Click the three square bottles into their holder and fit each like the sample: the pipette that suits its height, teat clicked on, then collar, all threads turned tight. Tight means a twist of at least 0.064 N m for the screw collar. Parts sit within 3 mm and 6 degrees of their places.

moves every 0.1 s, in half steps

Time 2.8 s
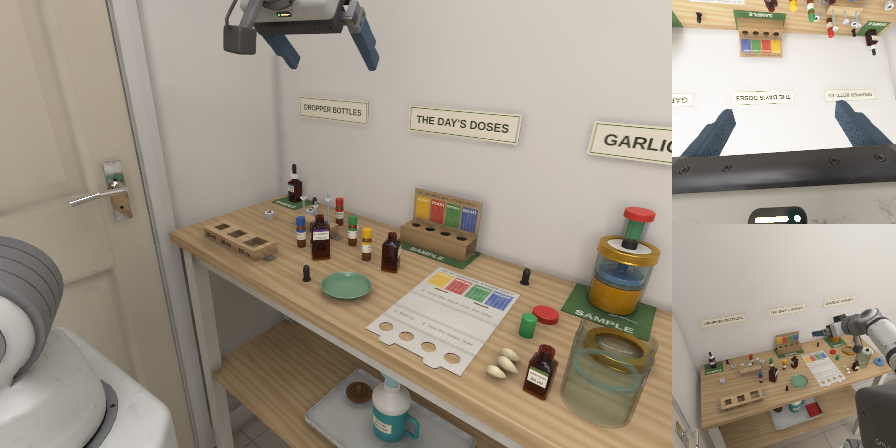C523 R502504394538559571412500548110e395460316

hold
B504500500
B514500500
B527500500
B536500500
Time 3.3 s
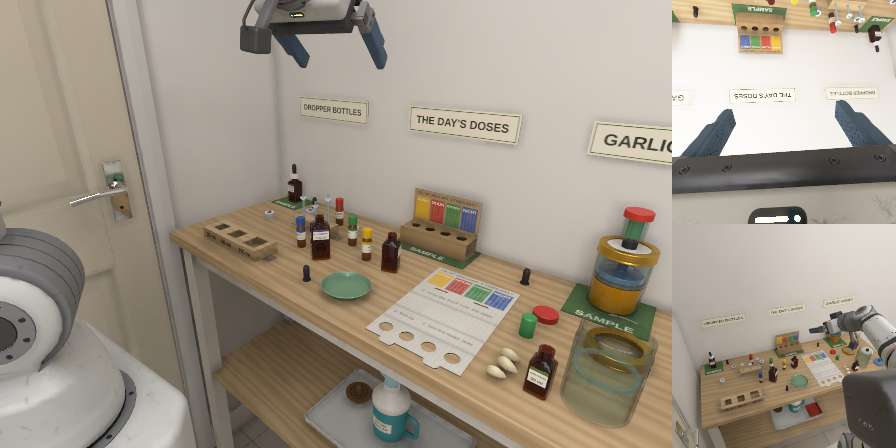C523 R506504401539559571412500548110e398460320

B538500500
B535500500
B527500500
B514500500
hold
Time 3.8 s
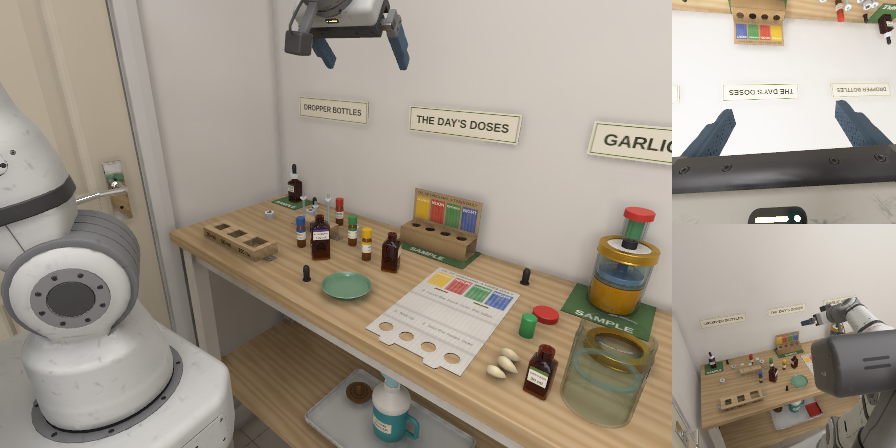C523 R514504412538559571412500548110e407460333

hold
hold
hold
hold
hold
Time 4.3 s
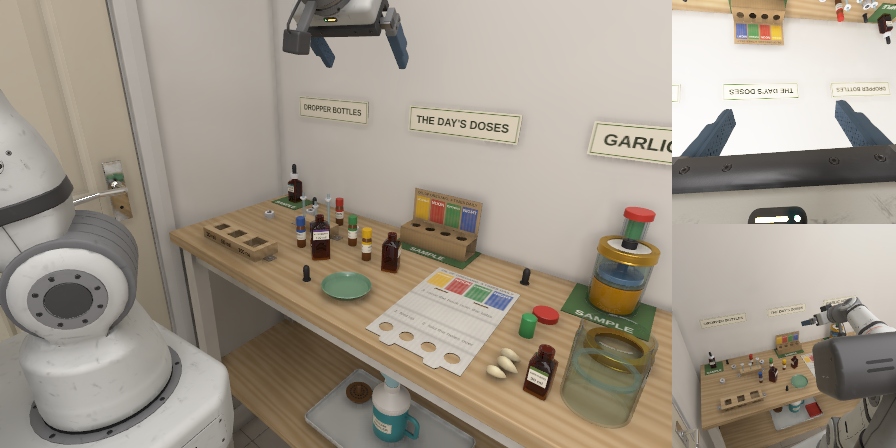C523 R514504411539559571412500548110e407460333

hold
hold
hold
R503514505492490490460
R506528511483480482460
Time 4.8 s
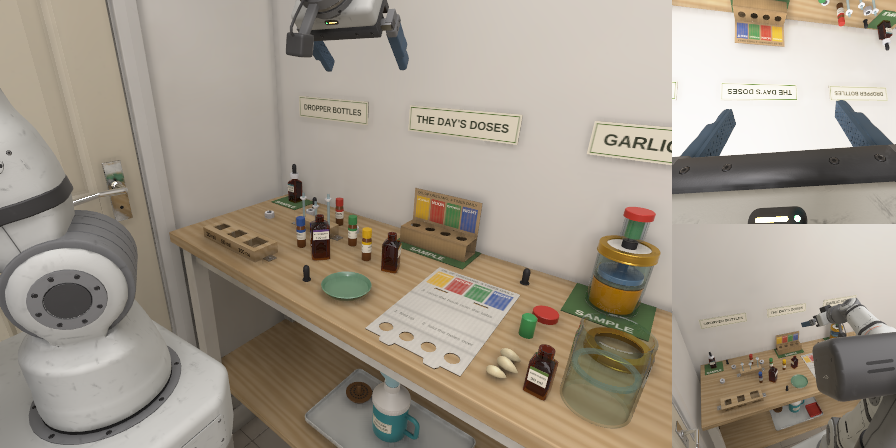C523 R514506412538560570410506543108e408459333

R509534514480476479460
R510534512480476479460
R508532512480476478461
R508532512480474478500
R508532512480474479500
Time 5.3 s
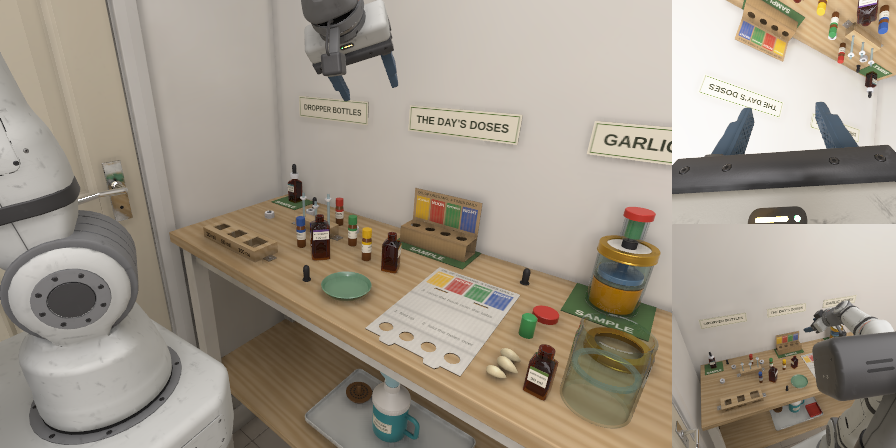C523 R517515416535566567407531519063e414458335

R508534512480474479500
R507532514482474480500
R507532514482474480500
R508532512482474480500
R508534512482472480500
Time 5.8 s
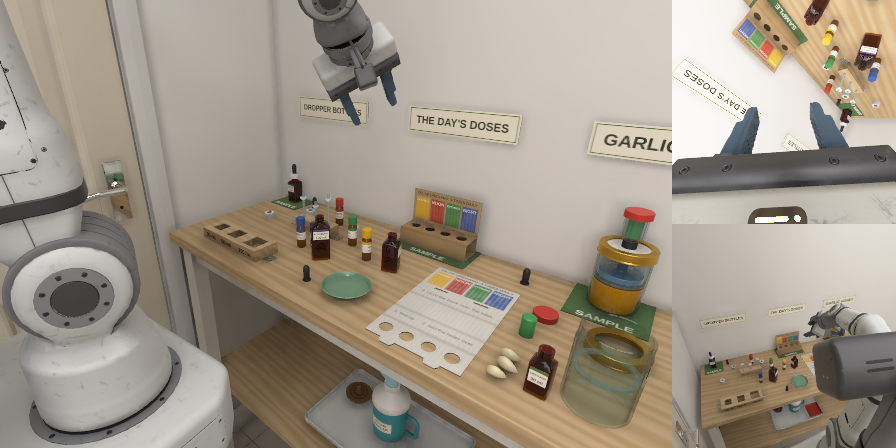C523 R519523419532571563413549490055e421456338

R508532512482472480500
R508532512481472482500
R508532512483472482500
R508532512484472480500
R508530512484472480500
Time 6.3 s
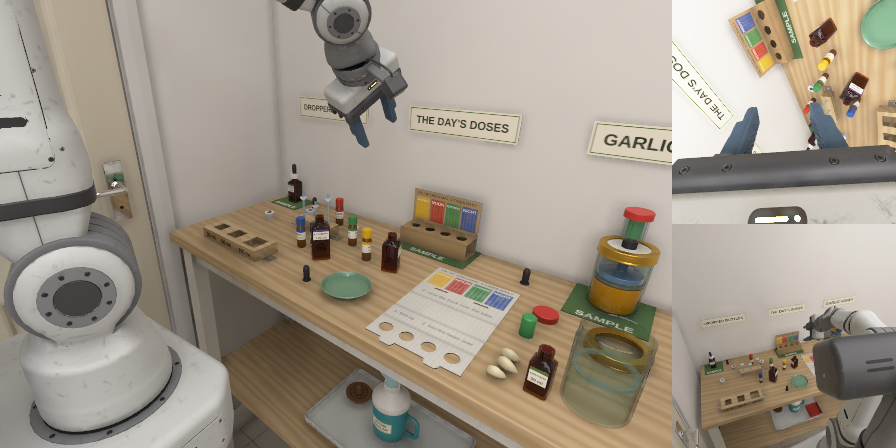C523 R521532422529575559430559460055e429456342

R506530511483470482500
R508532512483470482500
R508532510483470482500
R508530512485470483500
R508530512485470483500
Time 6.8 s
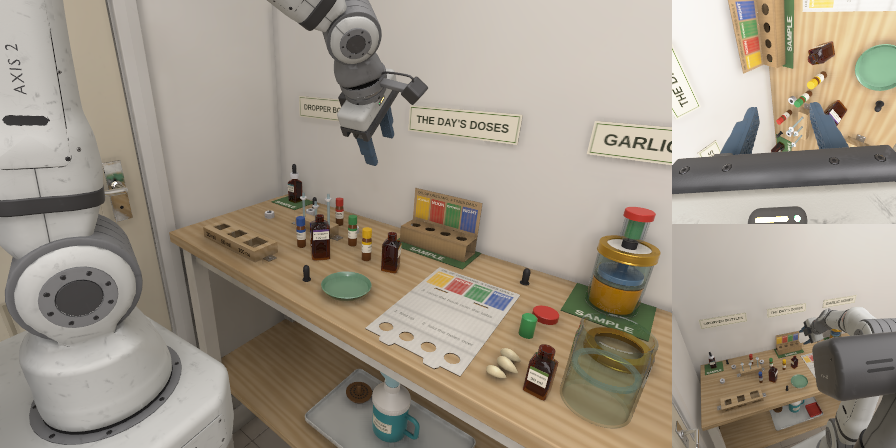C523 R523540426526579556455561435055e436456346

R508532512485470485500
R506532511485470485500
R506532511485468483500
R508530512485468483500
R508530512485468485500
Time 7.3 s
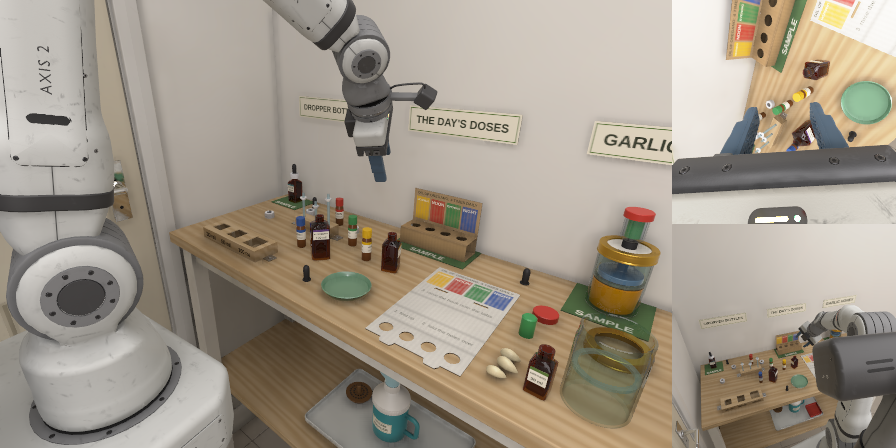C523 R525549429523583551486555418055e443457352

R508530512485468485500
R508530510487468485500
R508530510487468485500
R508530512487468485500
R508530512487468485500
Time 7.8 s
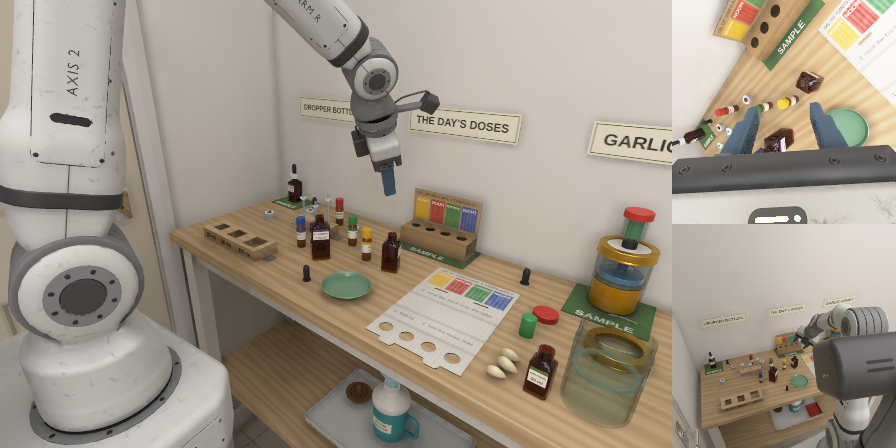C523 R527557432520586547519543412055e450458357

R506530511487468485500
R506530509487468485500
R508530512488466487500
R508530512488466487500
R508530512488466487500
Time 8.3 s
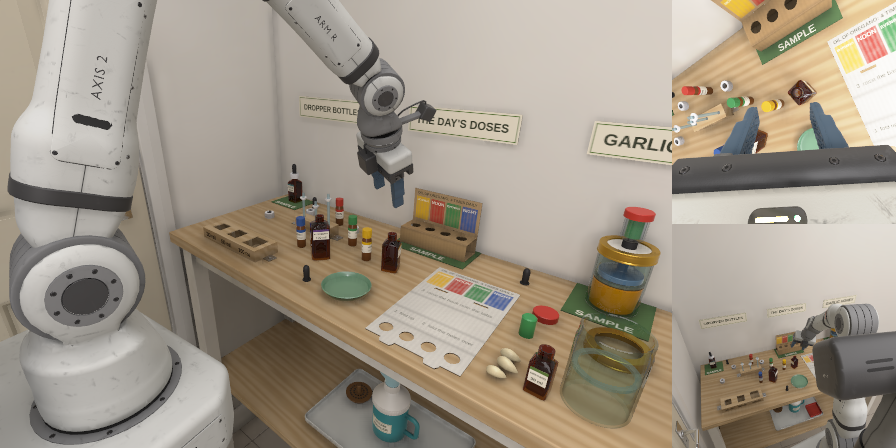C523 R529565435518589543550529418055e457461363

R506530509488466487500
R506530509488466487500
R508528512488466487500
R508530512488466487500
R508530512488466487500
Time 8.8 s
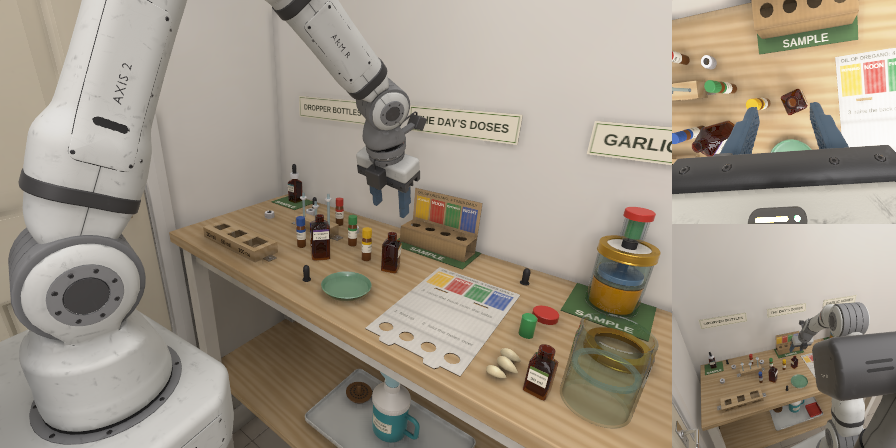C523 R531574438516591538576513436055e463464369

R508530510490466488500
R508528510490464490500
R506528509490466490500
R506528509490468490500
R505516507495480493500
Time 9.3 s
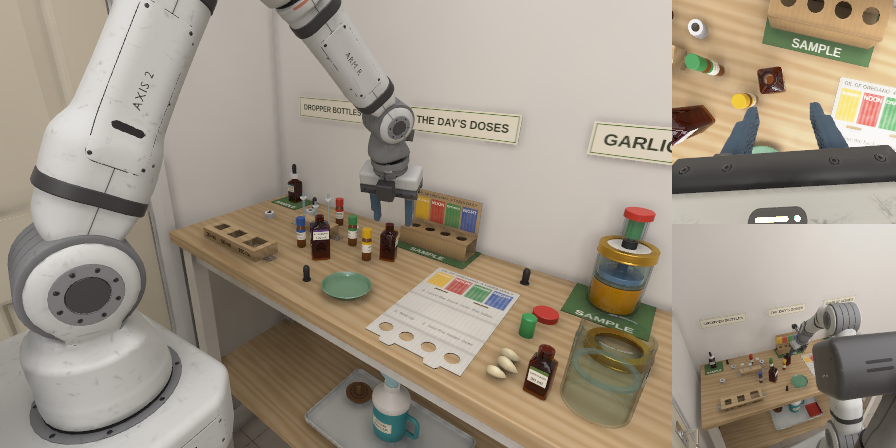C523 R533581441514593534592500462055e469468374

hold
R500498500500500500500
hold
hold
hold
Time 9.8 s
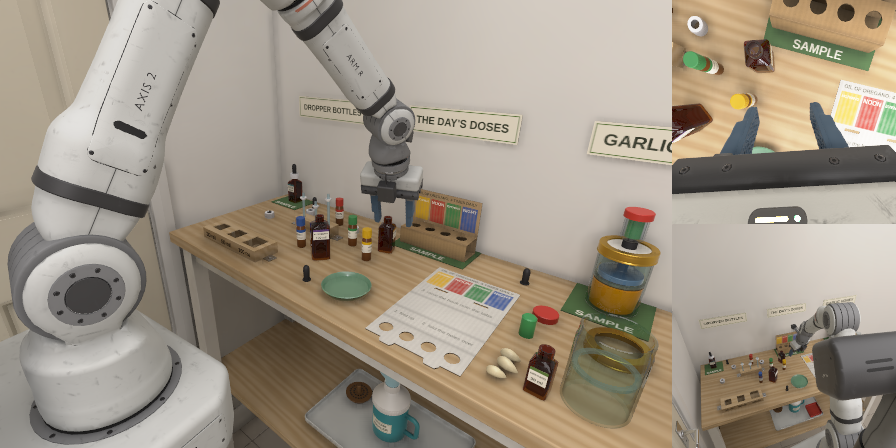C523 R533581441514593534593500463055e469468375

R500502518496500501497
R500504541493498503500
R503510564489498504500
R504516572489498504500
R503536556491498504500
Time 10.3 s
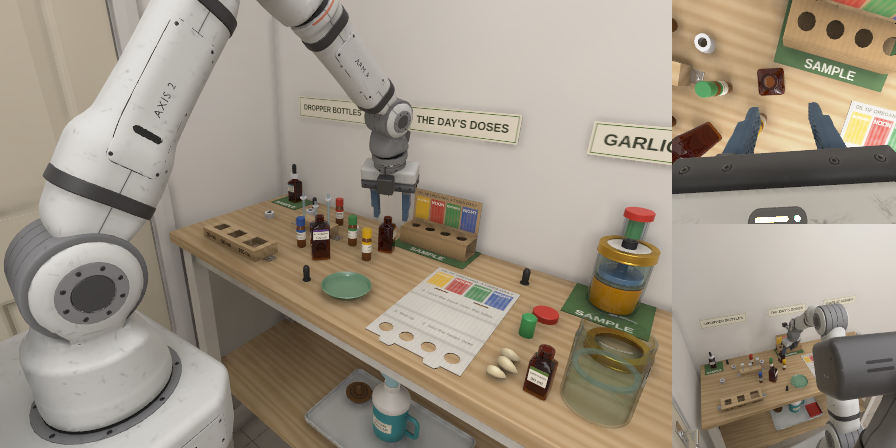C523 R533584454511596527593500464052e473473384

R500558531
R500564510
R500558502
R500544500
R500554500498500500460
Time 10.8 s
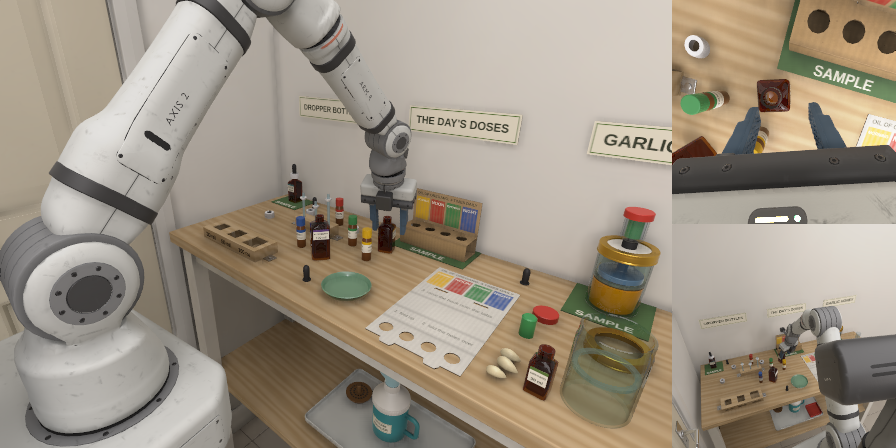C523 R533593457509595529593501464053e478479390

R500556500494500501460
R500556500492500500460
R507556497490500498460
R513556495489502496464
hold
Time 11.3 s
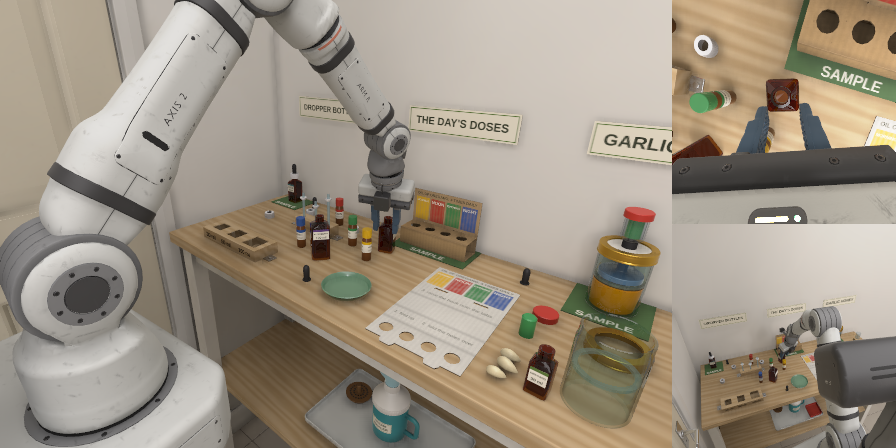C523 R531593458507595530594504466033e478479390

hold
hold
hold
hold
hold
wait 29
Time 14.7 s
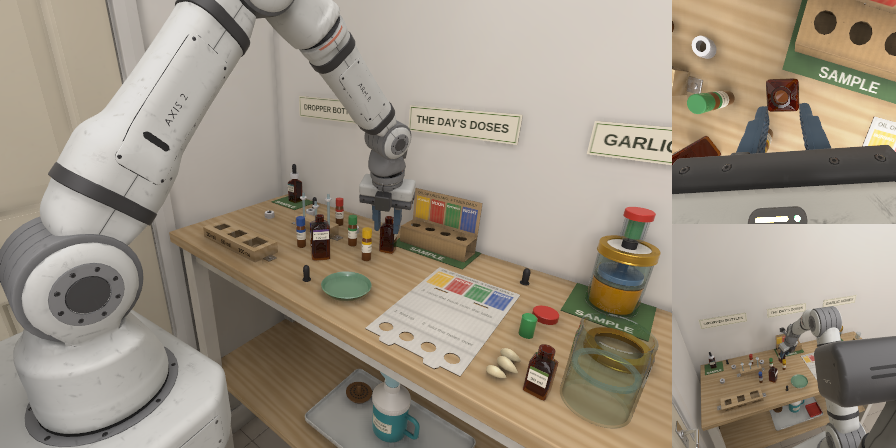C523 R532593458508595530594503466033e478479390

hold
hold
hold
hold
hold
hold
hold
R509556494
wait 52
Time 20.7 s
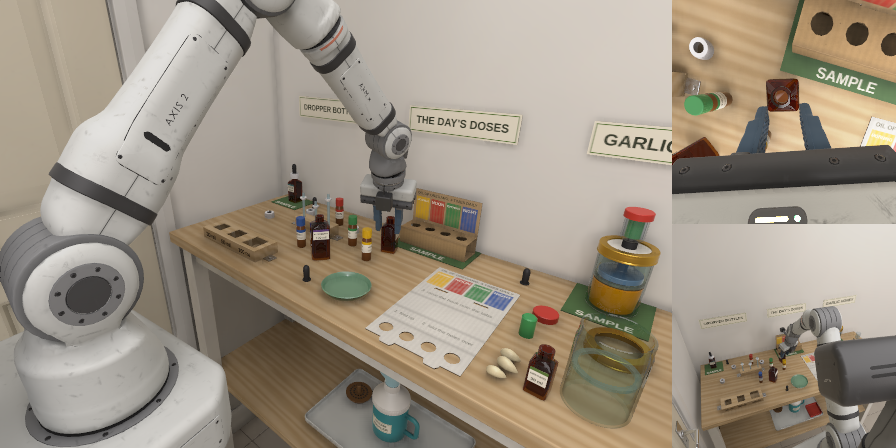C523 R533593457509595530594502465033e478479390

hold
hold
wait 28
R501540496492500500500
R498526498494500501500
R496512499496500501500
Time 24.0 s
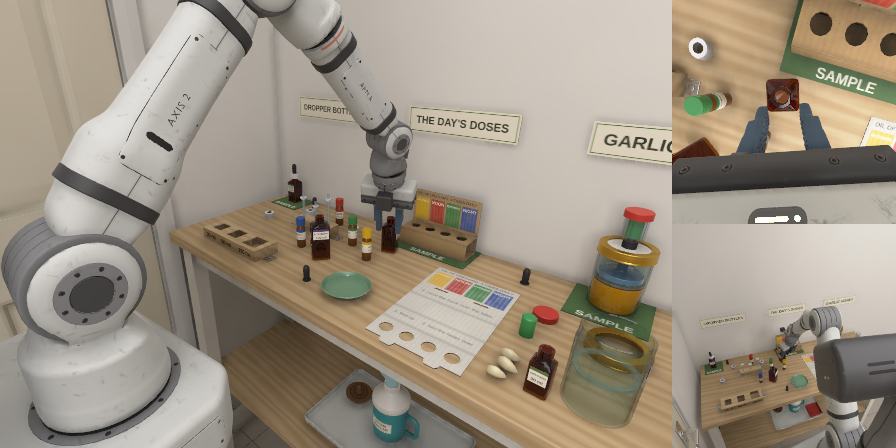C523 R533593458508595530594503465033e477479389

R494502499500498500522
R496500499
hold
hold
hold
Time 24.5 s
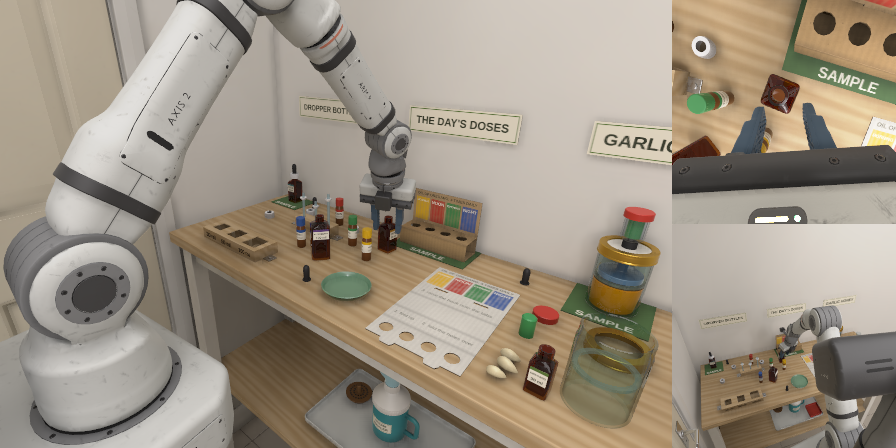C523 R532593458508595530594503466044e477478389

hold
hold
hold
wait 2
R503500507500516498503
R505500513503532496500
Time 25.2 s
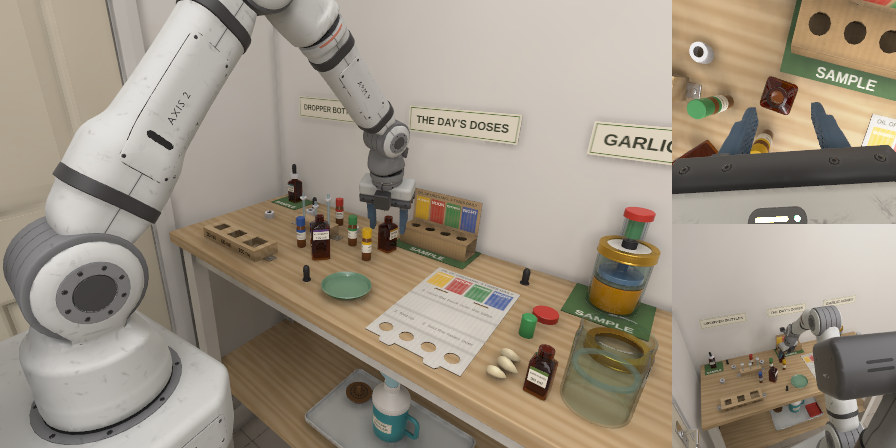C523 R533593458511595530591502459058e476478389

R504500519503540495500
R505500517503540495500
R505500515503540495500
R507502514503538495496
R506512511503526495500
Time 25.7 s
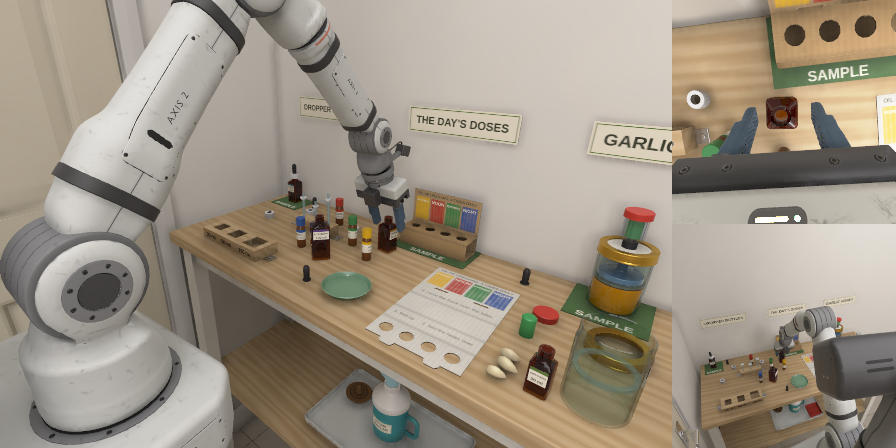C523 R534593463525593526571500430058e473478393

R503524507503516496500
R502534502
R500534502
R498522500
R498508500
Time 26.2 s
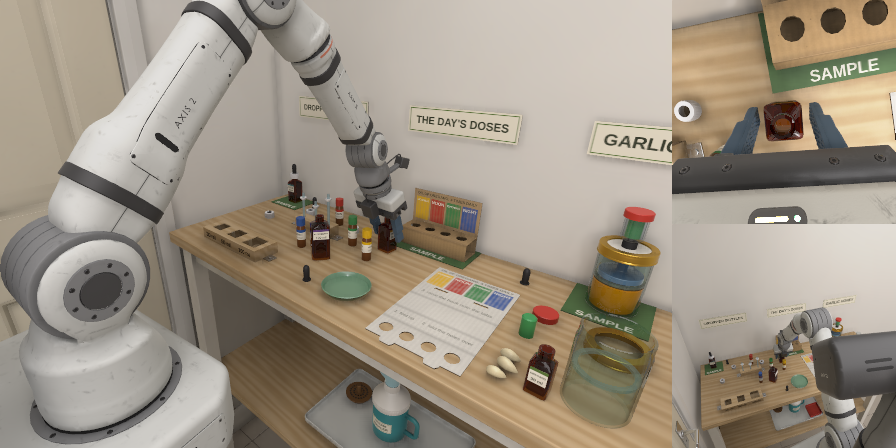C523 R534600464528593526568500427054e475482396

hold
R500500500500500500460
R500500500500500500460
R500502498500500500460
R500502498500500500460
R500502500500500500460
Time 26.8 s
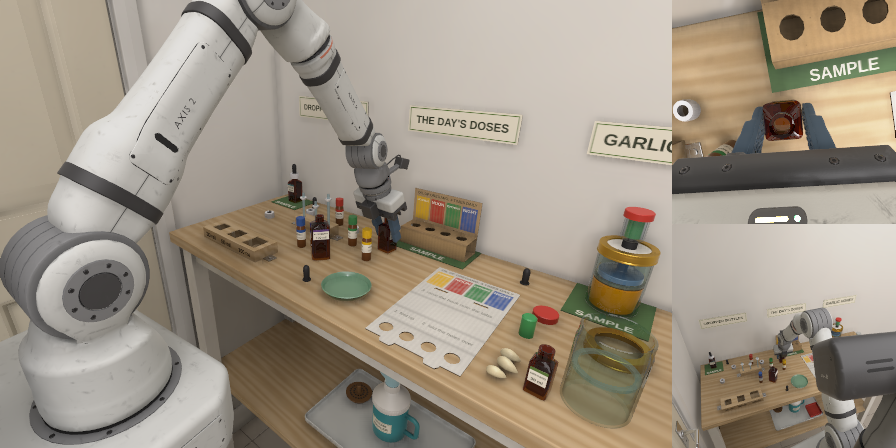C523 R534600463528593526568500427035e475482396

R500500500500500500465
hold
hold
R498476500
R494450501
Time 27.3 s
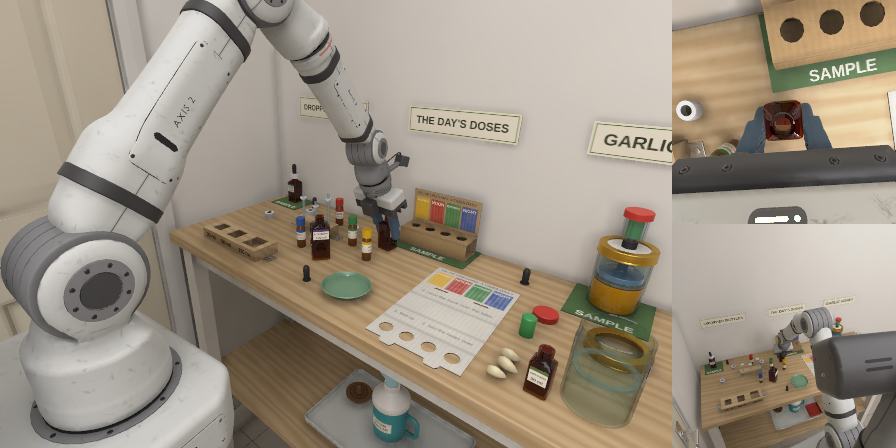C523 R534597463528593526568500427035e475481396

R481424502500498500500
R469414504500496500500
R446418505
R425432507500498500500
R408456510500496500500
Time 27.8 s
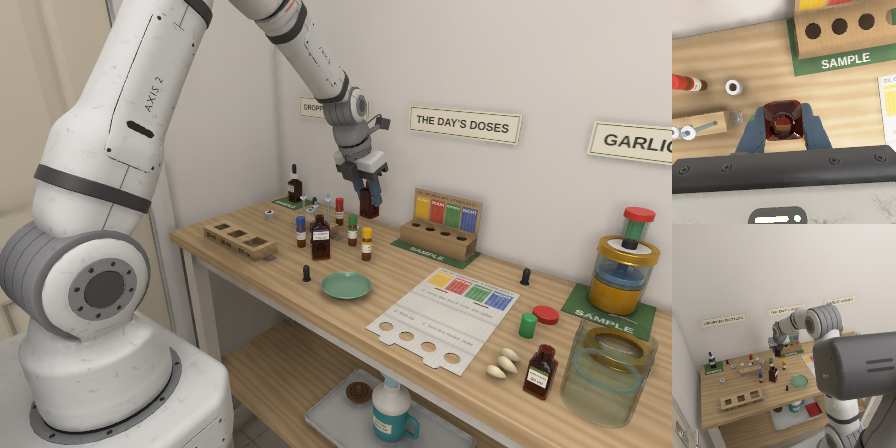C523 R520577465527592527570500429035e463471387

R400476512
R396492511500496502500
R394498511
R394502511500498500500
R395502513500498500500
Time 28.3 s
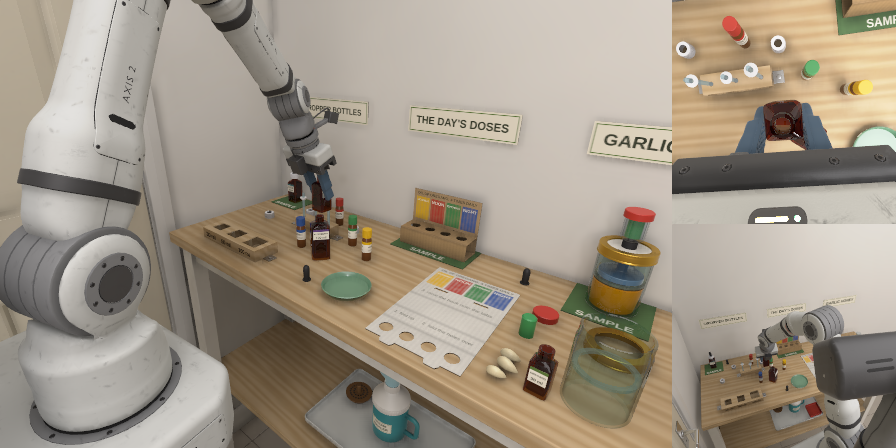C523 R492576467527593527572500430035e450465384

R395502513
R394502511500496502500
R394502511
R394502511500498500500
R396502511500498500500
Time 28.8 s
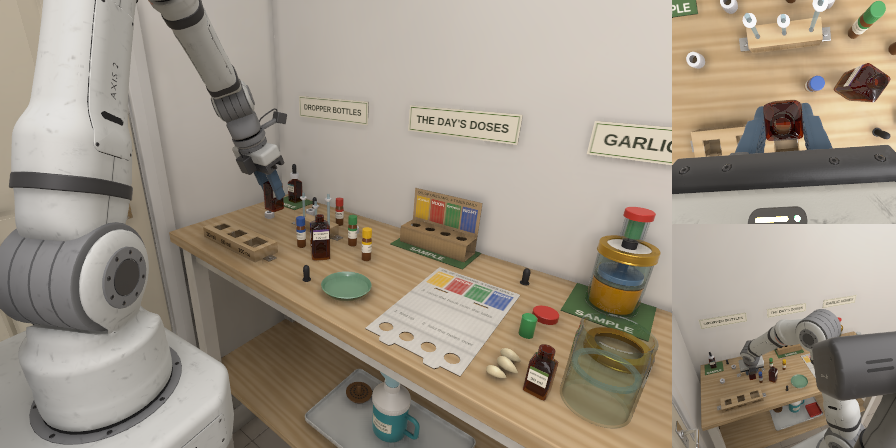C523 R464576470526593527573500432035e439464383

R396506511
R404516511500496502500
R416530509
R446540505
R475542501500498500500
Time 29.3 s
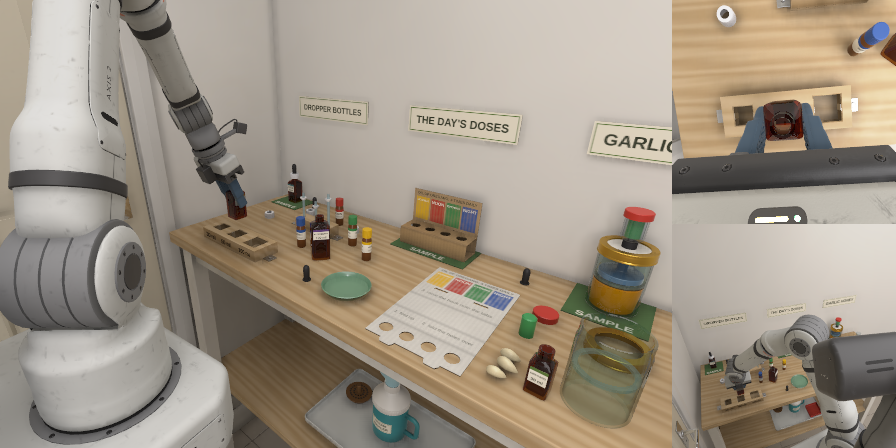C523 R443583472525593527574500433035e431466387

R494528501
hold
hold
hold
hold
R498518500502500500500
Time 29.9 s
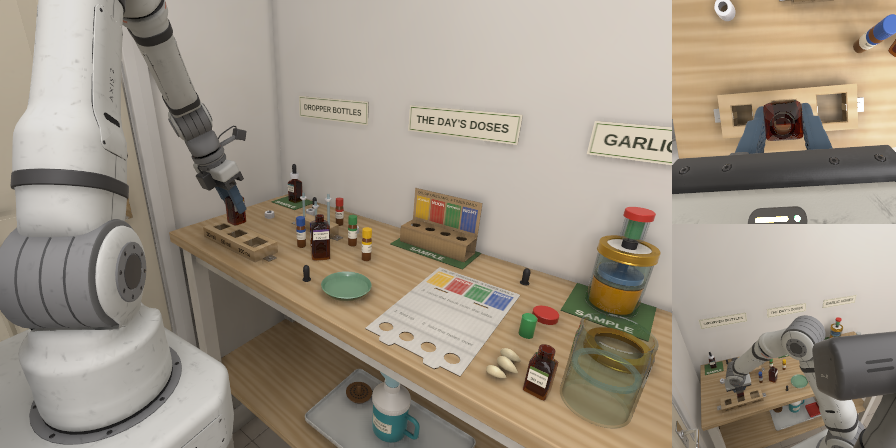C523 R443586472525593528575500434035e431467390

R496536499
R496540499
R498536500
R500534498
R502536500
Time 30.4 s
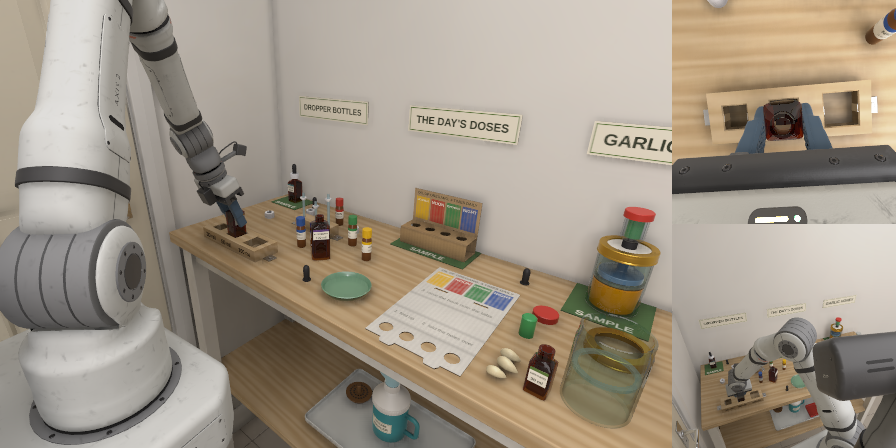C523 R442595472525593529575501434035e430470396

R502534502500500502500
R502528502
R504526503
hold
hold
R502514500
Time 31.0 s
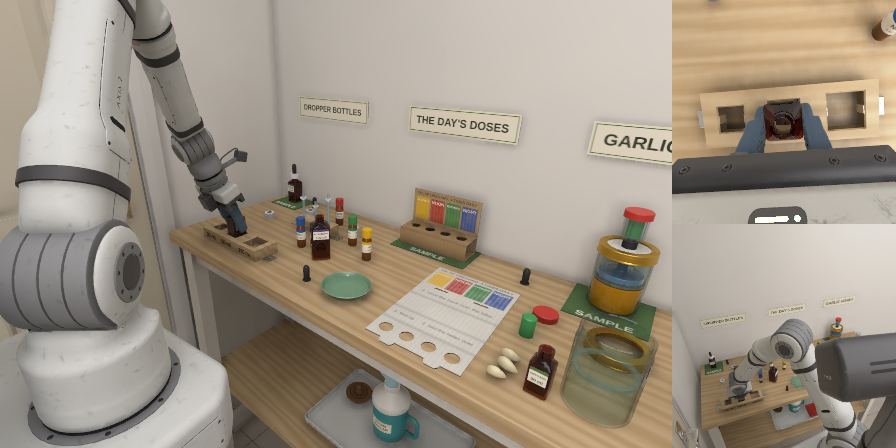C523 R443598472524593529575501434035e430472398

R500504500500500500500
R500502498
R500502498500500500512
hold
hold
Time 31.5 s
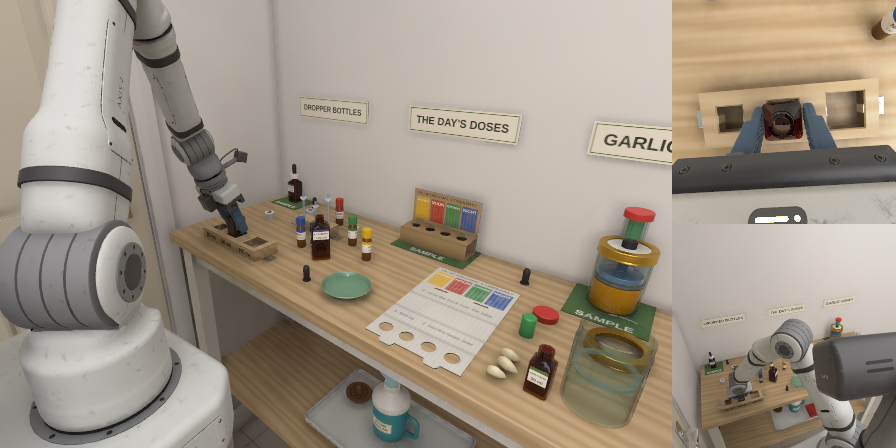C523 R443599472524593528575501434045e430471398

R500498500
R500494500
R500476500
R500454500
R500426500
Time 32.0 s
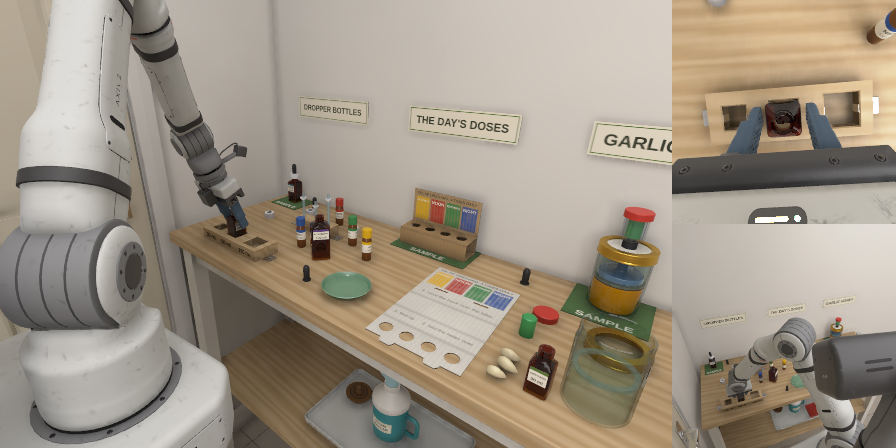C523 R443594472524593529575501434047e430469394

R502410500500500500516
R509414498
R518432493500494500500
R537460489500482500500
R554482485498472500500
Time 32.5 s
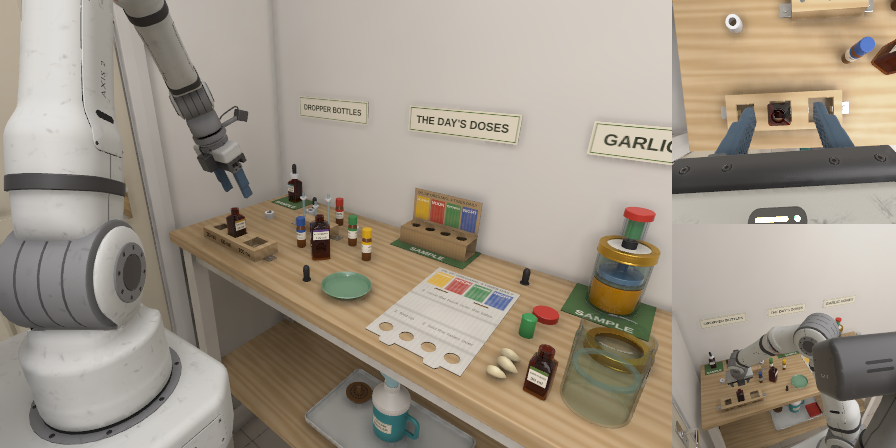C523 R447575471523593530579501438063e433463381

R566498479498466500500
R568506477498464500500
R570508476500464500500
R572508476500464500500
R572506476498462500500
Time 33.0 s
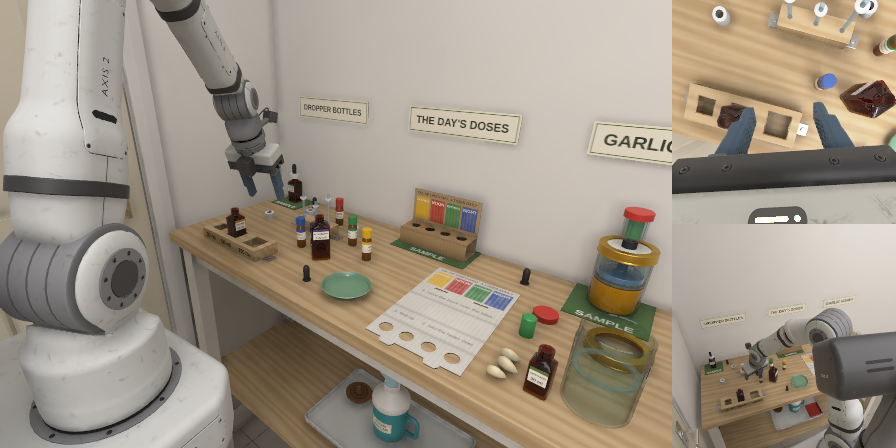C523 R465576465512593535594501466063e440461376

R570506476498462500500
R570508478498464500500
R570508476498464500500
R570506476498462500500
R568506475500464500500
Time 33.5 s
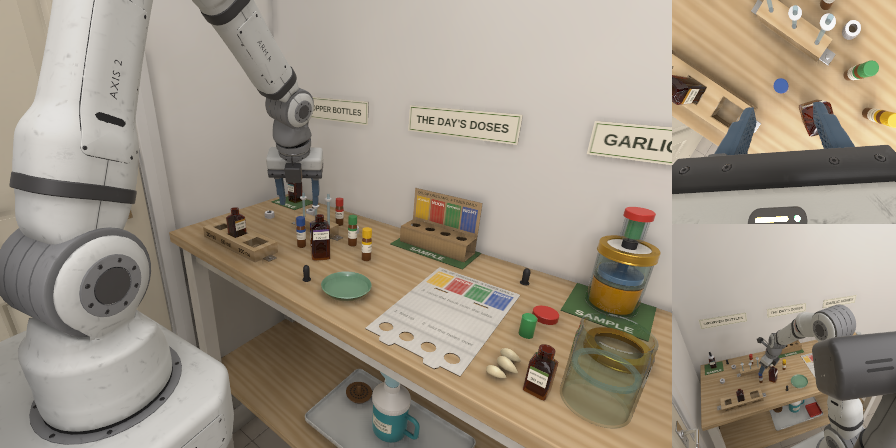C523 R484577459500594535600500499063e450463376

R557506479500470500500
R544504485500476498500
R524504491498486498500
hold
hold
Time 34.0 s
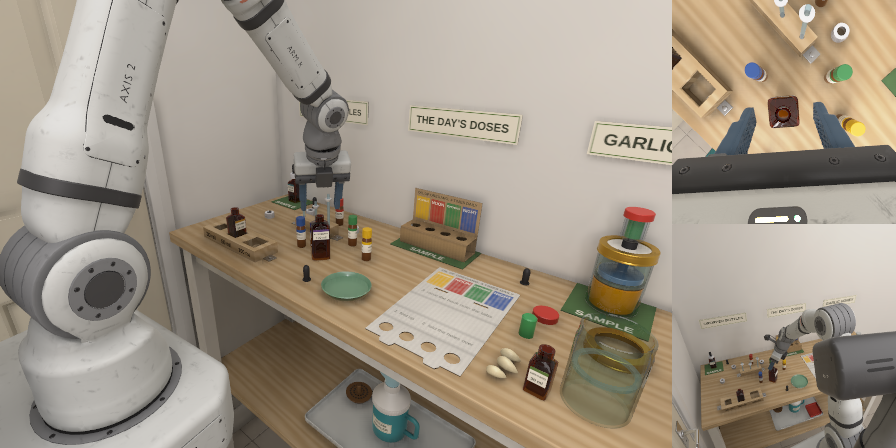C523 R494579456494594535599500517063e456464377

R500498500500500500500
hold
R500500500
R498504500500500500493
R498524500
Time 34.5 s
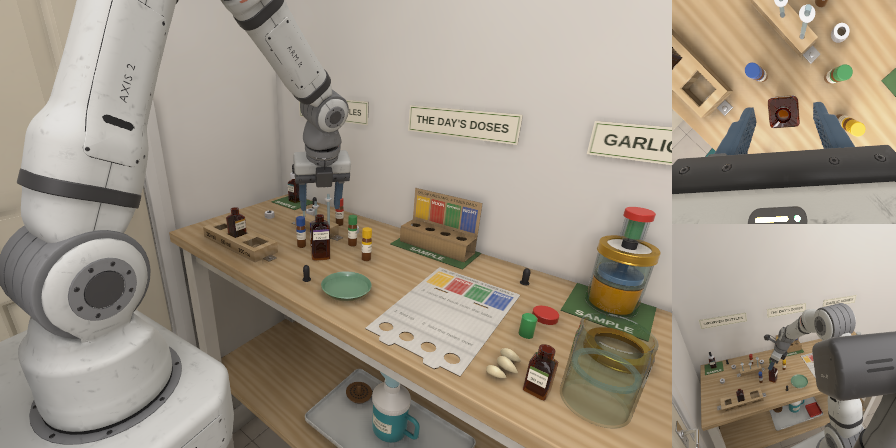C523 R494579456494594535599500517063e456464377

R498544500
R498560500
R500562500
R500554500
R500538500500502500500
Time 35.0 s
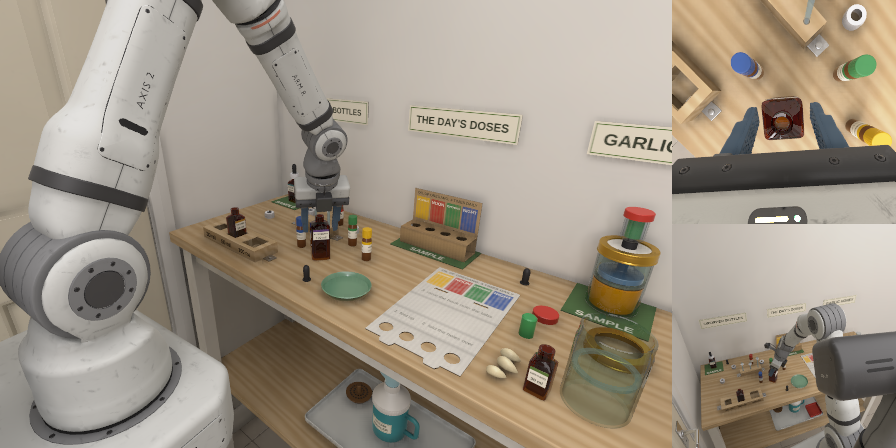C523 R494593456494594534599500517056e461469385

R498518500
hold
hold
R500500500500500500460
R500500500500500500460
R500500500500500500460
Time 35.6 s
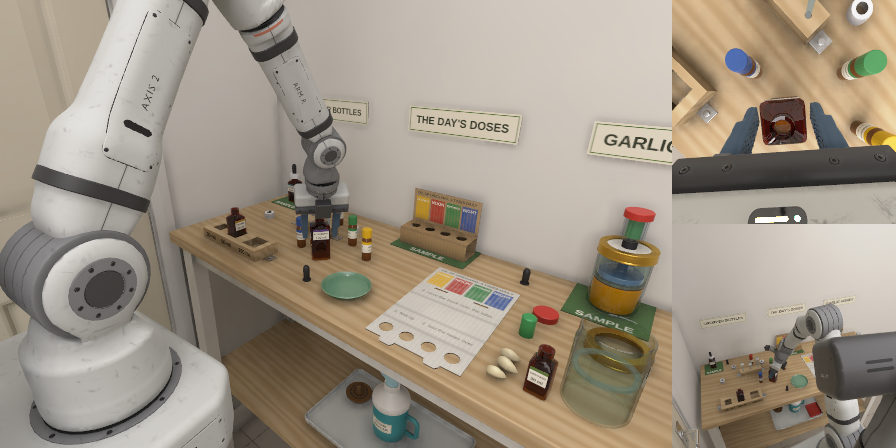C523 R493595456494594534599500516054e462470386

R500500500500500500460
R500500500500500500460
R500500500500500500490
R500500500500500500490
R500500500500500500490
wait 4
R494484501500512500500
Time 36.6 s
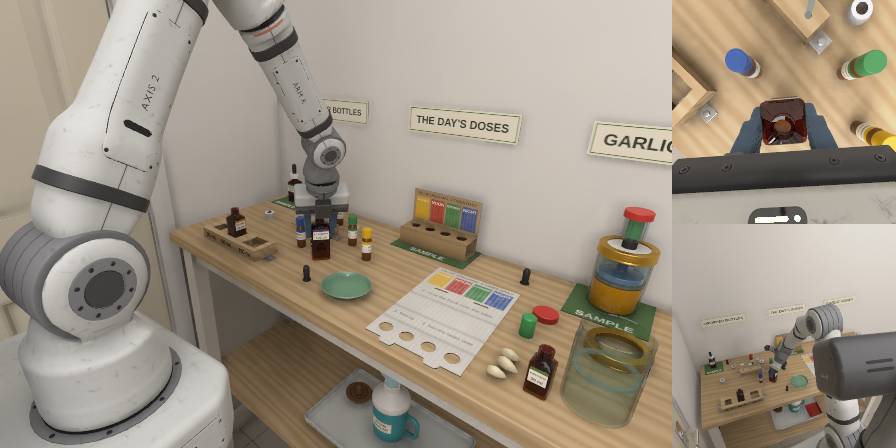C523 R493595456495594534599500515042e462470386

R483470503500526500500
R464468505500534498500
R450476506500534500500
R445482509500536500500
R443482509500536500500
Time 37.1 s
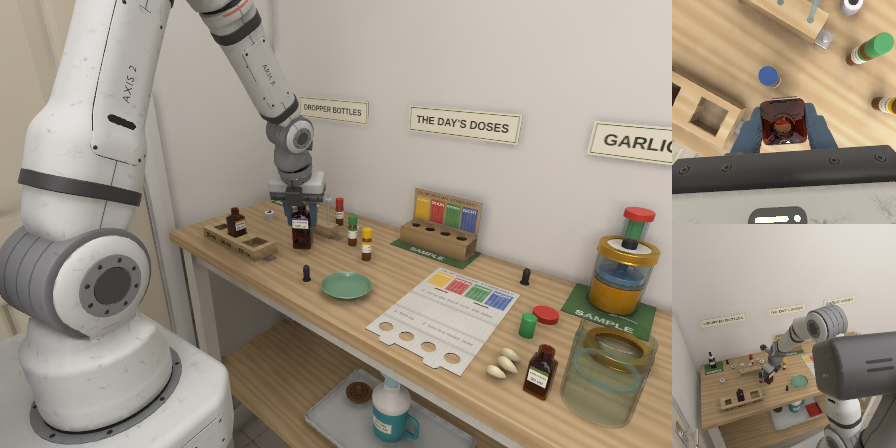C523 R482589457506594535599500484042e452465382

R441482508500536500500
R441482508500538500500
R443482509500538500500
R441484508500538502500
R441484508500538502500
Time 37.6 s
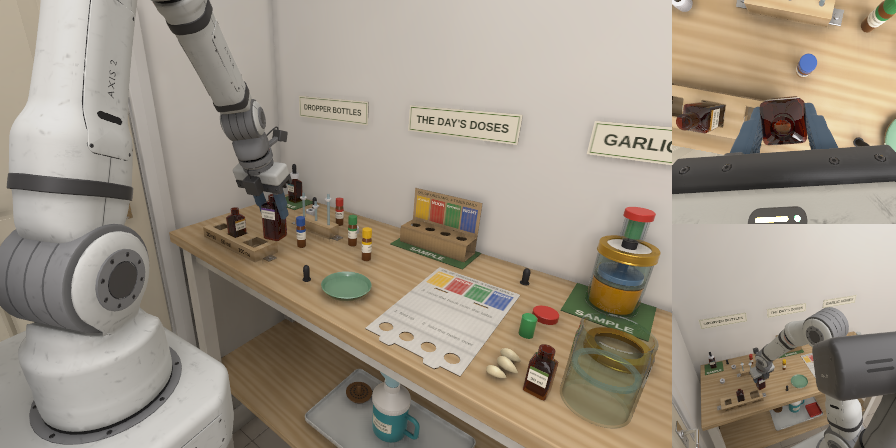C523 R466584459517594531588500453042e442462379

R443484507500536500500
R448484506500532500500
R456486505502528500500
R475492503502518500500
hold
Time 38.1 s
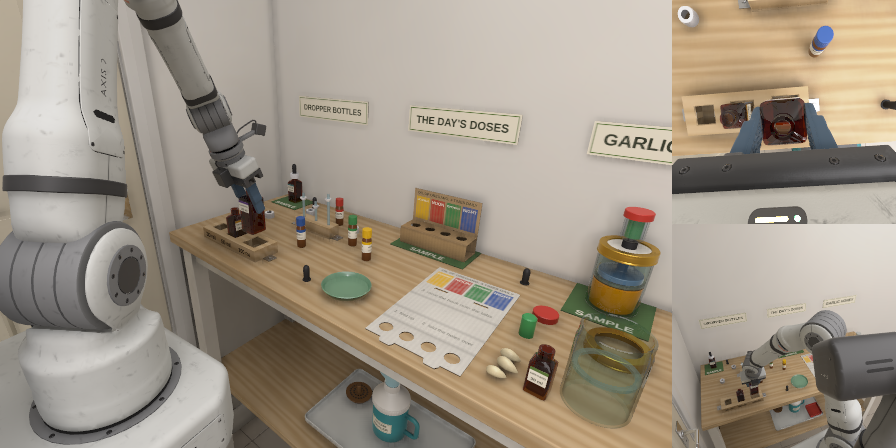C523 R456581461523594526575500434042e436462378

hold
hold
R500518500
R502538500500500502500
R504544503
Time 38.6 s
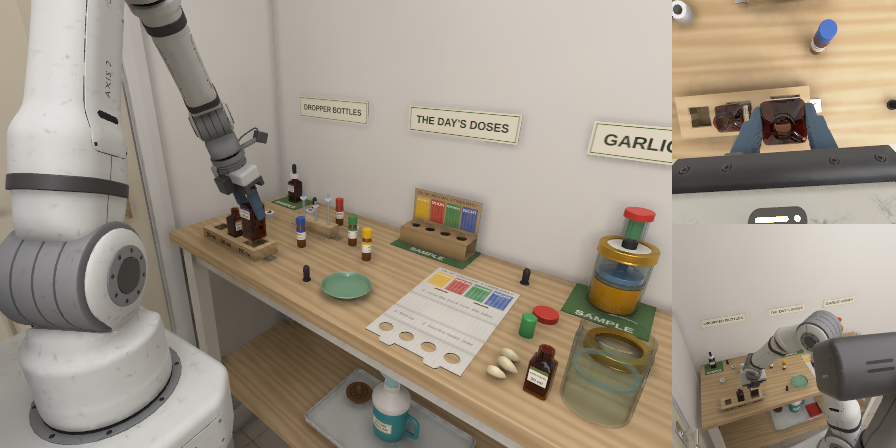C523 R456586461523594526575501434042e436463381

R502536502
R500534498
R500536500
R504536503
R502528502
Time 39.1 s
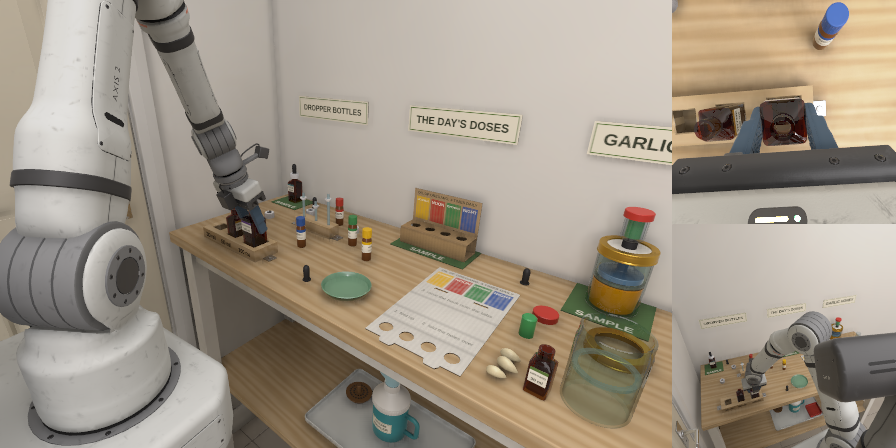C523 R456593461523594527575501434042e437466388

R503528505
hold
hold
R502516502
R502504502
R500502500
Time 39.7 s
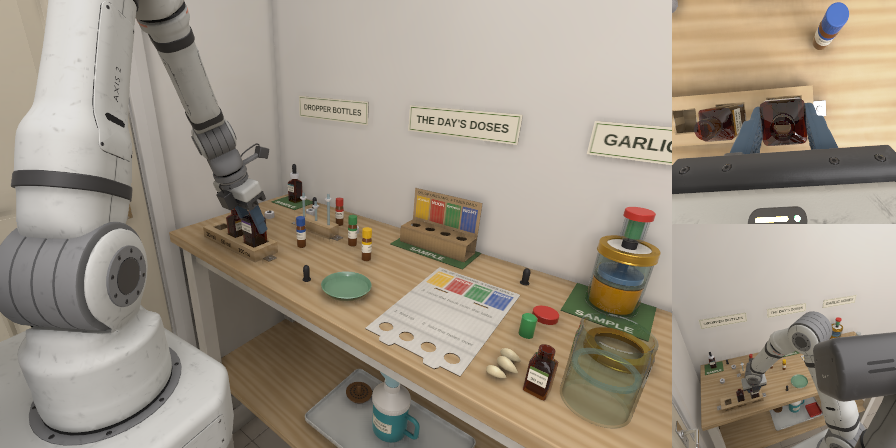C523 R456593461523594527575501434042e437466388

R500502500500500500512
hold
hold
hold
hold
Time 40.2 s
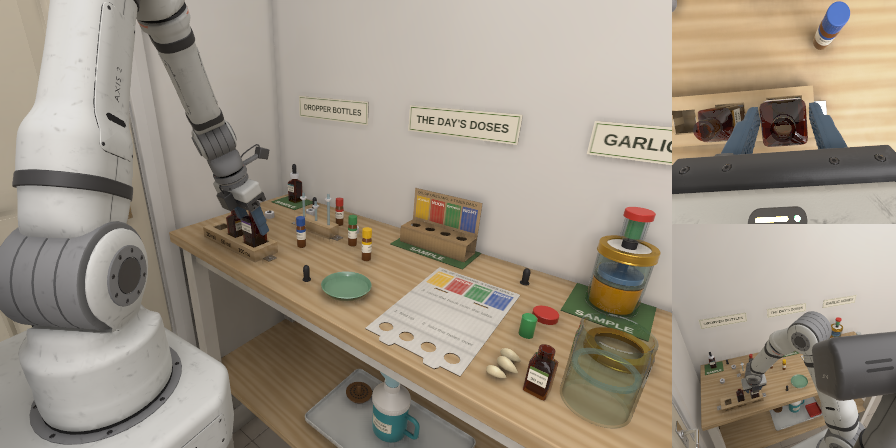C523 R456594461523594527575501434054e437466388

hold
R500494500
R500474502
R500448500
R500418500
R505404497500502500496
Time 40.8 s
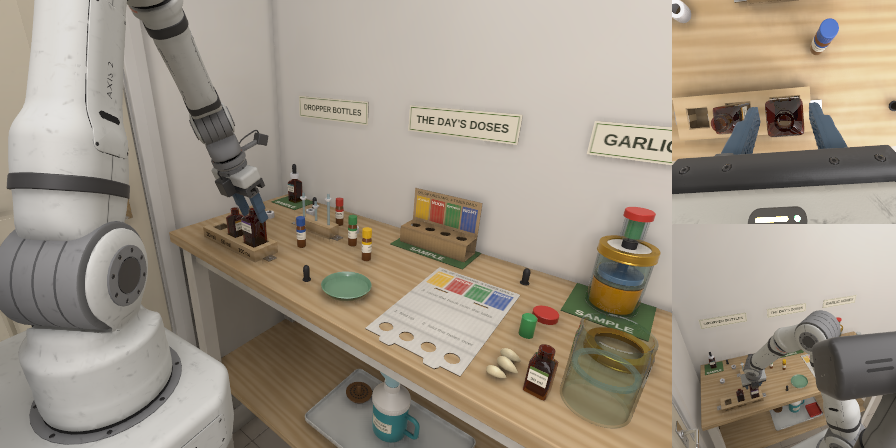C523 R456584461523594527575501434054e436463380

R520414482500508500500
R543438462498516500500
R565472442498524500500
R580498429500530500500
R585512424500534498500
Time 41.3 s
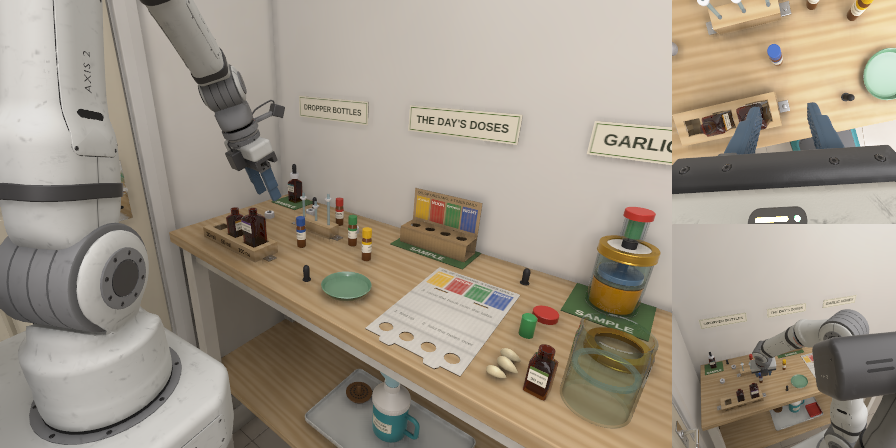C523 R469570450527594522563501422050e437458365

R586514422500534498500
R586514422498534498500
R586512422498534498500
R585512424498534498500
R584512421500534498500
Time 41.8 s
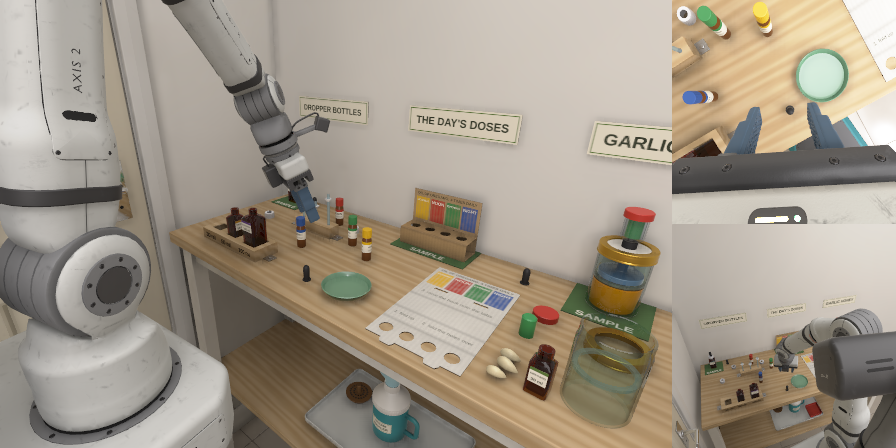C523 R492574429533594513536500407050e441457360

R586512422500532498500
R586512422498532498500
R586514422498534500500
R585514424498534500500
R584514421498534498500
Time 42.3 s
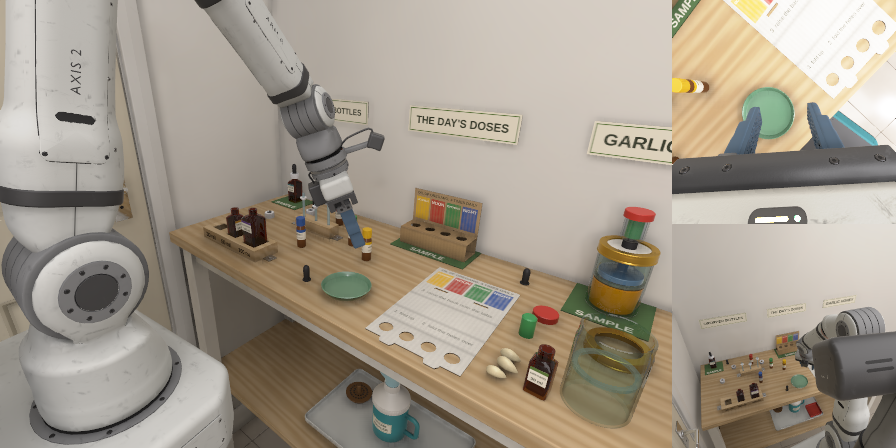C523 R515577409535594502507500400050e447458359

R584512421498534498500
R585512424498534498500
R586514422498534498500
R586514422498532498500
R584512421500532498500
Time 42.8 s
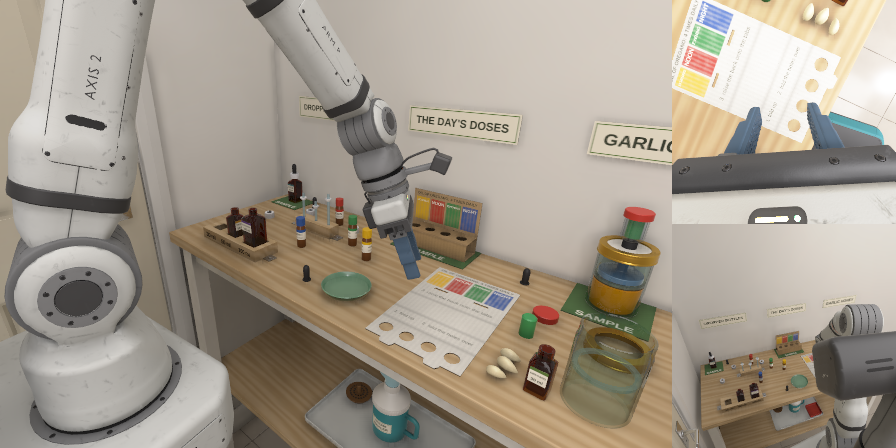C523 R537581388535593491476499403050e459461360

R585512424500534498500
R585512424498534498500
R585514424498534498500
R583514423498534498500
R581512423498532498500
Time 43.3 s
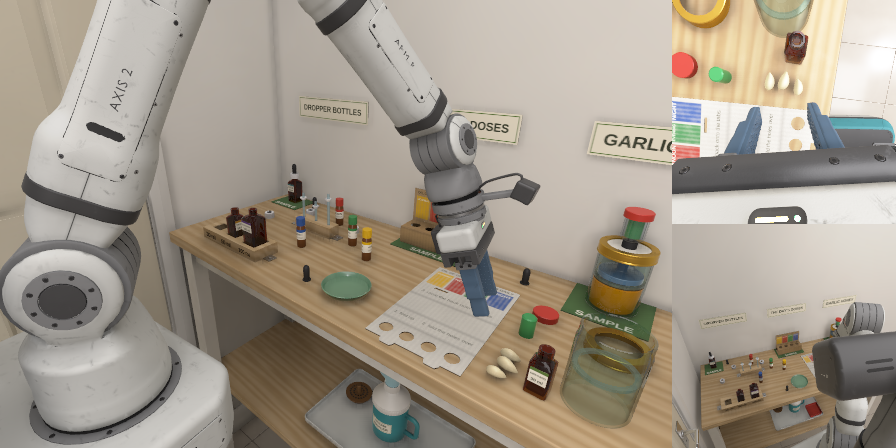C523 R559584368531593480448500415050e476467358

R578512428498530498500
R563510442498526498500
R547508459500518500500
R525504479500508500500
hold
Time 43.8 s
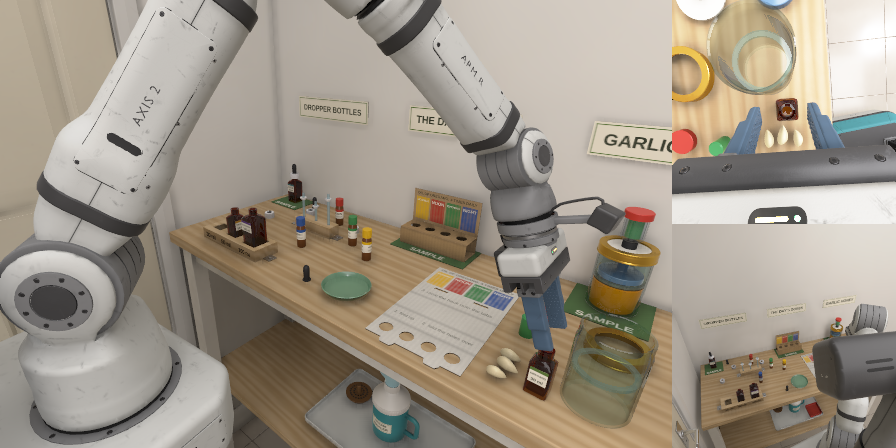C523 R573586354527593475432500427050e487473355

hold
hold
hold
hold
R501520496500502498494
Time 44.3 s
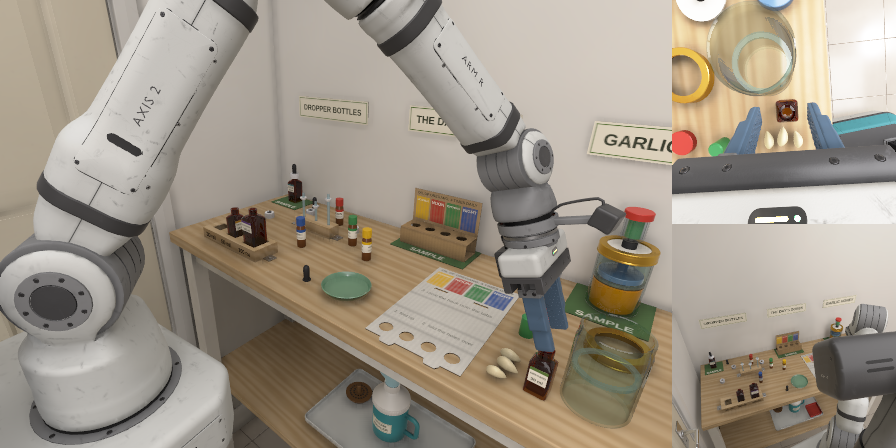C523 R573586354528593474432500426050e487473355

R501540494500504498500
R501554494
R500556498
R498548500
R498536500
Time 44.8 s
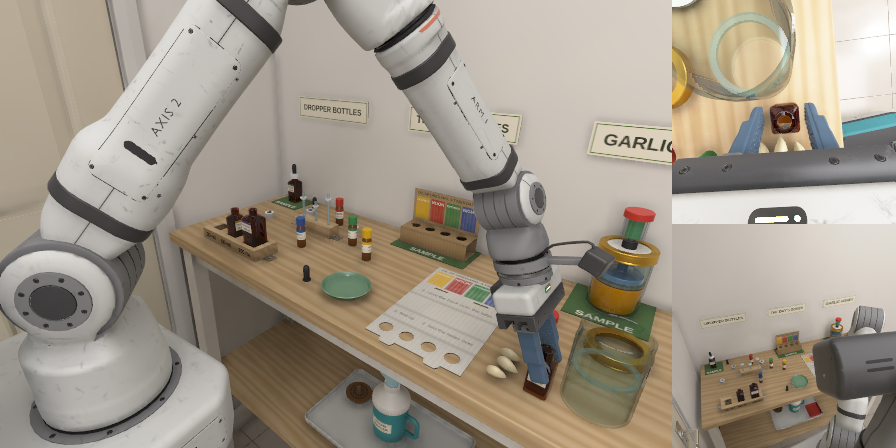C523 R574600353528593474431500428044e494478356

R500518500
hold
hold
R500500500500500500460
R500500500500500500460
R500500500500500500460
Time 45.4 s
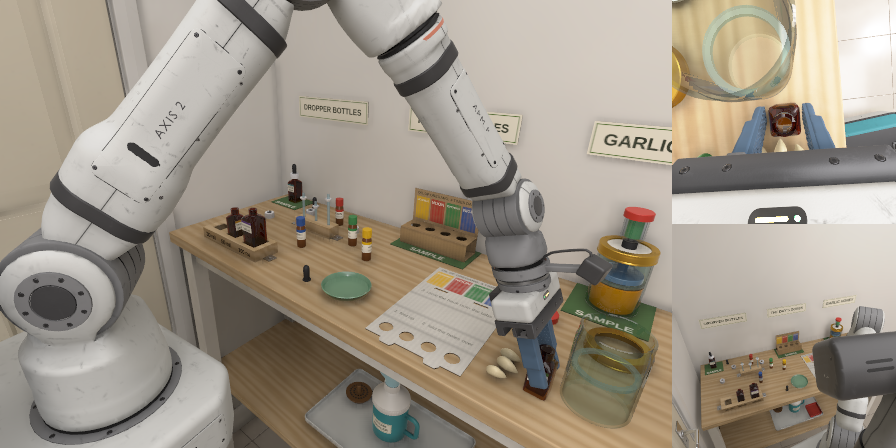C523 R574601353528593474431500428034e495479356

R500500500500500500461
hold
hold
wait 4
R500474500
R497448504
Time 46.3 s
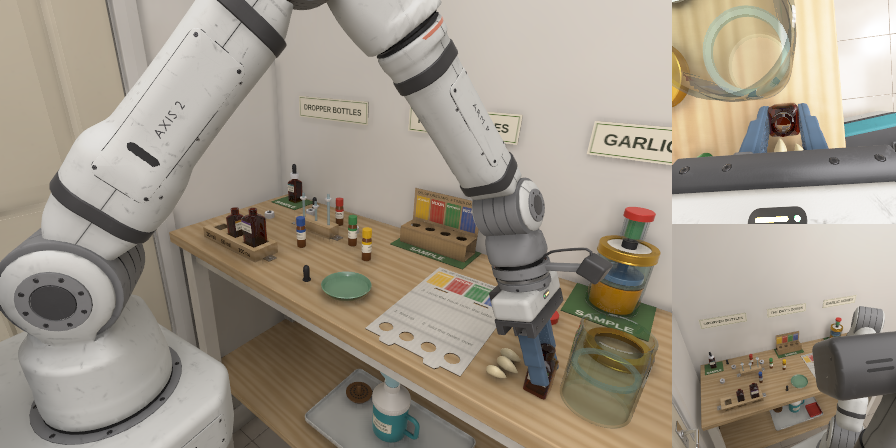C523 R574600353527593474431500428030e494478356

R483426515500496500500
R465424532500490500500
R444444552500484500500
R427470569500478500500
R419486577500476502500
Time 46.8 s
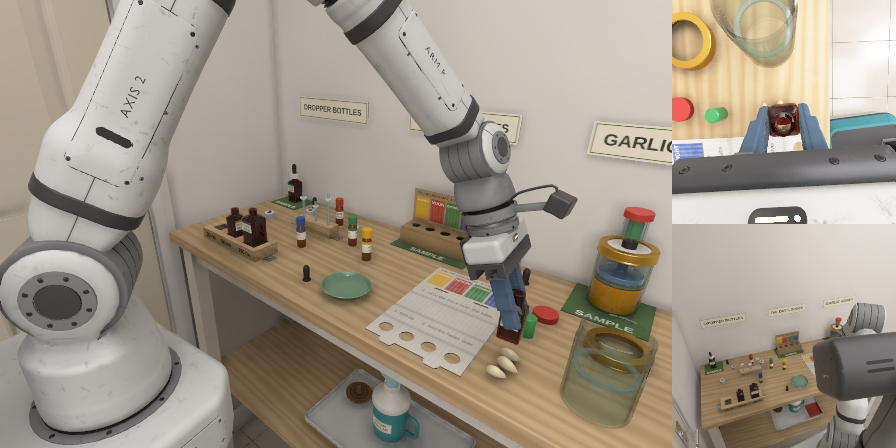C523 R562584364531592477440500420030e478468358

R417488577500476502500
R417488577500476500500
R417486577502476500500
R416486579502476502500
R419488577500476502500
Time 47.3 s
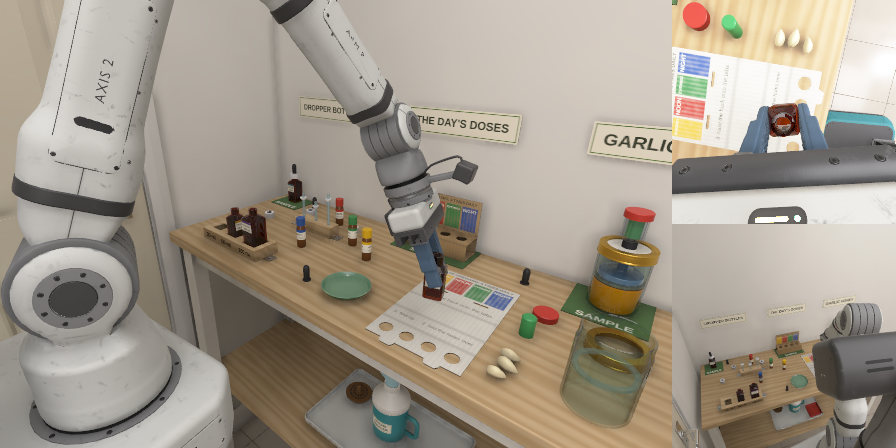C523 R540581384535592484459500409030e462462361

R419488577500474500500
R418488579502474500500
R416486579502476502500
R416486579500476502500
R416488579500476500500
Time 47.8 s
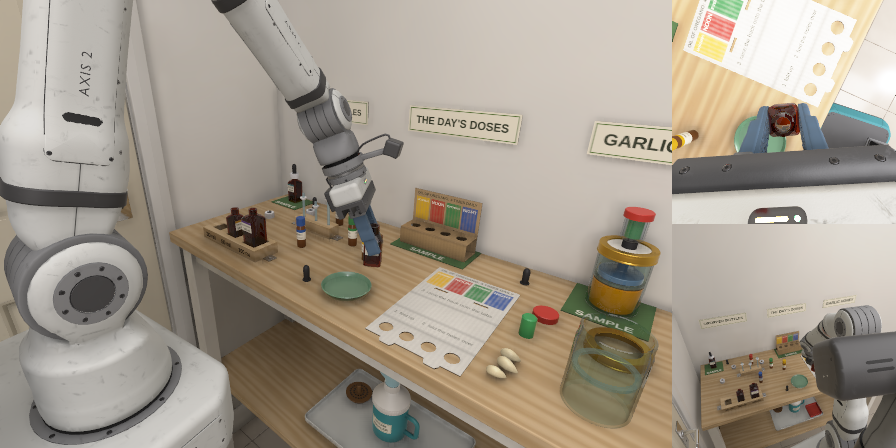C523 R518577404537592492480500402030e449459361

R416488579502476500500
R416488579502476502500
R418486579500474502500
R418486581500474502500
R416488581500476502500
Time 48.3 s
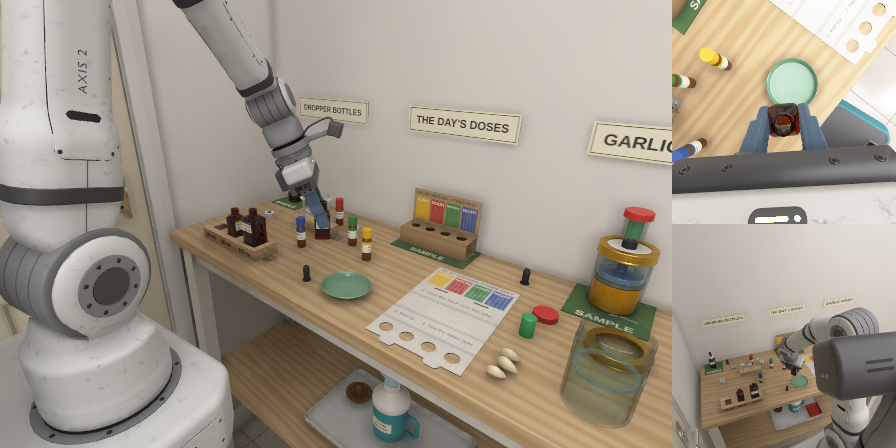C523 R495574425538592501503499400030e442458363

R416488581502476500500
R416488581502476500500
R416486579500474502500
R416486581500474502500
R416488581502476500500
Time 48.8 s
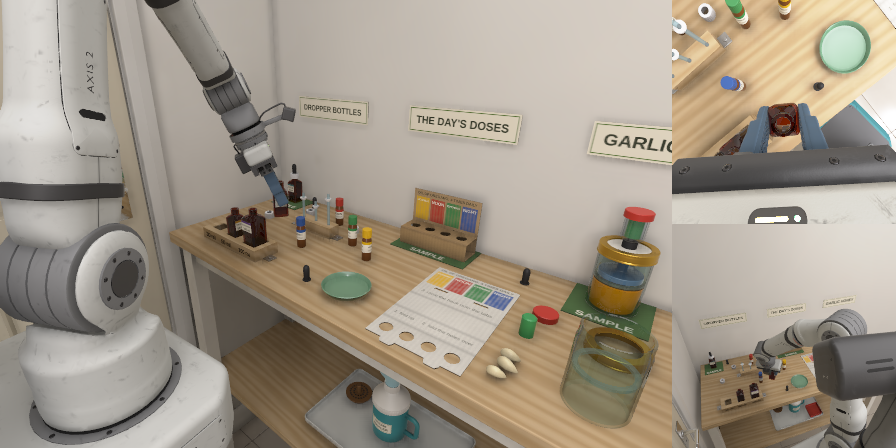C523 R473570445537593509526499403030e437459368

R416488581502476500500
R416488581500476502500
R416488581500474502500
R416490581500474500500
R416492579502474500500
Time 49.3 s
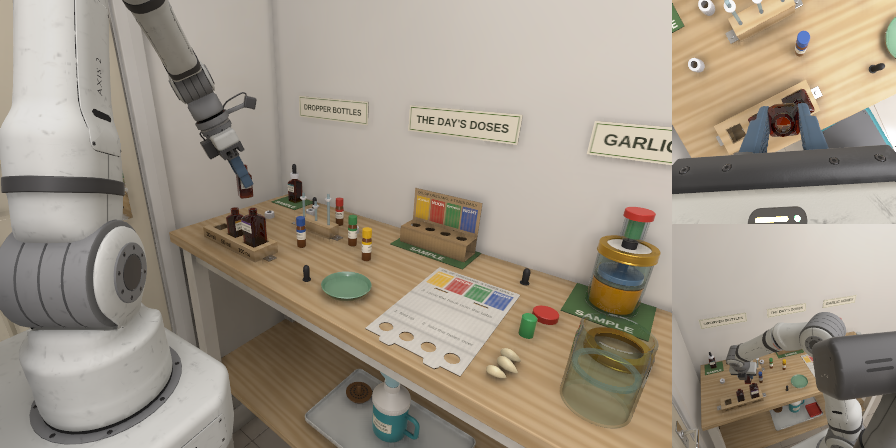C523 R450567466534593517547499412030e432462379

R417510577502472502500
R422534572500468502500
R439562557500466500500
R459582541502468500500
R479578520502476500500
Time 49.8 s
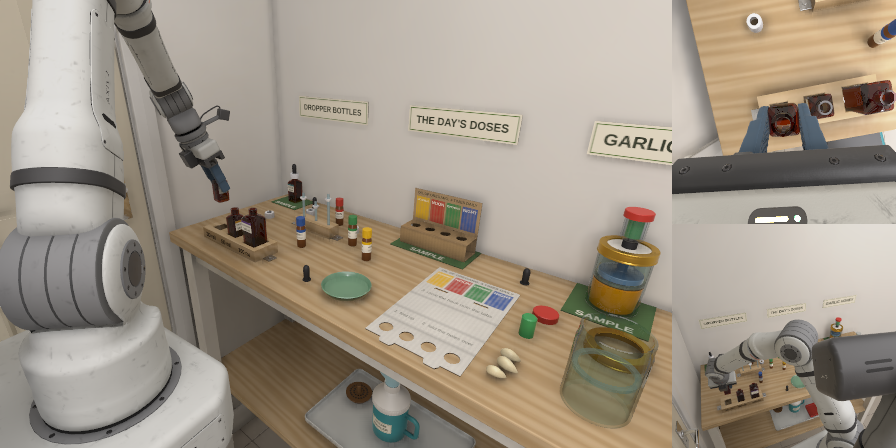C523 R432579483528593526569499428030e426469393

R491560506500484500500
R496532501500492502500
R500510500
hold
hold
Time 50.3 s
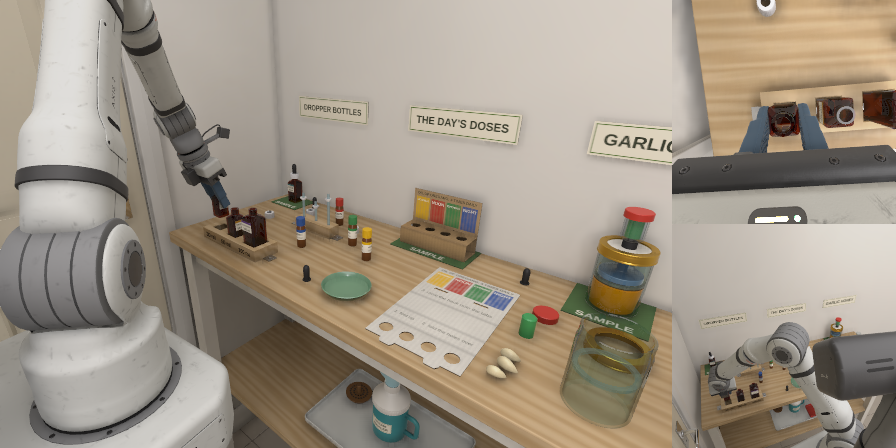C523 R431587484525593528575500433030e425472398

R500518498
R498536498502500498500
R498542498
R498536500
R500534500
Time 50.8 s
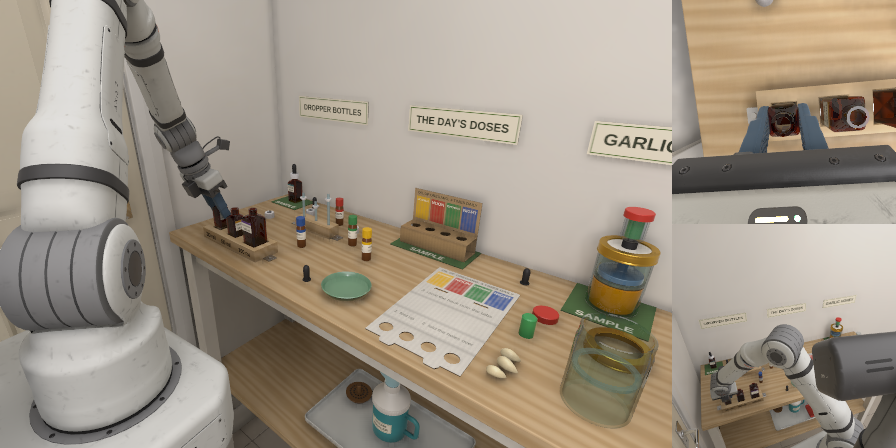C523 R431595483526592529575500433030e424474402

R502536500
R504534501
R504530503500500502500
R505526503
hold
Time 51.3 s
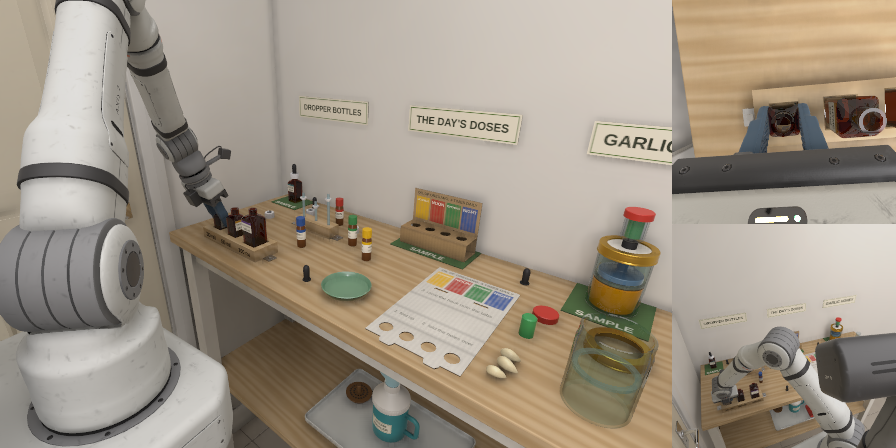C523 R431599483525592529575500433030e424477405

hold
R504514501
R502504500500500500500
R502502500
R502502500500500500513
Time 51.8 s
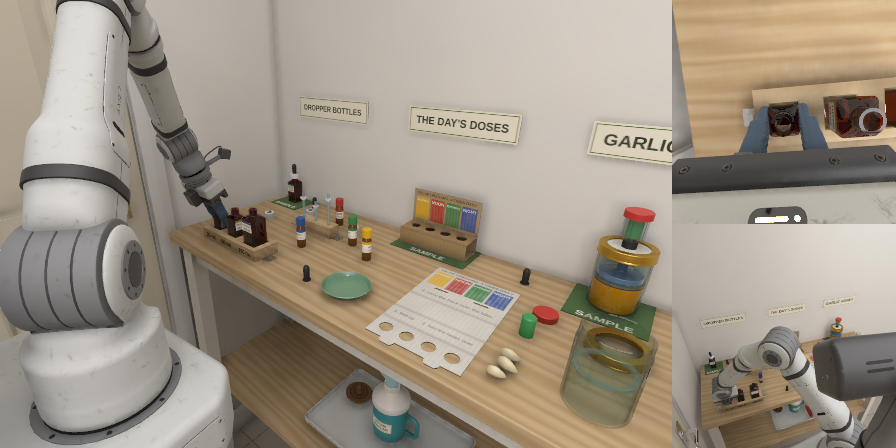C523 R431599483525592529575500433030e424477404

hold
hold
hold
hold
hold
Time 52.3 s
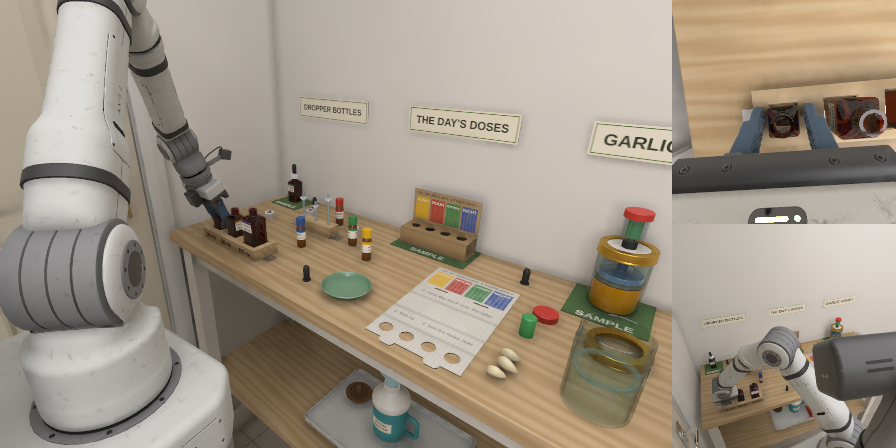C523 R431600483525592529575500433043e424477405

R500494498
R498474498
R498450500
R500424500
R504408501500500500482
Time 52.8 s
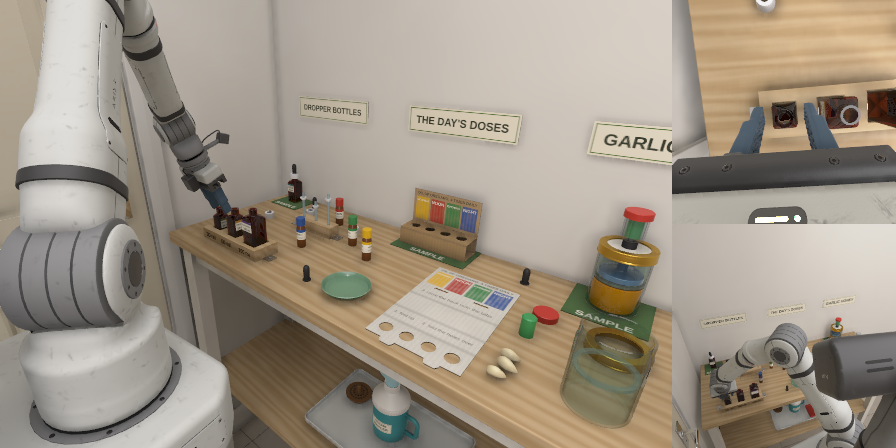C523 R431587483525592529575500433043e425472399

R524410501500496500500
R551426500498494500500
R580458500498490500500
R598486502500488500500
R606502499500488500500
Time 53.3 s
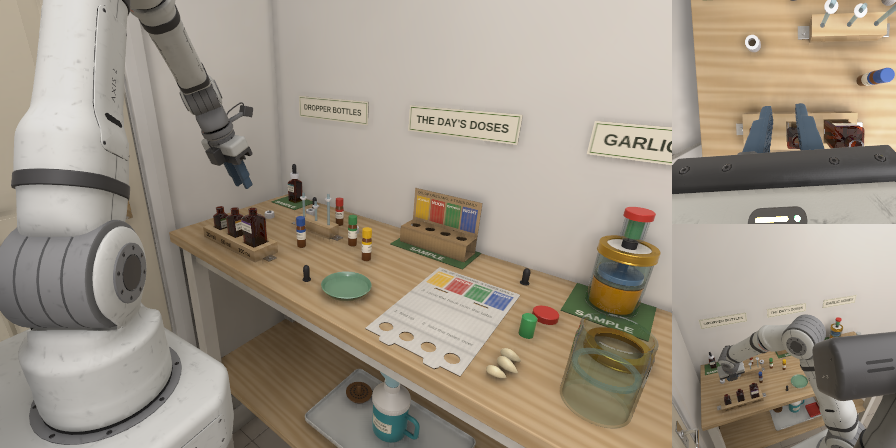C523 R449575484523593530580500440025e432467390

R606502499500488500500
R606502499500488500500
R606502499500486500500
R606502499498486500500
R606502499498488500500
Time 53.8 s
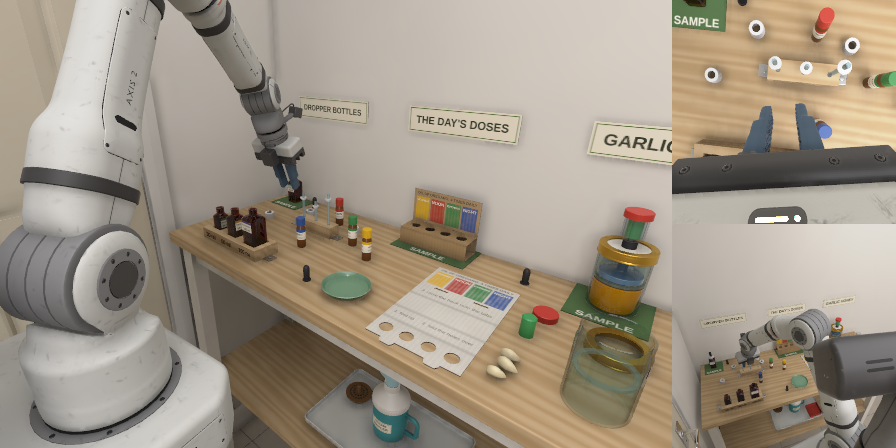C523 R477575484518593532586500450025e444468391

R604500501500488498500
R598502500500488498500
R578502500500490500500
R555500501500492500500
R529500500
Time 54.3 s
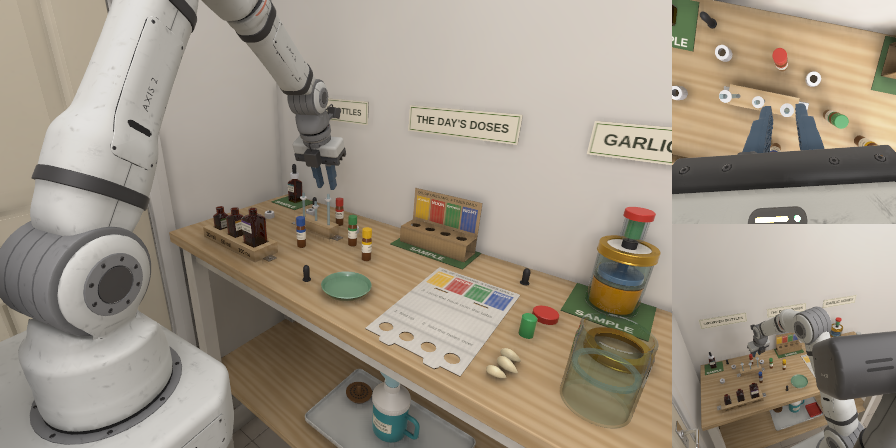C523 R498575484516593534590500457025e455471393

hold
hold
hold
hold
R498512500500500500494
R496526501
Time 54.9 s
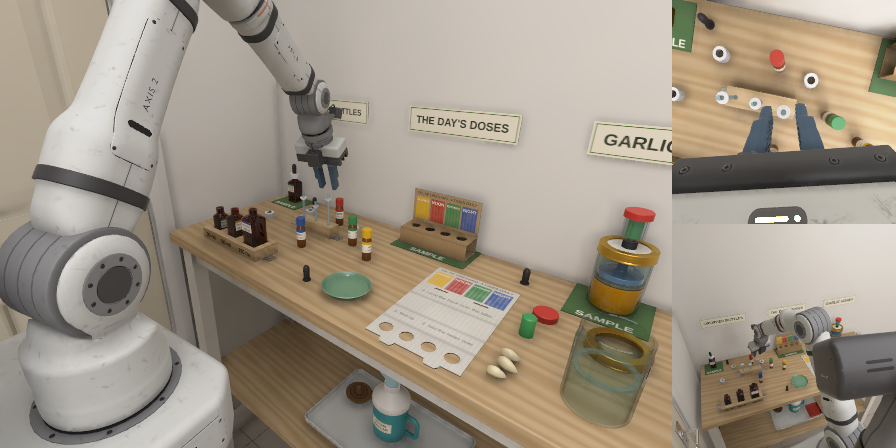C523 R498576484516593534590500457025e456472393

R498532502498500500500
R500528500
R500514500
hold
hold
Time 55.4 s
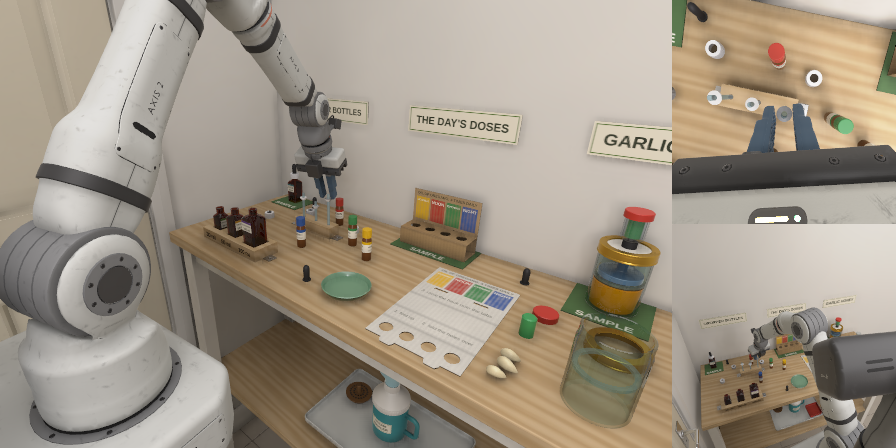C523 R498582484516593533590499457019e457474396

R500500500500500500488
hold
R500502500
hold
hold
hold
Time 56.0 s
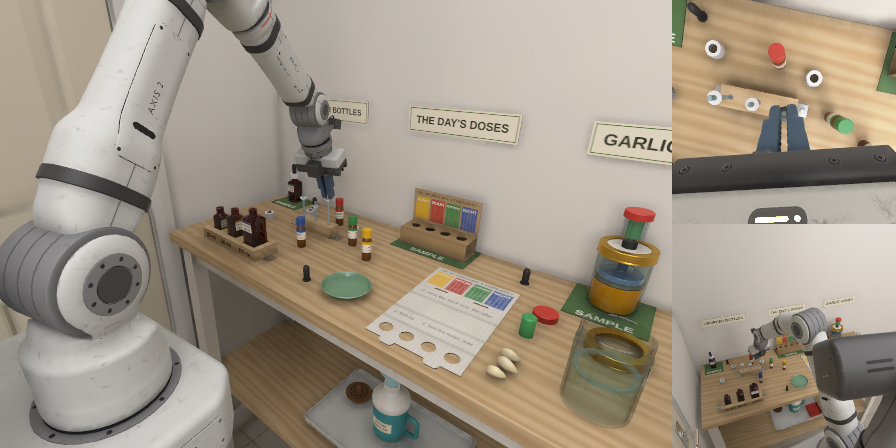C523 R498582484516593533590499457006e457474396

R500478500
R498452498
R495426495500504500500
R487418491500508500500
R463422480500514500500
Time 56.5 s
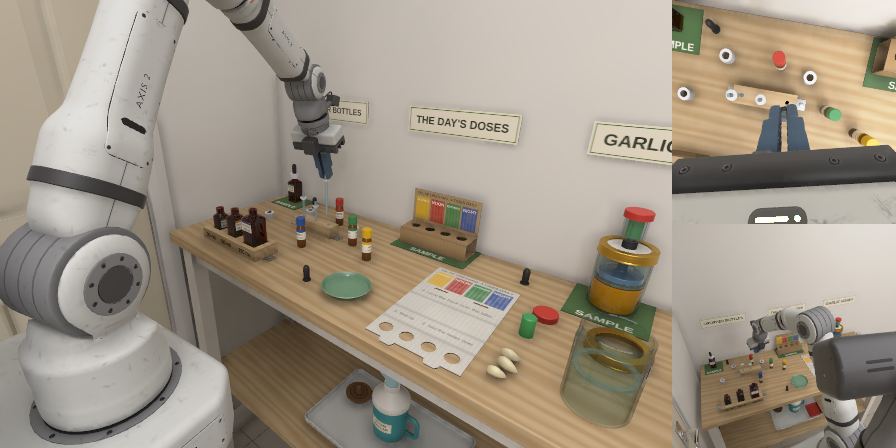C523 R496567483517593532589500454006e453469390

R437434467500516500500
R419452455500516500500
R410470449500516500500
R409478449500514500500
R409478449500514500500
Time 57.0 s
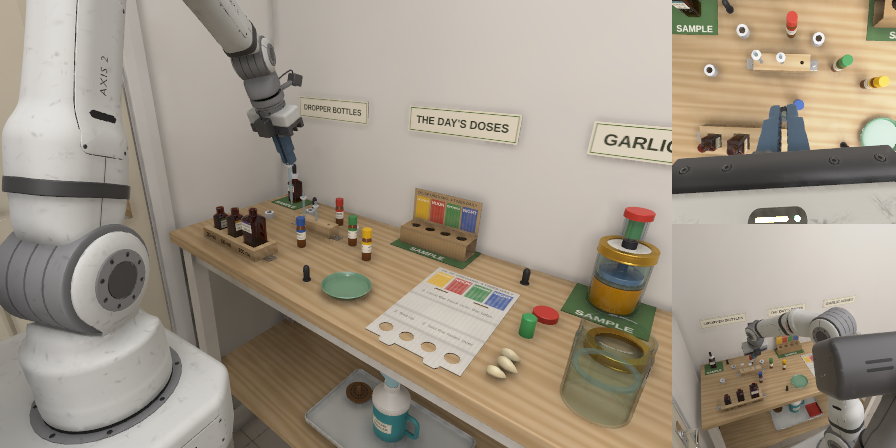C523 R474556470522593530581499442006e441461374

R410478449500514502500
R414480452498514502500
R430484461498510502500
R450488473500508500500
R476494487
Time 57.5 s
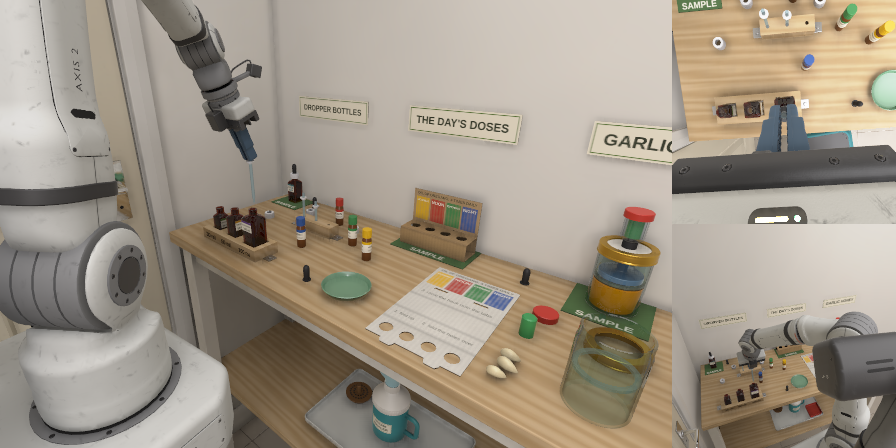C523 R456552460525593528575500434006e434457361

hold
hold
hold
R498520502
R498544502
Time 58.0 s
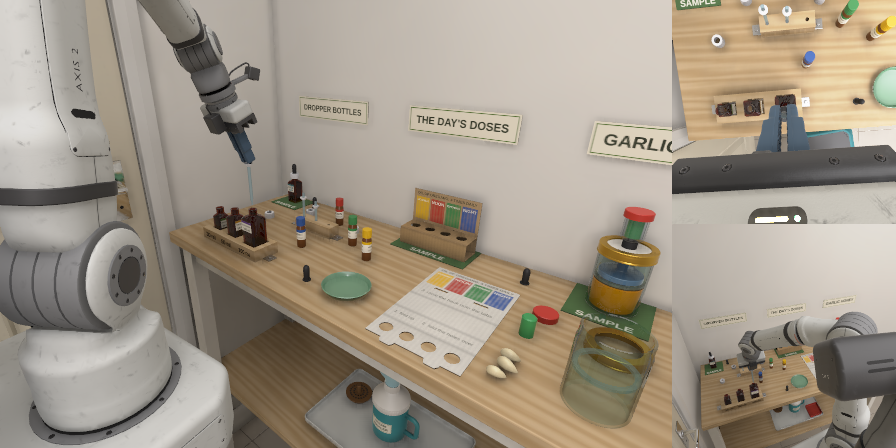C523 R455555460525593528575500434006e434457361

R499568504
R502582502
R500584500500500502500
R500574498
R500556498
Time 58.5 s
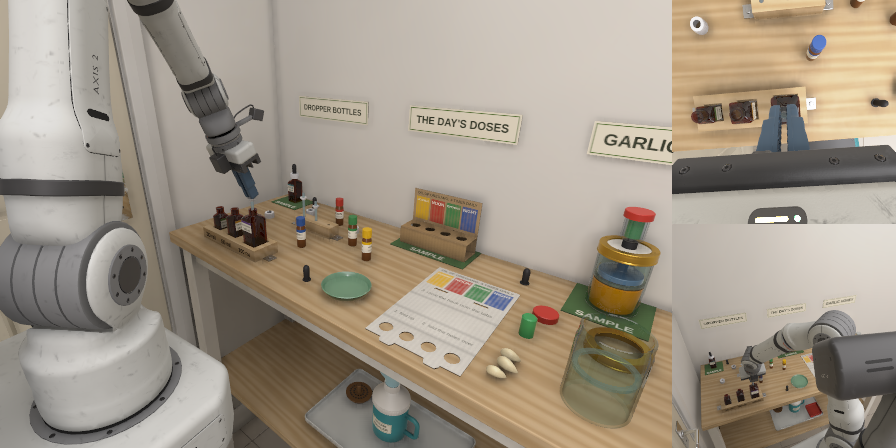C523 R456575460524593527575500433006e435460373

R500538500
R500528500
R502522500
hold
R500510502498500500497
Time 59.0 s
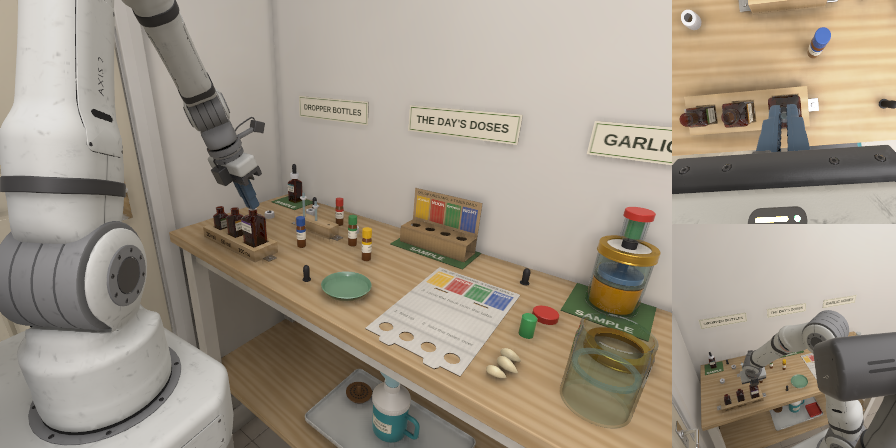C523 R456580460524593528575500433006e435461377

hold
R500510502498498502506
hold
hold
hold
R500506500500500500500
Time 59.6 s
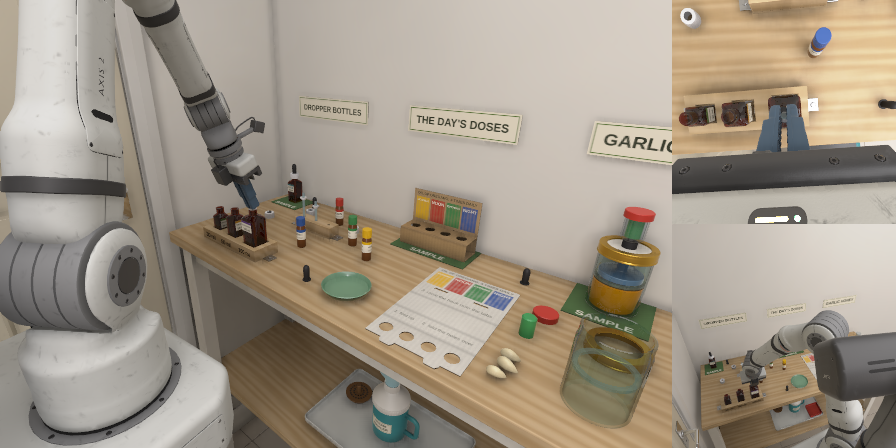C523 R456580460524593527575500434006e435461377

R500502500
hold
R500500500500502500514
hold
hold
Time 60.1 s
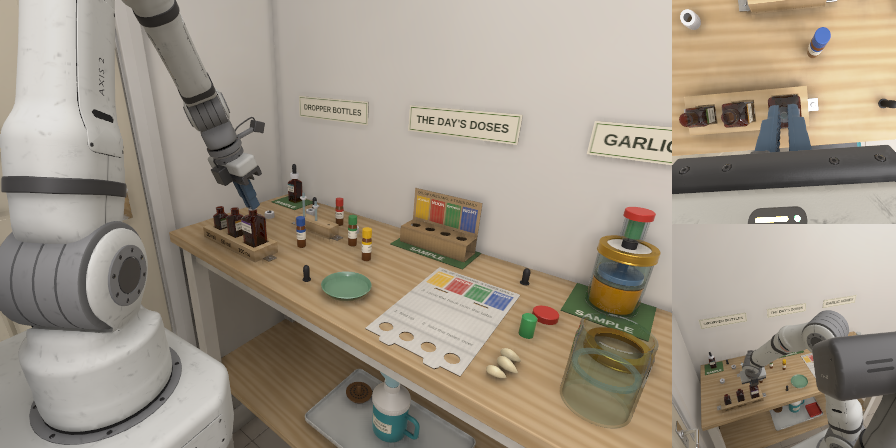C523 R456580460524593527575500433013e435461377

hold
hold
R500500500
R502500502500498500504
R511498517500494500500
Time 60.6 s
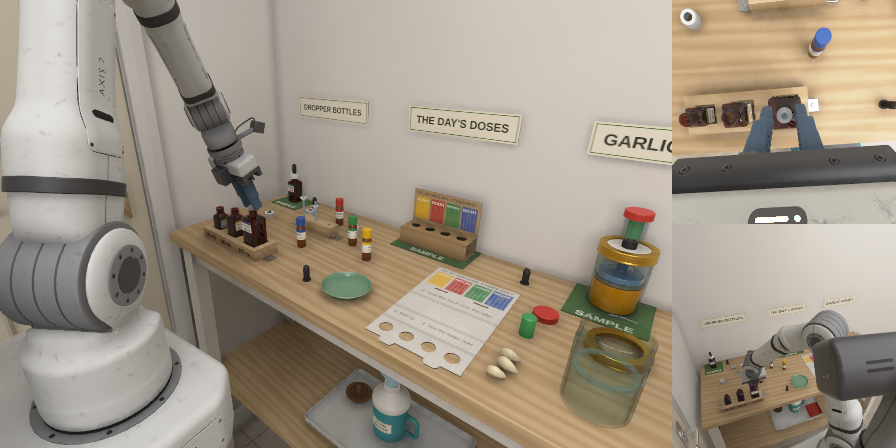C523 R456580461524593527575500434024e435461377

R523496535500490500500
R538496555500484500500
R547494569500480500500
R552492576502478500500
R553492578502478500500
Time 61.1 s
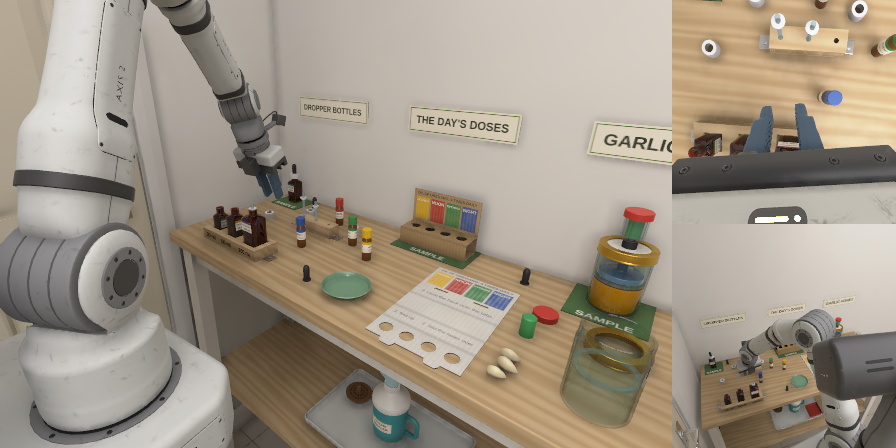C523 R467578477519593531585500447024e440465386

R555492579502478498500
R553492580502476498500
R552492576502476500500
R547496569502478500500
R533510548502482498500
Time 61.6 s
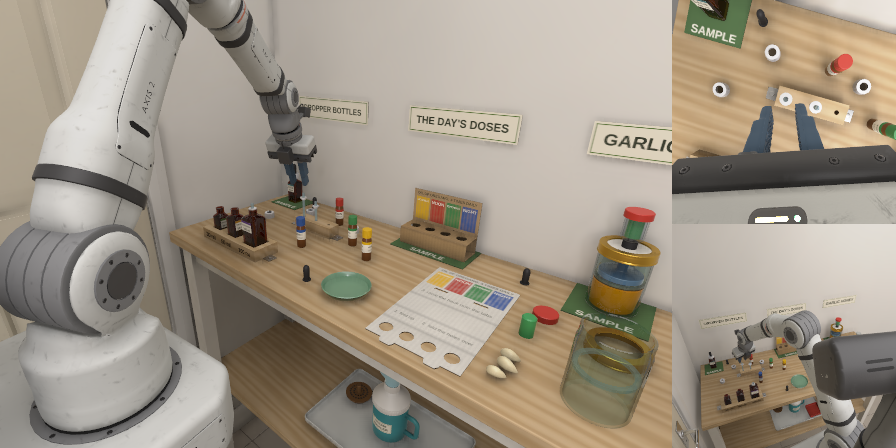C523 R480577497512593535594501466024e449474399

R517522526500488498500
R506516509500494500500
hold
hold
hold
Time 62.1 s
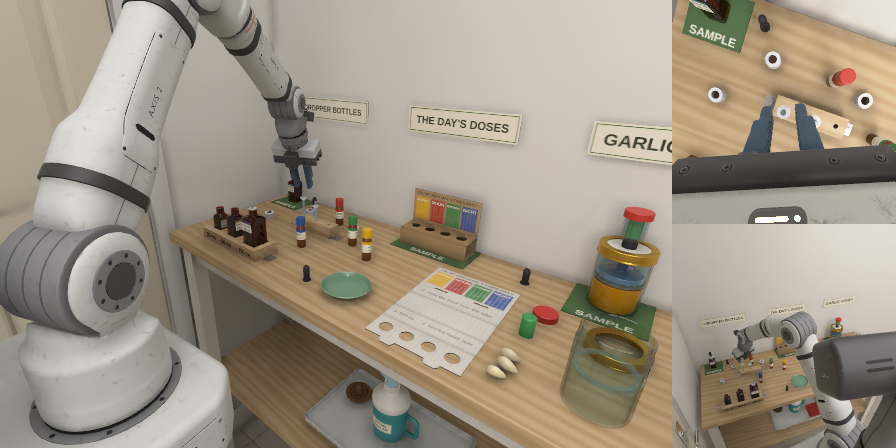C523 R482580499511593536595500470024e451477403

R498500500
hold
R498508500500498498494
R498520502
R496530501
R498530500502500500500
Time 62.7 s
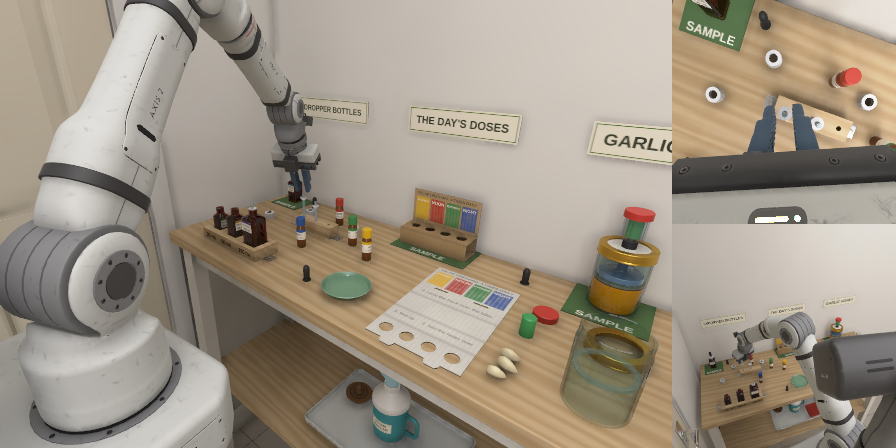C523 R481583499512593536596500470018e451478404

R500522498
hold
R500502500
R498500500500500500488
hold
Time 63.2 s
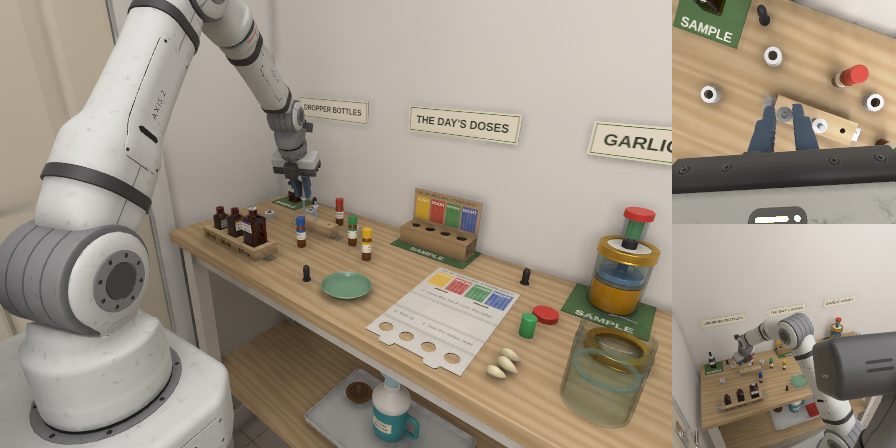C523 R481586499511592537596500471018e451479405

R500500500
hold
hold
hold
R500478500
R500452500500502500500
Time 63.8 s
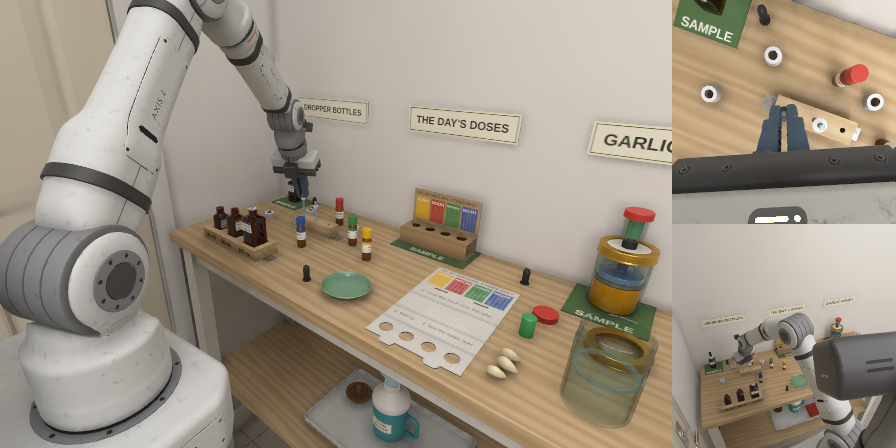C523 R481585499511592537596500471006e451478405

R496430497500506500500
R487422491500512500500
R466426477500520500500
R443438460500524500500
R425460448498524500500
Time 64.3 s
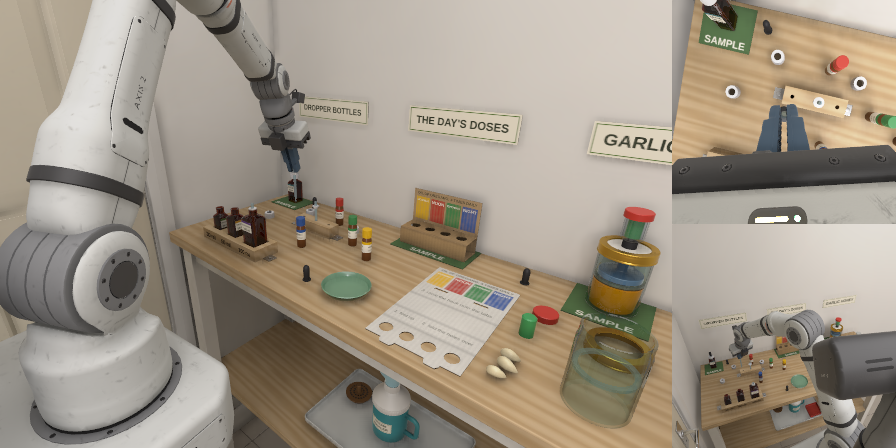C523 R474567494516592535591500458006e445470394

R418478442498522500500
R416486442500522500500
R414486441500522500500
R416486444500520500500
R421488447500518500500
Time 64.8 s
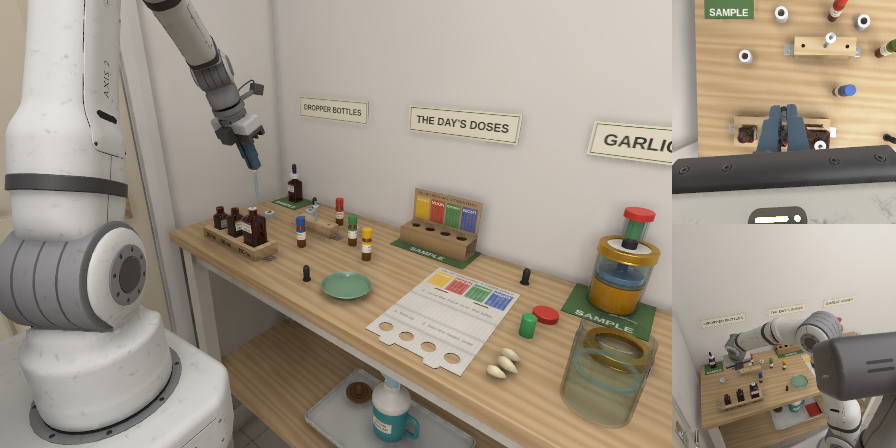C523 R452562479523592531581500441006e434462380

R437490457500516502500
R455494468500512502500
R477498485
R493500496498502500500
R500500500
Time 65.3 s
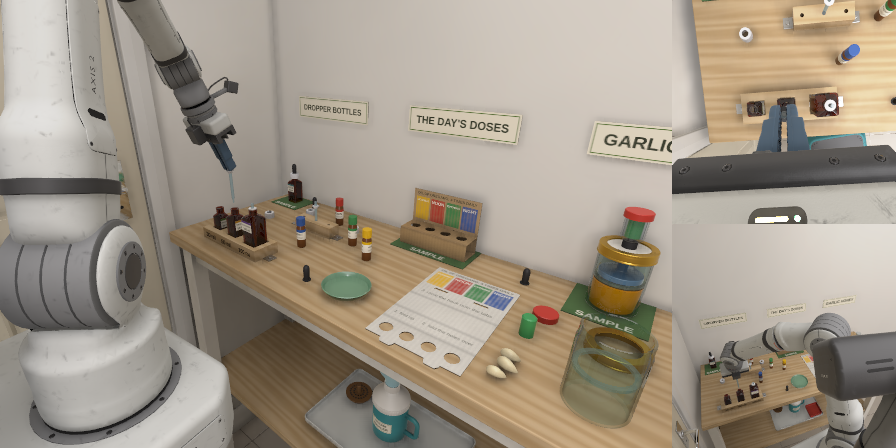C523 R442561472526592529575500434006e431460374

hold
R500502500
R500516500502500500500
R502538498504500501500
R502560498
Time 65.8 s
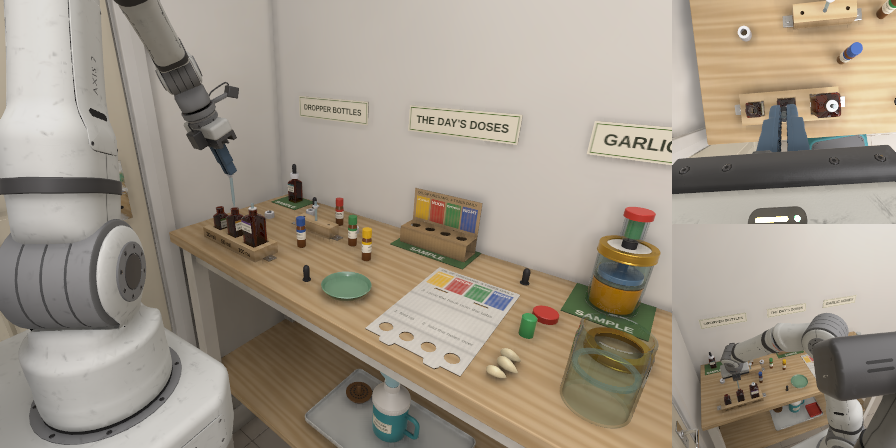C523 R442565472525592530575501434006e431461376

R502572500
R500570502
R500560500
R500542500
R500530500
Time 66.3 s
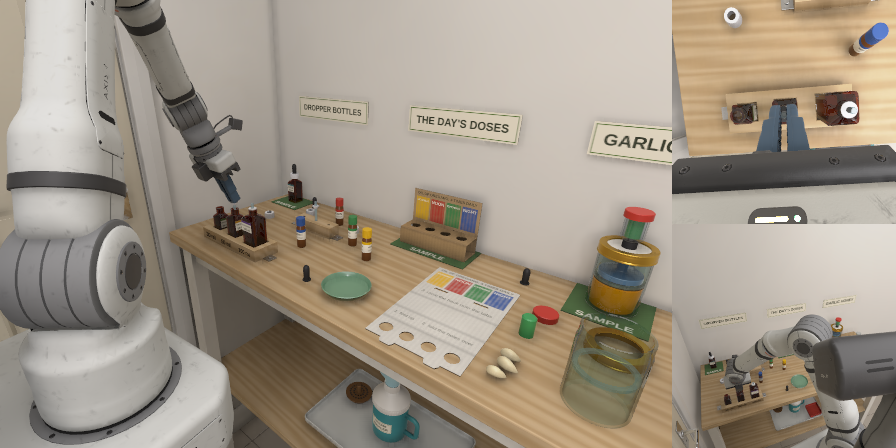C523 R442581472525592530575501434006e430465385

R500524500500500502500
R502520500
R502512500
hold
hold
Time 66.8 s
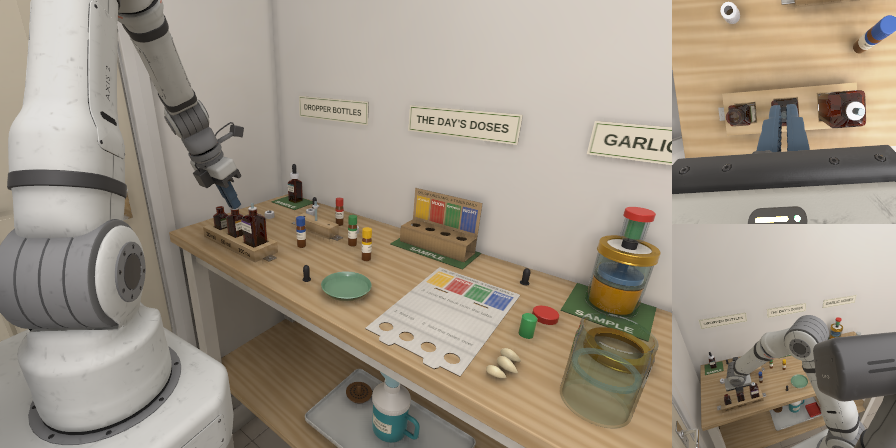C523 R442584472525592530575502434006e430466388

R500506500
R500502500
hold
R500502500500500500514
hold
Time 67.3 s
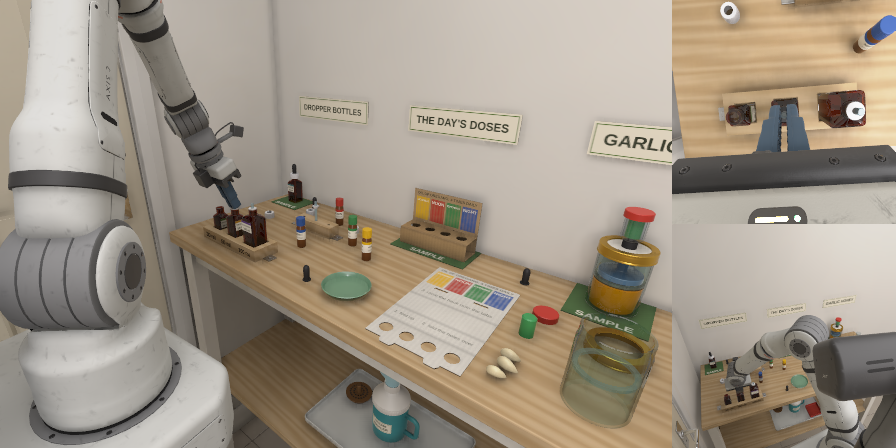C523 R442584472525592530575502434011e430466387

hold
hold
R502496500
R500476500
R504458501500500500504
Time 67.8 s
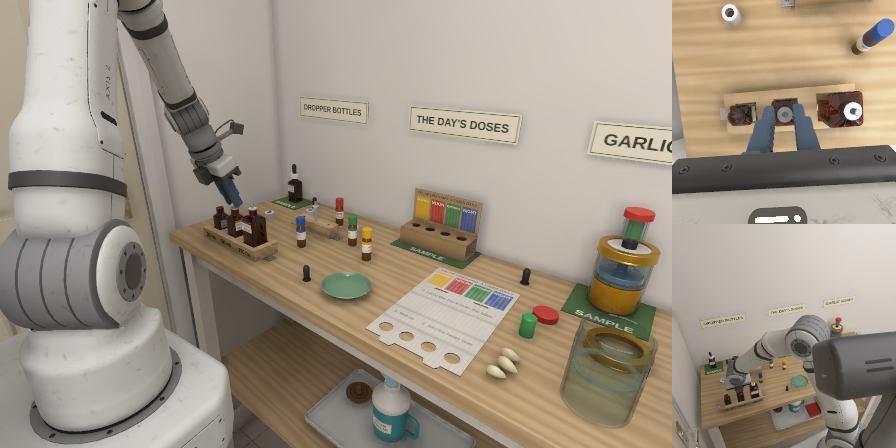C523 R442581472525592530575502434020e431465386

R525452509500494500500
R551460521500490500500
R573484531500486500500
R585508534498482500500
R588518537498480500500
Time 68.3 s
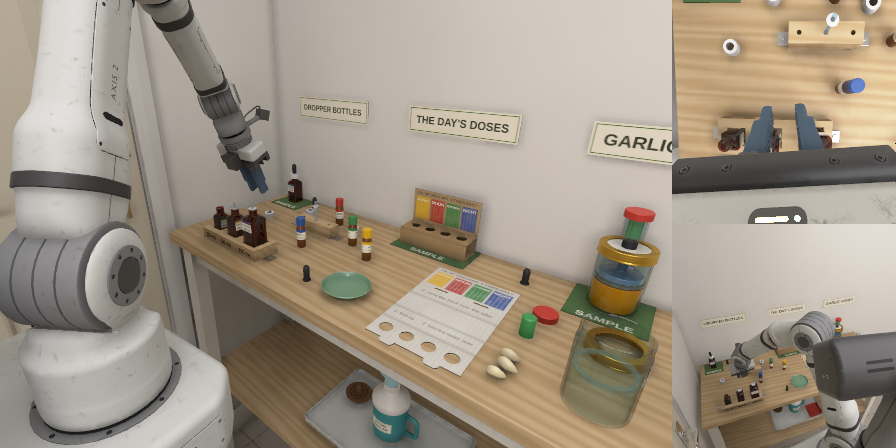C523 R459576479521592532582501443024e436465386

R588520537500480498500
R589518535500482498500
R589518535500482500500
R585518534500482500500
R579518531500482498500
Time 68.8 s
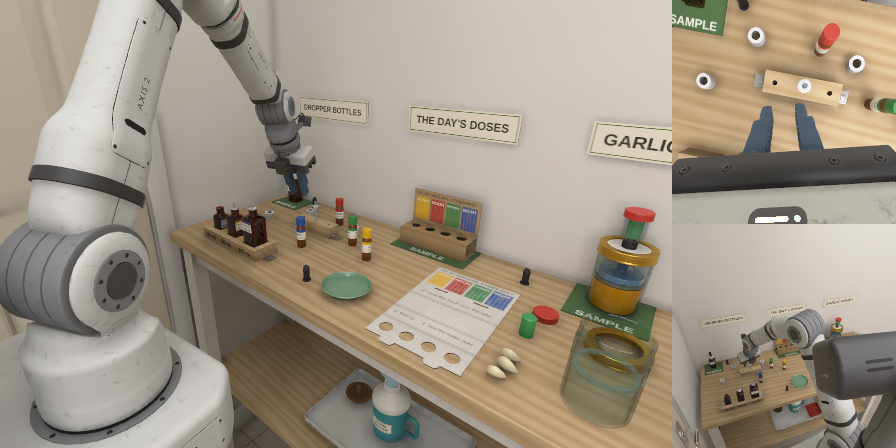C523 R482581488516592535591501458024e448471396

R562512525500486498500
R545508518500490500500
R523504509
R508502502
hold
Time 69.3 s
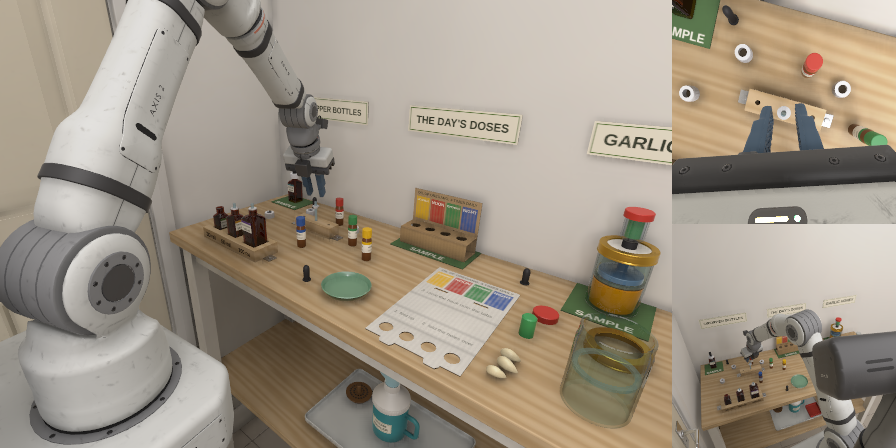C523 R490583492514592536593501464024e454476400

hold
hold
hold
R498512500500498498494
R496528499
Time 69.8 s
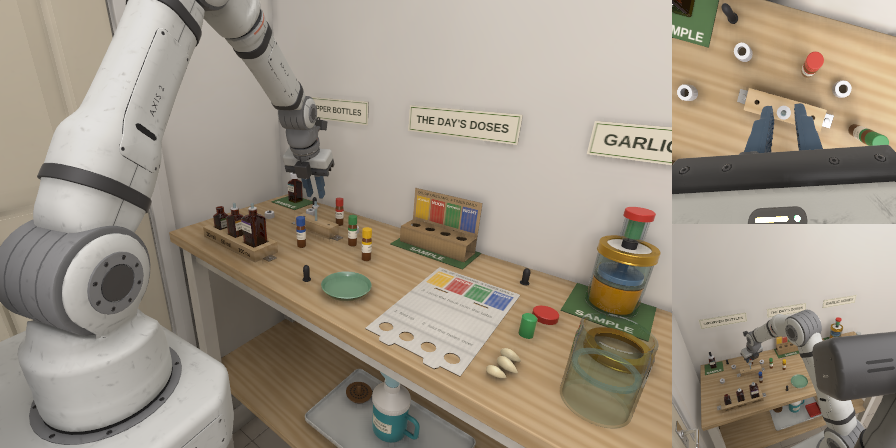C523 R490585492514592536593500464018e454476400

R496532499
R498526500
R500514500
hold
hold
R500500498500500500489
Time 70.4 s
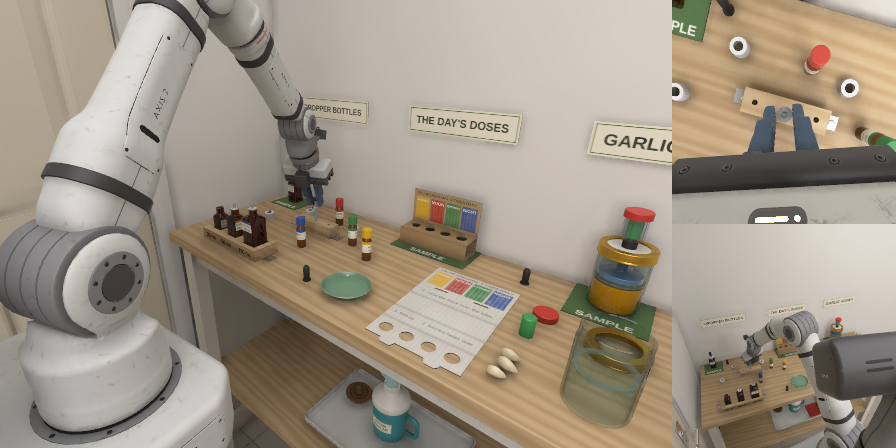C523 R490589492514592536593500464018e455478403

hold
hold
R500500500
hold
hold
R500500500500500500497
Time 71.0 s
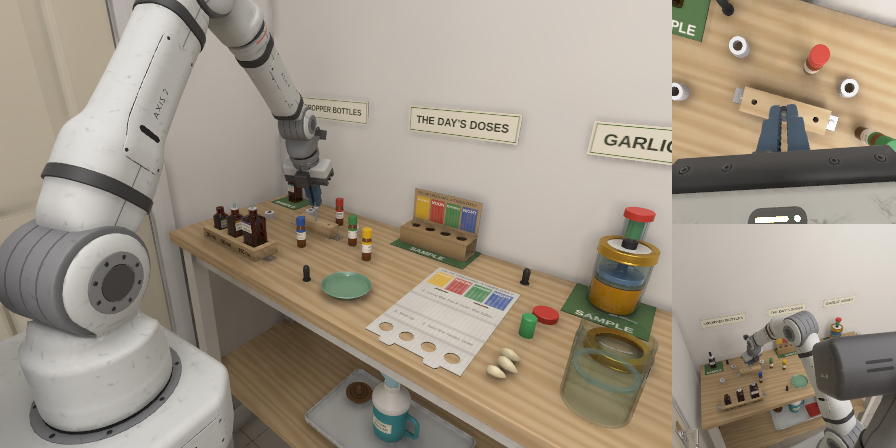C523 R490590492514592536593500464006e455478403

hold
hold
R498478500500500500507
R498452500500502500500
R494428499500506500500
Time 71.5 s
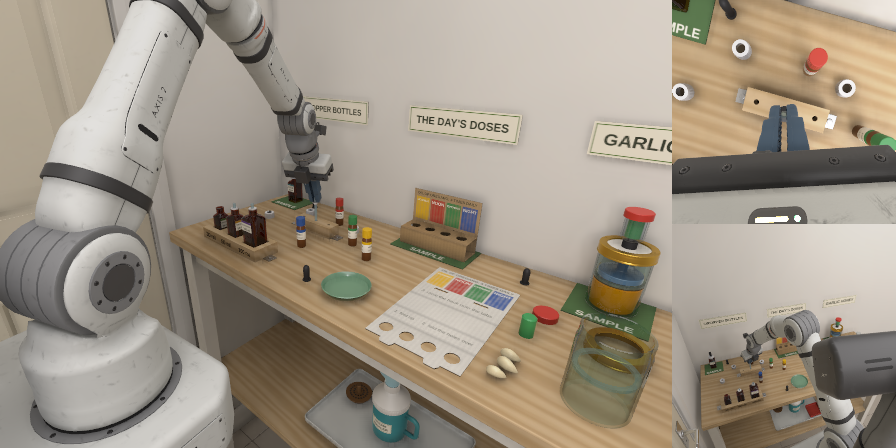C523 R489585492514592536593500464006e454476400

R486420497500508500500
R458430493500512500500
R427446489500518500500
R405468487500518500500
R397486487498516500500
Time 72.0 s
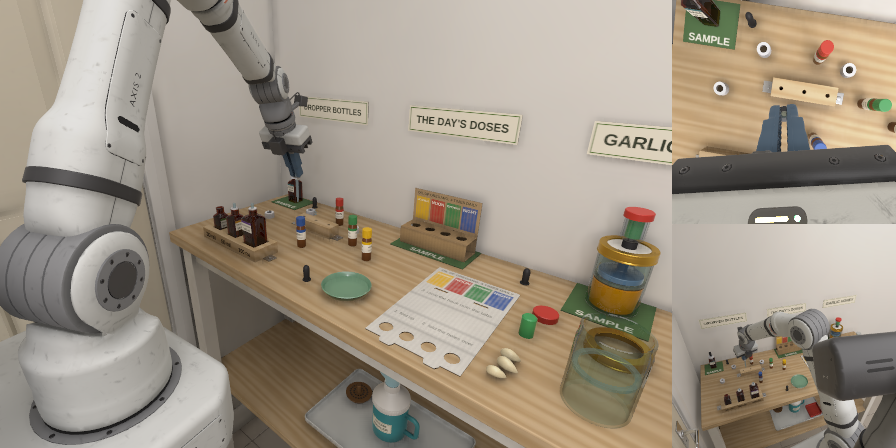C523 R475569489519592534588500452006e445468392

R397496485498514500500
R395494485500514500500
R395494485500516500500
R397494485500516500500
R398496487500514502500
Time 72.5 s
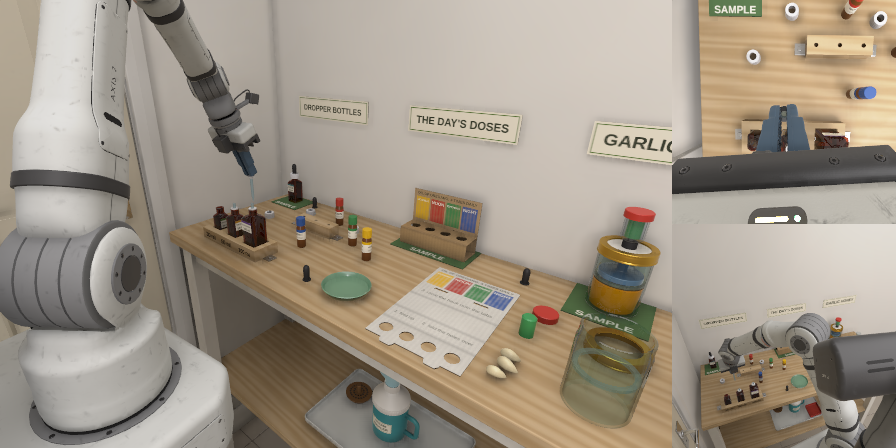C523 R448568485524592531580499441006e433466388

R403496486500514502500
R423496488500512500500
R444498493500508500500
R472498496
hold
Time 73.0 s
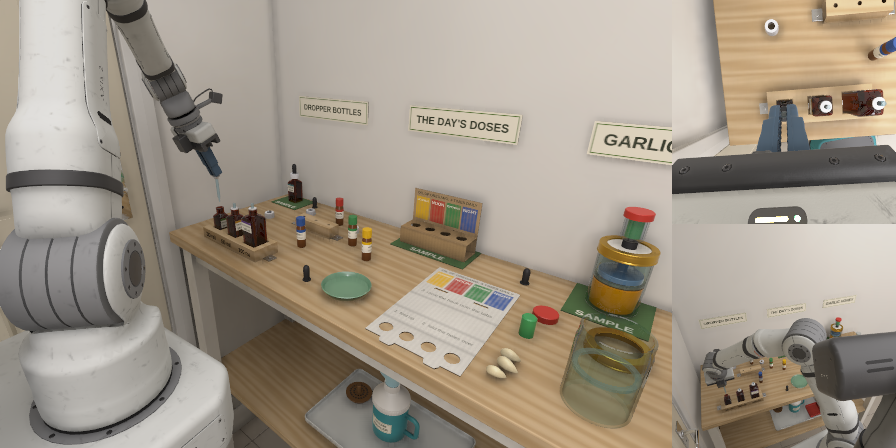C523 R430567482526592529575499434006e426465387

R500500500
hold
R500502500
R500516500502502500500
R502534500
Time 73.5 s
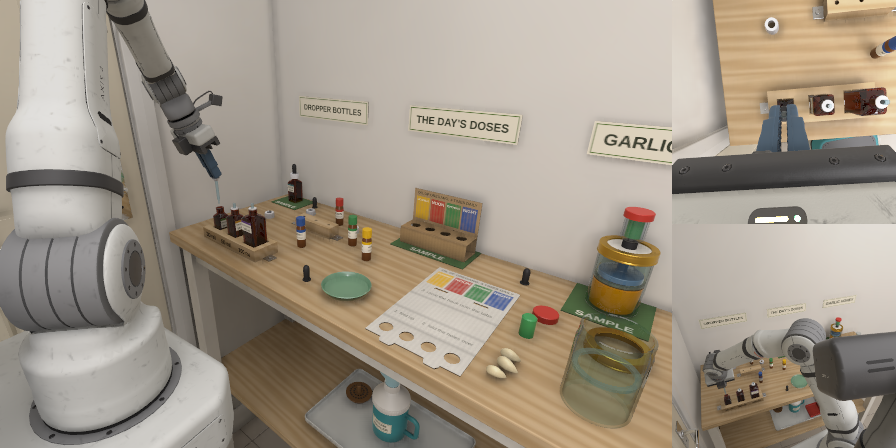C523 R430569482526592529574500433006e426466387

R502552502
R502562502
R500560500
R500550498
R500536498
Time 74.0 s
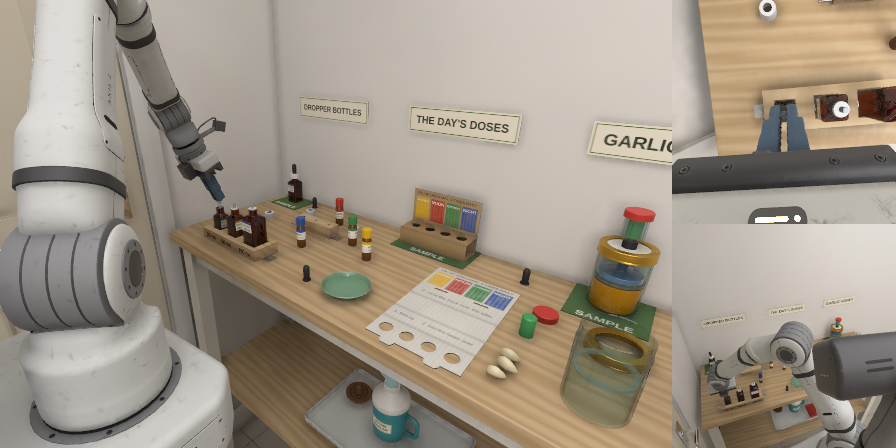C523 R430584483526592529574500433006e425470395

R500528500
R500522500
R500518500
R502512500
hold
hold
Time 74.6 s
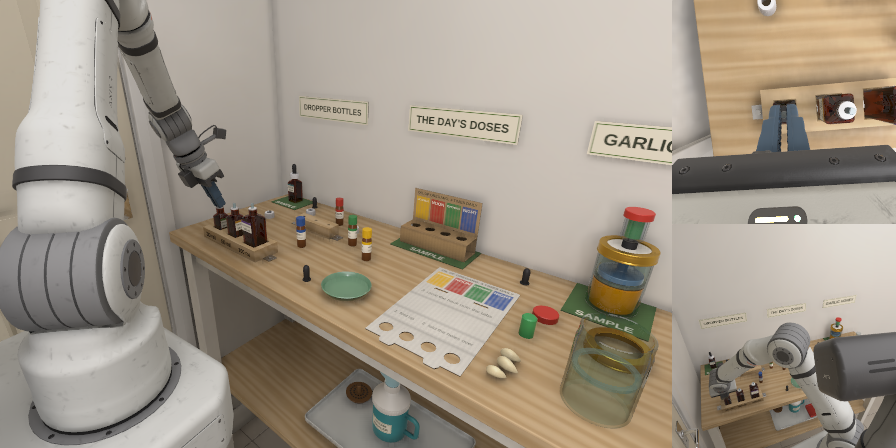C523 R430587483526592530575500433006e425471397

R500506500
R500504500
R500502500
R500502500500500500514
hold
hold
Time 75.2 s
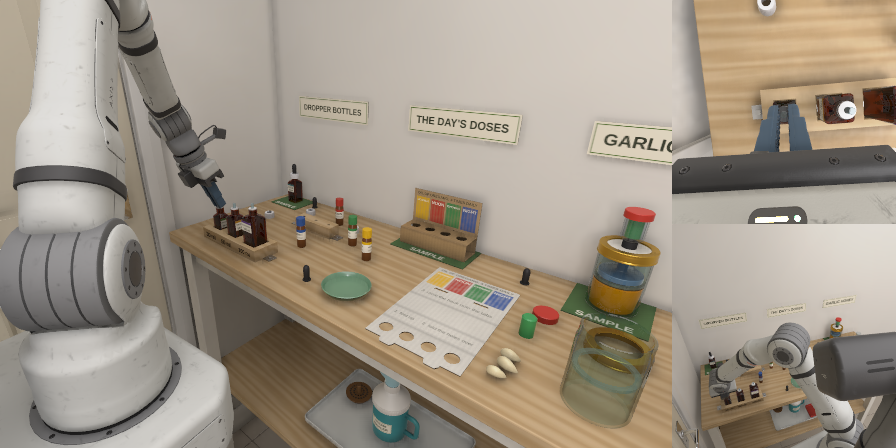C523 R430587483526592530574500433014e424471397

hold
R500496500
R504474499500502500500
R511450496500504500510
R535438487500506500500
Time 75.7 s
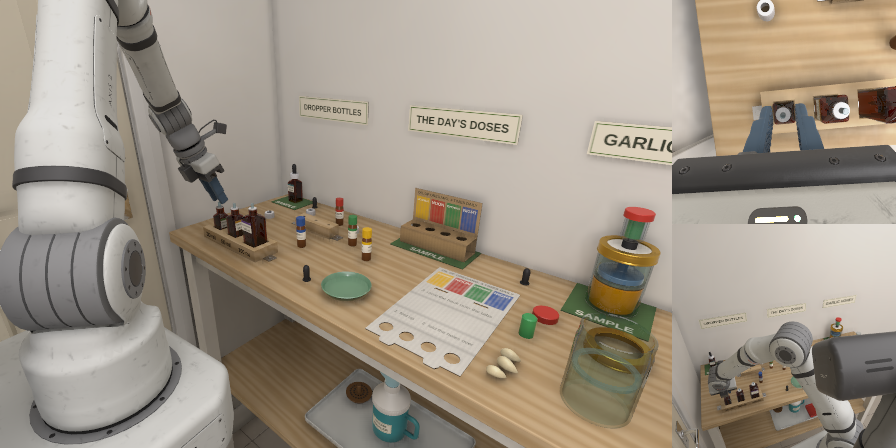C523 R431582483527592529574500432029e425469394

R562442476500508500500
R586466469500508500500
R599492465500506500500
R605510464498506500500
R605512464500506500500
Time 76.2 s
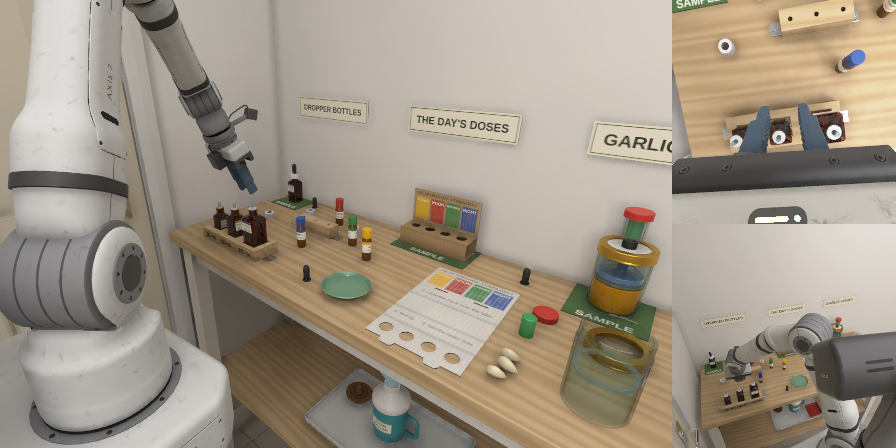C523 R453575475528592527569500428030e434465385

R603514464500508500500
R604514462500508500500
R603514464500506498500
R603514464500506498500
R603512464500506500500
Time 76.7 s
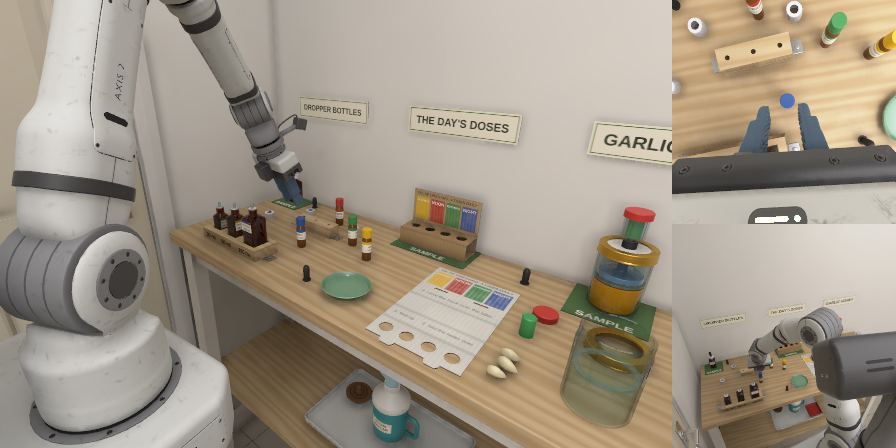C523 R481579465530592526565501424030e444464383

R605512464498508500500
R605514464498508500500
R603514464500506500500
R604512462500506498500
R604514462500506498500
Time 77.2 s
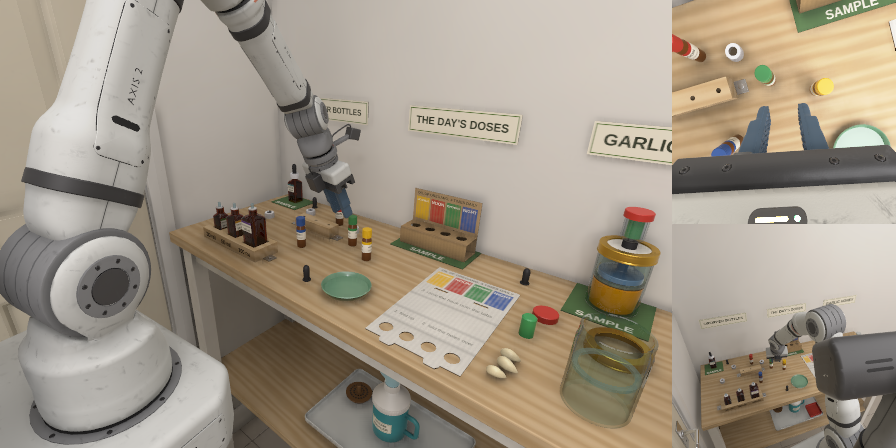C523 R509583456531592524560500420030e456467383

R603514464500506500500
R605514464500508500500
R605512464500508498500
R603512464500506498500
R603512464500506500500
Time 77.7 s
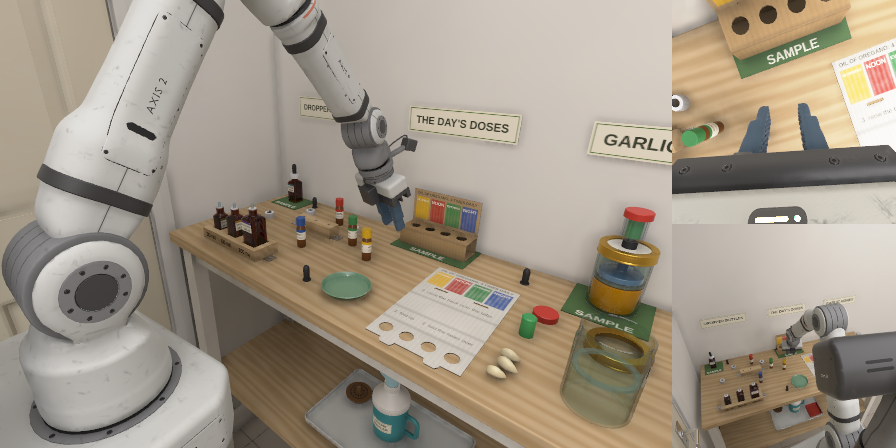C523 R537587447532592522555501417030e470472383

R604514462500506500500
R604514462498506500500
R603514464500508500500
R605514464500508498500
R605514464500506498500
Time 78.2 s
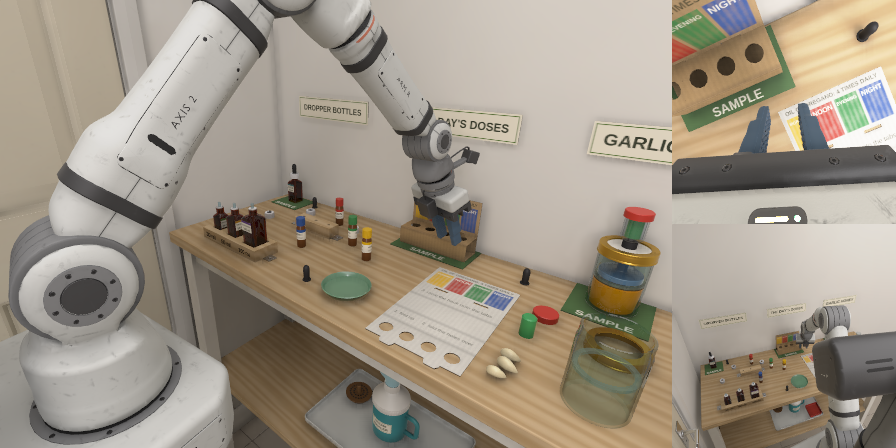C523 R565590437533592520550501413030e486480382

R603512464500506500500
R601514464500506500500
R601514464500506498500
R597512467500506498500
R577510473500506500500
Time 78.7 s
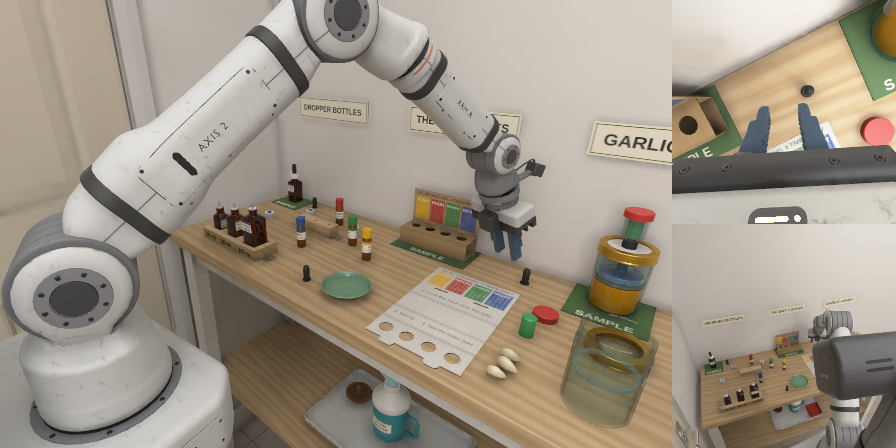C523 R593594428534592518545501411030e501493380

R555506481
R529502490
hold
hold
hold
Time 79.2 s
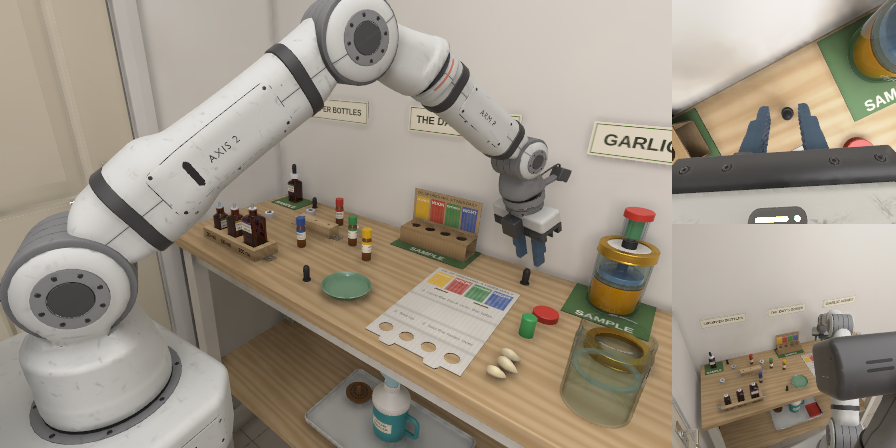C523 R600595426534592518544501410030e506498380

hold
hold
R500514500498502498494
R500530498
R501538496
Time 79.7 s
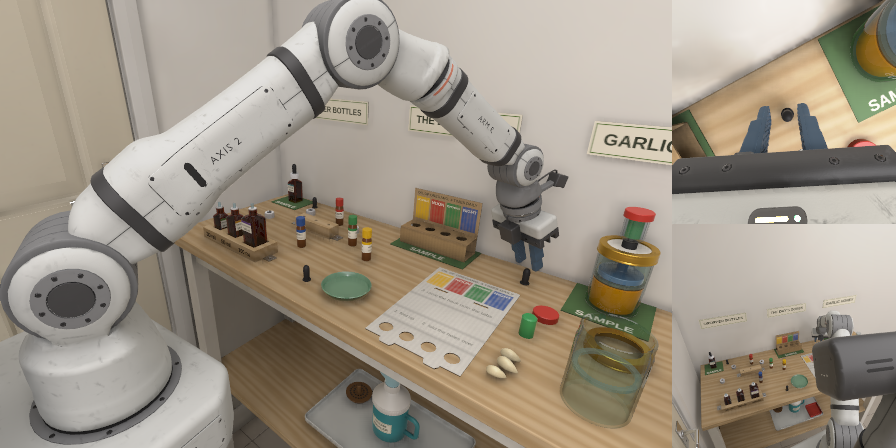C523 R600599426536592517543500410024e506499380

R501536494
R500530498
R498524500
R498514500
hold
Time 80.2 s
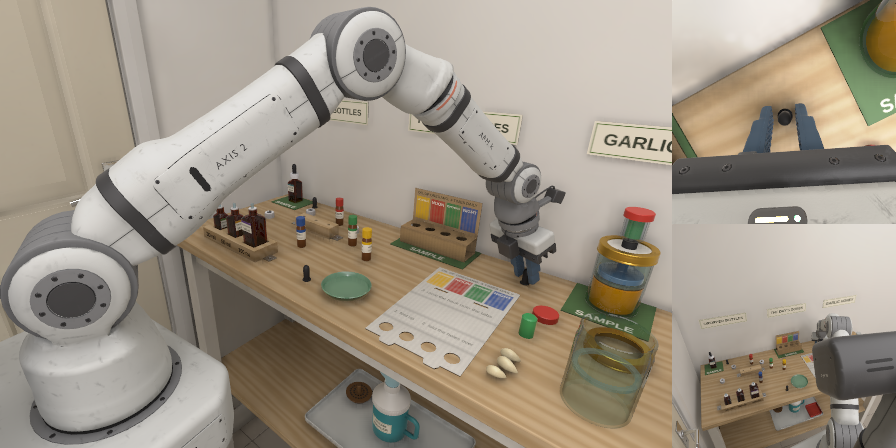C523 R600605425536592517543500410024e508502381

hold
R500500500500500500485
hold
hold
R500500500
hold
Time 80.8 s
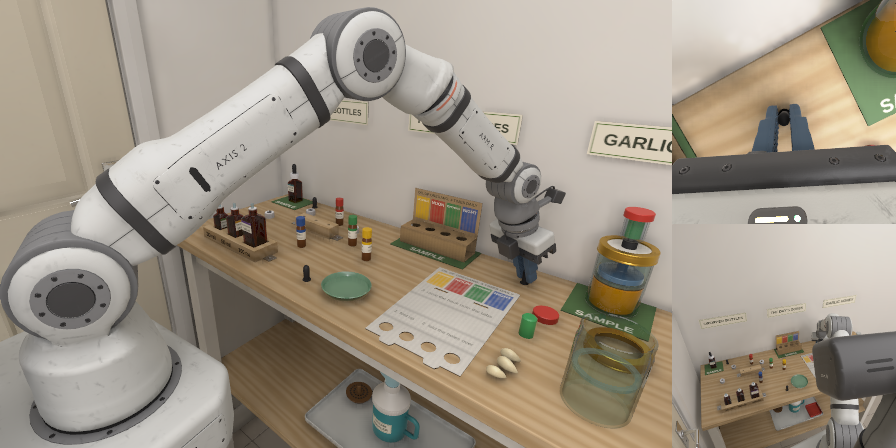C523 R600605425536592517543500410011e509502381

hold
hold
R500500500500500500497
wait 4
R485482503500498500500
R468466508500496500500
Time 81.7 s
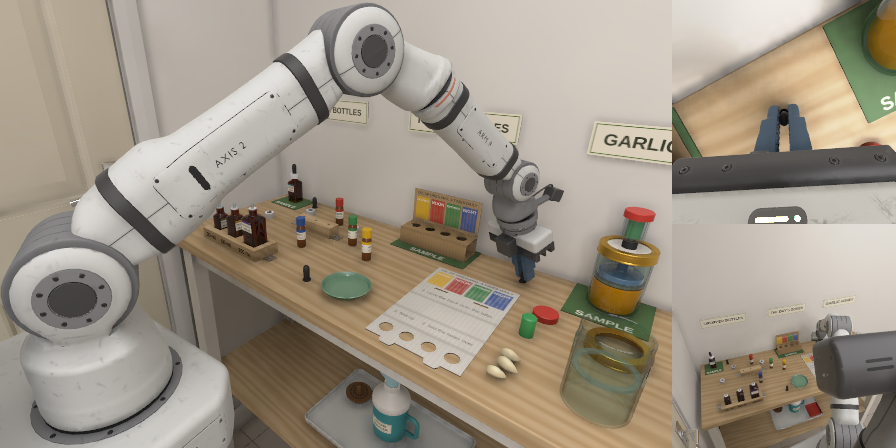C523 R598603425535592517544500410009e508501381

R435460517500494500500
R410470522500492500500
R396474528500492500500
R392474527500492500500
R392474527500492500500
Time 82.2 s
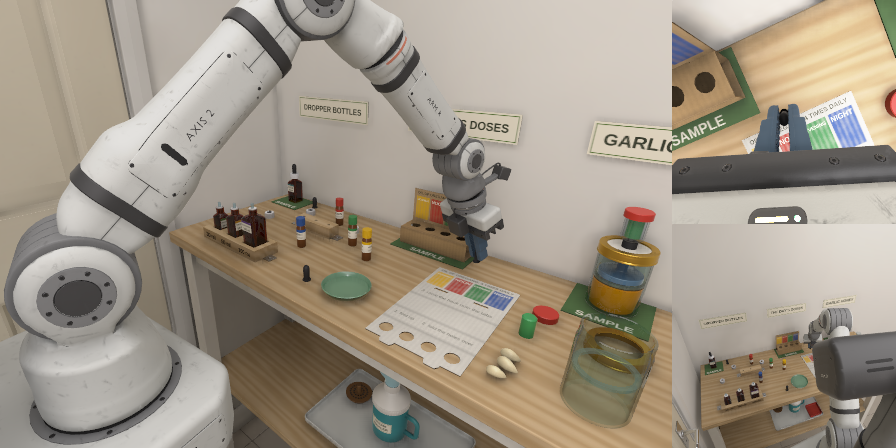C523 R573595432535592520550499414009e493485381

R392476527500492502500
R392476529500492502500
R392476527500492502500
R392474527500492500500
R392474527500492500500
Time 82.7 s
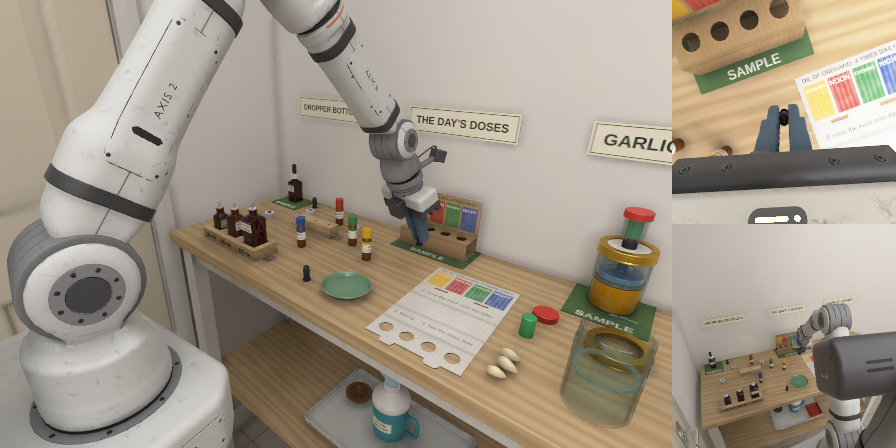C523 R545589439533592522556499417009e476473381

R392476529500492502500
R394476529500492502500
R394476527500492500500
R392474527500492500500
R392474527500490502500
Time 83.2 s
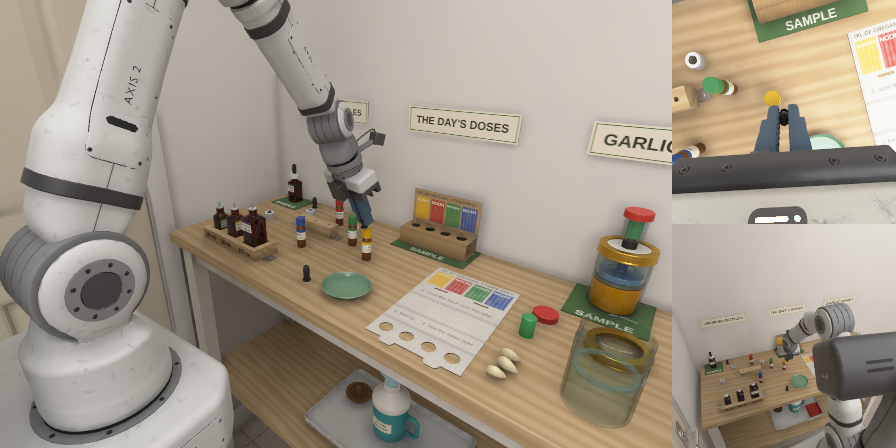C523 R516582446532592524562499422009e459465378

R392476527500490502500
R392476527500492502500
R392476529500492500500
R392476529500492500500
R394476529500492502500
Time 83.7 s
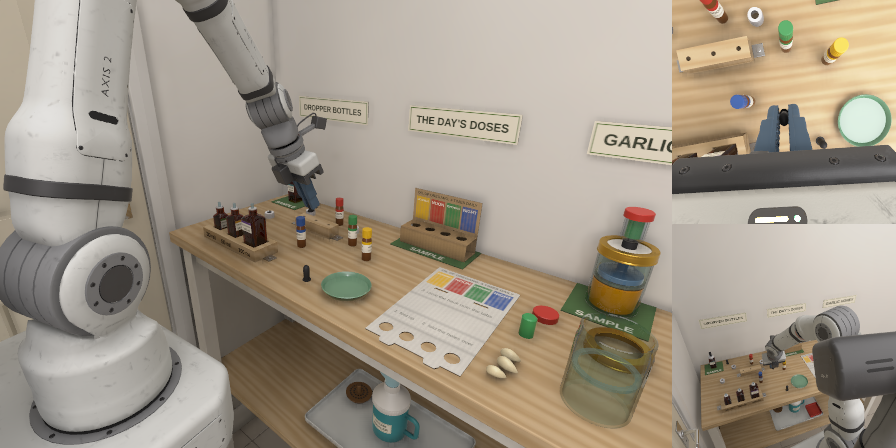C523 R487576453530592526568499427009e445461373

R394476527500492502500
R394476527500492502500
R394476527500492500500
R401480527500492500500
R427498520500492502500
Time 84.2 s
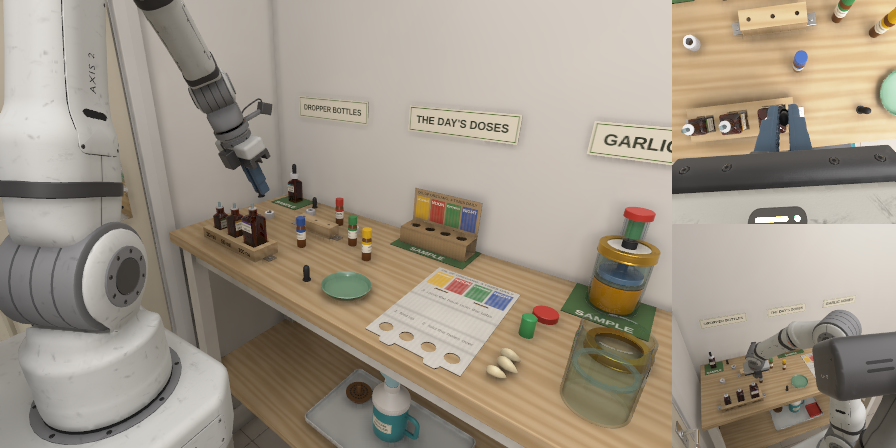C523 R460570459528592528573499432009e436459370

R457516512500494502500
R482516507
hold
R500500500502500500506
hold
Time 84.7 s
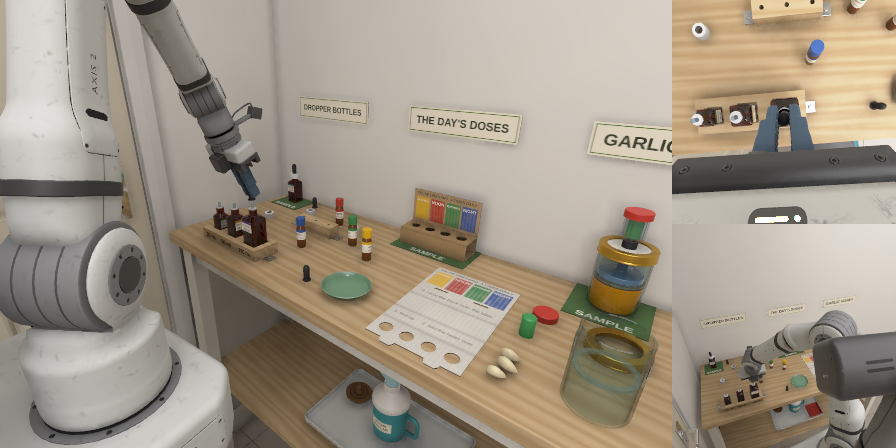C523 R456573460527592529574500433012e435460372

R500500500
hold
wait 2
R500508500500498502500
R500516500500498502490
R500520500
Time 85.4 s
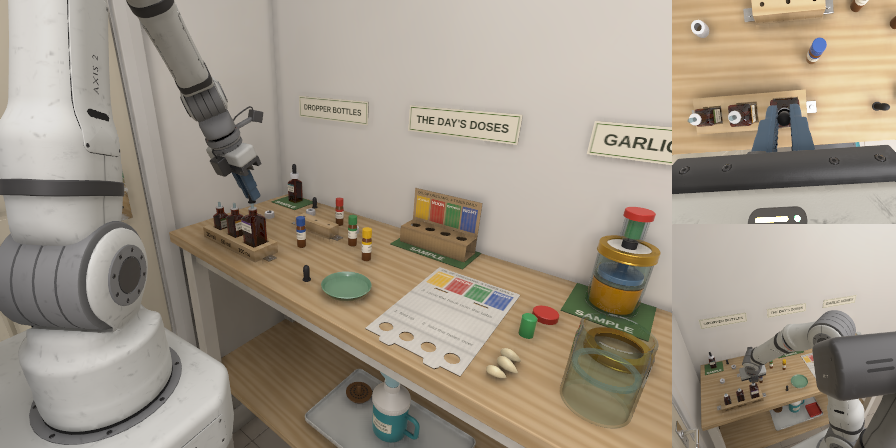C523 R456575460526592529575500434012e435460373

R500520500500500502500
R500520502
R502520502
R502520502498500500500
R504526503
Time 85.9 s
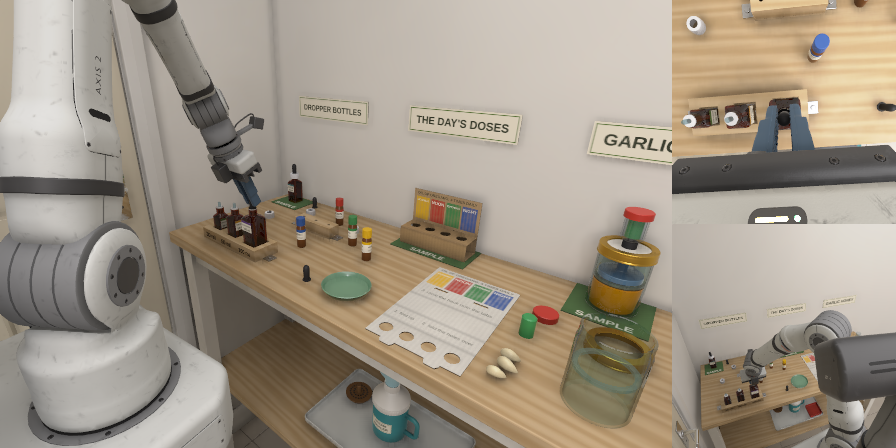C523 R456578461525592529575500434012e435461376

R504528503
hold
hold
R502514500
R500504500
R500502500500500500500
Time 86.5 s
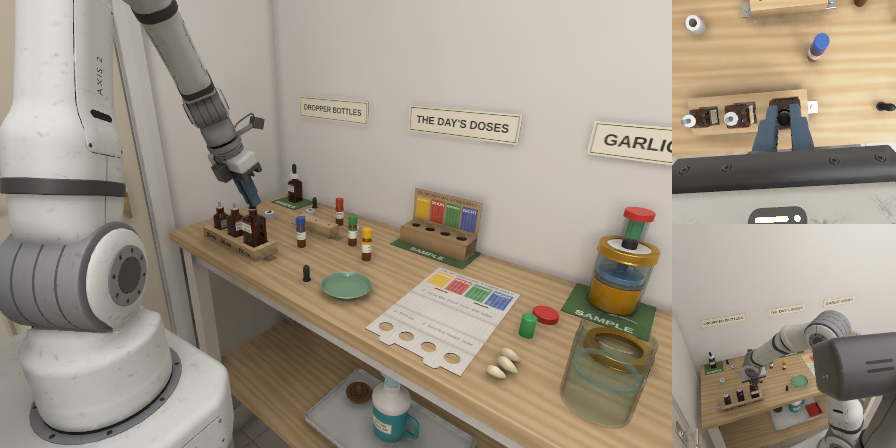C523 R456578461525592529575500434012e435461375

R500500500500500500514
hold
hold
hold
R500496498
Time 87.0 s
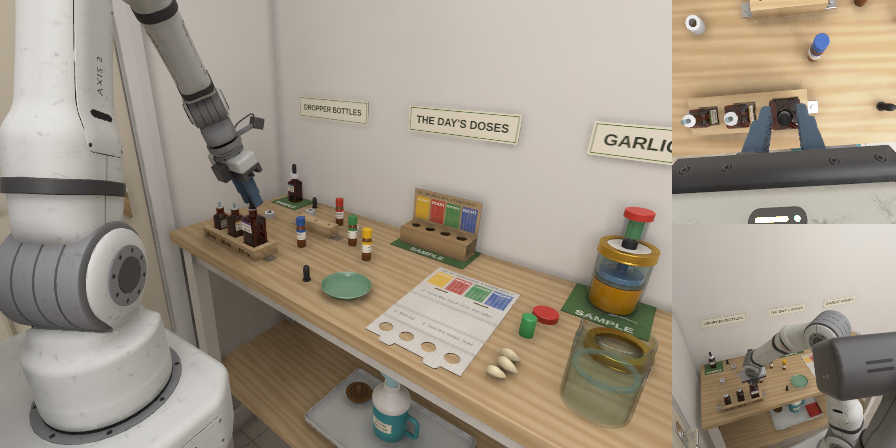C523 R456578461525592529575500434026e435461376

R500474500
R500450498500500500504
R508440491500496500500
R518452481500490500500
R535492466498478502500
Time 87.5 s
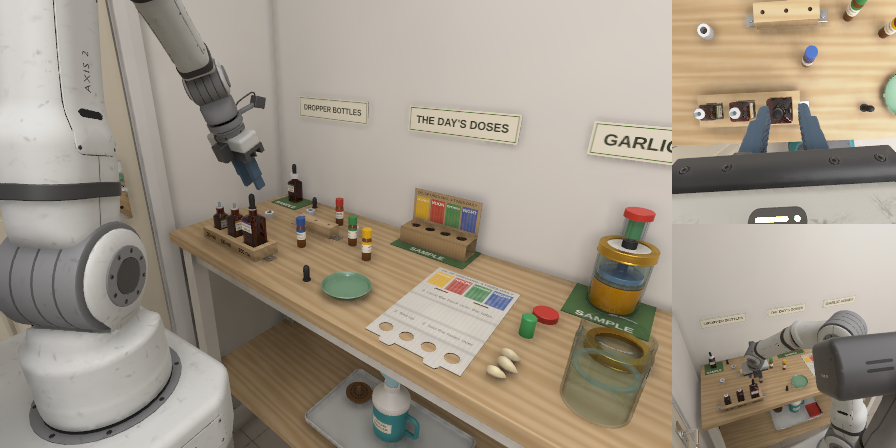C523 R459567458524592530578500438030e435458367

R549534453498470502500
R559558443498464502500
R562562439498462502500
R557558442498464502500
R551552449498468500500
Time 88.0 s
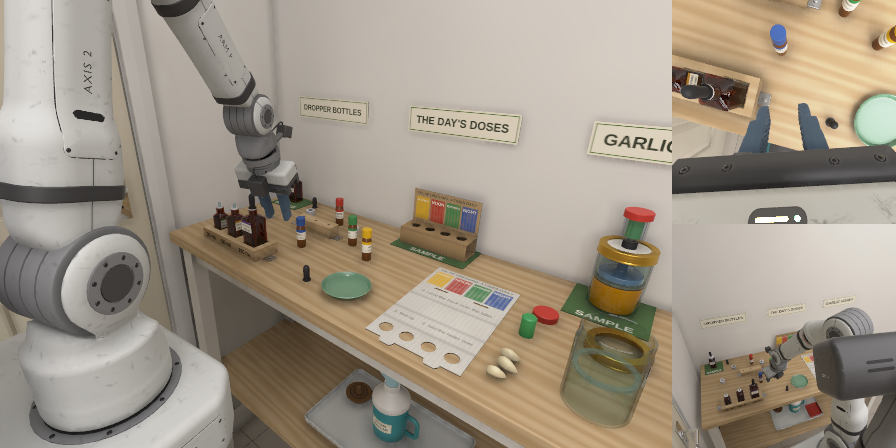C523 R474581443512593534594501466030e441458365

R547548452498470500500
R547548452496470499500
R547548452498470500500
R541544457498472500500
R536536465498478500500
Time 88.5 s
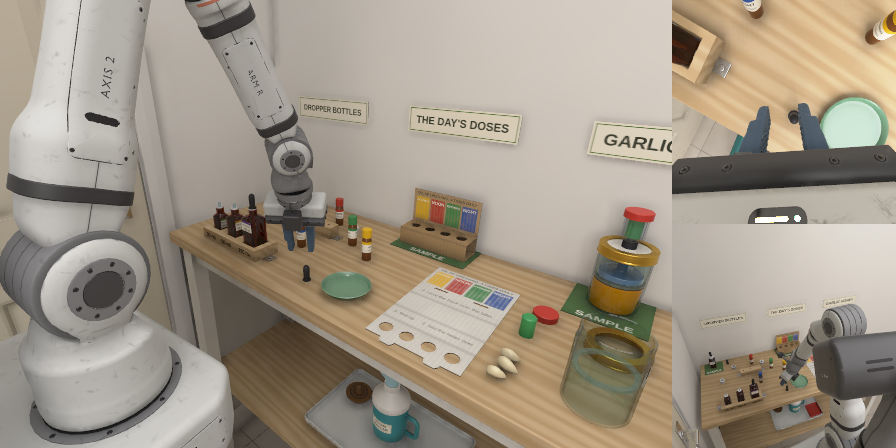C523 R486593431503594534600500490030e451461370

R521522478498486500500
R508510491
R500502498500498500500
hold
hold
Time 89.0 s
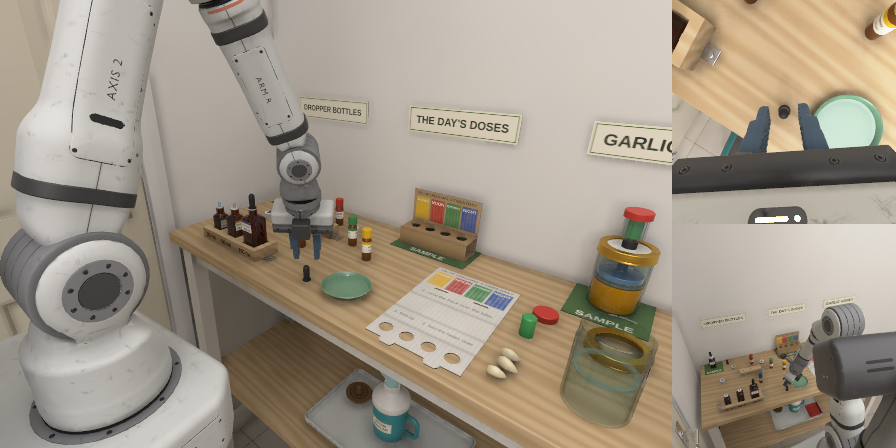C523 R488595429501594534600500495030e455462371

R498514500500500500494
R498530500
R498538498
R500536498500500498500
R498530498
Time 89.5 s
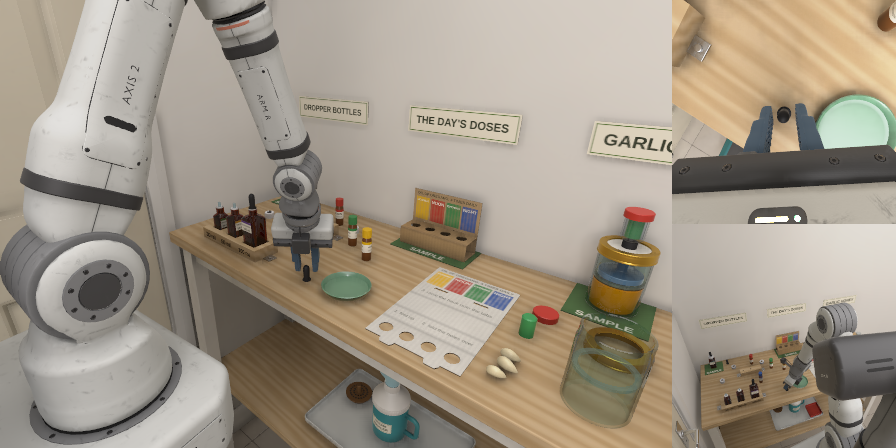C523 R488603429502594534600500495024e459465376

R498524500
R500514502
R500504500
hold
R500498500500500500484
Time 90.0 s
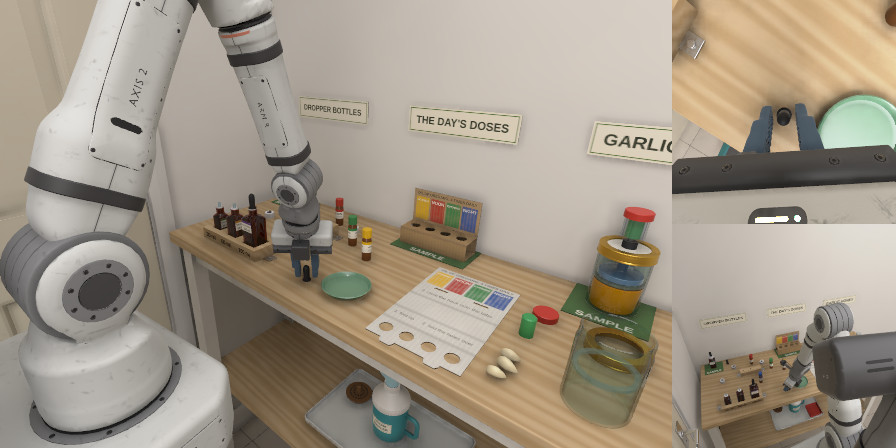C523 R488606429502594534600500495024e461466379

R500500500
R500502500
hold
hold
hold
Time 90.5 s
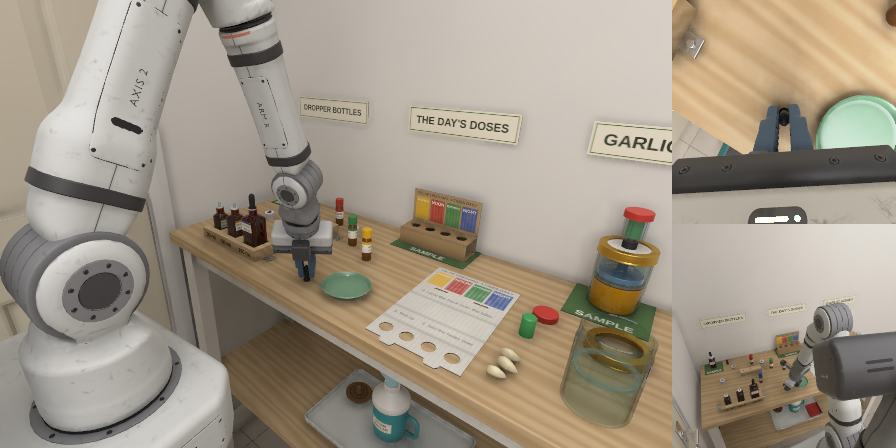C523 R488606429502594534600500495010e461467379

hold
hold
R500474500500504500500
R500446502500510500500
R493424505500514500500
R490416510500516500500
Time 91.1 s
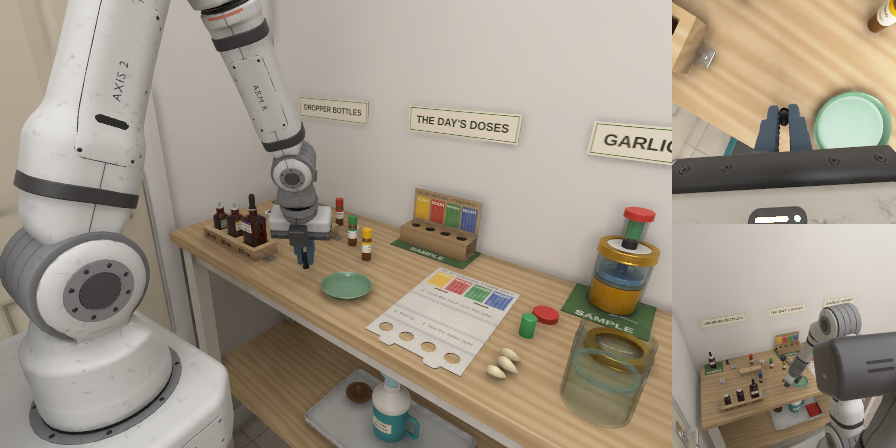C523 R487596430504594534599500489010e454462372

R482410519498520500500
R469408530498524500500
R454414546500526500500
R441430557500524500500
R433448568500524500500
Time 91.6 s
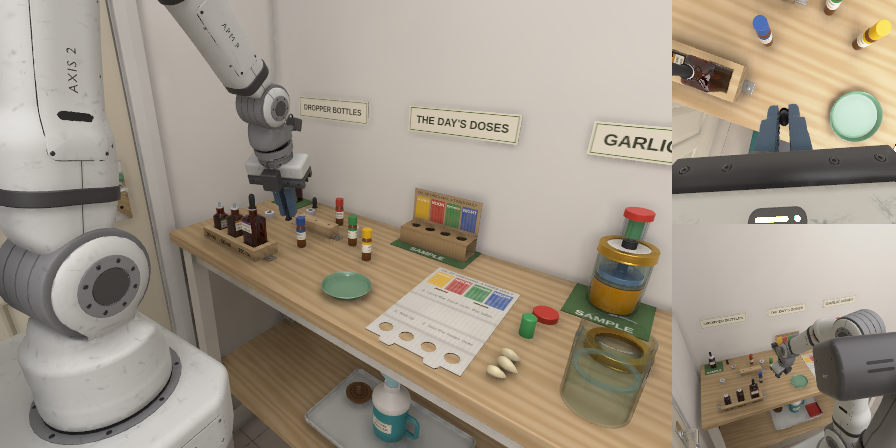C523 R477574439511594532595499469010e440457358

R426462573500524500500
R423472576500522500500
R421476576502520502500
R421480578502520502500
R421482576500520500500
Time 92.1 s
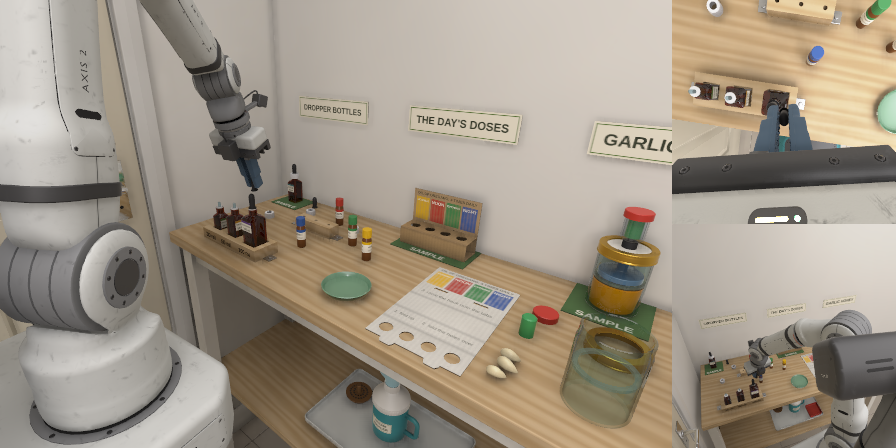C523 R456566459517594529587499451010e436458366

R428504571500522500500
R437536560502526500500
R457556542502524502500
R479558520502516502500
R495542505502510500500
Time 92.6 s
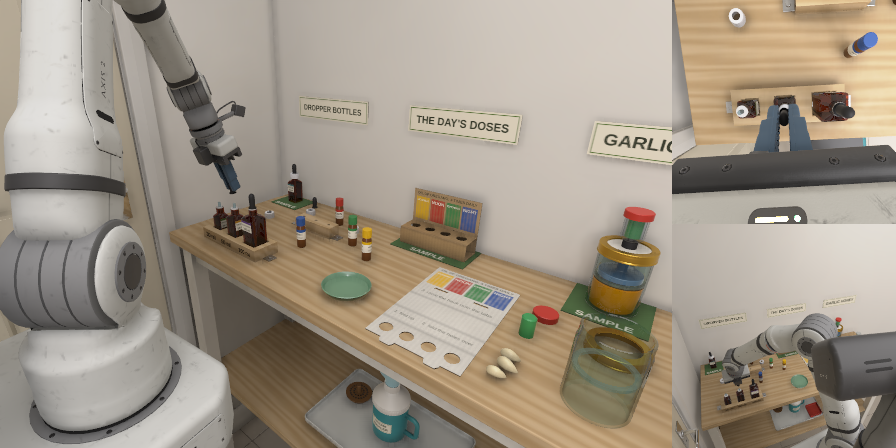C523 R442574472522594525576499435010e431464383

hold
R500502500500500500500
hold
hold
R500506498500500502500
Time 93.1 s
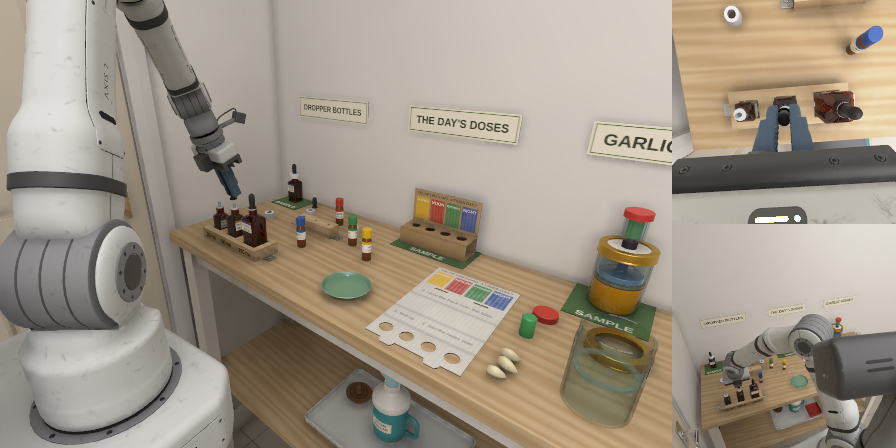C523 R442577472523594525575499434012e431464385

R501516496498500502490
R503522496498500502500
R502520500
R502518500
R502520500
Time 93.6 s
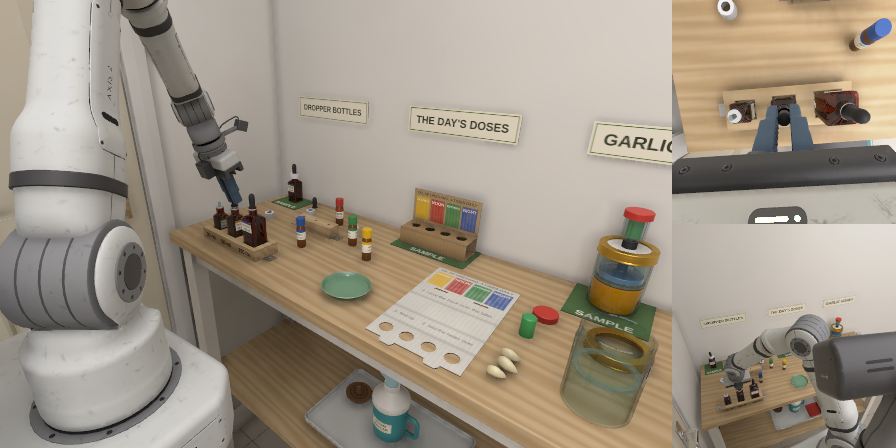C523 R443581472522595524575500434012e431466387

R502522500
R502526500498500502500
R502530502
hold
hold
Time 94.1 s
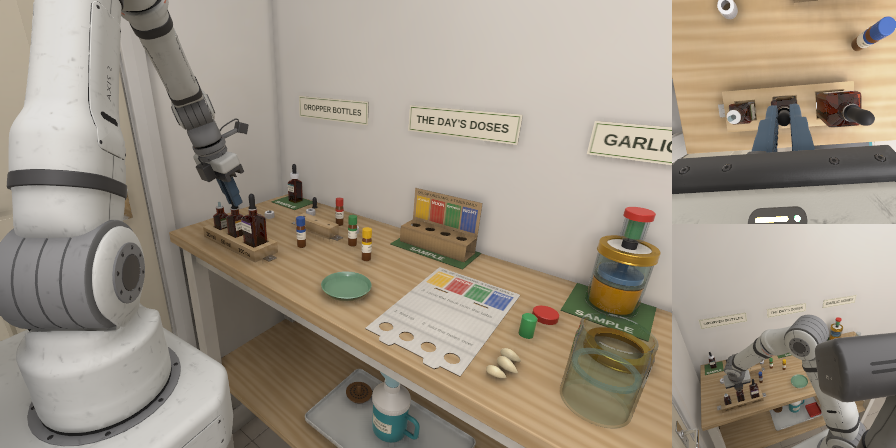C523 R443582472521595525575500434012e431466389

R502516500
R500504498498500500500
R500502498
R500502498500500500514
hold
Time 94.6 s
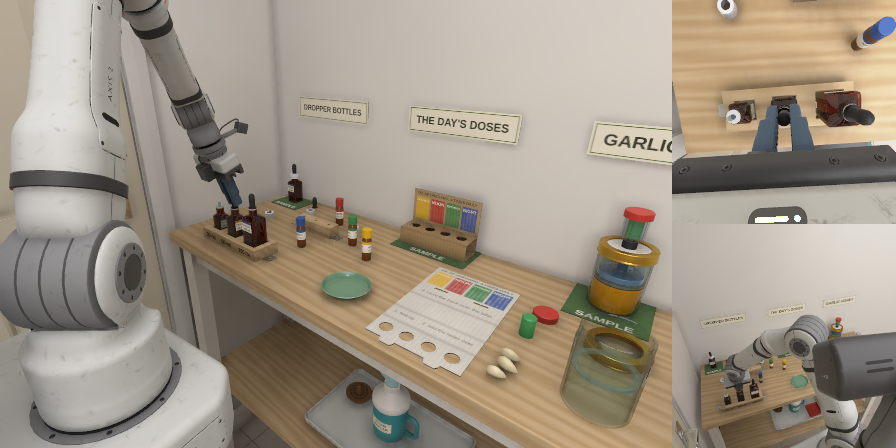C523 R443582472521595525575500434012e431466388

hold
hold
hold
hold
R502498502500500500504
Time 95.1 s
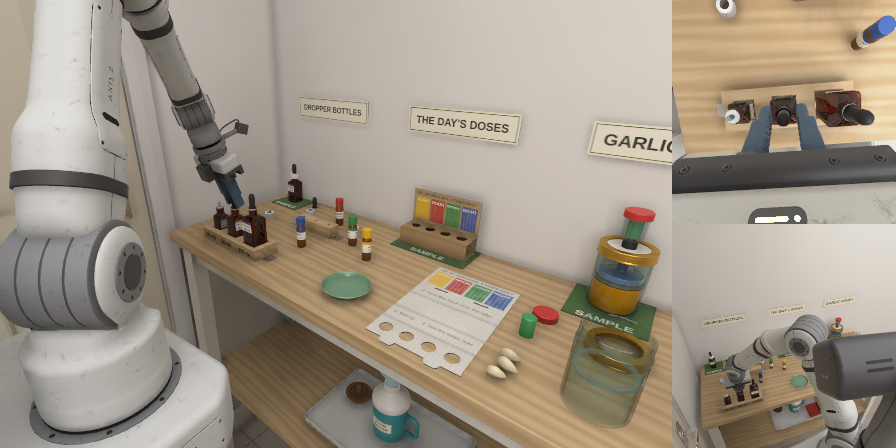C523 R443582472521595524575500434026e431466388

R509488514500496500500
R521482529500490498500
R538494553502486498500
R552512574504484499500
R561522588504484499500
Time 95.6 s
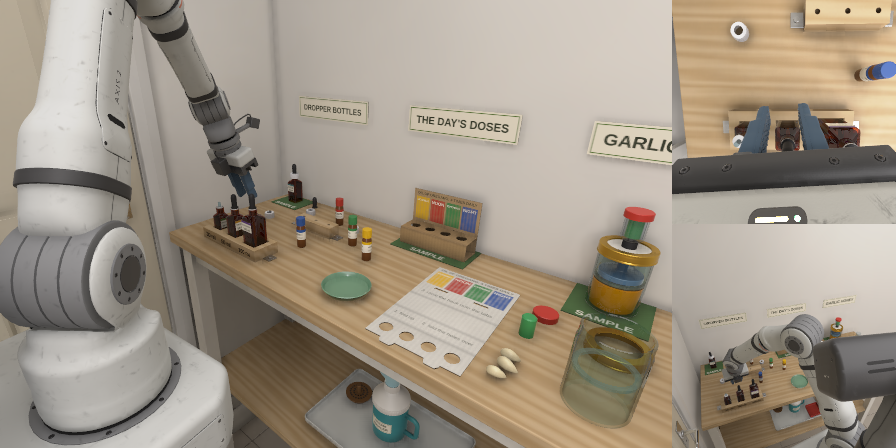C523 R450581483520594527581500441030e435469394

R563524589502484498500
R561522588502482498500
R561522588504482499500
R563522589504482499500
R563524589504484499500
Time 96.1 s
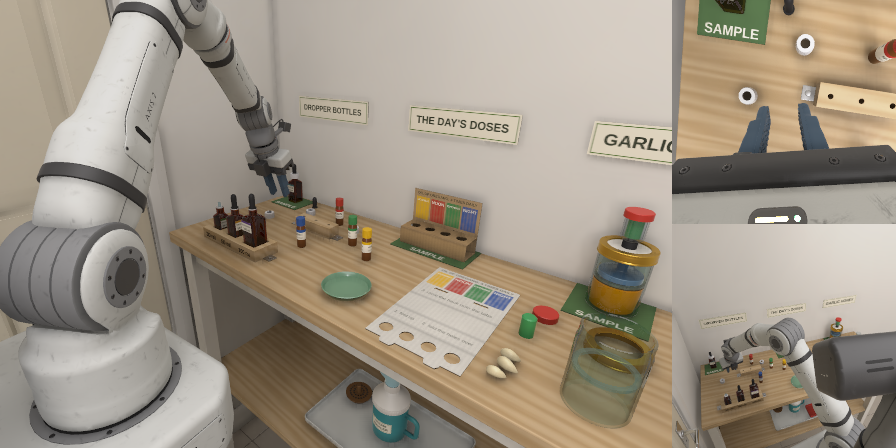C523 R466587506516593532589500455030e444482411

R561524588505484497500
R561522588505482497500
R560520586504482499500
R557520581504484499500
R546518567504488499500
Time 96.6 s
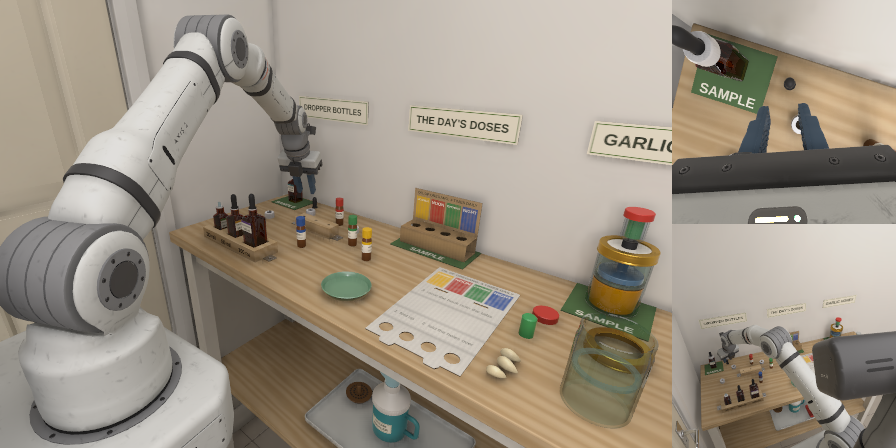C523 R483593529512592537595500469030e454502426

R533512548504490499500
R518504524
hold
hold
R498500500
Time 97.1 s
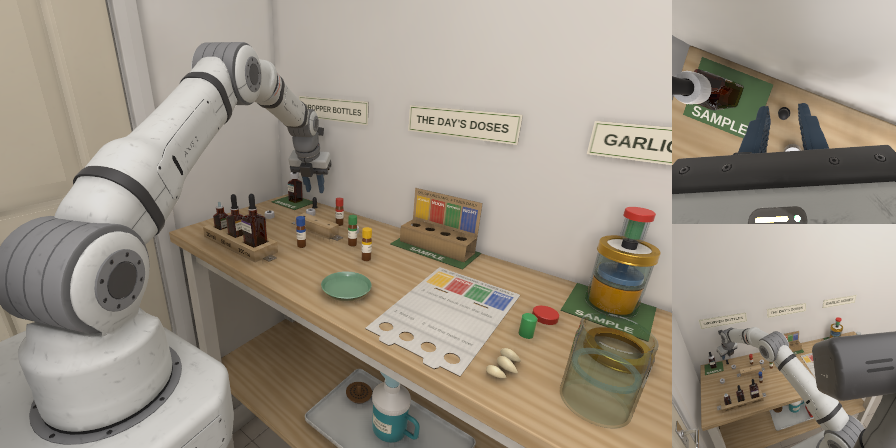C523 R487595536511591539596500473030e457509429

R500502500500500500494
R498514502
R498528502
R498538502
R498536500
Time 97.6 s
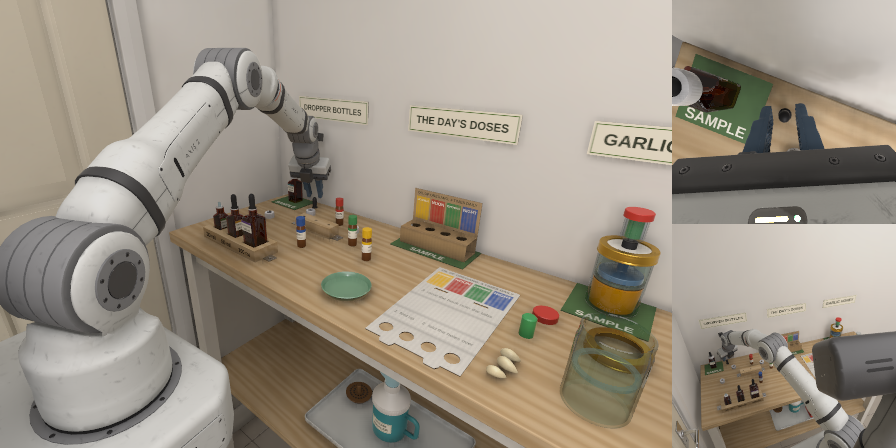C523 R487600536511591539596500473024e457511431

R498530500
R498524500
hold
R500502500
hold
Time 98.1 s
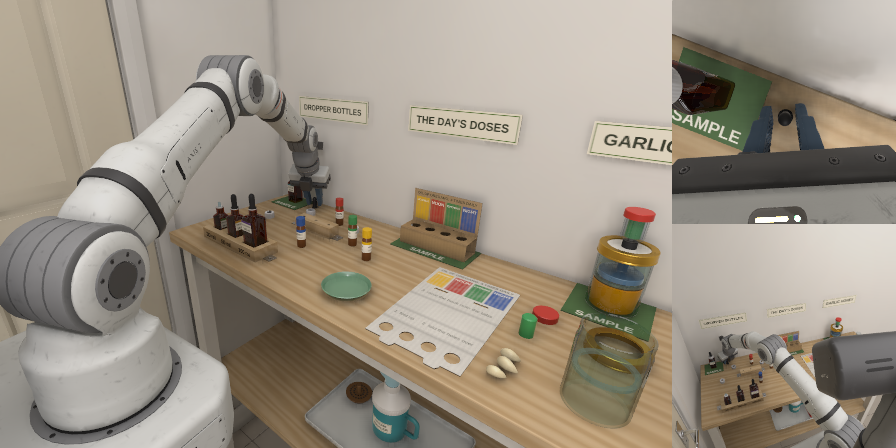C523 R486605536511591539596500473024e457514432

R500500500500502498484
hold
R498500500500500500500
hold
hold
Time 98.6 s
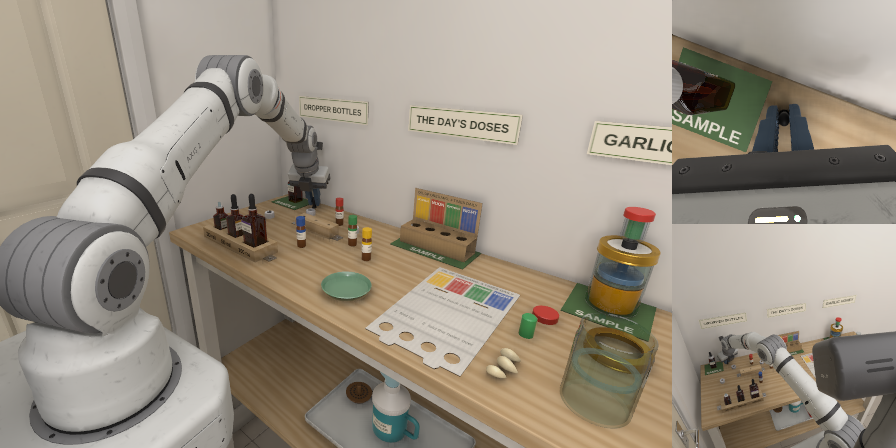C523 R486605536511591539596500473011e457514432

hold
hold
hold
R483490482500504500500
R463480464500508500500
R442466445500512500500
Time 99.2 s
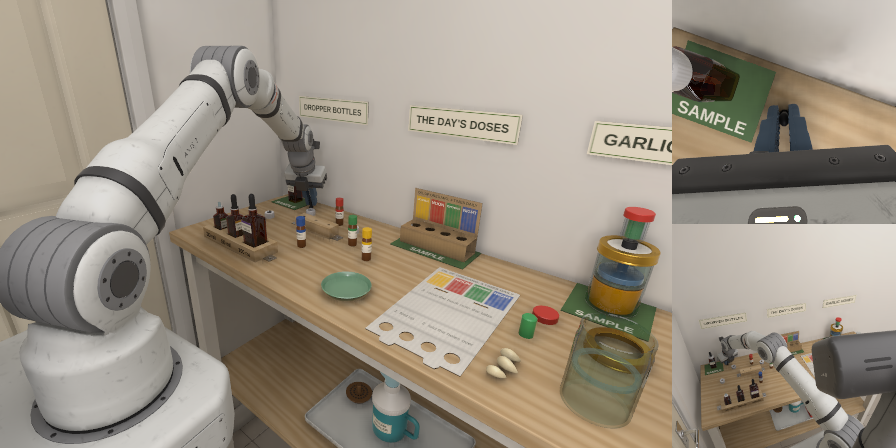C523 R483604533512591539595500470010e454508430

R430462434500516500500
R425460429498516500500
R423460427498516500500
R423458429500518500500
R421458429500518500500
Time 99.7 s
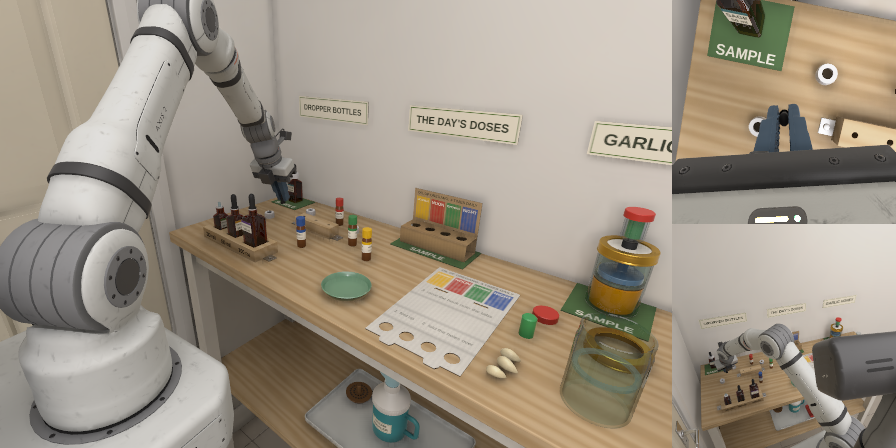C523 R463593514518591537590500456010e442488417

R421458427498518500500
R423460427498518500500
R423460429500516500500
R421460429500516500500
R423460429498518502500
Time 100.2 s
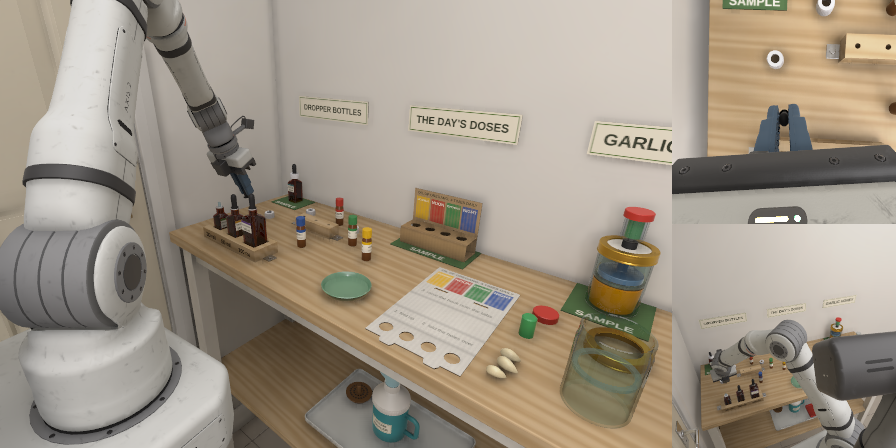C523 R442583495524591534582500443010e431473401

R430466433498518502500
R447486450498514500500
R468508469500510500500
R484514487500506500500
hold
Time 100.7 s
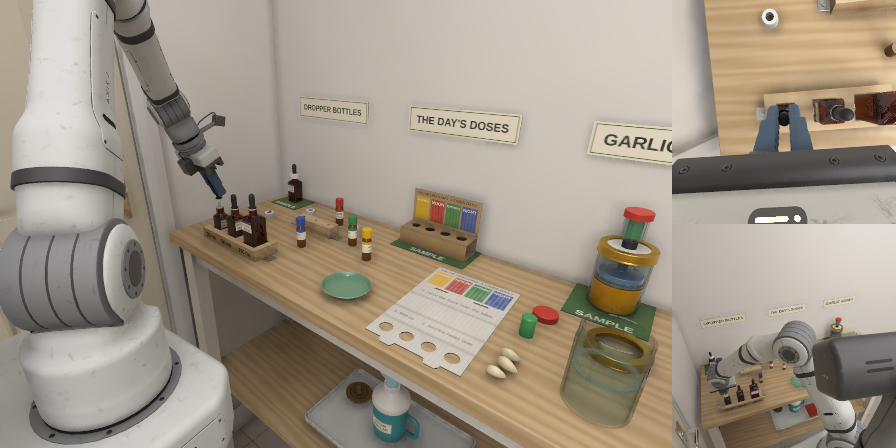C523 R430580483527591531575500434011e425469393

hold
hold
hold
hold
R502508502500500502500
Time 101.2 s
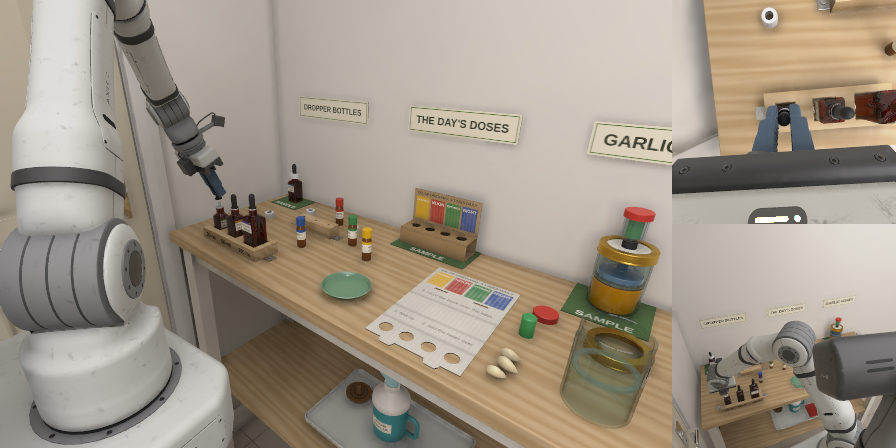C523 R430580483527591531575500434012e425469393

R502518502500500502490
R502522502
R500518500
R500520500
R502524502498500500500
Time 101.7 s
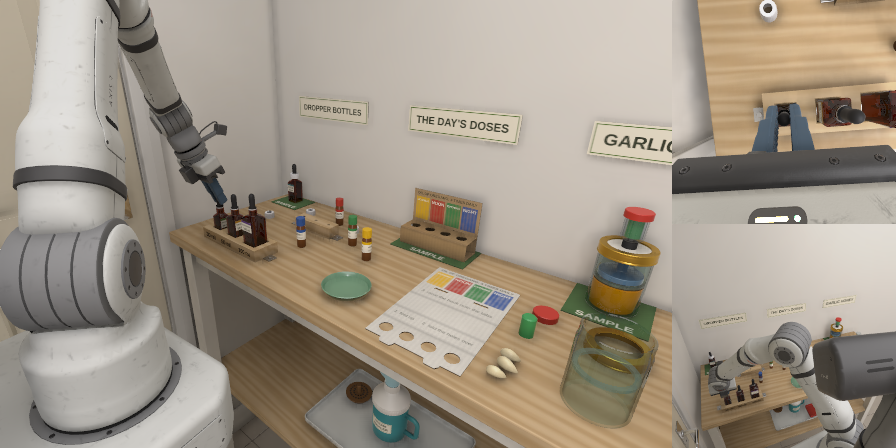C523 R431585484527592530575500434012e425471396

R502522502
R503526505498500502500
R503528505
hold
hold
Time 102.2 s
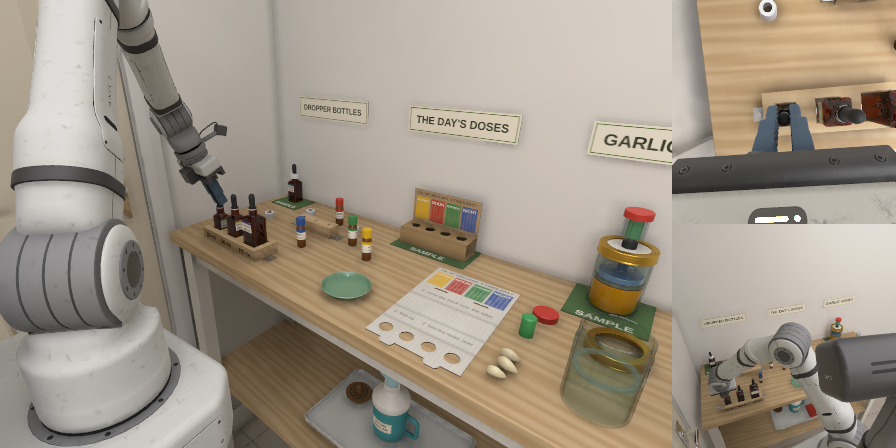C523 R431585483527592530575500433012e425471397

R502516502498500500500
R500504502500500500500
R500502500
R500502500500500500514
hold
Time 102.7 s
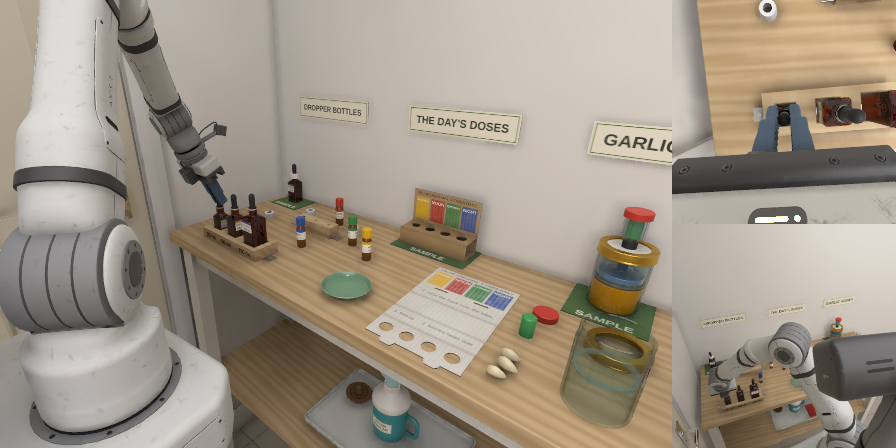C523 R431585483527591530575500433013e425471396

hold
hold
R500496502500498502518
R503488505496486501500
R506482509490472500500
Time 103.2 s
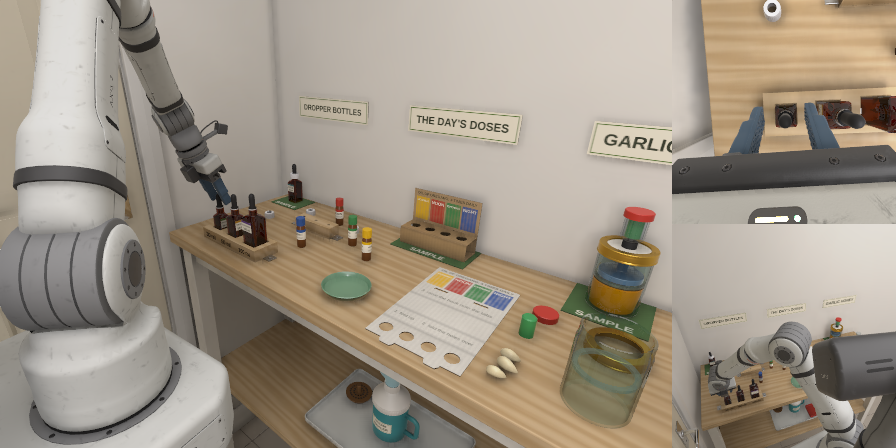C523 R431584484525592530579499439044e425471396

R512492519487464501500
R519506528487462501500
R524518533487462501500
R524520533487462501500
R524520533488462500500
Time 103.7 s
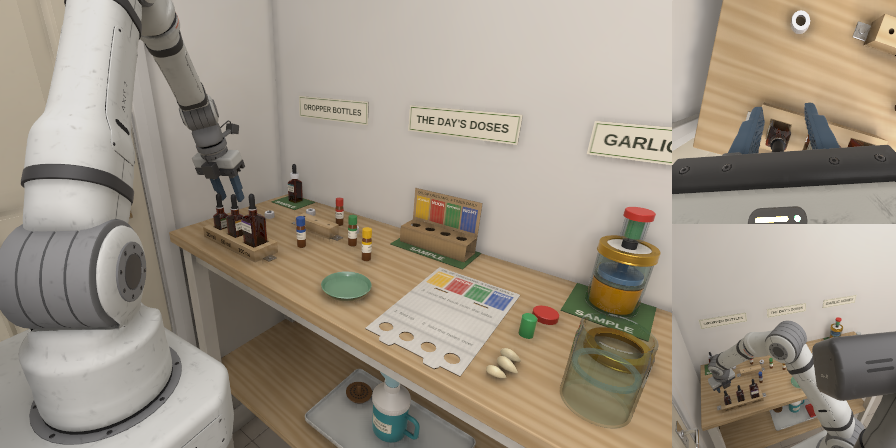C523 R436587492514596525595494470044e430474402

R524520533488462500500
R524520533487462501500
R526518532489462502500
R526518532489462502500
R524520532488462500500
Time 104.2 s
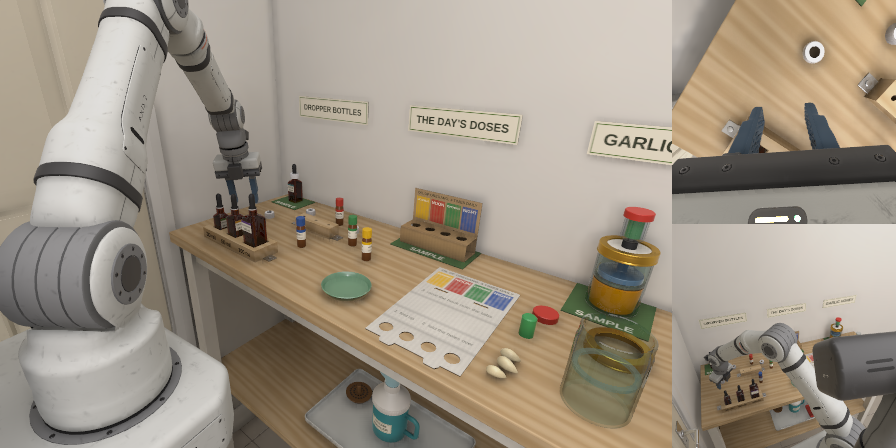C523 R443592501506598518600493505044e435482412

R526520532488464500500
R526520532487464501500
R526520532487462501500
R526520534488462500500
R526520532490462500500
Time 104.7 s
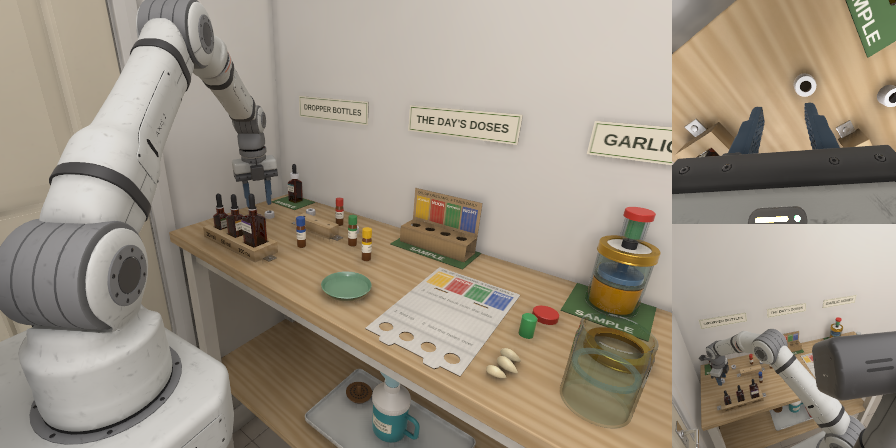C523 R450597510501600507592496539044e440494423

R527518530489464502500
R527518530489466502500
R521516527490468500500
R513510517494480501500
hold
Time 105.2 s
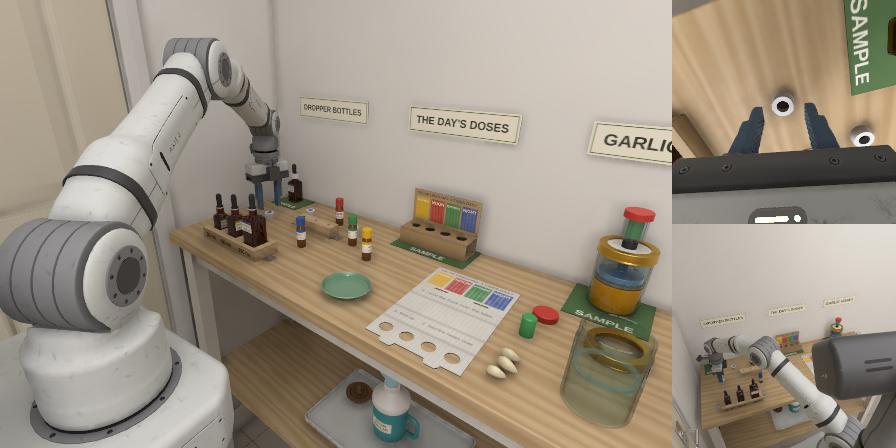C523 R455601516499600499579501561044e444507431

hold
R500498500500500498500
R500500500
hold
R498502500500500500494
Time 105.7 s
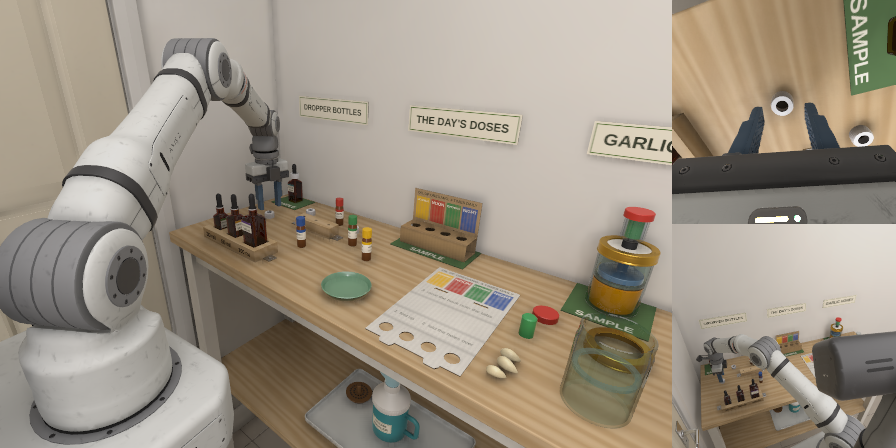C523 R455601516500600499579501561044e444507431

R498514500
R496528499502500500500
R498532500
R498526500
R500516500
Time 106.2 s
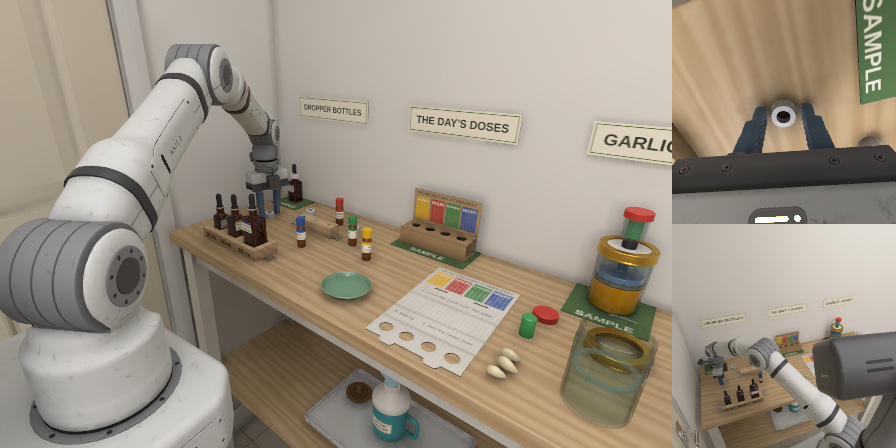C523 R454607516500600500579500561038e444509432

hold
hold
R500498500500500500483
R500500500
hold
hold
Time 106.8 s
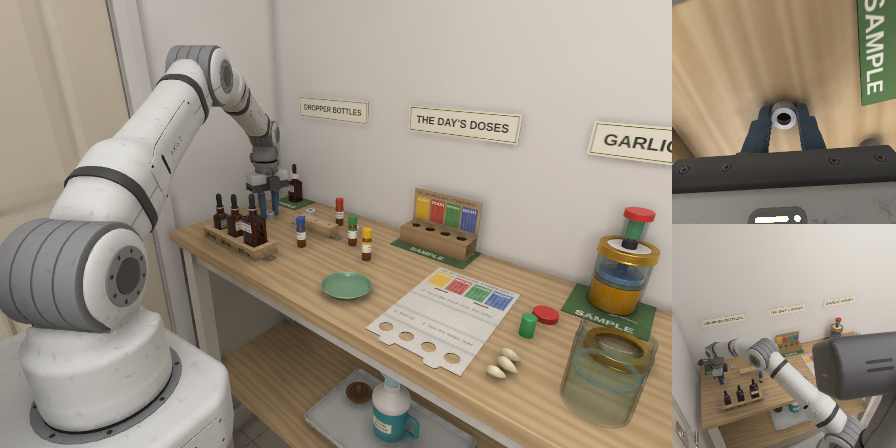C523 R454608516500600500579500561027e444510433

hold
hold
R498476498500490500500
R495452493500480500500
R489432485500472500500
R481426476500466500500
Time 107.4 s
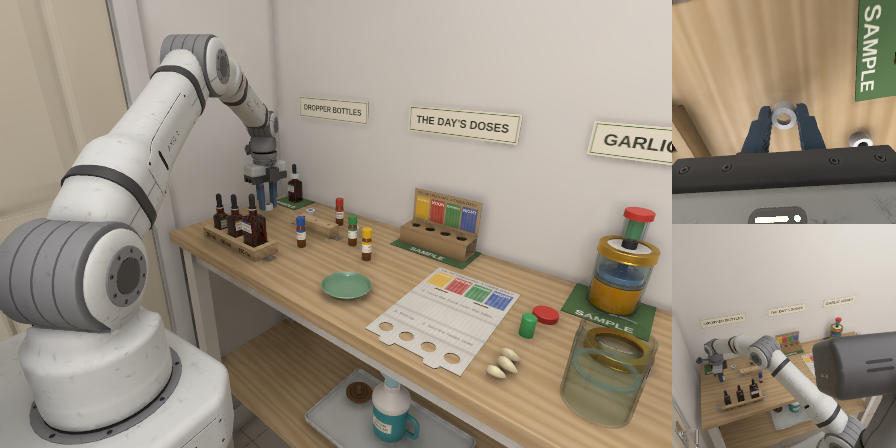C523 R453599515500600500571500570027e443505430

R471430461500464500500
R463436450500464500500
R455444440498464500500
R449450432498464500500
R445454429500462500500
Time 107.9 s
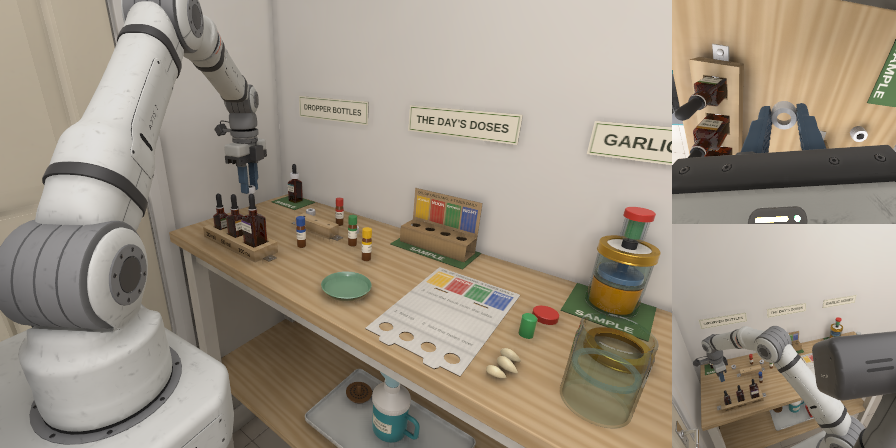C523 R443583501500600500544500590027e437486416

R447454428500464500500
R449456430498464502500
R454462437498466502500
R465484452500470500500
R478506469500476500500
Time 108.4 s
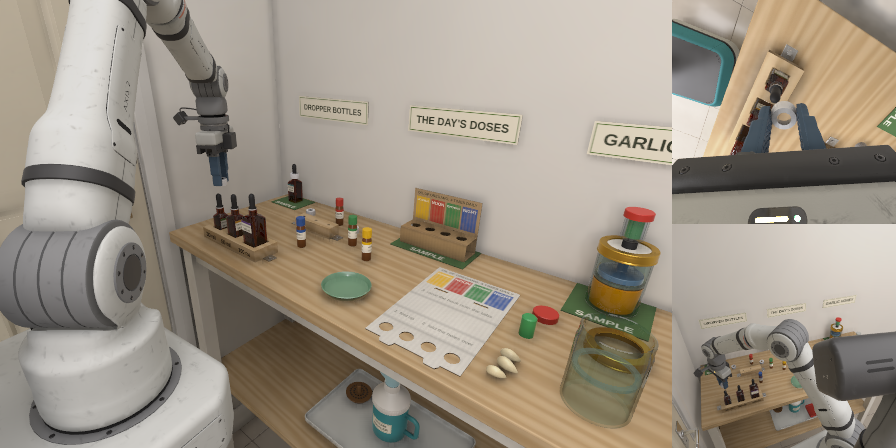C523 R431574484500600501513499599027e432473401

R488512487498486500500
hold
R500500500
hold
R502504500
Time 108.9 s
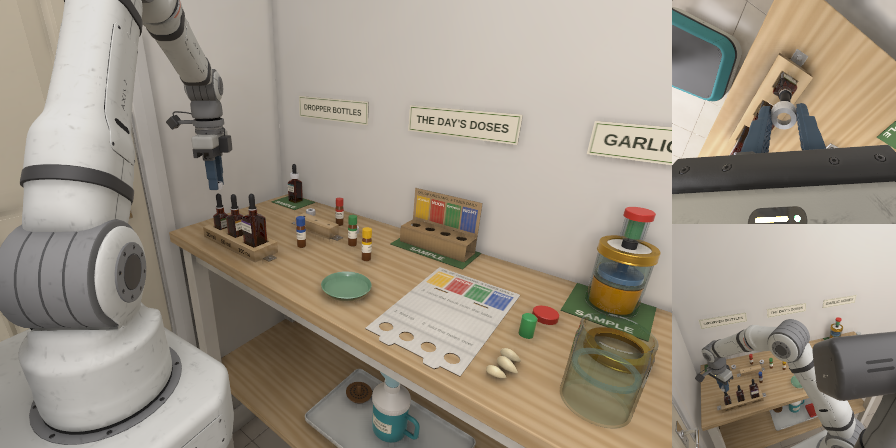C523 R429575482500600500507500600027e431473400

R502522500
R502540500502500502500
R500550502
R500548502
R500540500
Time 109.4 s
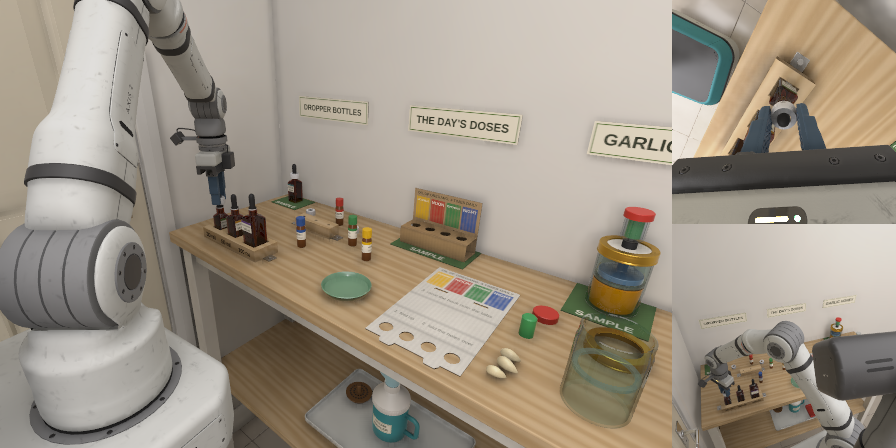C523 R430586482499600500507500600027e431476404

R500532498
R500518498
hold
hold
R500508500498544500500
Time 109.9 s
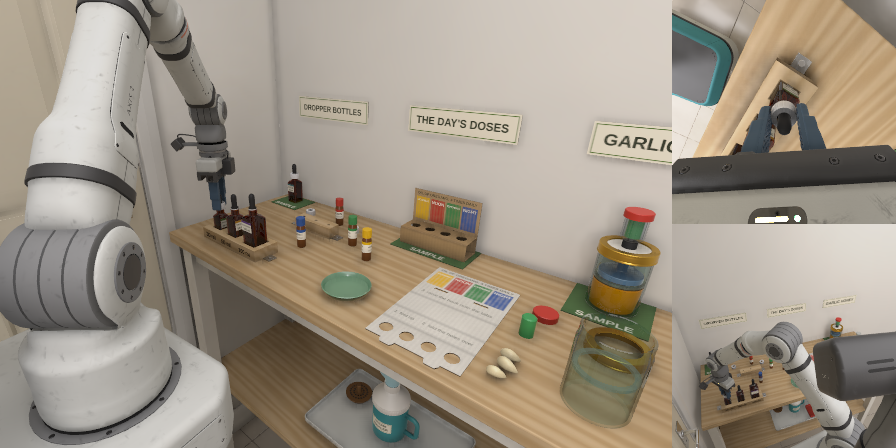C523 R430588482499600501510499599027e431477406

R500508500498588500500
R500506500498608500500
R502506500500610500500
R502506500500610500500
R502506500498610500500
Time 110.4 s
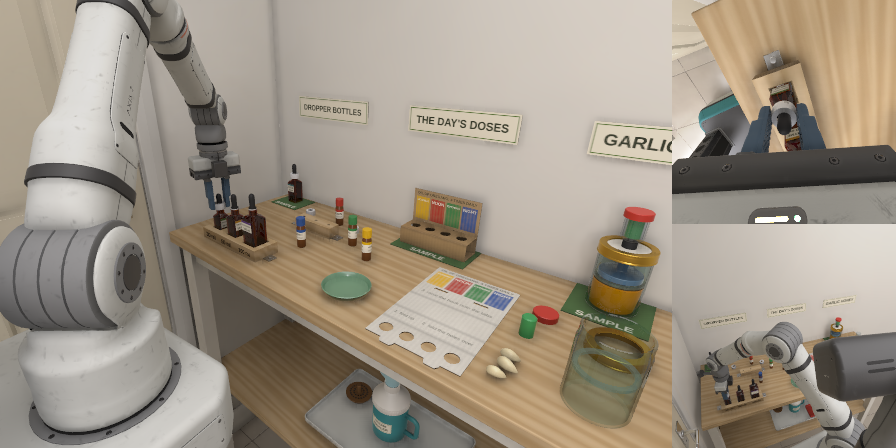C523 R430589482499600501588500548027e431477406

R502506500498610500500
R502506500498610500500
R502506500500610500500
R502504500500610500500
R502504500498610500500
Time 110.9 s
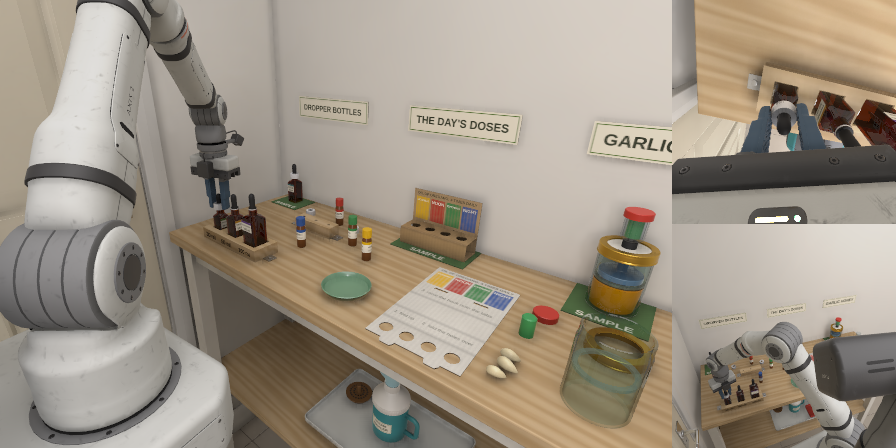C523 R430589482499600501588501452027e431477406

R502504500498610500500
R502504500500610498500
R502504500500610498500
R502504498498610500500
R502504498498610500500
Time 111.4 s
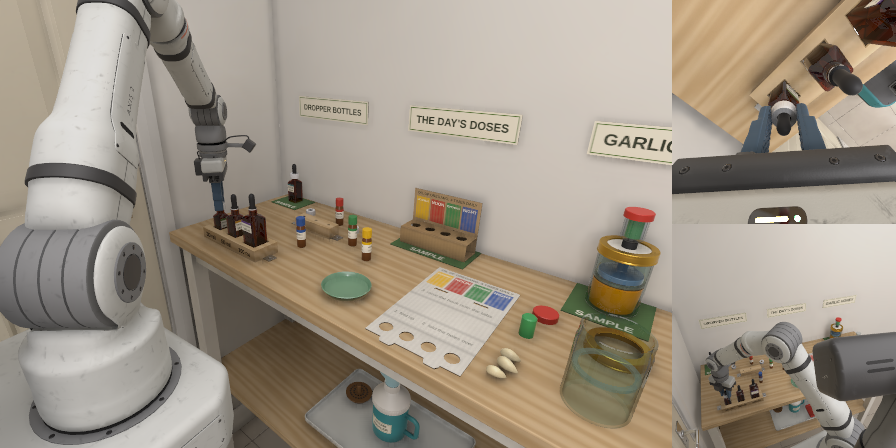C523 R430589482499600500508501400027e431477406

R502502498498612500500
R502502498500612500500
R502502498500610500500
R502502498498610500500
R502502498498610500500
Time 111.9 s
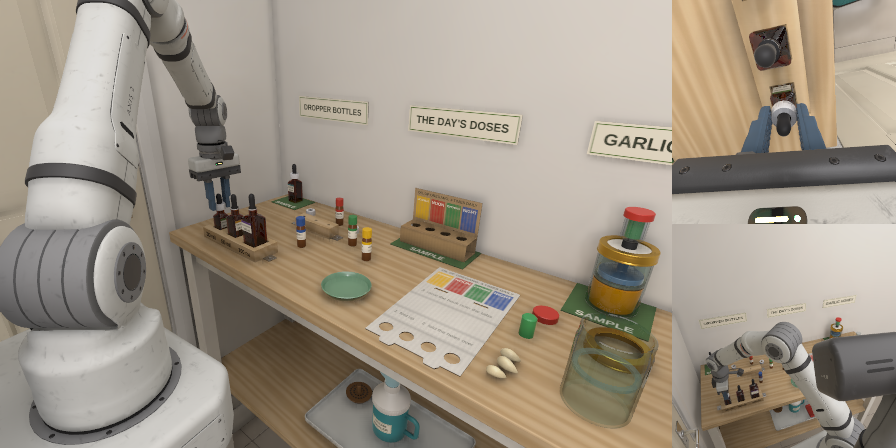C523 R430589482500600501420500440027e431477406

R502502498498602500500
R502502498500566500500
R502502498500526500500
hold
hold
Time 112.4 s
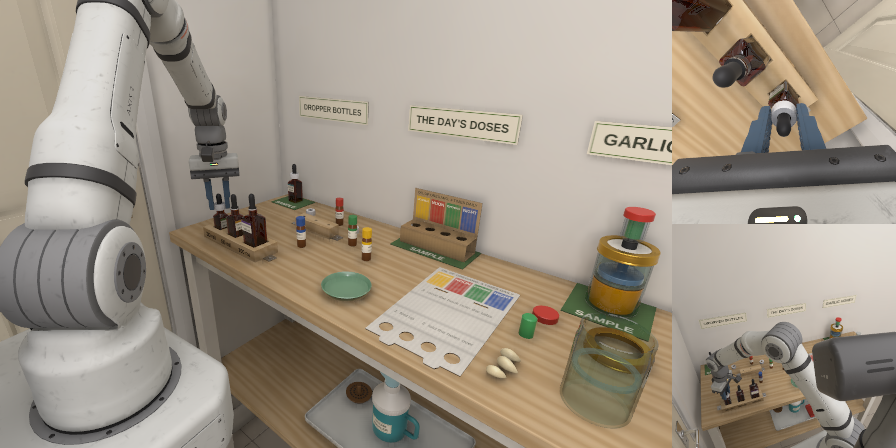C523 R430589482500600501403500475027e431477406

R502500498498500500510
R502500498498500500508
hold
hold
R500500500500494500500
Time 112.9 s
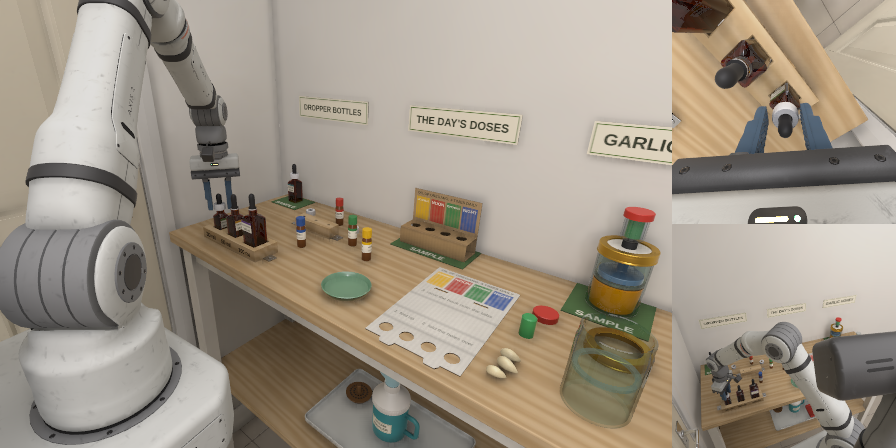C523 R430589482500600500403500475035e431477406

R500500500500454500500
R500500500500412500500
R500500500500392502500
R500498500500388502500
R500498500502386500500
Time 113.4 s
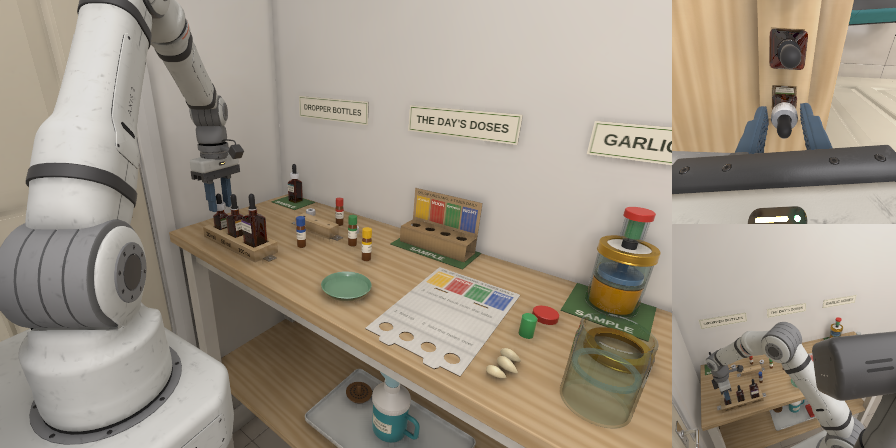C523 R430589482500600500454500411035e431477406

R500500500502386500500
R500500500500386500500
R500500502500386500500
R500500500500386500500
R498500500500386500500
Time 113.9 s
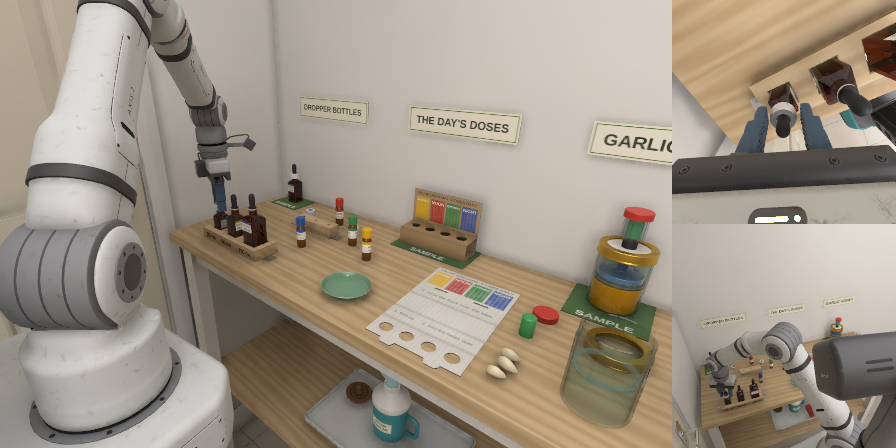C523 R430589482500600501554501416035e431477406

R500498500500386500500
R500498500500386500500
R500500500500386500500
R498500500500388500500
R498500500500388500500
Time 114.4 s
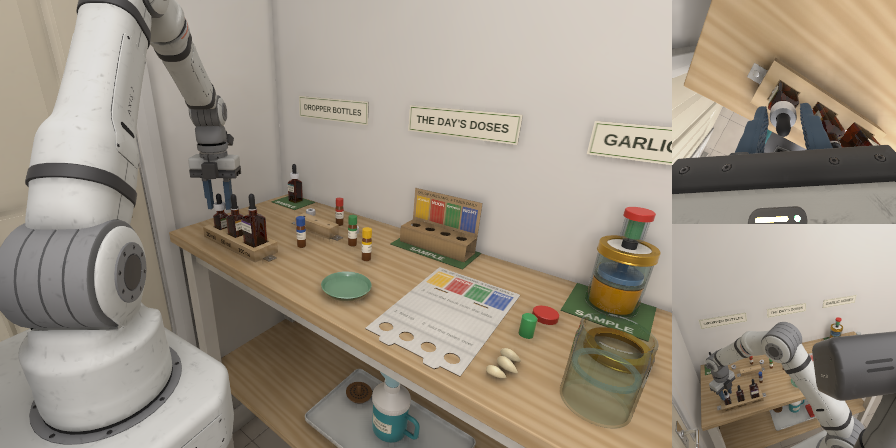C523 R430589482500600501600500503035e431477406

R500500500500386500500
R500500500500386500500
R500500500500386500500
R500500498500386500500
R500500498500386500500
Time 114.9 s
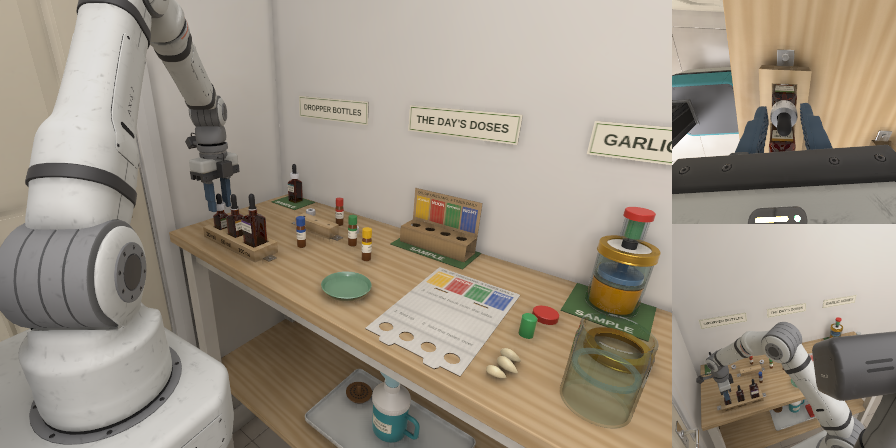C523 R430589482500600500547500588035e431477406

R500498500500386500500
R500498500500394500500
R500500500500434500500
R500500500500476500500
R500500500500496500500
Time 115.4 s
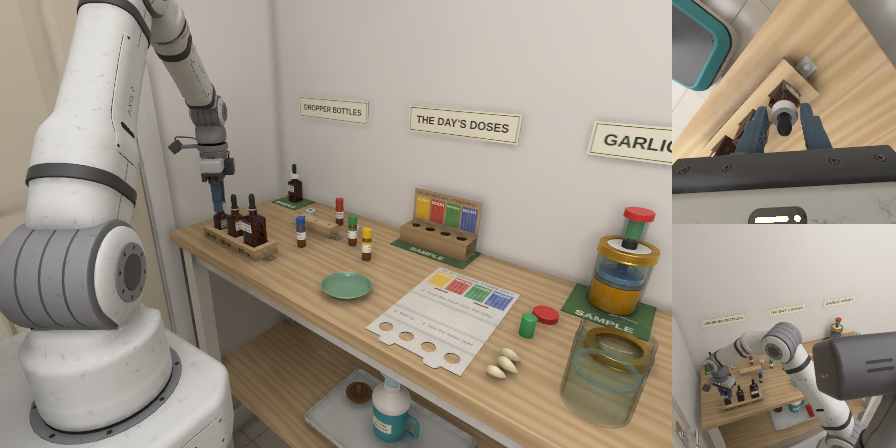C523 R430589482500600500488500599035e431477406

R500500500500500500486
hold
hold
hold
R500500498500508500500
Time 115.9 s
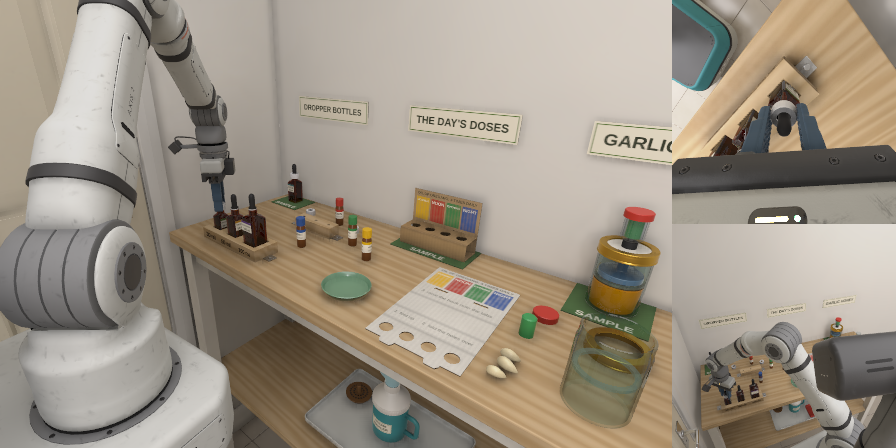C523 R430589482500600500488500599027e431477406

R500500498500546500500
R500500500500588500500
R500500500500610500500
R500500500500612500500
R500500500500612500500
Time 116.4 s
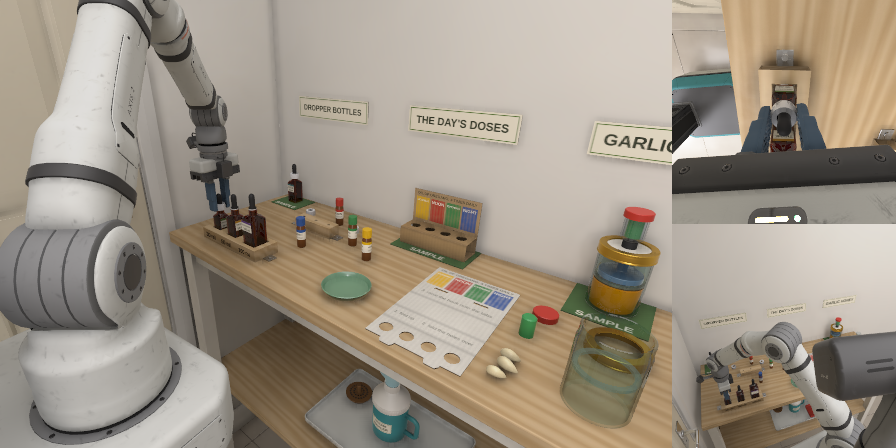C523 R430589482499600500566500575027e431477406

R500500500500614500500
R502500500500614498500
R502500500498614498500
R502500500500614500500
R502500500500614500500
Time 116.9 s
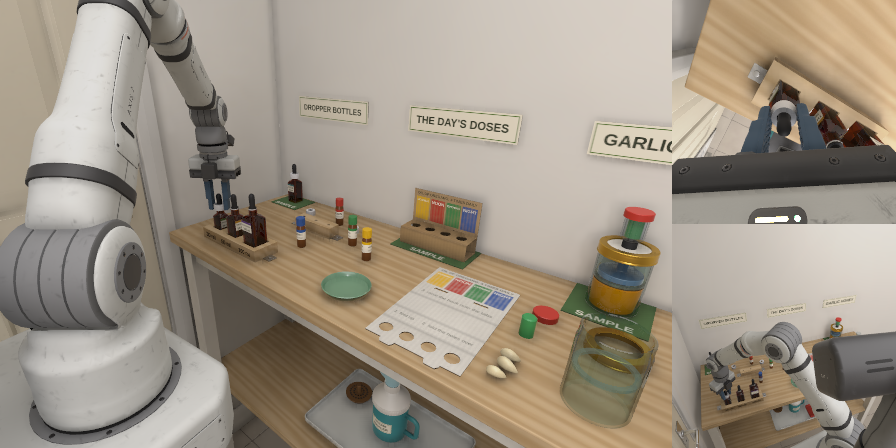C523 R430589482499600501598501481027e431477406

R504500501500614498500
R504500501498614498500
R504500501498614500500
R504500501500614500500
R504500499500612498500
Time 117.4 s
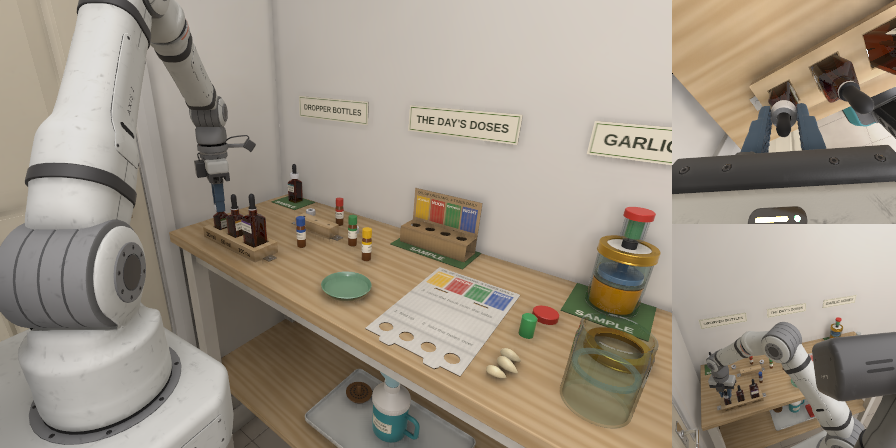C523 R429590482499600501533501405027e431477406

R504500499498612498500
R504500499498614498500
R504500499498614498500
R505500497498614500500
R505500497498614500500
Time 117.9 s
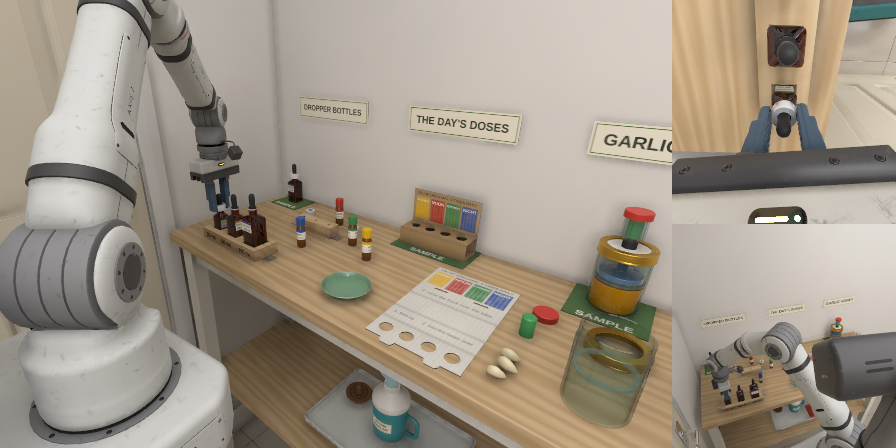C523 R430590482499600501435500424027e431477406

R505500497498614500500
R503500496498606500500
R503500496498568500500
hold
hold
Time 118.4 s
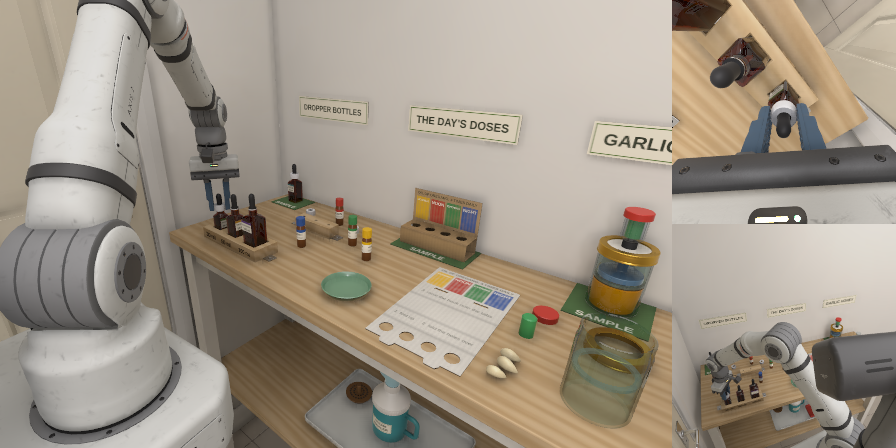C523 R430590482500600501403500475027e431477406

hold
R503500496500500500510
R503500496500500500508
hold
hold
R500500500498474500500
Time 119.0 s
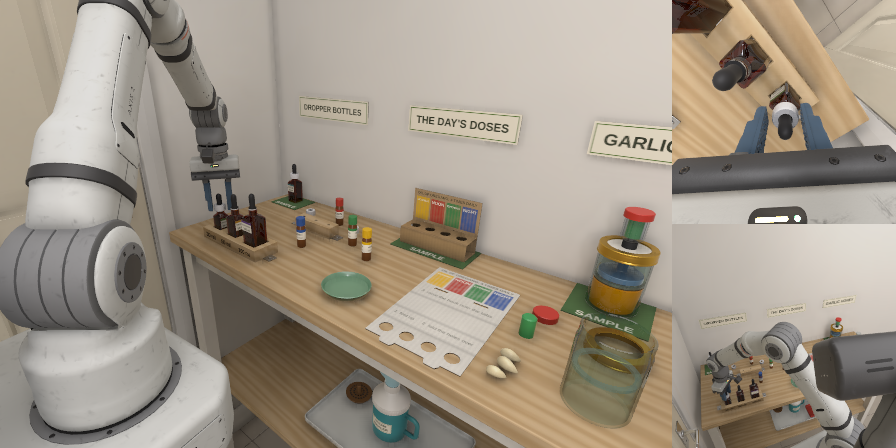C523 R430590482500600501403500474035e431477406

R500498500500430500500
R500498500500398500500
R500500500500388500500
R500500500500386500500
R500500500500386502500
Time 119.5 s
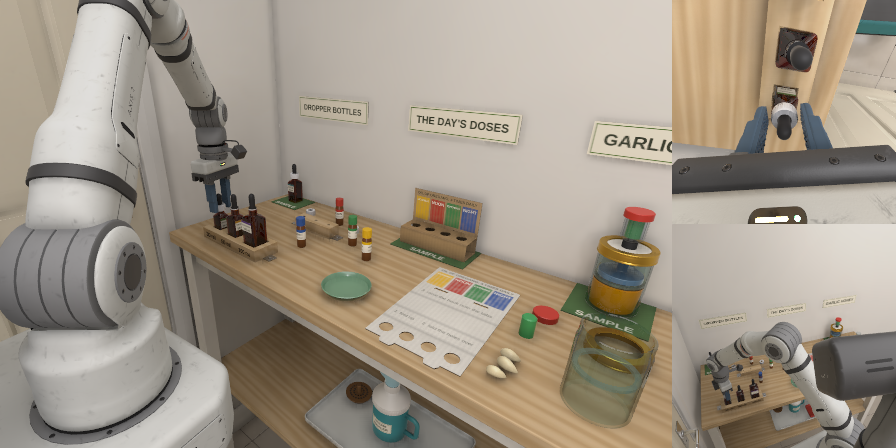C523 R430590482500600500464500407035e431477406

R500500500500386502500
R500500500500386500500
R500500500500386500500
R498498500500386500500
R500498500500388500500
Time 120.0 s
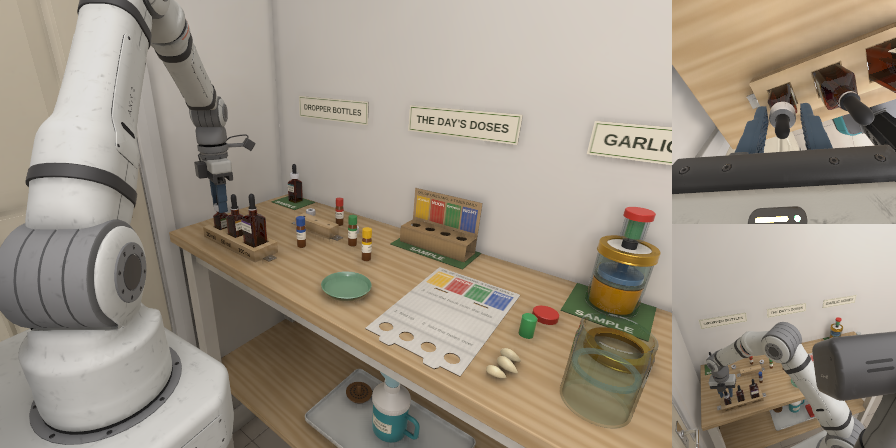C523 R430590482500600500562500422035e431477406

R500500502500388500500
R500500500500386500500
R500500500500386502500
R498500500500386502500
R500500500500386500500
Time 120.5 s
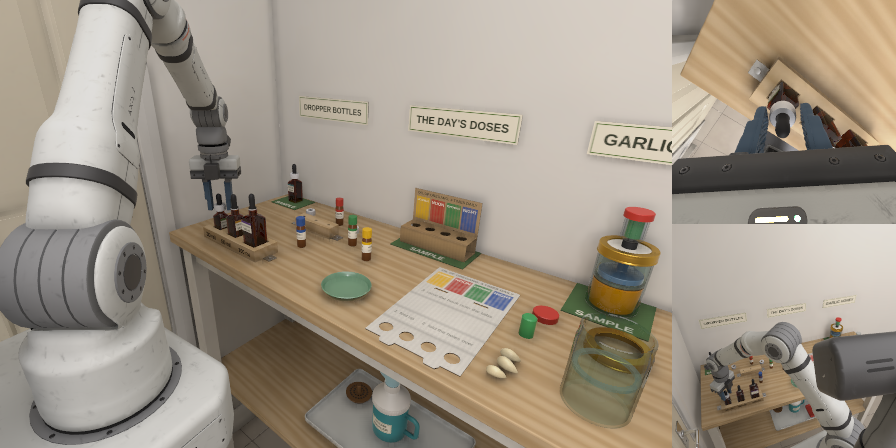C523 R430590482499600500599501514035e431477406

R500500500502386500500
R500498498500386500500
R500498498500386500500
R498500500500386500500
R498500500500388500500
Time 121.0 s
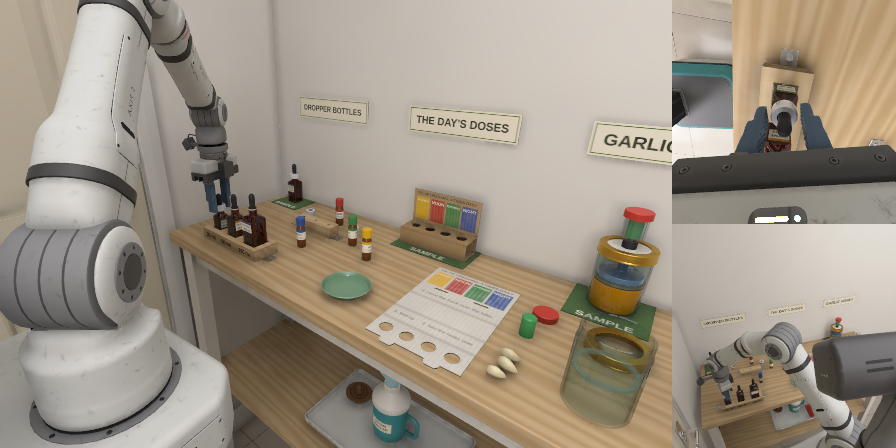C523 R430590482500600500537500593035e431477406

R500500500500388500500
R500500500500412500500
R500500500500456500500
hold
R500500500502498500500
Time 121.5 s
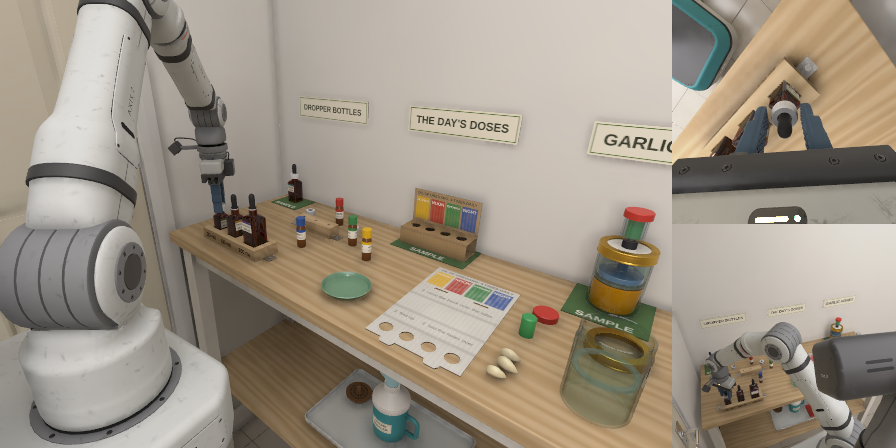C523 R430590482500600500488500599035e431477406

R500500500502500500486
hold
hold
hold
R500498498
hold
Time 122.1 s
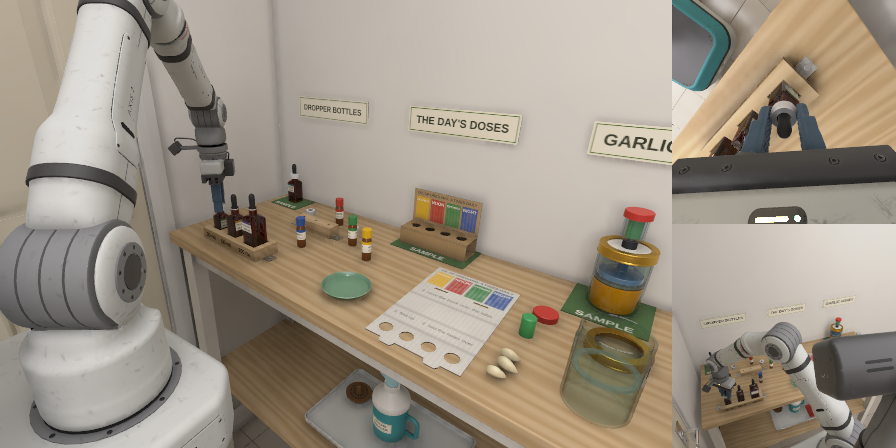C523 R430590482500600501488499599027e431477406

R500498498498524500500
R500498498498566500500
R500500498500598500500
R500500498500608500500
R500500498498610500500
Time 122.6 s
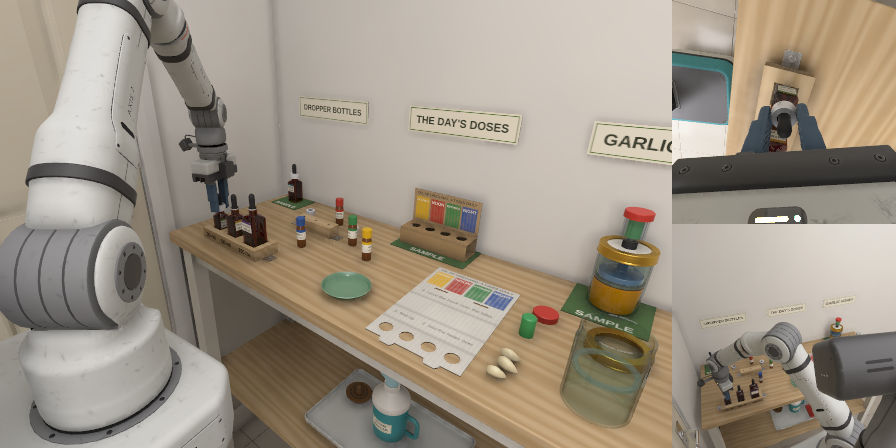C523 R430590482500600501547499588027e431477406

R502500500498610500500
R502500500500610500500
R502500500500610500500
R502500500500608500500
R502500500500608500500
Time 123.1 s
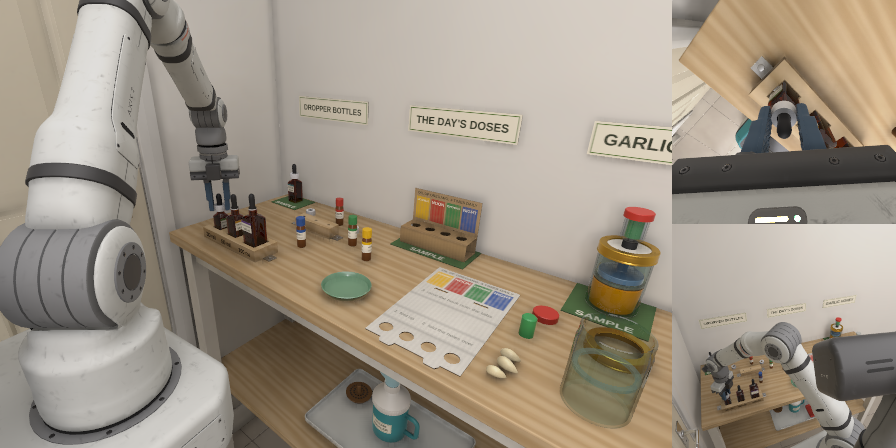C523 R430590482500600500600500508027e431477406

R502500500500610500500
R502500500500610500500
R502500500500610500500
R504500499500610500500
R504500499500610500500
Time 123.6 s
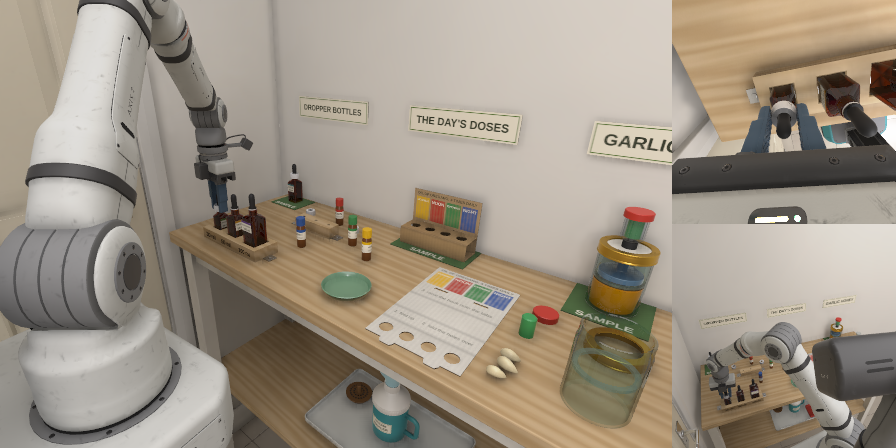C523 R430590482499600501560501420027e431477406

R504500499498610500500
R504500499498610500500
R504500499500608498500
R504500499500602498500
R504500499498590500500
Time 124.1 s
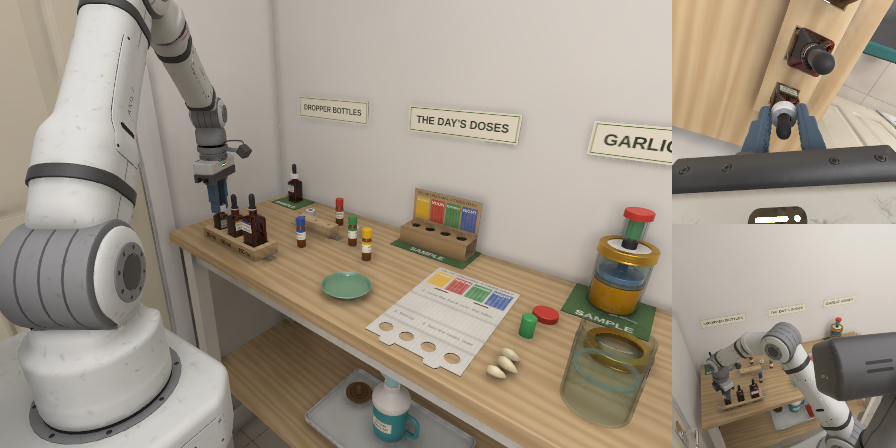C523 R430590482500600501467501406027e431477406

R502498498498574500500
R500498500500560500500
R498500500500542500500
R500500500500520500500
hold
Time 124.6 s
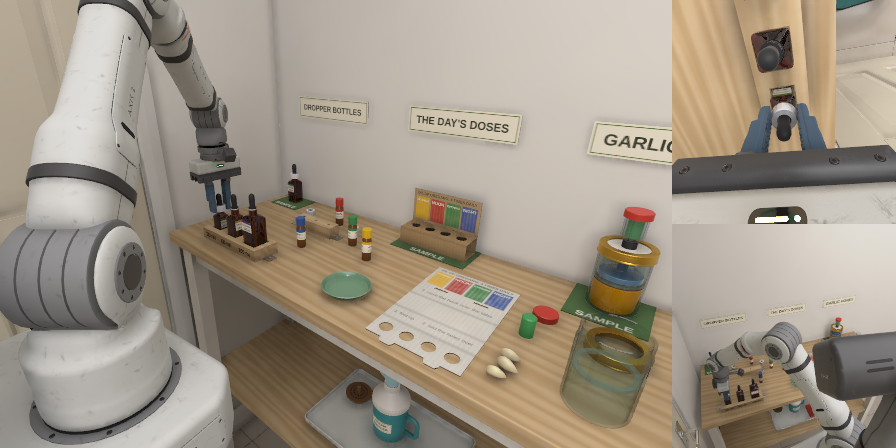C523 R430590482499600500428500430027e431477406

hold
R500500500500502500515
hold
hold
hold
R500494500
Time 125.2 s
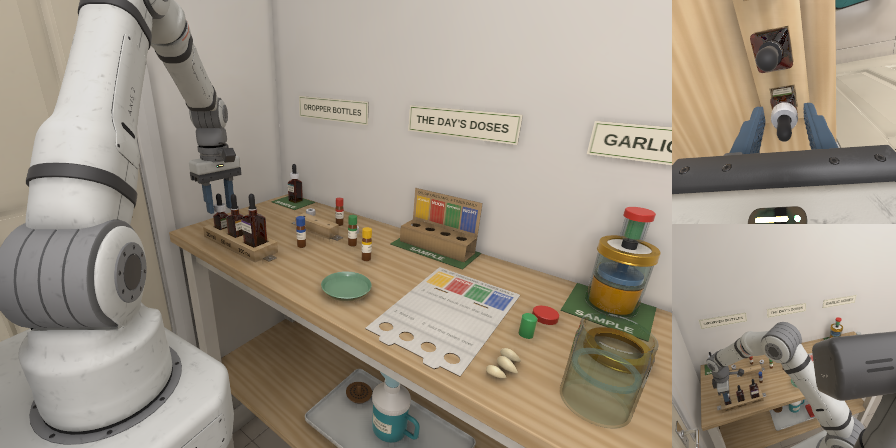C523 R430590482500600500428500431042e431477406

R500474500
R500452500
R502430500
R504422503500498500503
R511440508500492500500
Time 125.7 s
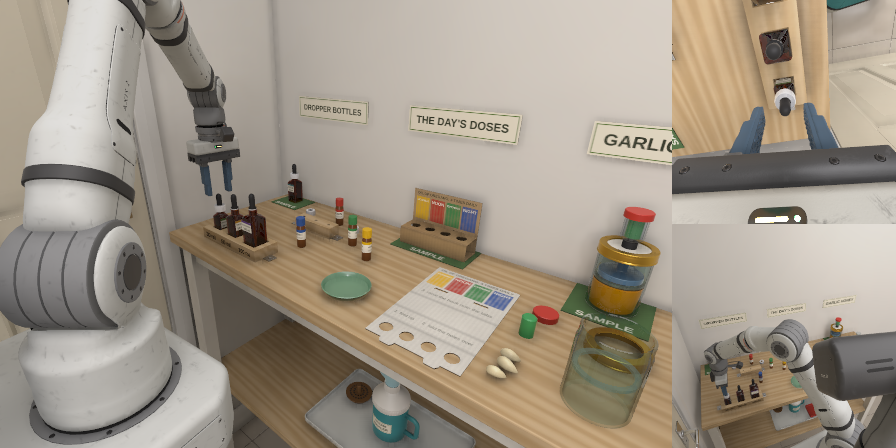C523 R430577482499600501428500431042e432473401

R520466514500484500500
R532494521500474500500
R539512526500466500500
R543522529500462500500
R545526532500462500500
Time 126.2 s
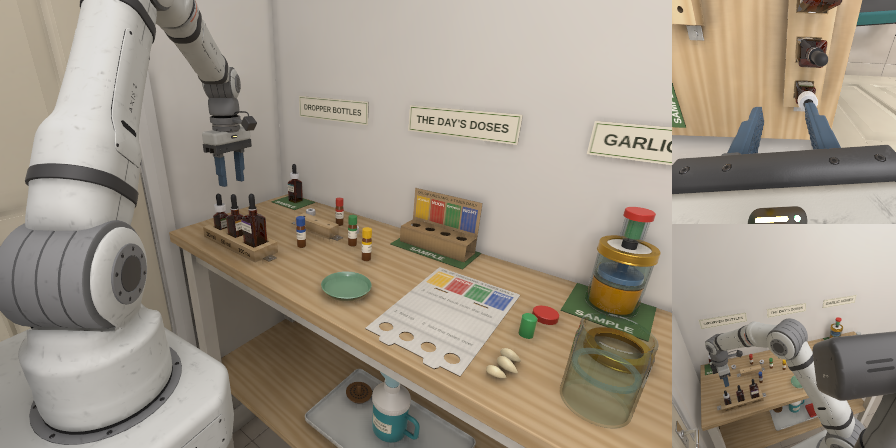C523 R439575488499600500448500415045e435476404

R546526532500464500500
R545526532500464500500
R545526530500462500500
R545526530500462500500
R545524530500462498500
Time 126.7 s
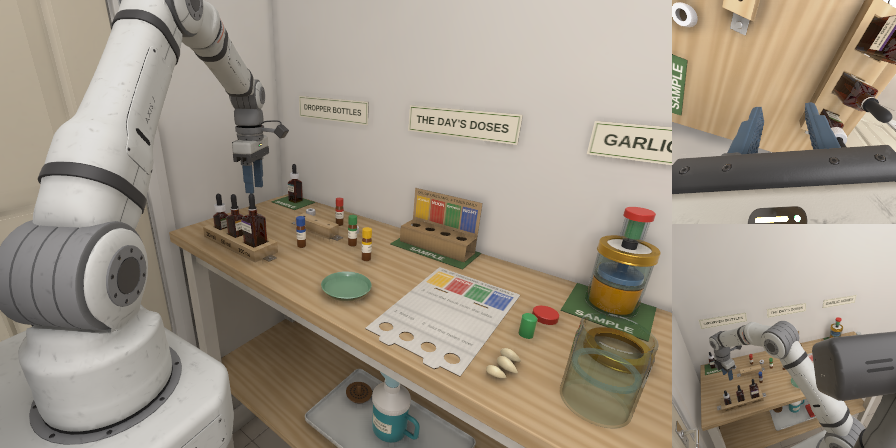C523 R451582496499600500479500402045e441484413

R545524530502462498500
R545526530502464500500
R547526530500464500500
R545526532500462500500
R545524532500462500500
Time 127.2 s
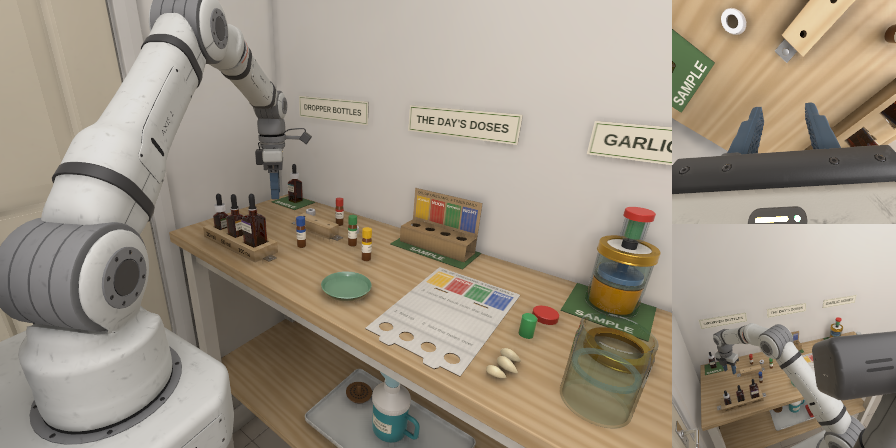C523 R463589505500600500514500401045e447493421

R545524530500464500500
R547526530502464500500
R545526532502462500500
R545524532500462500500
R545526532500464500500
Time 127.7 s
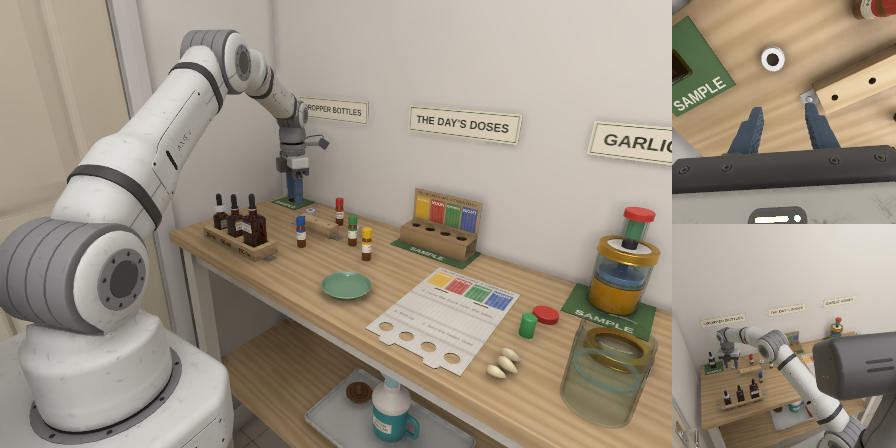C523 R475595513499600500547500412045e454506428

R543526529500464500500
R541522527502466498500
R536518524502470498500
R520512514500482500500
R507504506
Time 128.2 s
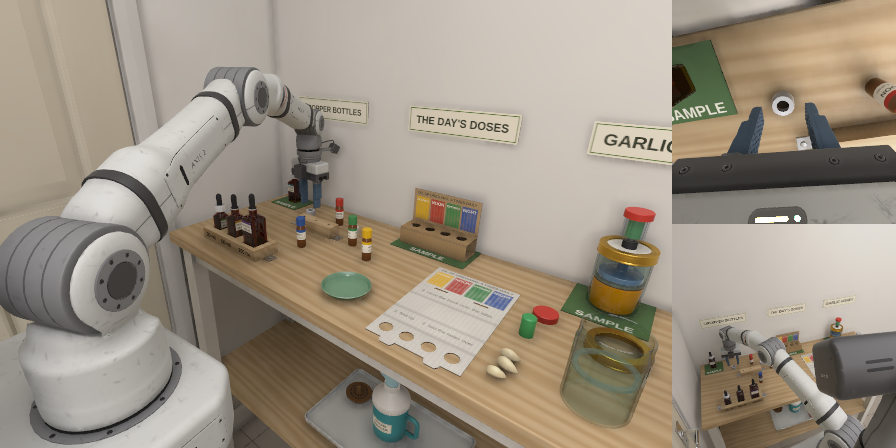C523 R484601520499600500569500428045e459519434

hold
hold
hold
hold
R498514500500502500493
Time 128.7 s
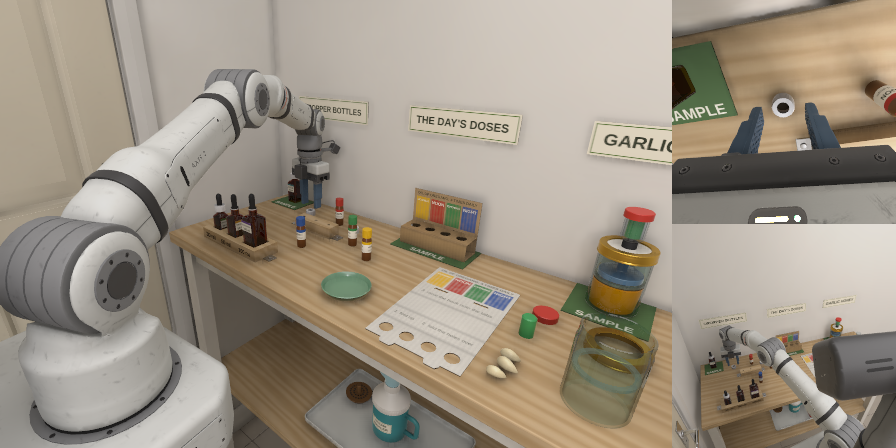C523 R484601520500600500569500428045e459519434

R496528499
R498534500
R500526500500500498500
R500514500
R498504500
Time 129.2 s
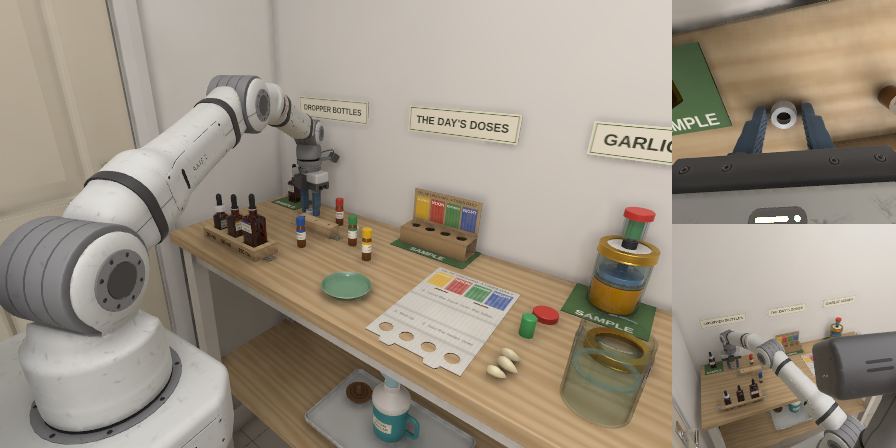C523 R484608520500600500569500427038e459522435

hold
R500500500500500500483
hold
hold
hold
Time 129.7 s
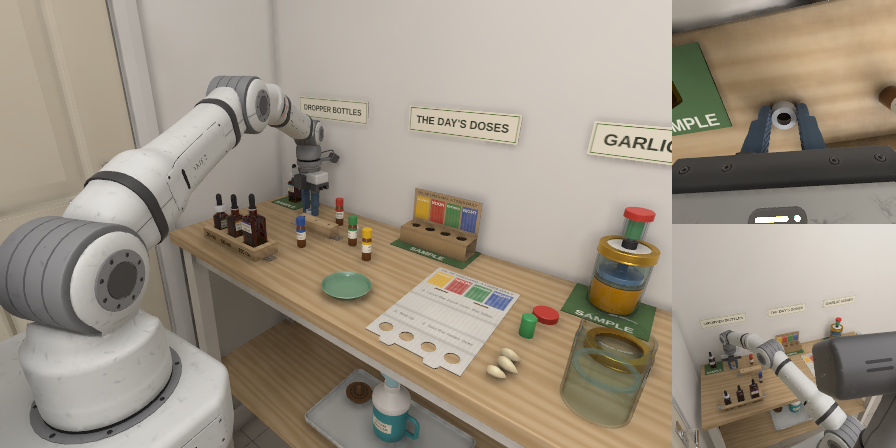C523 R484608520500600500569500427027e459522435

hold
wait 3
R497484495500486500500
R492470490500470500500
R483464482500464500500
R477470475500462500500
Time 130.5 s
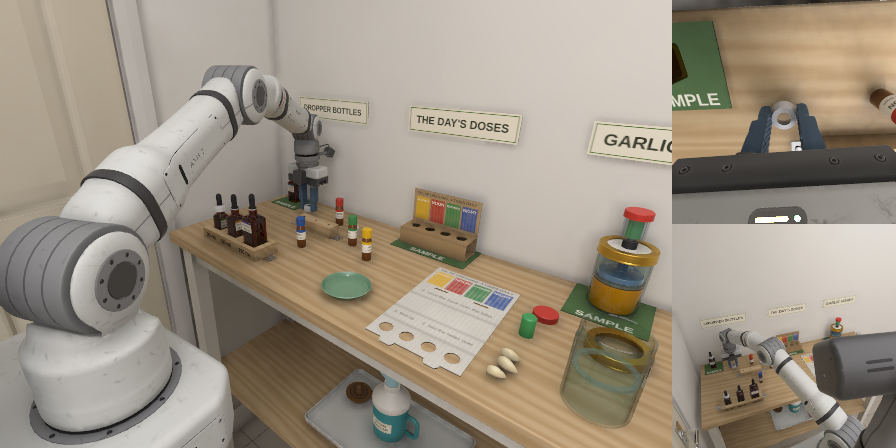C523 R482603518500600500580500440027e458516433

R473474470500462502500
R472476468500462502500
R472476468500462500500
R472476468500462500500
R472476468498464500500
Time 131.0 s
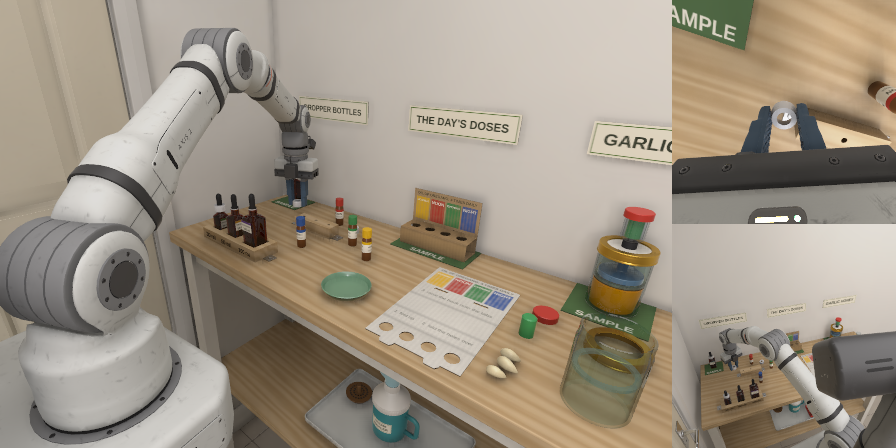C523 R475597510500600501596500472027e454503426

R472476468498464500500
R472476470500462500500
R472476468500462500500
R474476468500462500500
R472476468500462502500
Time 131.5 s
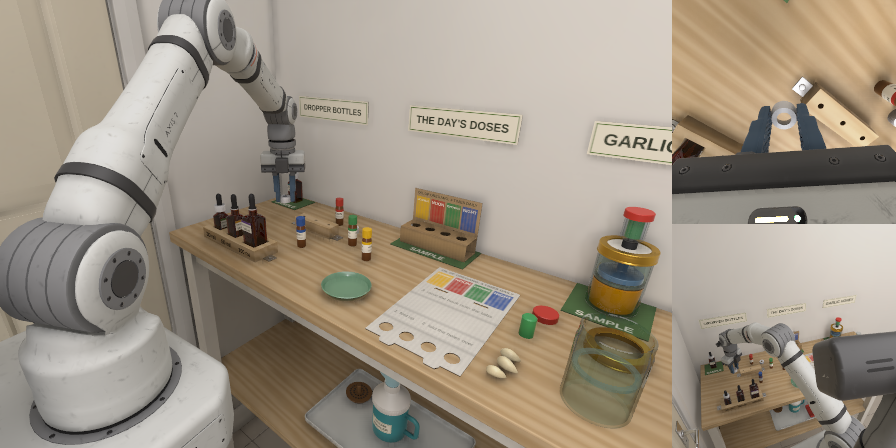C523 R468591501501600500600499506027e449492419

R472476470500462502500
R472476470500464500500
R472476468498464500500
R472476468498462500500
R474476468500462500500
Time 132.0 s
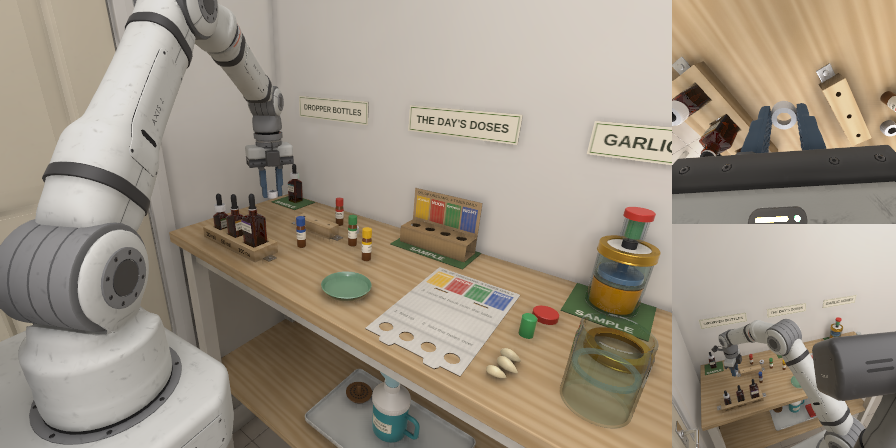C523 R460584493500600500592500540027e445483412

R472478468500462500500
R472476468500462500500
R472476470500464500500
R472476470500464502500
R472476468498462502500
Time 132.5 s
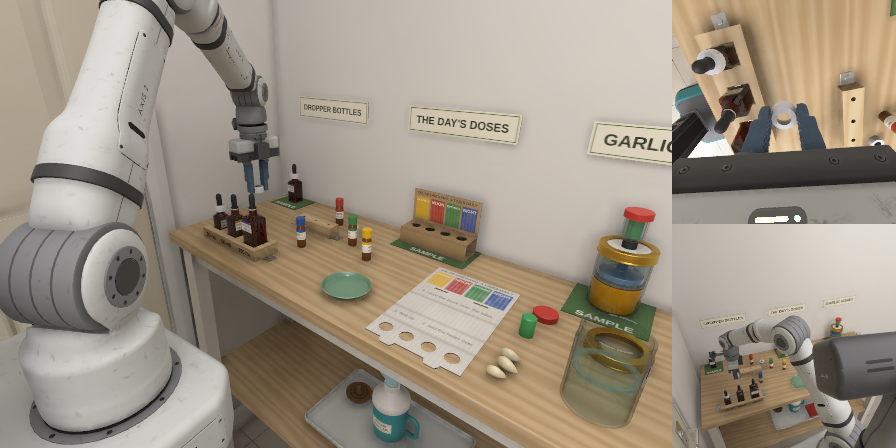C523 R453578485500600501573499569027e441476403

R472476468498462500500
R472476468500462500500
R472476470500462500500
R473478470500464500500
R473480470500464500500
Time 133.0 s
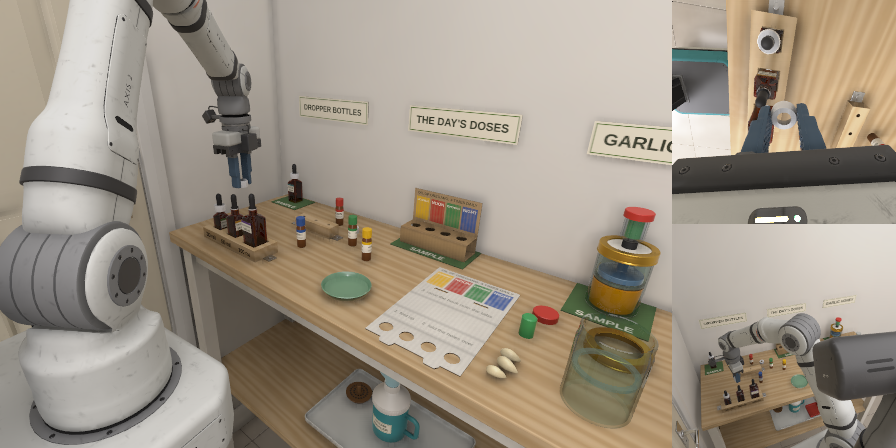C523 R446572476500600500544500590027e437470395

R477484473500462502500
R482500480500464502500
R488514487498468500500
R495514495498480500500
hold
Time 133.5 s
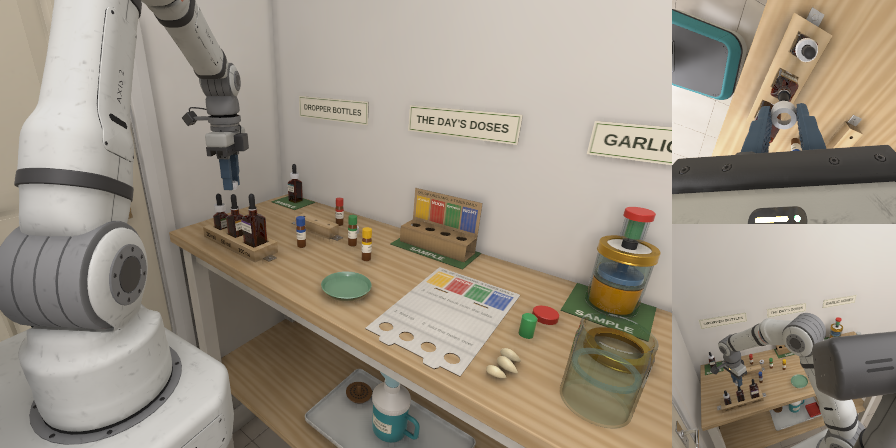C523 R442572471500600500517500599027e436468391

hold
hold
R502520500502500500500
R502542498
R502552498
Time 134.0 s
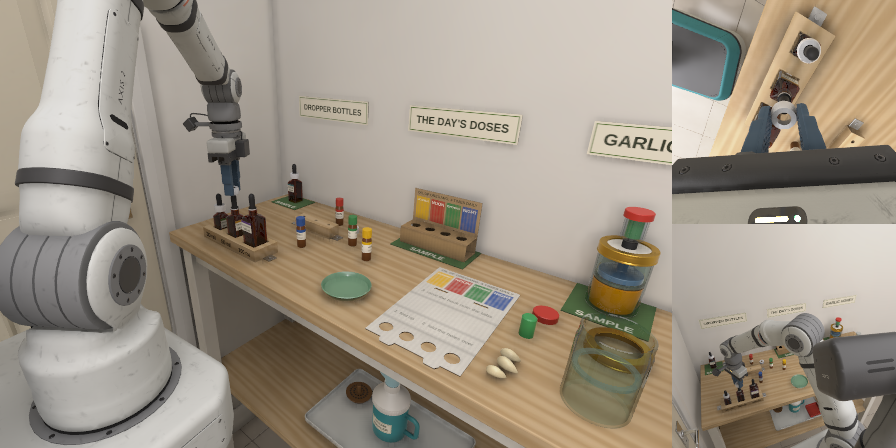C523 R442577471500600500516500599027e436469393

R500548500500500498500
R500540500
R500530500
R500516500
hold
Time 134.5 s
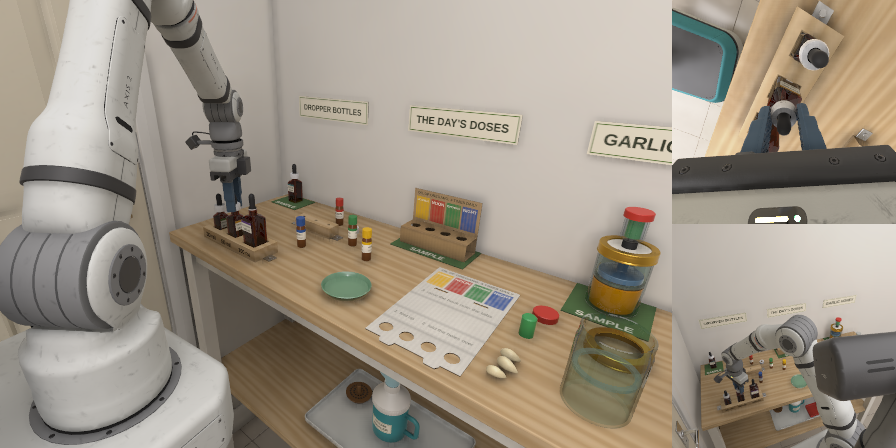C523 R442585471500600501516499599027e436471397

hold
R502506500500544500500
R502506500500588500500
R502506500500608500500
R502506500500610500500
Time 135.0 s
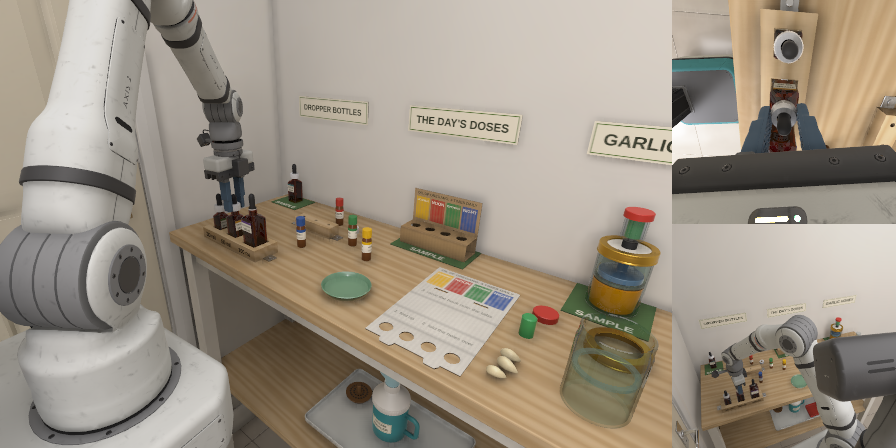C523 R442585471500600501562499579027e436471397

R502506500500610500500
R502506500500610500500
R502506500500612500500
R502504500500612500500
R502504500500610500500
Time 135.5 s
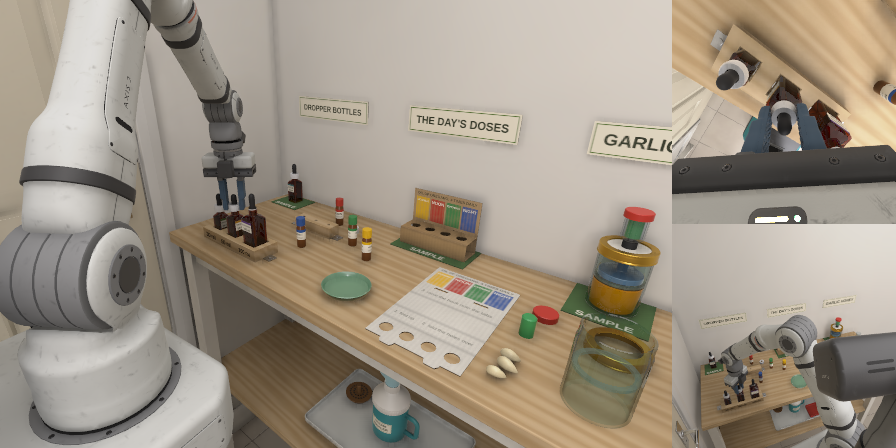C523 R442586471501600500599499490027e436471397

R502504500500610500500
R502504500502610500500
R502504500502610500500
R502504500500610500500
R502504500500610500500
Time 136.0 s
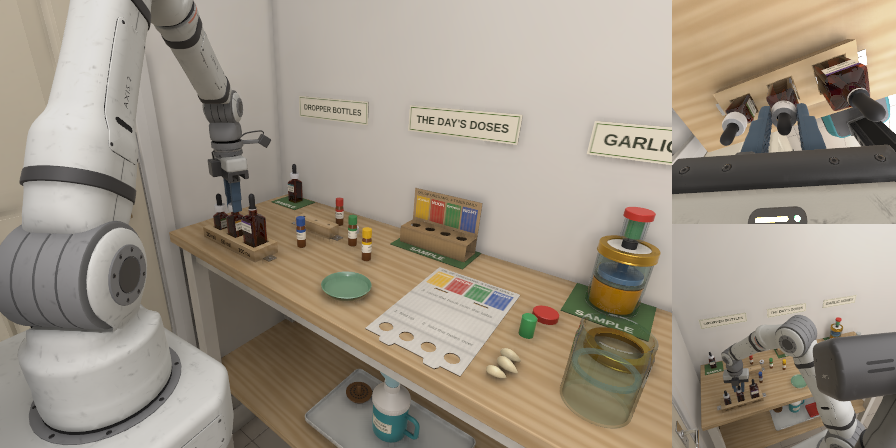C523 R442586471500600500546500411027e436471397

R502502498500610500500
R502502498502612500500
R502502498500612500500
R502502498500610498500
R502502498500610498500
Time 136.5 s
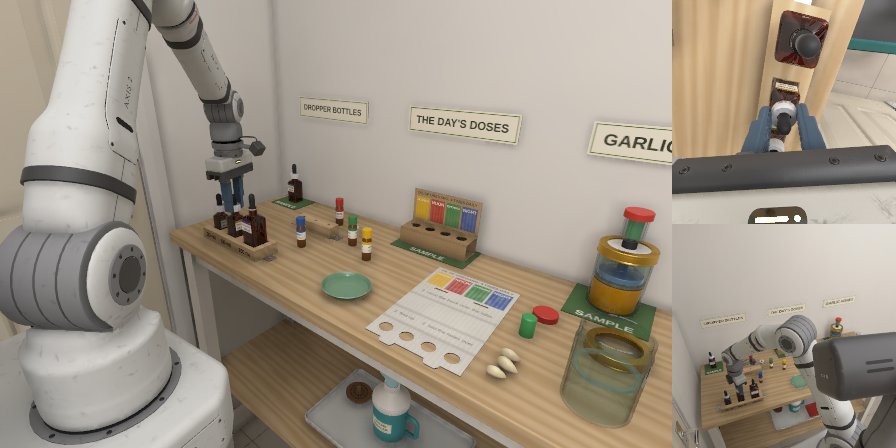C523 R442586471500600500450500414027e436471397

R502502498500610498500
R502502498500610500500
R500500498500604498500
R500500498500566498500
R500500498500526498500
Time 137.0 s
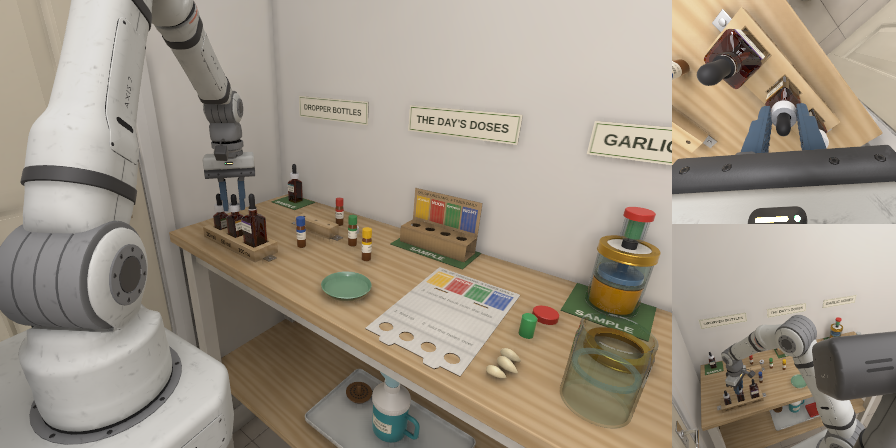C523 R442586471500600500401500483027e436471397

hold
hold
R500500498500500500510
R500500498500500500508
hold
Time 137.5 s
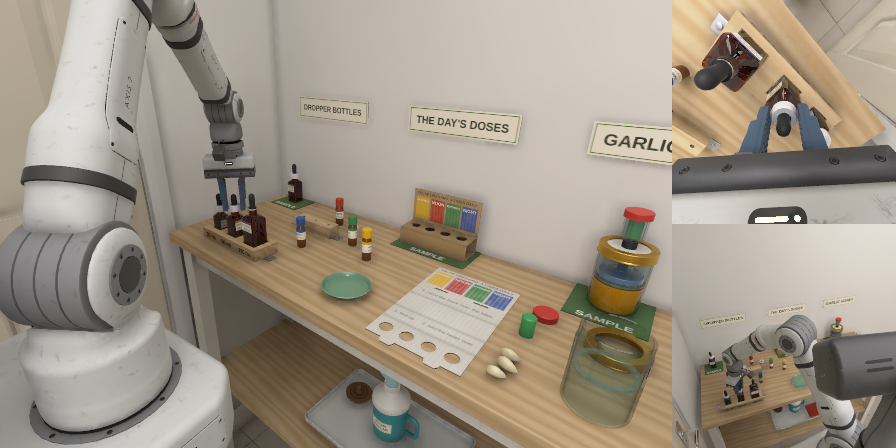C523 R442586471500600500401500485034e436471397

hold
R500500500500492498500
R500500500500454500500
R500498500500412500500
R502498500500390500500
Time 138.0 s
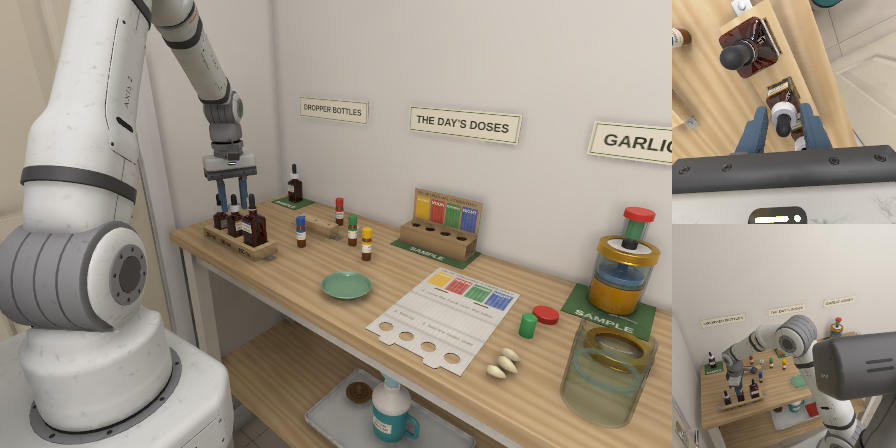C523 R442586471500600501416501445035e436471397

R500500500500386500500
R500500500500386500500
R500500500500386500500
R500500500498386500500
R500500500498388500500
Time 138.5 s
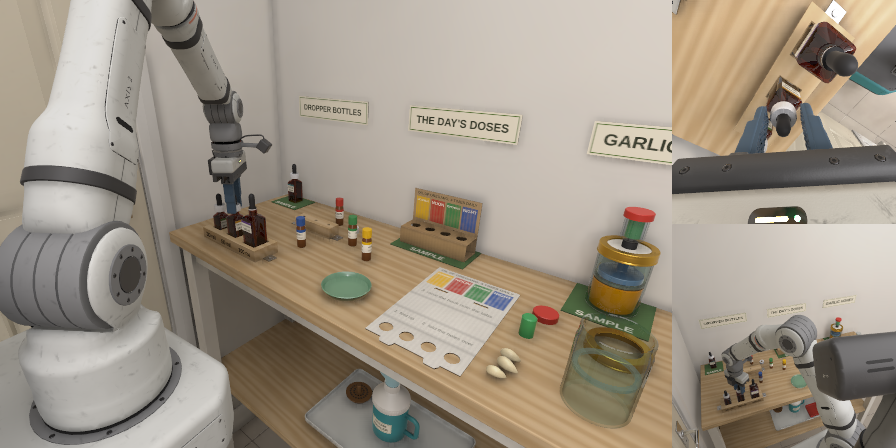C523 R442586471501600500505500400035e436471397

R500500500500388500500
R500500500500386500500
R500498500500386500500
R500500500500386500500
R500500500500386500500
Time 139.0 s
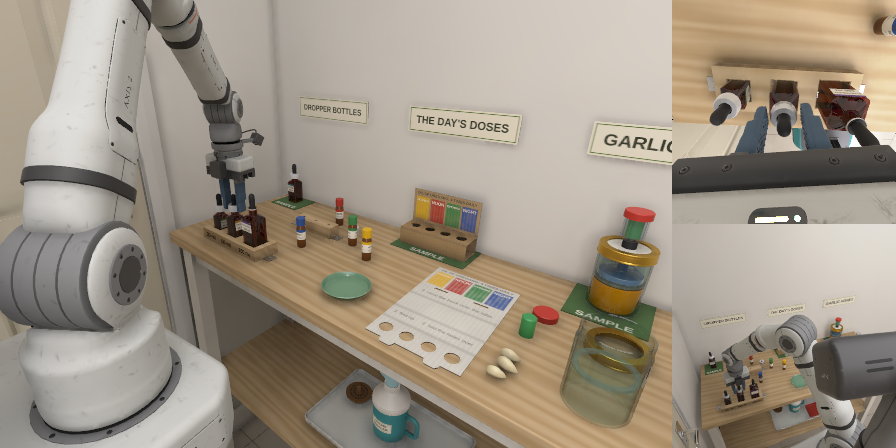C523 R442586471500600501589500454035e436471397

R500500500498386500500
R500500500498386500500
R500500500500386500500
R500498498500388500500
R500498498500388500500
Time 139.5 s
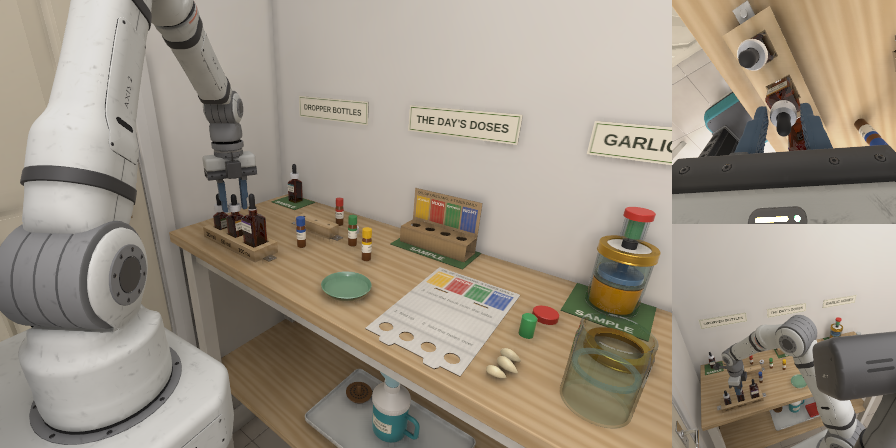C523 R442586471500600501585499553035e436471397

R500500500500386500500
R500500500500386500500
R500500500498386500500
R498500500498394500500
R498500500500432500500
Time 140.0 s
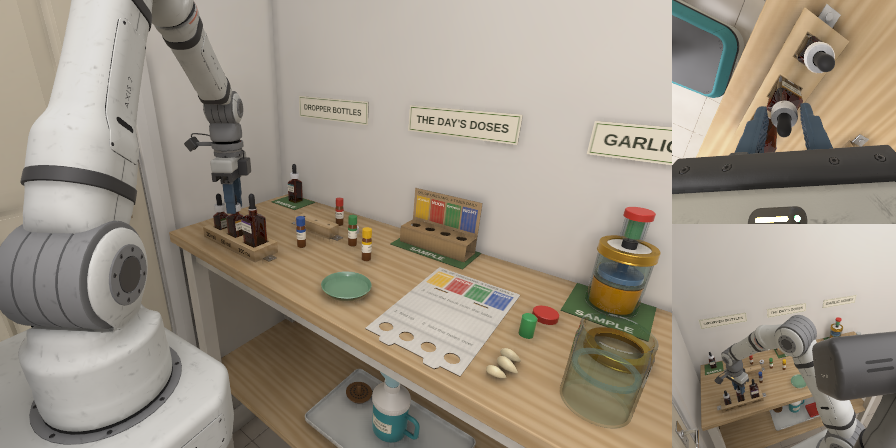C523 R442586471500600500502500600035e436471398

hold
hold
R502500500500500500486
hold
R500500500
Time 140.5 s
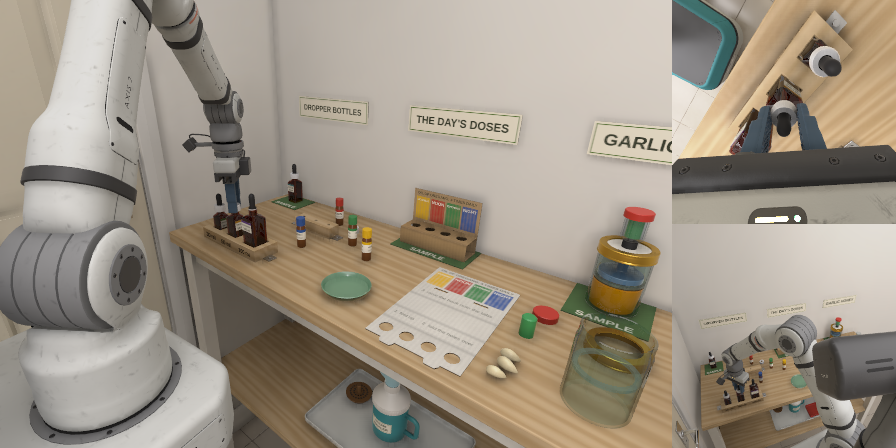C523 R442586471500600500497500600027e436471397

hold
R498500500500508500500
R498500500500546500500
R498500500500588500500
R500500500502610500500
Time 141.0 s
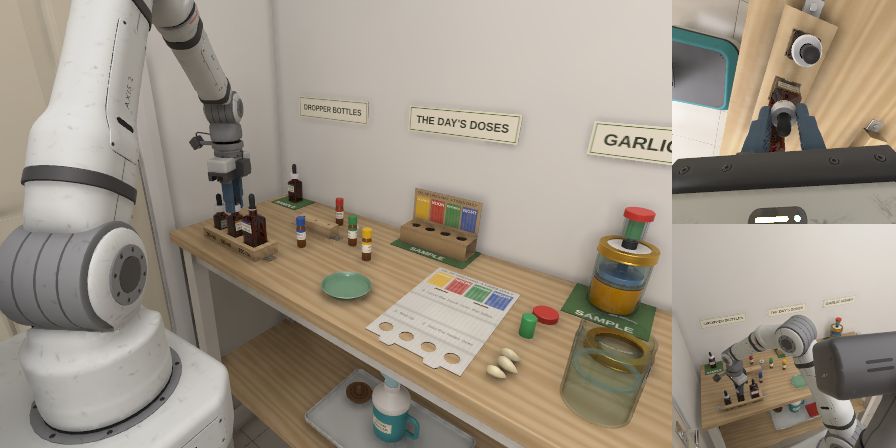C523 R442586471500600500539500592027e436471398

R500500500502614500500
R500500500500614500500
R500500500500614500500
R500500500500614498500
R500500500500614498500
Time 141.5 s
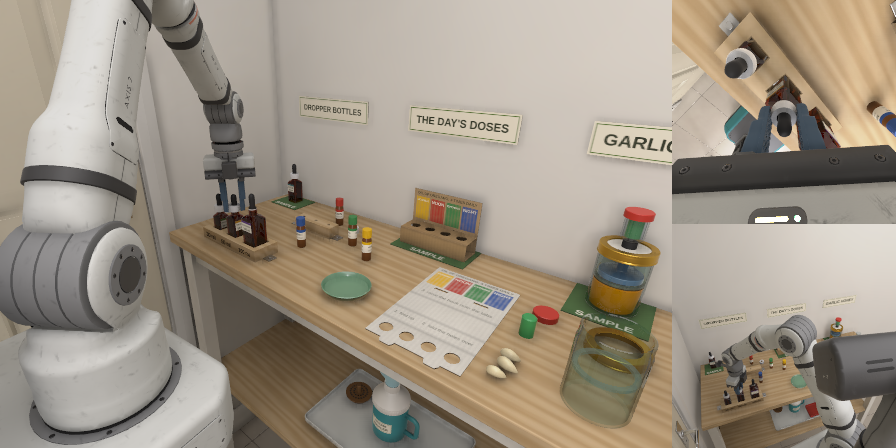C523 R442586471500600500599500512027e436471398

R502500500500614498500
R502500500502614498500
R502500500500614498500
R502500500500614500500
R502500500500612500500
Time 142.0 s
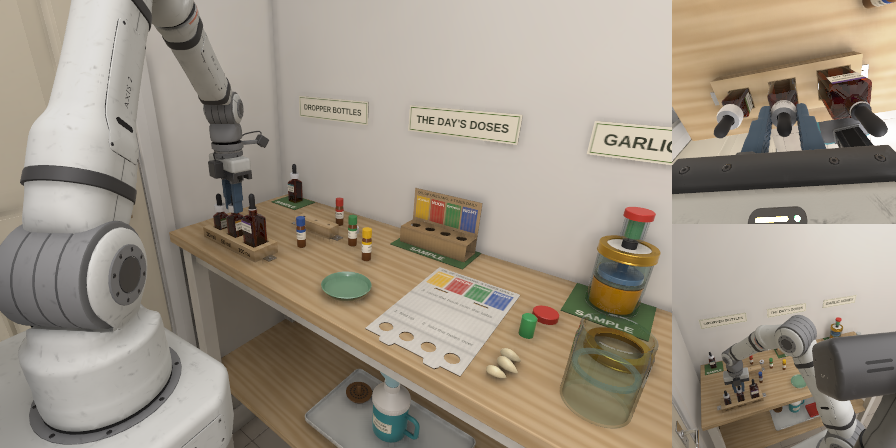C523 R442586471500600500560501420027e436471398

R502500500500612498500
R502500500500614498500
R502500498500614500500
R502500498500614500500
R502500498500614500500
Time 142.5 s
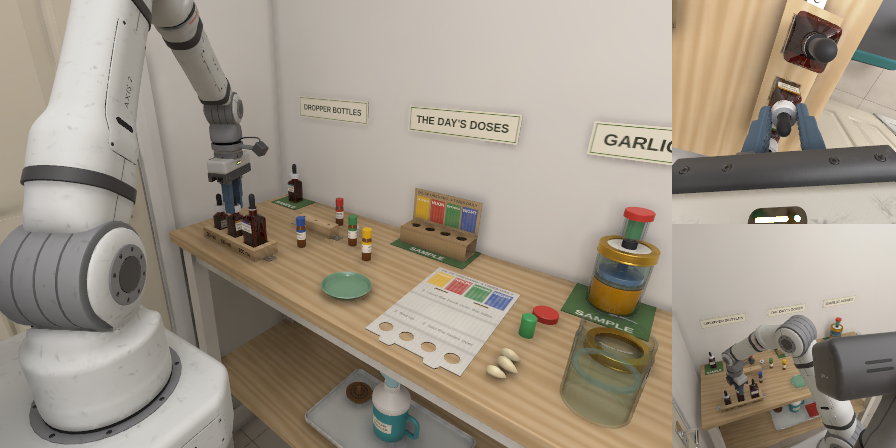C523 R442586472500600501462501408027e436471397

R502500498500614500500
R502500498498614500500
R502500498498614500500
R502500498500606500500
R503500496500566500500
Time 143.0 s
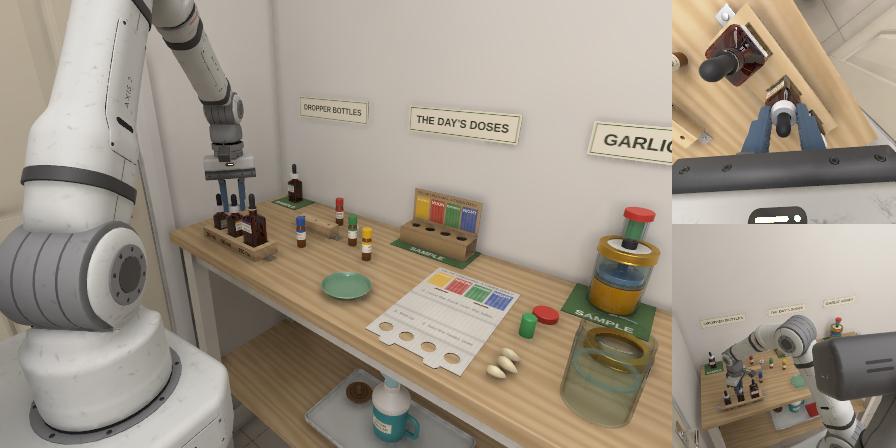C523 R442587472500600501402500481027e436471398

R500500498500526500500
hold
hold
R500500498498498500510
R500500498498498500508
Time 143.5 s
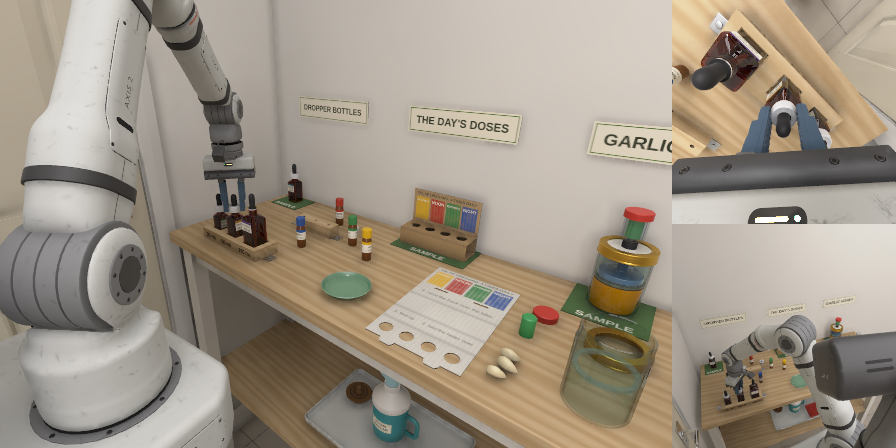C523 R442587472500600500401501485027e436471398

hold
hold
R500500498500492500500
R500498500500454500500
R500498500500412500500
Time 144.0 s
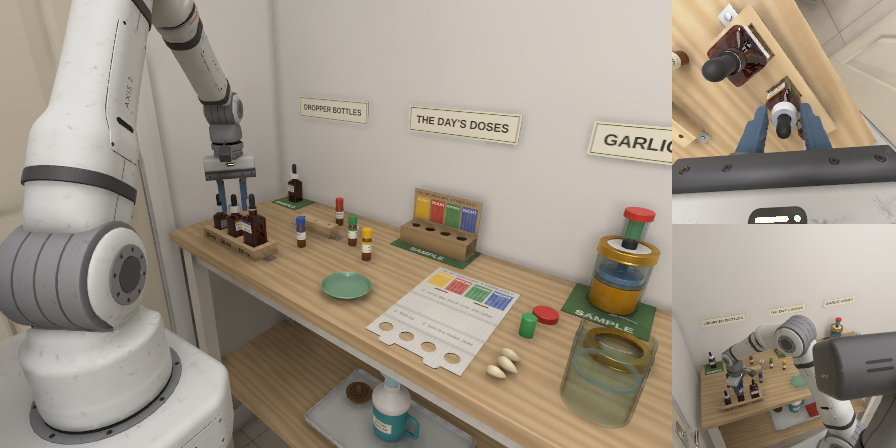C523 R442586471501600500407501463035e436471398

R500500500500392500500
R500500500500388500500
R500500500500386502500
R500498500500386502500
R502500500500386500500
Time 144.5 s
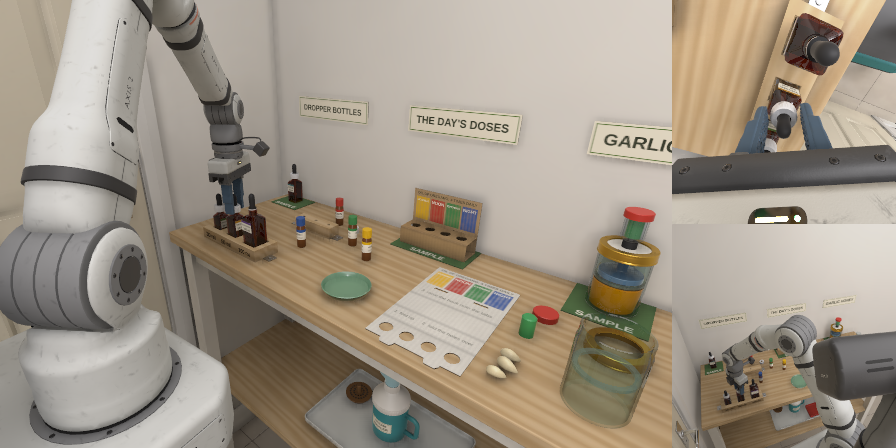C523 R442586471500600501484501401035e436471398

R500500500500386500500
R500500500500386500500
R500500500500386500500
R500500500500386500500
R500498500498386500500
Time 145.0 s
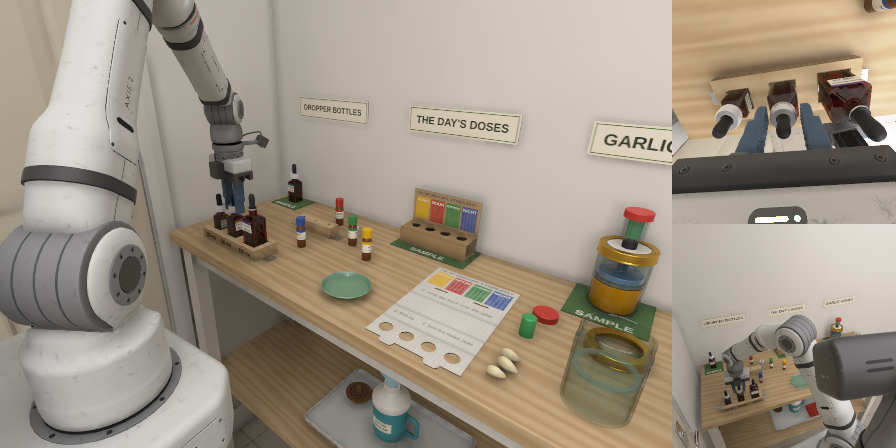C523 R442587471500600501577500437035e436471398

R500498500498386500500
R500500500500386500500
R500500500500388500500
R500500500500388500500
R498500500500386500500
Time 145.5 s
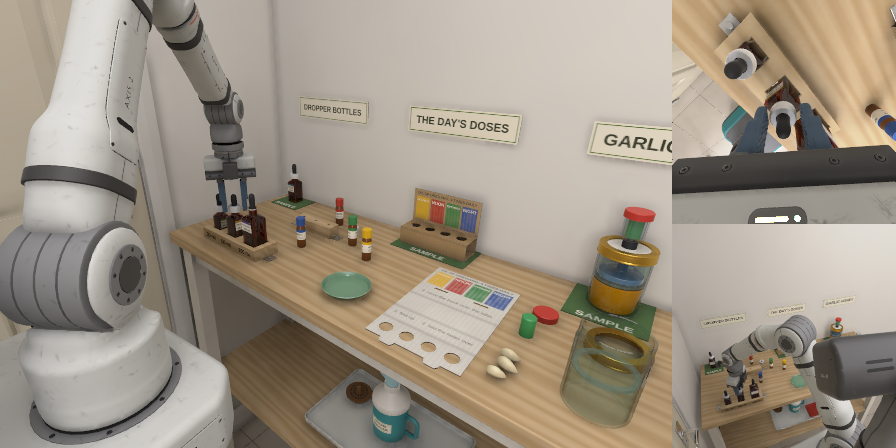C523 R442587472500600500594500535035e436471398

R498500498500386500500
R500498498500386500500
R500500500500386500500
R500500500500386500500
R500500500500394500500
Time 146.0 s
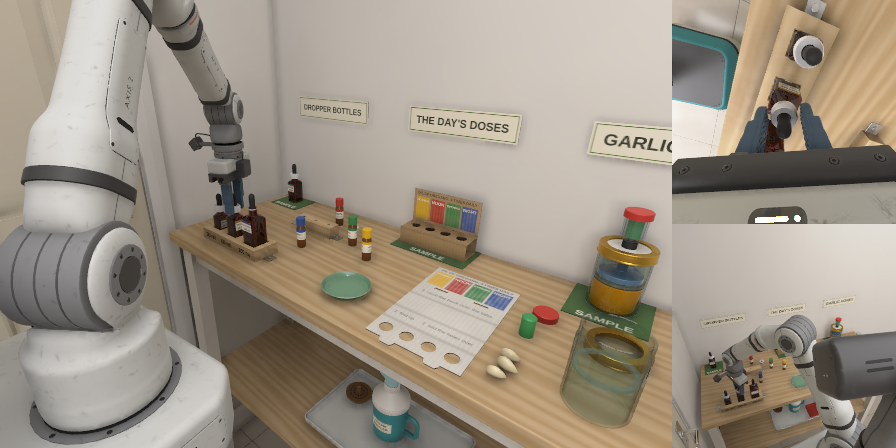C523 R442587471500600501517499598035e436471398

R500498500500434500500
R500500500500476500500
R500500500500496500500
R500500500500500500486
hold
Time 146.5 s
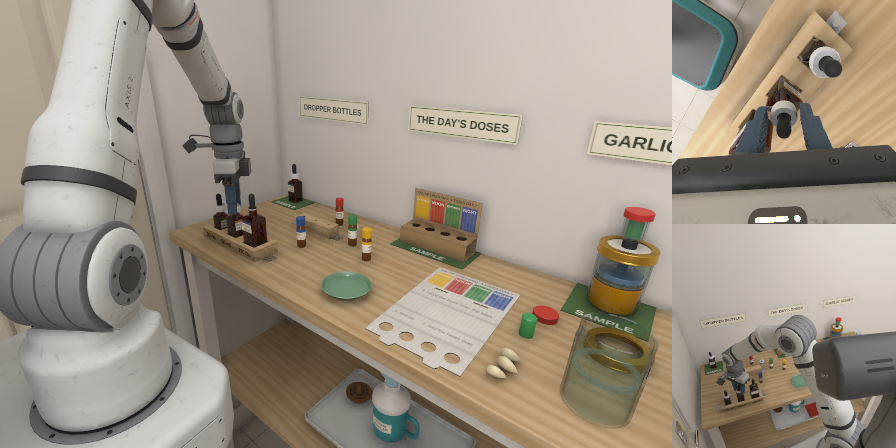C523 R442587471500600501498499600034e436471398

hold
hold
hold
hold
R500500500500506500500
R500500500500544500500
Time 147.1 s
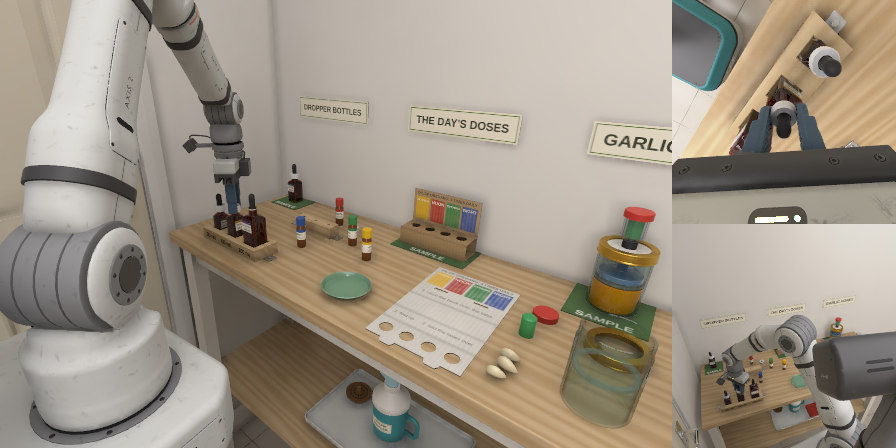C523 R442587471500600501499499600026e436471398

R500500500500586500500
R500500500500606500500
R500500500500608500500
R500500500500608500500
R500500500500610500500
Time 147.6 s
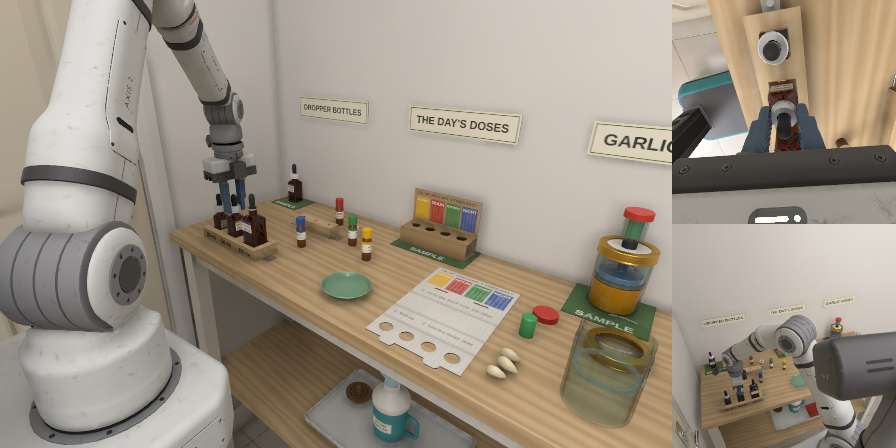C523 R442587471500600501578500563026e436471398

R500500500500610500500
R500500500500610500500
R502500500500610500500
R502500500500610500500
R502500500500608500500
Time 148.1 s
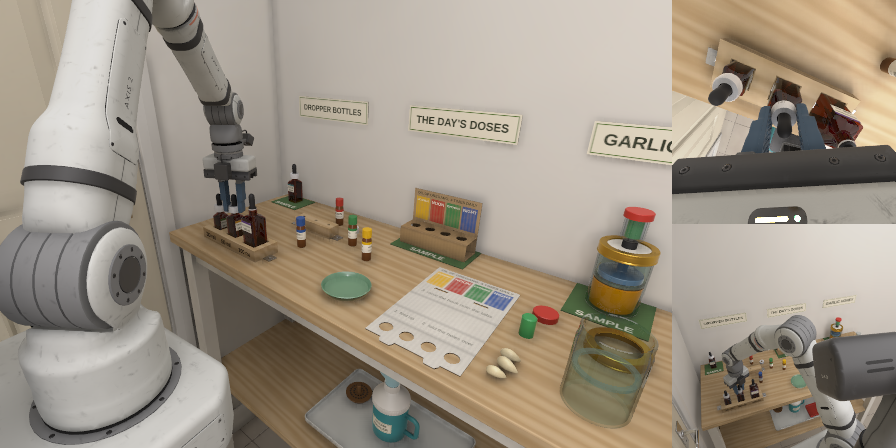C523 R442587471500600500595500468026e436471398

R502500500500608498500
R502500500500610498500
R502500500500610500500
R502500500500610500500
R502500500500610498500
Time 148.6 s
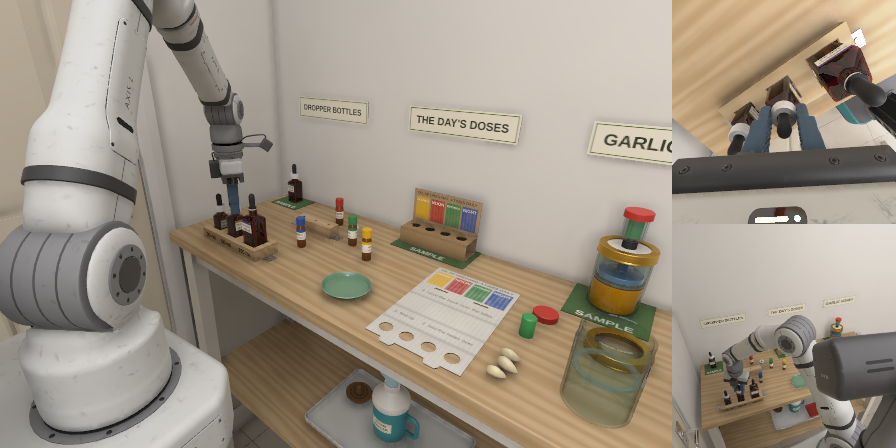C523 R442587471500600500524500403026e436472398

R502500498500610498500
R502500498500606500500
R502500498500596500500
R502500498500582498500
R502500498500568498500
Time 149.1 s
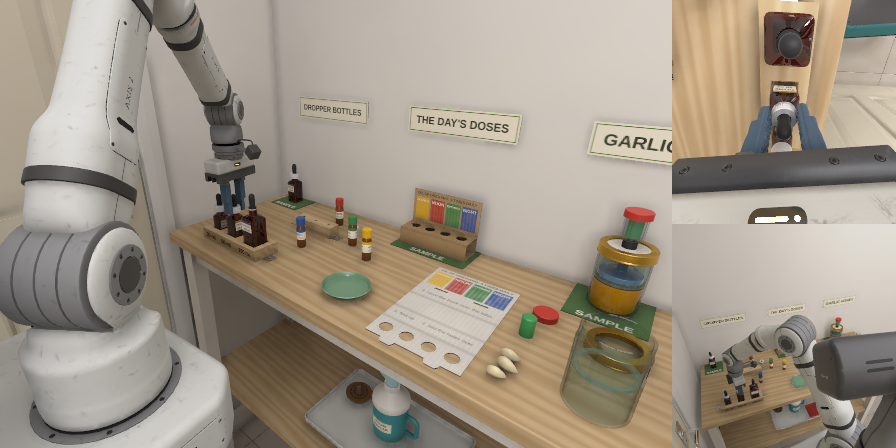C523 R442587471500600501439501421028e436471398

R500500500500552500504
R500500500500530500500
R500500502500512500500
R500500502500502500504
hold
hold
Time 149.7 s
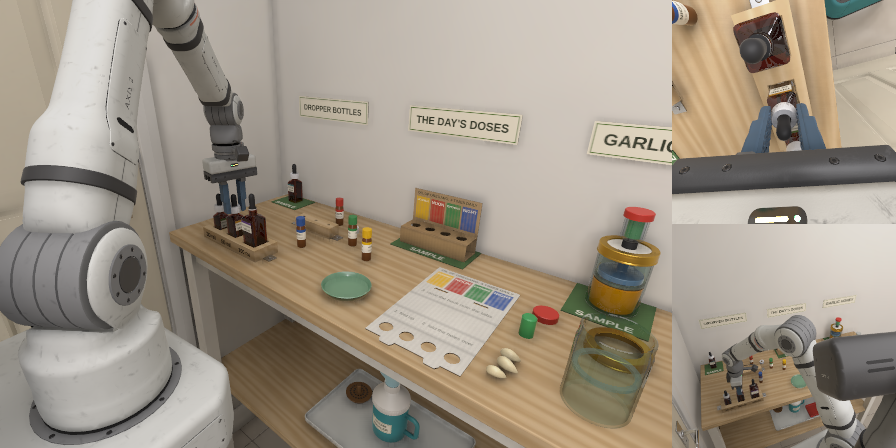C523 R442587471500600500422500438026e436472398

hold
hold
hold
R500500502500500500516
hold
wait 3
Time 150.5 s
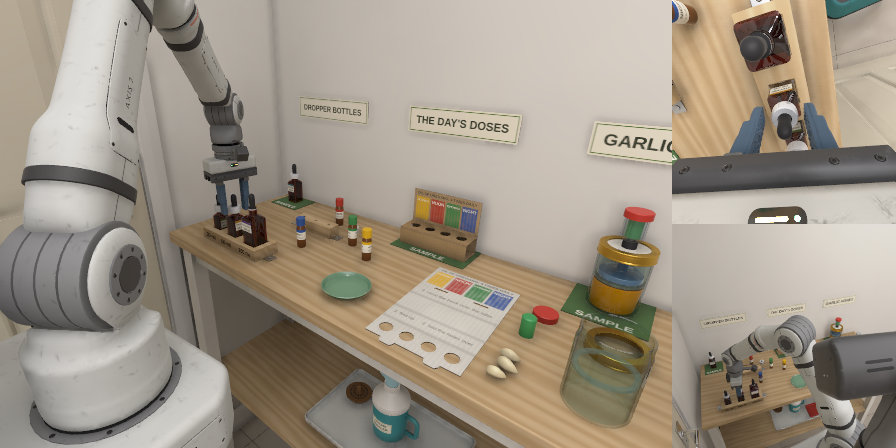C523 R442587471500600500422500438042e436472398

hold
R500486500
R500460500
R500436500
R502422498
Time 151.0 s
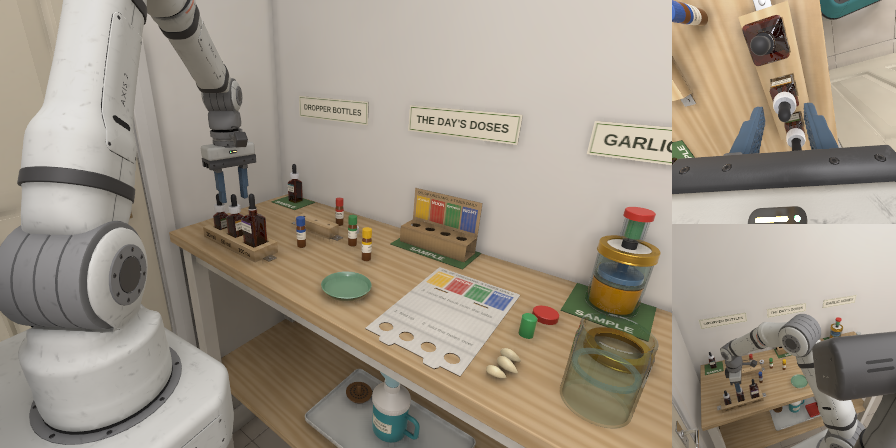C523 R442578471500600500422500438042e436469394

R508430502500496500500
R518454504500488500500
R529480508500476500500
R537500510500468500500
R541512508500462500500
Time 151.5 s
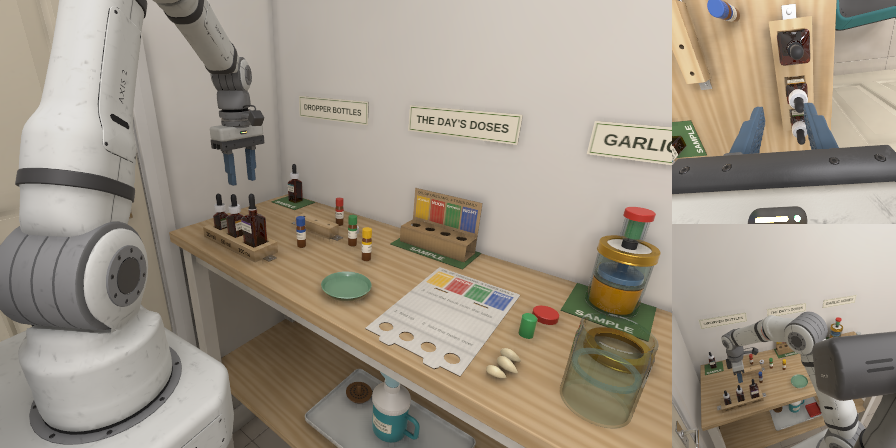C523 R449570473500600501435501424042e438467391

R543518509500462500500
R545518509500462500500
R547518512500462500500
R547520510500460500500
R547520510500460500500
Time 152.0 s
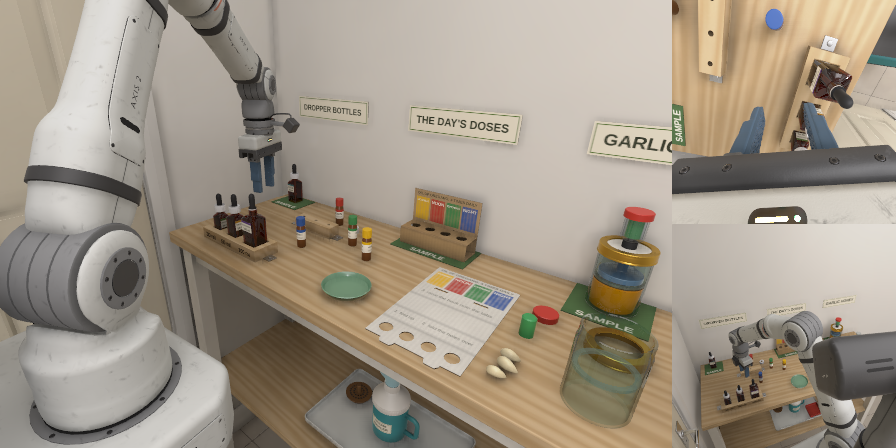C523 R461575476500600500466500406042e443471396

R547520510500462500500
R545518511500462500500
R545518511500462500500
R547518512500462498500
R547520510500462498500
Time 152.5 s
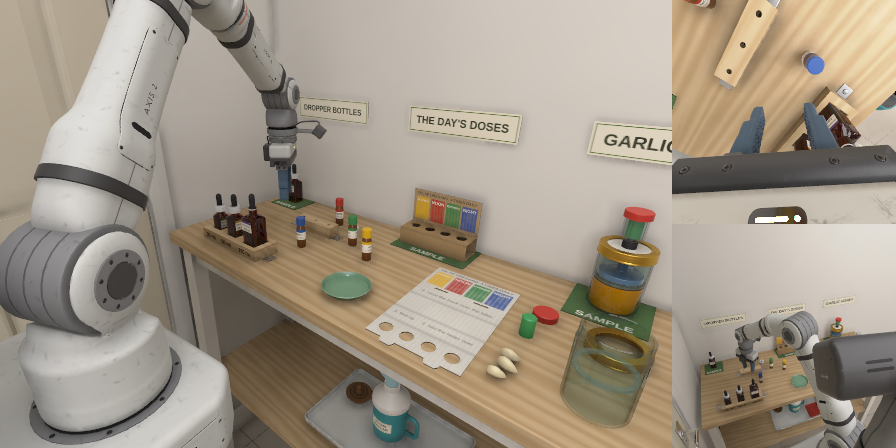C523 R473580479500600500501500400042e449475401

R545518509500460500500
R545518509500460500500
R547518512500462500500
R547520510500462500500
R545520509500462500500
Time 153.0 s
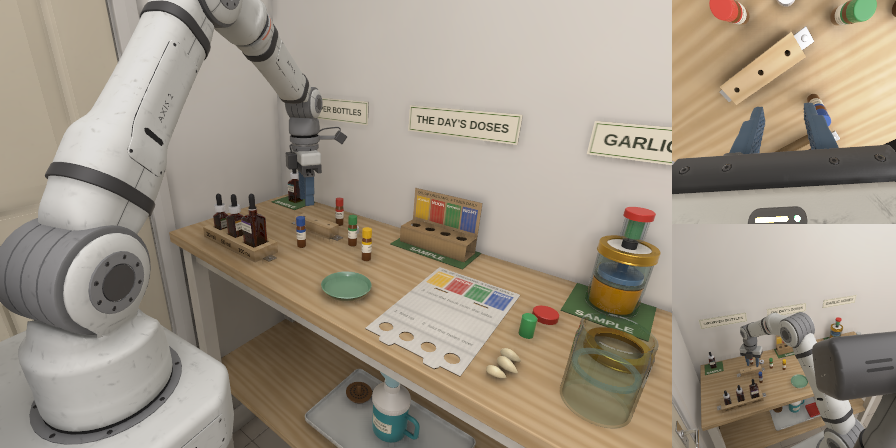C523 R486585482500600500536500407042e456480406

R545520509500462500500
R545518511500462500500
R547518510500462500500
R547518510500460500500
R547518510502460498500
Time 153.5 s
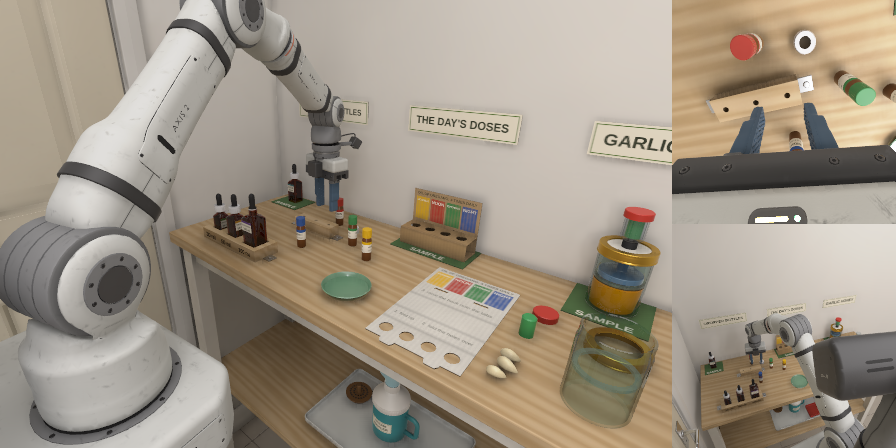C523 R498590485500600500567500426042e463487410

R545520511502462498500
R545518509500462500500
R547518510500462500500
R545520511500462500500
R543520509500462500500
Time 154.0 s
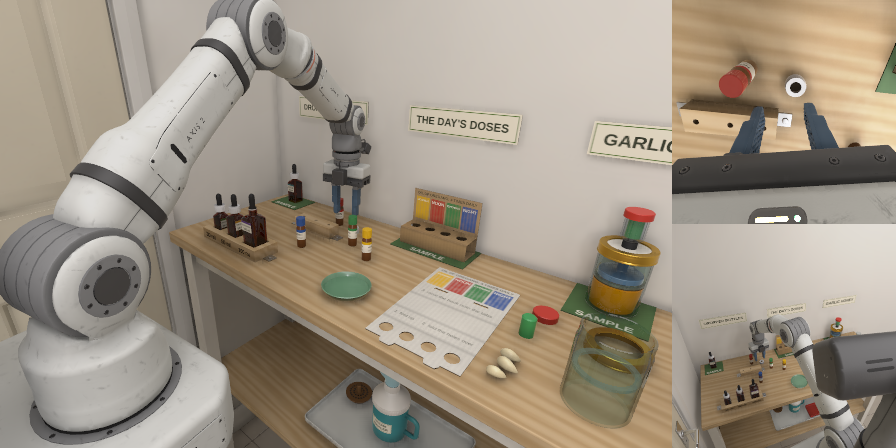C523 R510596488500600500588500453042e470494414

R535524507500462500500
R524530505500464498500
R512526502500474498500
R504514501500488500500
hold
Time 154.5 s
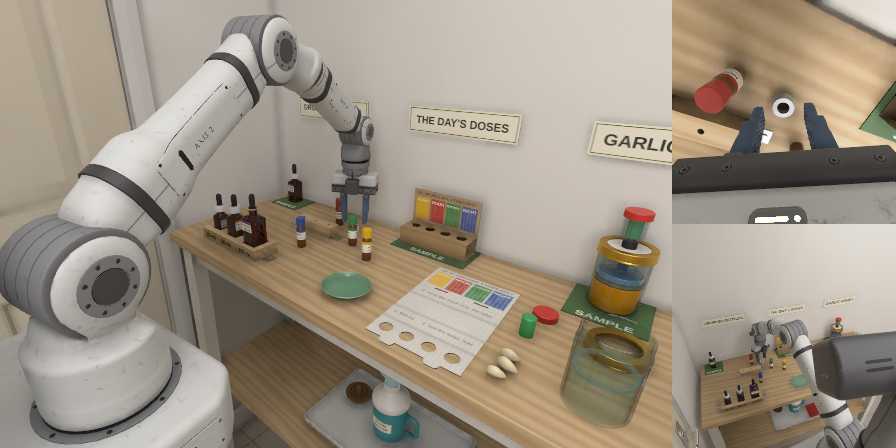C523 R515601489500600500597500475042e474500417

hold
hold
R498514500500500500496
R498528498
R498532498
R498526500
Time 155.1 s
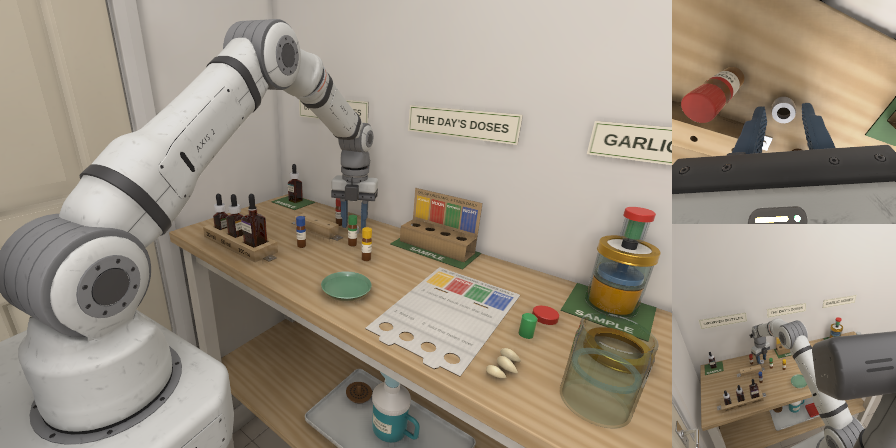C523 R514606488500600500597500475038e474502418

R500514500
R500504500
hold
R500500500500500500483
hold
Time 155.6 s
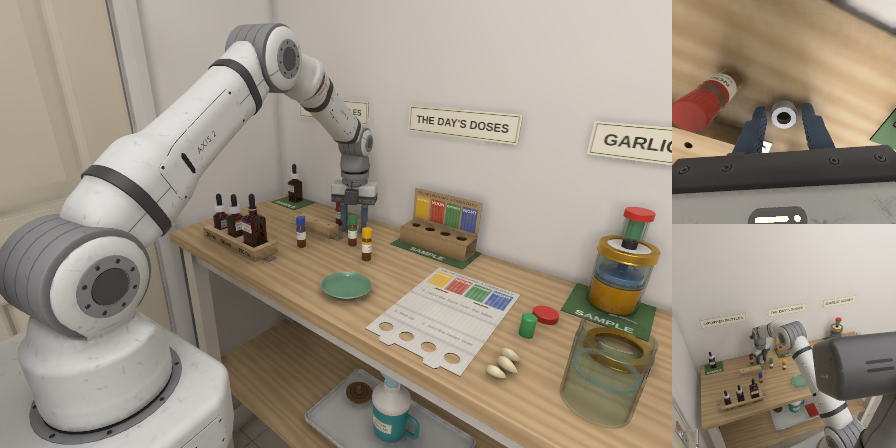C523 R514608488500600500597500475038e474503418

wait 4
R500500500500500500494
hold
hold
R496476497500486500500
R493450496500474500500
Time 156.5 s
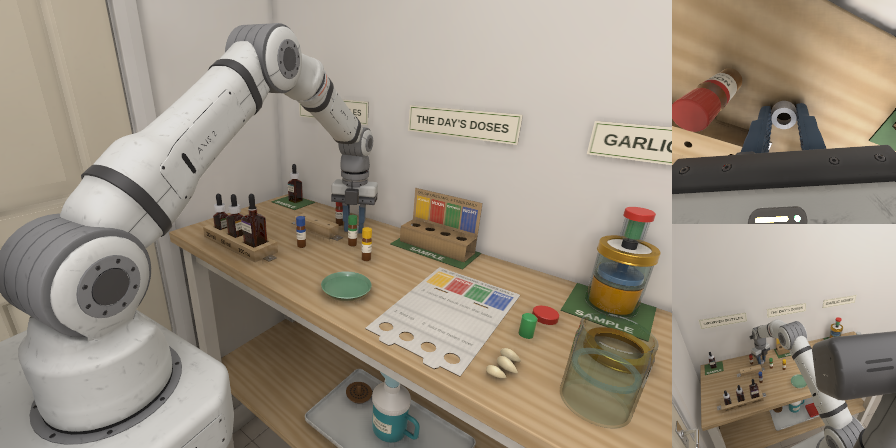C523 R514606488500600500598500478027e474502418

R485436493500466500500
R478438487500462500500
R468442485500460500500
R459448481500460500500
R448456475498460500500
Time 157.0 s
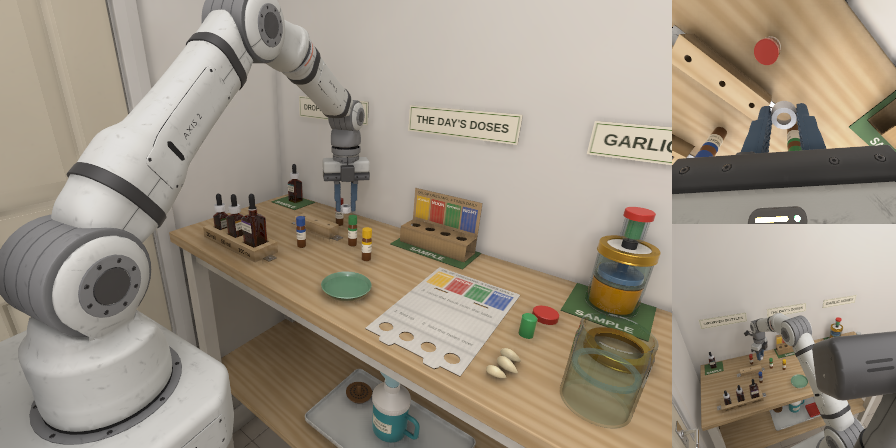C523 R507591485500600501599500512027e468491411

R441462471498462500500
R437464469500462502500
R433466468500460502500
R433468468500460500500
R433468468500460500500
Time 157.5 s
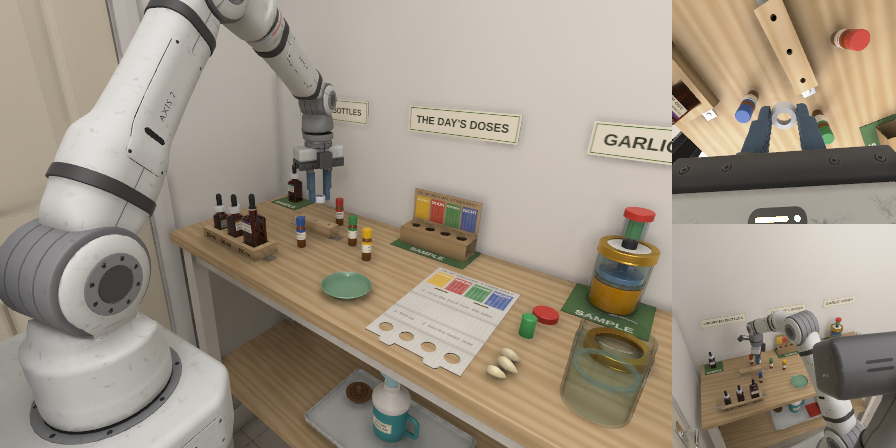C523 R491581477501600500588499547027e458478402

R433466468500462502500
R435466468500462502500
R435468468498460500500
R433468468498460500500
R433466468500462500500
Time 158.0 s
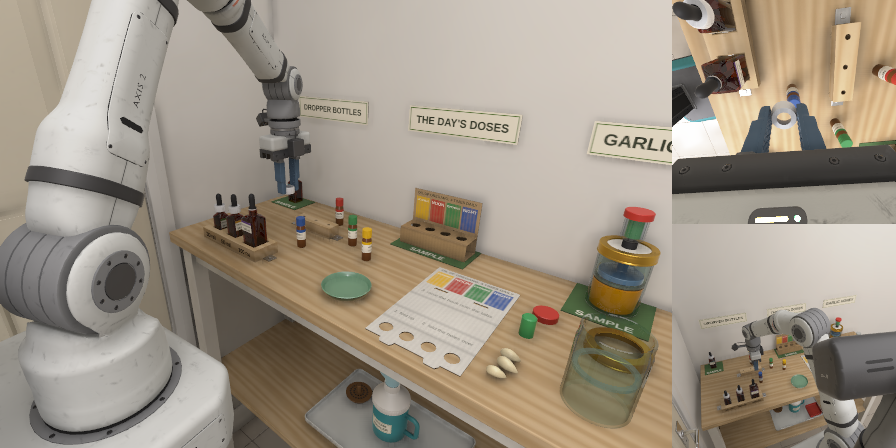C523 R473573468501600500565500576027e448469391

R433466468500462502500
R435468468500462502500
R439474471500462500500
R451492478500464500500
R468510485498470502500
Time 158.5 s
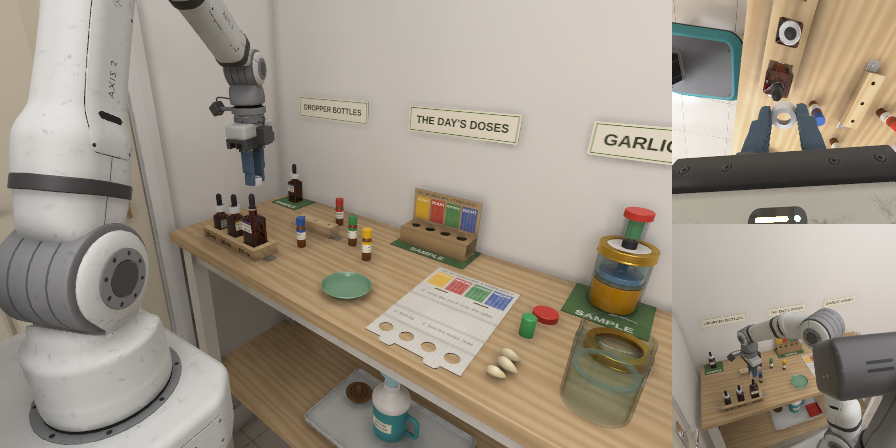C523 R457566460501600501535499593027e440463380

R487512495498482502500
R498504500
hold
hold
R500522500502500500500
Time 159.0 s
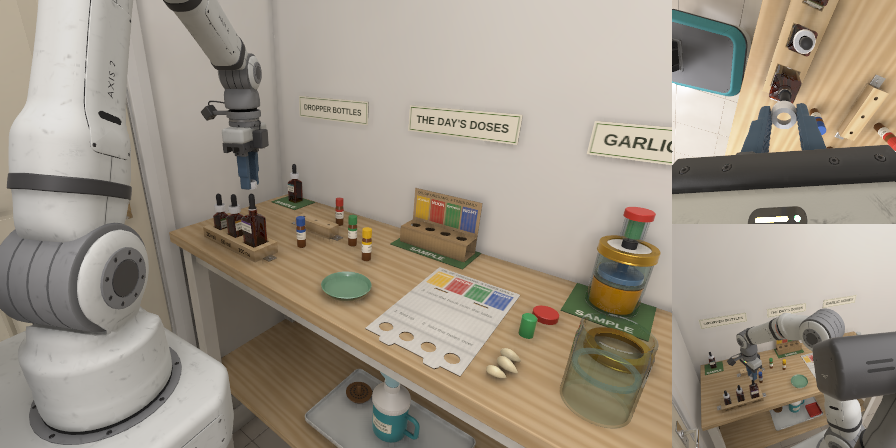C523 R455568459500600500528500596027e440463381

R500544500
R500552500
R500548502
R500540500
R500532498
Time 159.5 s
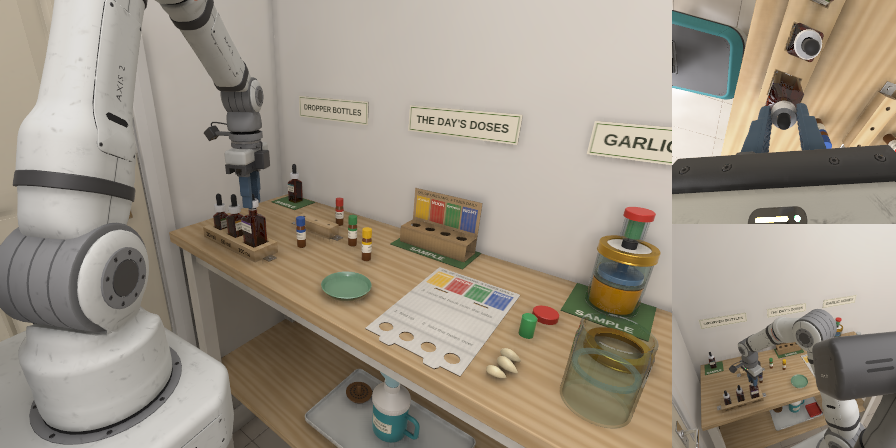C523 R455580460500600500528500596027e441465386

R500516500
R500508500
hold
hold
R500508500500544500500
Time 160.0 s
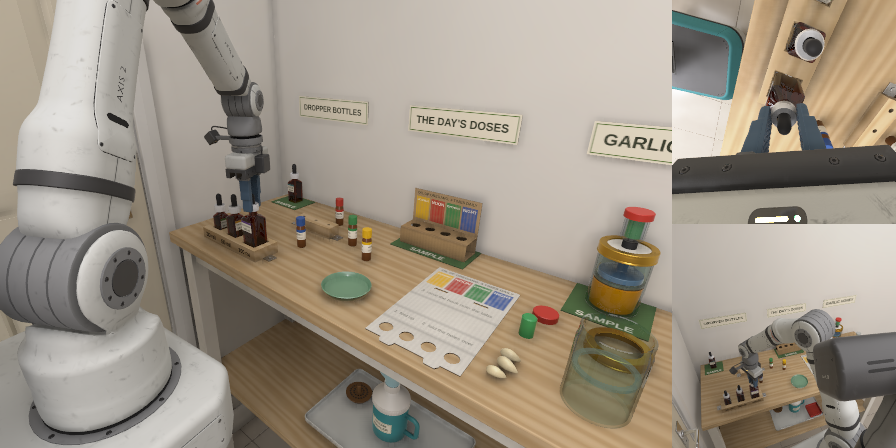C523 R455581460500600501531499595027e441466387

R500508500500590500500
R500508500500608500500
R500506500500610500500
R500506500500610500500
R500506500500610500500
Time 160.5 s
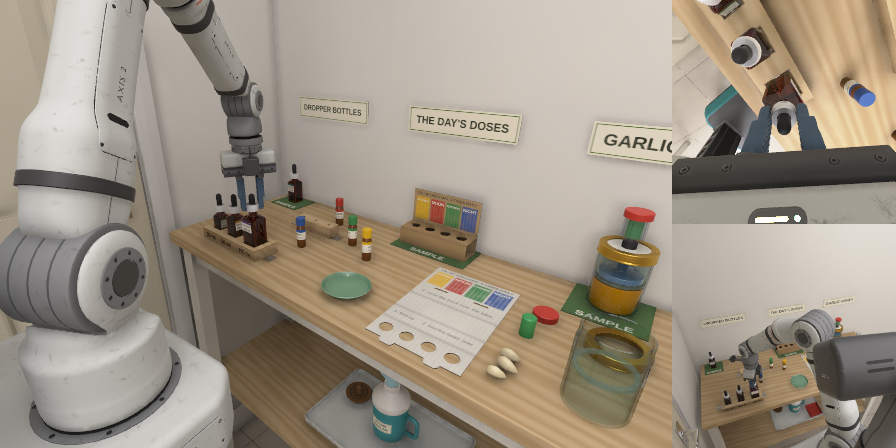C523 R455581460500600501596499528027e441466387

R500506500500610500500
R500506500500610500500
R500506500500610500500
R500506500500610500500
R500504500500610500500
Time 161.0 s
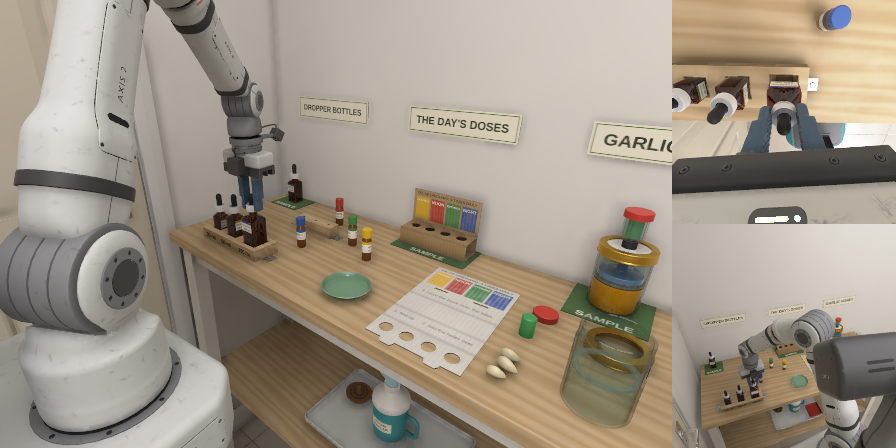C523 R455581460501600500576500434027e441466387

R500504500500610500500
R500504500500610500500
R500504500500610500500
R500504500500612500500
R500504500500612500500
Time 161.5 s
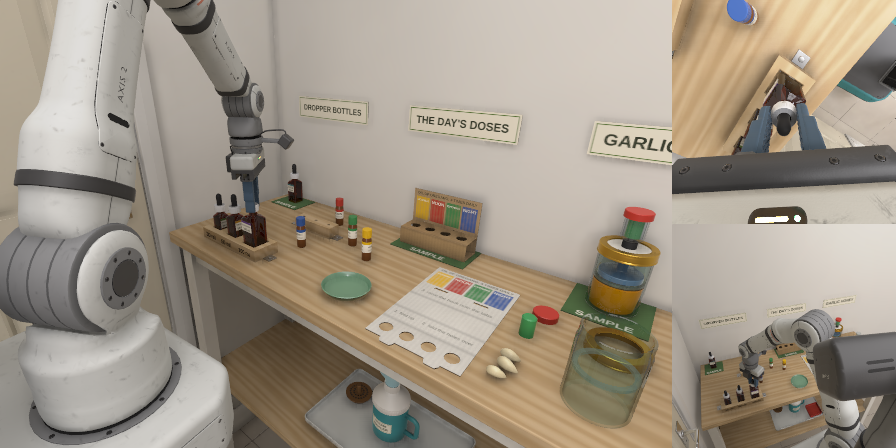C523 R455581459500600500485500401027e441466387

R500504500500610500500
R500502500500610500500
R500502500500610500500
R500502500500610500500
R500502500500610500500
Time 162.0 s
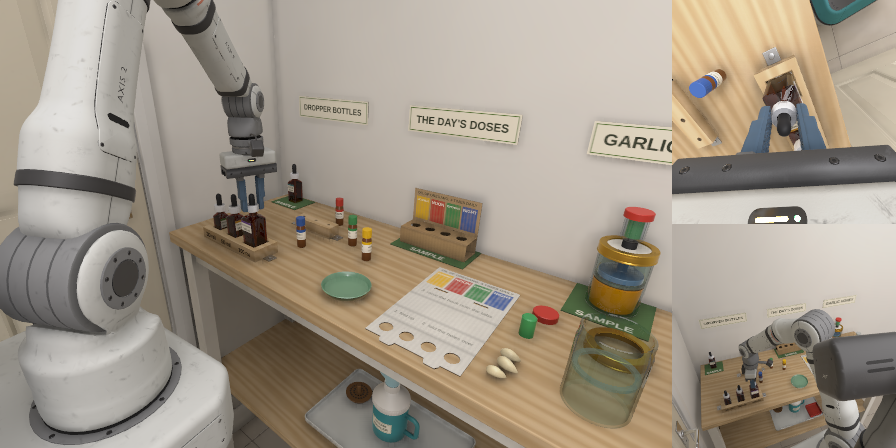C523 R455581459500600500409500459027e441466387

R500502500500604500500
R500502500500566500500
R500502500500526500500
hold
hold
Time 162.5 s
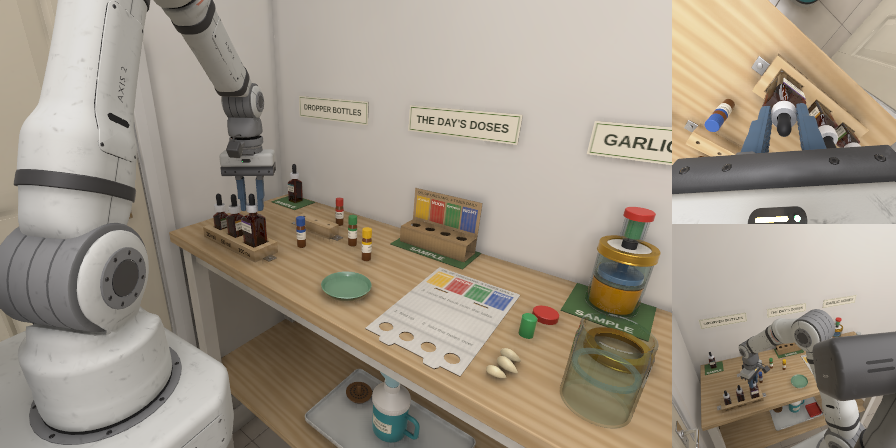C523 R455581459500600501400500497027e441466387

R500502500500500500510
R500502500500500500508
hold
hold
R500498500500492500500
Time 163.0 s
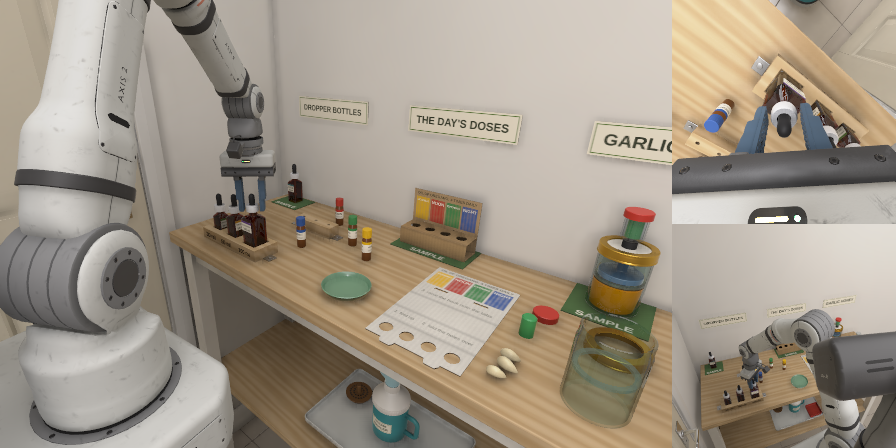C523 R455582459500600500400500496035e441466387

R500498500500454500500
R500498500500412500500
R500500500500392500500
R500500500500388500500
R500500500500386500500
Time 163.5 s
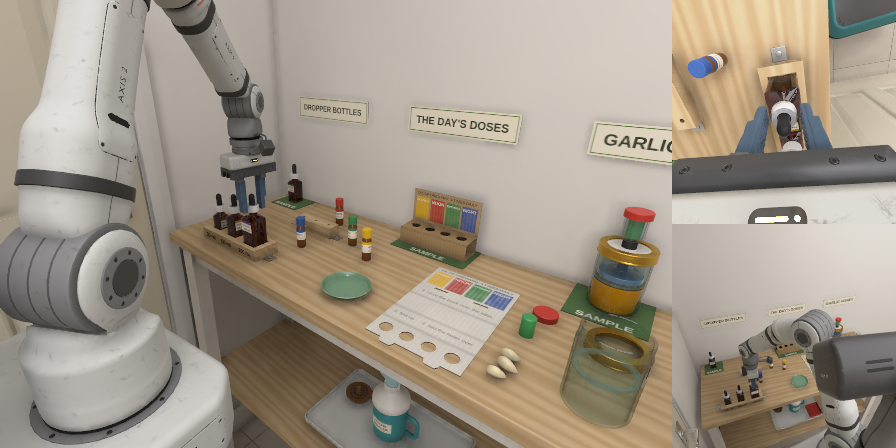C523 R455582459500600500436500423035e441466387

R500500500500386500500
R500500500500386500500
R500500500500386500500
R500500500500386500500
R500500500500386500500
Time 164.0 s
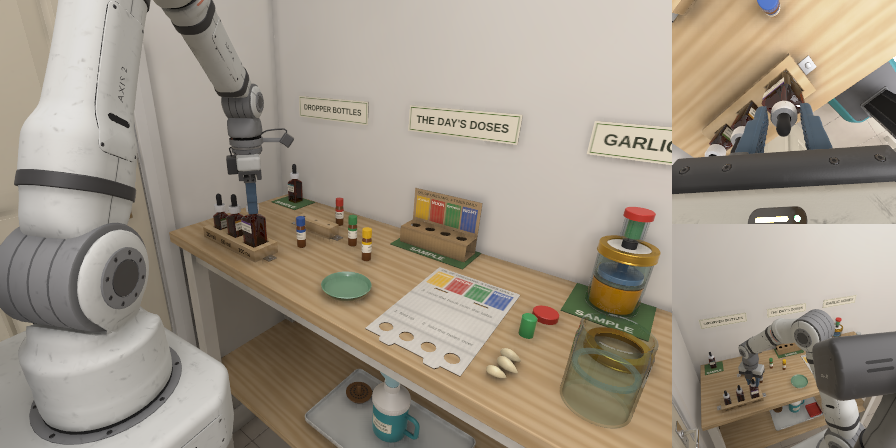C523 R455582460500600501534501406035e441466387

R500500502500386500500
R500500502500386500500
R500500500498386500500
R500498500498388500500
R500498500500388500500
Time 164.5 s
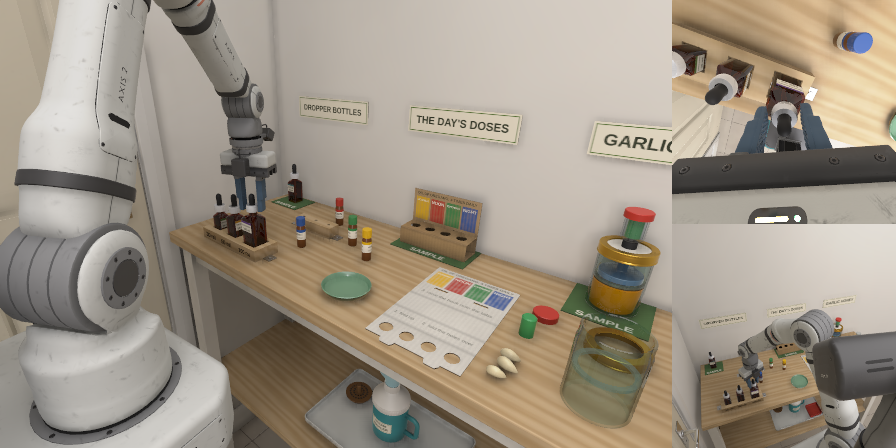C523 R455582460500600500598500482035e441466388

R498500500500386500500
R498500498500386500500
R500500500500386500500
R500500500500386500500
R500500500500386500500
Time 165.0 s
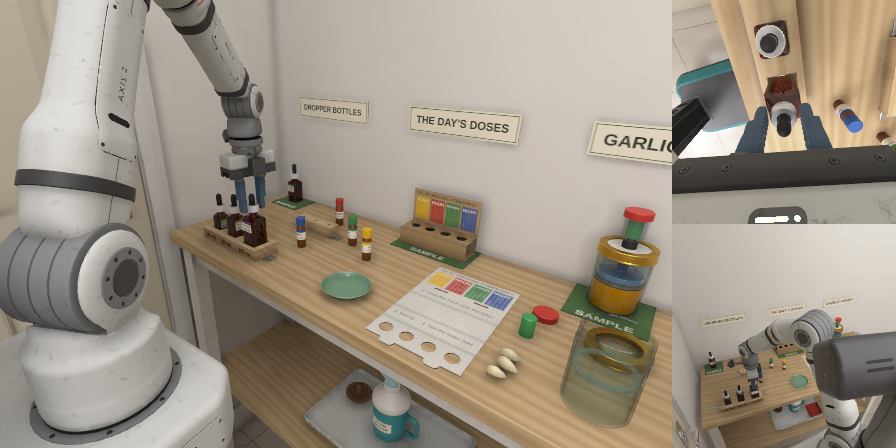C523 R455582460500600501565499576035e441466387

R500500498500386500500
R500500498500394500500
R500500500500434500500
R500500500500476500500
R500498500500496500500
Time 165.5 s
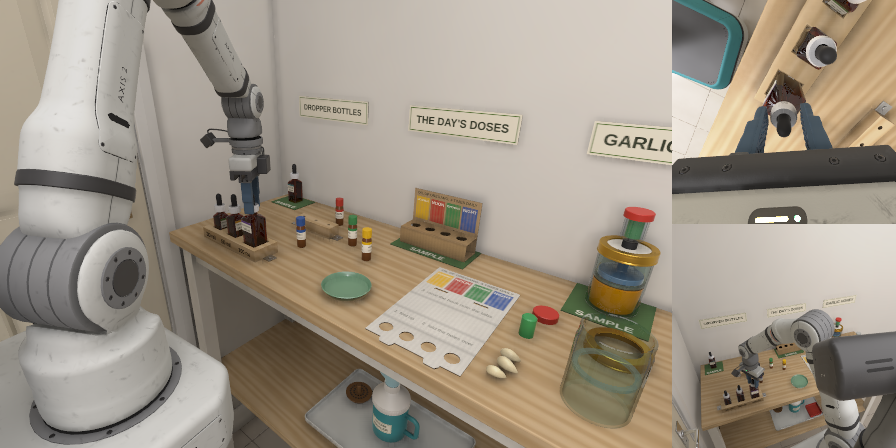C523 R455582460500600501509499600035e441466387

R500498500500500500486
hold
hold
hold
R500500500
hold
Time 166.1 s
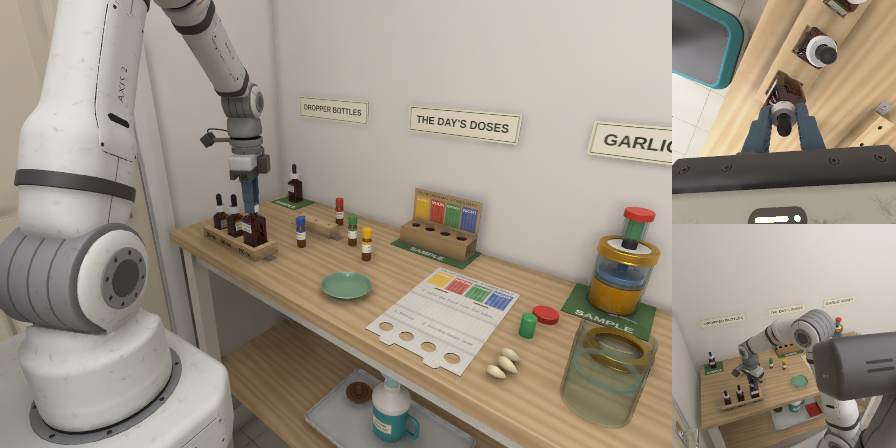C523 R455582460500600501510499600026e441466387

R500500500500508500500
R500500500500546500500
R500500500500588500500
R500500500500608500500
R500500500500612500500
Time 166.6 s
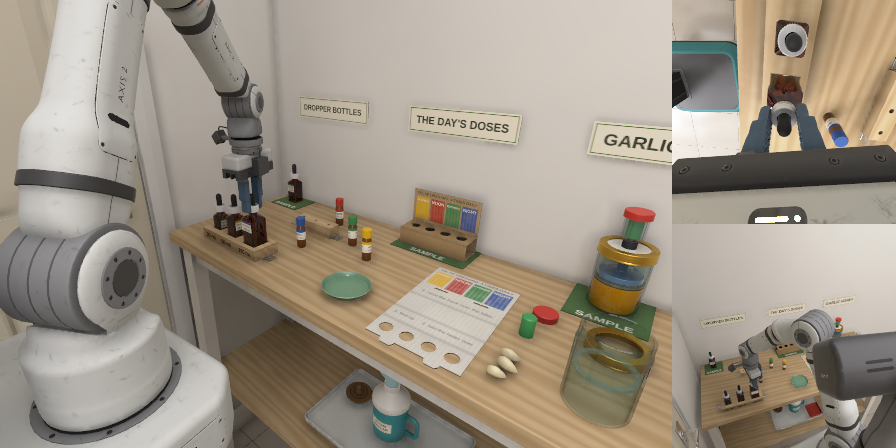C523 R455582460500600501559499581026e441466387

R500500500500614500500
R500500500500614500500
R500500500500614500500
R500500500500614500500
R500500500500614500500
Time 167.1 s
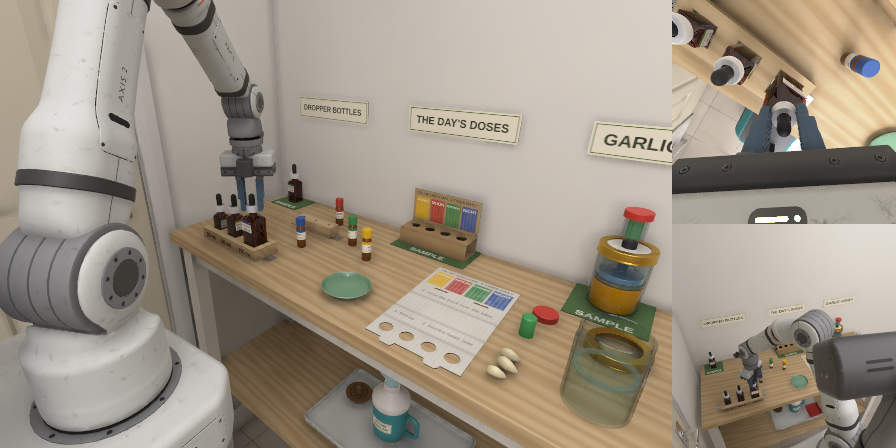C523 R455582460500600501600500490026e441466388

R500500500500614500500
R500500500500614500500
R500500500500614500500
R500500500500614500500
R500500500500614500500
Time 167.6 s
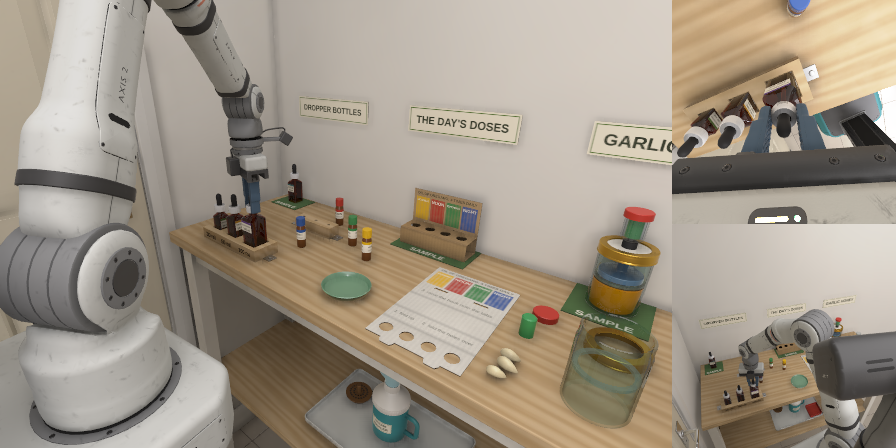C523 R455582460500600500541500409026e441466388

R500500500500612500500
R500500500500612500500
R500500500500614500500
R500500500500614500500
R500500500500614500500
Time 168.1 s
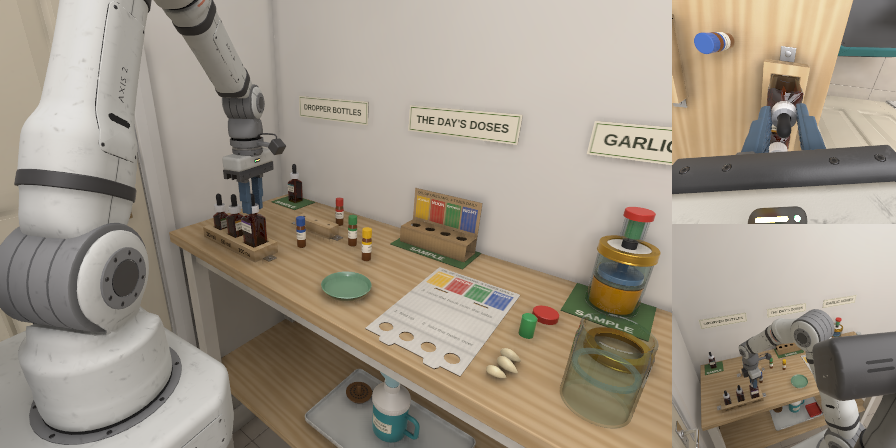C523 R455582459500600500443500418026e441466388

R500500500500614500500
R500500500500614500500
R500500500500606500500
R500500500500568500500
hold
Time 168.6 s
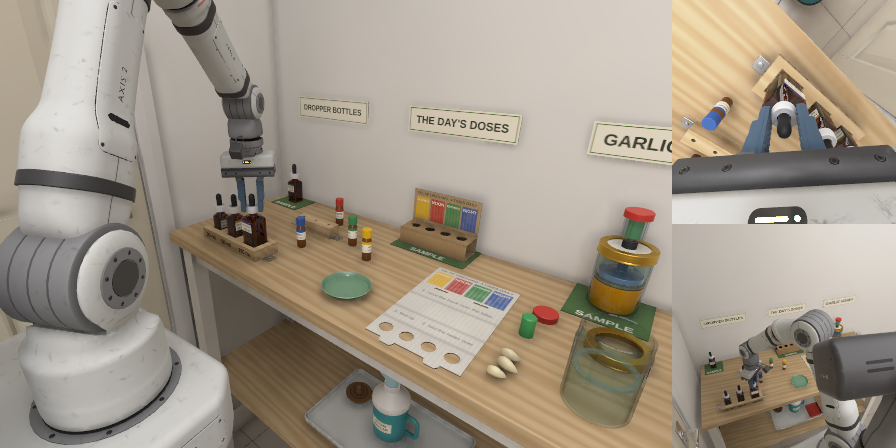C523 R455582459500600501400500495026e441466388

hold
R500500500500500500500
hold
R500500500500500500510
R500500500500500500509
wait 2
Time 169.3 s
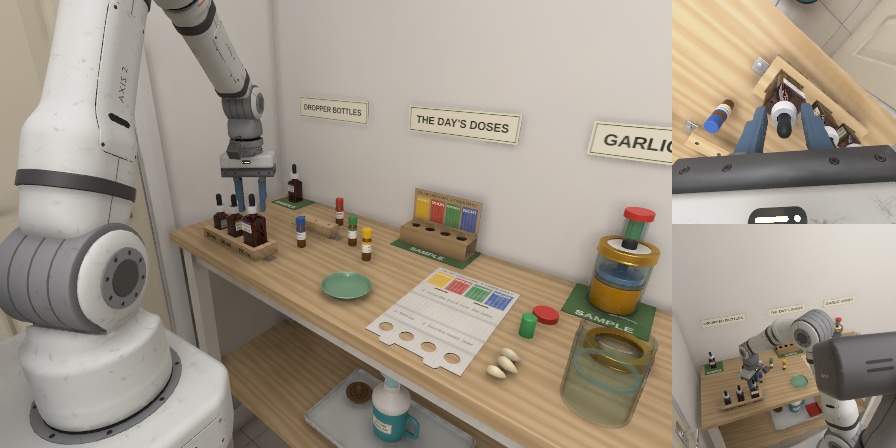C523 R455582459500600501400500497036e441466388

R500500500500492500500
R500500500500456500500
R500500500500418500500
R500500500500400500500
R500500500500394500500
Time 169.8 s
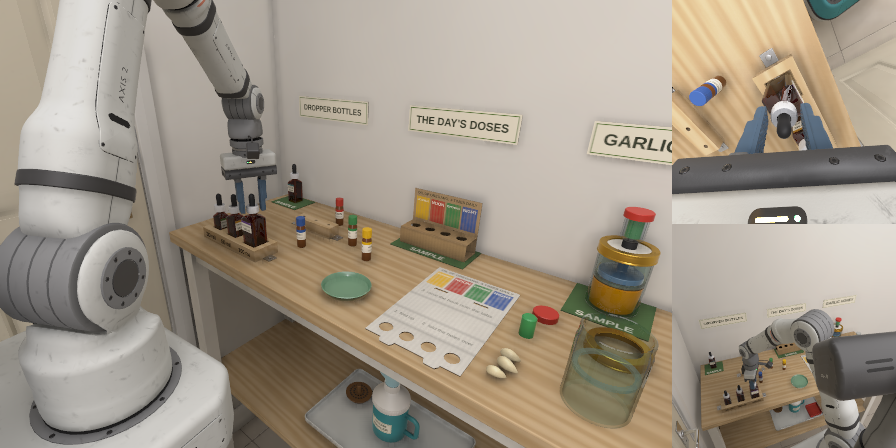C523 R455582459500600500414500450035e441466388

R500498500500394500500
R500498500500394500500
R500500500500394500500
R500500500500394500500
R500500500500394500500
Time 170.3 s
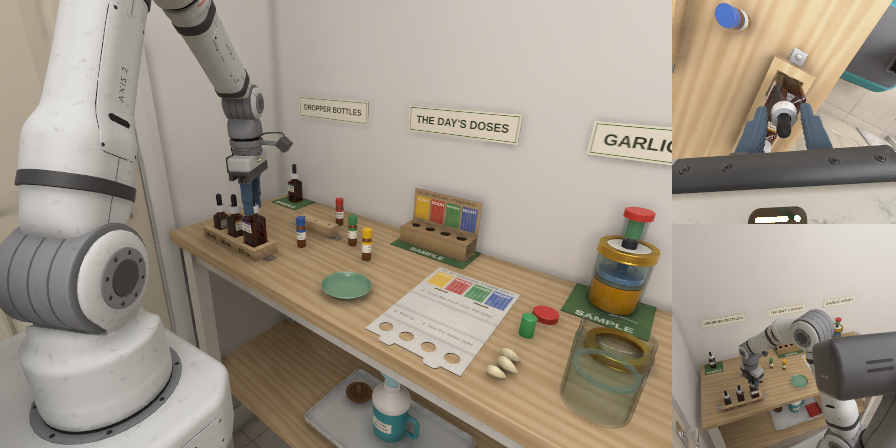C523 R455582460500600501493501400035e441466388

R500500500500394500500
R500500500500394500500
R500500502500394500500
R500500500500394500500
R500500500500394500500
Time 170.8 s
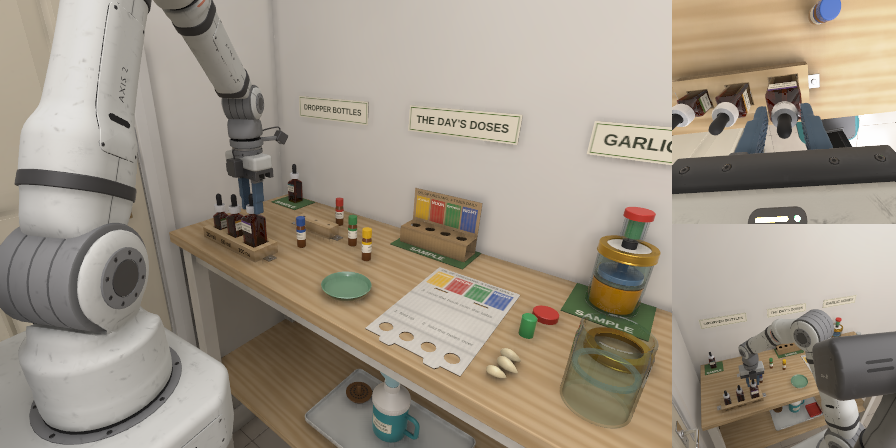C523 R455582460500600501579500438035e441466388

R500498500500394500500
R498498500498394500500
R498500500498394500500
R500500500500394500500
R500500500500394500500
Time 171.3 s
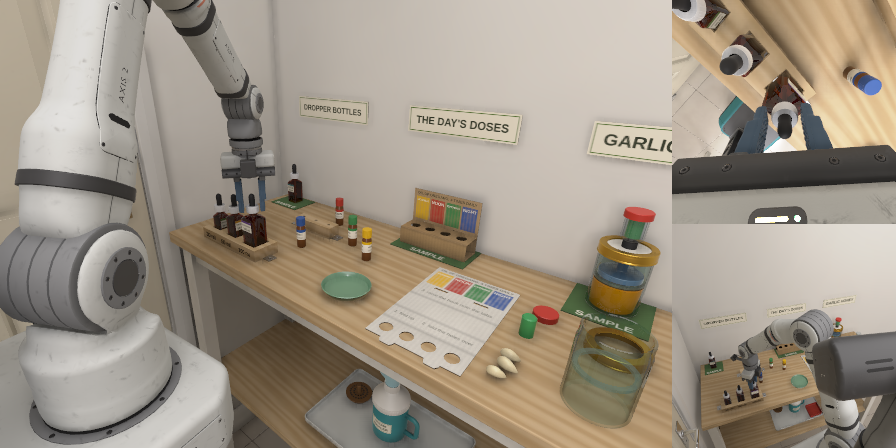C523 R455582460500600500595500530035e441466388

R500498498500394500500
R498500500500394500500
R500500500500402500500
R500500500500438500500
R500500500500476500500
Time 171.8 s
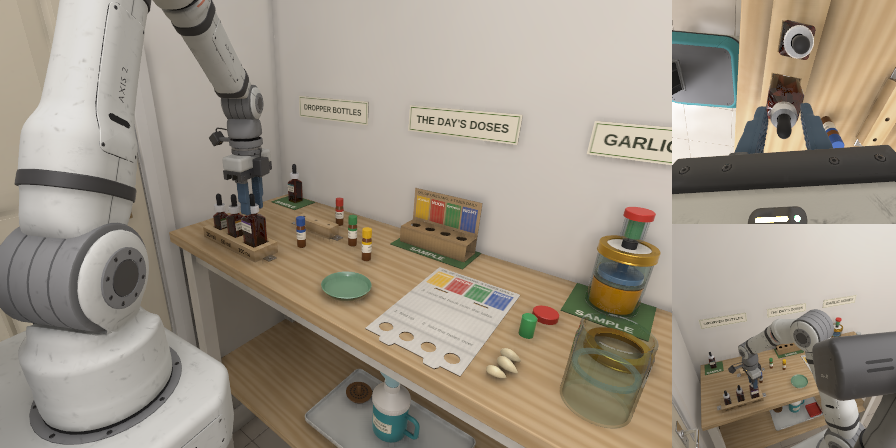C523 R455582460500600500541500591035e441466388

hold
R500500500500500500486
hold
hold
hold
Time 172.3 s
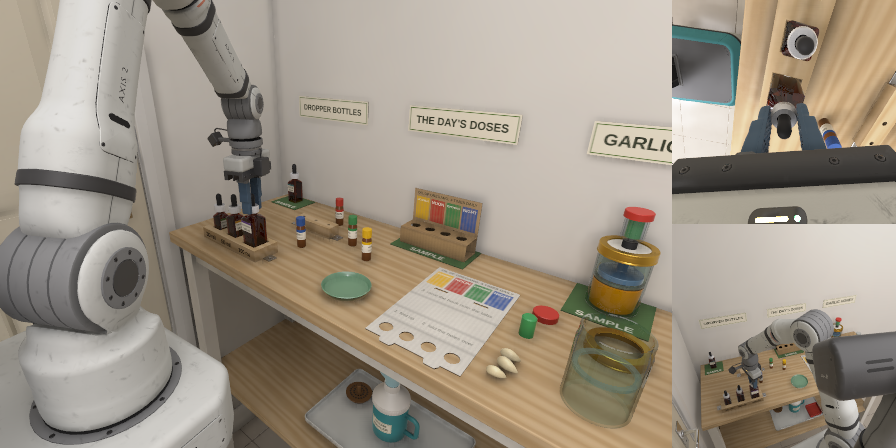C523 R455582460500600500539500592027e441466388

hold
hold
R500498500500508500494
R500498500500546500500
R500500500500586500500
R500500500500604500500
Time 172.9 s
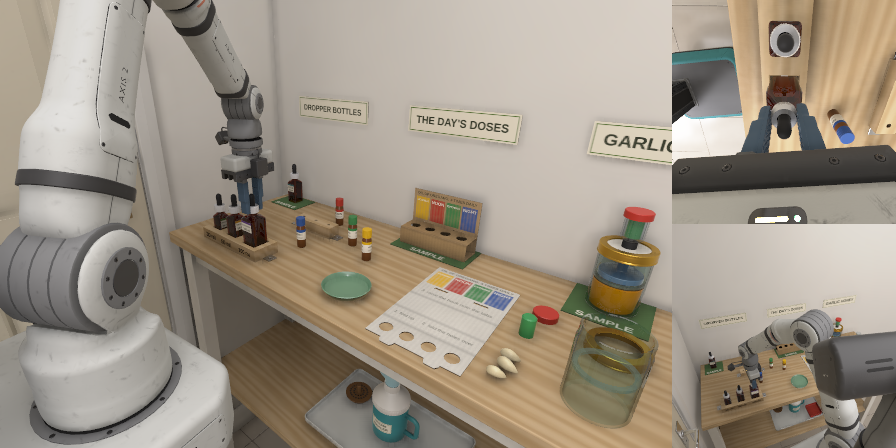C523 R455582460500600500566500575027e441466388

R500500500500608500500
R500500500500610500500
R500500500500610500500
R500500500500610500500
R500500500500610500500
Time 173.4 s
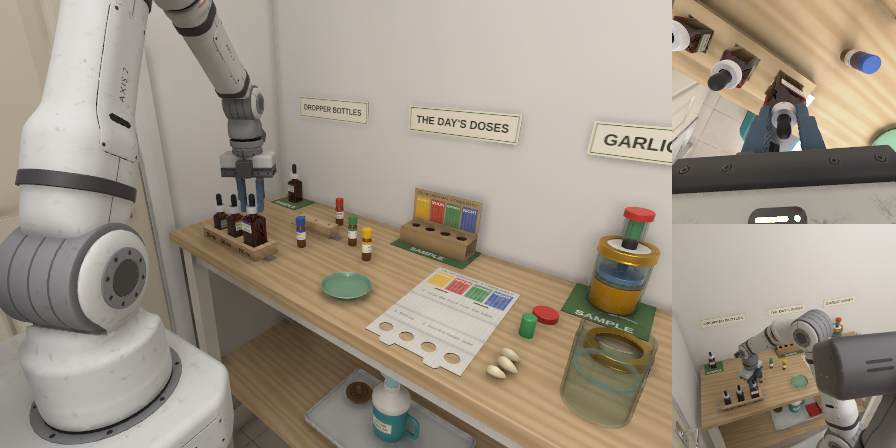C523 R455582460500600500599500485027e441466388

R500500500500610500500
R500500500500608500500
R498500500500608500500
R498500500500610498500
R498500500500610500500
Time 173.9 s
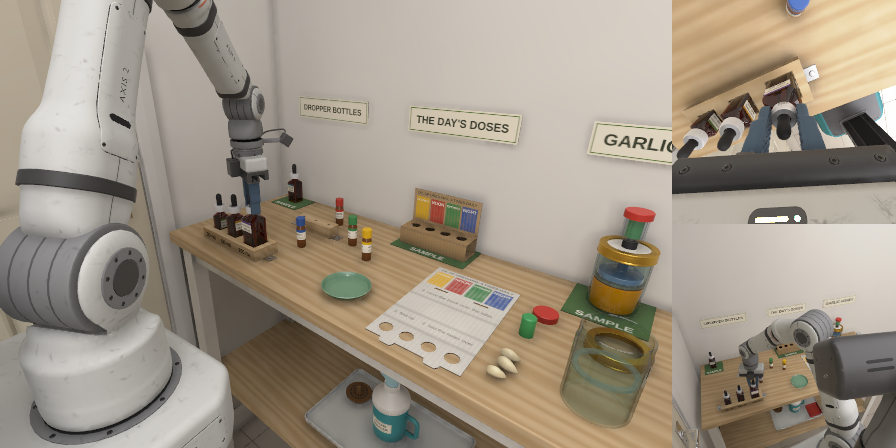C523 R456583460500600500541500409027e441466388

R498500500500610500500
R498500500500610500500
R498500500500610500500
R498500500500610500500
R498500500500606500500
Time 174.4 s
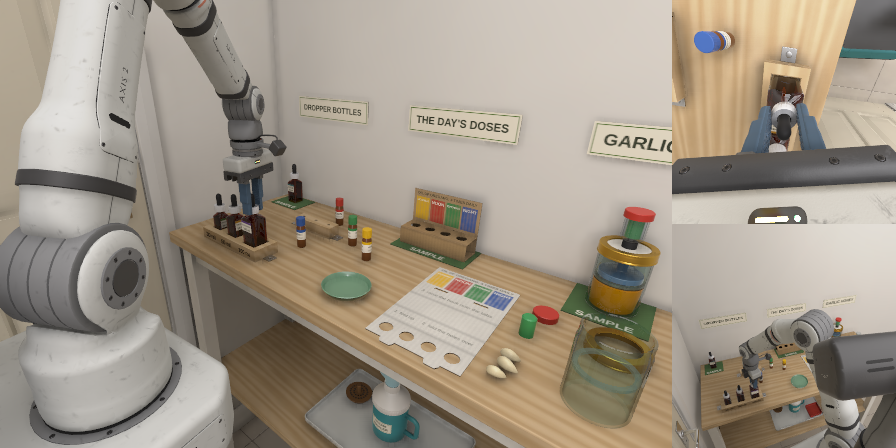C523 R456583459500600501444501417027e441466388

R498500502500596500500
R500500500500582500500
R500498500500566500500
R500498500500552500500
R500498500500532500504
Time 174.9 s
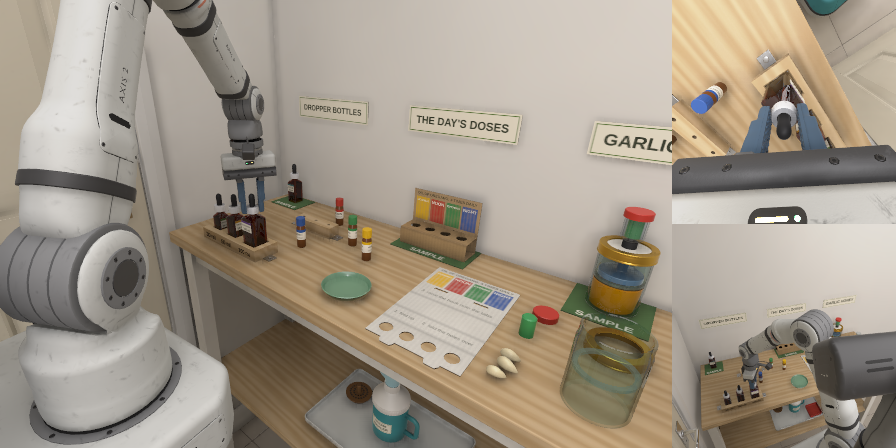C523 R455583460500600500404500471028e441466388

hold
hold
hold
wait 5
R500498500500500500515
hold
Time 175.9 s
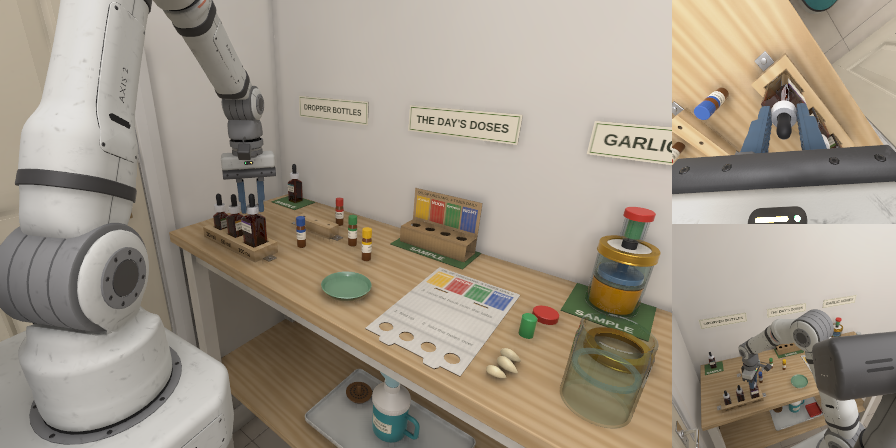C523 R455583460500600500403500476032e441466388

hold
hold
hold
hold
R499488494500496500528
R497470487500490500500
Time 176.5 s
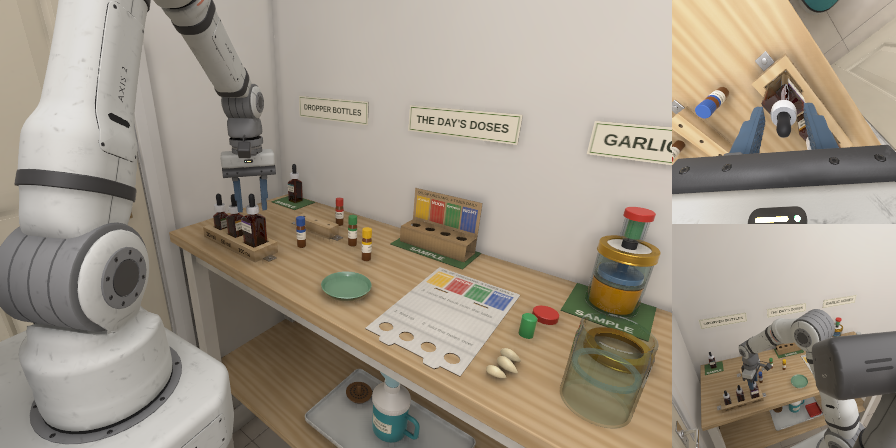C523 R455581459500600500403500474047e441466387

R494448478500482500500
R494428470500474500500
R493416466500470500500
R493414466500470500500
R494426470500474500500
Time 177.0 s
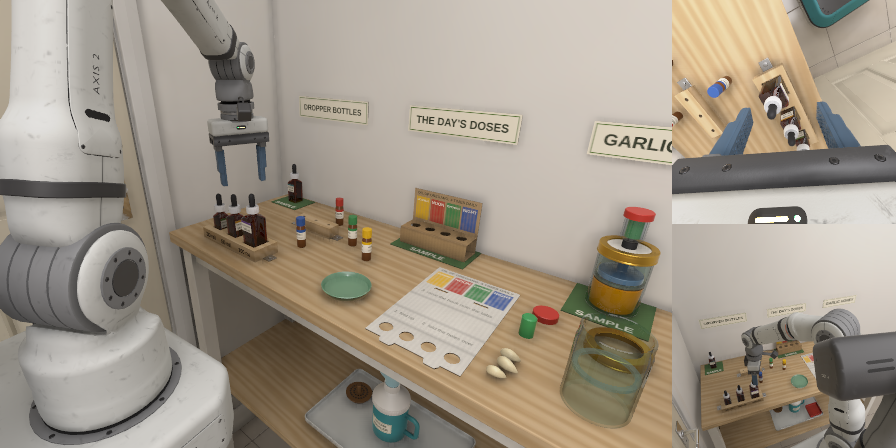C523 R453561451500600501413501451070e438460371

R497444477498480500500
R499466485498486500500
R499486496
hold
hold
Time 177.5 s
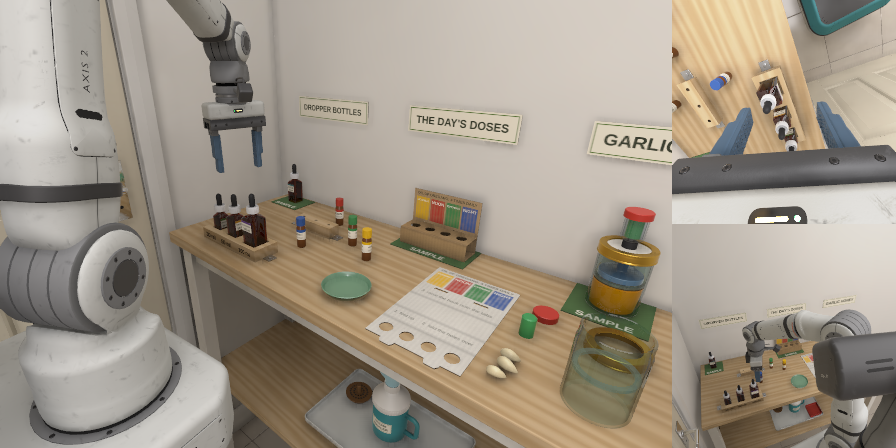C523 R453555448500600500417501444070e437458365

R500500500
hold
hold
hold
hold
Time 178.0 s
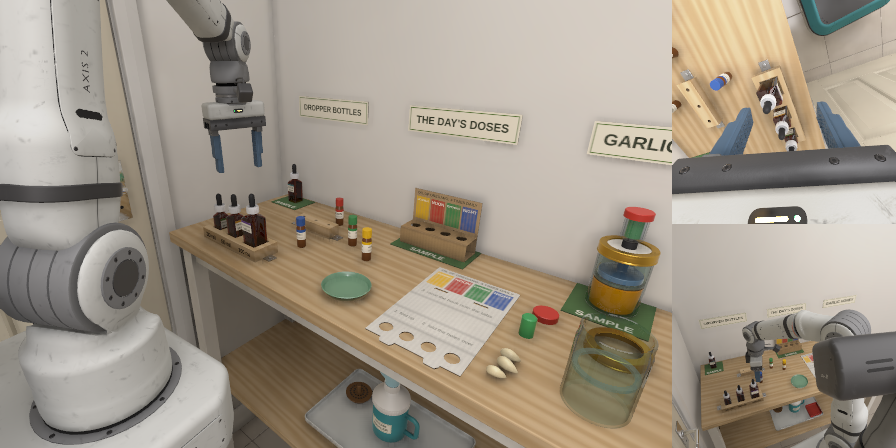C523 R453555448500600500417501444070e437458365

hold
hold
hold
hold
hold
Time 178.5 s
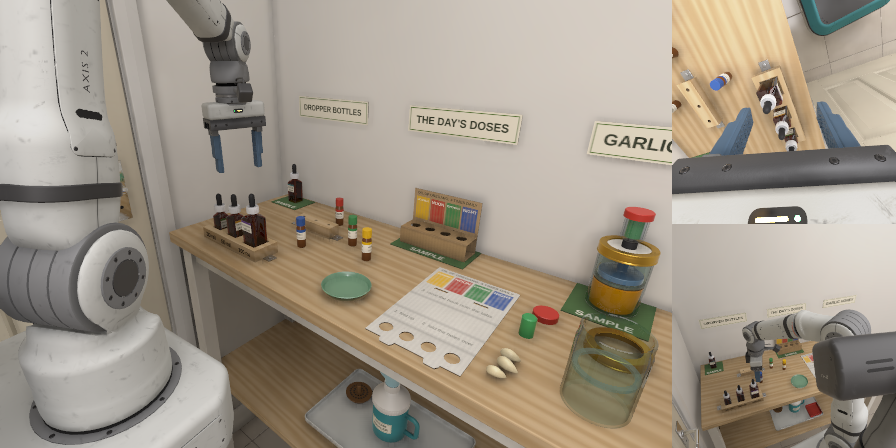C523 R453555448500600500417501444070e437458365

done
